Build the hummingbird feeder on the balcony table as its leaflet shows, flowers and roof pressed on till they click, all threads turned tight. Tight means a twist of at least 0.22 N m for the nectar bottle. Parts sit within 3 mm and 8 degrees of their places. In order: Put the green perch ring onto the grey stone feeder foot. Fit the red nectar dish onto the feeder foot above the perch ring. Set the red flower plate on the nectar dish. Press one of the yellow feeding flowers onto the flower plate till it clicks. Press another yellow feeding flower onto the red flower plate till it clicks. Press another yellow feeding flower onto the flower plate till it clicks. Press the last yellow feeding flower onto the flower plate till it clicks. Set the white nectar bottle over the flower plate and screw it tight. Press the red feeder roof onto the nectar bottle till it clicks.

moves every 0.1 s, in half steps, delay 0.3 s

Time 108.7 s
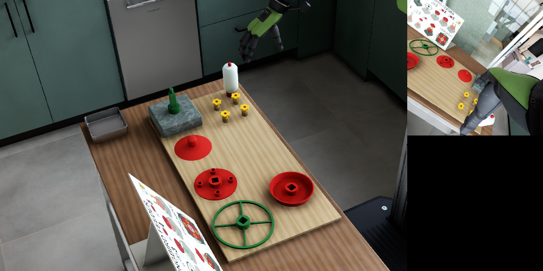C542 R526764638500600500409500459096t515488623i521606624m504606625r487607622e555661698

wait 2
Ri501500500r500489501
Ri502500500m501500500r500458494
Ri502500500m502500500r502437467
Rm502500500r503449447
Rr502478457
Rr501496479
Rr500499493
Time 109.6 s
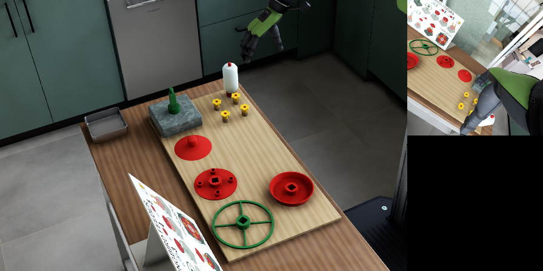C542 R526764638500600500409500459096t515488623i523605624m505606625r488550603e555661698

Rr500500495
B500500503
B500500511
B500500523
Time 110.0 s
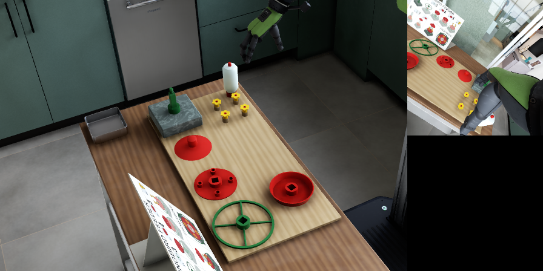C542 R526764638500600500409500459096t515488623i523606624m506606625r490539569e555661698

R499500498 B500500535
R498500496 B500500545
B500500554
B500500562
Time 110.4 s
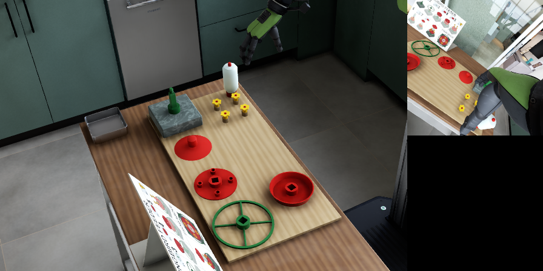C542 R525764635500600500410500456096t515488623i523606624m506606625r490540566e553661695

R501498497 B500500569
B500500574
B500500578
B500500581
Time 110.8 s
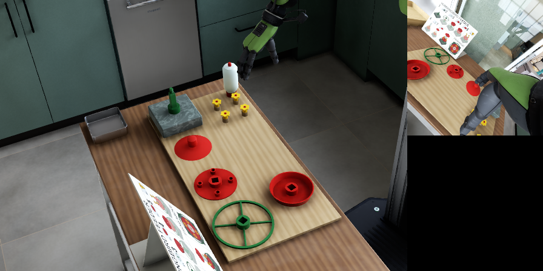C542 R521764613500600500420500441096t515488623i523606624m506606625r490540566e536661673

B500500581
B500500579
B500500577
B500500574
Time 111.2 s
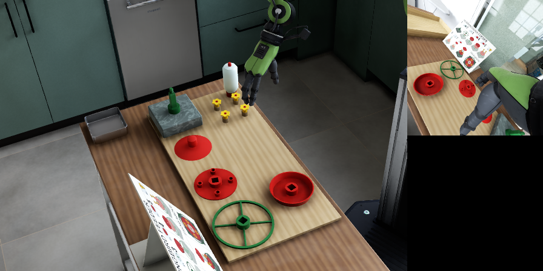C542 R523764583500600500435500424096t515488623i523606624m506606625r490540566e522660645

B500500568
B500500560
R501500502 B500500551
B500500542
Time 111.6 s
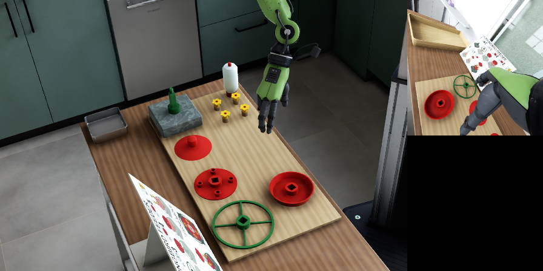C542 R529764559500600500452500412096t515488623i523606624m506606625r490540566e517660624

B500500531
B500500520
B500500509
R499500503
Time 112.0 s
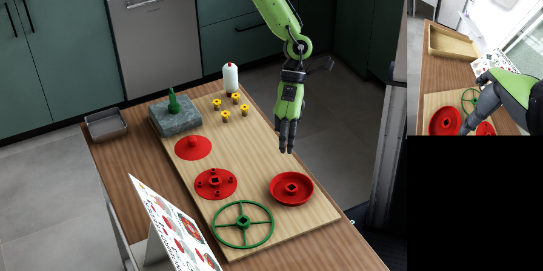C542 R539764540500600500467500406096t515488623i523606624m506606625r490540566e516661601

hold
hold
hold
hold
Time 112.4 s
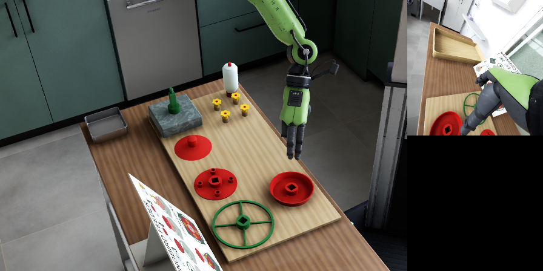C542 R540764538500600500470500405096t515488623i523606624m506606625r490540566e516661599

R496498500497504499500t500503501i500494501m500497500
R488494500493512499500t500511501i500485501m500488500
R482492501488520500500t500512501i501486501m500488500
R478490501485524497500t500512500i501489500m500488500
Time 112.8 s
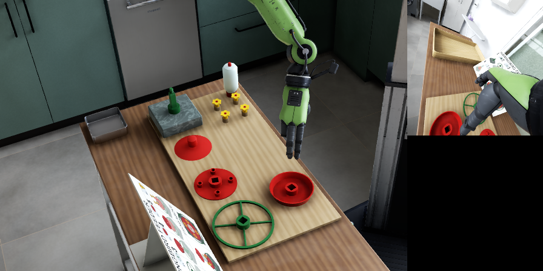C542 R540764538500600500470500405096t515488623i523606624m506606625r490540566e516661600

R473490501481528499500t500511500i500489500m500488500
R470492500481530499500t500513500i500489500m500488500
R472492499481530499500t500507500i500496500m500489500
R473492497481532499500t500505500i500497500m500495500
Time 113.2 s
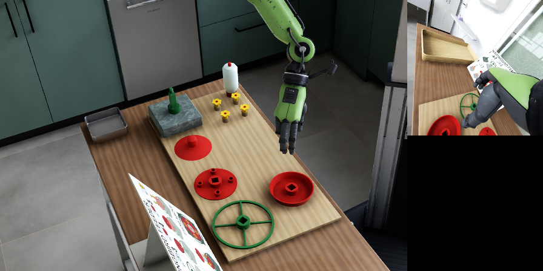C542 R536763538501600490455492411074t515502624i524588626m506592625r490540566e516670614

R475494496483532498500t500499500i500499500m501500500
R474494494484532500500t500509499i500494499m500497499r500500499
R473494492484534500500t500502500i500499500m500499500r501500500
R474494489486534499500t500508499i500496499m500495499r500500499
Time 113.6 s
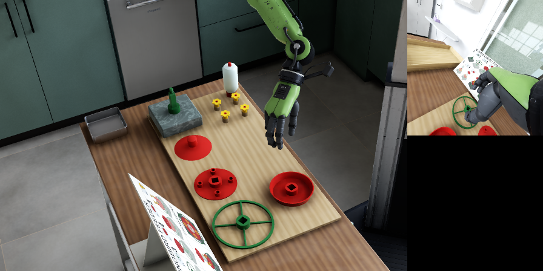C542 R530761537498597477436481425054t515511624i524581626m506580625r490540566e521686628

R474494487487534498500t500498500i500502500m500500501r500500501
R472492483489536497500m500501500
R473492481491536496500
R473492481493534495500
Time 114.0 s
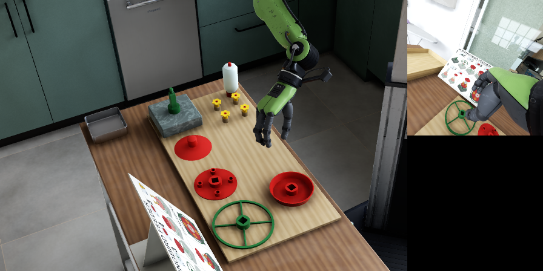C542 R524760535492595468420475445045t515517624i524577625m506578625r490540566e530706634

R473490481494534494500
R471490480495536491500
R471490480497536490500
R471488481499534489500
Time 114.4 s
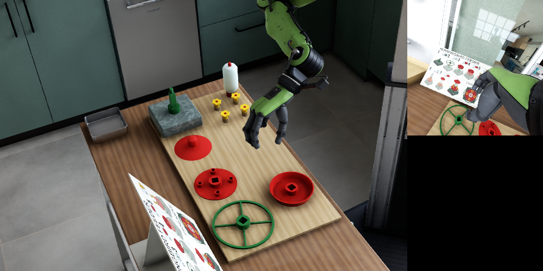C542 R518759531487593465408476469050t515514624i524579625m506580625r490540567e539723629

R470488482499534489500
R468490483498534488500
R468490483498534488500
R468488483498534488500
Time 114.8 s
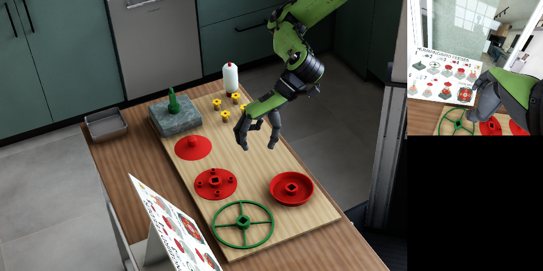C542 R512757527486593467402483494050t515514624i524579625m506580625r490540567e543733616

R468488483498532488500
R473490485498528488500
R481492490500522491500
R487492493499514494500
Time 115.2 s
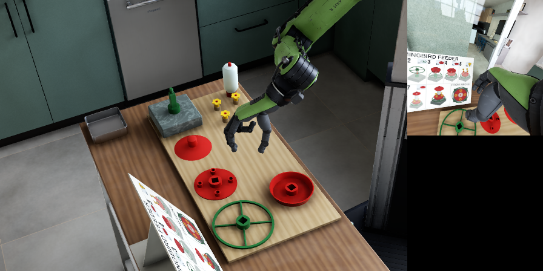C542 R506755523487594468402493519050t515514624i524579625m506580625r490540567e544736602

R492496498498508496500
R497498499499504498500
hold
hold
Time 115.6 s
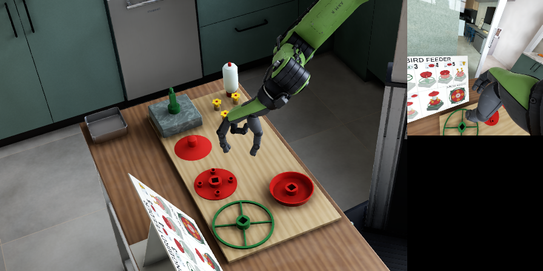C542 R502753521489595469405499532050t515514624i524579625m506580625r490540567e544736596

hold
R500502500
R500508500e498508501
R501520502e498520501
R501530502e500532500
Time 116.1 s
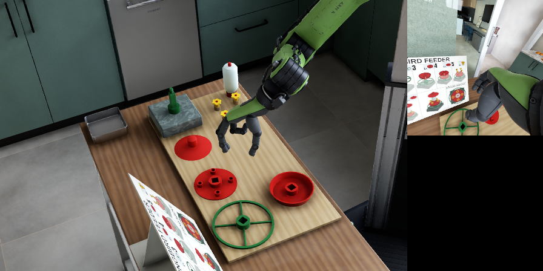C542 R502753521489594469406500534050t515514624i524579625m506580625r490540567e544735595

R500538500e500538500
R499546498e501542502
R500552500e504544503
R502548499e501544502
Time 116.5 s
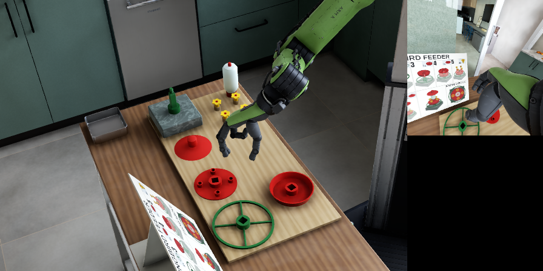C542 R502759521489594469406500534050t515514624i524579625m506580625r490540567e544741595

R502544499e500544500
R500542500e500544500
R500544500e500544500
R500542500e500544500
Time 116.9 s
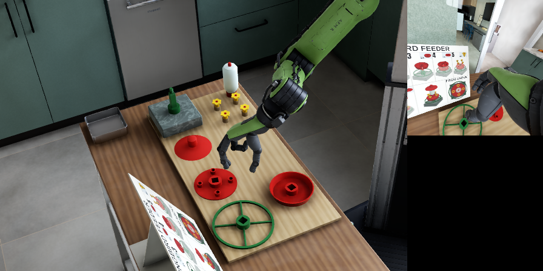C542 R502770521489594469406500534050t515514624i524579625m506580625r490540567e544751596

R502544499e500544500
R502544499e500544500
R500544500e500544500
R500544500e500544500
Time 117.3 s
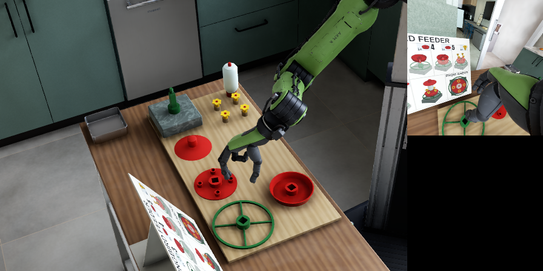C542 R502778521489594469406500534050t515514624i524579625m506580625r490540567e544758596

R500544500e500544500
R502544499e500544500
R502542499e500542500
R500540500e499542498
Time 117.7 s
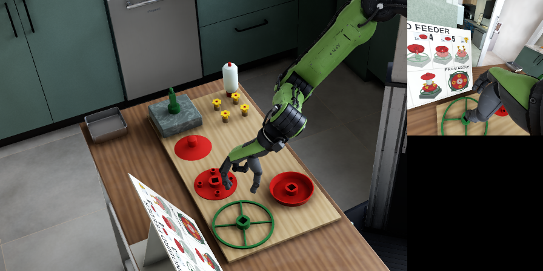C542 R502789521489594469406500534050t515514624i524579625m506580625r490540567e544770596

R500542500e500542500
R500542500e500542500
R500542500e500542500
R500542500e500542500
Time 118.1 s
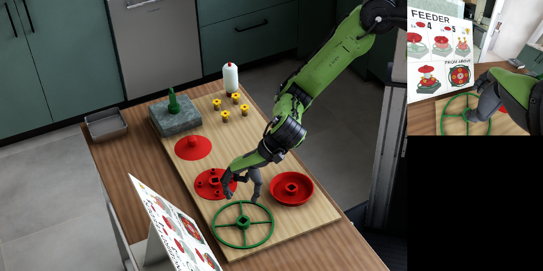C542 R502798521489594469406500534050t515514624i524579625m506580625r490540567e544779596

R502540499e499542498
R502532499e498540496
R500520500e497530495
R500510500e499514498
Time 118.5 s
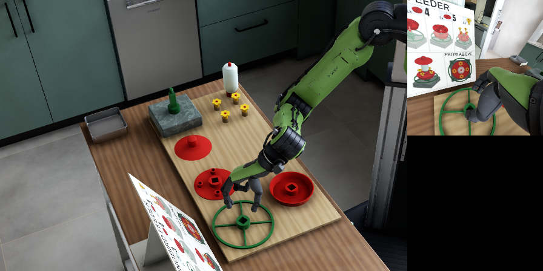C542 R502806521489594469406500534050t515514624i524579625m506580625r490540567e544786596

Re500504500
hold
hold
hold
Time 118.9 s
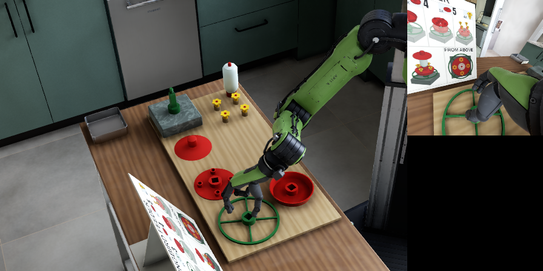C542 R502809521489594469406500534050t515514624i524579625m506580625r490540567e544792595

R509510509496500502500
R519520517493500504500
R522534524489498504500
R522544524487494505500
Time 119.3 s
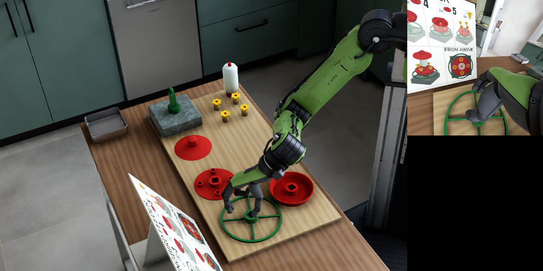C542 R502810521488594468406500534050t515514624i524579625m506580625r490540567e544792597

R516542516492492502500
R506532506496492500500
R502520499
R500510500500498500500
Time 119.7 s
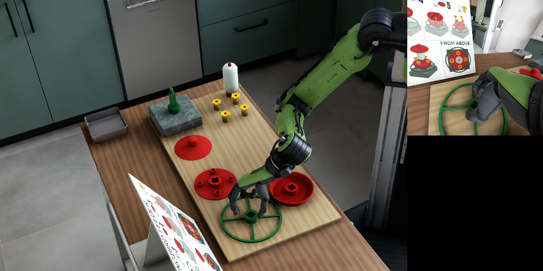C542 R506817526487591461405500531050t515514624i524579625m506580625r490540567e546793606

hold
R500502500
hold
hold
R503502501t500509500i500492500m500492500
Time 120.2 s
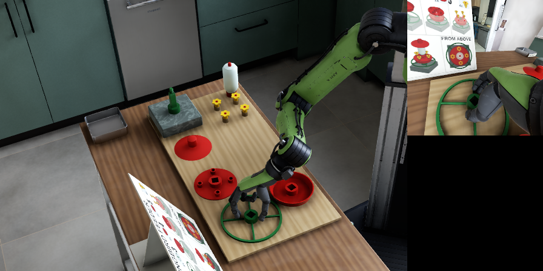C542 R507821526488591460404500529050t515514624i524579625m507579625r490540567e547794610

R505502504t500512500i500488500m500489500
R505502504t500512500i500488500m500488500
Rt500505500i500495500m499493500
Rt500505499m499497499r500500499
Rt502522494i498490497m499489496r500500497
Rt504536486i497482494m499482493
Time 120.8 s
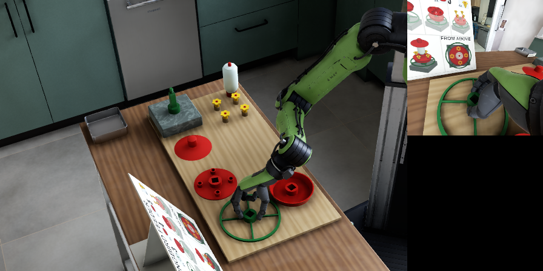C542 R507821526488591460404500529033t515523624i524570625m507572625r490540567e547793611

R502498499t505540483i497479493m499480492r500500497
R503484496500504500500t505540483i497478493m499478492r500500497
R501468490500506500500t504537485i498479494m499480493r500500497
R502454467500500500500t503530489i498483495m499484494r500500497
R502446442500488500500t502528490i499486495m499486495r500500497
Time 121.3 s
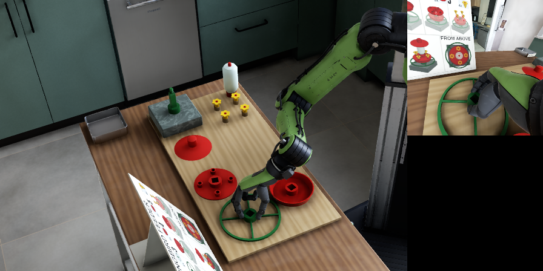C542 R507819526488591461404500530030t515525624i523568625m506571625r490540563e546793610

R501442419500480500500t502525492i498487496m500487496
R500442409500474500500t502523493i498488496m500489496r500501497
R500444404500472500500t502522493i498489497
R501446403498472501500
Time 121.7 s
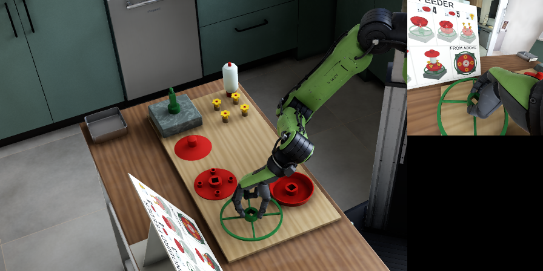C542 R508809515491591460403500523030t515524624i524568625m506571625r490540559e547794597

R500448402498472501500t502524493i499488497m500488496r500501499
R501448399498472501500t503531490i498484496m500485495
R501450399500474500500t504536486i498481494m500482493r500502499
R501450399498474501500t504539483i497480493m499480492
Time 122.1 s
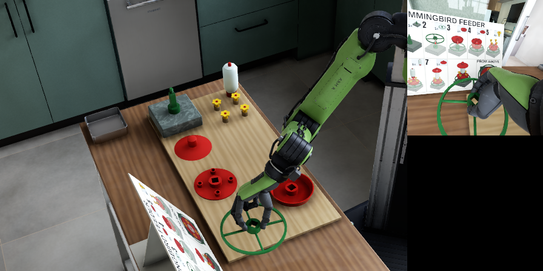C542 R508799497498591459400500505030t515524624i523568625m506571625r490541557e548793582

R500452402498476501500t504538484m499481493
R502456408498478501500t504537485i497481494
R502466428498482501500t504536486m499482493
R501478452498488501500t503534487i498482494m499483494
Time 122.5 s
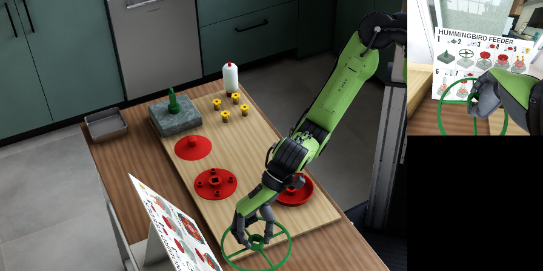C542 R508788476506591459401500486030t515525624i524568625m506570625r490543556e551786561

R499490478t503532488i498484494m499484494
R501496493t502525492i498487496m500488496
R500500500t501519495i499490497m501490497
Rt501520494
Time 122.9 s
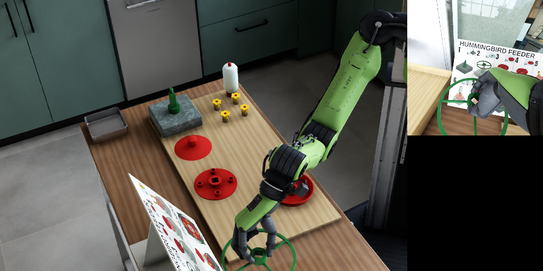C542 R509782462511591460403500474030t515525624i524568625m506570625r490543556e554776548

Rt501522494i499489497
B500500495
Rt502526492i498487497m499487496 B500500486
Rt503528491i498487496 B500500475
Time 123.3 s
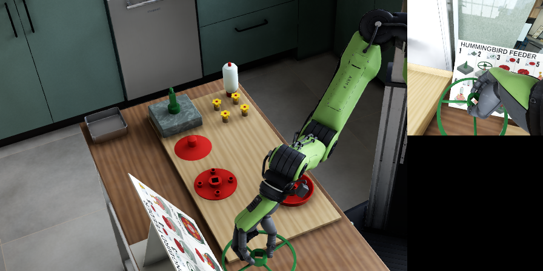C542 R509782462511591459403500474030t515524624i524568625m507571625r490543556e554776547

Rm499486495 B500500465
R499500503 B500500456
R499500503 B500500447
B500500439
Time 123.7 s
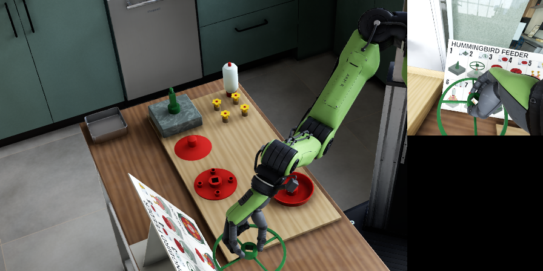C542 R500782471508591459402500481030t515524624i524567625m506570625r490543556e550776553

R498498501 B500500433
B500500427
R501498502500500500500 B500500423
R501500502 B500500419
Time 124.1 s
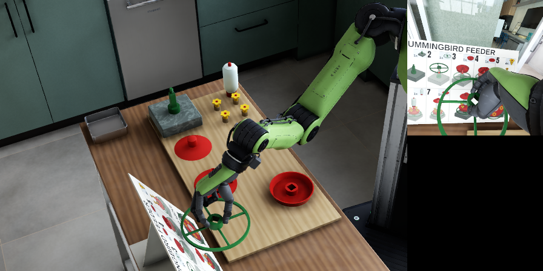C542 R482782494502591458400500496030t515524624i524567625m506570625r490543556e545776565

B500500418
Rt504529490i498487496 B500500417
Rt503527491m500487495 B500500418
B500500420
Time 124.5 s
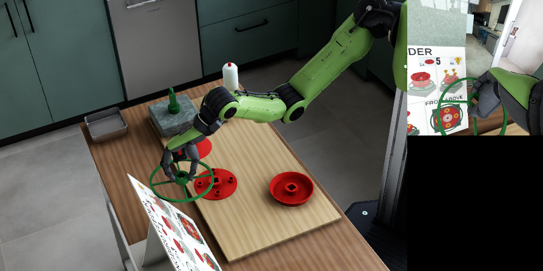C542 R459782540491591459402500522030t514524624i524567625m506570625r490543556e538776596

B500500423
B500500428
B500500434
B500500442
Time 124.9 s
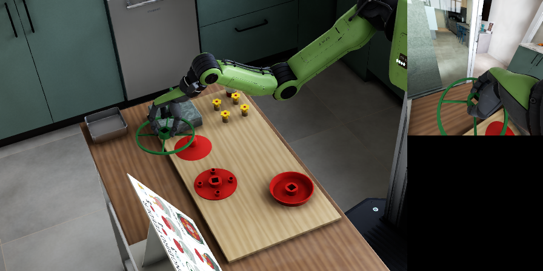C542 R449782586481591463410500544030t515524624i524567625m507570625r490543556e539776621

B500500449
R501498497 B500500458
B500500468
B500500478
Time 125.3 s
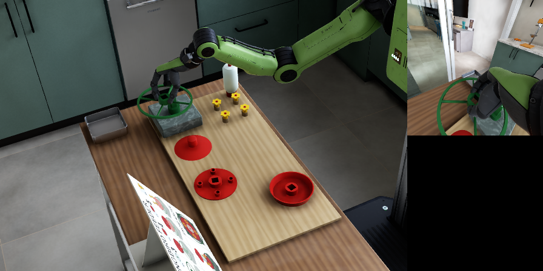C542 R449782618476591466418500558030t515524624i524567625m507570625r490543556e542776636

R499500498 B500500488
R501500497
R501500497
hold
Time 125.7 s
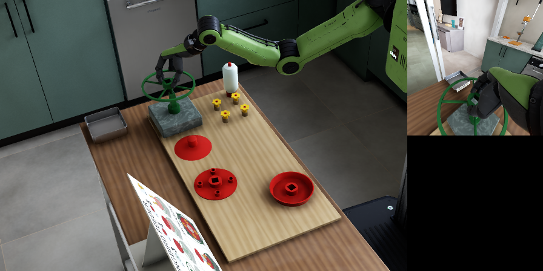C542 R451782635473591468424500565030t515524624i524567625m507570625r490543556e546776647

hold
hold
R502512508502500499500
R505524513503500496500
R504536511503500496500
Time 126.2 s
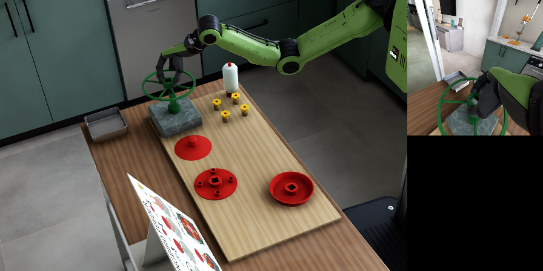C542 R451782635473591468424500565030t515524624i524567625m507570625r490543556e546776647

R500540504t504528491m499487496
R500538500
R501528497
R502528499
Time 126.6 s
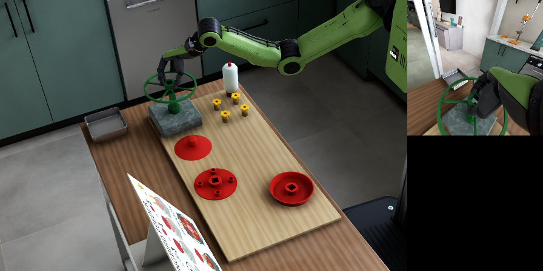C542 R451786637474592470424500565030t515524624i524567625m507570625r490543556e548777648

R500534500500498500500
R499548498t503531489i498485496m499486495
R499566498t503535487i497483495m499484495
R497578499500498496500t504539484i497481494m499481493
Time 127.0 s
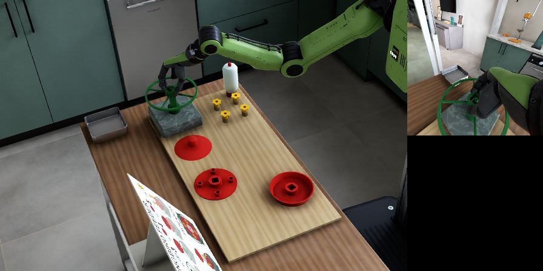C542 R452792637474592469424500565030t516524624i524567625m507570625r490543556e550780648

R496568500i497481493m499479492
R500522500t502535485
R502504499t502534486i497484494m500482493
R500500500t501532488i497486495m500483494
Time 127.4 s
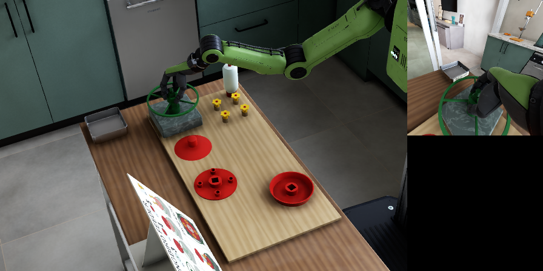C542 R451803637475592470423500563028t517526624i524566625m506571625r490543556e552783649

Rt501529489
Rt500522493i499490497m500488496
R502496499t500508498i500496499m500496499
R501496502t500499500i500501500m500501500
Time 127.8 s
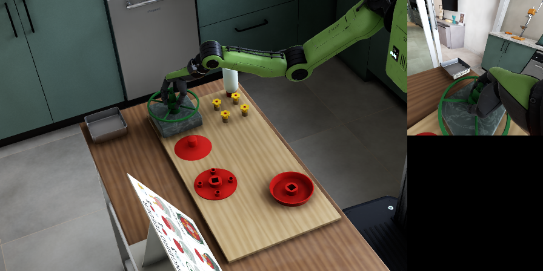C542 R451806637475592469423500563028t517526624i523566625m506571625r490543556e553784649

Rt500498500i500502500m500502500
R500496500t500497500i500503500m500503500
Rt500497500i500504500m500504500
R500492500t500490500i500511500m500509500r500498504
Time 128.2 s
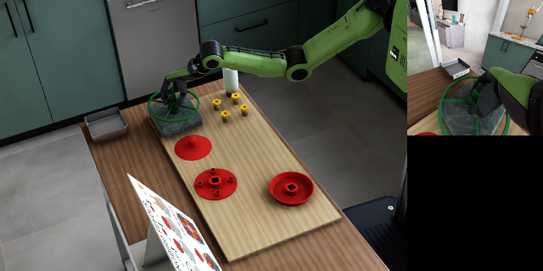C542 R452805637475592469423500563031t516524624i524567625m506572625r490543556e553784649

R500482500t499492500m500505500r500497506
R500464500500502500500t499495500m500502500r500498507
R500446500r500499506
R501430497
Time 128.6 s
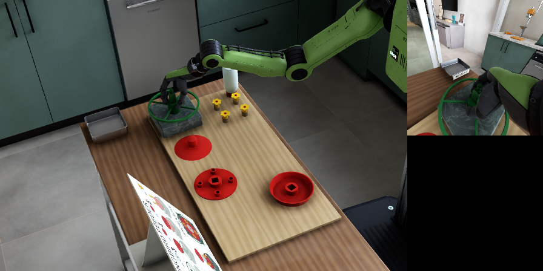C542 R451804637475592469423500563046t516517624i524575625m506579626r490542558e553783649

R504414495r500500503
R510406492501498497500
R526408486503496496500r500500501
R544418476504494498500
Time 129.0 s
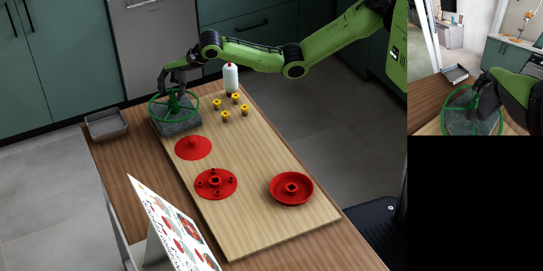C542 R452792637474592470423500564051t516514624i524579625m506580626r490540565e549779648

R565446464504490498500
R580476454503488496500
R587508450503486496500
R587526450503484496500
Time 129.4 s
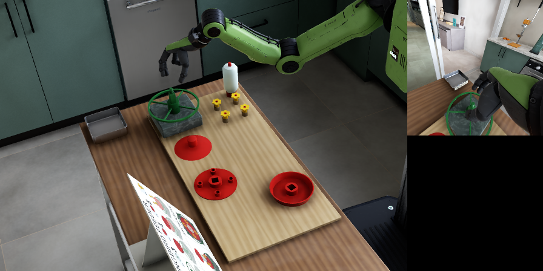C542 R458773633476592470421499562051t516514624i524579625m506580626r490540566e547776646

R583540452503482496500
R580548451503480496500
R575552454501480497500
R567552461502480499500
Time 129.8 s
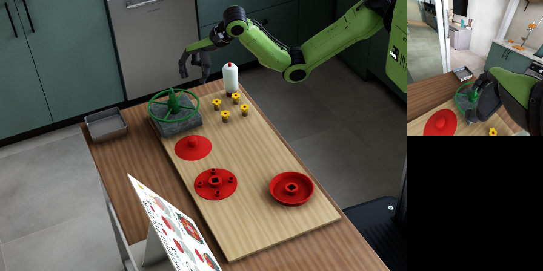C542 R477775624481593470415499553051t516514624i524579625m506580626r490540566e555786643

R552542469502484499500
R536530478501488497500
R517514486
hold
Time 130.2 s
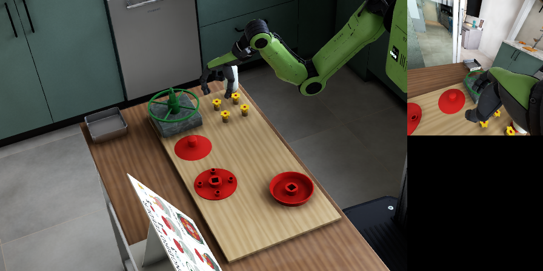C542 R490784616485594469409499542051t516514624i524579625m506580626r490540566e564795641

hold
R500500500
hold
hold
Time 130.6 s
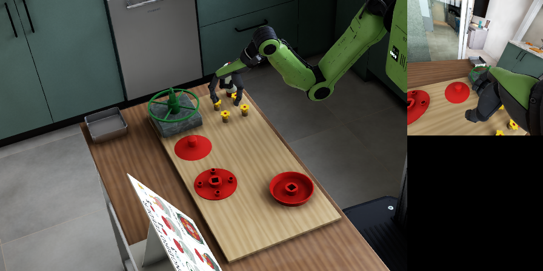C542 R495788613488594469407500537051t516514624i524579625m506580626r490540566e568798640

B500500503
B500500515
B500500532
R500500496 B500500548
R500500496500498500500 B500500560
B500500568
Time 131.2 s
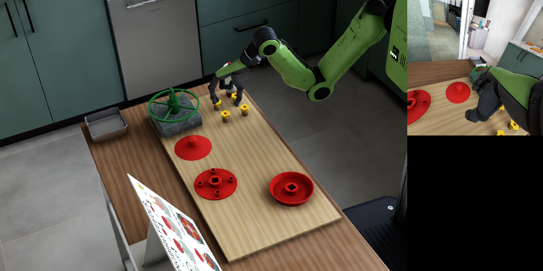C542 R495788609489594468406500535051t516514624i524579625m506580626r490540566e567798636

B500500571
R500500500 B500500570
B500500564
B500500554
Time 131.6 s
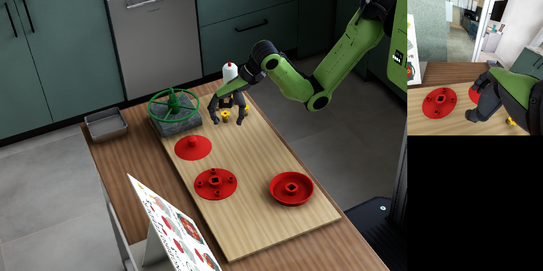C542 R496788586494594467402500519051t516514624i524579625m506580626r490540566e563798625

R500498500500500500500 B500500541
B500500525
R499500503
hold
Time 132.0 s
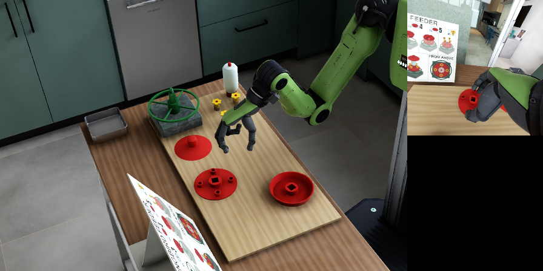C542 R502788558500594467400500500051t516514624i524579625m506580626r490540566e561798609

hold
hold
hold
R517508498500496500500
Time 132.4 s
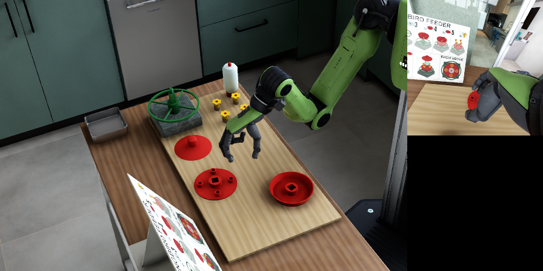C542 R504788552501594467400500496051t516514624i524579625m506580626r490540566e560798605

R535516497500490500500
R561528494500484500500
R578540491500478500500
R589550492500474500500
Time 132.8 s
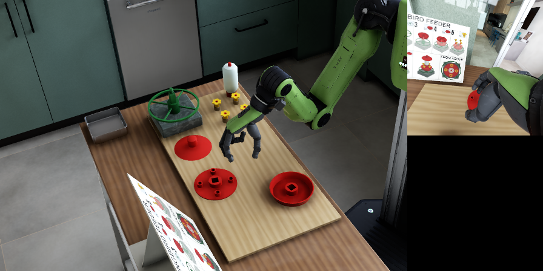C542 R506789551502594467400500494051t516514624i524579625m506580626r490540566e563800606

R593554490500472500500
R588558490500472500500
R575560491500476500500
R551552493500484500500
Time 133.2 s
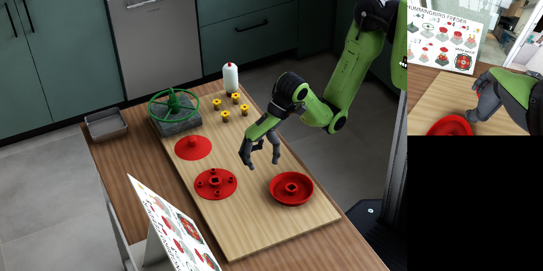C542 R520797550506594468402500480051t516514624i524579625m506580626r490540566e575806607

R528540496
R511524499501498497500
R504512498
R501502497500500500500
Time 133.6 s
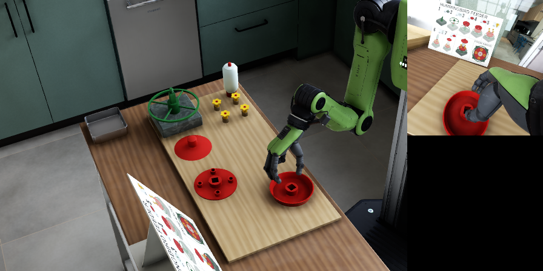C542 R537809549511594469407499463051t516514624i524579625m506580626r490540566e597812611

hold
hold
hold
R500516500
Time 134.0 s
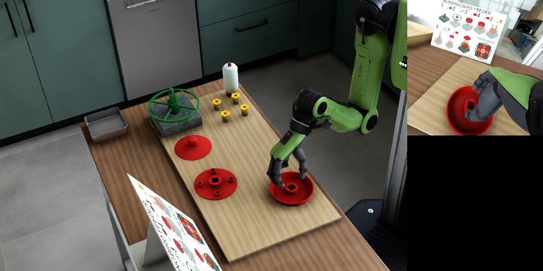C542 R537812549512594469407500463051t516514624i524579625m506580626r490540566e598812611

R500532500
R501536502
R501532502
R500522500
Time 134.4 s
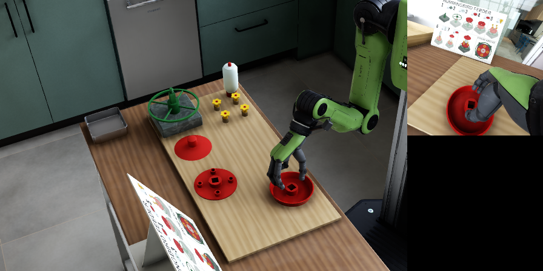C542 R537815549512594469407500463051t516514624i524579625m506580626r490540566e599812612

hold
R500502500
hold
hold
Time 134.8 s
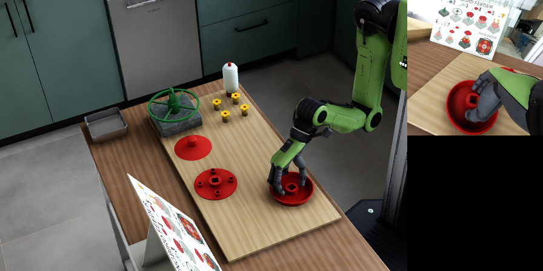C542 R537820549512594469407500463051t516514624i524579625m506580626r490540566e602813614

R500500500t499504500i500496500m500495500
Rt499512500i500488500m500488500
Ri500488500m500488500
Rt500510500i499493500m500494500
Rt500498500
Rt502514497i499493498m500492497r500500499
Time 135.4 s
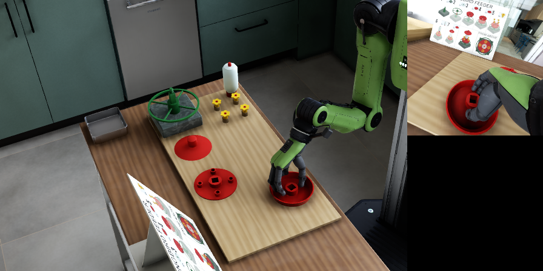C542 R537820549512594469407500463042t515518624i524575625m506574626r490540566e602813615

Rt503530489i498485495m500484493r500500497
Rt505541482i498480493m499479491
R500496500r500500497
R500484500t504540482i497479493m499479491r500500497
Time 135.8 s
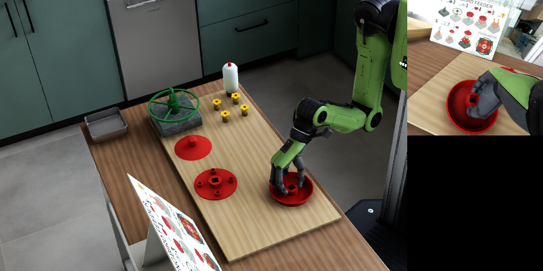C542 R537820549512594469407500463030t515523624i524568625m506568625r490540566e602813615

R496468505501504497500t504538483
R478454522505510497500t504535486i497481494m500481492r500500497
R458448539511518496500t503530489i498483495m500483494
R441450555516524496500t502526491i498486496m500486495r500501497
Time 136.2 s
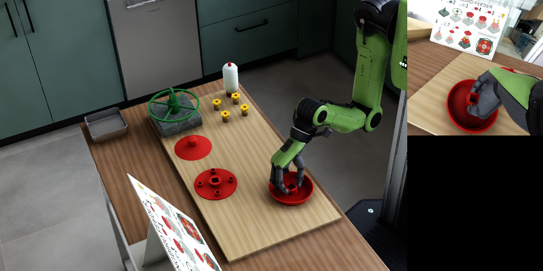C542 R537818549512594469407500463028t515526624i524568625m506568625r490541561e600812613

R435452564517530498500t502523493i498487497m500487496r500501497
R432456567517534498500t501519494i498489497m499488496
R434462566515536498500t501518495m499489496r500501498
R433466569512536505500i498490497
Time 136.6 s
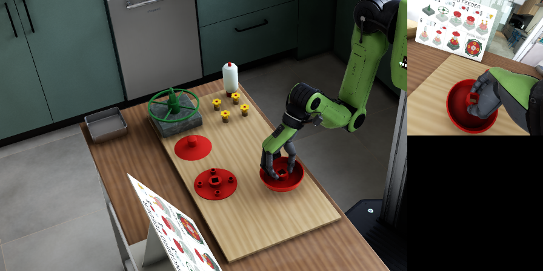C542 R528807558511596476403505477028t515525624i524568625m506568625r490541558e581809616

R435466572508534510500t502524493i498488497m500487495r500501499
R434466575508534514500t503529491i498486496m500486495
R434468575506534515500t503532489i498484496m500484494
R433468573504534516500t503532488i498484495
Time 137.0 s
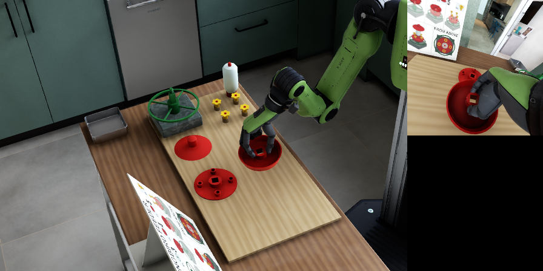C542 R515800571506598482400506501029t515524624i524568625m506568625r490542556e567804621

R433470573503536514500t503531489
R433472573502536512500t503530490i498485495m500485494
R435474572503536510500t503528490
R436474570500536509500t503527491i498487496m499486494
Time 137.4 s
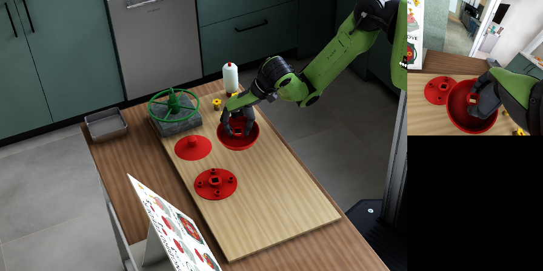C542 R499793588490599486404494529028t515525624i524567625m506568625r490543555e554795637

R437476569500538509500t502525492i498488497m499487495
R441478567498538508500t502524493i498489497m499488496
R443478563497536506500t502523493
R445480562494536506500
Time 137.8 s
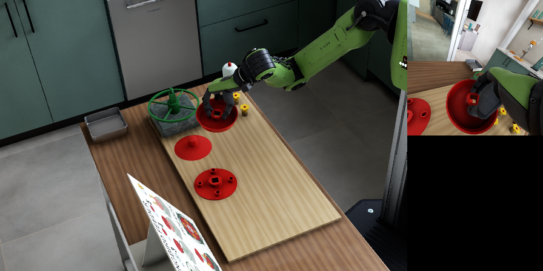C542 R486788601481598491414488550028t514524624i524567625m507567625r490543555e548788644

R446482559493538504500t502522494i498489497m500489496
R451486557492538502500
R455486555490536503500t502523493m500488495
R456488552489536501500
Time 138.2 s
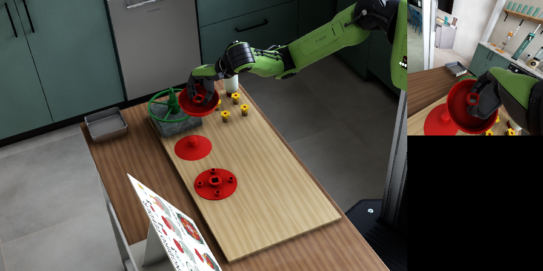C542 R472783616474596494435487575028t514524624i524567625m506568626r490543555e541779648

R456488549488534500500t502525492i498488496
R460492547488534500500t503526492i498487496m500487495
R463494545489530501500t503527491
R469500540491522505500t503528491i498486496m499486495
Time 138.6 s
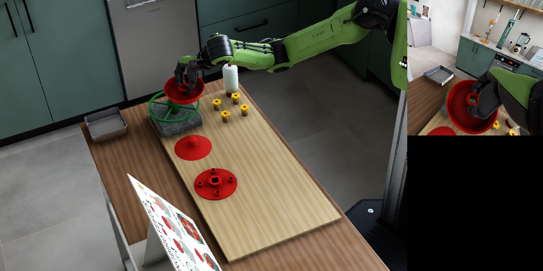C542 R463781626472596494454492589029t514524624i524567625m506568625r490543555e537774648

R478504530497514506500
R487504518498508505500
R495502507
hold
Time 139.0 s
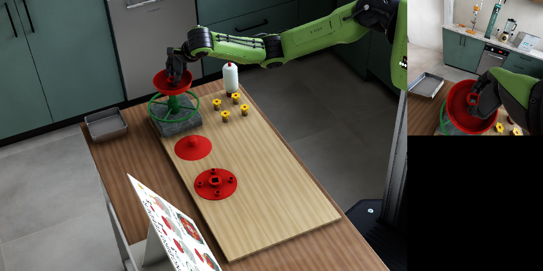C542 R454780635471595492474500597028t514524624i524567625m506567625r490543555e533769646

hold
hold
Rt503527491i498487496m501487495
hold
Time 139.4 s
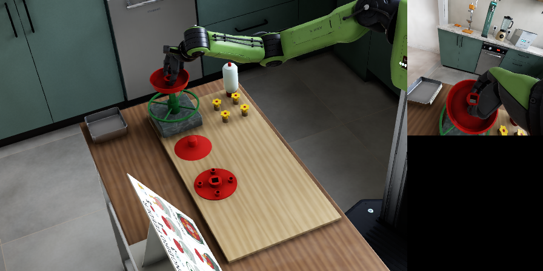C542 R452781638468594493478500597028t514524624i524567625m505567625r490543555e533768647

hold
R501498497
hold
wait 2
R500516500501500497500
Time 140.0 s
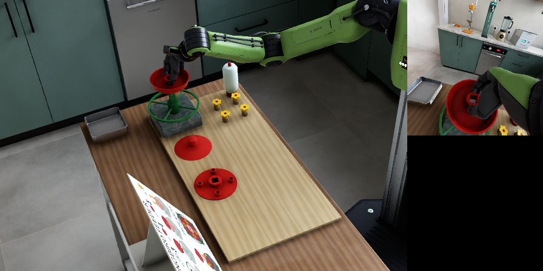C542 R453781637468594493478500597028t515524624i524567625m507567625r490543555e533768647

R500532500502498495500
R500540500
R500538500
R500532500500502500500
R502526499
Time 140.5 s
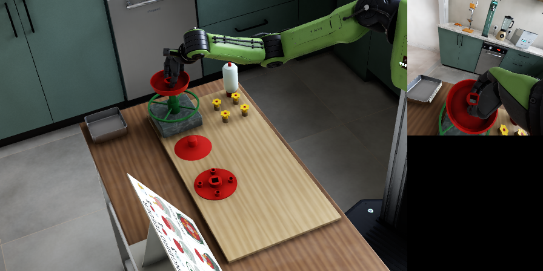C542 R453785637470595493477500597028t515524624i524567625m507567625r490543555e534770647

R502530499
R500536500
R499540498
R501536497500498500500
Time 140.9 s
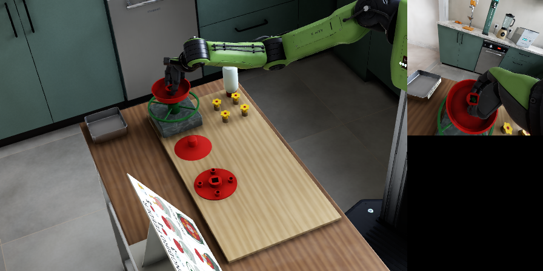C542 R453792638470595493477500597028t515524624i524568625m507568625r490543555e536772647

R502520499
R502508499
hold
hold
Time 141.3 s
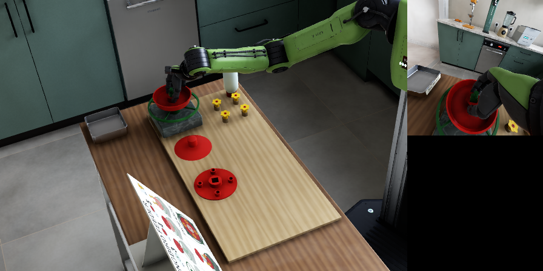C542 R453800638470595493477500597028t515524624i524568625m507568625r490543555e537775647

R499500498t500514497i499493499m499493498
R499498498t499500500i500499500m500499500
Rt500498500i500501500m500501500
R499498498t500497500i500503500m501502500
R499496498t500497500i500504500m500504500
R500494500t500494500i500507500m500508500r500499503
R500482500t500495500m500508499r500499505
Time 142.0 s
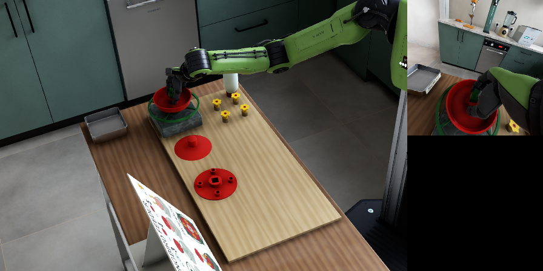C542 R453800638470595493477500597032t515522624i524569626m506569626r490543555e537775647

R502466499t500497500m500504499r500499506
R502446499r500499506
R502432495499500503500r500499505
R503430476497492504500r500499504
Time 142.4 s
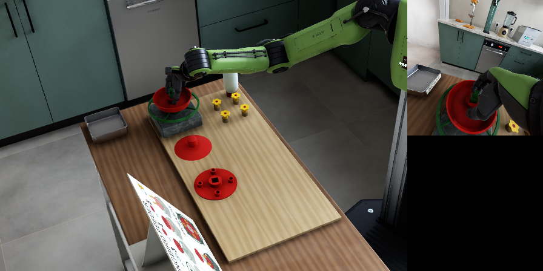C542 R452797637470595493477500597045t515517624i524576626m507577625r490542559e536774647

R504440454498482505500
R506478437498474505500
R506516433498474505500
R503534448497480504500
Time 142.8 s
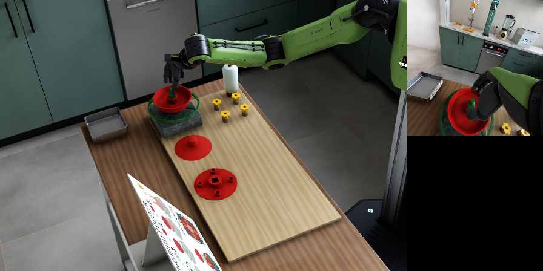C542 R453785635469595492475500597046t515516624i524577626m507577625r490540565e534770646

R501532470499488503500
R501520486
hold
hold
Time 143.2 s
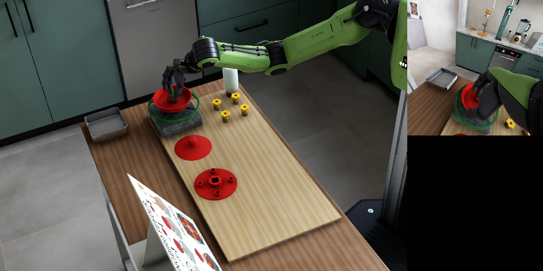C542 R454786622468593485458500591046t515516624i524577626m507577625r490540566e536775643

hold
R500500500
B500500501
B500500510
B500500525
R500500496500500500500 B500500543
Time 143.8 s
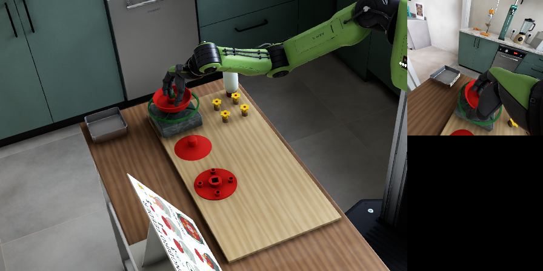C542 R454788621467593484457500590046t515516624i524577626m507577625r490540566e537776643

B500500557
B500500566
B500500568
R502498499 B500500565
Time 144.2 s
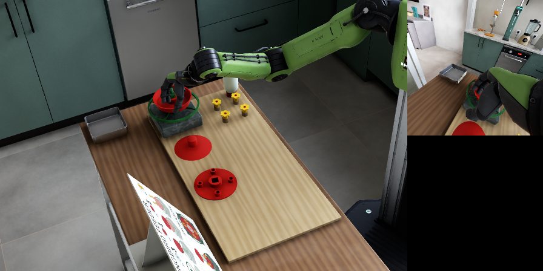C542 R453788604469593481449500586046t515516624i524577626m507577625r490540566e533776630

B500500557
B500500544
R499500503 B500500527
B500500510
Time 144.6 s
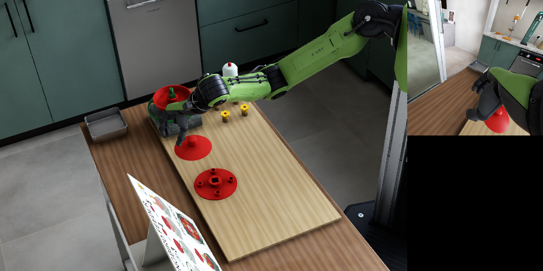C542 R457788566473593476433500574046t515516624i524577626m507577625r490540566e530776608

hold
hold
R500500500
hold
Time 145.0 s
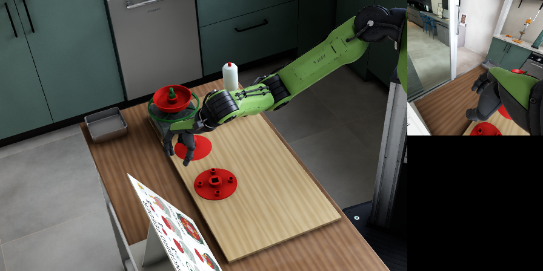C542 R460788554475593474428500570046t515516624i524577626m507577625r490540566e530776603

hold
R514508504500502500500
R527518508500504500500
R545534512500508500500
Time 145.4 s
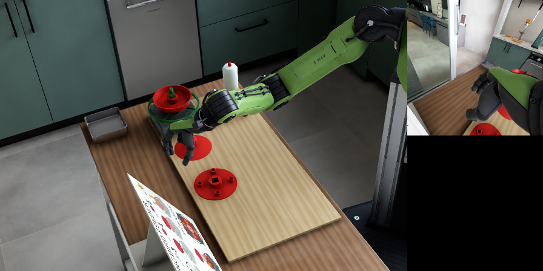C542 R460788554475593474428500570046t515516624i524577626m507577625r490540566e530776603

R559546516500508500500
R569556517500506500500
R570562519500504500500
R563564515500500500500
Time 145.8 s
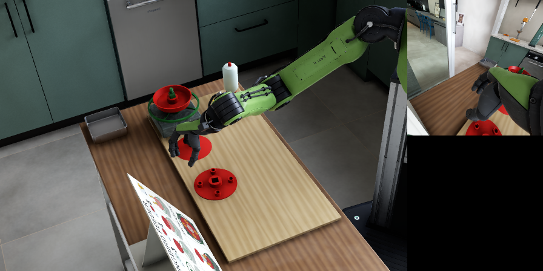C542 R465791556474593475431500572046t515516624i524577626m507577625r490540566e532779606

R553562514499496498500
R534552508499492498500
R515538503500492500500
R506522499
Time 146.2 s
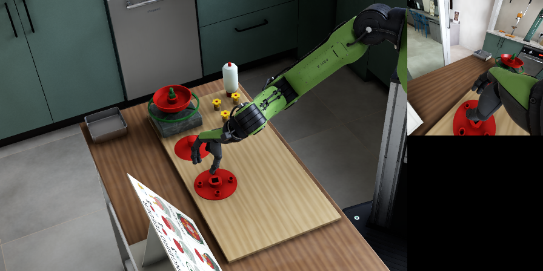C542 R479804560473593476433500574046t515516624i524577626m507577625r490540566e539787616

hold
R501502497
R500502500502500499500
R500500500
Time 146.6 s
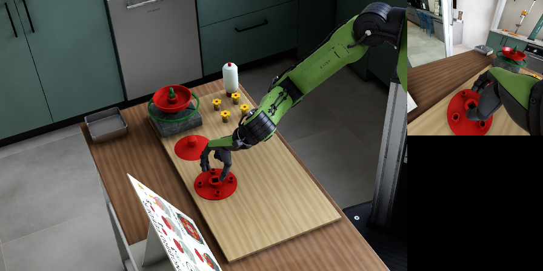C542 R484813561474593474429500571046t515516624i524577626m507577625r490540566e543790621

hold
R502502499500498500500
R502514499500496500500
R500526500500494500500
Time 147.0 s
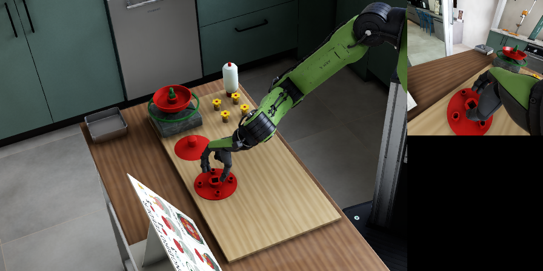C542 R484813561474593475429500571046t515516624i524577626m507577625r490540566e543790621

R500530500500492500500
R500528500500492500500
R500518500
R500508500500498500500
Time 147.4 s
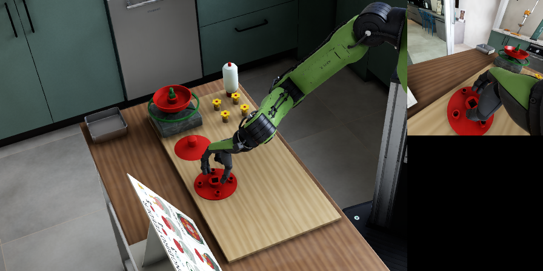C542 R484816561475593474428500569046t515516624i524577626m507577625r490540566e544790622

hold
hold
Rt500508500i500491500m500492500
Rt500512500i500488500m500489500
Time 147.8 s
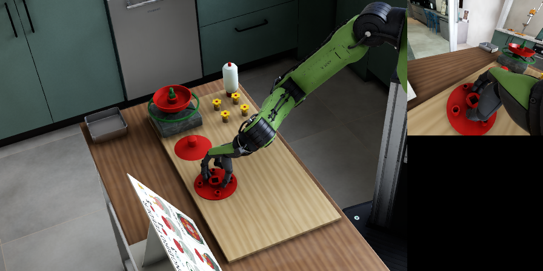C542 R484820561476593473425500566046t515516624i524577626m507577625r490540566e545791623

Rt500505500i499499499m500495500
Rt501510498i499496499m499498499r500500499
Rt502525492i498489496m499492496r500500497
Rt504537485i498481494m499484493
R502492499m500483494r500500497
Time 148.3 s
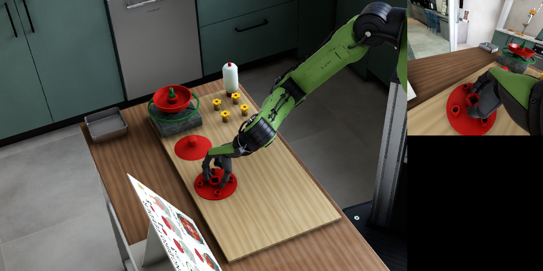C542 R484820561476593473425500566034t515522625i524570626m507571625r490540566e545791623

R503478496500504500500t504537485i497479494m500481493r500500497
R505466484498498501500
R512462464498484501500r500500497
R517466447500472500500t505539483i497478493m499480492r500501497
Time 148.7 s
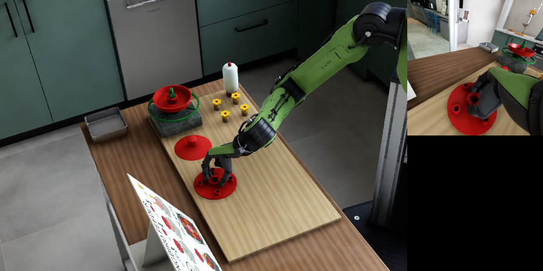C542 R484819561476593473425500566030t515526624i524570625m506571624r490540562e545791623

R520468437500466500500t505538484i498479493m499481493
R522470428500464500500
R525470425500462500500t505536485i498480493m499482493r500501498
R524470420500462500500t505534486i497481494
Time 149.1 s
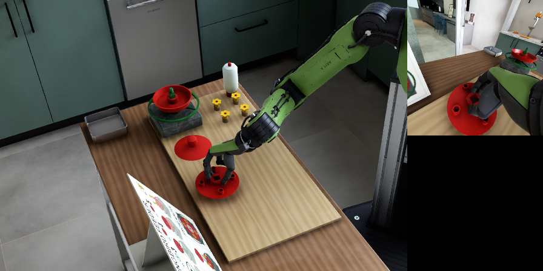C542 R487812553480593470417500556030t514525624i523569625m507571624r490541559e545792617

R527472417500462500500t504533487i497482495m499483494
R527472412500462500500t504532488i497483495m499484494r500501499
R528470409500462500500
R530470406500464500500
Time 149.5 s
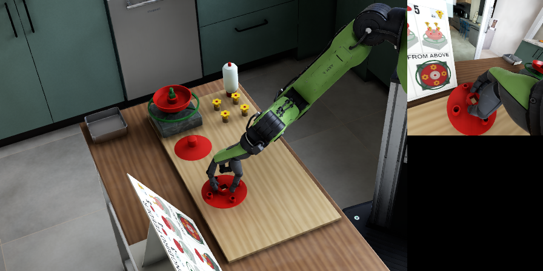C542 R492805537489593466405500531030t514525624i525569625m507570624r490542556e547794606

R533470402498464501500t504531489m500485495
R532470400498464501500
R533470398500464500500
R533470399500466500500
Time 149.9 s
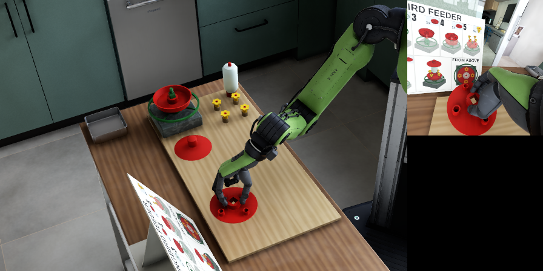C542 R498799517499593464400500504030t514525624i525569625m506571625r490543556e551794589

R533470399498468501500t504530489i497484495
R533470399498470501500m499485495
R533470398499472498500t505530489i497483495
R533470399500472500500t505532488i497482494m499484494
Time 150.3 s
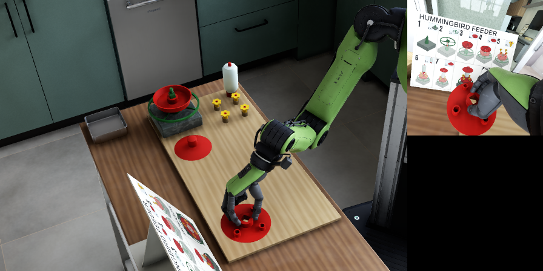C542 R505793496508594465402500478030t514525624i525569625m507571625r490543556e555789571

R533470399498474501500t505533487m499483494
R532472400498476501500m499484494
R530474406500480500500
R526478419500484500500t504534487i498481494
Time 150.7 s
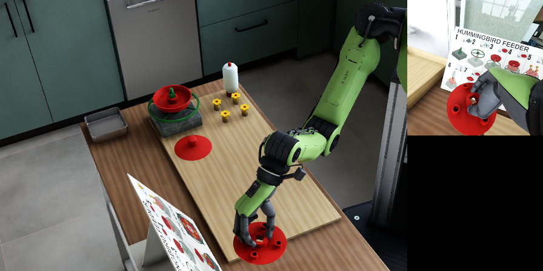C542 R511788477514594468408501460030t515525624i524569625m506570625r490543556e558782558

R520482441498488501500
R513490465498494501500
R506496485
hold
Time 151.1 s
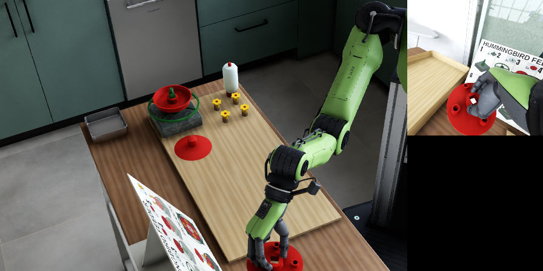C542 R519782456520594471416501445030t515525624i524569625m506570625r490543556e562766543

Rt503533487
R499500503500500500500
B500500498
R500500500 B500500492
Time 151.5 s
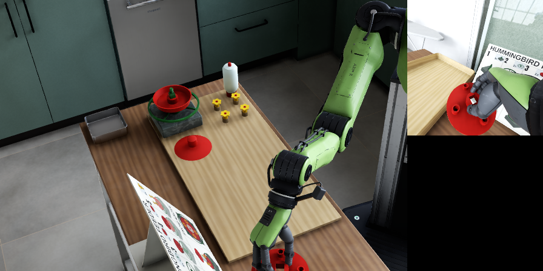C542 R520781453520593470417500444030t515525624i525569625m506570625r490543556e562764542

B500500482
B500500472
R497498504 B500500462
B500500454
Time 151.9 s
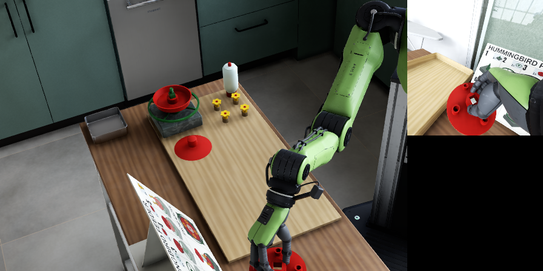C542 R516781456520593470416500445030t515525624i525569625m506570625r490543556e561764544

R499500503 B500500446
B500500439
B500500433
R499498503 B500500428
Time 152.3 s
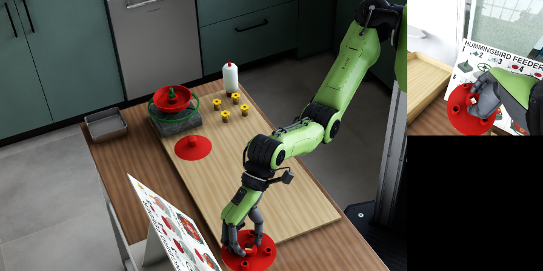C542 R498781474515593468410500457030t515525624i525569625m506570625r490543556e553764556

B500500423
B500500419
B500500418
R500500500500500500500 B500500417
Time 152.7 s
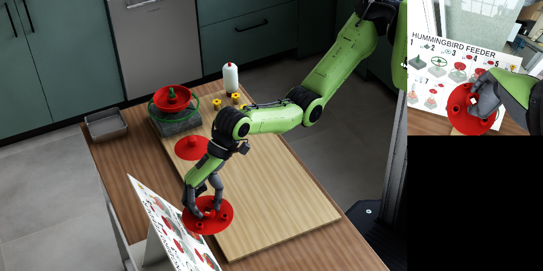C542 R474781508508593465403500477030t515525624i525569625m506570625r490543556e545764577

B500500417
B500500418
B500500419
B500500423
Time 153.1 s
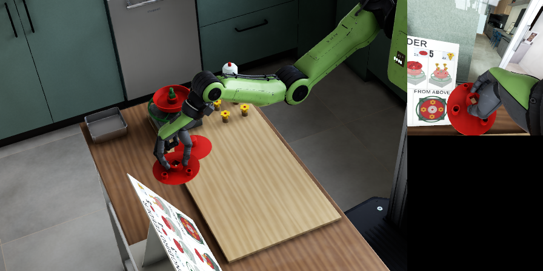C542 R456781553500593464400500501030t515525624i525569625m506570625r490543556e542764602

B500500428
B500500434
B500500440
B500500448
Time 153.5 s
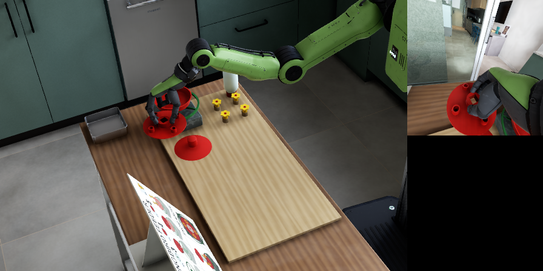C542 R449781597492593465403500524030t515525624i525569625m506570625r490543556e544764625

B500500456
R501500497 B500500464
B500500473
B500500483
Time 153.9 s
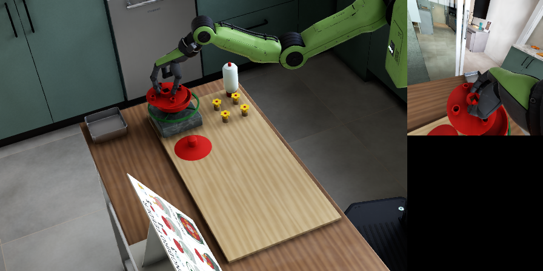C542 R450781626487593467407500537030t515525624i525569625m506570625r490543556e547764638

R498498496
Rt503532488i496481494
hold
R501500502
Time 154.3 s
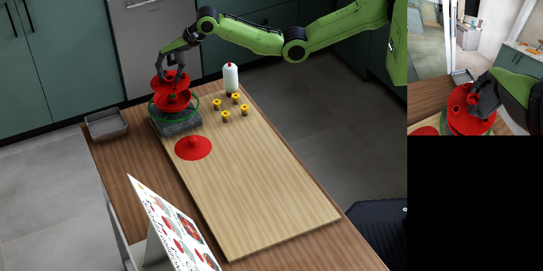C542 R452781639484593468410500544030t515525624i525569625m506570625r490543556e551764646

Rt503533487
hold
Rt503534487i498480494m501483494
hold
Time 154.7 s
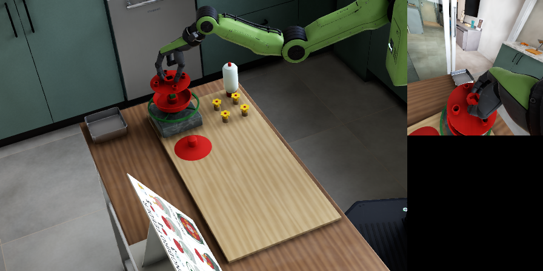C542 R452781639484593468410500544030t515525624i523569625m505570625r490543556e551764646

hold
R500510496503496501500
R501522493503494501500t504533487m499484494
R501532493503496501500
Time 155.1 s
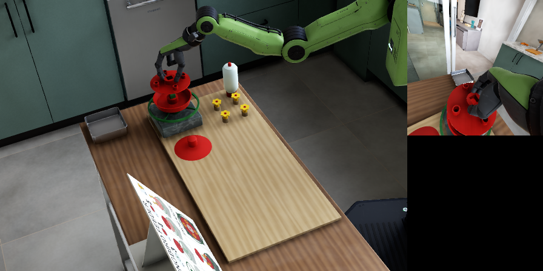C542 R452781639485593468410500544030t514525624i523569625m507570625r490543556e551764646

R500534496t504532488i498481494
R499532498
R500528500
R500522500
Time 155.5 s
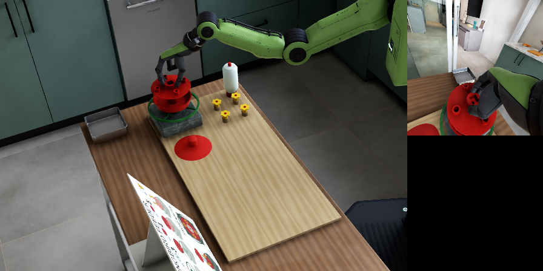C542 R452786638485594469409499541030t514525624i523569625m507570625r490543556e552766646

R500520500
R500520500
R500524500
R500514500
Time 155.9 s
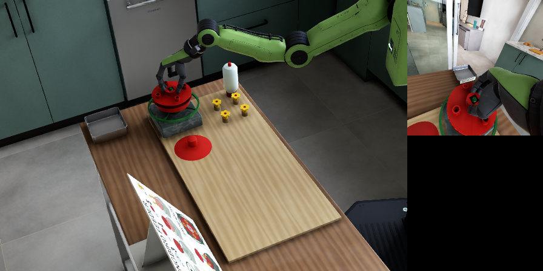C542 R452792638485594469409499541030t514525624i524569625m507570625r490543556e553769646

hold
hold
hold
Rt503525492i498486496m499488496
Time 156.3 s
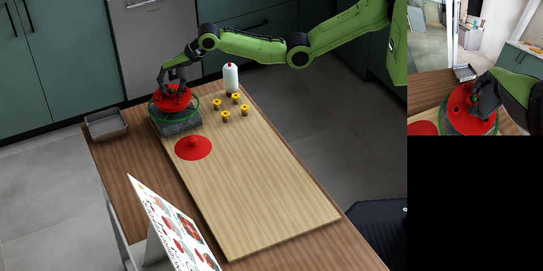C542 R452795638485594469409499541030t514525624i524569625m507570625r490543556e554770646

Rt501509498i499495499m500496499
R500502500t500499500i500501500m500501500
R500500500t500498500i500502500m500502500
Rt500497500i500503500m500503500
R502496499i500503500m500503500
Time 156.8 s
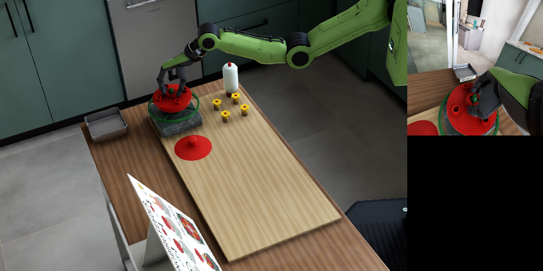C542 R452795638485594469409499541032t515523624i524570625m507571625r490543556e554770646

R502480499502498499500t500498500
R503462501504496498500t500498500i499500500m500501500r500499503
R518444504511488499500t500499500i500499500m500499500r500498506
R542442509519480497500r500497507
R567466518523476496500r500499506
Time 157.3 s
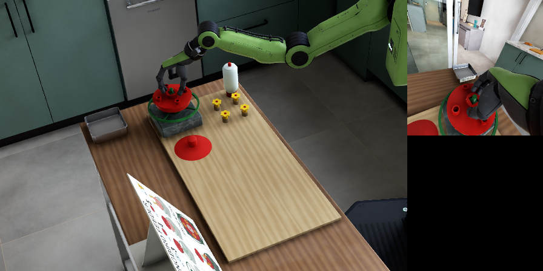C542 R453791638486594470408499540039t514520624i524574625m507575625r490543556e553768646

R583498523526476497500r500500504
R589530524526474497500t501501500r500500503
R582548521527474499500i500501500
R575566516527472499500
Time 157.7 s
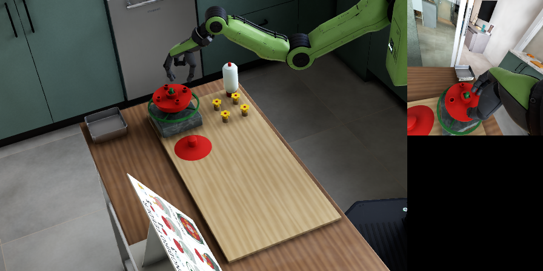C542 R463783641490598481404496527039t514520624i524573625m507574625r490540564e554771646

R565574514528472501500
R552582512526472502500
R541586507524474503500
R524580503518480504500
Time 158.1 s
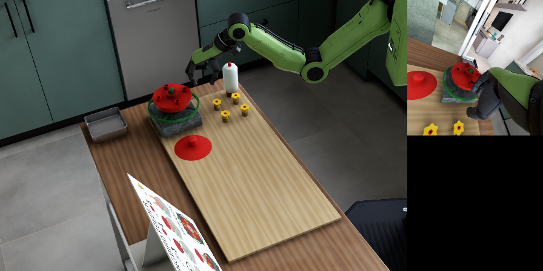C542 R481796646492600502400492504038t515520624i524574625m507574625r490540566e570791649

R512566500514484504500
R504550498
R502538499
R500524500
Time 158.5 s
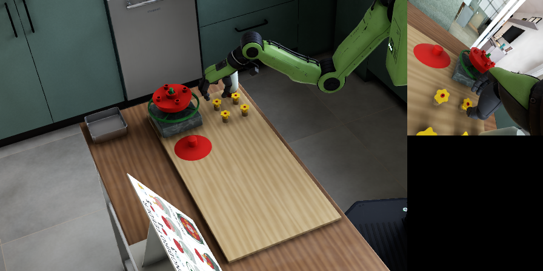C542 R487813648488598514401489487038t515520624i524574625m507574625r490540566e582800649

R500510500500500500500
hold
hold
hold
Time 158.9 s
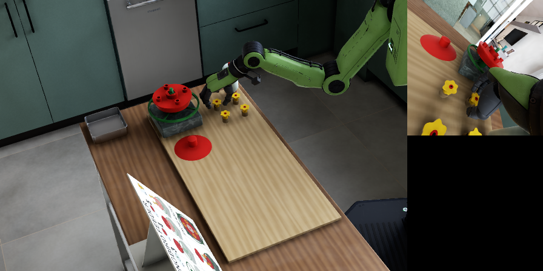C542 R487818648487598515402489485038t515520624i524574625m507574625r490540566e584801649

Rt500504500i500495500m500496500
hold
Rt500504500i500495500m500496500
Rt500503500i500495500m500496500
Rt500503500i500495500m500496500
Rt500503500i500495500m500496500
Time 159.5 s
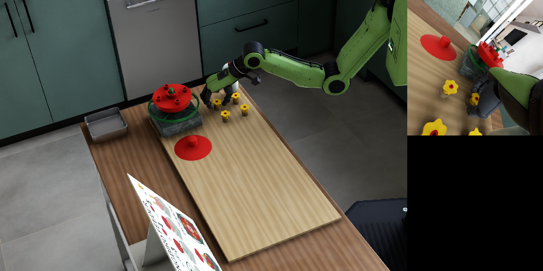C542 R487818648487598515402489485031t515524624i524569625m507570625r490540566e584801649

Rt500503500i500494500m500496500
Rt500504500i500494500m500496500
Ri500494500m500496500
Rt499504500i500494500m500496500
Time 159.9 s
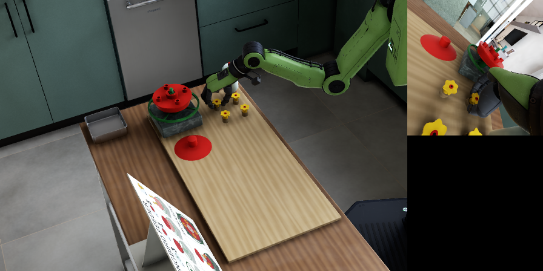C542 R487818648487598515402489485022t515527624i524563626m507565625r490540566e584801649

Rt499504500i500494500m500495500
Rt500504500i499494499m500495500
Rt501500500m499500500
Rt501507498m499498499r500500499
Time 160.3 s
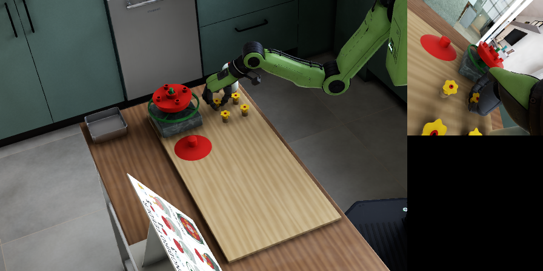C542 R487818648487598515402489485013t515531624i524556626m507561625r490540566e584801649

Rt501514496i498494498m499495498r500500497
Rt501515495i498494497m500494497
R500494500t501511497i499494498m500495498r500500497
R500484500t501511497i499493498m500494498r500500497
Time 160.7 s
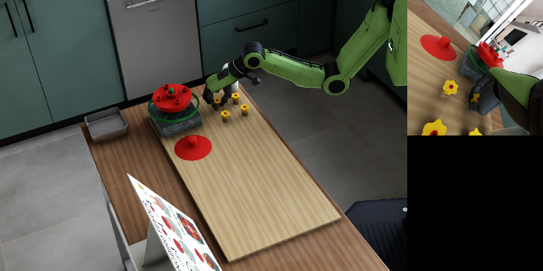C542 R487818648487598515402489485009t515533624i524554626m506559625r490540565e584801649

R498470501m500494497
R498458501t501512497r500500497
R493442499
R483424498502498499500t501513496r500501497
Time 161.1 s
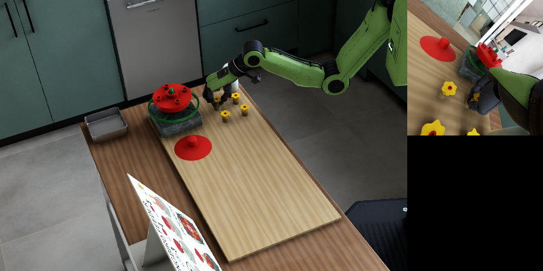C542 R487815648487598515402489485008t515533624i524553626m506559625r490540561e583800649

R465414499
R447414499i498494497m500493497r500501498
R430424497500498500500t501513496r500501499
R415438499501496502500r500501499
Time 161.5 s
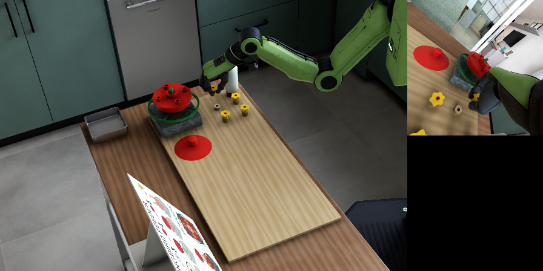C542 R483800648487598516402490485007t515533624i524553626m506559625r490541558e574794649

R408458498t501515495i498493497r500501499
R406474499501496502500t501516494m499491496r500501499
R412490498
R424504499501498502500t501515495
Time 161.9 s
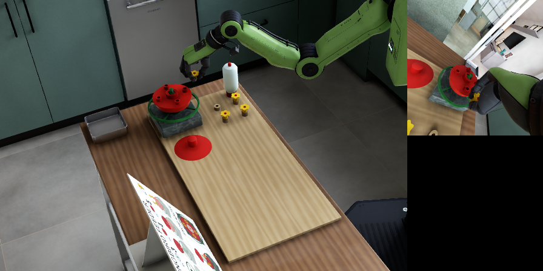C542 R466787648487598516402490483007t515534624i524553625m507559625r490542556e559778648

R442514498501498502500
R465520499
R483518498
R493512499
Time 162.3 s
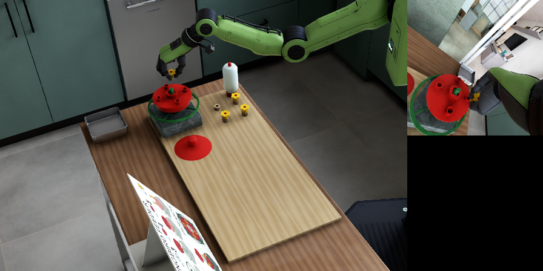C542 R451786648487598516402490481007t515534624i524552625m506559625r490543556e551765648

hold
hold
hold
hold
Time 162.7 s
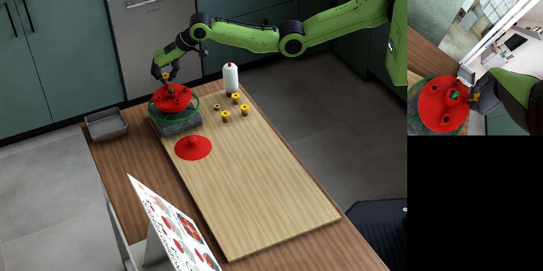C542 R448789648486598516402490481007t515534624i524552625m506559625r490543556e549759647

hold
R500502500
hold
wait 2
R501504497504494500500t502523491i497489496m499487494
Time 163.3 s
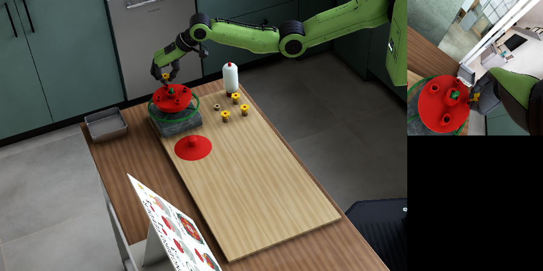C542 R448789648486598517402489481007t515534624i524552625m506559625r490543556e549760647

R499510494507492501500t503526489i497487495m499485493
R498514496503496501500t503527489
R498514501497504499500m500485492
R497516504494508497500t503527489i496491496m500484492
R497520504493510495500
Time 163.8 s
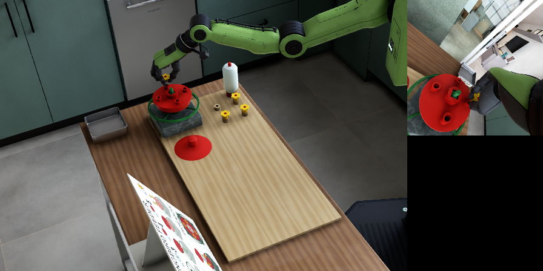C542 R448791647485597519403490477004t515535623i524550625m505558625r490543556e549760647

R499524503
R499528503
R499530503
R499532503
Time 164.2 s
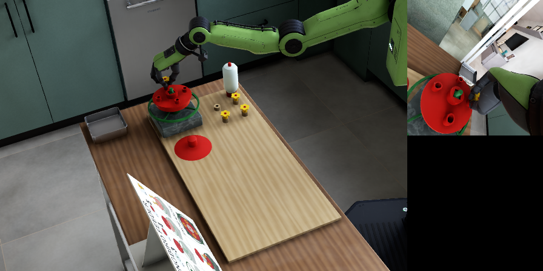C542 R447793647488598515402491483004t514535624i523550624m505559625r490543556e548758647

R497532504
R497532504
hold
R497522504
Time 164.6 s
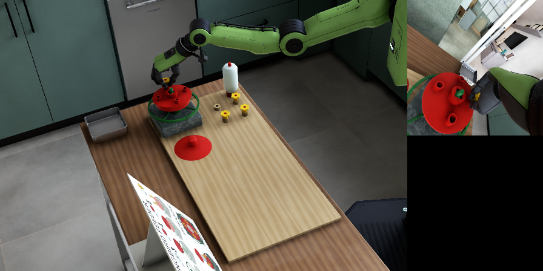C542 R447794647487598515402490483004t514535624i523550624m505559625r490543556e548759647

R499512503504496498500
R500502500507492501500
R500498500505492502500
R500496500504496503500
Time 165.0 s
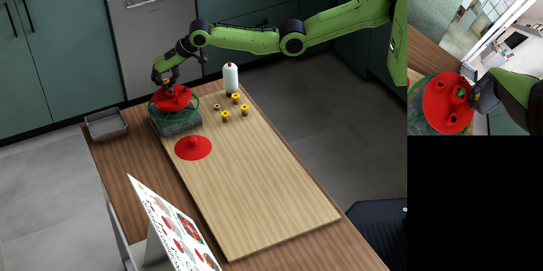C542 R448794647487598516402490482004t514535624i523550624m505559625r490543556e549759647

hold
hold
hold
Rt501520492i499493497m500487493
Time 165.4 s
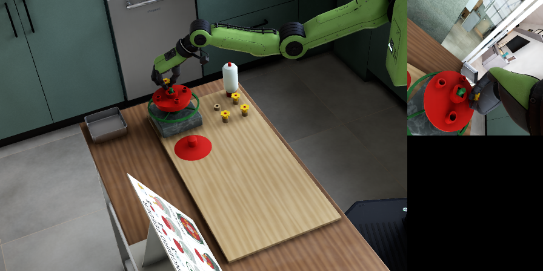C542 R448794647486597518403490478004t515535624i523550625m505559625r490543556e549761647

Rt500507498i500498499m500495498
Rt500499500i500501500m500501500
Rt500498500i499502500m500502500
Rt500497500i499503500m500503500
Rt500496500i500505500m500504500
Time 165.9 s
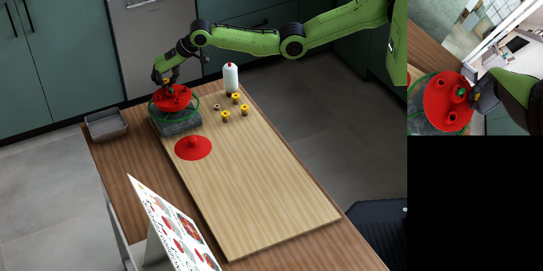C542 R448794647486597518403490478006t515534624i524550625m506559625r490543556e549761647

Rt500488500i502520501m500511500r500498504
Rt500488500i501520500m500511500r500497506
Rt500492500i500518500r500497507
Ri499507500m501503500r500499506
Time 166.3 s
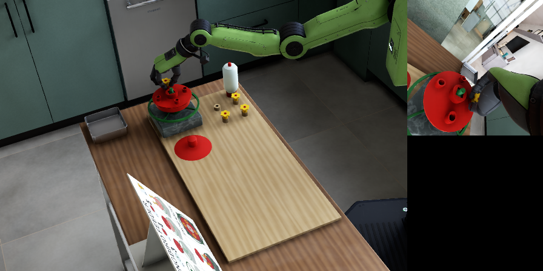C542 R447794647485597518403490478019t515528624i524558625m506565626r490542556e549761647

Ri500501501
Rr500501503
R500498500
R500482500
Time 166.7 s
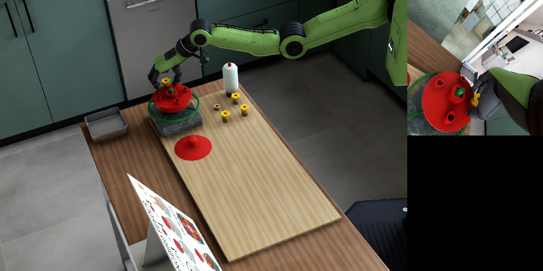C542 R447794647485597518403490478039t515520624i524575625m506573626r490540564e549761647

R502464499
R508452498
R519452494
R541464487499498498500
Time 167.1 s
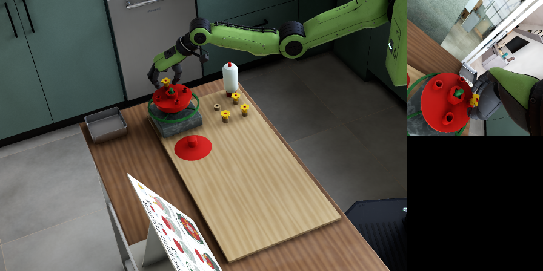C542 R447790647485597518403490478038t515520624i524573626m507573625r490540566e549760647

R564484479
R584504474497496499500
R594518471497494499500
R599532468499492498500
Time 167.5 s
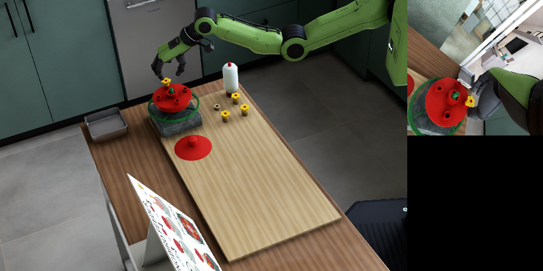C542 R456783644485597518403490477038t515520624i524573626m507573625r490540566e552767646

R598544466498492496500
R593556469498492496500
R585566471497492499500
R573580476497494499500
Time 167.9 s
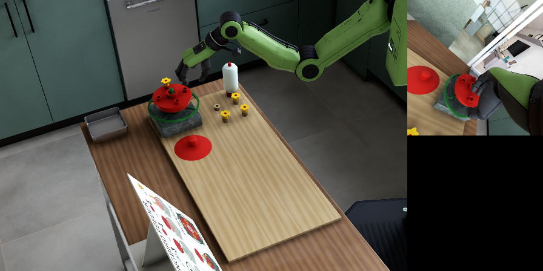C542 R473787639484597516404489473038t515520624i524573626m507573625r490540566e561781643

R560588481498496496500
R539584488498498496500
R518574495
R505558497
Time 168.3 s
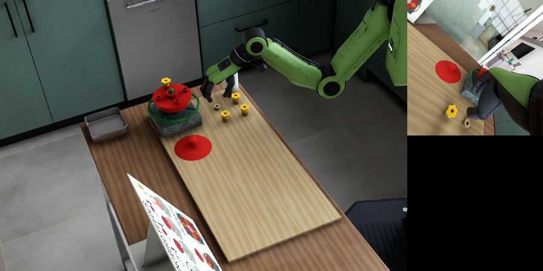C542 R490802633484598513406489468038t515520624i524573626m507573625r490540566e577796639

R502542499
R502524499
R500510500
hold
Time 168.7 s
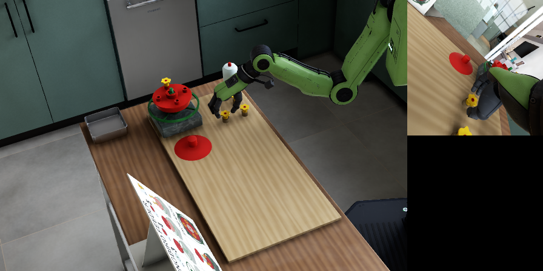C542 R494816632485598513406490468038t515520624i524573626m507573625r490540566e588803638

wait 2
Rt500504501i500494500m500495500
hold
Rt500504500i500494500m500494500
Rt500506500i500494500m500494500
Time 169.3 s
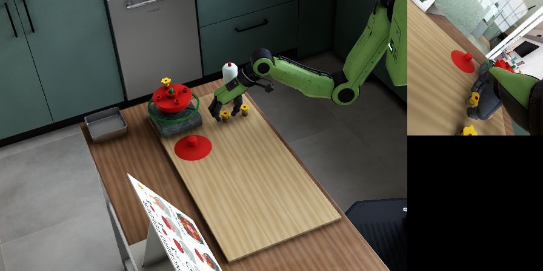C542 R494818632485598513406490468038t515520624i524573626m507573625r490540566e589803638

Rt500506500i500494500m500494500
Rt500505500i500493500m500494500
Rt500505500i500493500m500494500
Rt500506500i500493500m500494500
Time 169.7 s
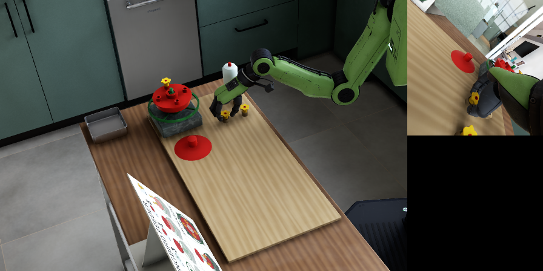C542 R494818632485598513406490468024t515526625i524565626m507565626r490540566e589803638

Ri500493500m500494500
Rt500502499i499497499m500498499
Rt501508497i498495497m499496497r500500499
Rt502515494i498493496m499494496r500500497
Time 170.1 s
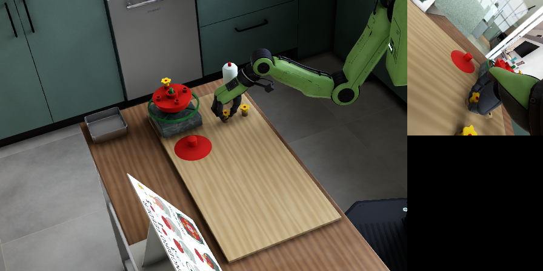C542 R494818632485598513406490468012t515532625i524557626m507559626r490540566e589803638

Rt502519493i498491496m499492496
Rt502517495r500500497
R500494500t501516495r500500497
R500482500
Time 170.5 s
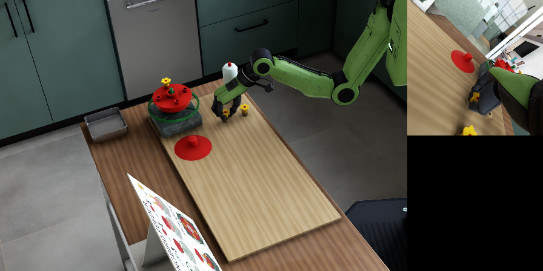C542 R494818632485598513406490468008t515533624i524556625m506558625r490540564e589803638

R499470498r500500497
R497460499
R488446500r500501497
R473428501
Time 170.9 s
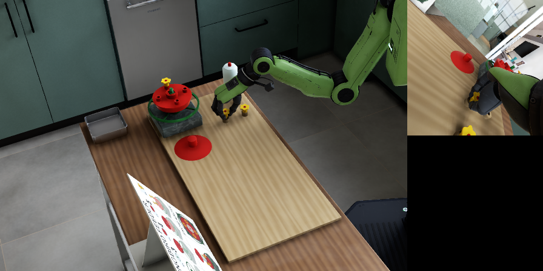C542 R494816632485598513406490468008t515534624i524556625m506558625r490540561e588803638

R454418500
R436420501i498491497r500501498
R423428501503500501500
R414436502
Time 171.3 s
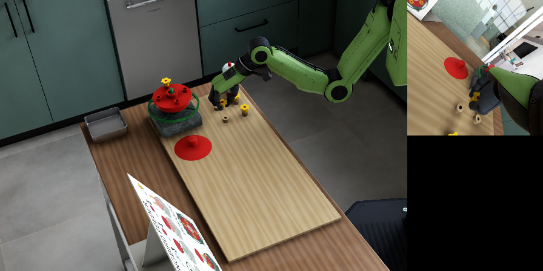C542 R490803632485598513406490468008t515534624i524556625m506558625r490541558e578796638

R410446499501502502500
R406454499
R407466501501502502500
R411478501501502502500
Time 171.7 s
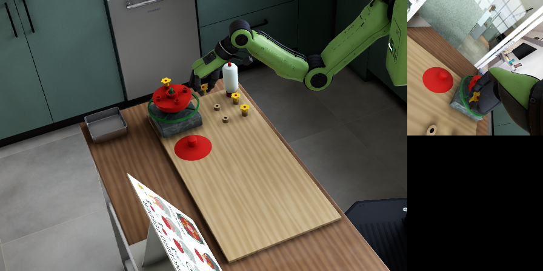C542 R473788632485598514406490468008t515534624i524556625m506558625r490542556e561781639

R422490500
R433502498499502503500
R444514499
R456524499
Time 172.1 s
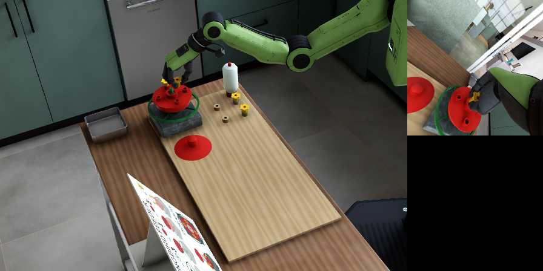C542 R454782633486598515405491470008t515534624i524556625m506558625r490542556e550761640

R470530500501500502500
R484530500
R493524499
R497514499
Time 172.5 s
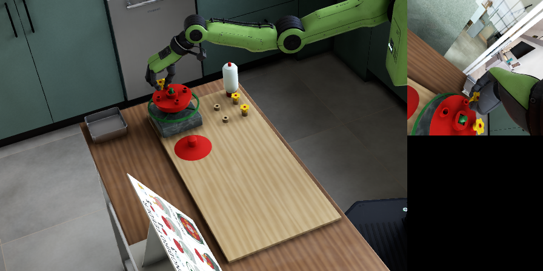C542 R444785632485598515405490471008t515534624i524556625m506558625r490542556e545747641

R500506500
hold
hold
hold
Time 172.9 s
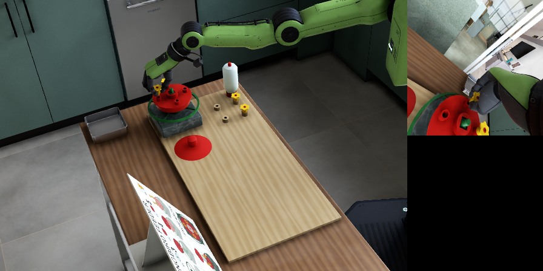C542 R442789632485598515405490471008t515534624i524556625m506558625r490542556e544745641

R500506500t501518494i498489496m500491496r500501500
R497506499499502503500t502526490i497485494m500487494
R483480498499502507500t502527489
R471450498501500513500m499486494
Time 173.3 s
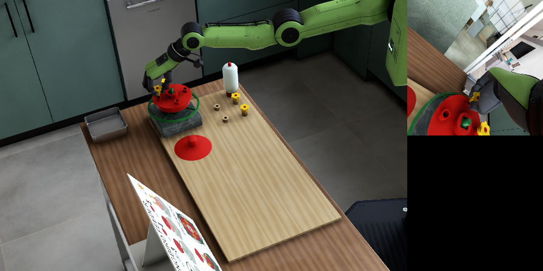C542 R442790633485598515405490471008t515534624i524556625m506558625r490543556e545745641

R471430498501500518500m498486493
R481444499499500514500
R502496499500498500500t504527488
R522552502503498485500
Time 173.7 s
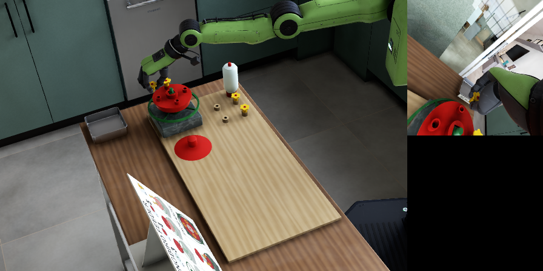C542 R437781632476596515406481471006t513535624i525554625m506557625r490543556e543738641

R538582502505496477500
R542576502504496477500
R532554500501498486500t504526489m501485492
R516532500501500493500
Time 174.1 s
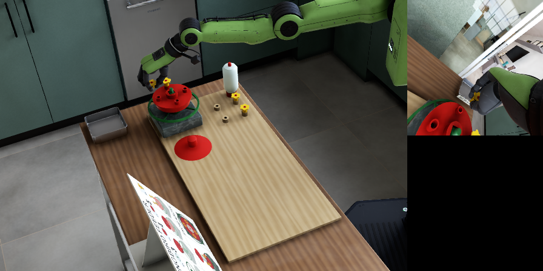C542 R441788633483597516405489469005t513535623i524553625m504557625r490543556e544741641

R510536501
R507538501
R507538501t505525489m500485493
R507540501
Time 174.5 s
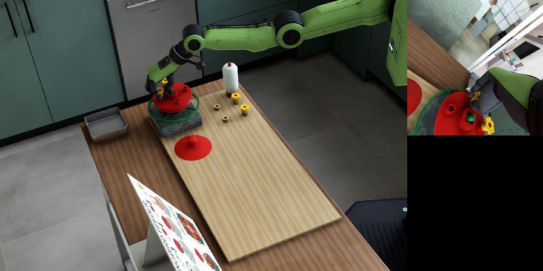C542 R444792632487598517405493468004t513537623i525553625m505559625r490543556e545746640

hold
R505536502
R496526500498502496500
R487516498496504502500
R487512498496504502500
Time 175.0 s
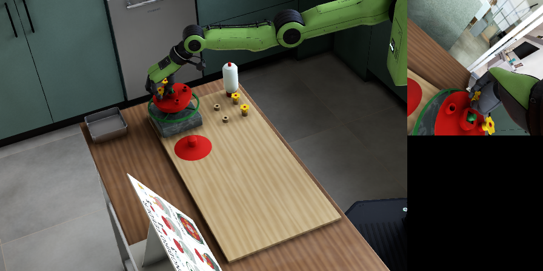C542 R444792632487598517405493468004t513537623i525553625m504559624r490543556e545746641

R490512499498502501500
hold
hold
hold
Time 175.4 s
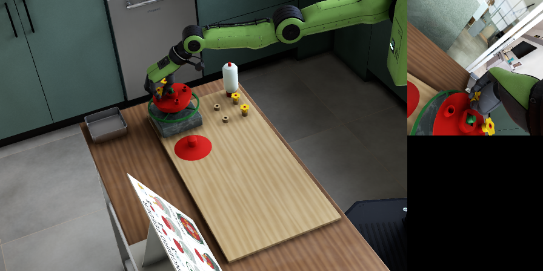C542 R443792632486598516405491471004t513537623i524552624m504558625r490543556e544741641

hold
hold
Rt504519492i497492496m501488495
Rt501507498i499497499m501496499
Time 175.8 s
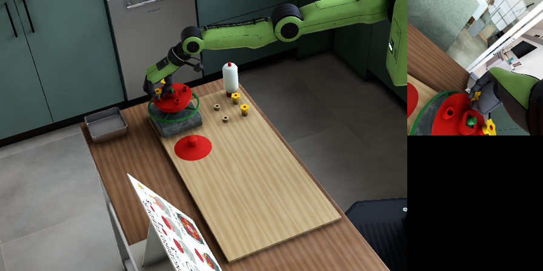C542 R442793632486598516405491471004t513537623i524553625m504559625r490543556e544741641

Rt500499500i500501500m500501500
Rt500498500i500502500m499502500
Rt500497500i500503500m499503500
Rt500496500i500504500m500503500
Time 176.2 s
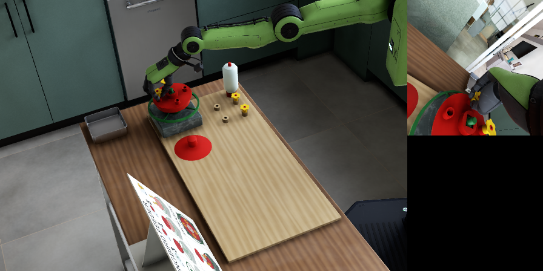C542 R442793632486598516405491471006t513536623i525554625m504560625r490543556e544741641

Rt501487501i500516501m501512500r500498504
Rt502480501i500521501m501519500r500499505
Rt502483501i499520500m502515500r500499505
Rt502482501r500499505
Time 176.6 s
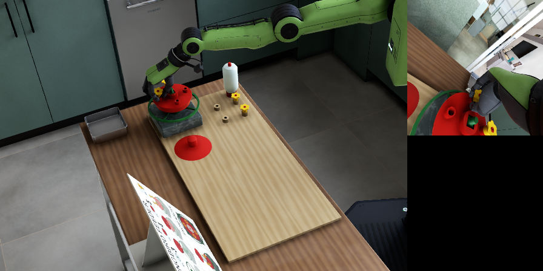C542 R442794632486598516405491471012t512533623i525556625m504563625r490543556e544741640

Rt502481501r500499505
Rt502480501r500499504
Rt501478501
Rt500477501
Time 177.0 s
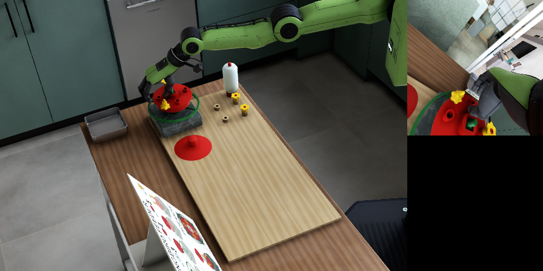C542 R442793632485598516405490470039t514525623i524579625m506580626r490541562e544741640

Rt500476501
Rt499475500
R506508506t499475500
R506500506t498474499
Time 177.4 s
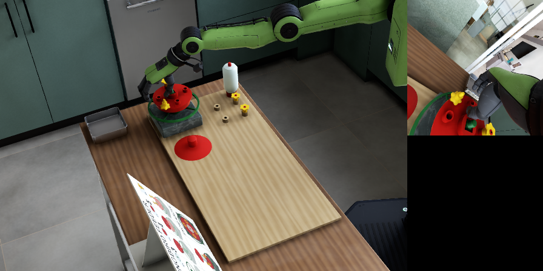C542 R442792631485598515405490470045t516521623i524580625m506580626r490540566e544740640

R506490506t498473499
R506478506t497474498
R503468505t496485498
R501456502498502501500t496497499
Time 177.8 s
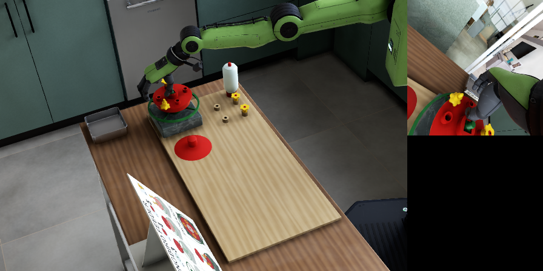C542 R441791631485598515405490470051t517514624i524580625m506580626r490540566e544740640

R506458499497504499500t499513502
R516466500494508497500t501519502
R525476500489510497500t501517501
R534486504487514498500t501510500
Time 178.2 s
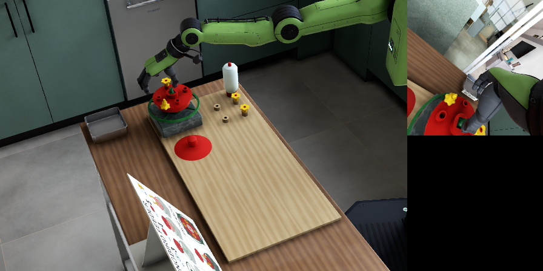C542 R443784633486598515405491472072t514493623i524580625m506580626r490540566e544744641

R539490504487514498500
R534494504489512497500
R524496503494508497500
R513498502496504497500
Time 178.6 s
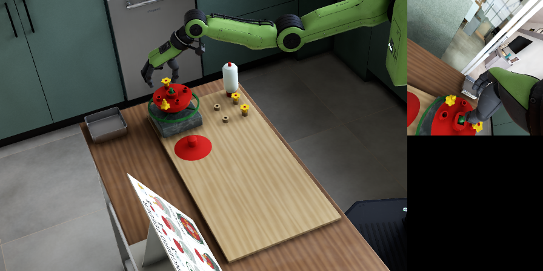C542 R447779633488599509403490479054t515511624i524580625m506580626r490540566e546752641

R504500500
hold
hold
hold
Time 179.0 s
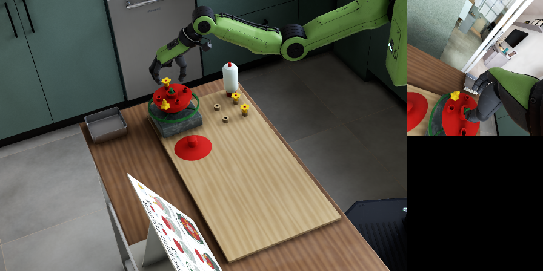C542 R453778633490599504401491486053t515513624i524580625m506580626r490540566e549759641

B501500500
B509500500
R500500500 B522500500
B531500500
B528500500
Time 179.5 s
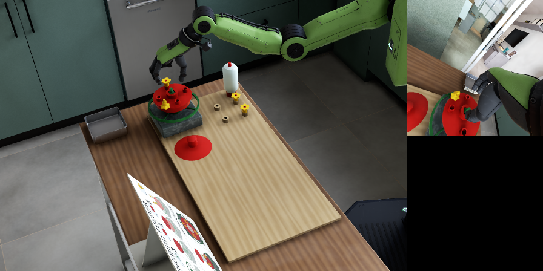C542 R452778633490599504401491486053t515513624i524580625m506580626r490540566e547759641

B515500500
hold
hold
hold
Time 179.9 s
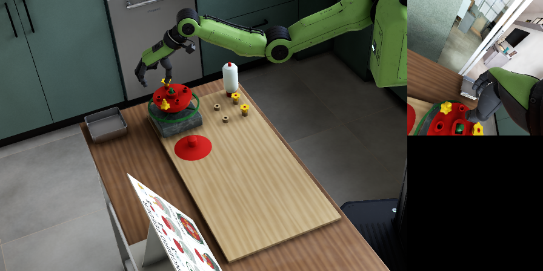C542 R440780633491600504401492486052t515513624i524580625m506580626r490540566e537759641

hold
hold
hold
hold
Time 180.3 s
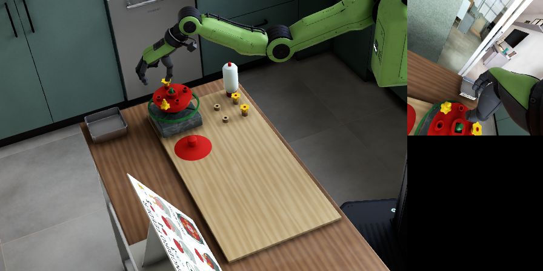C542 R442779633490599504401491486052t515513624i524580625m506580626r490540566e537759641

hold
hold
hold
Rt500498500i499504501m500495498
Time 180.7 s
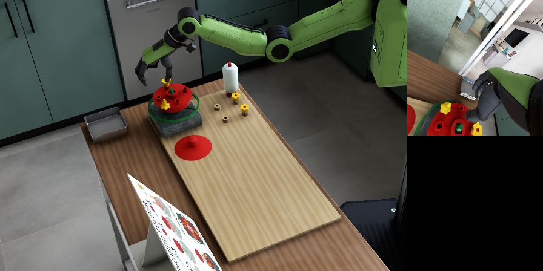C542 R442778633490599504401491486052t515513624i524580625m506580626r490540566e537759641

Rt500490501i497512502m499479488
Rt500481500i495520500m499466469
Rt500478499i494520498m500471460
Rt500485498i494513497m501485467
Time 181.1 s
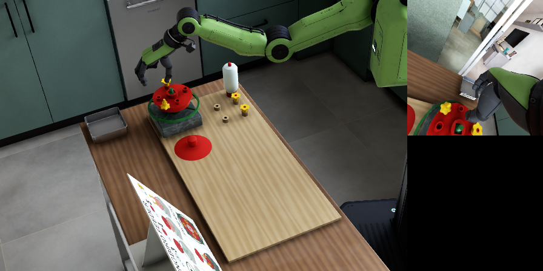C542 R442778633490599504401491486053t515512625i523583626m506577624r490540566e537759641

Rt500492498m501497480
Rm501499491
Rm500500495
Rt500508501i500496501
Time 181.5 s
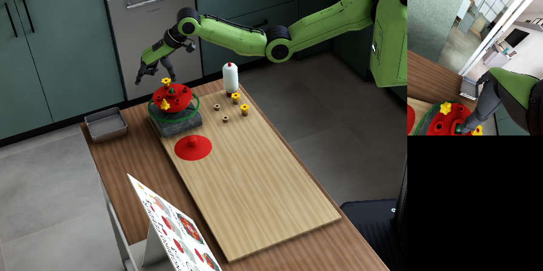C542 R442779633490599504401491486072t515488623i515606624m506544579r490540566e537759641

R501500497504496503500t500517502i500488502
R504502495507490505500t500516501i500489501
R507504492514482508500t500513500i500487500
R508506489519476510500t500512500i500488500
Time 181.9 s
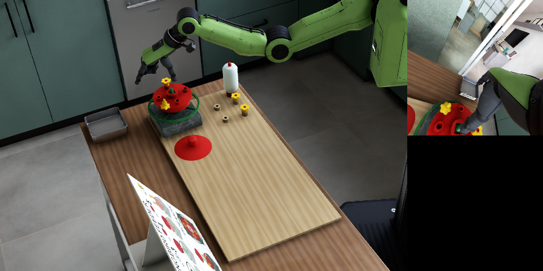C542 R442779633490599505401491485066t515492624i515603624m506544574r490540566e537759641

R507506487523472512500t500514500i500487500
R508506486523472512500t500507500i500487500
R510508485523472512500t500504500i500490500
R509508488524474514500t500502500i500495500
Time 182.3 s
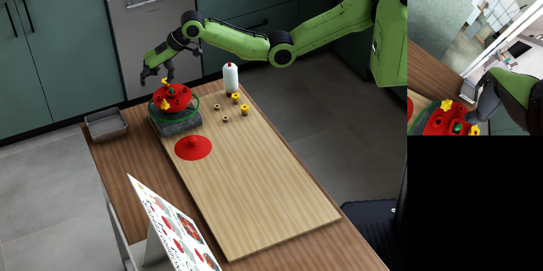C542 R443779631483598514405487470039t515511624i515586625m506544574r490540566e539763640

R509508488524474514500i500497500
R511508487524474514500t500503500
R510508485525474516500t500503499i500495499
R509508488525476516500t501512498i501487498m500500497r500500498
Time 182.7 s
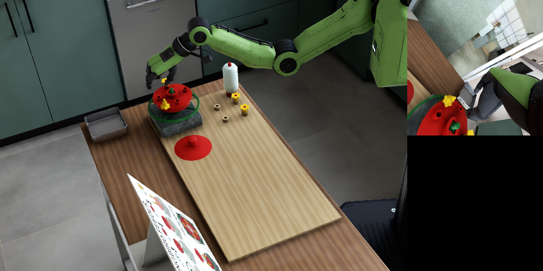C542 R444781629467591527416485447026t515518625i515575625m506544574r490540566e544771637

R509508488527476515500t500503500i500497500m501500500r499500500
R509510488527476515500t500498501i500504501m500500501r500500501
R509510488528478517500i499507501r500500501
R510510490526480518500
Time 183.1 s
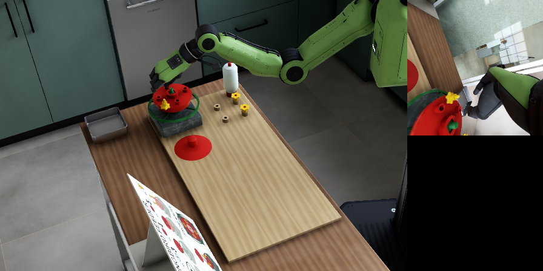C542 R446782627451580535429488430014t516526623i516566624m506543572r490540565e548778634

R510510490526480518500
R509510491525482516500
R507506492520486512500
R504504495514492508500
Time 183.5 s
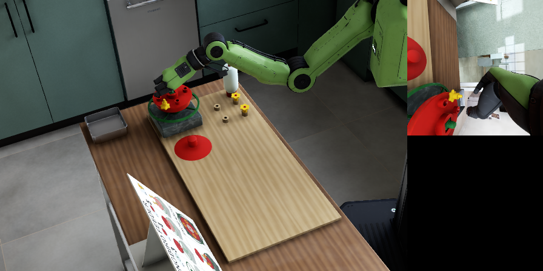C542 R447784624436565541442494418023t515521625i515573625m506544574r490540566e554784631

R501504497507496505500
hold
hold
R502500499
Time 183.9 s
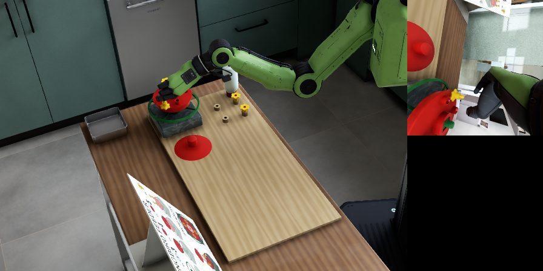C542 R448784623429556542449500414023t515521625i515573625m506544574r490540566e557787630

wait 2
R500514500
R500528500
R501534502
R500532500
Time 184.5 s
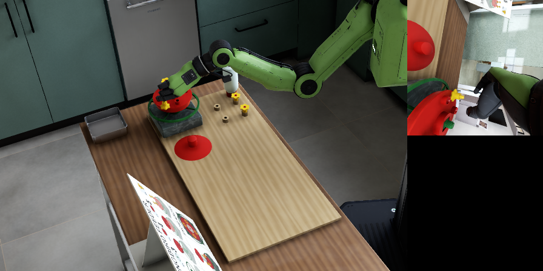C542 R448785623429556542449500414023t515521625i515573625m506544574r490540566e557787630

R500528500
R502524499
R500516500500500500500
R500508500
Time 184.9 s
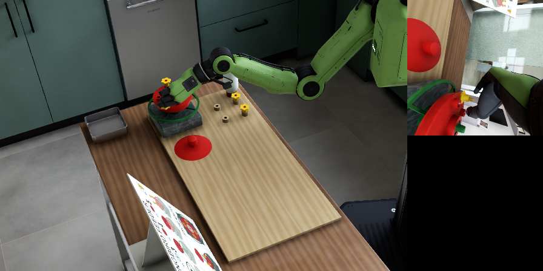C542 R448791623429556543448500414023t515521625i515573625m506544574r490540566e559789630

hold
hold
hold
Rt500507500i500495500
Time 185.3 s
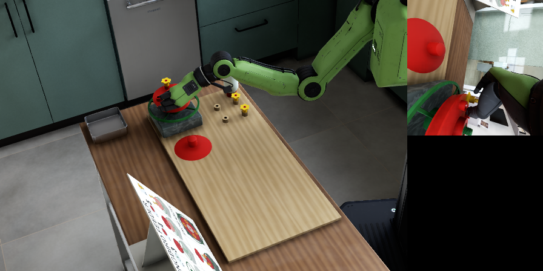C542 R448794623429556543448500414023t515521625i515573625m506544574r490540566e560790630

hold
Rt500507500i500495500
Rt500506500i500495500
Rt500505500i500495500
Rt500505500i500495500
Rt500505500i500495500
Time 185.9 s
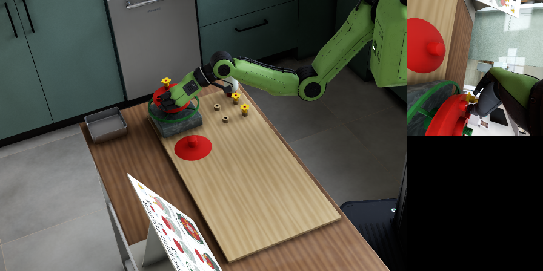C542 R448794623429556543448500414012t515528625i515567625m506543574r490540566e560790630

Rt499505500i500495500
Rt499506500i500494500
Rt500505498i500495498
Rt502509496i502491496m500500497r500500497
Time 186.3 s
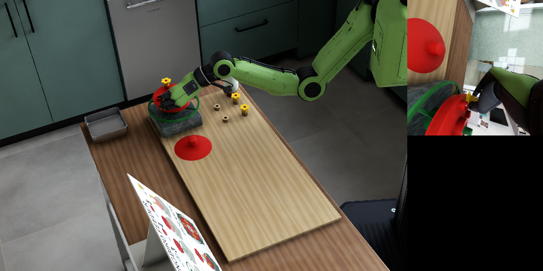C542 R448794623429556543448500414004t515534625i515562626m506543574r490540566e560790630

Rt502514495i502487495
R500496500i502488496m500500497r500500497
R500486500m500500497r500500497
R500476500t502513496m500500497
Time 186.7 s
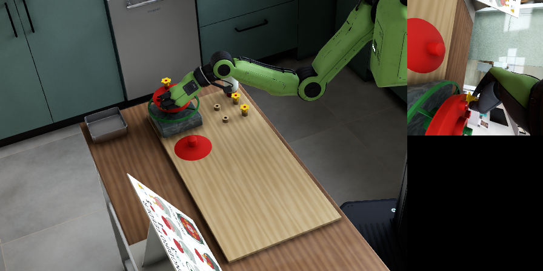C542 R448794623429556543448500414003t515534624i516560625m506544572r490540564e560790630

R500472500m500500497r500500497
R500472500
R502472499m500500497r500501497
R500478500
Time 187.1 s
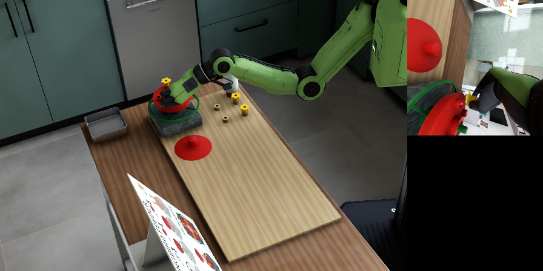C542 R448791623429556543448500414003t515535624i516561625m506544569r490541561e560789630

R500486500500500500500
Rm500500497r500501498
hold
hold
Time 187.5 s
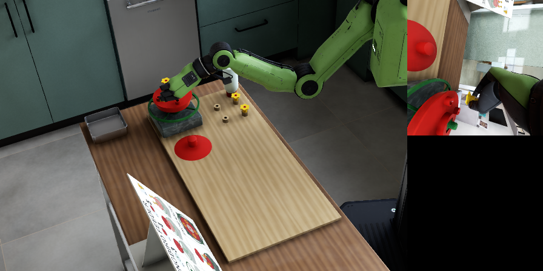C542 R448786623429556542449500414003t515535624i516561625m506544566r490541558e558788630

R500498500m500501498r500501499
R500488500e500488500
R500474500e500474500
R500462500e500462500
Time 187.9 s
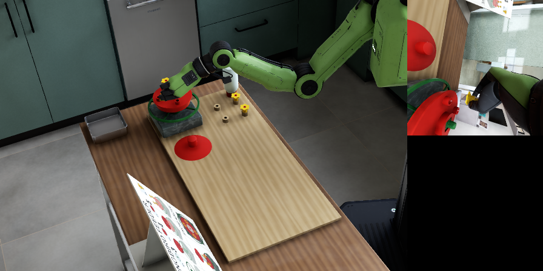C542 R448785623429556542449500414003t515535624i516561625m506544563r490543556e558787630

R502454499e500458500
R500448500e497454499
R500450500e497454499
R500454500e500456500
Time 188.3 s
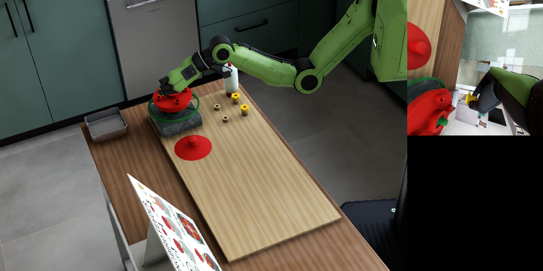C542 R448778623429556542449500414003t515535624i516561625m506545562r490543555e557780630

R500456500e500456500
R500458500e500456500
R500456500e500456500
R500456500e500456500
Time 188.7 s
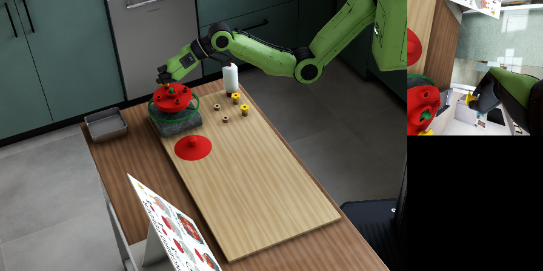C542 R448769623429556542449500414003t515535624i516561625m506545562r490543555e557773630

R499456498e500456500
R499456498e500456500
R502456499e500456500
R502456499e502456499
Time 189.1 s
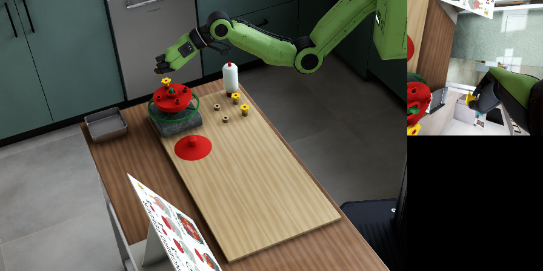C542 R448759623429556542449500414003t515535624i516561625m506545562r490543555e557764630

R500458500e500456500
R500462500e500458500
R500472500e504464500
R500484500e504478500
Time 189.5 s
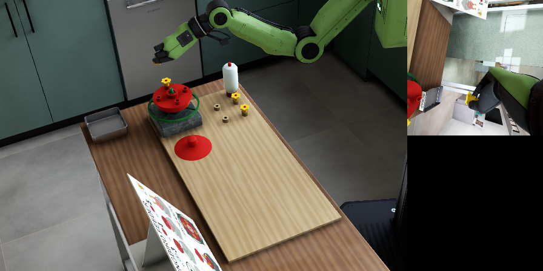C542 R448749623429556542449500414003t515535624i516561625m506545562r490543555e557752630

hold
hold
hold
hold
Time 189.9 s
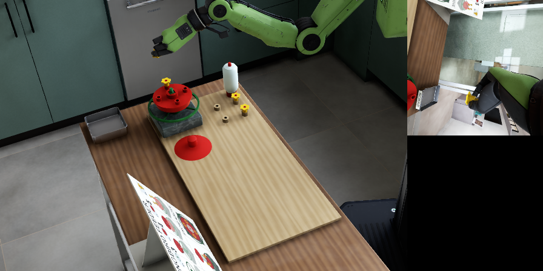C542 R448745623429556542449500414003t515535624i516561625m506545562r490543555e558747630

hold
B500500505
B500500519
R501500497 B500500538
R499500494 B500500552
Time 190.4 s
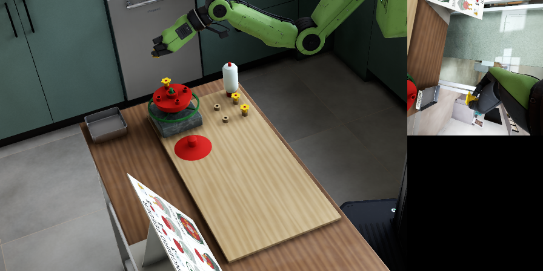C542 R448745623429556542449500414003t515535624i516561625m506545562r490543555e558747630

B500500556
B500500551
B500500537
B500500518
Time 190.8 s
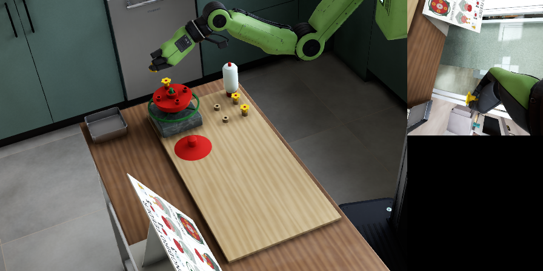C542 R447745597424556532461500408003t515535624i516561625m506545562r490543555e555747619

R500500504
R500500504
hold
hold
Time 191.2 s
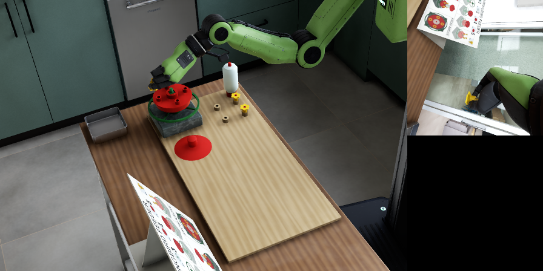C542 R448745584422556527468500405003t515535624i516561625m506545562r490543555e554747613

hold
R505504502495504498500
R511512503488506495500
R517520506481512490500
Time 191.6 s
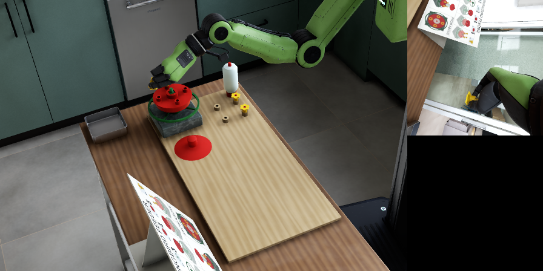C542 R448745585422556527467500406003t515535624i516561625m506545562r490543555e554747614

R523526508474516487500
R526532511472518486500
R528534510470518487500
R529534511470520487500
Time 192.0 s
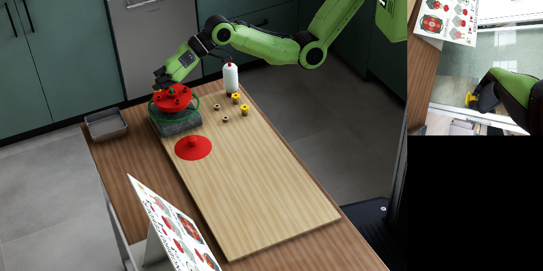C542 R451749586428564525459490409003t515535624i516561625m506545562r490543555e557750615

R527534512470520487500
R527534512472520486500
R527536512472520486500
R529536511470520487500
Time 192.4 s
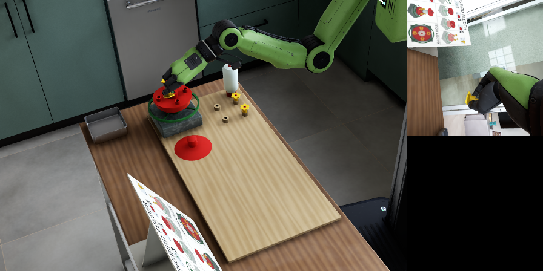C542 R458757588438576519445476420003t515535624i516561625m506545562r490543555e563755617

R529536511470520487500
R530536513470520487500
R530536513470522487500
R528538514470522487500
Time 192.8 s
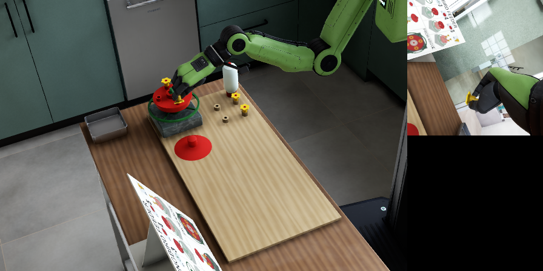C542 R463764590447584511433467433003t515535624i516561625m506545562r490543555e567759619

R528538514471522489500
R530538513471520489500
R532538512471522489500
R530538513471522489500
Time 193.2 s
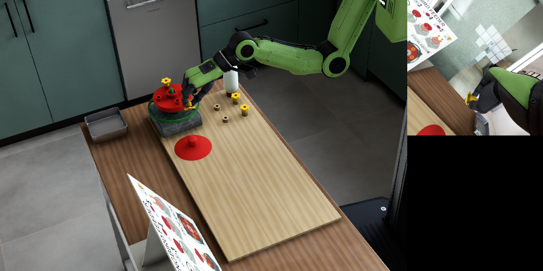C542 R471773593457590498420461455003t515535624i516561625m506545562r490543555e576764623

R531540515471522489500
R531540515471522489500
R533540514471522489500
R533540514471522489500
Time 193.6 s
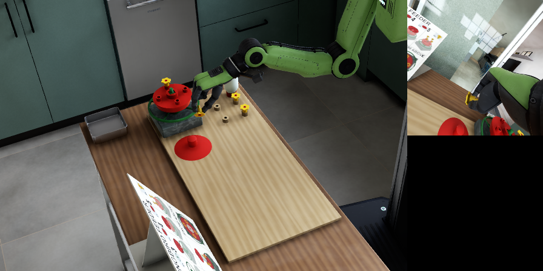C542 R478781595463592484411461478003t515535624i516561625m506545562r490543555e585768626

R533540514471522489500
R533542514471522489500
R533542514469522490500
R533542514470522491500
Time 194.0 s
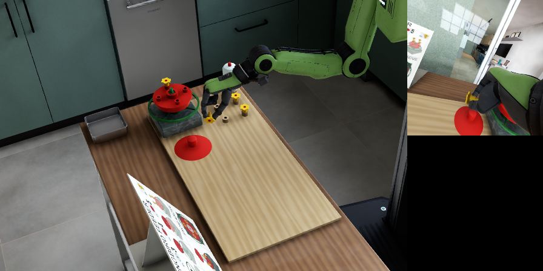C542 R485790597467590469406466501003t515535624i516561625m506545562r490543555e593770630

R533542514470522491500
R533542514469522490500
R533542514469522490500
R533544514472522490500
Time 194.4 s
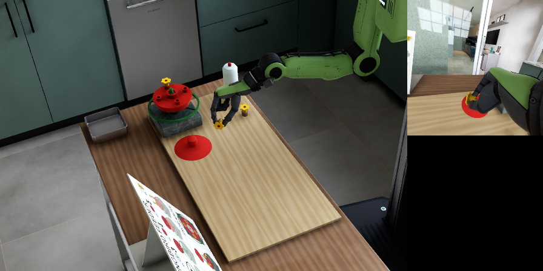C542 R491797599468584457406474520003t515535624i516561625m506545562r490543555e600772633

R535544513472520490500
R534540511470520491500
R532538512473520492500
R524530510478516494500
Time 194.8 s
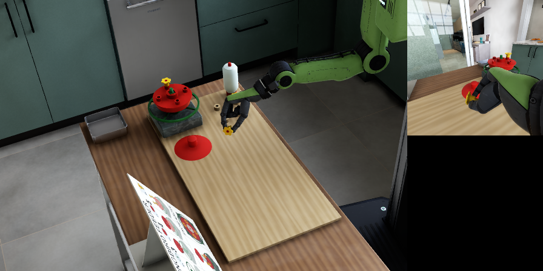C542 R499807602465574443409489541003t515535624i516561625m506545562r490543555e610772637

R516520507485510494500
R506510503494506497500
R503504501497502499500
hold
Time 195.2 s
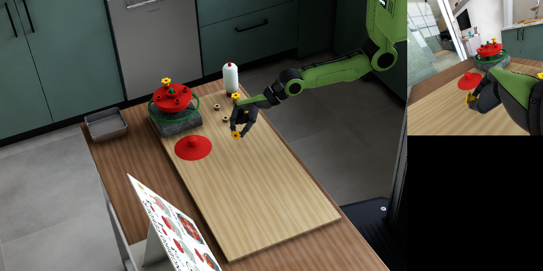C542 R504813603462567436414501552003t515535624i516561625m506545562r490543555e614772638

hold
R500500500
hold
R500502500
R500508500
R500518500
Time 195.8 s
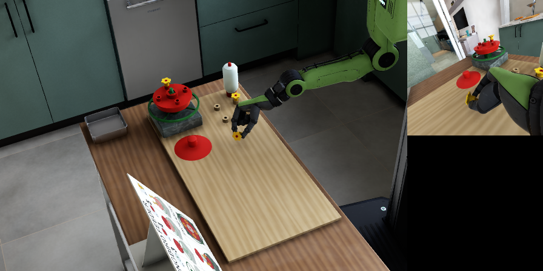C542 R504814604461565435415503553003t515535624i516561625m506545562r490543555e615772639

R500524500
R500524500
R500524500t503513496i502489497
R501522502
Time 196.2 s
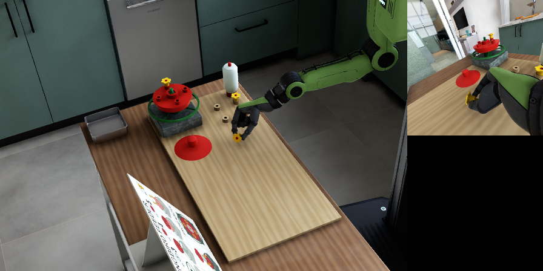C542 R504817604461565435415502553003t515535624i516561625m506545562r490543555e615772639

R501514502
R500504500
hold
hold
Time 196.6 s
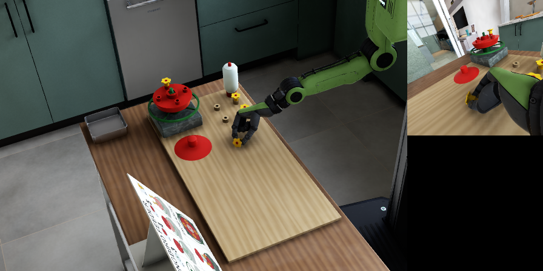C542 R504821604461566435415503553003t517535624i516561626m506545562r490543555e614772639

hold
Rt501509497i501491497
Rt500503499i500497499
Rt500499500i500501500
Rt500498500i500502500
Rt500497500i500503500
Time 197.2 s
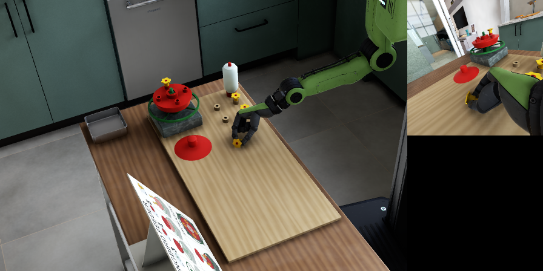C542 R504821604461566435415503553004t517535625i516561625m506545562r490543555e614772639

Rt500496500i500504500
Rt500489500i500510500m500499505r500498504
Rt499490500i499507500m500499506r500499505
Rm500500506r500500506
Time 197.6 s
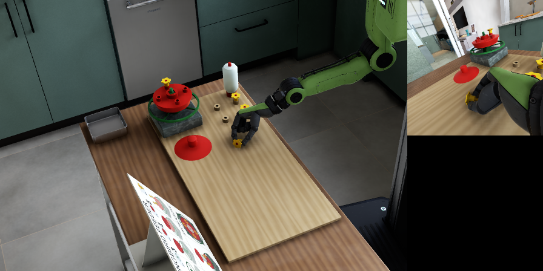C542 R504821604461566435415503553008t516532625i516564626m506545562r490543555e614772639

Rm500500506r500499506
Rm500500505
Rm500499504r500498504
Rm500500502
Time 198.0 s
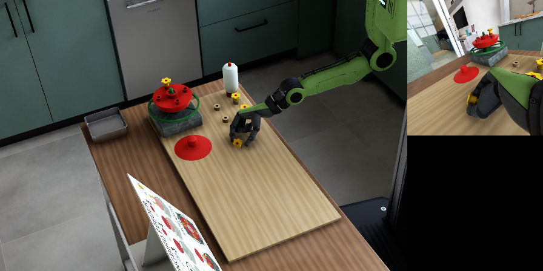C542 R504821604461566435415503553021t516522625i515572626m506544569r490542562e614772639

Rm500500502
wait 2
R500498500
hold
R500498500
R500488500
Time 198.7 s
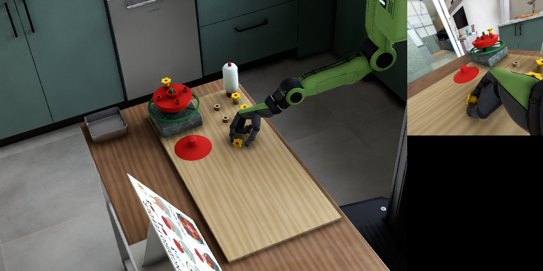C542 R504821604461566435415503553021t515522625i515572626m506544574r490540566e614772639

R500474500
R500466500
R500462500
R502454499
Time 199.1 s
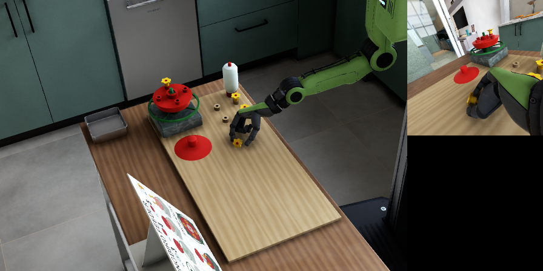C542 R504819604461565435415503553021t515522625i515572626m506544574r490540566e614772639

R501448497
R499454498
R499464498
R499480498
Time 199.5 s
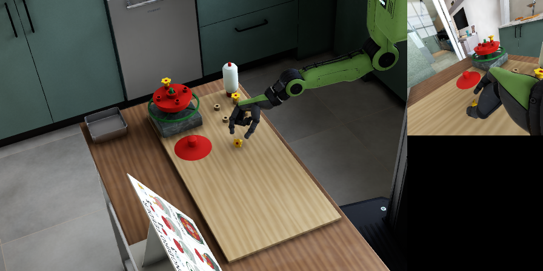C542 R505810604462566435415503553021t515522625i515572626m506544574r490540566e616772639

R499490498
hold
hold
hold
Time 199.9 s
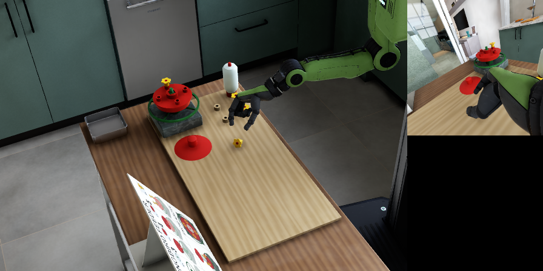C542 R504804604462566435415503553021t515522625i515572626m506544574r490540566e616772638

hold
B500500501
B500500505
B500500514
B500500525
B500500535
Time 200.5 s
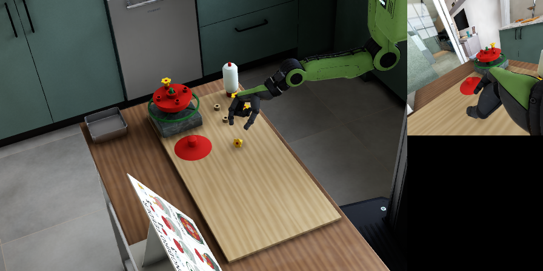C542 R504804603462565435415503552021t515522625i515572626m506544574r490540566e616772638

R501500497 B500500543
B500500551
B500500560
B500500566
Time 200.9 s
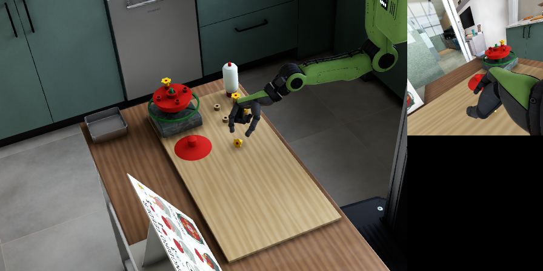C542 R505804591468565431410503544021t515522625i515572626m506544574r490540566e613772636

R499500498 B500500572
B500500576
R501500497 B500500580
B500500582
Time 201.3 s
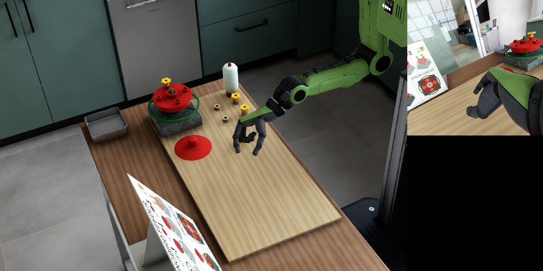C542 R510804566482565427404503526021t515522625i515572626m506544574r490540566e607772631

B500500583
B500500582
B500500581
R500500500501500502500 B500500578
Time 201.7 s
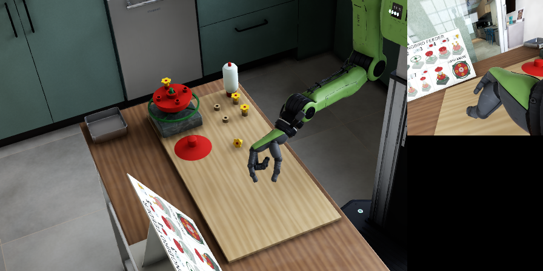C542 R522804537500565424400503502021t515522625i515572626m506544574r490540566e601772624

B500500574
R500500500500500500500 B500500569
B500500563
B500500555
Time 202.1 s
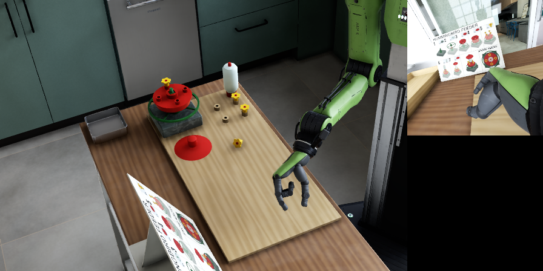C542 R538804516515566426402502482021t515522625i515572626m506544574r490540566e598772618

B500500547
B500500538
R499498503 B500500529
B500500519
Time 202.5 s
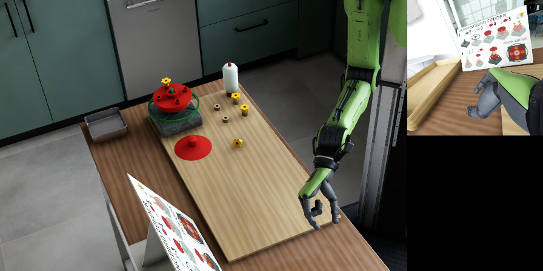C542 R557804499529566430407502463021t515522625i515572626m506544574r490540566e596772610

B500500509
R498500501
hold
hold
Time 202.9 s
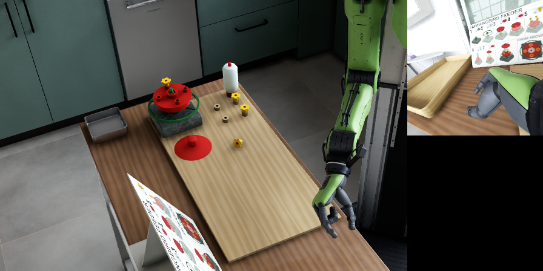C542 R563804495533566432409502458021t515522625i515572626m506544574r490540566e596772608

hold
R493500513507500501500t500499500i500501500
R484500529513500499500
R472500548523500501500
R465500561530500501500
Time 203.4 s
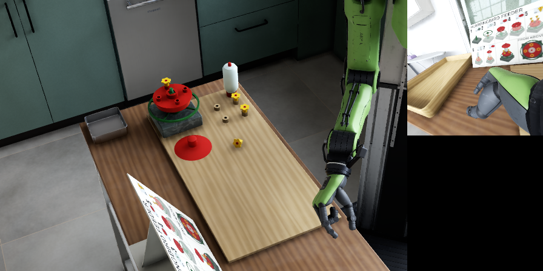C542 R563804495533566433409503458021t515521625i515572626m506544574r490540566e595772608

R461500570533502502500
R458500573536502503500
R457500572539504504500
R457500572539506504500
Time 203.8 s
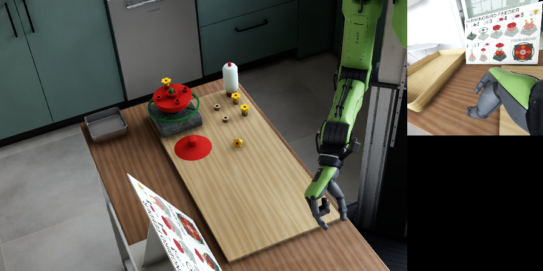C542 R557804506533577446409509459023t515521625i515573626m506544574r490540566e587772614

R457500572537508505500
R457502572537508505500
R456502574537510505500
R456504574537512505500
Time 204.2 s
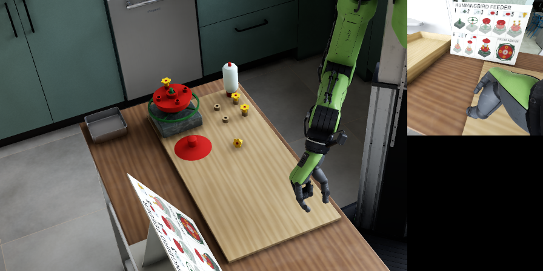C542 R548805523529590467408517466023t515521625i515573626m506544574r490540566e575770619

R456504574535512506500
R456504573535512506500
R455504575535514506500
R455504575535516506500
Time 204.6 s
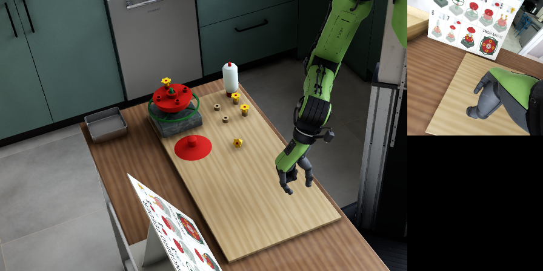C542 R539806539524596489405522478023t515521625i515573626m506544574r490540566e565767622

R454504578533516507500
R452504579533516507500
R452506579533518507500
R453506581532518508500
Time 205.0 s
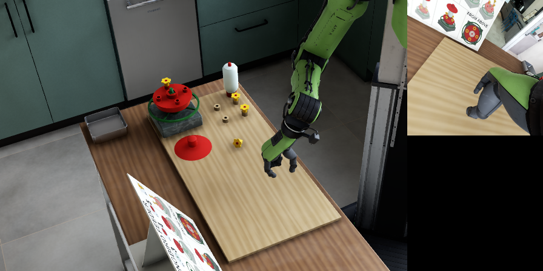C542 R530807554521597509403522492023t515521625i515573626m506544574r490540566e559764625

R450506583533518509500
R451508584533518509500
R451508584532518508500
R451508582530520509500
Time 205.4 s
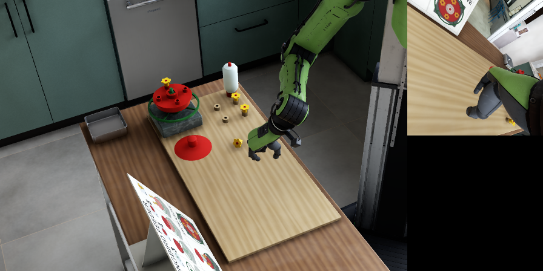C542 R519808573518593531402515511023t515521625i515573626m506544574r490540566e549758629

R452508579528520510500
R457510572524520507500
R470510553519516505500
R481508531513512502500
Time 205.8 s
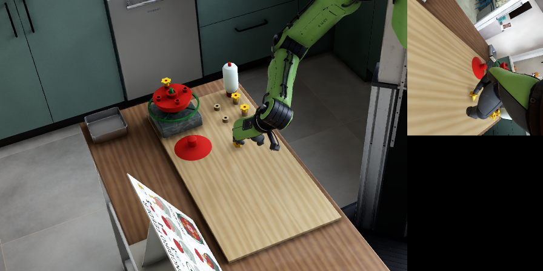C542 R510810589518586547404506526023t515521625i515573626m506544574r490540566e545755631

R490504515
R497500506503502501500
hold
hold
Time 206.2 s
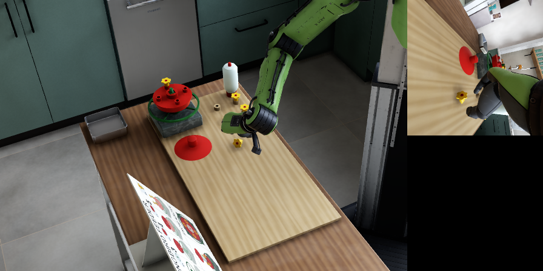C542 R503812601522580556407498538023t515521625i515573626m506544574r490540566e542753631

R500500500
hold
R500502500500502500500
R500508500502506499500
R500516500503510496500
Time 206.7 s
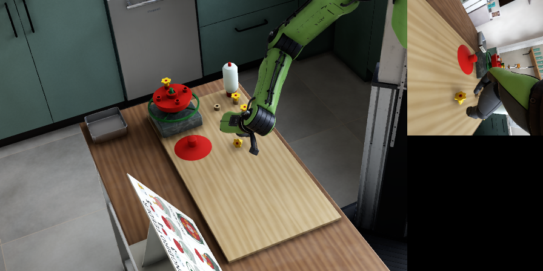C542 R503812602522579557408498538023t515521625i515573626m506544574r490540566e542753631

R499522498504512495500
R497524499504514495500
R500524500503512496500
R500524500501510497500
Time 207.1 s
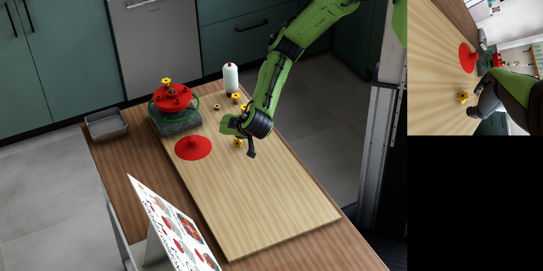C542 R503815602527578557410499544023t515521625i515573626m506544574r490540566e543754627

R500522500501506497500
R500520500499504498500
R500514500499502498500
R500508500
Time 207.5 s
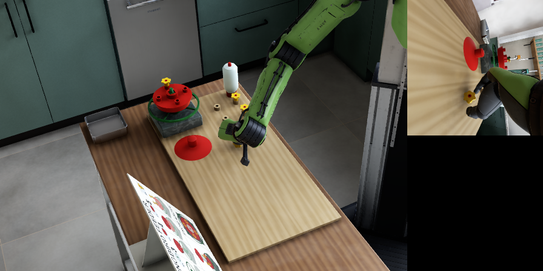C542 R503820602534576556414501551023t515521625i515573626m506544574r490540566e543757623

hold
hold
Rt499506500i500494500
hold
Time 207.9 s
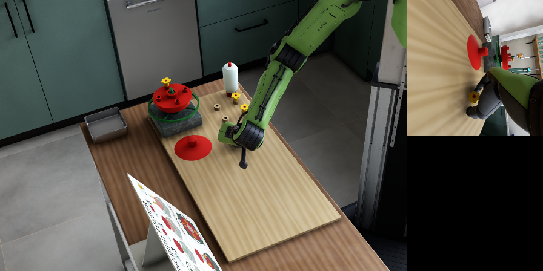C542 R503822602535576555415501552023t515521625i515573626m506544574r490540566e544757622

Rt500506500i500494500
Rt500505500i500493500
Rt500505500i501492500
Rt500505500i501492500
Rt500504500i501490499
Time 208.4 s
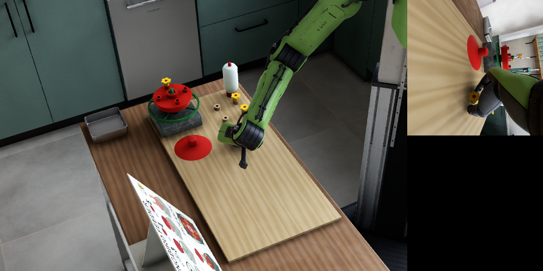C542 R503822602535576555414501552016t515526625i514570626m506544574r490540566e544757622

Rt500505500i501490499
Rt500505500i501490499
Rt500502499i501493498
Rt501507497i502489496m500500498r500501498
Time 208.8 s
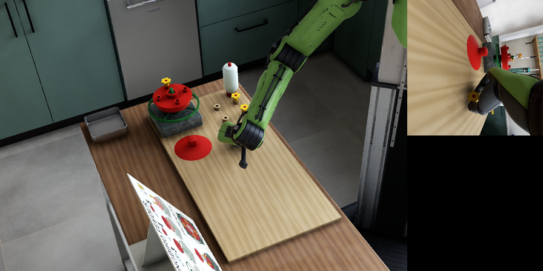C542 R503822602535576555414501552007t515532625i515564627m506544574r490540566e544757622

Rt502512495i503485494m500500497r500500497
R502500499498498501500t502514495i503485495r500500497
R502496499498496501500t501513496m500500497r500500497
R501494497496492502500m500500497r500500497
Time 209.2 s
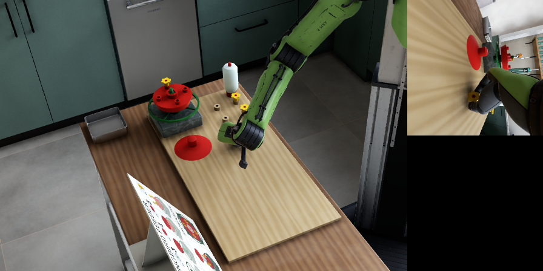C542 R503822602535576555414501552004t515533624i515560626m506544574r490540565e544757622

R502492499496490502500t501508498i501490497m500500497r500500497
R502492499496490502500t501505499i500494498m500500497r500500497
R502492499496490502500m500500497r500501498
R502492499496490502500m500500497
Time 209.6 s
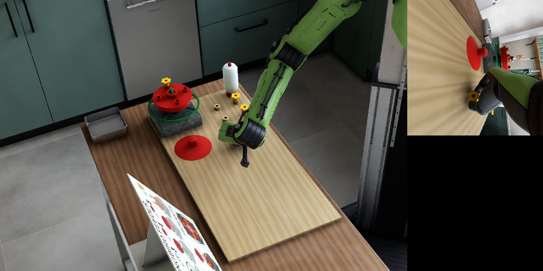C542 R503821602532577555412501548003t515534624i517560626m507544570r490540561e544756625

R502492499498490501500r500502499
R501490502498490501500
R503488501496486502500
R503486501495484503500
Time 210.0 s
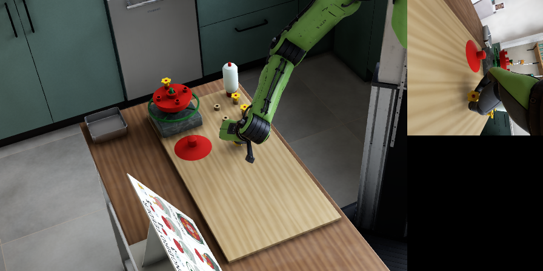C542 R503819602527579555409502542004t515533624i516560626m507544567r490541559e544755628

R504486498492480502500
R504484498494480501500
R503484501494478501500
R503488501494482501500
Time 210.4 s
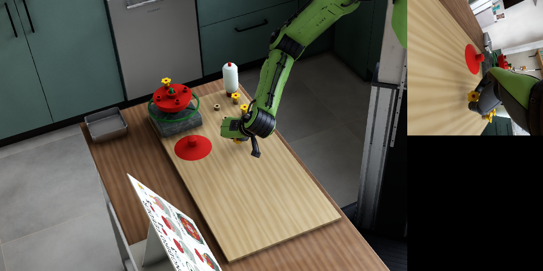C542 R503817602521581555406502533004t515533624i516560626m507544566r490542558e544753632

R503490501496484500500
R502494499497490499500
R502496499
R500498500500498500500
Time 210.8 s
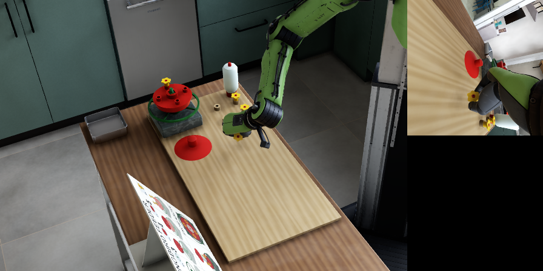C542 R503814602511584554402501517004t515533624i516560626m507544566r490542558e542748640

hold
R500500500
hold
hold
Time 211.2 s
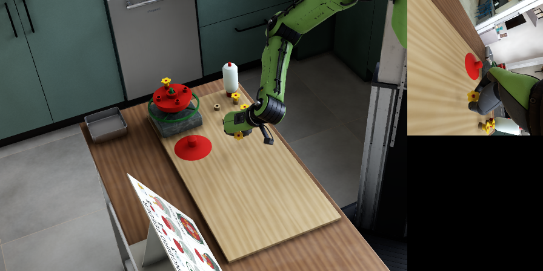C542 R503813602509584554401502513004t515533624i516560626m507544566r490542558e542747641

R506498483495498498500
R513496461487494498500
R519494435480490497500
R524492416475488496500t501507498r500499501
R528490402471488493500
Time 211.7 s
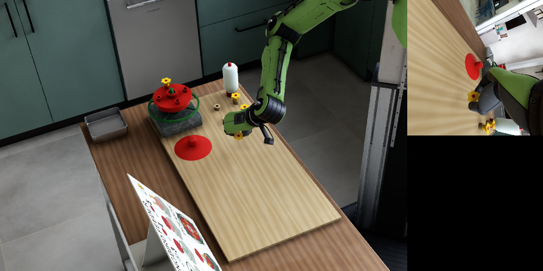C542 R504813600508585551401503512004t515533624i516560626m507544566r490542558e543748640

R530492397469488494500
R530492397468488492500
R531494398467488493500
R529492399467488493500
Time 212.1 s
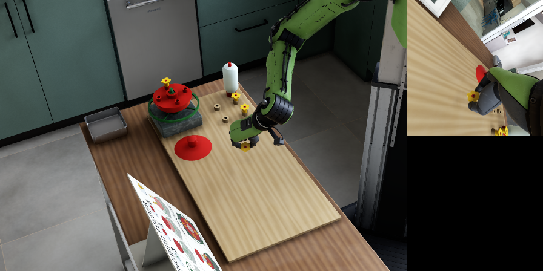C542 R509811581508593535400508503004t515533624i516560626m507544566r490542559e546753635

R529494399465488494500
R529494399465486494500
R531494398465486494500
R529494399465486494500t502508498i501492498r500501499
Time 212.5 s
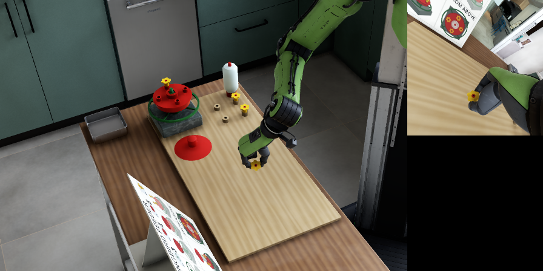C542 R515810558510599513401512491004t516533624i516560626m507544566r490542559e551760627

R529496399464486497500t502510497i501491497m500501499r500501498
R528496402462486498500t502511497i502490497m500501498
R529498404462488498500t501512496i502488496r500501498
R527498405464490497500t501513496i502487496m500500498
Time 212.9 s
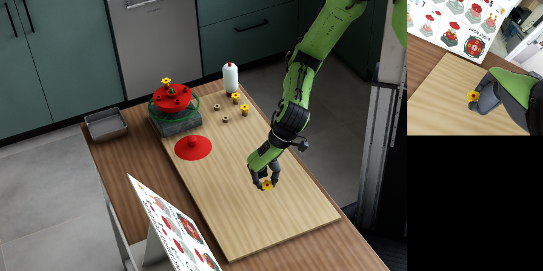C542 R521809539514599492403512480004t516533624i516560626m507544566r490542559e556764620

R525498413467490498500
R520498432472492499500
R513500454481496499500
R508502477490498499500t501511497i502489497
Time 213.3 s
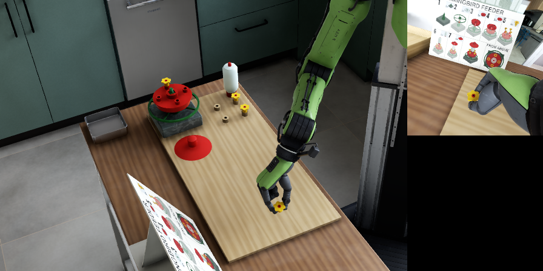C542 R527808517517593468405507469004t516534624i516560626m507545564r490543556e563768612

R502500492t501507498i501493498
R500500500t501506499i501494499m500500501r500499501
Rm500500502
Rr500499502
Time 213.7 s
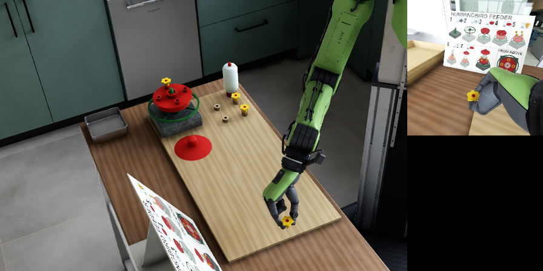C542 R530807506519588456407503464004t516534624i516560626m507545563r490543556e567770607

Rm500499502 B500500496
B500500487
B500500475
R499500503 B500500464
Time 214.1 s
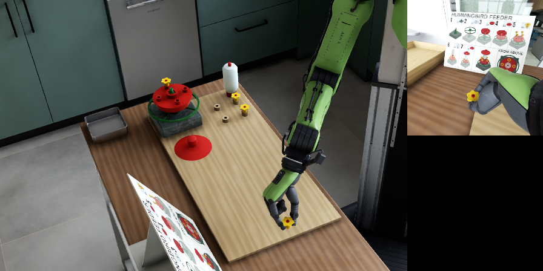C542 R530807506519588456407503464005t516533624i516560626m507545565r490542557e567770607

R497500504 B500500455
B500500447
B500500440
R501500502500500500500 B500500433
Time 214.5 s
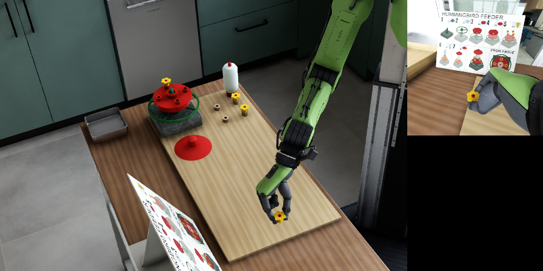C542 R524807513516588455405503470004t516533624i516560626m507544565r490542558e567770611

B500500427
B500500423
B500500420
B500500417
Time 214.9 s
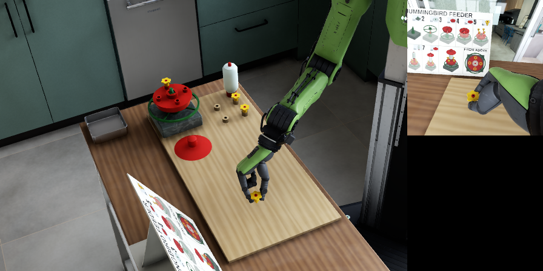C542 R508807537507588452401502490004t516533624i516560626m507544565r490542558e571770627

B500500417
B500500417
B500500420
B500500423
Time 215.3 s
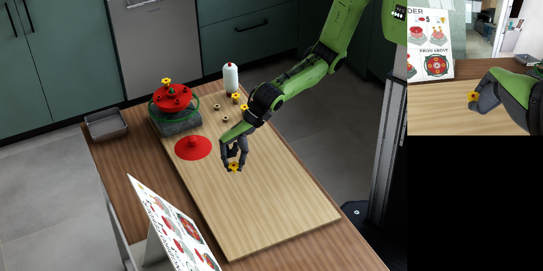C542 R497807564497588452401502511004t516533624i516560626m507544565r490542558e576770638

B500500429
B500500435
B500500442
B500500449
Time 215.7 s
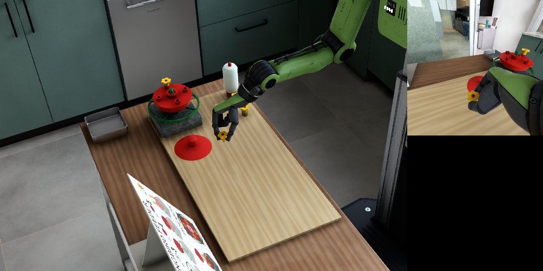C542 R491807602484588454407502536004t516533624i516560626m507544565r490542558e588770653

B500500458
B500500468
R499500498 B500500478
B500500488
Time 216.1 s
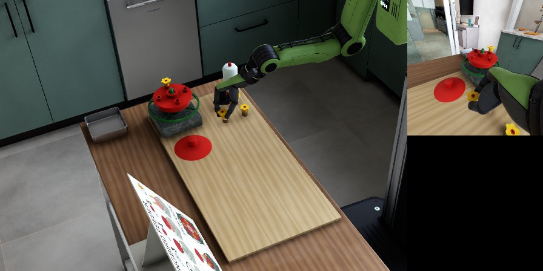C542 R493807626477588457414502551004t516533624i516560626m507544565r490542558e596770659

R498500496
hold
hold
hold
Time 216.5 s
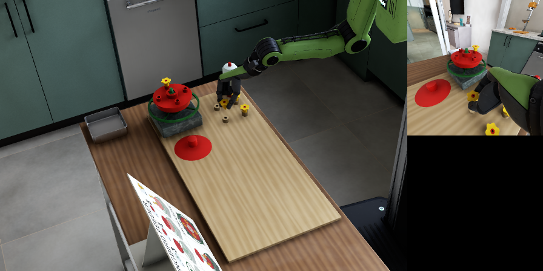C542 R494807633475588459417503556004t516533624i516560626m507544565r490542558e599770661

R500514500500498500500
R500526500
R499530498500498500500
R499528498500498500500
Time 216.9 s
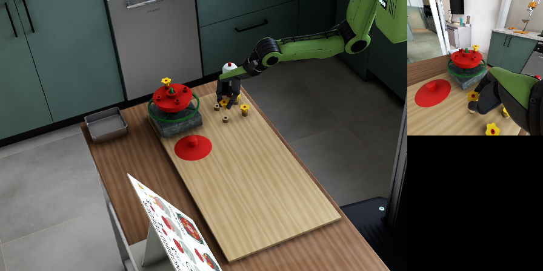C542 R494808633475588459417502556004t516533624i516560626m507544565r490542558e598770660

R500518500
R500508500
Rt500507498
hold
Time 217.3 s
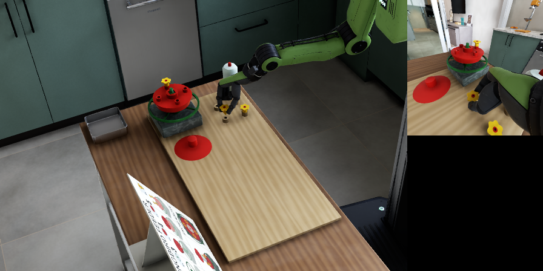C542 R494813633476588458416503555004t516533624i516560626m507544565r490542558e599770659

hold
R501504502501498502500
R502510504
R502514504499498503500
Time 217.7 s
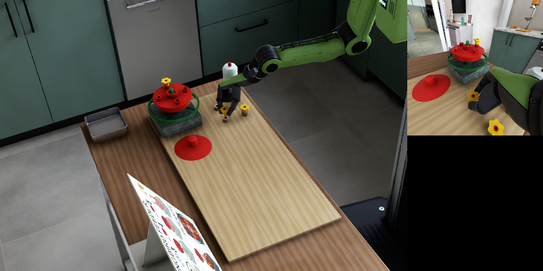C542 R494814633476588458416503554004t516533624i516560626m507544565r490542558e599770659

R501512502
R501510502
R500508500
hold
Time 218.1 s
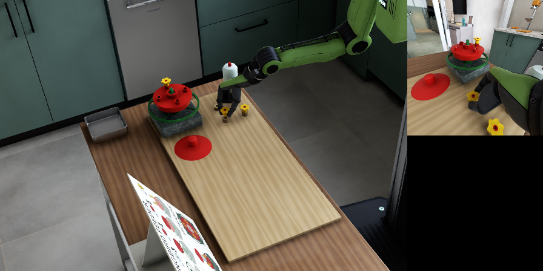C542 R494816633475587458415501553004t516533624i516561626m507544565r490542558e599770660

R500502500
hold
hold
R500502500t500505498i500495498
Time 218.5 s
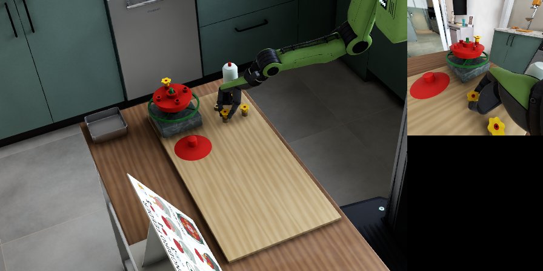C542 R494818633475587458415501553004t516533624i516561626m507544565r490542558e599770659

Rt500502500i500498500
R500502500t500499500i500501500
Rt500498500i500502500
Rt500497500i500503500
Rt500496500i500505500
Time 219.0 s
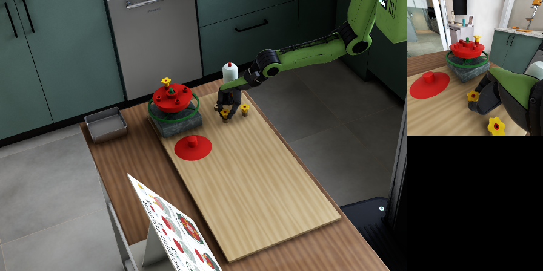C542 R494818633475587458415501553005t516533624i515561626m507544566r490542558e599770659

Rt500489500i500512499m500499503r500499504
R500498500t500486500i500514499m500500505r500499505
R500496500t500489500r500499505
R500494500m499500505r500499504
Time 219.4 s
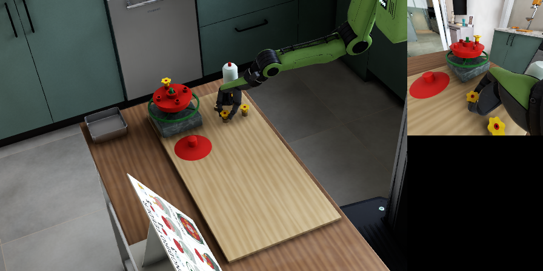C542 R494818633475587458415501553011t515529625i516565626m507544566r490542558e599770659

R502482499i500501500m499500504
R502470499502500499500r500500502
R499466498504500498500r500500501
R499472498507496496500
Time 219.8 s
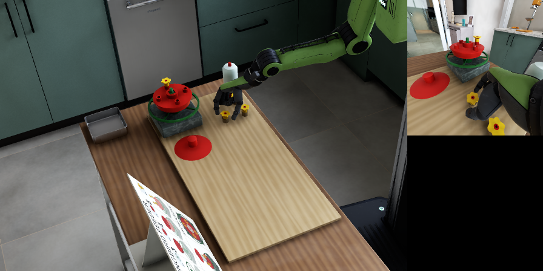C542 R494817633475587458415501553029t515517625i516578626m506543572r490540564e599770660

R498482496513488495500
R497490495521482493500
R494492494526476493500
R495494496526474493500
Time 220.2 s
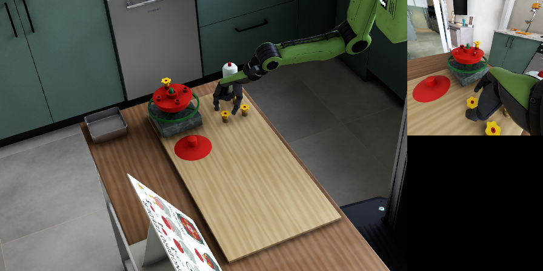C542 R494811634477589461414500552030t515516625i516578626m506544574r490540566e598770660

R498496496525474495500
R500496496525472495500
R499496494524472498500
R497494495522470499500
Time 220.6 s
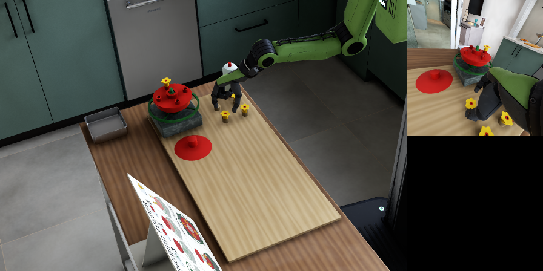C542 R494810633487596475407497536030t515516625i516578626m506544574r490540566e594770658

R499496494523470501500
R500496496523470501500
R502496495522470502500
R502496495523472504500
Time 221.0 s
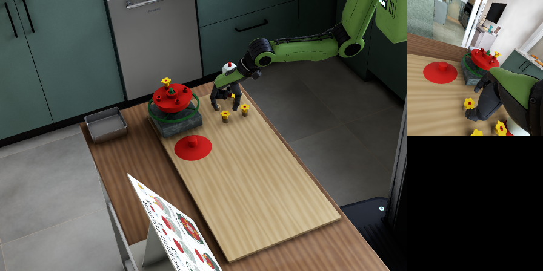C542 R494809633492599490401494514030t515516625i516578626m506544574r490540566e592770656

R502500495521472505500
R500502496519474505500
R500502496515480506500
R501502497511486503500
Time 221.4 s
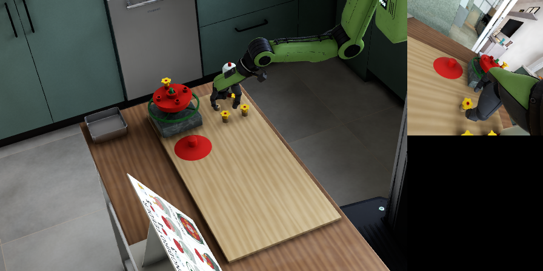C542 R494809633491600503401491494030t515516625i516578626m506544574r490540566e592770655

hold
R502500499503498501500
hold
R501500497500500500500
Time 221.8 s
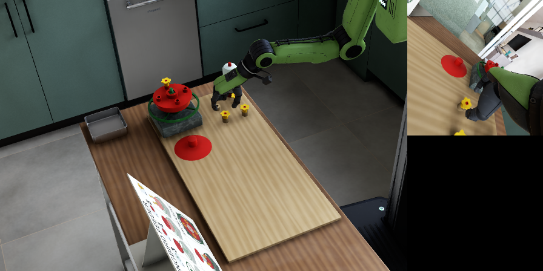C542 R494809632486598514403490477030t515516625i516578626m506544574r490540566e593770654

R499500498
hold
hold
Rt500497501i500504501m500500505
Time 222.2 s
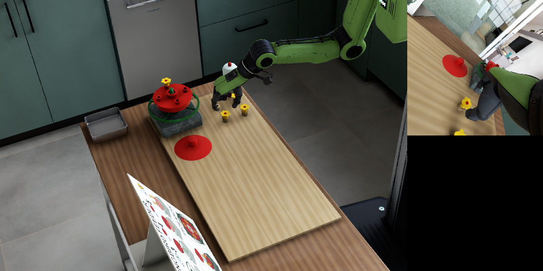C542 R494809632486598514403490477030t515516625i516578626m506544574r490540566e594770654

Rt500489501i502513501m499505523
Rt500479500i505519500m499528544
Rt500477498i505522498m500552544
Rt500483497m501552526
Rt500491498i504508498m501537507
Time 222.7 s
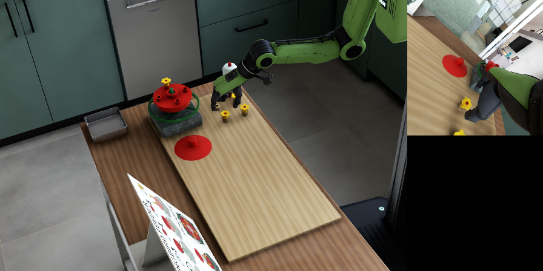C542 R494809632486598514403490477049t515505626i518591627m505548599r490540566e593770654

Rm501517500
hold
hold
R502510499t500504501i500497500m500496500
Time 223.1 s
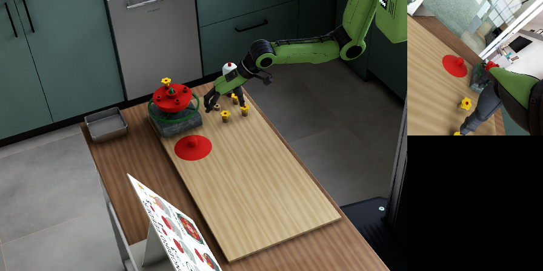C542 R494809632486598514403490477096t515488623i523603625m506604625r490540566e593770654

R502522499500498500500t500512501i500490500m500488500
R502530499t500513501m500488500
R499532498500498500500t500513500i500494498m500488500
R500530500t500512500i500492499m500488500
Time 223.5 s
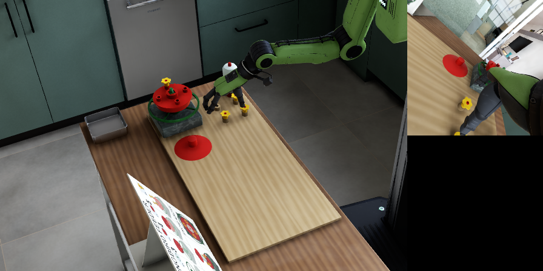C542 R494811632486598514403490476092t515493624i523597627m506601625r490540566e594770653

R500524500t500513500i500489500m500488500
R500514500t500513500i500487500m500488500
R500506500t500511500i500488500m500489500
Rt500504500i500498500m500498500
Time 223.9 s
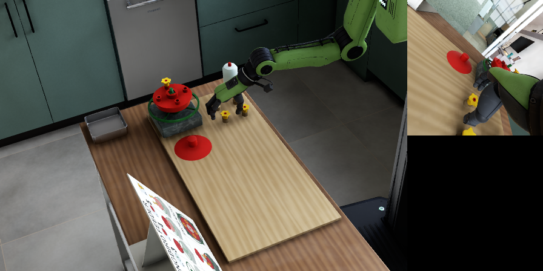C542 R494817632486598514404490475061t515509624i523586625m506585625r490540566e594771653

Rt501517497i500492499m500492498r500500498
Rt500502500i500497500m500498500r500500501
Rt501512498i500491499m500491498r500500499
Rt499498501i500498500m500498501r500500501
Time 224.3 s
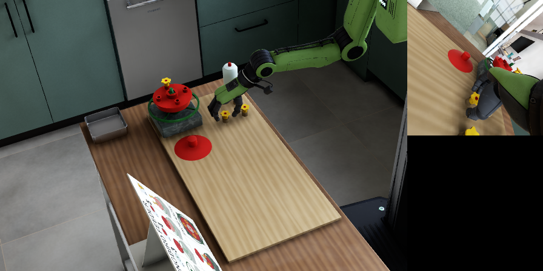C542 R494818632486598513404490475043t515519624i523577625m506577625r490540566e594771653

Rt499501501i500496501m500496501
Rt499500501i500497501m500497501
Rt500502500i500496500m500495500
Rt500504500i500494500m500495500
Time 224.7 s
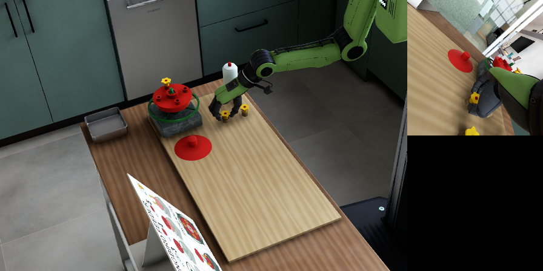C542 R494818632486598513404490475028t515526624i523570625m506570625r490540566e594771653

Rt500504500i500494500m500495500
Ri500495500m500495500
Rt500504500i500494500m500495500
Rt500504500i500494500m500495500
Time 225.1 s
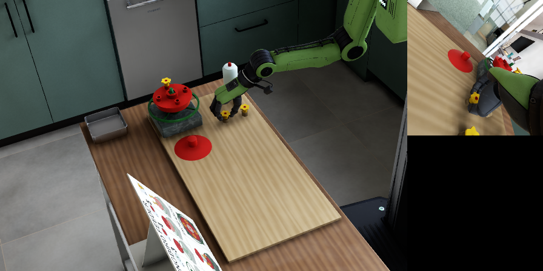C542 R494818632486598513404490475020t515529624i523564626m506564625r490540566e594771653

Rt500504500i500494500m500495500
Rt500501499i500498499m500499499
Rt501508497i499496498m500497498r500500499
Rt501515495i499494497m500495497r500500497
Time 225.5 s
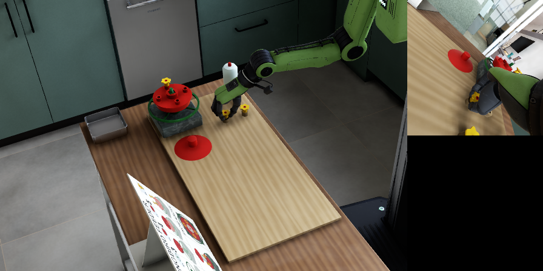C542 R494818632486598513404490475012t515532625i524558626m506559626r490540566e594771653

Rt502518494i498492497m499493497
R500498500r500500497
R500488500t502515495i498492497m499492496r500500497
R500476500
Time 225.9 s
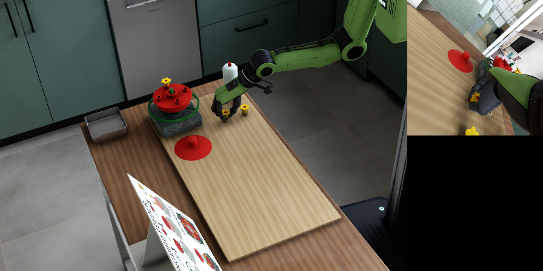C542 R494818632486598513404490475009t515534624i524557625m506558625r490540564e594771653

R499464498m500493497r500500497
R495456498500502500500
R481438499500504500500t501515495r500501497
R465424499500504500500
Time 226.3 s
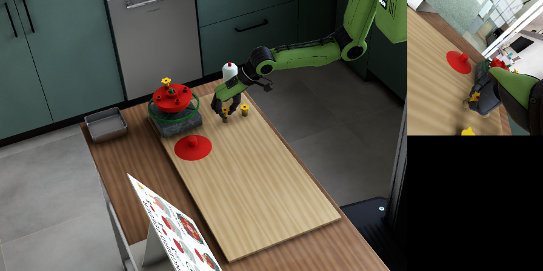C542 R494815632486598514404490476008t515534624i523557625m505558624r490540561e594771653

R445420500502506499500
R432424501502506499500r500501499
R420432501502506499500
R411440501501504502500
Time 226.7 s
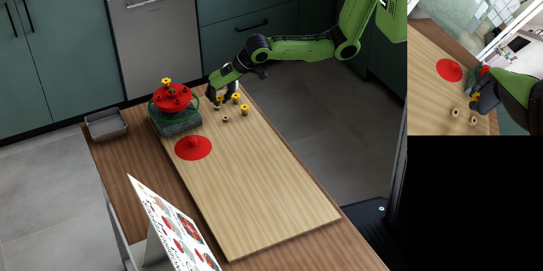C542 R489801632486598514403489478008t515534624i523557625m506558625r490541557e589770653

R405448502501504502500r500501499
R403458503
R401470502
R401484502501500502500
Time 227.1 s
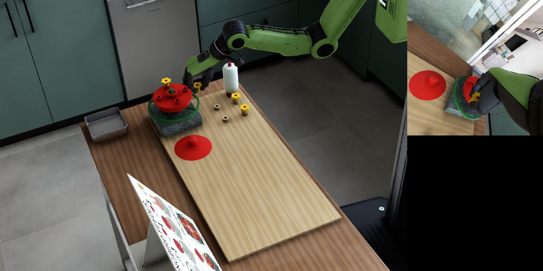C542 R469786632487598516402490482008t515534623i523557625m506558625r490542557e566762648

R411504501
R428522501501498502500
R457532501
R480532502501498502500
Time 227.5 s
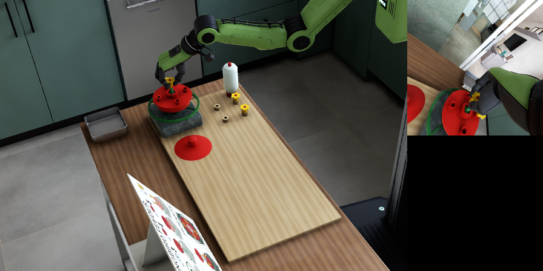C542 R448782632487598517402490483008t515534623i523557625m506558625r490543556e549750643

R494524501
R498512501
hold
hold
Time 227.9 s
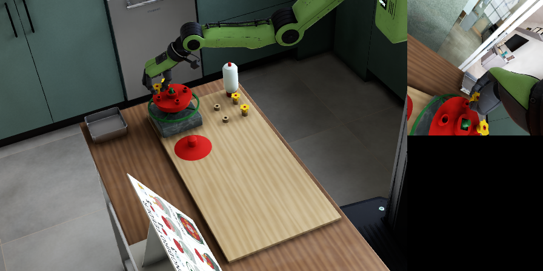C542 R442788633487598517402490482008t515534623i523557625m506558625r490543556e544745642

R502502499
hold
Rt502518494i498490496m500491496
R499504498499502498500t503525490i497486495m500488494
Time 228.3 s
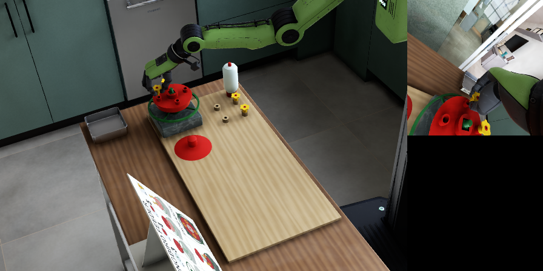C542 R442789633486598517402489481008t515534623i523557625m506558625r490543556e544745642

R501510497496502497500t503526489i497486494m500487494
R501514497498502496500t503526489
R499516498502498495500i498485494
R497516499503496494500
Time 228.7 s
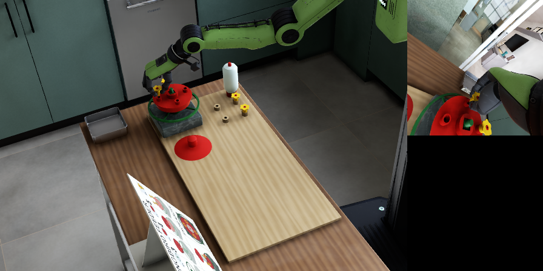C542 R442790632487598516402490483007t515535623i523557625m506558625r490543556e544745641

R497518499502496492500
R499524498
R502526499501498497500
R502528499501498497500
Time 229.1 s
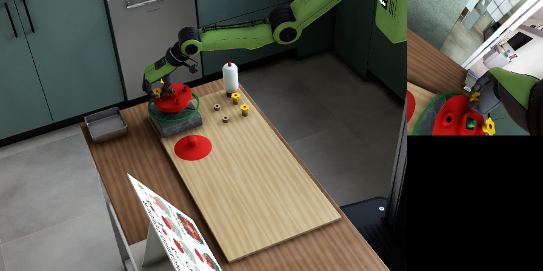C542 R442793632491598517402494481007t515535623i524556625m507558625r490543556e541742640

R502530499
hold
R502524499t506526489i497488495m499486493
hold
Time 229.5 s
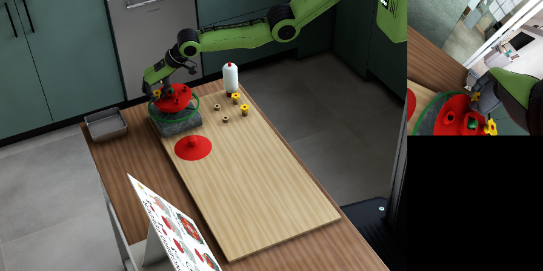C542 R441795632491598518402495480006t513535623i524555625m507558625r490543556e540740640

R502520499
R504510498498502501500
R506498499496504505500
R506496499
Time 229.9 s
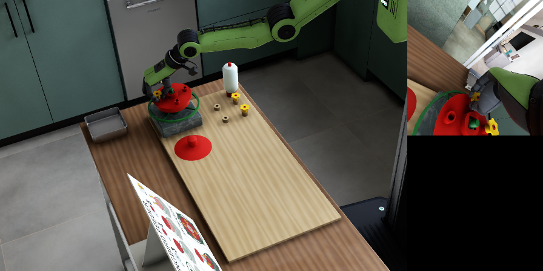C542 R441795632491598518402495480006t514535623i525554624m508558625r490543556e540740640

R504496498497502504500t506527488
R503496501t506520493i497492497m498489495
Rt505519493i497493497m498490495
Rt505519493i497492497
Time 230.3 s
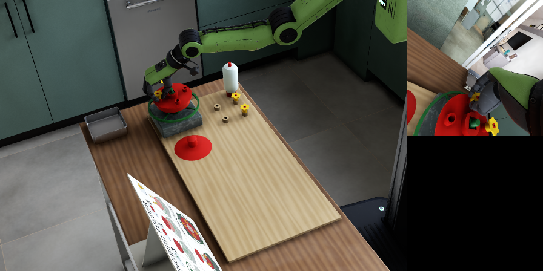C542 R442794632489598516402492482006t514535623i525554625m508558625r490543556e543743640

hold
Rt503514495i498493497m499492496
Rt501505499i499497499m500497499
Rt500499500i500501500m500501500
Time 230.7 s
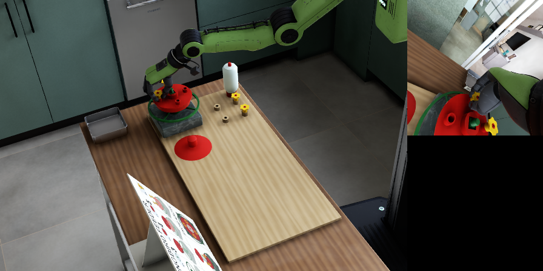C542 R442794632488598516402491482007t515535623i524556625m507558625r490543556e543744641

Rt500498500i500502500m500502500
Rt500497500i500503500m500503500
Rt500496500i500504500m500504500
Rt500488500i501515500m500513500r500498504
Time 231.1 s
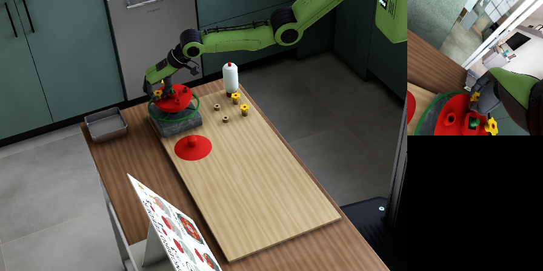C542 R442794632488598516402491482011t515533624i524557625m506560625r490543556e543744641

Ri500514500m500512500r500497506
Rr500497507
Rt499493501i499503500r500499506
Rt499492501
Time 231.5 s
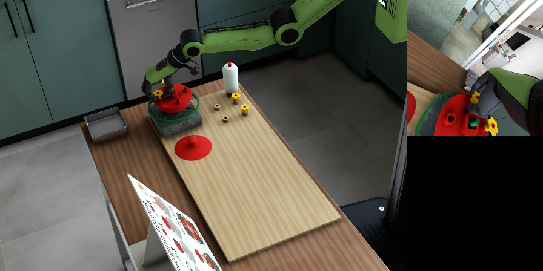C542 R442794632488598516402491482026t515527624i525567625m506568625r490542558e544744641

Rt499491502
R503498501t499491502
R504484500t499490502r500500501
R505466502t499489501
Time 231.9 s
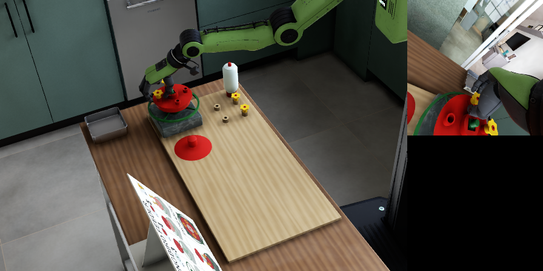C542 R442793632488598516402491482033t515525623i524573625m506573625r490540565e543744641

R511450503502500499500
R517448506503500501500t500499500
R543460515504502500500t501504499
R571480525505502502500t501505499
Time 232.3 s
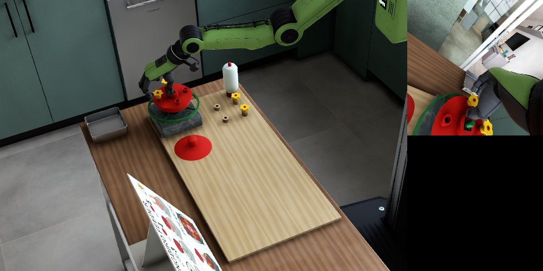C542 R442789632488598516402491483042t514516625i524573625m506574625r490540566e544744641

R590502530507502501500t500504499
R599518534507500501500t500502500
R599532534507500501500
R598542533507498501500
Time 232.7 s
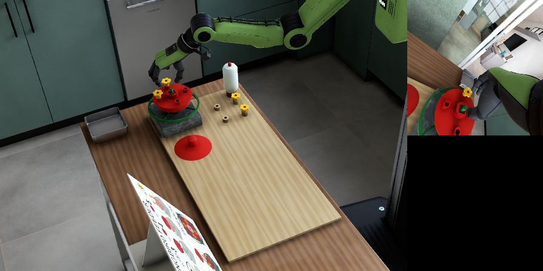C542 R456782637487597520402491483039t515519624i524573625m506574625r490540566e555754648

R595546532507496501500
R595550535508496502500
R592554534508494502500
R591558532507490501500
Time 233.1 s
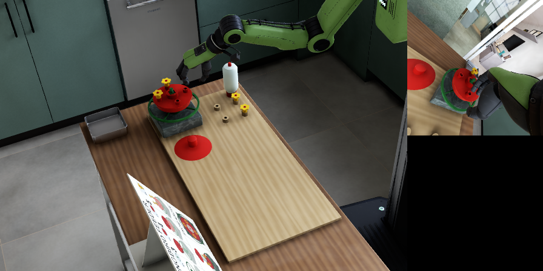C542 R474789643486596525402490482038t515520624i524573625m506574625r490540566e569762655

R584564529507488501500
R578570525505486502500
R556568519505486502500
R534562511504488503500
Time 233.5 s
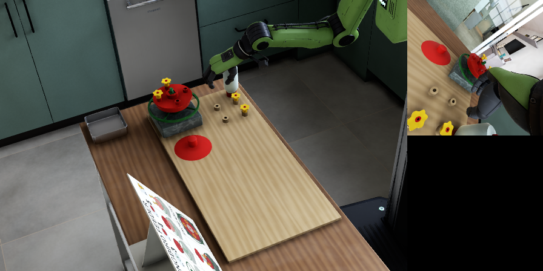C542 R495802652482594529404490474038t515520624i524573625m506574625r490540566e595767669

R514552504503492501500
R506540499502494499500
R501522497
R502512499
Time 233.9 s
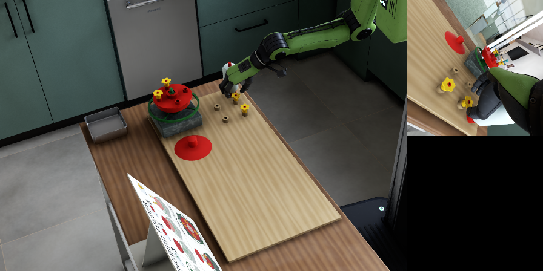C542 R503815655478593530407489466038t515520624i524573625m506574625r490540566e605766673

R500504500
hold
hold
hold
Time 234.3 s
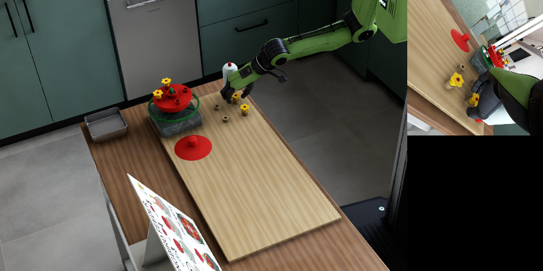C542 R504818655478593531407490464038t515520624i524573625m506574625r490540566e606767672

Rt500504500i500496500m500496500
Rt500505500i500495500m500495500
Ri500495500m500495500
Rt500504500i500495500m500495500
Rt500504500i500495500m500495500
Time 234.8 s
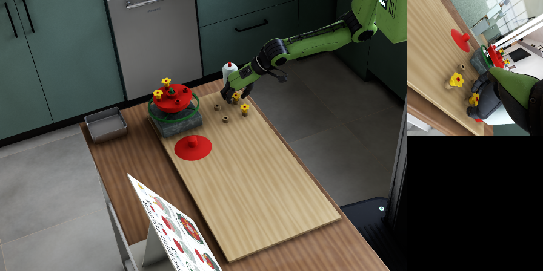C542 R504818655478593531407490464032t515523624i524570625m506570625r490540566e606767671

Rt500504500i500495500m500495500
Rt500504500i500495500m500495500
Rt500504500i500495500m500495500
Rt500504500i500495500m500495500
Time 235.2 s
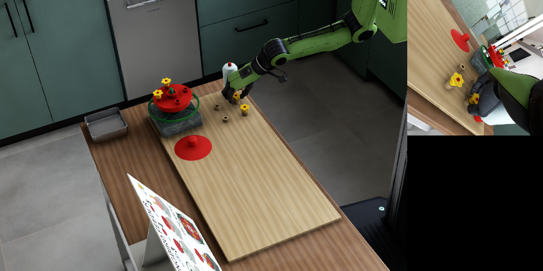C542 R504818655478593531407490464021t515528624i524564625m506564625r490540566e606767671

Rt500505500i500495500m500495500
Rt500505500i500495500m500495500
Rt499500500m500499500
Rt500507498i499497499m500496498r500500499
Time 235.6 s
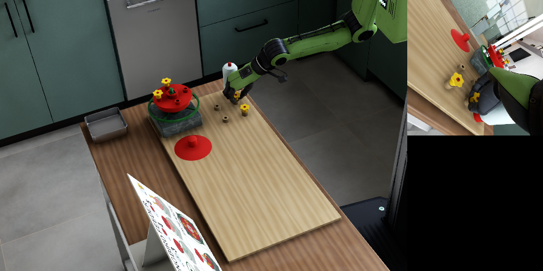C542 R504818655478593531407490464013t515531625i524559625m506559626r490540566e606767671

Rt501514495i498495497m499493496r500500497
R500498500t502519493i498493496m499491495
R500488500500502500500r500500497
R499476498i498492497m500491496r500500497
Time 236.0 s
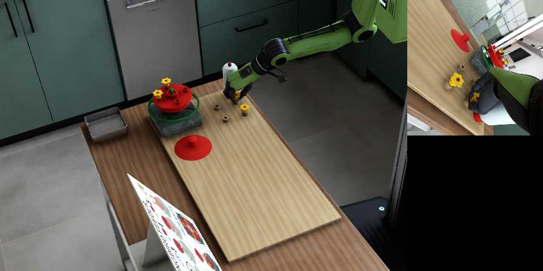C542 R503818654478593531407490464010t515533624i524556626m506558626r490540565e606767671

R494466497498506501500t501516495
R484458495497508499500r500500497
R459448488495514498500
R437440482492518498500r500501497
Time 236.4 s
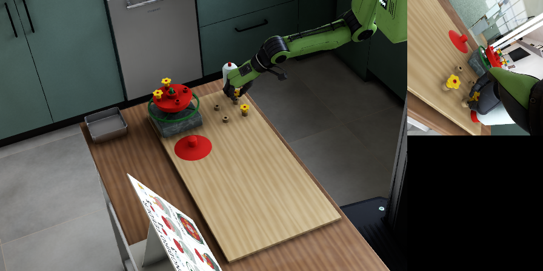C542 R503814654479593530406490466008t516534624i524557625m506558625r490540561e605766672

R421438477492518498500
R416440476492516498500
R413442475490514499500r500501499
R411444476490512499500
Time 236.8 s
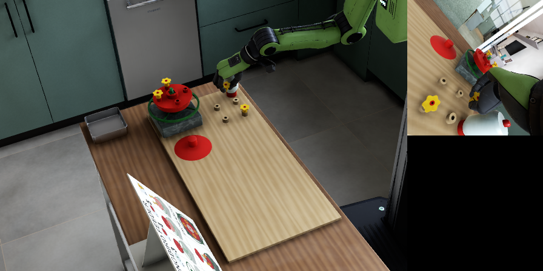C542 R494803652483594528403489476008t515534624i524557625m507558625r490540558e597767670

R411452476490510499500
R416462476490508499500r500501499
R437482482493504499500
R460498490496502500500
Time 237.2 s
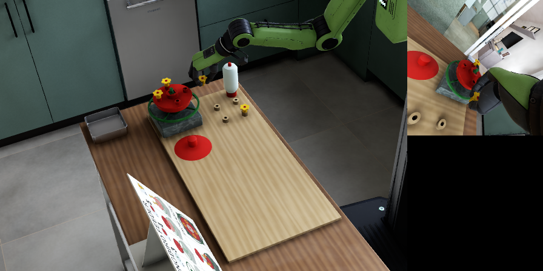C542 R473791645487597522401490488008t515534624i524557625m507558625r490542557e572763658

R482504496
R493502499
hold
R499500498
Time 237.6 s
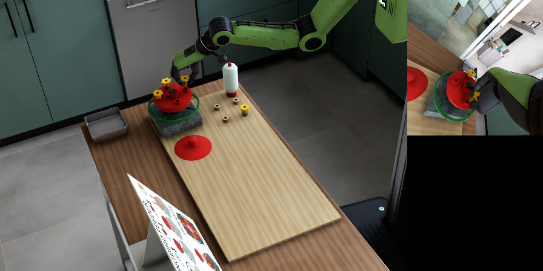C542 R463789642489598519401490490008t515534624i524557625m507558625r490543556e562759653

hold
hold
R503506496505492502500t501519493i498490497m499489495
R503512494510486501500t502526489i498487495m499485493
R504514495505490502500t502527488i497486494m499485492
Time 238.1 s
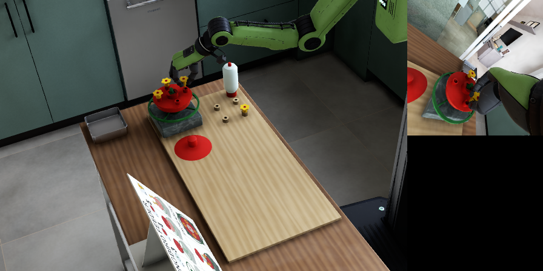C542 R463789642488598518401490490008t515534624i524557625m507558625r490543556e562759653

R502514499500498504500t502528488r500501500
R504518503497500506500i497487495
R504520503497500506500
R504522503497500504500
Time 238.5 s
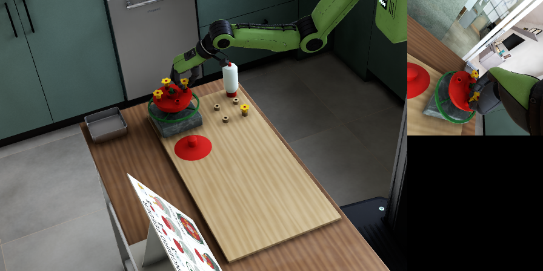C542 R463791641485597521402488484007t515535624i523556625m508558625r490543556e564760652

R503528501498500501500
R503528501t504527489m497483492
R501528502
R501526502t506527488i497489495
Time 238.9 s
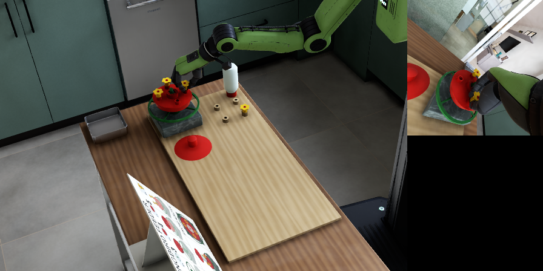C542 R463794641480596519403483484007t513535624i525555625m508558625r490543556e567761653

R502522504501500497500
hold
R500518504
R497508504502500492500t507526489
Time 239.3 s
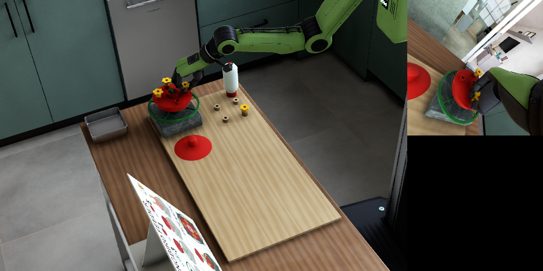C542 R463795641480596519403483484005t513536623i524553624m505558625r490543556e567761653

R495496503505500488500
R495494503
R498494501502500495500
hold
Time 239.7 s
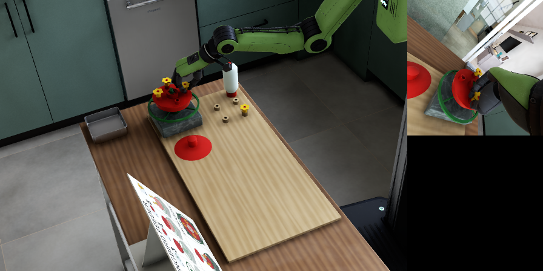C542 R463794641483596521402487483005t514536623i525553624m505558625r490543556e565761653

hold
R498498501
hold
hold
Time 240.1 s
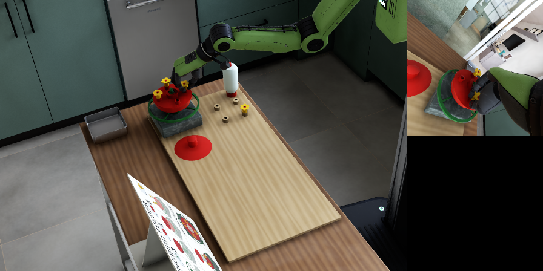C542 R463794642486597522402489483005t515536623i525554624m505558625r490543556e564760652

hold
hold
hold
hold
Rt503514496i498495498m500491496
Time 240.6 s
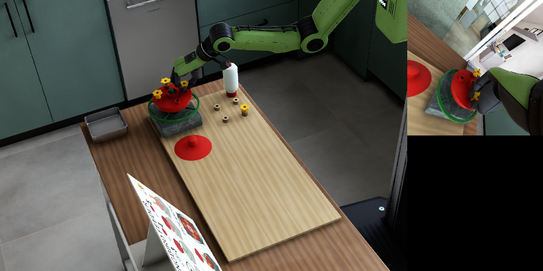C542 R463794642486597522402489483005t515536623i525554624m505558626r490543556e564760652

Rt499500500i500499500m500499500
Rt500499500i500501500m500501500
R501498502t500498500i500503500m500503500
Rt501497499i500504499m500504499
Rt501493499i500510500m500507499r500499502
R500500500t501488500i501518500m501514499r500498506
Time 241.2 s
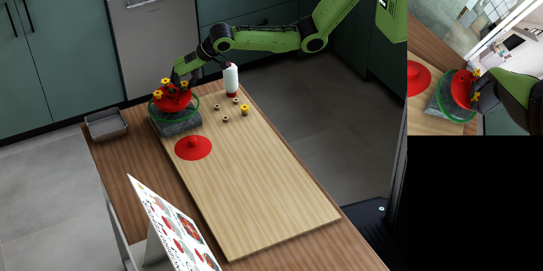C542 R463793642486597522402489483010t514533624i525555625m505560626r490543556e564760652

Ri499515501m501511500r500497507
Ri499508501m501506500r500498506
Ri499506501r500499504
R498494501i499505501
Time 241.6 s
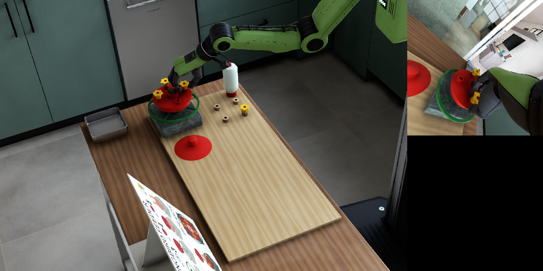C542 R463793642486597522402489483030t515525624i525568624m505571625r490542560e564760652

R498478501500502500500i499506501r500500502
R498462501i500505501
R504450500500504500500i500501500
R526454497497504499500i501498500
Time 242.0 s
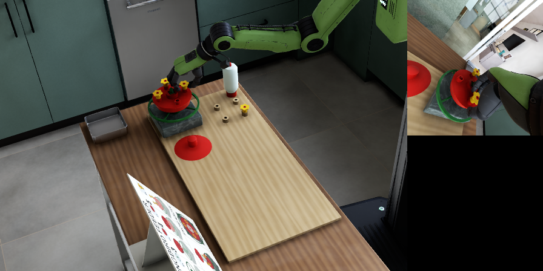C542 R463791642486597522402489483038t515521624i523574625m506574625r490540565e564760652

R559472495497504499500
R584502495497502499500
R591526495497500499500
R591544495497498499500
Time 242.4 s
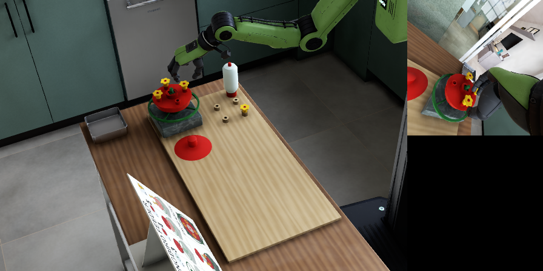C542 R469783641486597521402489486038t515521624i524574625m506574625r490540566e566761654

R587554493496496497500
R585560492496494497500
R583564493496494497500
R578566493497492499500
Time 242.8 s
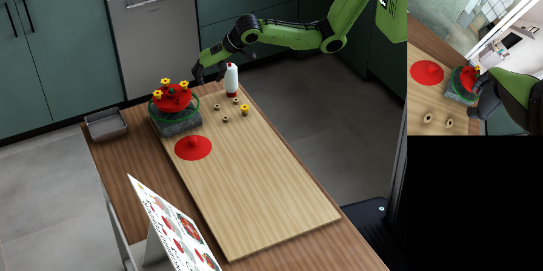C542 R488790641486597519402489485038t515521624i524573625m506574625r490540566e584767659

R574570493496492500500
R559568495497494499500
R539562497497494499500
R519552497
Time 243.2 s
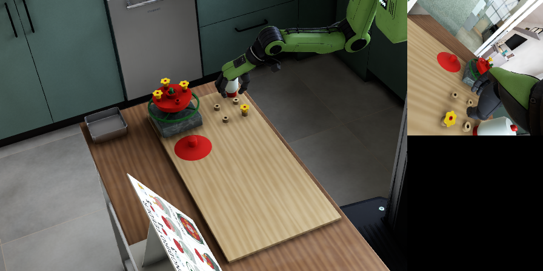C542 R503803639486598516403489480038t515521624i524573625m506574625r490540566e599769662

R506542499499498498500
R502530499
R501516497500498500500
hold
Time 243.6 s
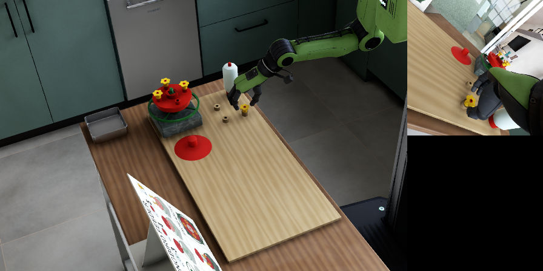C542 R510815639486598514403489477038t515521624i524573625m506574625r490540566e609769663

R500500500
hold
hold
Rt500504501i500495500m500495500
hold
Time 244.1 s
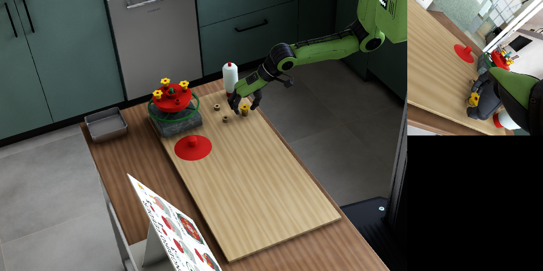C542 R510818639486598514403489476038t515521624i524573625m506574625r490540566e610770662

Ri500494500
Rt500505500i500494500m501495500
Rt500505500i500494500
Rt500506500i500494500m500495500
Rt500505500i500494500m500495500
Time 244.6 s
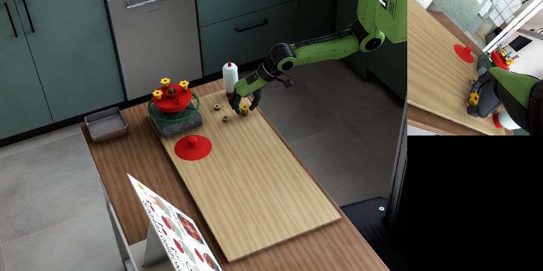C542 R510818639486598514403489476029t515524625i524568626m506569625r490540566e610770662

Rt500505500i500494500m500495500
Rt500506500i499494500m500495500
Rt500506500i499494500m500495500
Rt500501499i499499499m500495500
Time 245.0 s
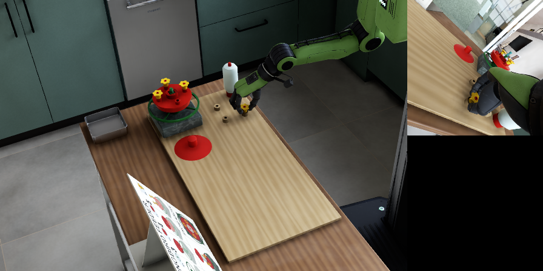C542 R510818639486598514403489476017t515530625i524561626m506564625r490540566e610770662

Rt500508497i499495498m500498498r500500499
Rt501516495i499493497m499496497r500500497
Rt501518494i499492497m499495497
R500494500t502514496i499493498m500495498r500500497
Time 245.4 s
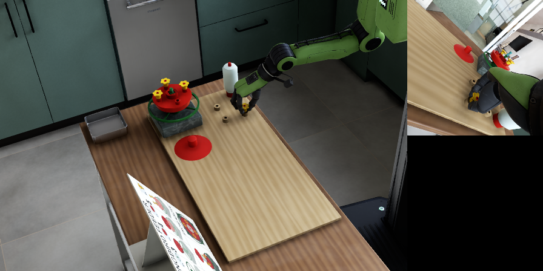C542 R510818639486598514403489476012t515531625i524557626m507559626r490540566e610770662

R500482500500502500500t501512496r500500497
R496470500
R489464497500502500500r500500497
R470454491500502500500
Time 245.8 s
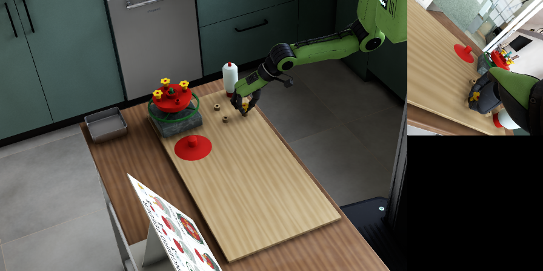C542 R510817639486598514403490477008t515535624i525556626m506559625r490540563e610770662

R445446487500504500500r500501497
R424442483502504499500
R413442479
R409442480t502512497r500501498
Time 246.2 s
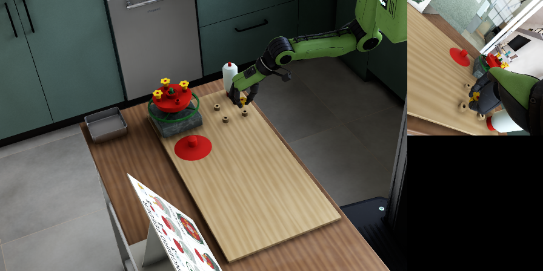C542 R506808638486598514403489478009t515534624i525556626m507559625r490540559e603770661

R409446480501500502500
R408450478
R403454478501498502500r500501499
R403462478503496501500t502513496i498493497m499494497
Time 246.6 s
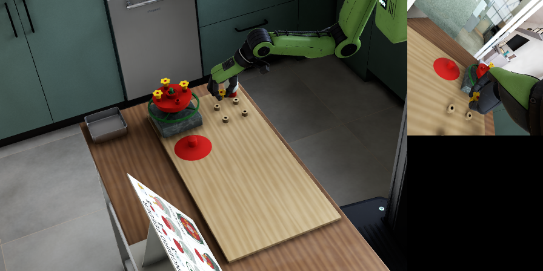C542 R487796634487598516403490480009t515534624i525556626m507559625r490542557e583768653

R403472478t502515495i497492497m499493497
R423488481500496500500t502516495i497491497m499492497
R450506489t502517494
R477516496501498502500i498490496
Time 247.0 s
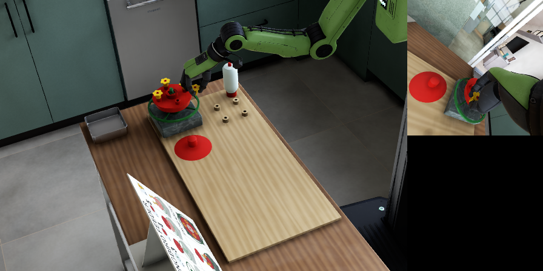C542 R467788629486598516403490478008t515534624i524556625m506559625r490543555e563760645

R491512500
R497504499
hold
hold
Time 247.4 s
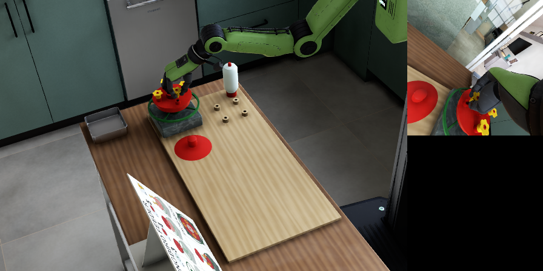C542 R457789627486598516403490476008t515535624i524556626m506559625r490543555e557756642

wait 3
R502506499501498502500t503524490i497487494m500489494r500500501
R502512499503496501500t503528488i497485494m500487493
R502516499504494500500
R501516497505492502500t502520493i498488496m499490496r500500499
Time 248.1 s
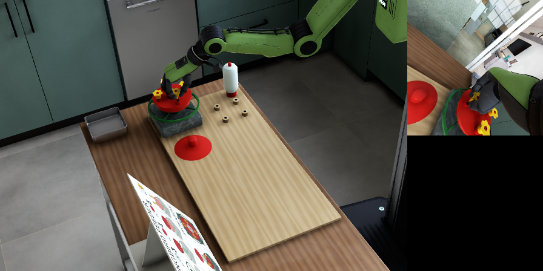C542 R457789627485598516403490476008t515535624i524556625m506559625r490543555e558757642

R503518496506490503500t502519493i497489496m499491496
R505520497507490505500
R504524498505492502500t503521492i497488495m500490495
R502526499t503524490i497487494m499488494
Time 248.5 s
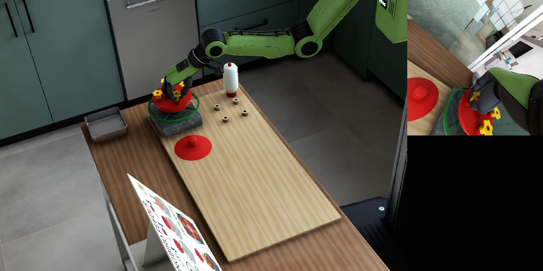C542 R457792626483597519405489471007t515535624i525556625m506559625r490543556e559757642

R501528502t504526489i497485494m499487494
R501528502t505528488m499487494
R501528502t505527488
Rm500486493
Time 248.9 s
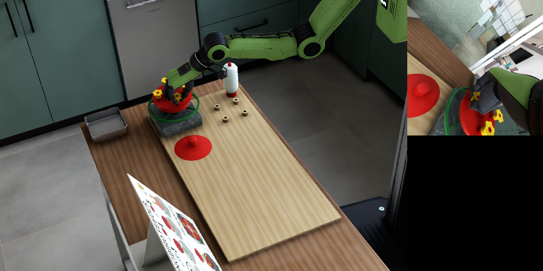C542 R457794626480596521407488466006t514536624i524555625m506559624r490543555e559758642

hold
R500518500
R499508503495506496500
R497496504492510493500
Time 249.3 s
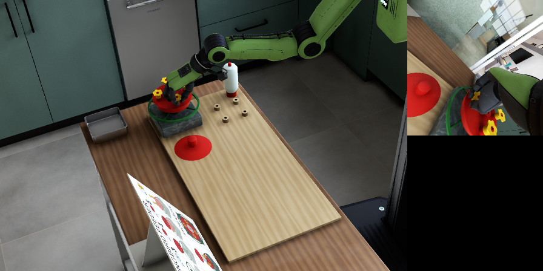C542 R458795626480596521407488466004t514537623i525553625m505559624r490543555e560758642

R498492501494510494500
R498492501496506497500
Rt504519493i496491496m500489495
Rt504518493i496492496
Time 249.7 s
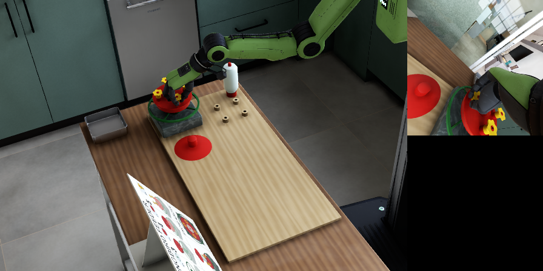C542 R458794626483597519405489470005t515537623i525553625m506559624r490543555e559758642

hold
Ri497491496
Rt503514495i498493497m500491496
Rt501505499i499497499m500497499
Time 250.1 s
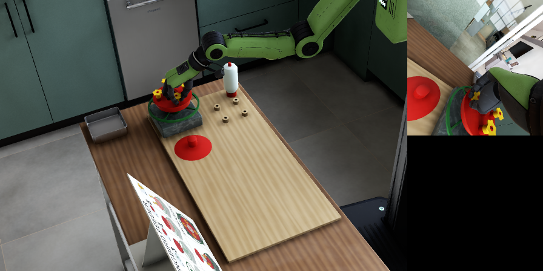C542 R457794626484597518404490473006t515537624i524554625m506560625r490543555e558757642

Rt500499500i500501500m500501500
Rt500498500i500502500m500502500
Rt500497500i500503500m500503500
Rt500496500i500504500m500504500
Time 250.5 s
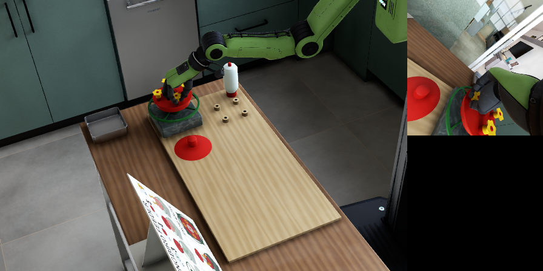C542 R457794626484597518404490473007t514536624i524555625m506560625r490543555e558757642

Rt501488500i502516500m500512500r500498505
Rt501481500i500523500m500519500r500499506
Rt501477500i500526500m500522500r500499507
Rt500483500i498517500m500513500r500499506
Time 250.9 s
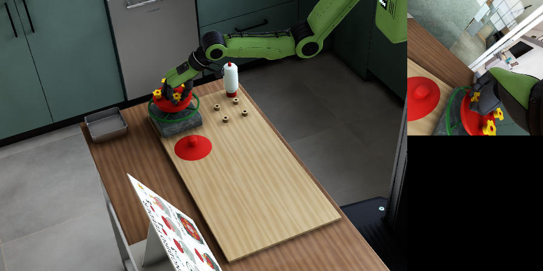C542 R457793626484597518404490473013t514533624i525558625m506564625r490543555e558757642

hold
Rr500499503
hold
hold
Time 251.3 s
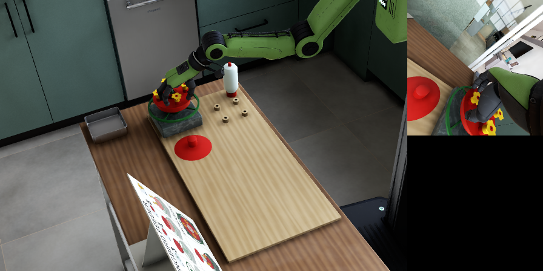C542 R457793626484597518404490473061t515510624i525585625m506586625r490541563e558757642

R500498500
R500484500
R501466502
R505452504502500499500
R513448511504500500500
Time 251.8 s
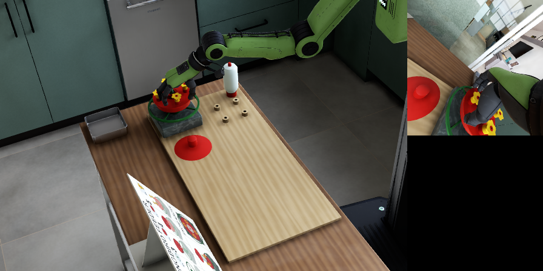C542 R457793627484597518404490473066t515506624i524587625m506587625r490540566e558757642

R528456526506500499500
R545470539508502498500
R551480547511504499500
R555488550511504499500
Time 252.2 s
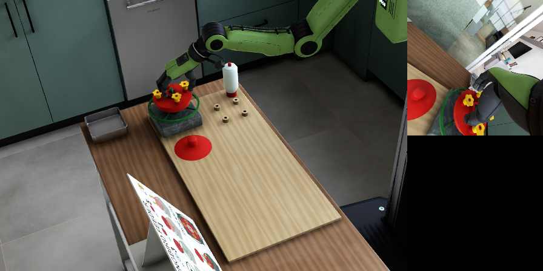C542 R459783628484597520404490473066t515506624i524587625m506587625r490540566e559757644

R555494550511504499500
R553498551510506497500
R553500551510506497500
R553502551511506499500
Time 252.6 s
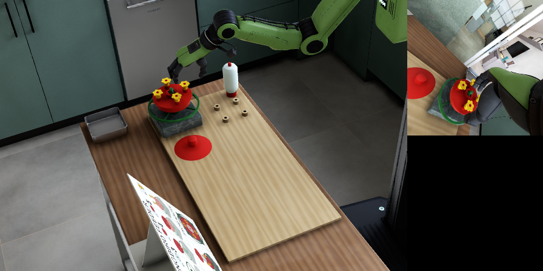C542 R470779638485595527404492474066t515506624i524587625m506587625r490540566e567761653

R553504551511506499500
R553506551510506497500
R552510549510506497500
R552514549510504497500
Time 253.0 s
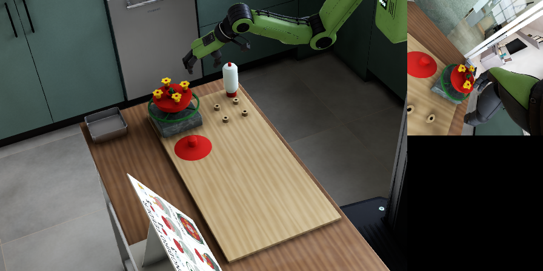C542 R480779648487593534403495477066t515506624i524587625m506587625r490540566e573763661

R552518549510504497500
R550522545510502497500
R536526533508498498500
R521526518504496500500
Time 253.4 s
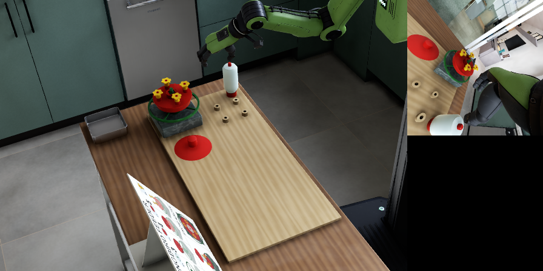C542 R491781659490591541402498481066t515506624i524587625m506587625r490540566e583763672

R509520509
R504510503502498499500
hold
R500500500
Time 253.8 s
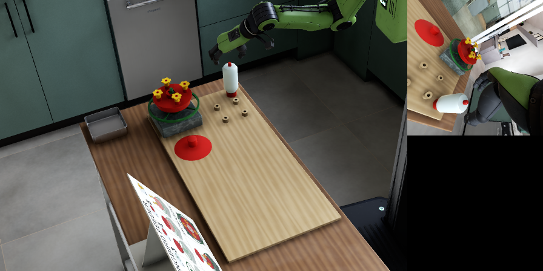C542 R500787666490588546402499480066t515506624i524587625m506587625r490540566e592760681

hold
hold
R500516500500496500500
R502534499500494500500
R503544501500492500500
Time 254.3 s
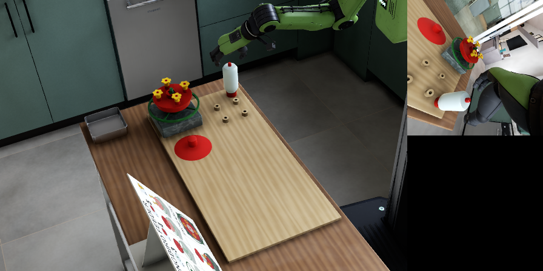C542 R500788667490588546402500479066t515506624i524587625m506587625r490540566e592760682

R502546499500490500500
R502542499500492500500
R502536499500494500500
R500522500500496500500
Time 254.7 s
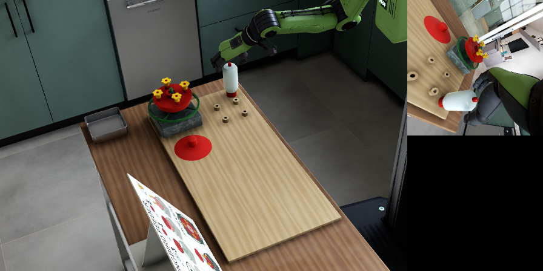C542 R500794667488588546403500475066t515506624i524587625m506587625r490540566e595761681

R500510500
hold
hold
R499502498t500510500i500490500m500492500
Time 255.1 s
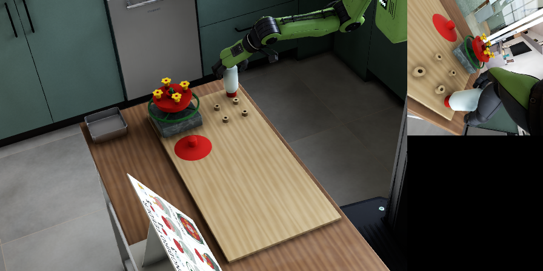C542 R500801667486588545404500471066t515506624i524587625m506587625r490540566e597762680

Rt500513500i500487500m500488500
R500502500t500513500i500487500m500488500
Rt500505500i500498500m500498499
Rt502520497i499492499m500493498r500501498
Rt503535490i498484497m500485495r500500497
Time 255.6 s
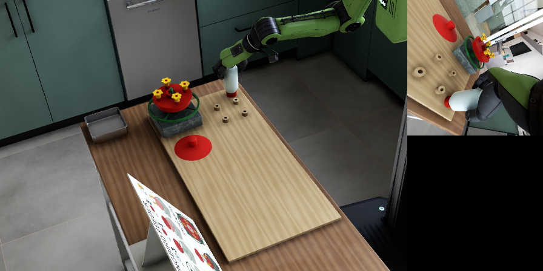C542 R500801667486588545404500471046t515516624i524577625m506577625r490540565e597762680

Rt504541485i498479495m500481494r500500497
Rt504539486r500500497
R500492500t504539486i498477495m500479494r500500497
R500476500500504500500t504536488i497478495m500480494
R491456489t503530491i498482497m499484496r500501497
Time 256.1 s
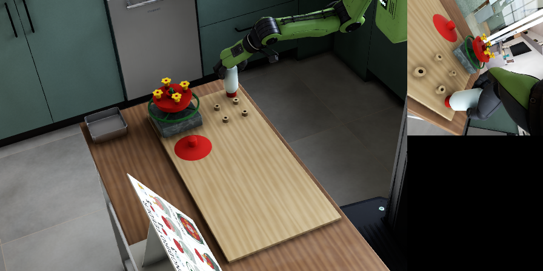C542 R500801667486588545404500471042t515519624i524577625m506577625r490540563e597762680

R483442468500500500500t503523495i498487498m499488497
R475440446500492500500t502514497i499491499m500492498r500501497
R466446423500482500500t502510498i499493499m500494499
R459458409500474500500t501509498i499494499m500495499r500501498
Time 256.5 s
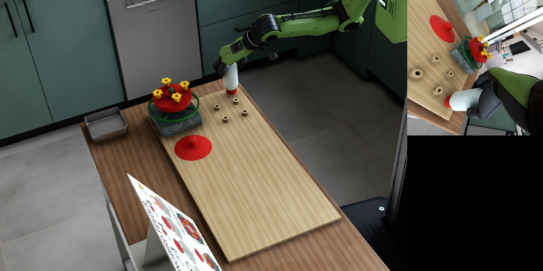C542 R500796666487588545404500473042t515519624i524576625m506576625r490541559e596762680

R456468403500472500500t501511498i499492499m500494499
R456476403500470500500t501519497i498489498m500491498
R457480401500470500500t502529493i498484497m500487496r500500501
R457484401500470500500t502534490i498482496m500484495
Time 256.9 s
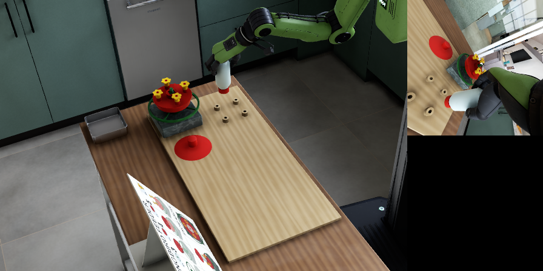C542 R491784649481588543409500459044t516517624i524577625m506576625r490542556e584767662

R456488399500470500500m500485495r500501500
R457492401500472500500t502532490
R458494402498474501500t502530492i498483497m500485496
R466496418498478501500t502528493i498484497m500486496
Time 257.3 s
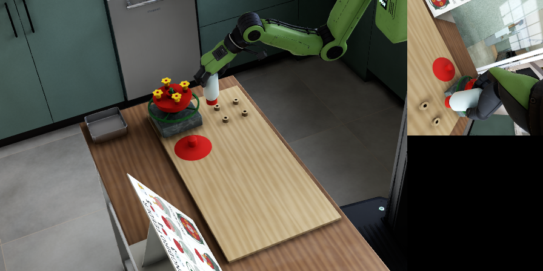C542 R482780628472588538420501440042t515518624i524576625m506576625r490542557e575766643

R476496440500484500500t502525494i498486497m500488497
R487498464500490500500t501522495i498488498m500490497
R494498481t501514498i499492499m500494499
R498500492t500512498i499493499
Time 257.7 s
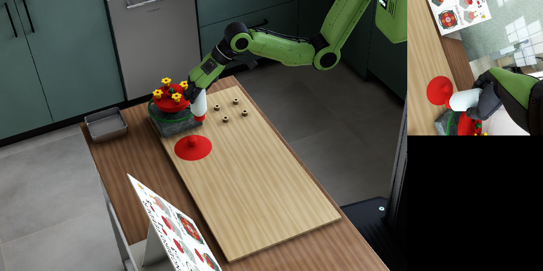C542 R474779611466588533430501428043t515518624i524576626m506576625r490543556e569763632

Ri499492499
Rt501517497i499491498m500492498
Rt502523495i498488498m500490497
Rt502527493i498486497m500488496
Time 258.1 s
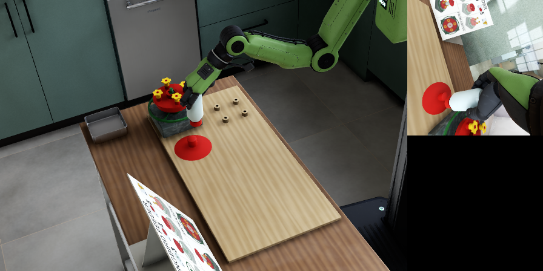C542 R472779606465588532434501425044t515517624i524576626m506576626r490543556e567762628

Ri498485497m500487496
Rt502528493
R500490500t502527493e500492500
R500474500e500476500
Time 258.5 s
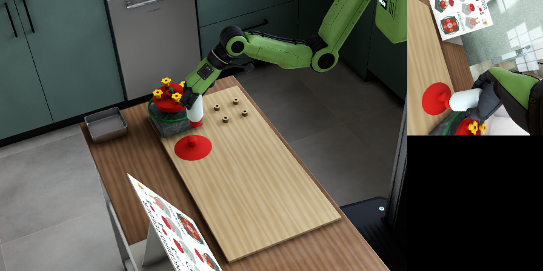C542 R472779606465588532434501425043t515518624i524576625m506576625r490543556e567762628

R500458500t502526494i498486497m500488497e500462500
R500448500e497456499
R500450500t502525494m500489497e497456499
R500456500e500458500
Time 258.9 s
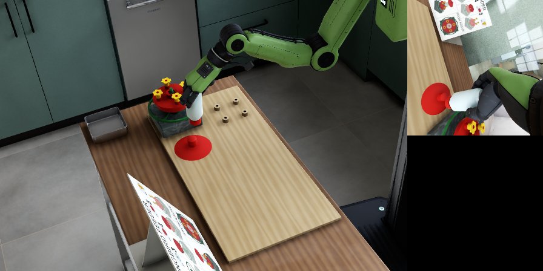C542 R472777606465588532434501425043t515518624i524576625m506575625r490543556e567760628

R500458500t502523495i499487498e502458499
R500458500e502458499
R502464499i499488498m500490498e503460501
R502480499t502522495i498488498e505470502
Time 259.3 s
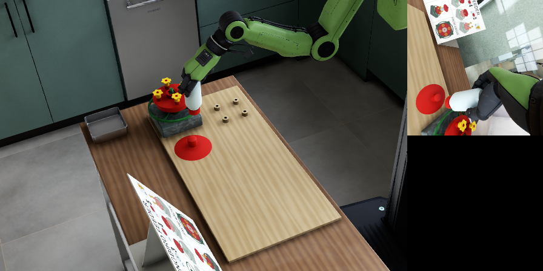C542 R472765606465588532434501425043t515518624i524576625m506576625r490543556e567748628

hold
Rt502521496
hold
Rt502522495
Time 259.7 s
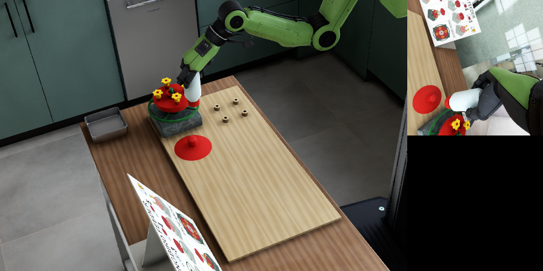C542 R472759606465588532434501425043t515518624i524576625m506576626r490543556e568742628

R499498498
B505500493
B516500479
R498500501 B529499460
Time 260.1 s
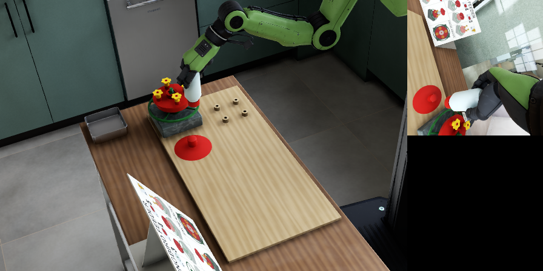C542 R472760606465588532434501425043t515518624i524576625m506576626r490543556e568742628

R492504502 B540498446
B544498442
B540498449
B529499461
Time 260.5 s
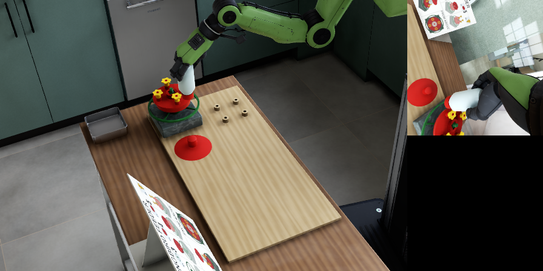C542 R465759617467588535428500431043t515518624i524576626m506576626r490543556e563742631

B515500480
hold
R509494495
hold
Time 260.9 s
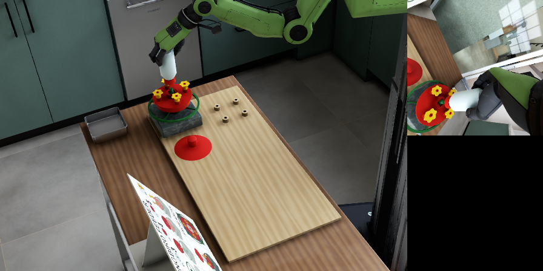C542 R452760638473588538419501441043t515518624i524576626m506576626r490543556e552742638

hold
hold
hold
hold
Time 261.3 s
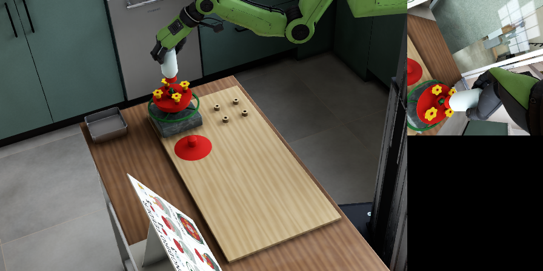C542 R453759637473588538419500441043t515518624i524576626m506576626r490543556e551742639

hold
hold
hold
R497516499497502499500
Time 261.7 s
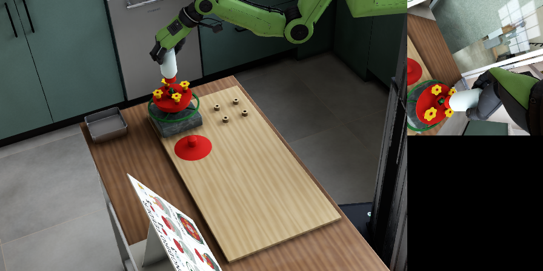C542 R453759637473588538419500441043t515518624i524576626m506576626r490543556e551742639

R497530499496506500500
R497530499496506500500
R498524501
R500520500
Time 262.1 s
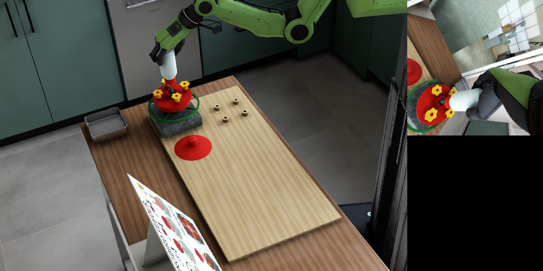C542 R452763637473589537418500443043t515518624i524576626m506576626r490543556e552742639

R500518500
R500514500
R500514500
R502510499
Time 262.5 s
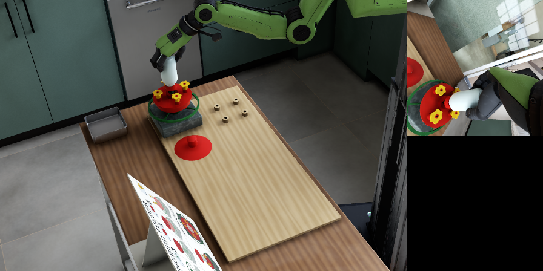C542 R452767637474589537417499444043t515518624i524576626m506576626r490543556e553743639

hold
hold
Rt501517497i499490498m500492498
R500504500t500506499i500497499m500497499
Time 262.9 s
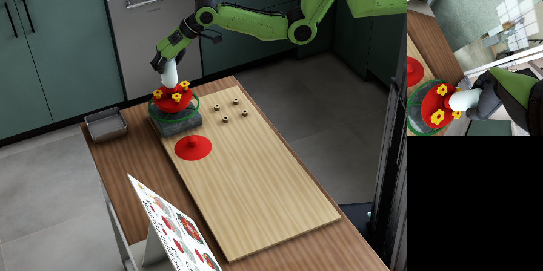C542 R452769637474589537417499444043t515518624i524576625m506576626r490543556e553743639

R500502500t500499500i500501500m500501500
Rt500498500i500502500m500502500
Rt500497500i500503500m500503500
R500502500t500496500i500504500m500504500
Rt500489500i500511500m500511500r500498504
Rt500487500i499513500m500513500r500499505
Rr500499505
Rr500499505
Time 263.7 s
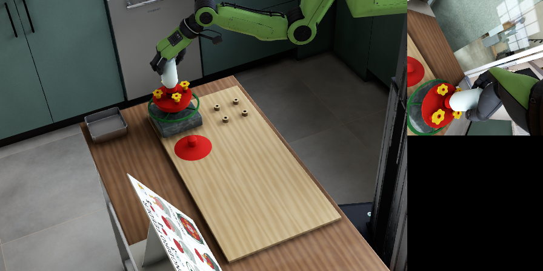C542 R452769637474589537417499444053t515513624i524581625m506580626r490543556e553743639

Ri500501500r500499504
hold
Rr500500503
Rr500499503
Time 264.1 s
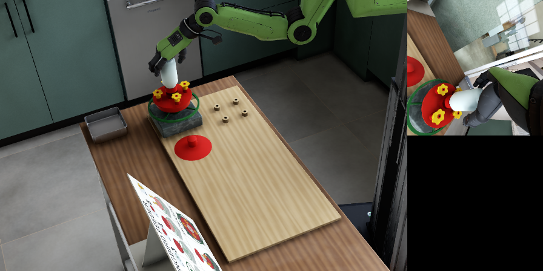C542 R452769637474589537417499444076t515501624i523592625m506592626r490541563e553743639

R500500500r500499503
R500500500r500499503
R499500498
R499500498509490495500
R498498496521476488500
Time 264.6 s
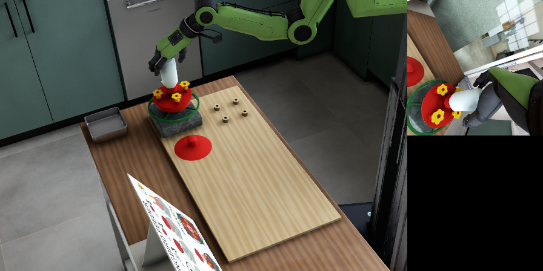C542 R453769637474589537417499444077t515501624i524592625m506592626r490540566e553743639

R499498494533458482500
R501496493545442478500r500501500
R503494496550428475500r500501499
R504492498549420473500
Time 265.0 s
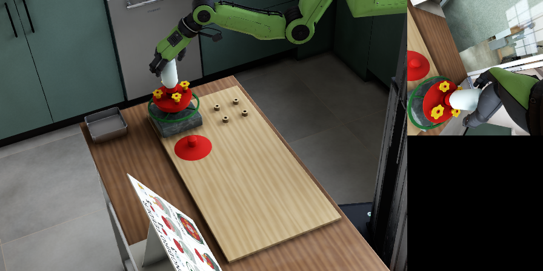C542 R452768637473585545428513432077t515501624i524592625m506592626r490540568e550741638

R506492499545416473500r500500499
R505492502540414473500
R505492502537412473500
R504490503533410473500
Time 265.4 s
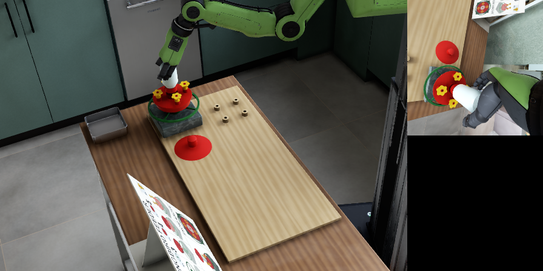C542 R453767637459574554480550416076t515501624i524592625m506592626r490540567e543736635

R503490505528408473500
R502490508523408471500
R502490508517410472500
R500488509512418475500
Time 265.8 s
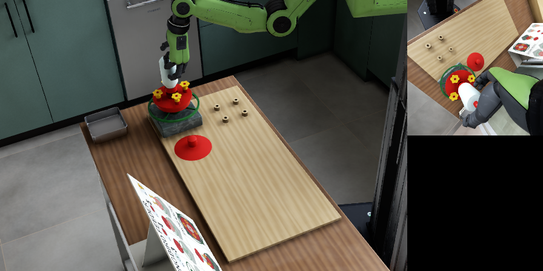C542 R453765637444571542535566434077t515501624i524592625m506592626r490540566e538733635

R498490508507436480500
R498494505503456485500
R499498503501478490500
hold
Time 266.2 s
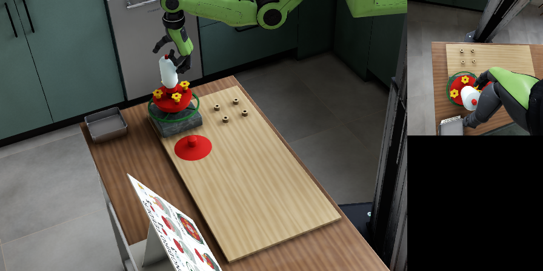C542 R453763637441580511578560481077t515501624i524592625m506592626r490540566e530725637

R500500500500500500500
hold
hold
R500510500e502512499
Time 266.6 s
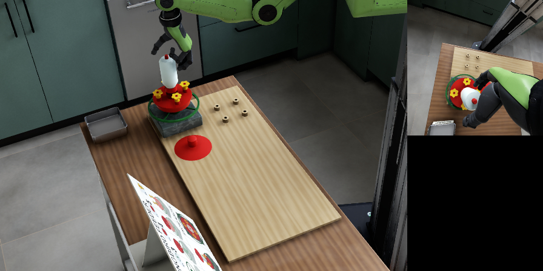C542 R453763637443582505582557489077t515501624i524592625m506592626r490540566e528723637

R500526500e502528499
R500538500e500540500
R499538498e500540500
R499528498e500530500
R500514500
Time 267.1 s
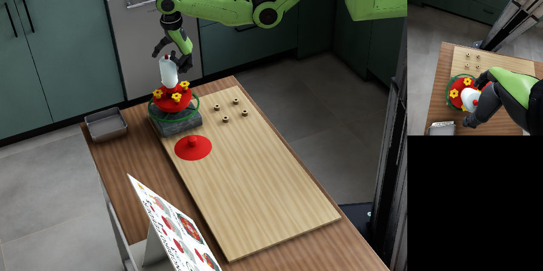C542 R453768638443582506582557489077t515501624i524592625m506592626r490540566e528728637

R500502500
hold
hold
Rt500501500i500499500
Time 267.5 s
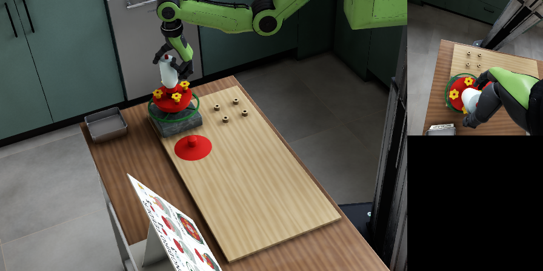C542 R453771638443582506581557489077t515501624i524592625m506592626r490540566e528732637

R502500499t500510500i500491500m500491500
R504500498t500513500i500488500m500489500
Rt500512500i500488500m500488499
Rt500501500i500497500m500496499
R502500499500502500500t500506500i499500500m500500499r500500499
R502500499t500511500i500499500m500499500r500500497
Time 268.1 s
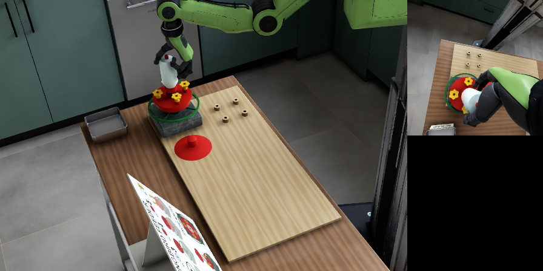C542 R453771637443582505581557489063t515506624i524583625m506584626r490540566e528732637

R502500499500504500500t500513500i500498500m500499500
R502502499500506500500t500513500i500495500m500496500r500500497
R504502498500508500500r500500497
R504502498500518500500t501512500r500500497
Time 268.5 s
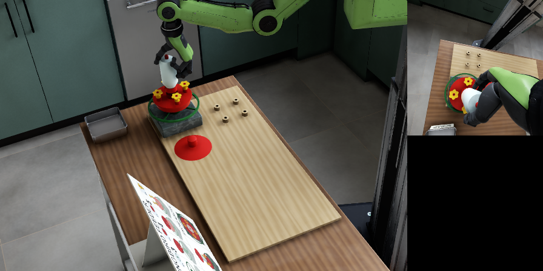C542 R453771637443582506581557488062t515506624i524583625m506583625r490540565e528732637

R502502495500550500500r500500497
R499502489501586502500i499497500r500500497
R496502489501604502500
R494502489500610500500t502512500r500501497
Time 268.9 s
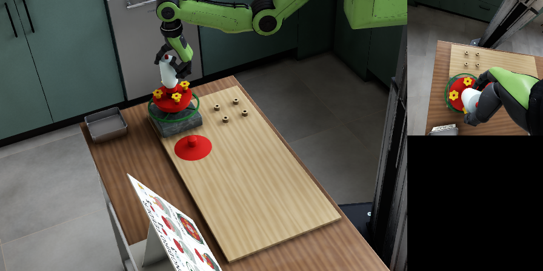C542 R453771637445582513580557479061t514506624i524582626m506582625r490540561e528731636

R492502490500610500500
R492502493501610502500
R490502494501612502500r500501499
R489502497501614502500
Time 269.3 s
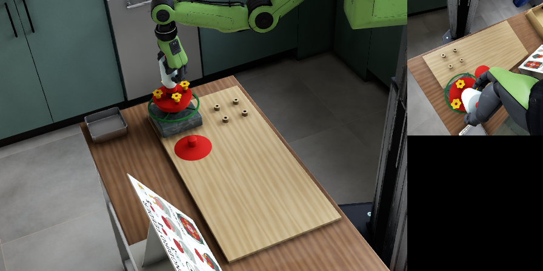C542 R453771637468582547544557431062t514506624i524582626m506582625r490541557e523725635

R488502502501614502500
R489502504501614502500
R489502509500616500500
R491502512500616500500t504513500r499501500
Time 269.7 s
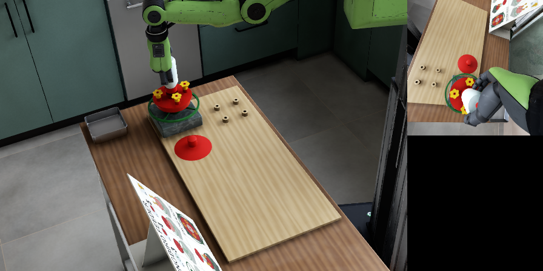C542 R452771636512582556480557421062t514506624i523582626m506582625r490542556e518717636

R493502513500616500500
R496502514500618500500
R499502514500618500500
R502502515499616498500
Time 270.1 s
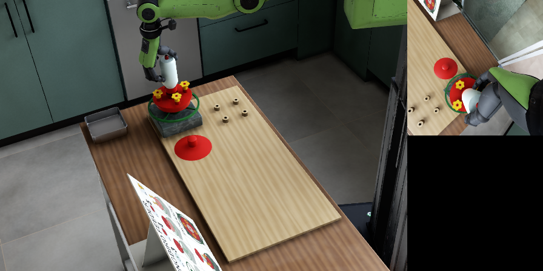C542 R451771637549582528427557461062t513506624i523582626m506583625r490543556e516713639

R504502516499616498500
R507502512501614497500
R509504511501614497500
R511504508501614497500
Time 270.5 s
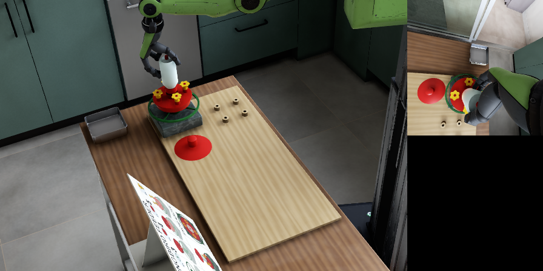C542 R451771638555582487420557520061t514507624i523583626m506583625r489543556e517716642

R512504505501612497500
R513504502501610497500i500494499
R512504500499608498500
R512502498499608498500
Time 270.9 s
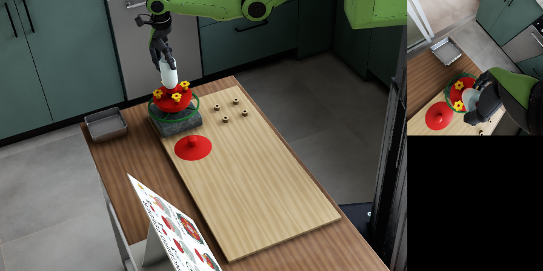C542 R452771638522582448468557576061t516507624i523583626m506584625r489543556e524727645

R512502493499608498500
R511502491499608498500i499496500
R510502490499608498500
R508502489499604498500
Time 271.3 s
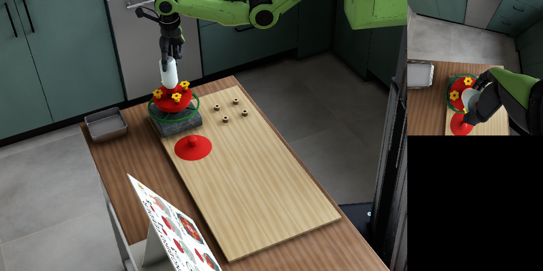C542 R453772638479582447531557576061t516506624i524582625m506583625r489543556e528732643

R506502490500586500500
R505502493500564500500
R504502495500534500500
hold
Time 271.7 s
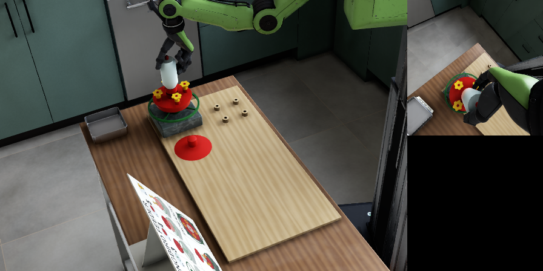C542 R453772638449582475575557534061t515507624i523582625m506583625r489543556e529733640

hold
Rt501509500i500497500m500497500
Rt500503500i500499500m500499500
R503502501501496502500t500499500i500501500m500501500
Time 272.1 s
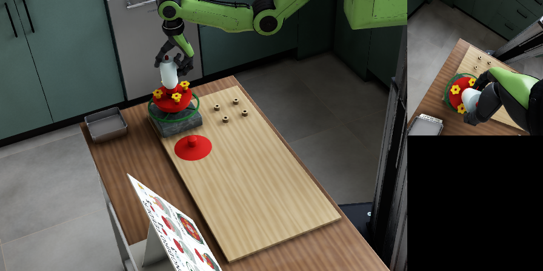C542 R453772638445582486581557518061t515507624i523582625m506583625r489543556e529733639

R503502501499490503500t500498500i500502500m500503500
R501502502500476500500t500498500i500504500m500504500
R499500503500460500500t500497500i500505500m500505500
R497498506500434500500t499496500i500508500m500507500r500498504
R493500508501410502500r500499505
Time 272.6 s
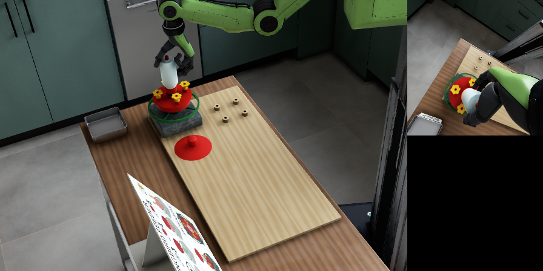C542 R453772638445582483579557522066t516503624i524584625m506584626r489543556e529733640

R490498508501398502500t499500500r501499505
R490500508500396500500t500502500r501499505
R489500506500396500500r500499505
R488500502500396500500r500499504
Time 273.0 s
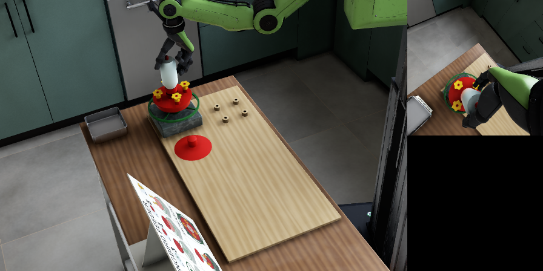C542 R453772638462582458557557559078t515499624i524592625m506591626r489542560e529733643

R487498501500394500500
R488498500500394500500
R491500496499394503500
R492500493499392503500
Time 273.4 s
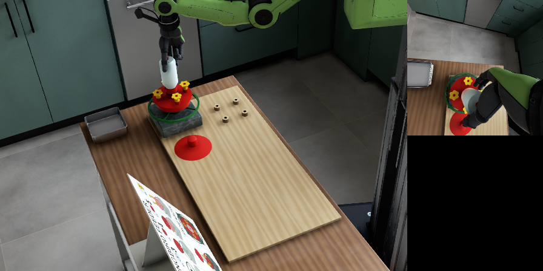C542 R452772638496582443508557582077t515501624i524592625m506592626r490540565e526729644

R492500490500392500500
R491498489500390500500
R493500488501390502500
R498500488501390502500
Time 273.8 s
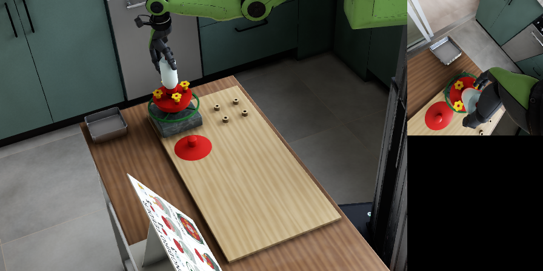C542 R452772638537582457448557563077t515501624i524592625m506592626r490540566e521722645

R501500486501388502500
R503498485501386502500
R507498487501386502500
R508500489502386499500
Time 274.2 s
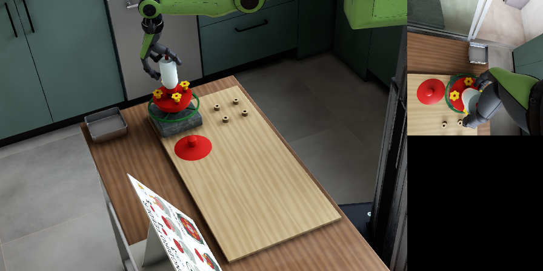C542 R451772637557582503418557498077t515501624i524592625m506592626r490540566e516713641

R510502490502388499500
R512500493500388500500
R513502495500388500500
R512500500500390500500
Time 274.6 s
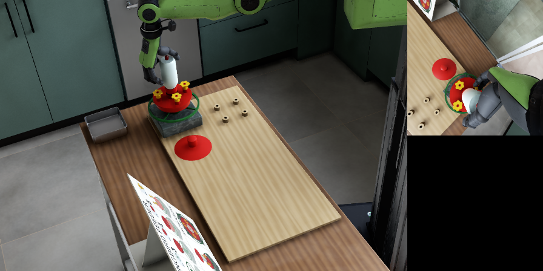C542 R451772637536582545446557438077t515501624i524592625m506592626r490540566e517715637

R513500502501392497500
R512500505501392497500
R509500509500394500500
R510500510500394500500
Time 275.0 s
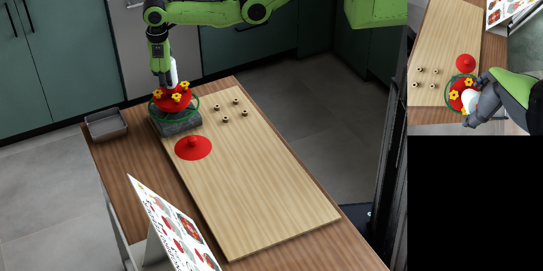C542 R452772636492582557508557418077t515501624i524592625m506592626r490540566e522724635

R509500511500394500500
R505500513500398500500
R501500511502418499500
R500500509502440499500
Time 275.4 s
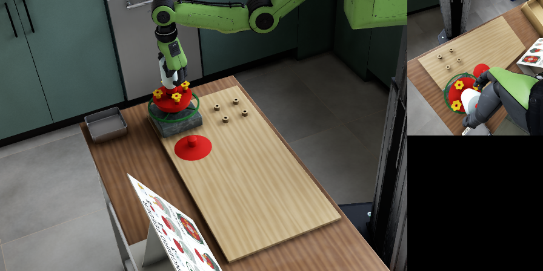C542 R453772636454582534563557448077t515501624i524592625m506592626r490540566e527731635

R498500505500468500500
R499500503
hold
R500500500500500500500
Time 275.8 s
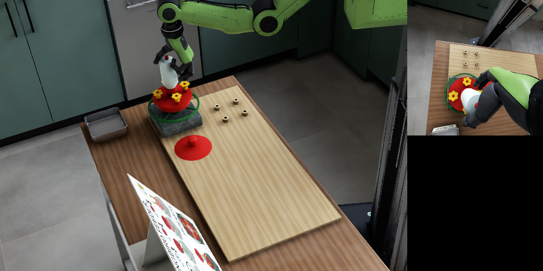C542 R453772637443582508581557486077t515501624i524592625m506592626r490540566e529733637

hold
Rt500505500i500495500m500496500
Rt500513500i500487500m500488500
R500500500500502500500t500513500m500488500
Rt500499500i500488500m500488500
Rt500503500i499500500m500501499
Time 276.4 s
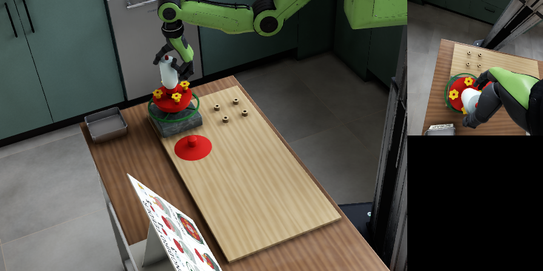C542 R453772637443582505581557490075t515502624i524591625m506591626r490540566e529733637

R500500500500502500500t500510500i500499500m500500499r500500498
Rt501516500i500499500m500500499r500500497
R500500500500504500500t501513500i500497500m500497500
R503502501500506500500t501512500i499495500m500494500r500500497
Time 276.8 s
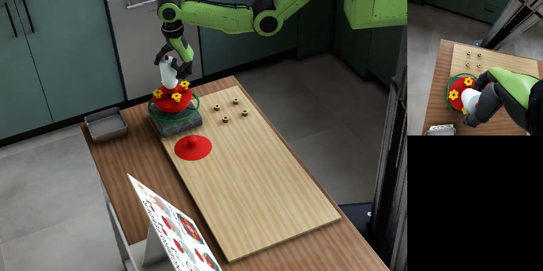C542 R453772637443582506581557489063t515504624i524582625m506582625r490540566e529732637

R504502498500508500500m500494499r500500497
R504502498500518500500
R500502496500550500500m500495499r500500497
R497502490500586500500
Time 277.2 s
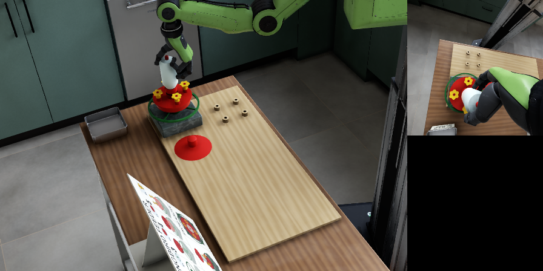C542 R453772637444582508581557486061t515507624i524582626m506583625r490540562e528732637

R496502489501604502500
R494502489501608502500t502512500r500501498
R491502491501610502500
R489502492501612502500
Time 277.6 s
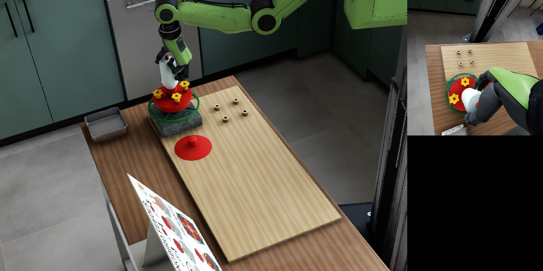C542 R453772637450582526572557460061t514506624i524582626m506583625r490540559e527730636

R488502495501612502500r500501499
R488502500501612502500
R488502502501614502500
R489502504500614500500t503513500r500501499
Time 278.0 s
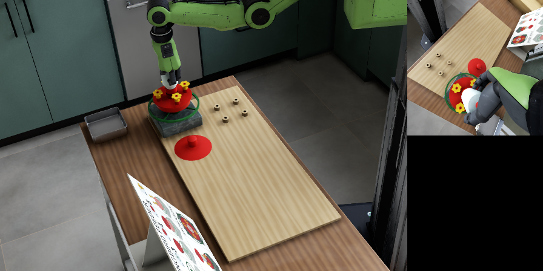C542 R452772636484582555521557421061t515506624i523582626m506583625r490541557e522723635

R489502509500614500500
R491502512500614500500
R493502513500616500500
R497502515500616500500
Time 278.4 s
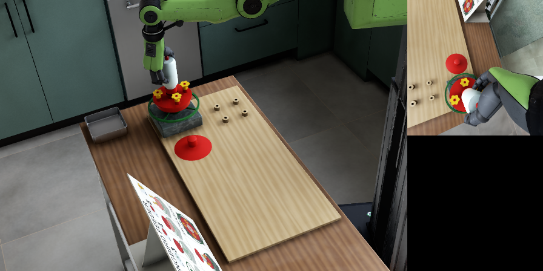C542 R452772636529582549456557431061t514506624i523582626m506582625r490542556e517715637

R500502516500616500500
R502502515500616500500
R504502516499616498500t504512500
R508502514501614497500
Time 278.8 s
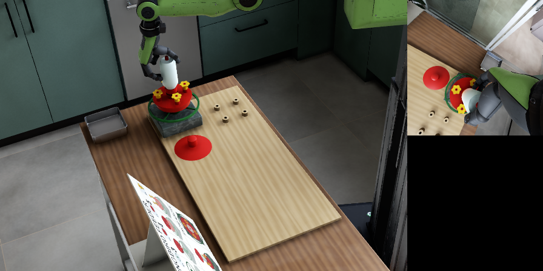C542 R451772637557582505418557495061t514507624i523582626m506583625r490543556e516714642

R509502511501614497500
R509502509501612497500
R512502505501610497500
R513502502501608497500
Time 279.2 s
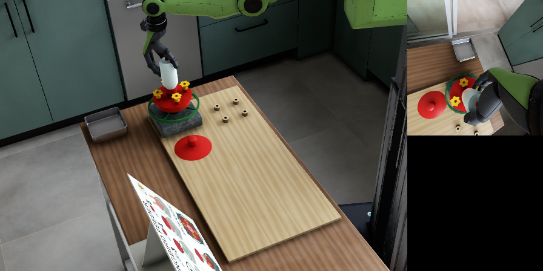C542 R451772638541582461441557557061t516507624i523583626m506583625r490543556e521722645

R512502500500608500500
R512502498500608500500
R511502496499608498500
R510502492499606498500t500512500
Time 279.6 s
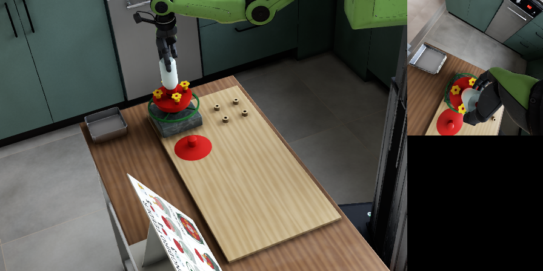C542 R452772639507582443492557582061t517507624i523583626m506583625r490543556e525728645

R509502491499606498500
R508502489499604498500
R506502490500584500500
R504502491500562500500
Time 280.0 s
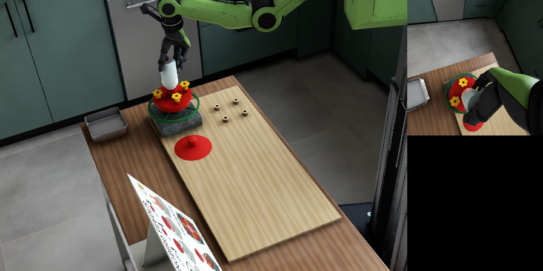C542 R453772638461582459558557558061t515506624i523582626m506582625r490543556e529733642

R503502494500534500500
hold
hold
Rt502509500i500497500m500497500
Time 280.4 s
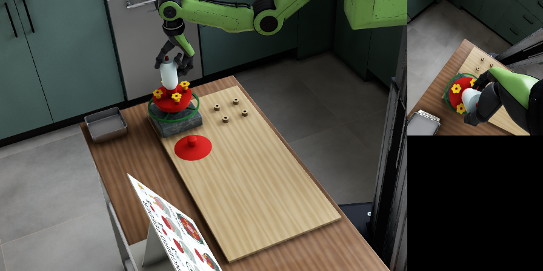C542 R453772638445582485580557519061t514506624i523582626m506582625r490543556e529733639

Rt501503500i500499500m500499500
R502502499500496500500t500499500i500501500m500501500
R501502502501490502500t500498500i500502500m500502500
R499500503501474502500t500497500i500504500m500504500
R499500503500458500500t500497500i500505500m500505500
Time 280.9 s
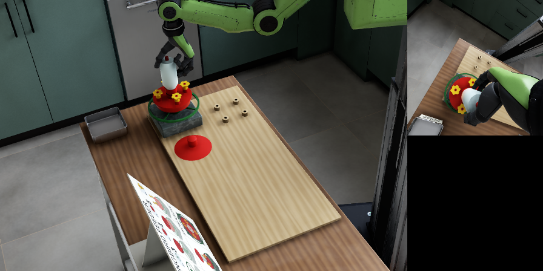C542 R453773638445582486581557517062t515505624i524582626m506582625r490543556e529733639

R497500506500432500500t500495500i500508500m500508500r500498504
R493500508500410500500t500497500r500499505
R490498508500398500500t500499500r500500506
R490498508500396500500t500503500r500499506
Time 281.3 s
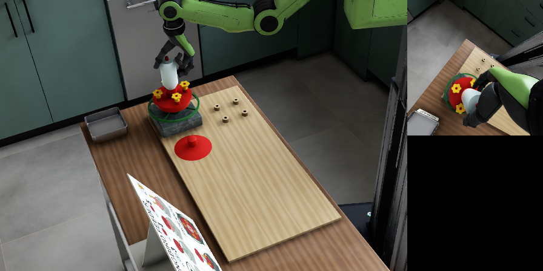C542 R453773638448582477576557531069t515502624i524586626m506586625r490543556e529734640

R489500506501396502500
R488500502499396503500t500502500r500499503
R488500500500394500500
R487498498500394500500r500500501
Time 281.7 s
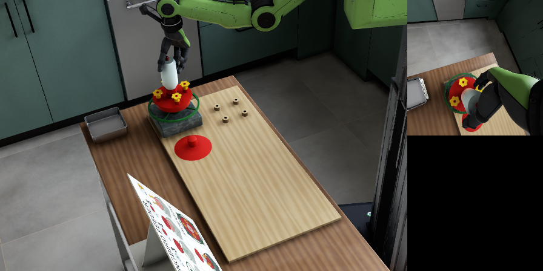C542 R453773639476582449539557573078t515499624i524592626m506592625r490542562e528732643

R489498497498392501500
R490500494498392501500
R492500490499392503500
R493498488499390503500
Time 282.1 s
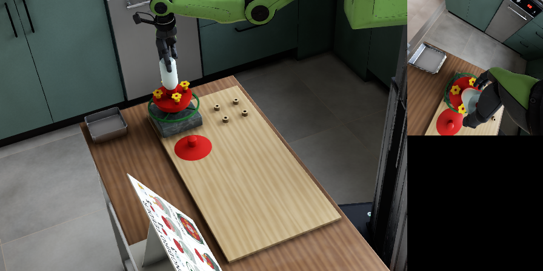C542 R452773639518582446477557579076t515501624i524592626m506592625r490541565e523726645

R496500489501388502500
R498500488500388500500
R499500487500388500500
R501498486501388502500
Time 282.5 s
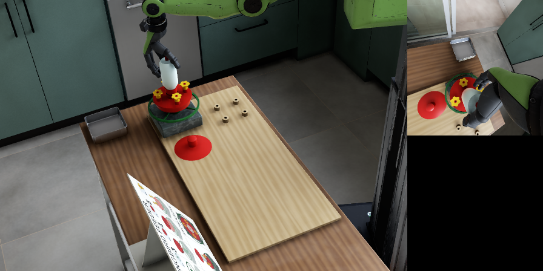C542 R451773638551582474427557538076t515501624i524592626m506592625r490541566e518718643

R507500487501388502500
R509500488500386500500
R510500490502386499500
R510500492500388500500
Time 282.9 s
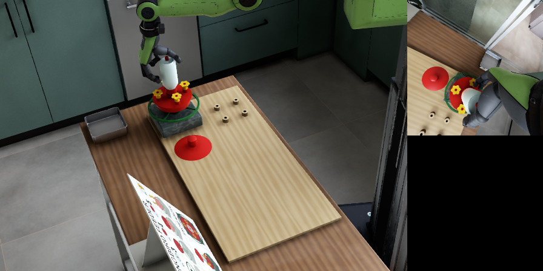C542 R451773637553582520422557473076t515501624i524592626m506592625r490541566e515712640

R513502495500390500500
R513500499500390500500
R514500504501390497500
R512500505501392497500
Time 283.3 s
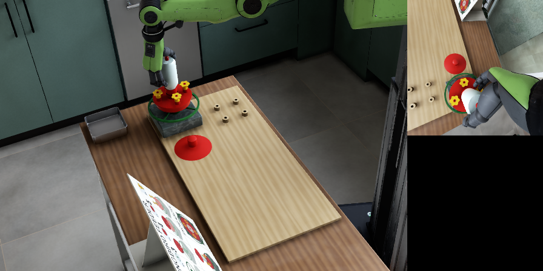C542 R452773636515582555475557422076t515501624i524592626m506592625r490541566e519720635

R511500508500392500500
R509500509500394500500
R507500512500394500500
R505500513502398499500
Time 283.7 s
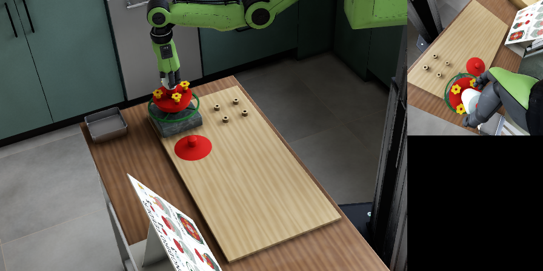C542 R453773636471582549538557427076t515501624i524592626m506592625r490541566e525728635

R502500512502416499500
R500500509500440500500
R500500504500468500500
hold
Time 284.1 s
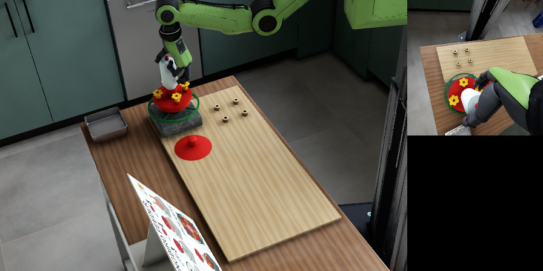C542 R453773637445582516578557473076t515501624i524592626m506592625r490541566e529732637

hold
R498500501t500505500i500497500m500496500
Rt500513500i500490500m500488500
R498500501500502500500i500490500m500488500
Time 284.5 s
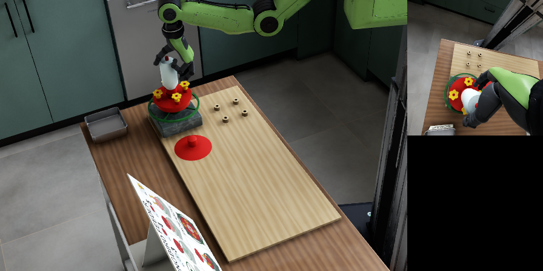C542 R453773637443582505581557490076t515501624i524592626m506592625r490541566e529733637

Rt500499500i500490500m500488500
Rt500501500i500501500m500499500
R502500499500502500500t501507500i500501499m500498499r500500499
R500500500500504500500t501514500i500500499m500498499r500500497
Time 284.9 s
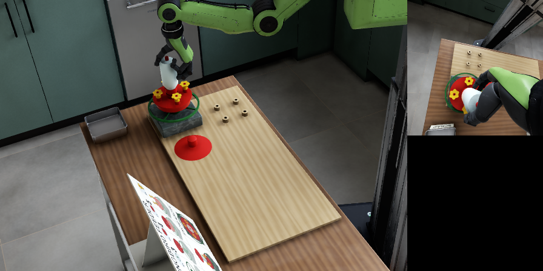C542 R453772638443582506581557489062t515507624i524584626m506584625r490541566e529732637

R500500500500506500500t501514500i500496500m500497499
R502500499500508500500m500495500r500500497
R502502499500518500500m500494499r500500497
R502502495500552500500
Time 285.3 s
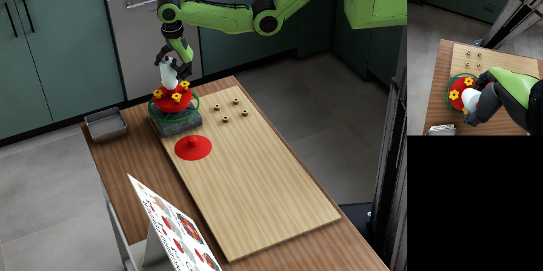C542 R453772637443582506581557488062t515506624i524584625m506583625r490541565e529732637

R497502490500586500500r500500497
R494502489500604500500
R494502489501608502500r500501497
R491502491501610502500
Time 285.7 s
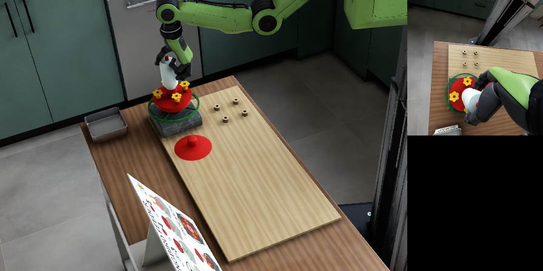C542 R453772637447582521575557467061t514507624i524582626m506583625r490541561e527730636

R489502492501610502500
R488502495501612502500t502512500m500494500r500501498
R487502498501612502500
R488502502501614502500
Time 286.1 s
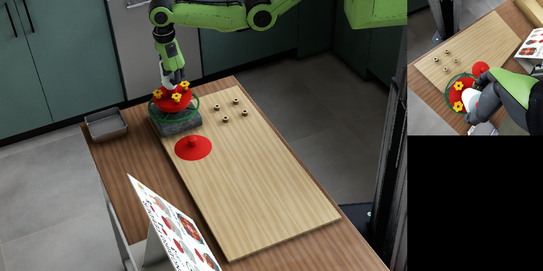C542 R453773637473582550537557427061t514507624i524582626m506583625r490541558e523725635

R488502507501614502500
R489502509501614502500
R491502512500614500500
R493502516500614500500
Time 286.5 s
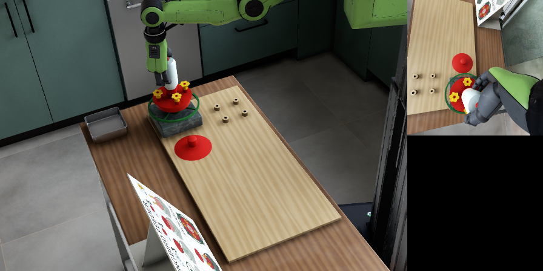C542 R452773636524582552463557427061t514506624i524582626m506583625r490542556e517715637

R495502516500616500500t504513500i499498500r500501500
R498502517499616498500
R501502518499616498500
R504502516499614498500
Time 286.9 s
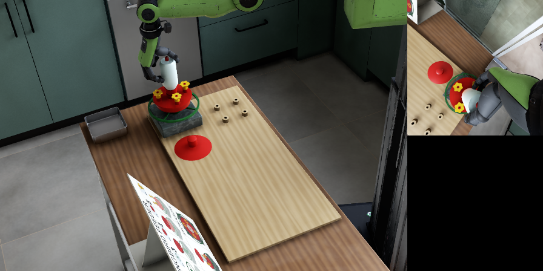C542 R451773637554582517421557478061t514507624i524582626m506583625r490542556e516713641

R506502515499614498500
R509504511501614497500
R509504509501612497500
R510502506501610497500
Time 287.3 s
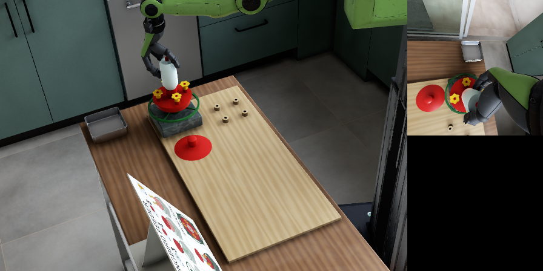C542 R451773638548582470430557544061t515507625i523583626m506583626r490543556e520720644

R511502503501610497500
R512502500499608498500t500512499i500497499
R512502498499608498500
R511502496499608498500
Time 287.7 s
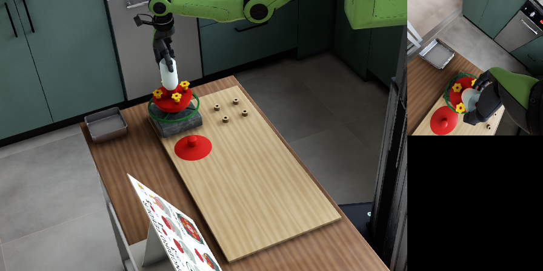C542 R452773639512582444484557581061t516507625i523583626m506583626r490543556e525728645

R510502492499606498500
R510502490500606500500
R509502488498604501500
R506502490498584501500
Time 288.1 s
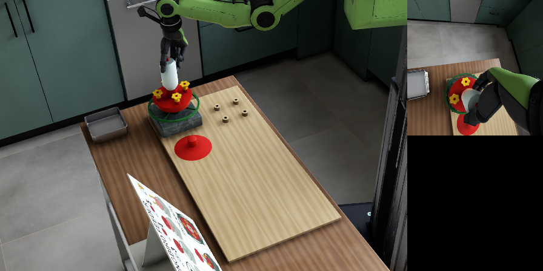C542 R453773639469582452546557568061t515506624i524581625m506582625r490543556e529733643

R504502491500562500500
R502502495500534500500
hold
hold
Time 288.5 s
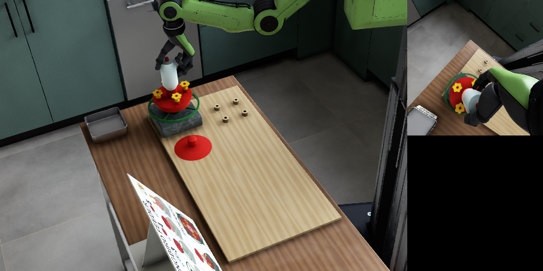C542 R453773638447582478577557529061t514506624i524581625m506582625r490543556e529734640

R497498499t503509500i500499500m500496499
R495494498499498503500t501503500m500499500
R495494498499494503500t500499500i500501500m500501500
R497496499499490503500t500496500i500501500m500501500
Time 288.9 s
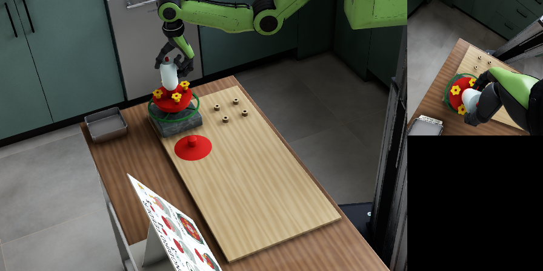C542 R453773638445583487581556517061t514507624i524581625m506583625r490543556e529733639

R496496502499476503500t500495500i500502500m500502500
R496498502500458500500t500494500i500503500m500503500
R496500505500428500500i500508500m500508500r500498504
R494502506500404500500i500509500r500497506
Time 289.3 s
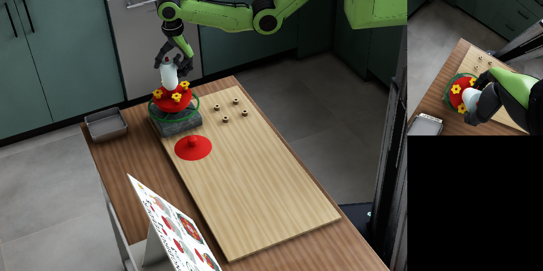C542 R452772638446582483579557521065t514505624i524585625m506586625r490543556e529733639

R494502506500394500500t501500500i500505500m501504499r500498507
R492500507500390500500r500499506
R493498504499390503500i500498500m500499500r500500504
R491498500499388503500r500500503
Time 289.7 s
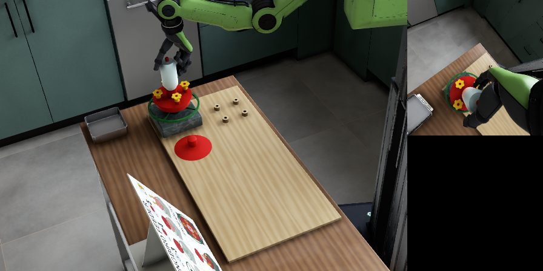C542 R452773638463582457556557560078t514501624i524594625m506593625r490541560e528732642

R491500500500388500500
R490500499500388500500
R493500495500388500500
R493500492499386503500
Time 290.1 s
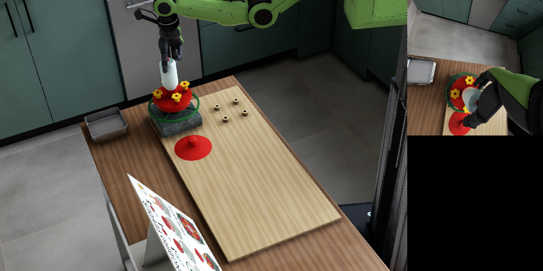C542 R452772638506582443494557582076t515501624i524592625m506592625r490540566e524727645

R495498491499384503500
R497498490501382502500
R497498490501382502500
R500500491501382502500
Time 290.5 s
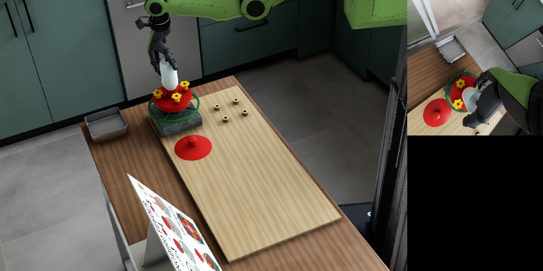C542 R452773638546582465436557551076t515501624i524592625m506592625r490540566e519720644

R503500489502382499500
R505500488502382499500
R506500490500382500500
R507500492500386500500
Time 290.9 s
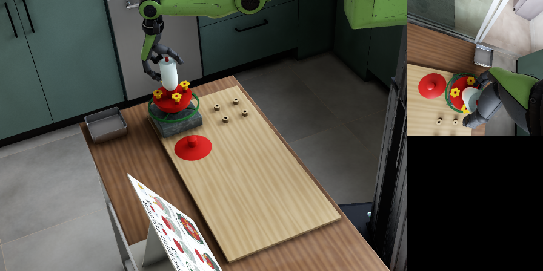C542 R452772638557582506418557493076t515501624i524592625m506592625r490540566e517715641

R507500496500406500500
R505500497500432500500
R504500498500462500500
hold
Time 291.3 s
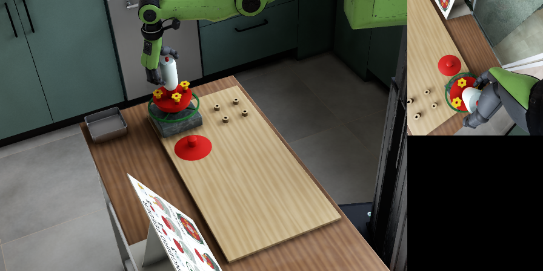C542 R452772637528582550457557430076t515501624i524592625m506592625r490540566e518717637

hold
hold
R499500503t500510500i500490500m500492500
Rt500514500i500486500m500488500
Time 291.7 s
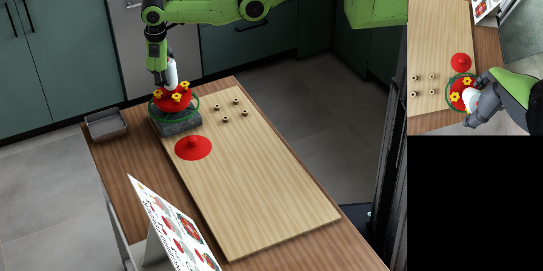C542 R452772637515582555475557422076t515501624i524592625m506592625r490540566e519719636

R500500500500502500500t500513500i500487500m500488500
Rt500501500i500499500m501500500
R501498502500502500500t500508500i499496500m500497499r500500499
R501498502500502500500t501511500r500500497
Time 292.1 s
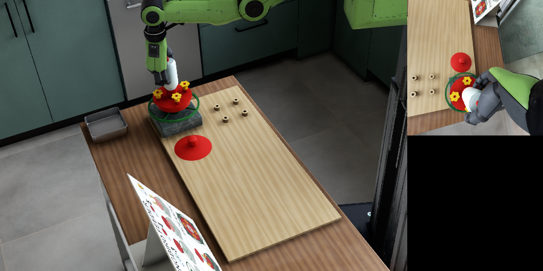C542 R452773637515582555475557422061t515509624i524585625m506585626r490540566e519719636

R501498502500504500500t501512499i499494500m500494499
R499500503500506500500t501512499i500492500m500493499r500500497
R499500503500510500500t502513499r500500497
R499500503500518500500t502515499i499491500m500492499
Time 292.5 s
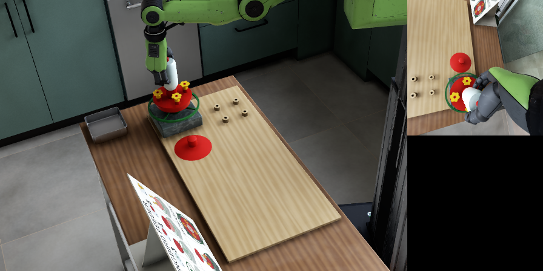C542 R452772637516582555473557423061t515510624i524585625m506586625r490541564e519719636

R496500505500546500500t503516499r500501497
R494502506500576500500t503517499i499491500m500491499
R493504508499592498500t503519498i499490499r500501498
R494504510499596498500
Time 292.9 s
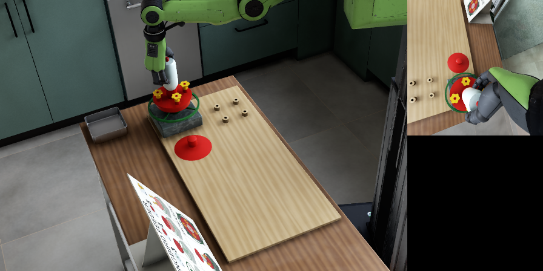C542 R452773637522582553465557426060t514510624i524584625m506585625r490541561e519718636

R498504513499596498500t504521497i499490499m500490498r500501498
R498504513500596500500t504523497i499490499
R501504513499596498500
R502504512499592498500t504524497i499488499m500488498r500501499
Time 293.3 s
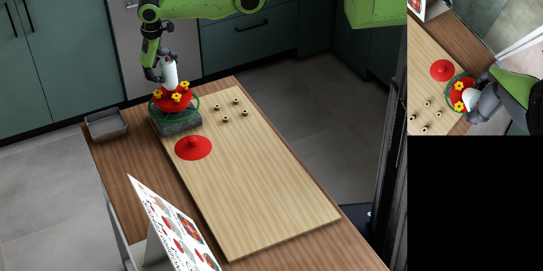C542 R452773637550582527426557463059t514510624i524583625m506585625r490542558e516714639

R503504510499576498500
R502504508501556497500
R503504505501530497500
hold
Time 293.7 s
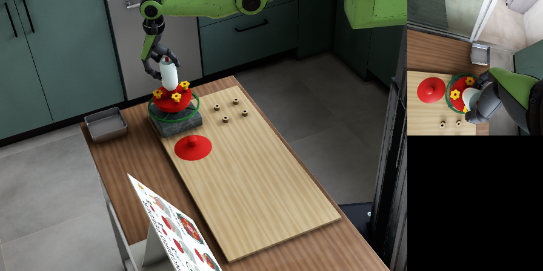C542 R452773637555583490419556516059t514511624i524584625m506585625r490543557e517717642

hold
R503504505500532496500
R504504507500558496500
R506504506500546496500t507523497r500500499
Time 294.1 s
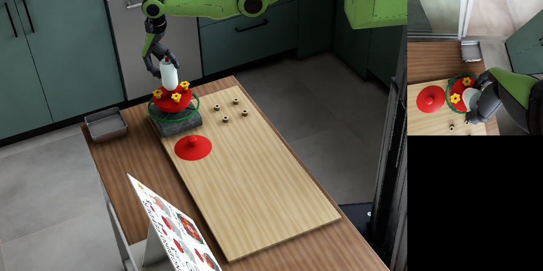C542 R452773637552583480423556531058t513511624i524583625m506585625r490543556e519719643

R505504504501520497500
Rt510523497
hold
Rt509518499i498492500m498490499
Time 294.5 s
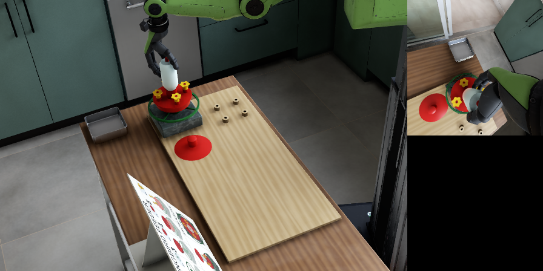C542 R452773637544583466434556550058t511511624i525583625m507586625r490543556e520722644

Rt503506500i499497500m499497500
R502502504t500499500i500501500m500501500
R504500503t500498500i500502500m501502500
R504498503t500497500i500503500m501504500
R501492502t500496500i500504500m500505500
R501484502t502494500i499506500m499505500r500498504
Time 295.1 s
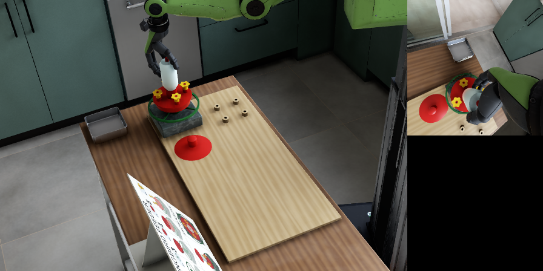C542 R452773638545583465435556551061t511509624i525584625m507586625r490543556e520722644

R501466502t503496500i498504500m499501500r500497506
R500454500500498500500t503498500r500497507
R501450497500488504500t502499500i499500500r500499506
R501452497501478511500r500500504
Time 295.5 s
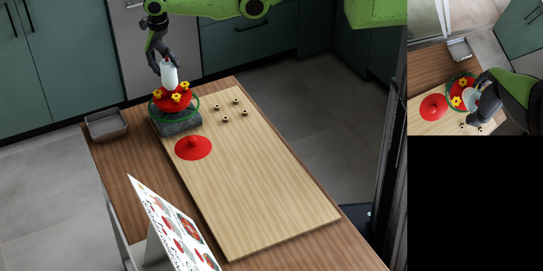C542 R452770638545582465436557551071t512505624i525590625m507592625r490542558e520721644

R503456496501472513500t501500500r500500503
R503458494503468514500
R503464494503468514500
R503468494504468516500
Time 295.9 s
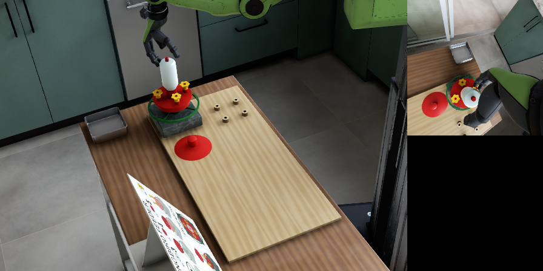C542 R452760638544585471428553544073t514503624i524591625m507591625r490540565e521722644

R503476494506468515500
R506480494506468515500
R506484494506468515500
R506488494506468515500
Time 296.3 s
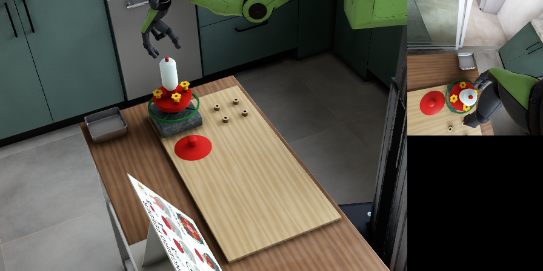C542 R453753638540590483414543527072t515504624i524591625m507591625r490540566e523726643

R505492493509470516500
R506496494509470516500
R508500493509470516500
R509502495510470515500
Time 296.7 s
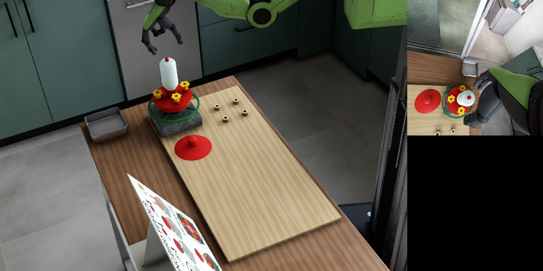C542 R453750637533594495406533510072t515504624i524591625m507591625r490540566e525729642

R509504495511470517500
R507506496511470517500
R507510496511472517500
R506512494514472517500
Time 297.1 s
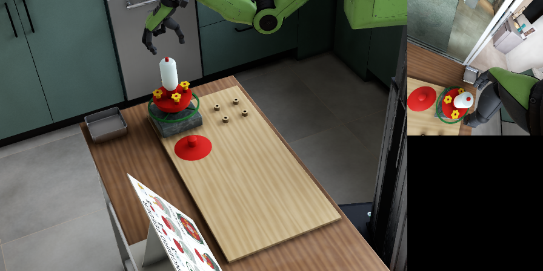C542 R454750637521597507403522490072t515504624i524591625m507591625r490540566e530734641

R509512495514472517500
R509512495514472517500
R507514496514474517500
R507516496517474518500
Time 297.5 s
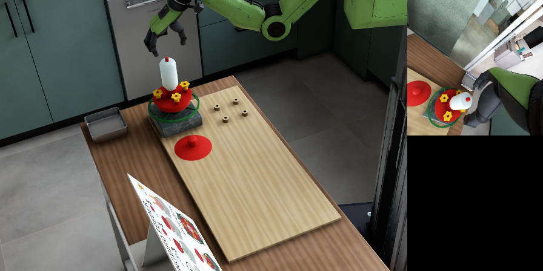C542 R455752636506598520405511471072t515504624i524591625m507591625r490540566e536740640

R507514496516476516500
R505512497516478516500
R504510498512484514500
R504508498509488509500
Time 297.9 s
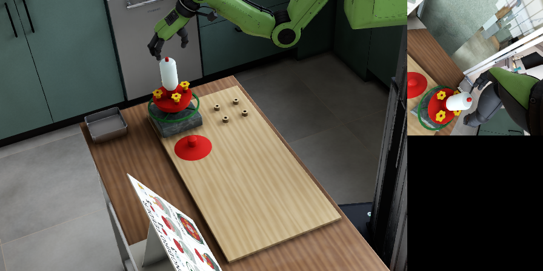C542 R456754636488595530412503453072t515504624i524591625m507591625r490540566e543745639

R502502499505494504500
R500500500
hold
hold
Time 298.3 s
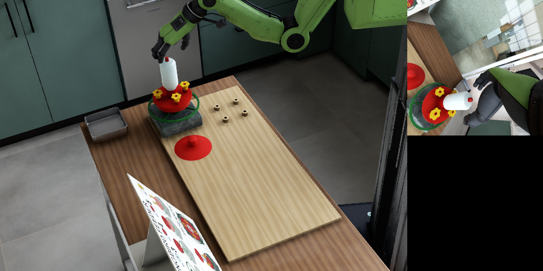C542 R457756636474589537419500442072t515504624i524591625m507591625r490540566e549749638

hold
B500500501
B500500511
B500500529
R498500496 B500500546
R499500494 B500500555
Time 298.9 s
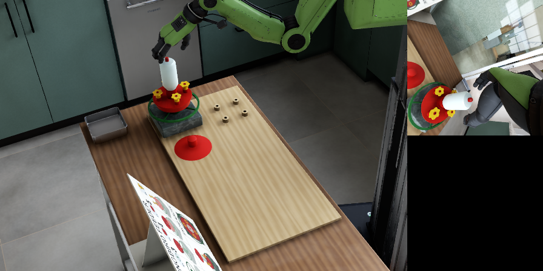C542 R457756636474589537419500442072t515504624i524591625m507591625r490540566e549749637

B500500555
B500500546
B500500528
R500500504
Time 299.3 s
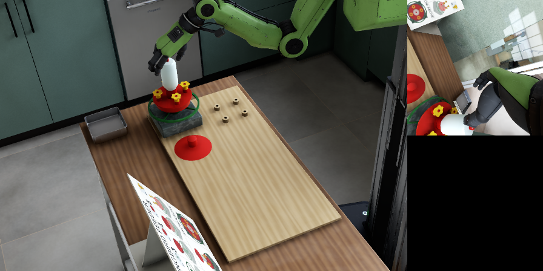C542 R453756614469589532428500431072t515504624i524591625m507591625r490540566e544749627

R500500504
hold
hold
hold
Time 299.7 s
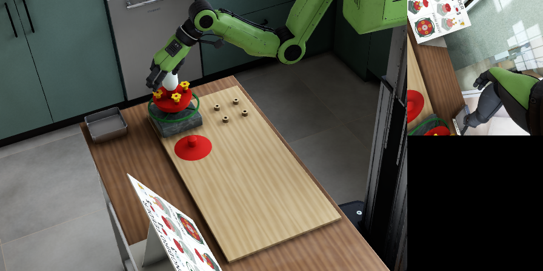C542 R452756603467589530433500426072t515504624i524591625m507591625r490540566e542749624

R506518499t500505500i500497500m500496500
R512538500t500513500i500488500m500488500
R521564500500498500500m500488500
R526584497t500505500i500495500m500495500
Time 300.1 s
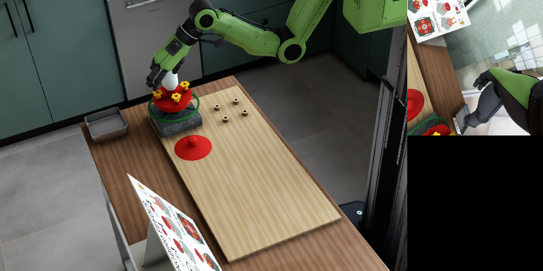C542 R453757603467589530432500426072t515504624i524591625m507591625r490540566e543750624

R529600495500498500500t500498500
R532602496500498500500t501508499i500495499m500496499r500500499
R532604496500498500500t500502500i500496500m500497500r500501500
R532606496500498500500t501510499i500495499m500495499r500500499
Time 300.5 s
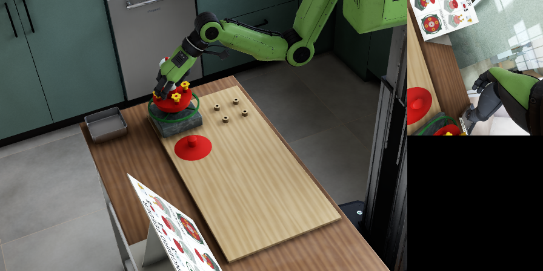C542 R456769603467589530433500426050t515515624i524580625m507580625r490540566e551753625

R529602495t500498501i500500501m500500501r500500501
R528594496
R519572497
R510548497
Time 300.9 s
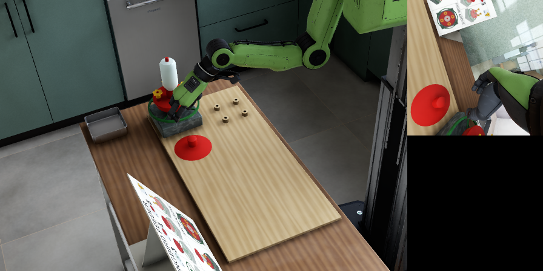C542 R464794603467589530434500425041t515520624i524576625m507576624r490540565e564758627

R504524498
R504512498
hold
hold
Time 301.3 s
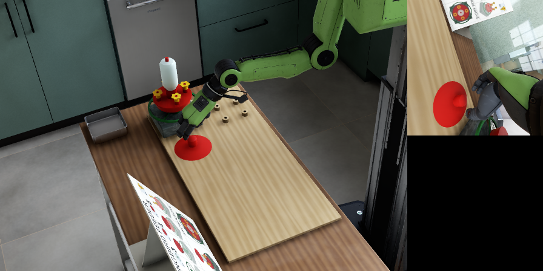C542 R467808602466589530434500425046t515517625i524577626m507577625r490540566e567759627

hold
hold
hold
R499500498
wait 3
R500516500
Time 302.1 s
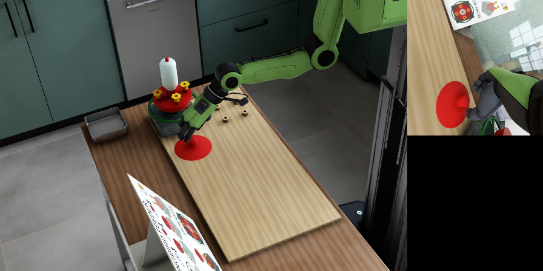C542 R467809602466590529434500425046t515517625i524577626m507577625r490540566e567759627

R500530500
R501536502
R500530500
R500520500
R500510500
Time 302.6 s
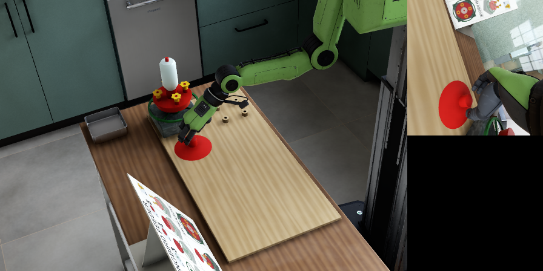C542 R467813602467589530434500425046t515517625i524577626m507577625r490540566e566759627

hold
hold
hold
Rt500509500i500490500m500491500
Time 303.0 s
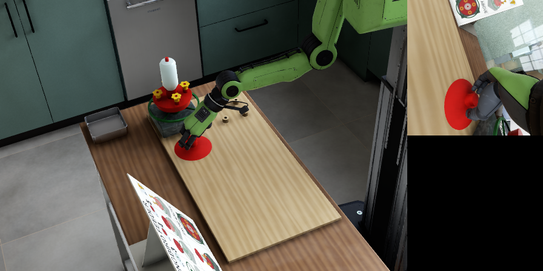C542 R467816602467589530434500425046t515517625i524577626m507577625r490540566e566759627

Rt500512500i500486500m500488500
Rt500512500i500486500m500487500
Ri500492499m500494500
Rt500501500i500495499m500499500
Rt501517495i498489497m499493497r500500498
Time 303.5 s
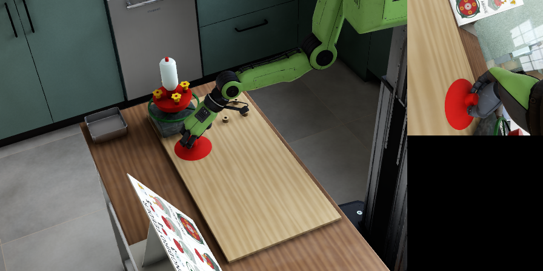C542 R467816602466589530434500425026t515526625i524566627m507567626r490540566e566759627

Rt503532487i497483494m499486493r500500497
Rt505540482i496479492m499482491
R499492498t505537484m499483492r500500497
R499476498t505537484i497478492m499482492r500500497
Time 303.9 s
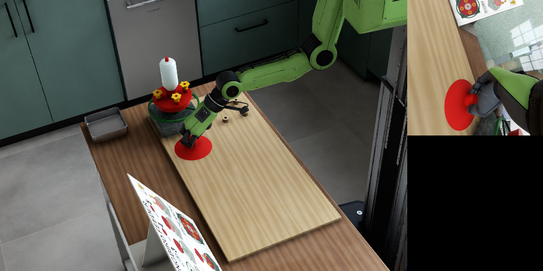C542 R467816602467589530434500425023t514527625i524564626m506565625r490540565e566759627

R502452495500498500500t505536484
R508428486500494500500t504534486i497480493m500483493r500500497
R511408483500494500500t504531487i496482493m500484493
R508396486500494500500t504529489i496484494m500485494r500501497
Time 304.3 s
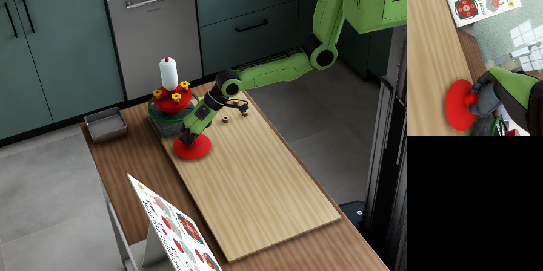C542 R467811602466589529435500424021t515528624i525563626m506565625r490540561e567759627

R503392494500494500500t504527491i496485495m499486495
R499388503t504525491m499487495r500501498
R494388515500502500500t503525492i497486495m499488495r500501498
R489390526500506500500t503524492m500489495
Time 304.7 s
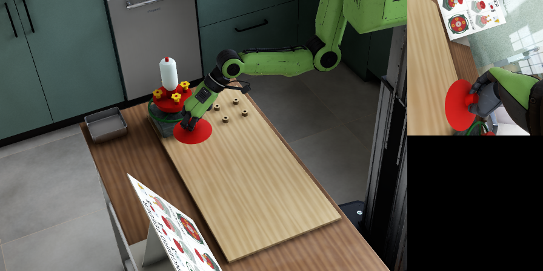C542 R469793599465589528438500422021t515528624i525563626m507565625r490541558e568759624

R483396539502510499500r500501499
R478400547501516497500r500501499
R472406557499520498500t503527491i497485495m500488495
R470414565500526500500t503529490i497484495m500487495
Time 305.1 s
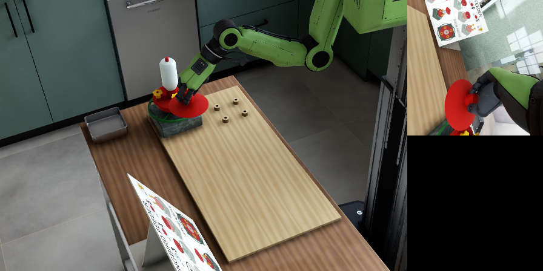C542 R468770602465589528437500423022t515527625i524563626m506564625r490542556e563757624

R466424576500530500500t503529489i497484494
R462436585502534499500
R458460589502534499500t502528490
R458488589500534500500
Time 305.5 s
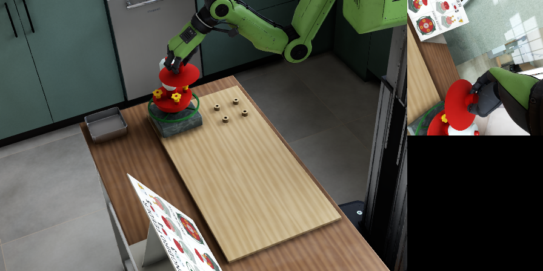C542 R461749617472590534423500436022t515527624i524563626m506564626r490543555e544751633

R467514573500526500500
R482528542501514502500
R494528517
R500518504
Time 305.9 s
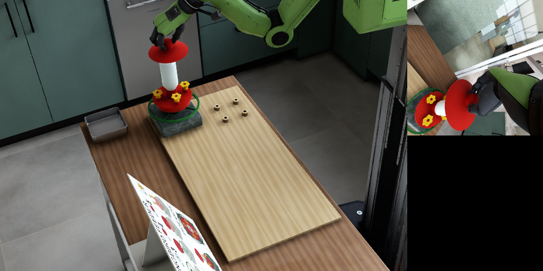C542 R453745634481590540410501456022t515527624i524563626m506565626r490543555e536746645

R501506502
R500502500500500500500
hold
hold
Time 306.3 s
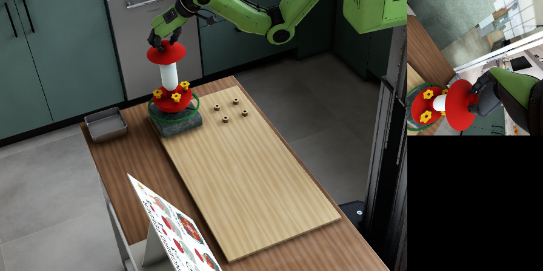C542 R453749637481589541409500458022t515527624i524563626m506565626r490543555e538747648

hold
hold
hold
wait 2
R500510500497502499500
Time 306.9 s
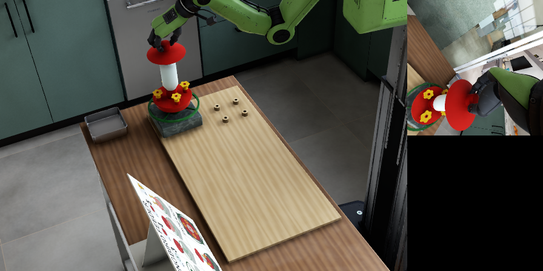C542 R452749637481589541409500458022t515527624i524563626m506565626r490543555e538747648

R500522500496504500500
R500530500
R500528500
R502524499
R501520497500498500500
R499518498
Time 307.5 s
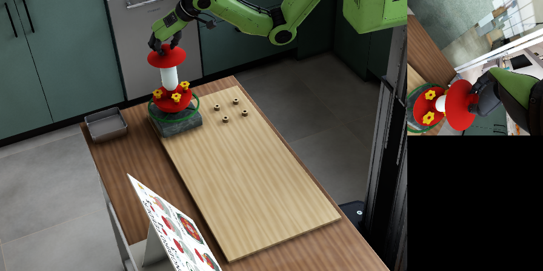C542 R452754637482590539409500459022t515527624i524563626m506565626r490543555e541749648

R500514500
R500508500
R502504499
hold
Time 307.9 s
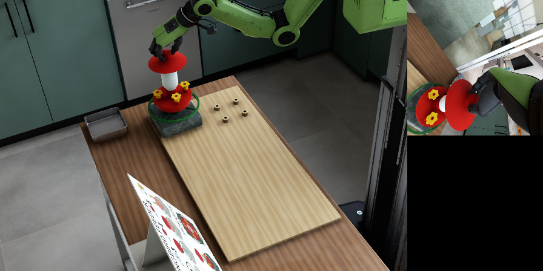C542 R452758637482590539409500459022t514527624i524563626m506565626r490543555e543750648

hold
R502512499t505528490m500486494
R502520499
R502526499
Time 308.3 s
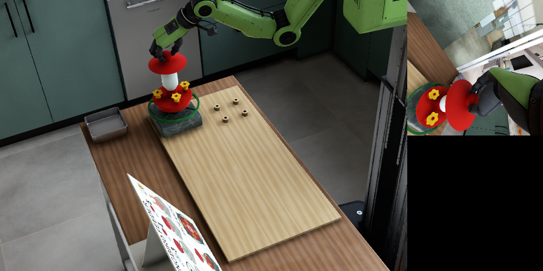C542 R452759637481590539409499459022t514527624i524563626m506565626r490543555e543750648

R502534499501498497500
R500540500t504529489i497484494m499486494
R500542500t505531489
Rt505532488i497483494m499485494
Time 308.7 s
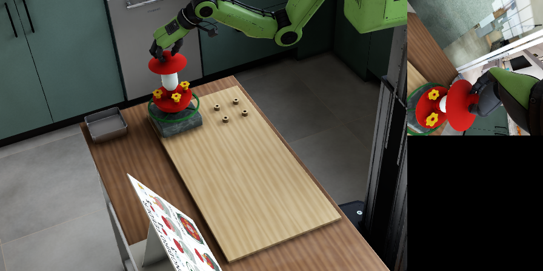C542 R452759636479590539409497458021t513527624i524562625m506564625r490543555e544750649

R501534502t507536486i497481493m500483493
R501522502t507537485m500483492
R500510500
R500500500500502496500
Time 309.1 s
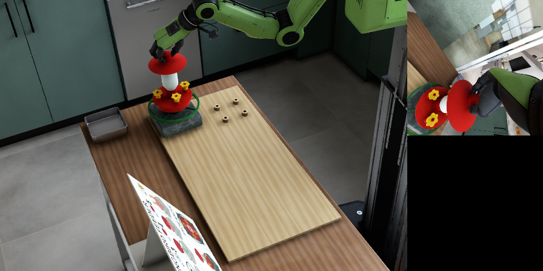C542 R452760636479590539409497458021t512527624i523562625m505564625r490543555e544750649

R500490500
R500490500t506535486m501483493
Rt505533487i497482493m501484493
Rt504532488i497483494m501485494
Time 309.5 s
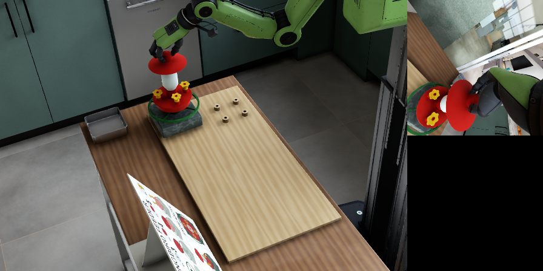C542 R452759636482590539409499459021t513528624i524562626m505565625r490543555e543750648

R502492499t503529489i497484494m500486494
Rt502522493i498488496m499490496
Rt501508499i499496499m499496499
R502494499t500499500i500501500m500501500
Rt500498500i500502500m500502500
Rt500497499i500503499m500503499
Rt500497499i499504499m500504499
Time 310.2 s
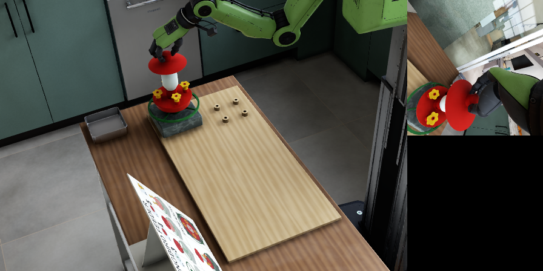C542 R452759637481590539409499459023t514526625i525563626m506565626r490543555e543750648

Rt500491499i499513499m500511499r500498505
Rt501490500i499514500m500511500r500499506
Ri500510500r500500507
Rt501497500r500499506
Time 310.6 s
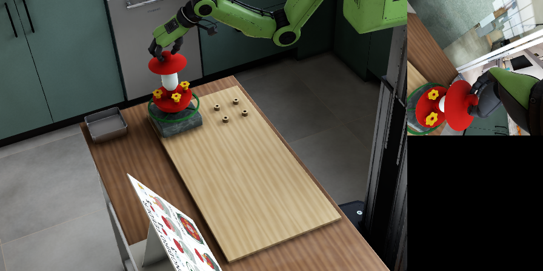C542 R452758636481590539409499459029t514523624i525566625m506568625r490543555e543750648

hold
Rr500499503
hold
hold
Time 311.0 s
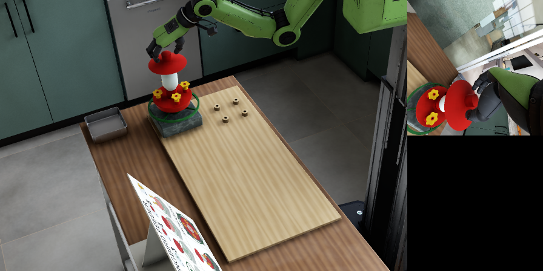C542 R452758636481590539409499459051t515514624i524580625m506579625r490542563e543750648

R500502500
hold
R500500500
R500486500
R499470503500502500500
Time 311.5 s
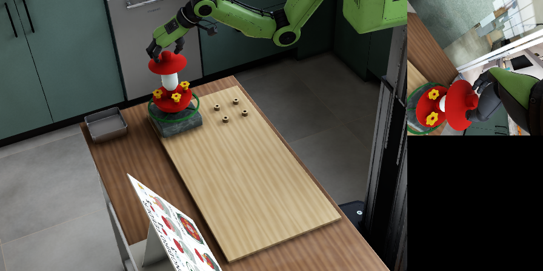C542 R452758637481590539409499459051t515514624i524580625m506579625r490541566e543750648

R495458516500508500500
R489454538500516500500
R482462563500524500500
R478474581500530500500
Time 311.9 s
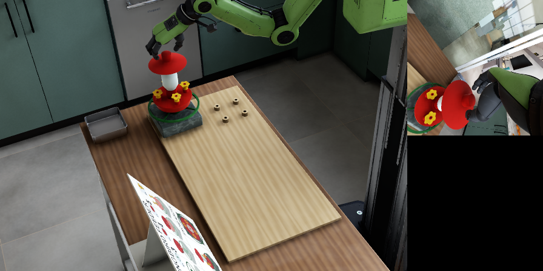C542 R452754637482590539408499460051t515514624i524580625m506579625r490541566e541749648

R475482591500534500500
R476486593500532500500
R478490588500530500500
R480494580500526500500
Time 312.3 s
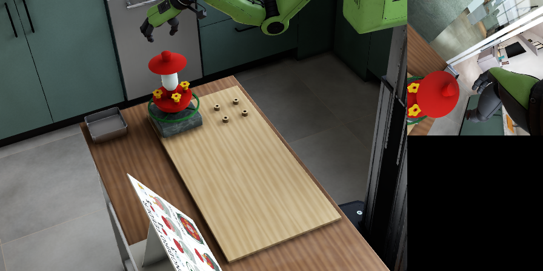C542 R448747653491590542402499481051t515514624i524580625m506579625r490541566e534742658

R485496561500518500500
R491498542500512500500
R496498523501506502500
R499498510501502502500
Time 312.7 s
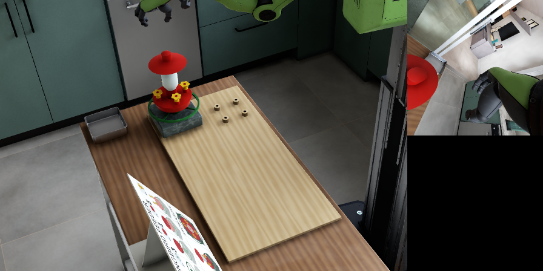C542 R444746670499590543400500499051t515514624i524580625m506579625r490541566e530736666

hold
R501498502
hold
hold
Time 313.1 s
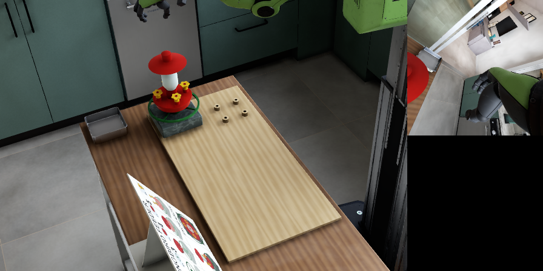C542 R443745673500590543400499502051t515514624i524580625m506579625r490541566e530735667

hold
hold
hold
hold
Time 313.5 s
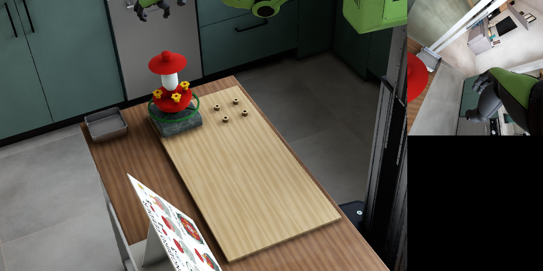C542 R443745673500590543400499502051t515514624i524580625m506579625r490541566e530735667

hold
hold
hold
hold
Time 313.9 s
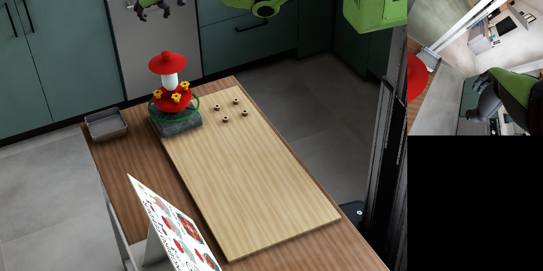C542 R443745673500590543400499502051t515514624i524580625m506579625r490541566e530735667

done
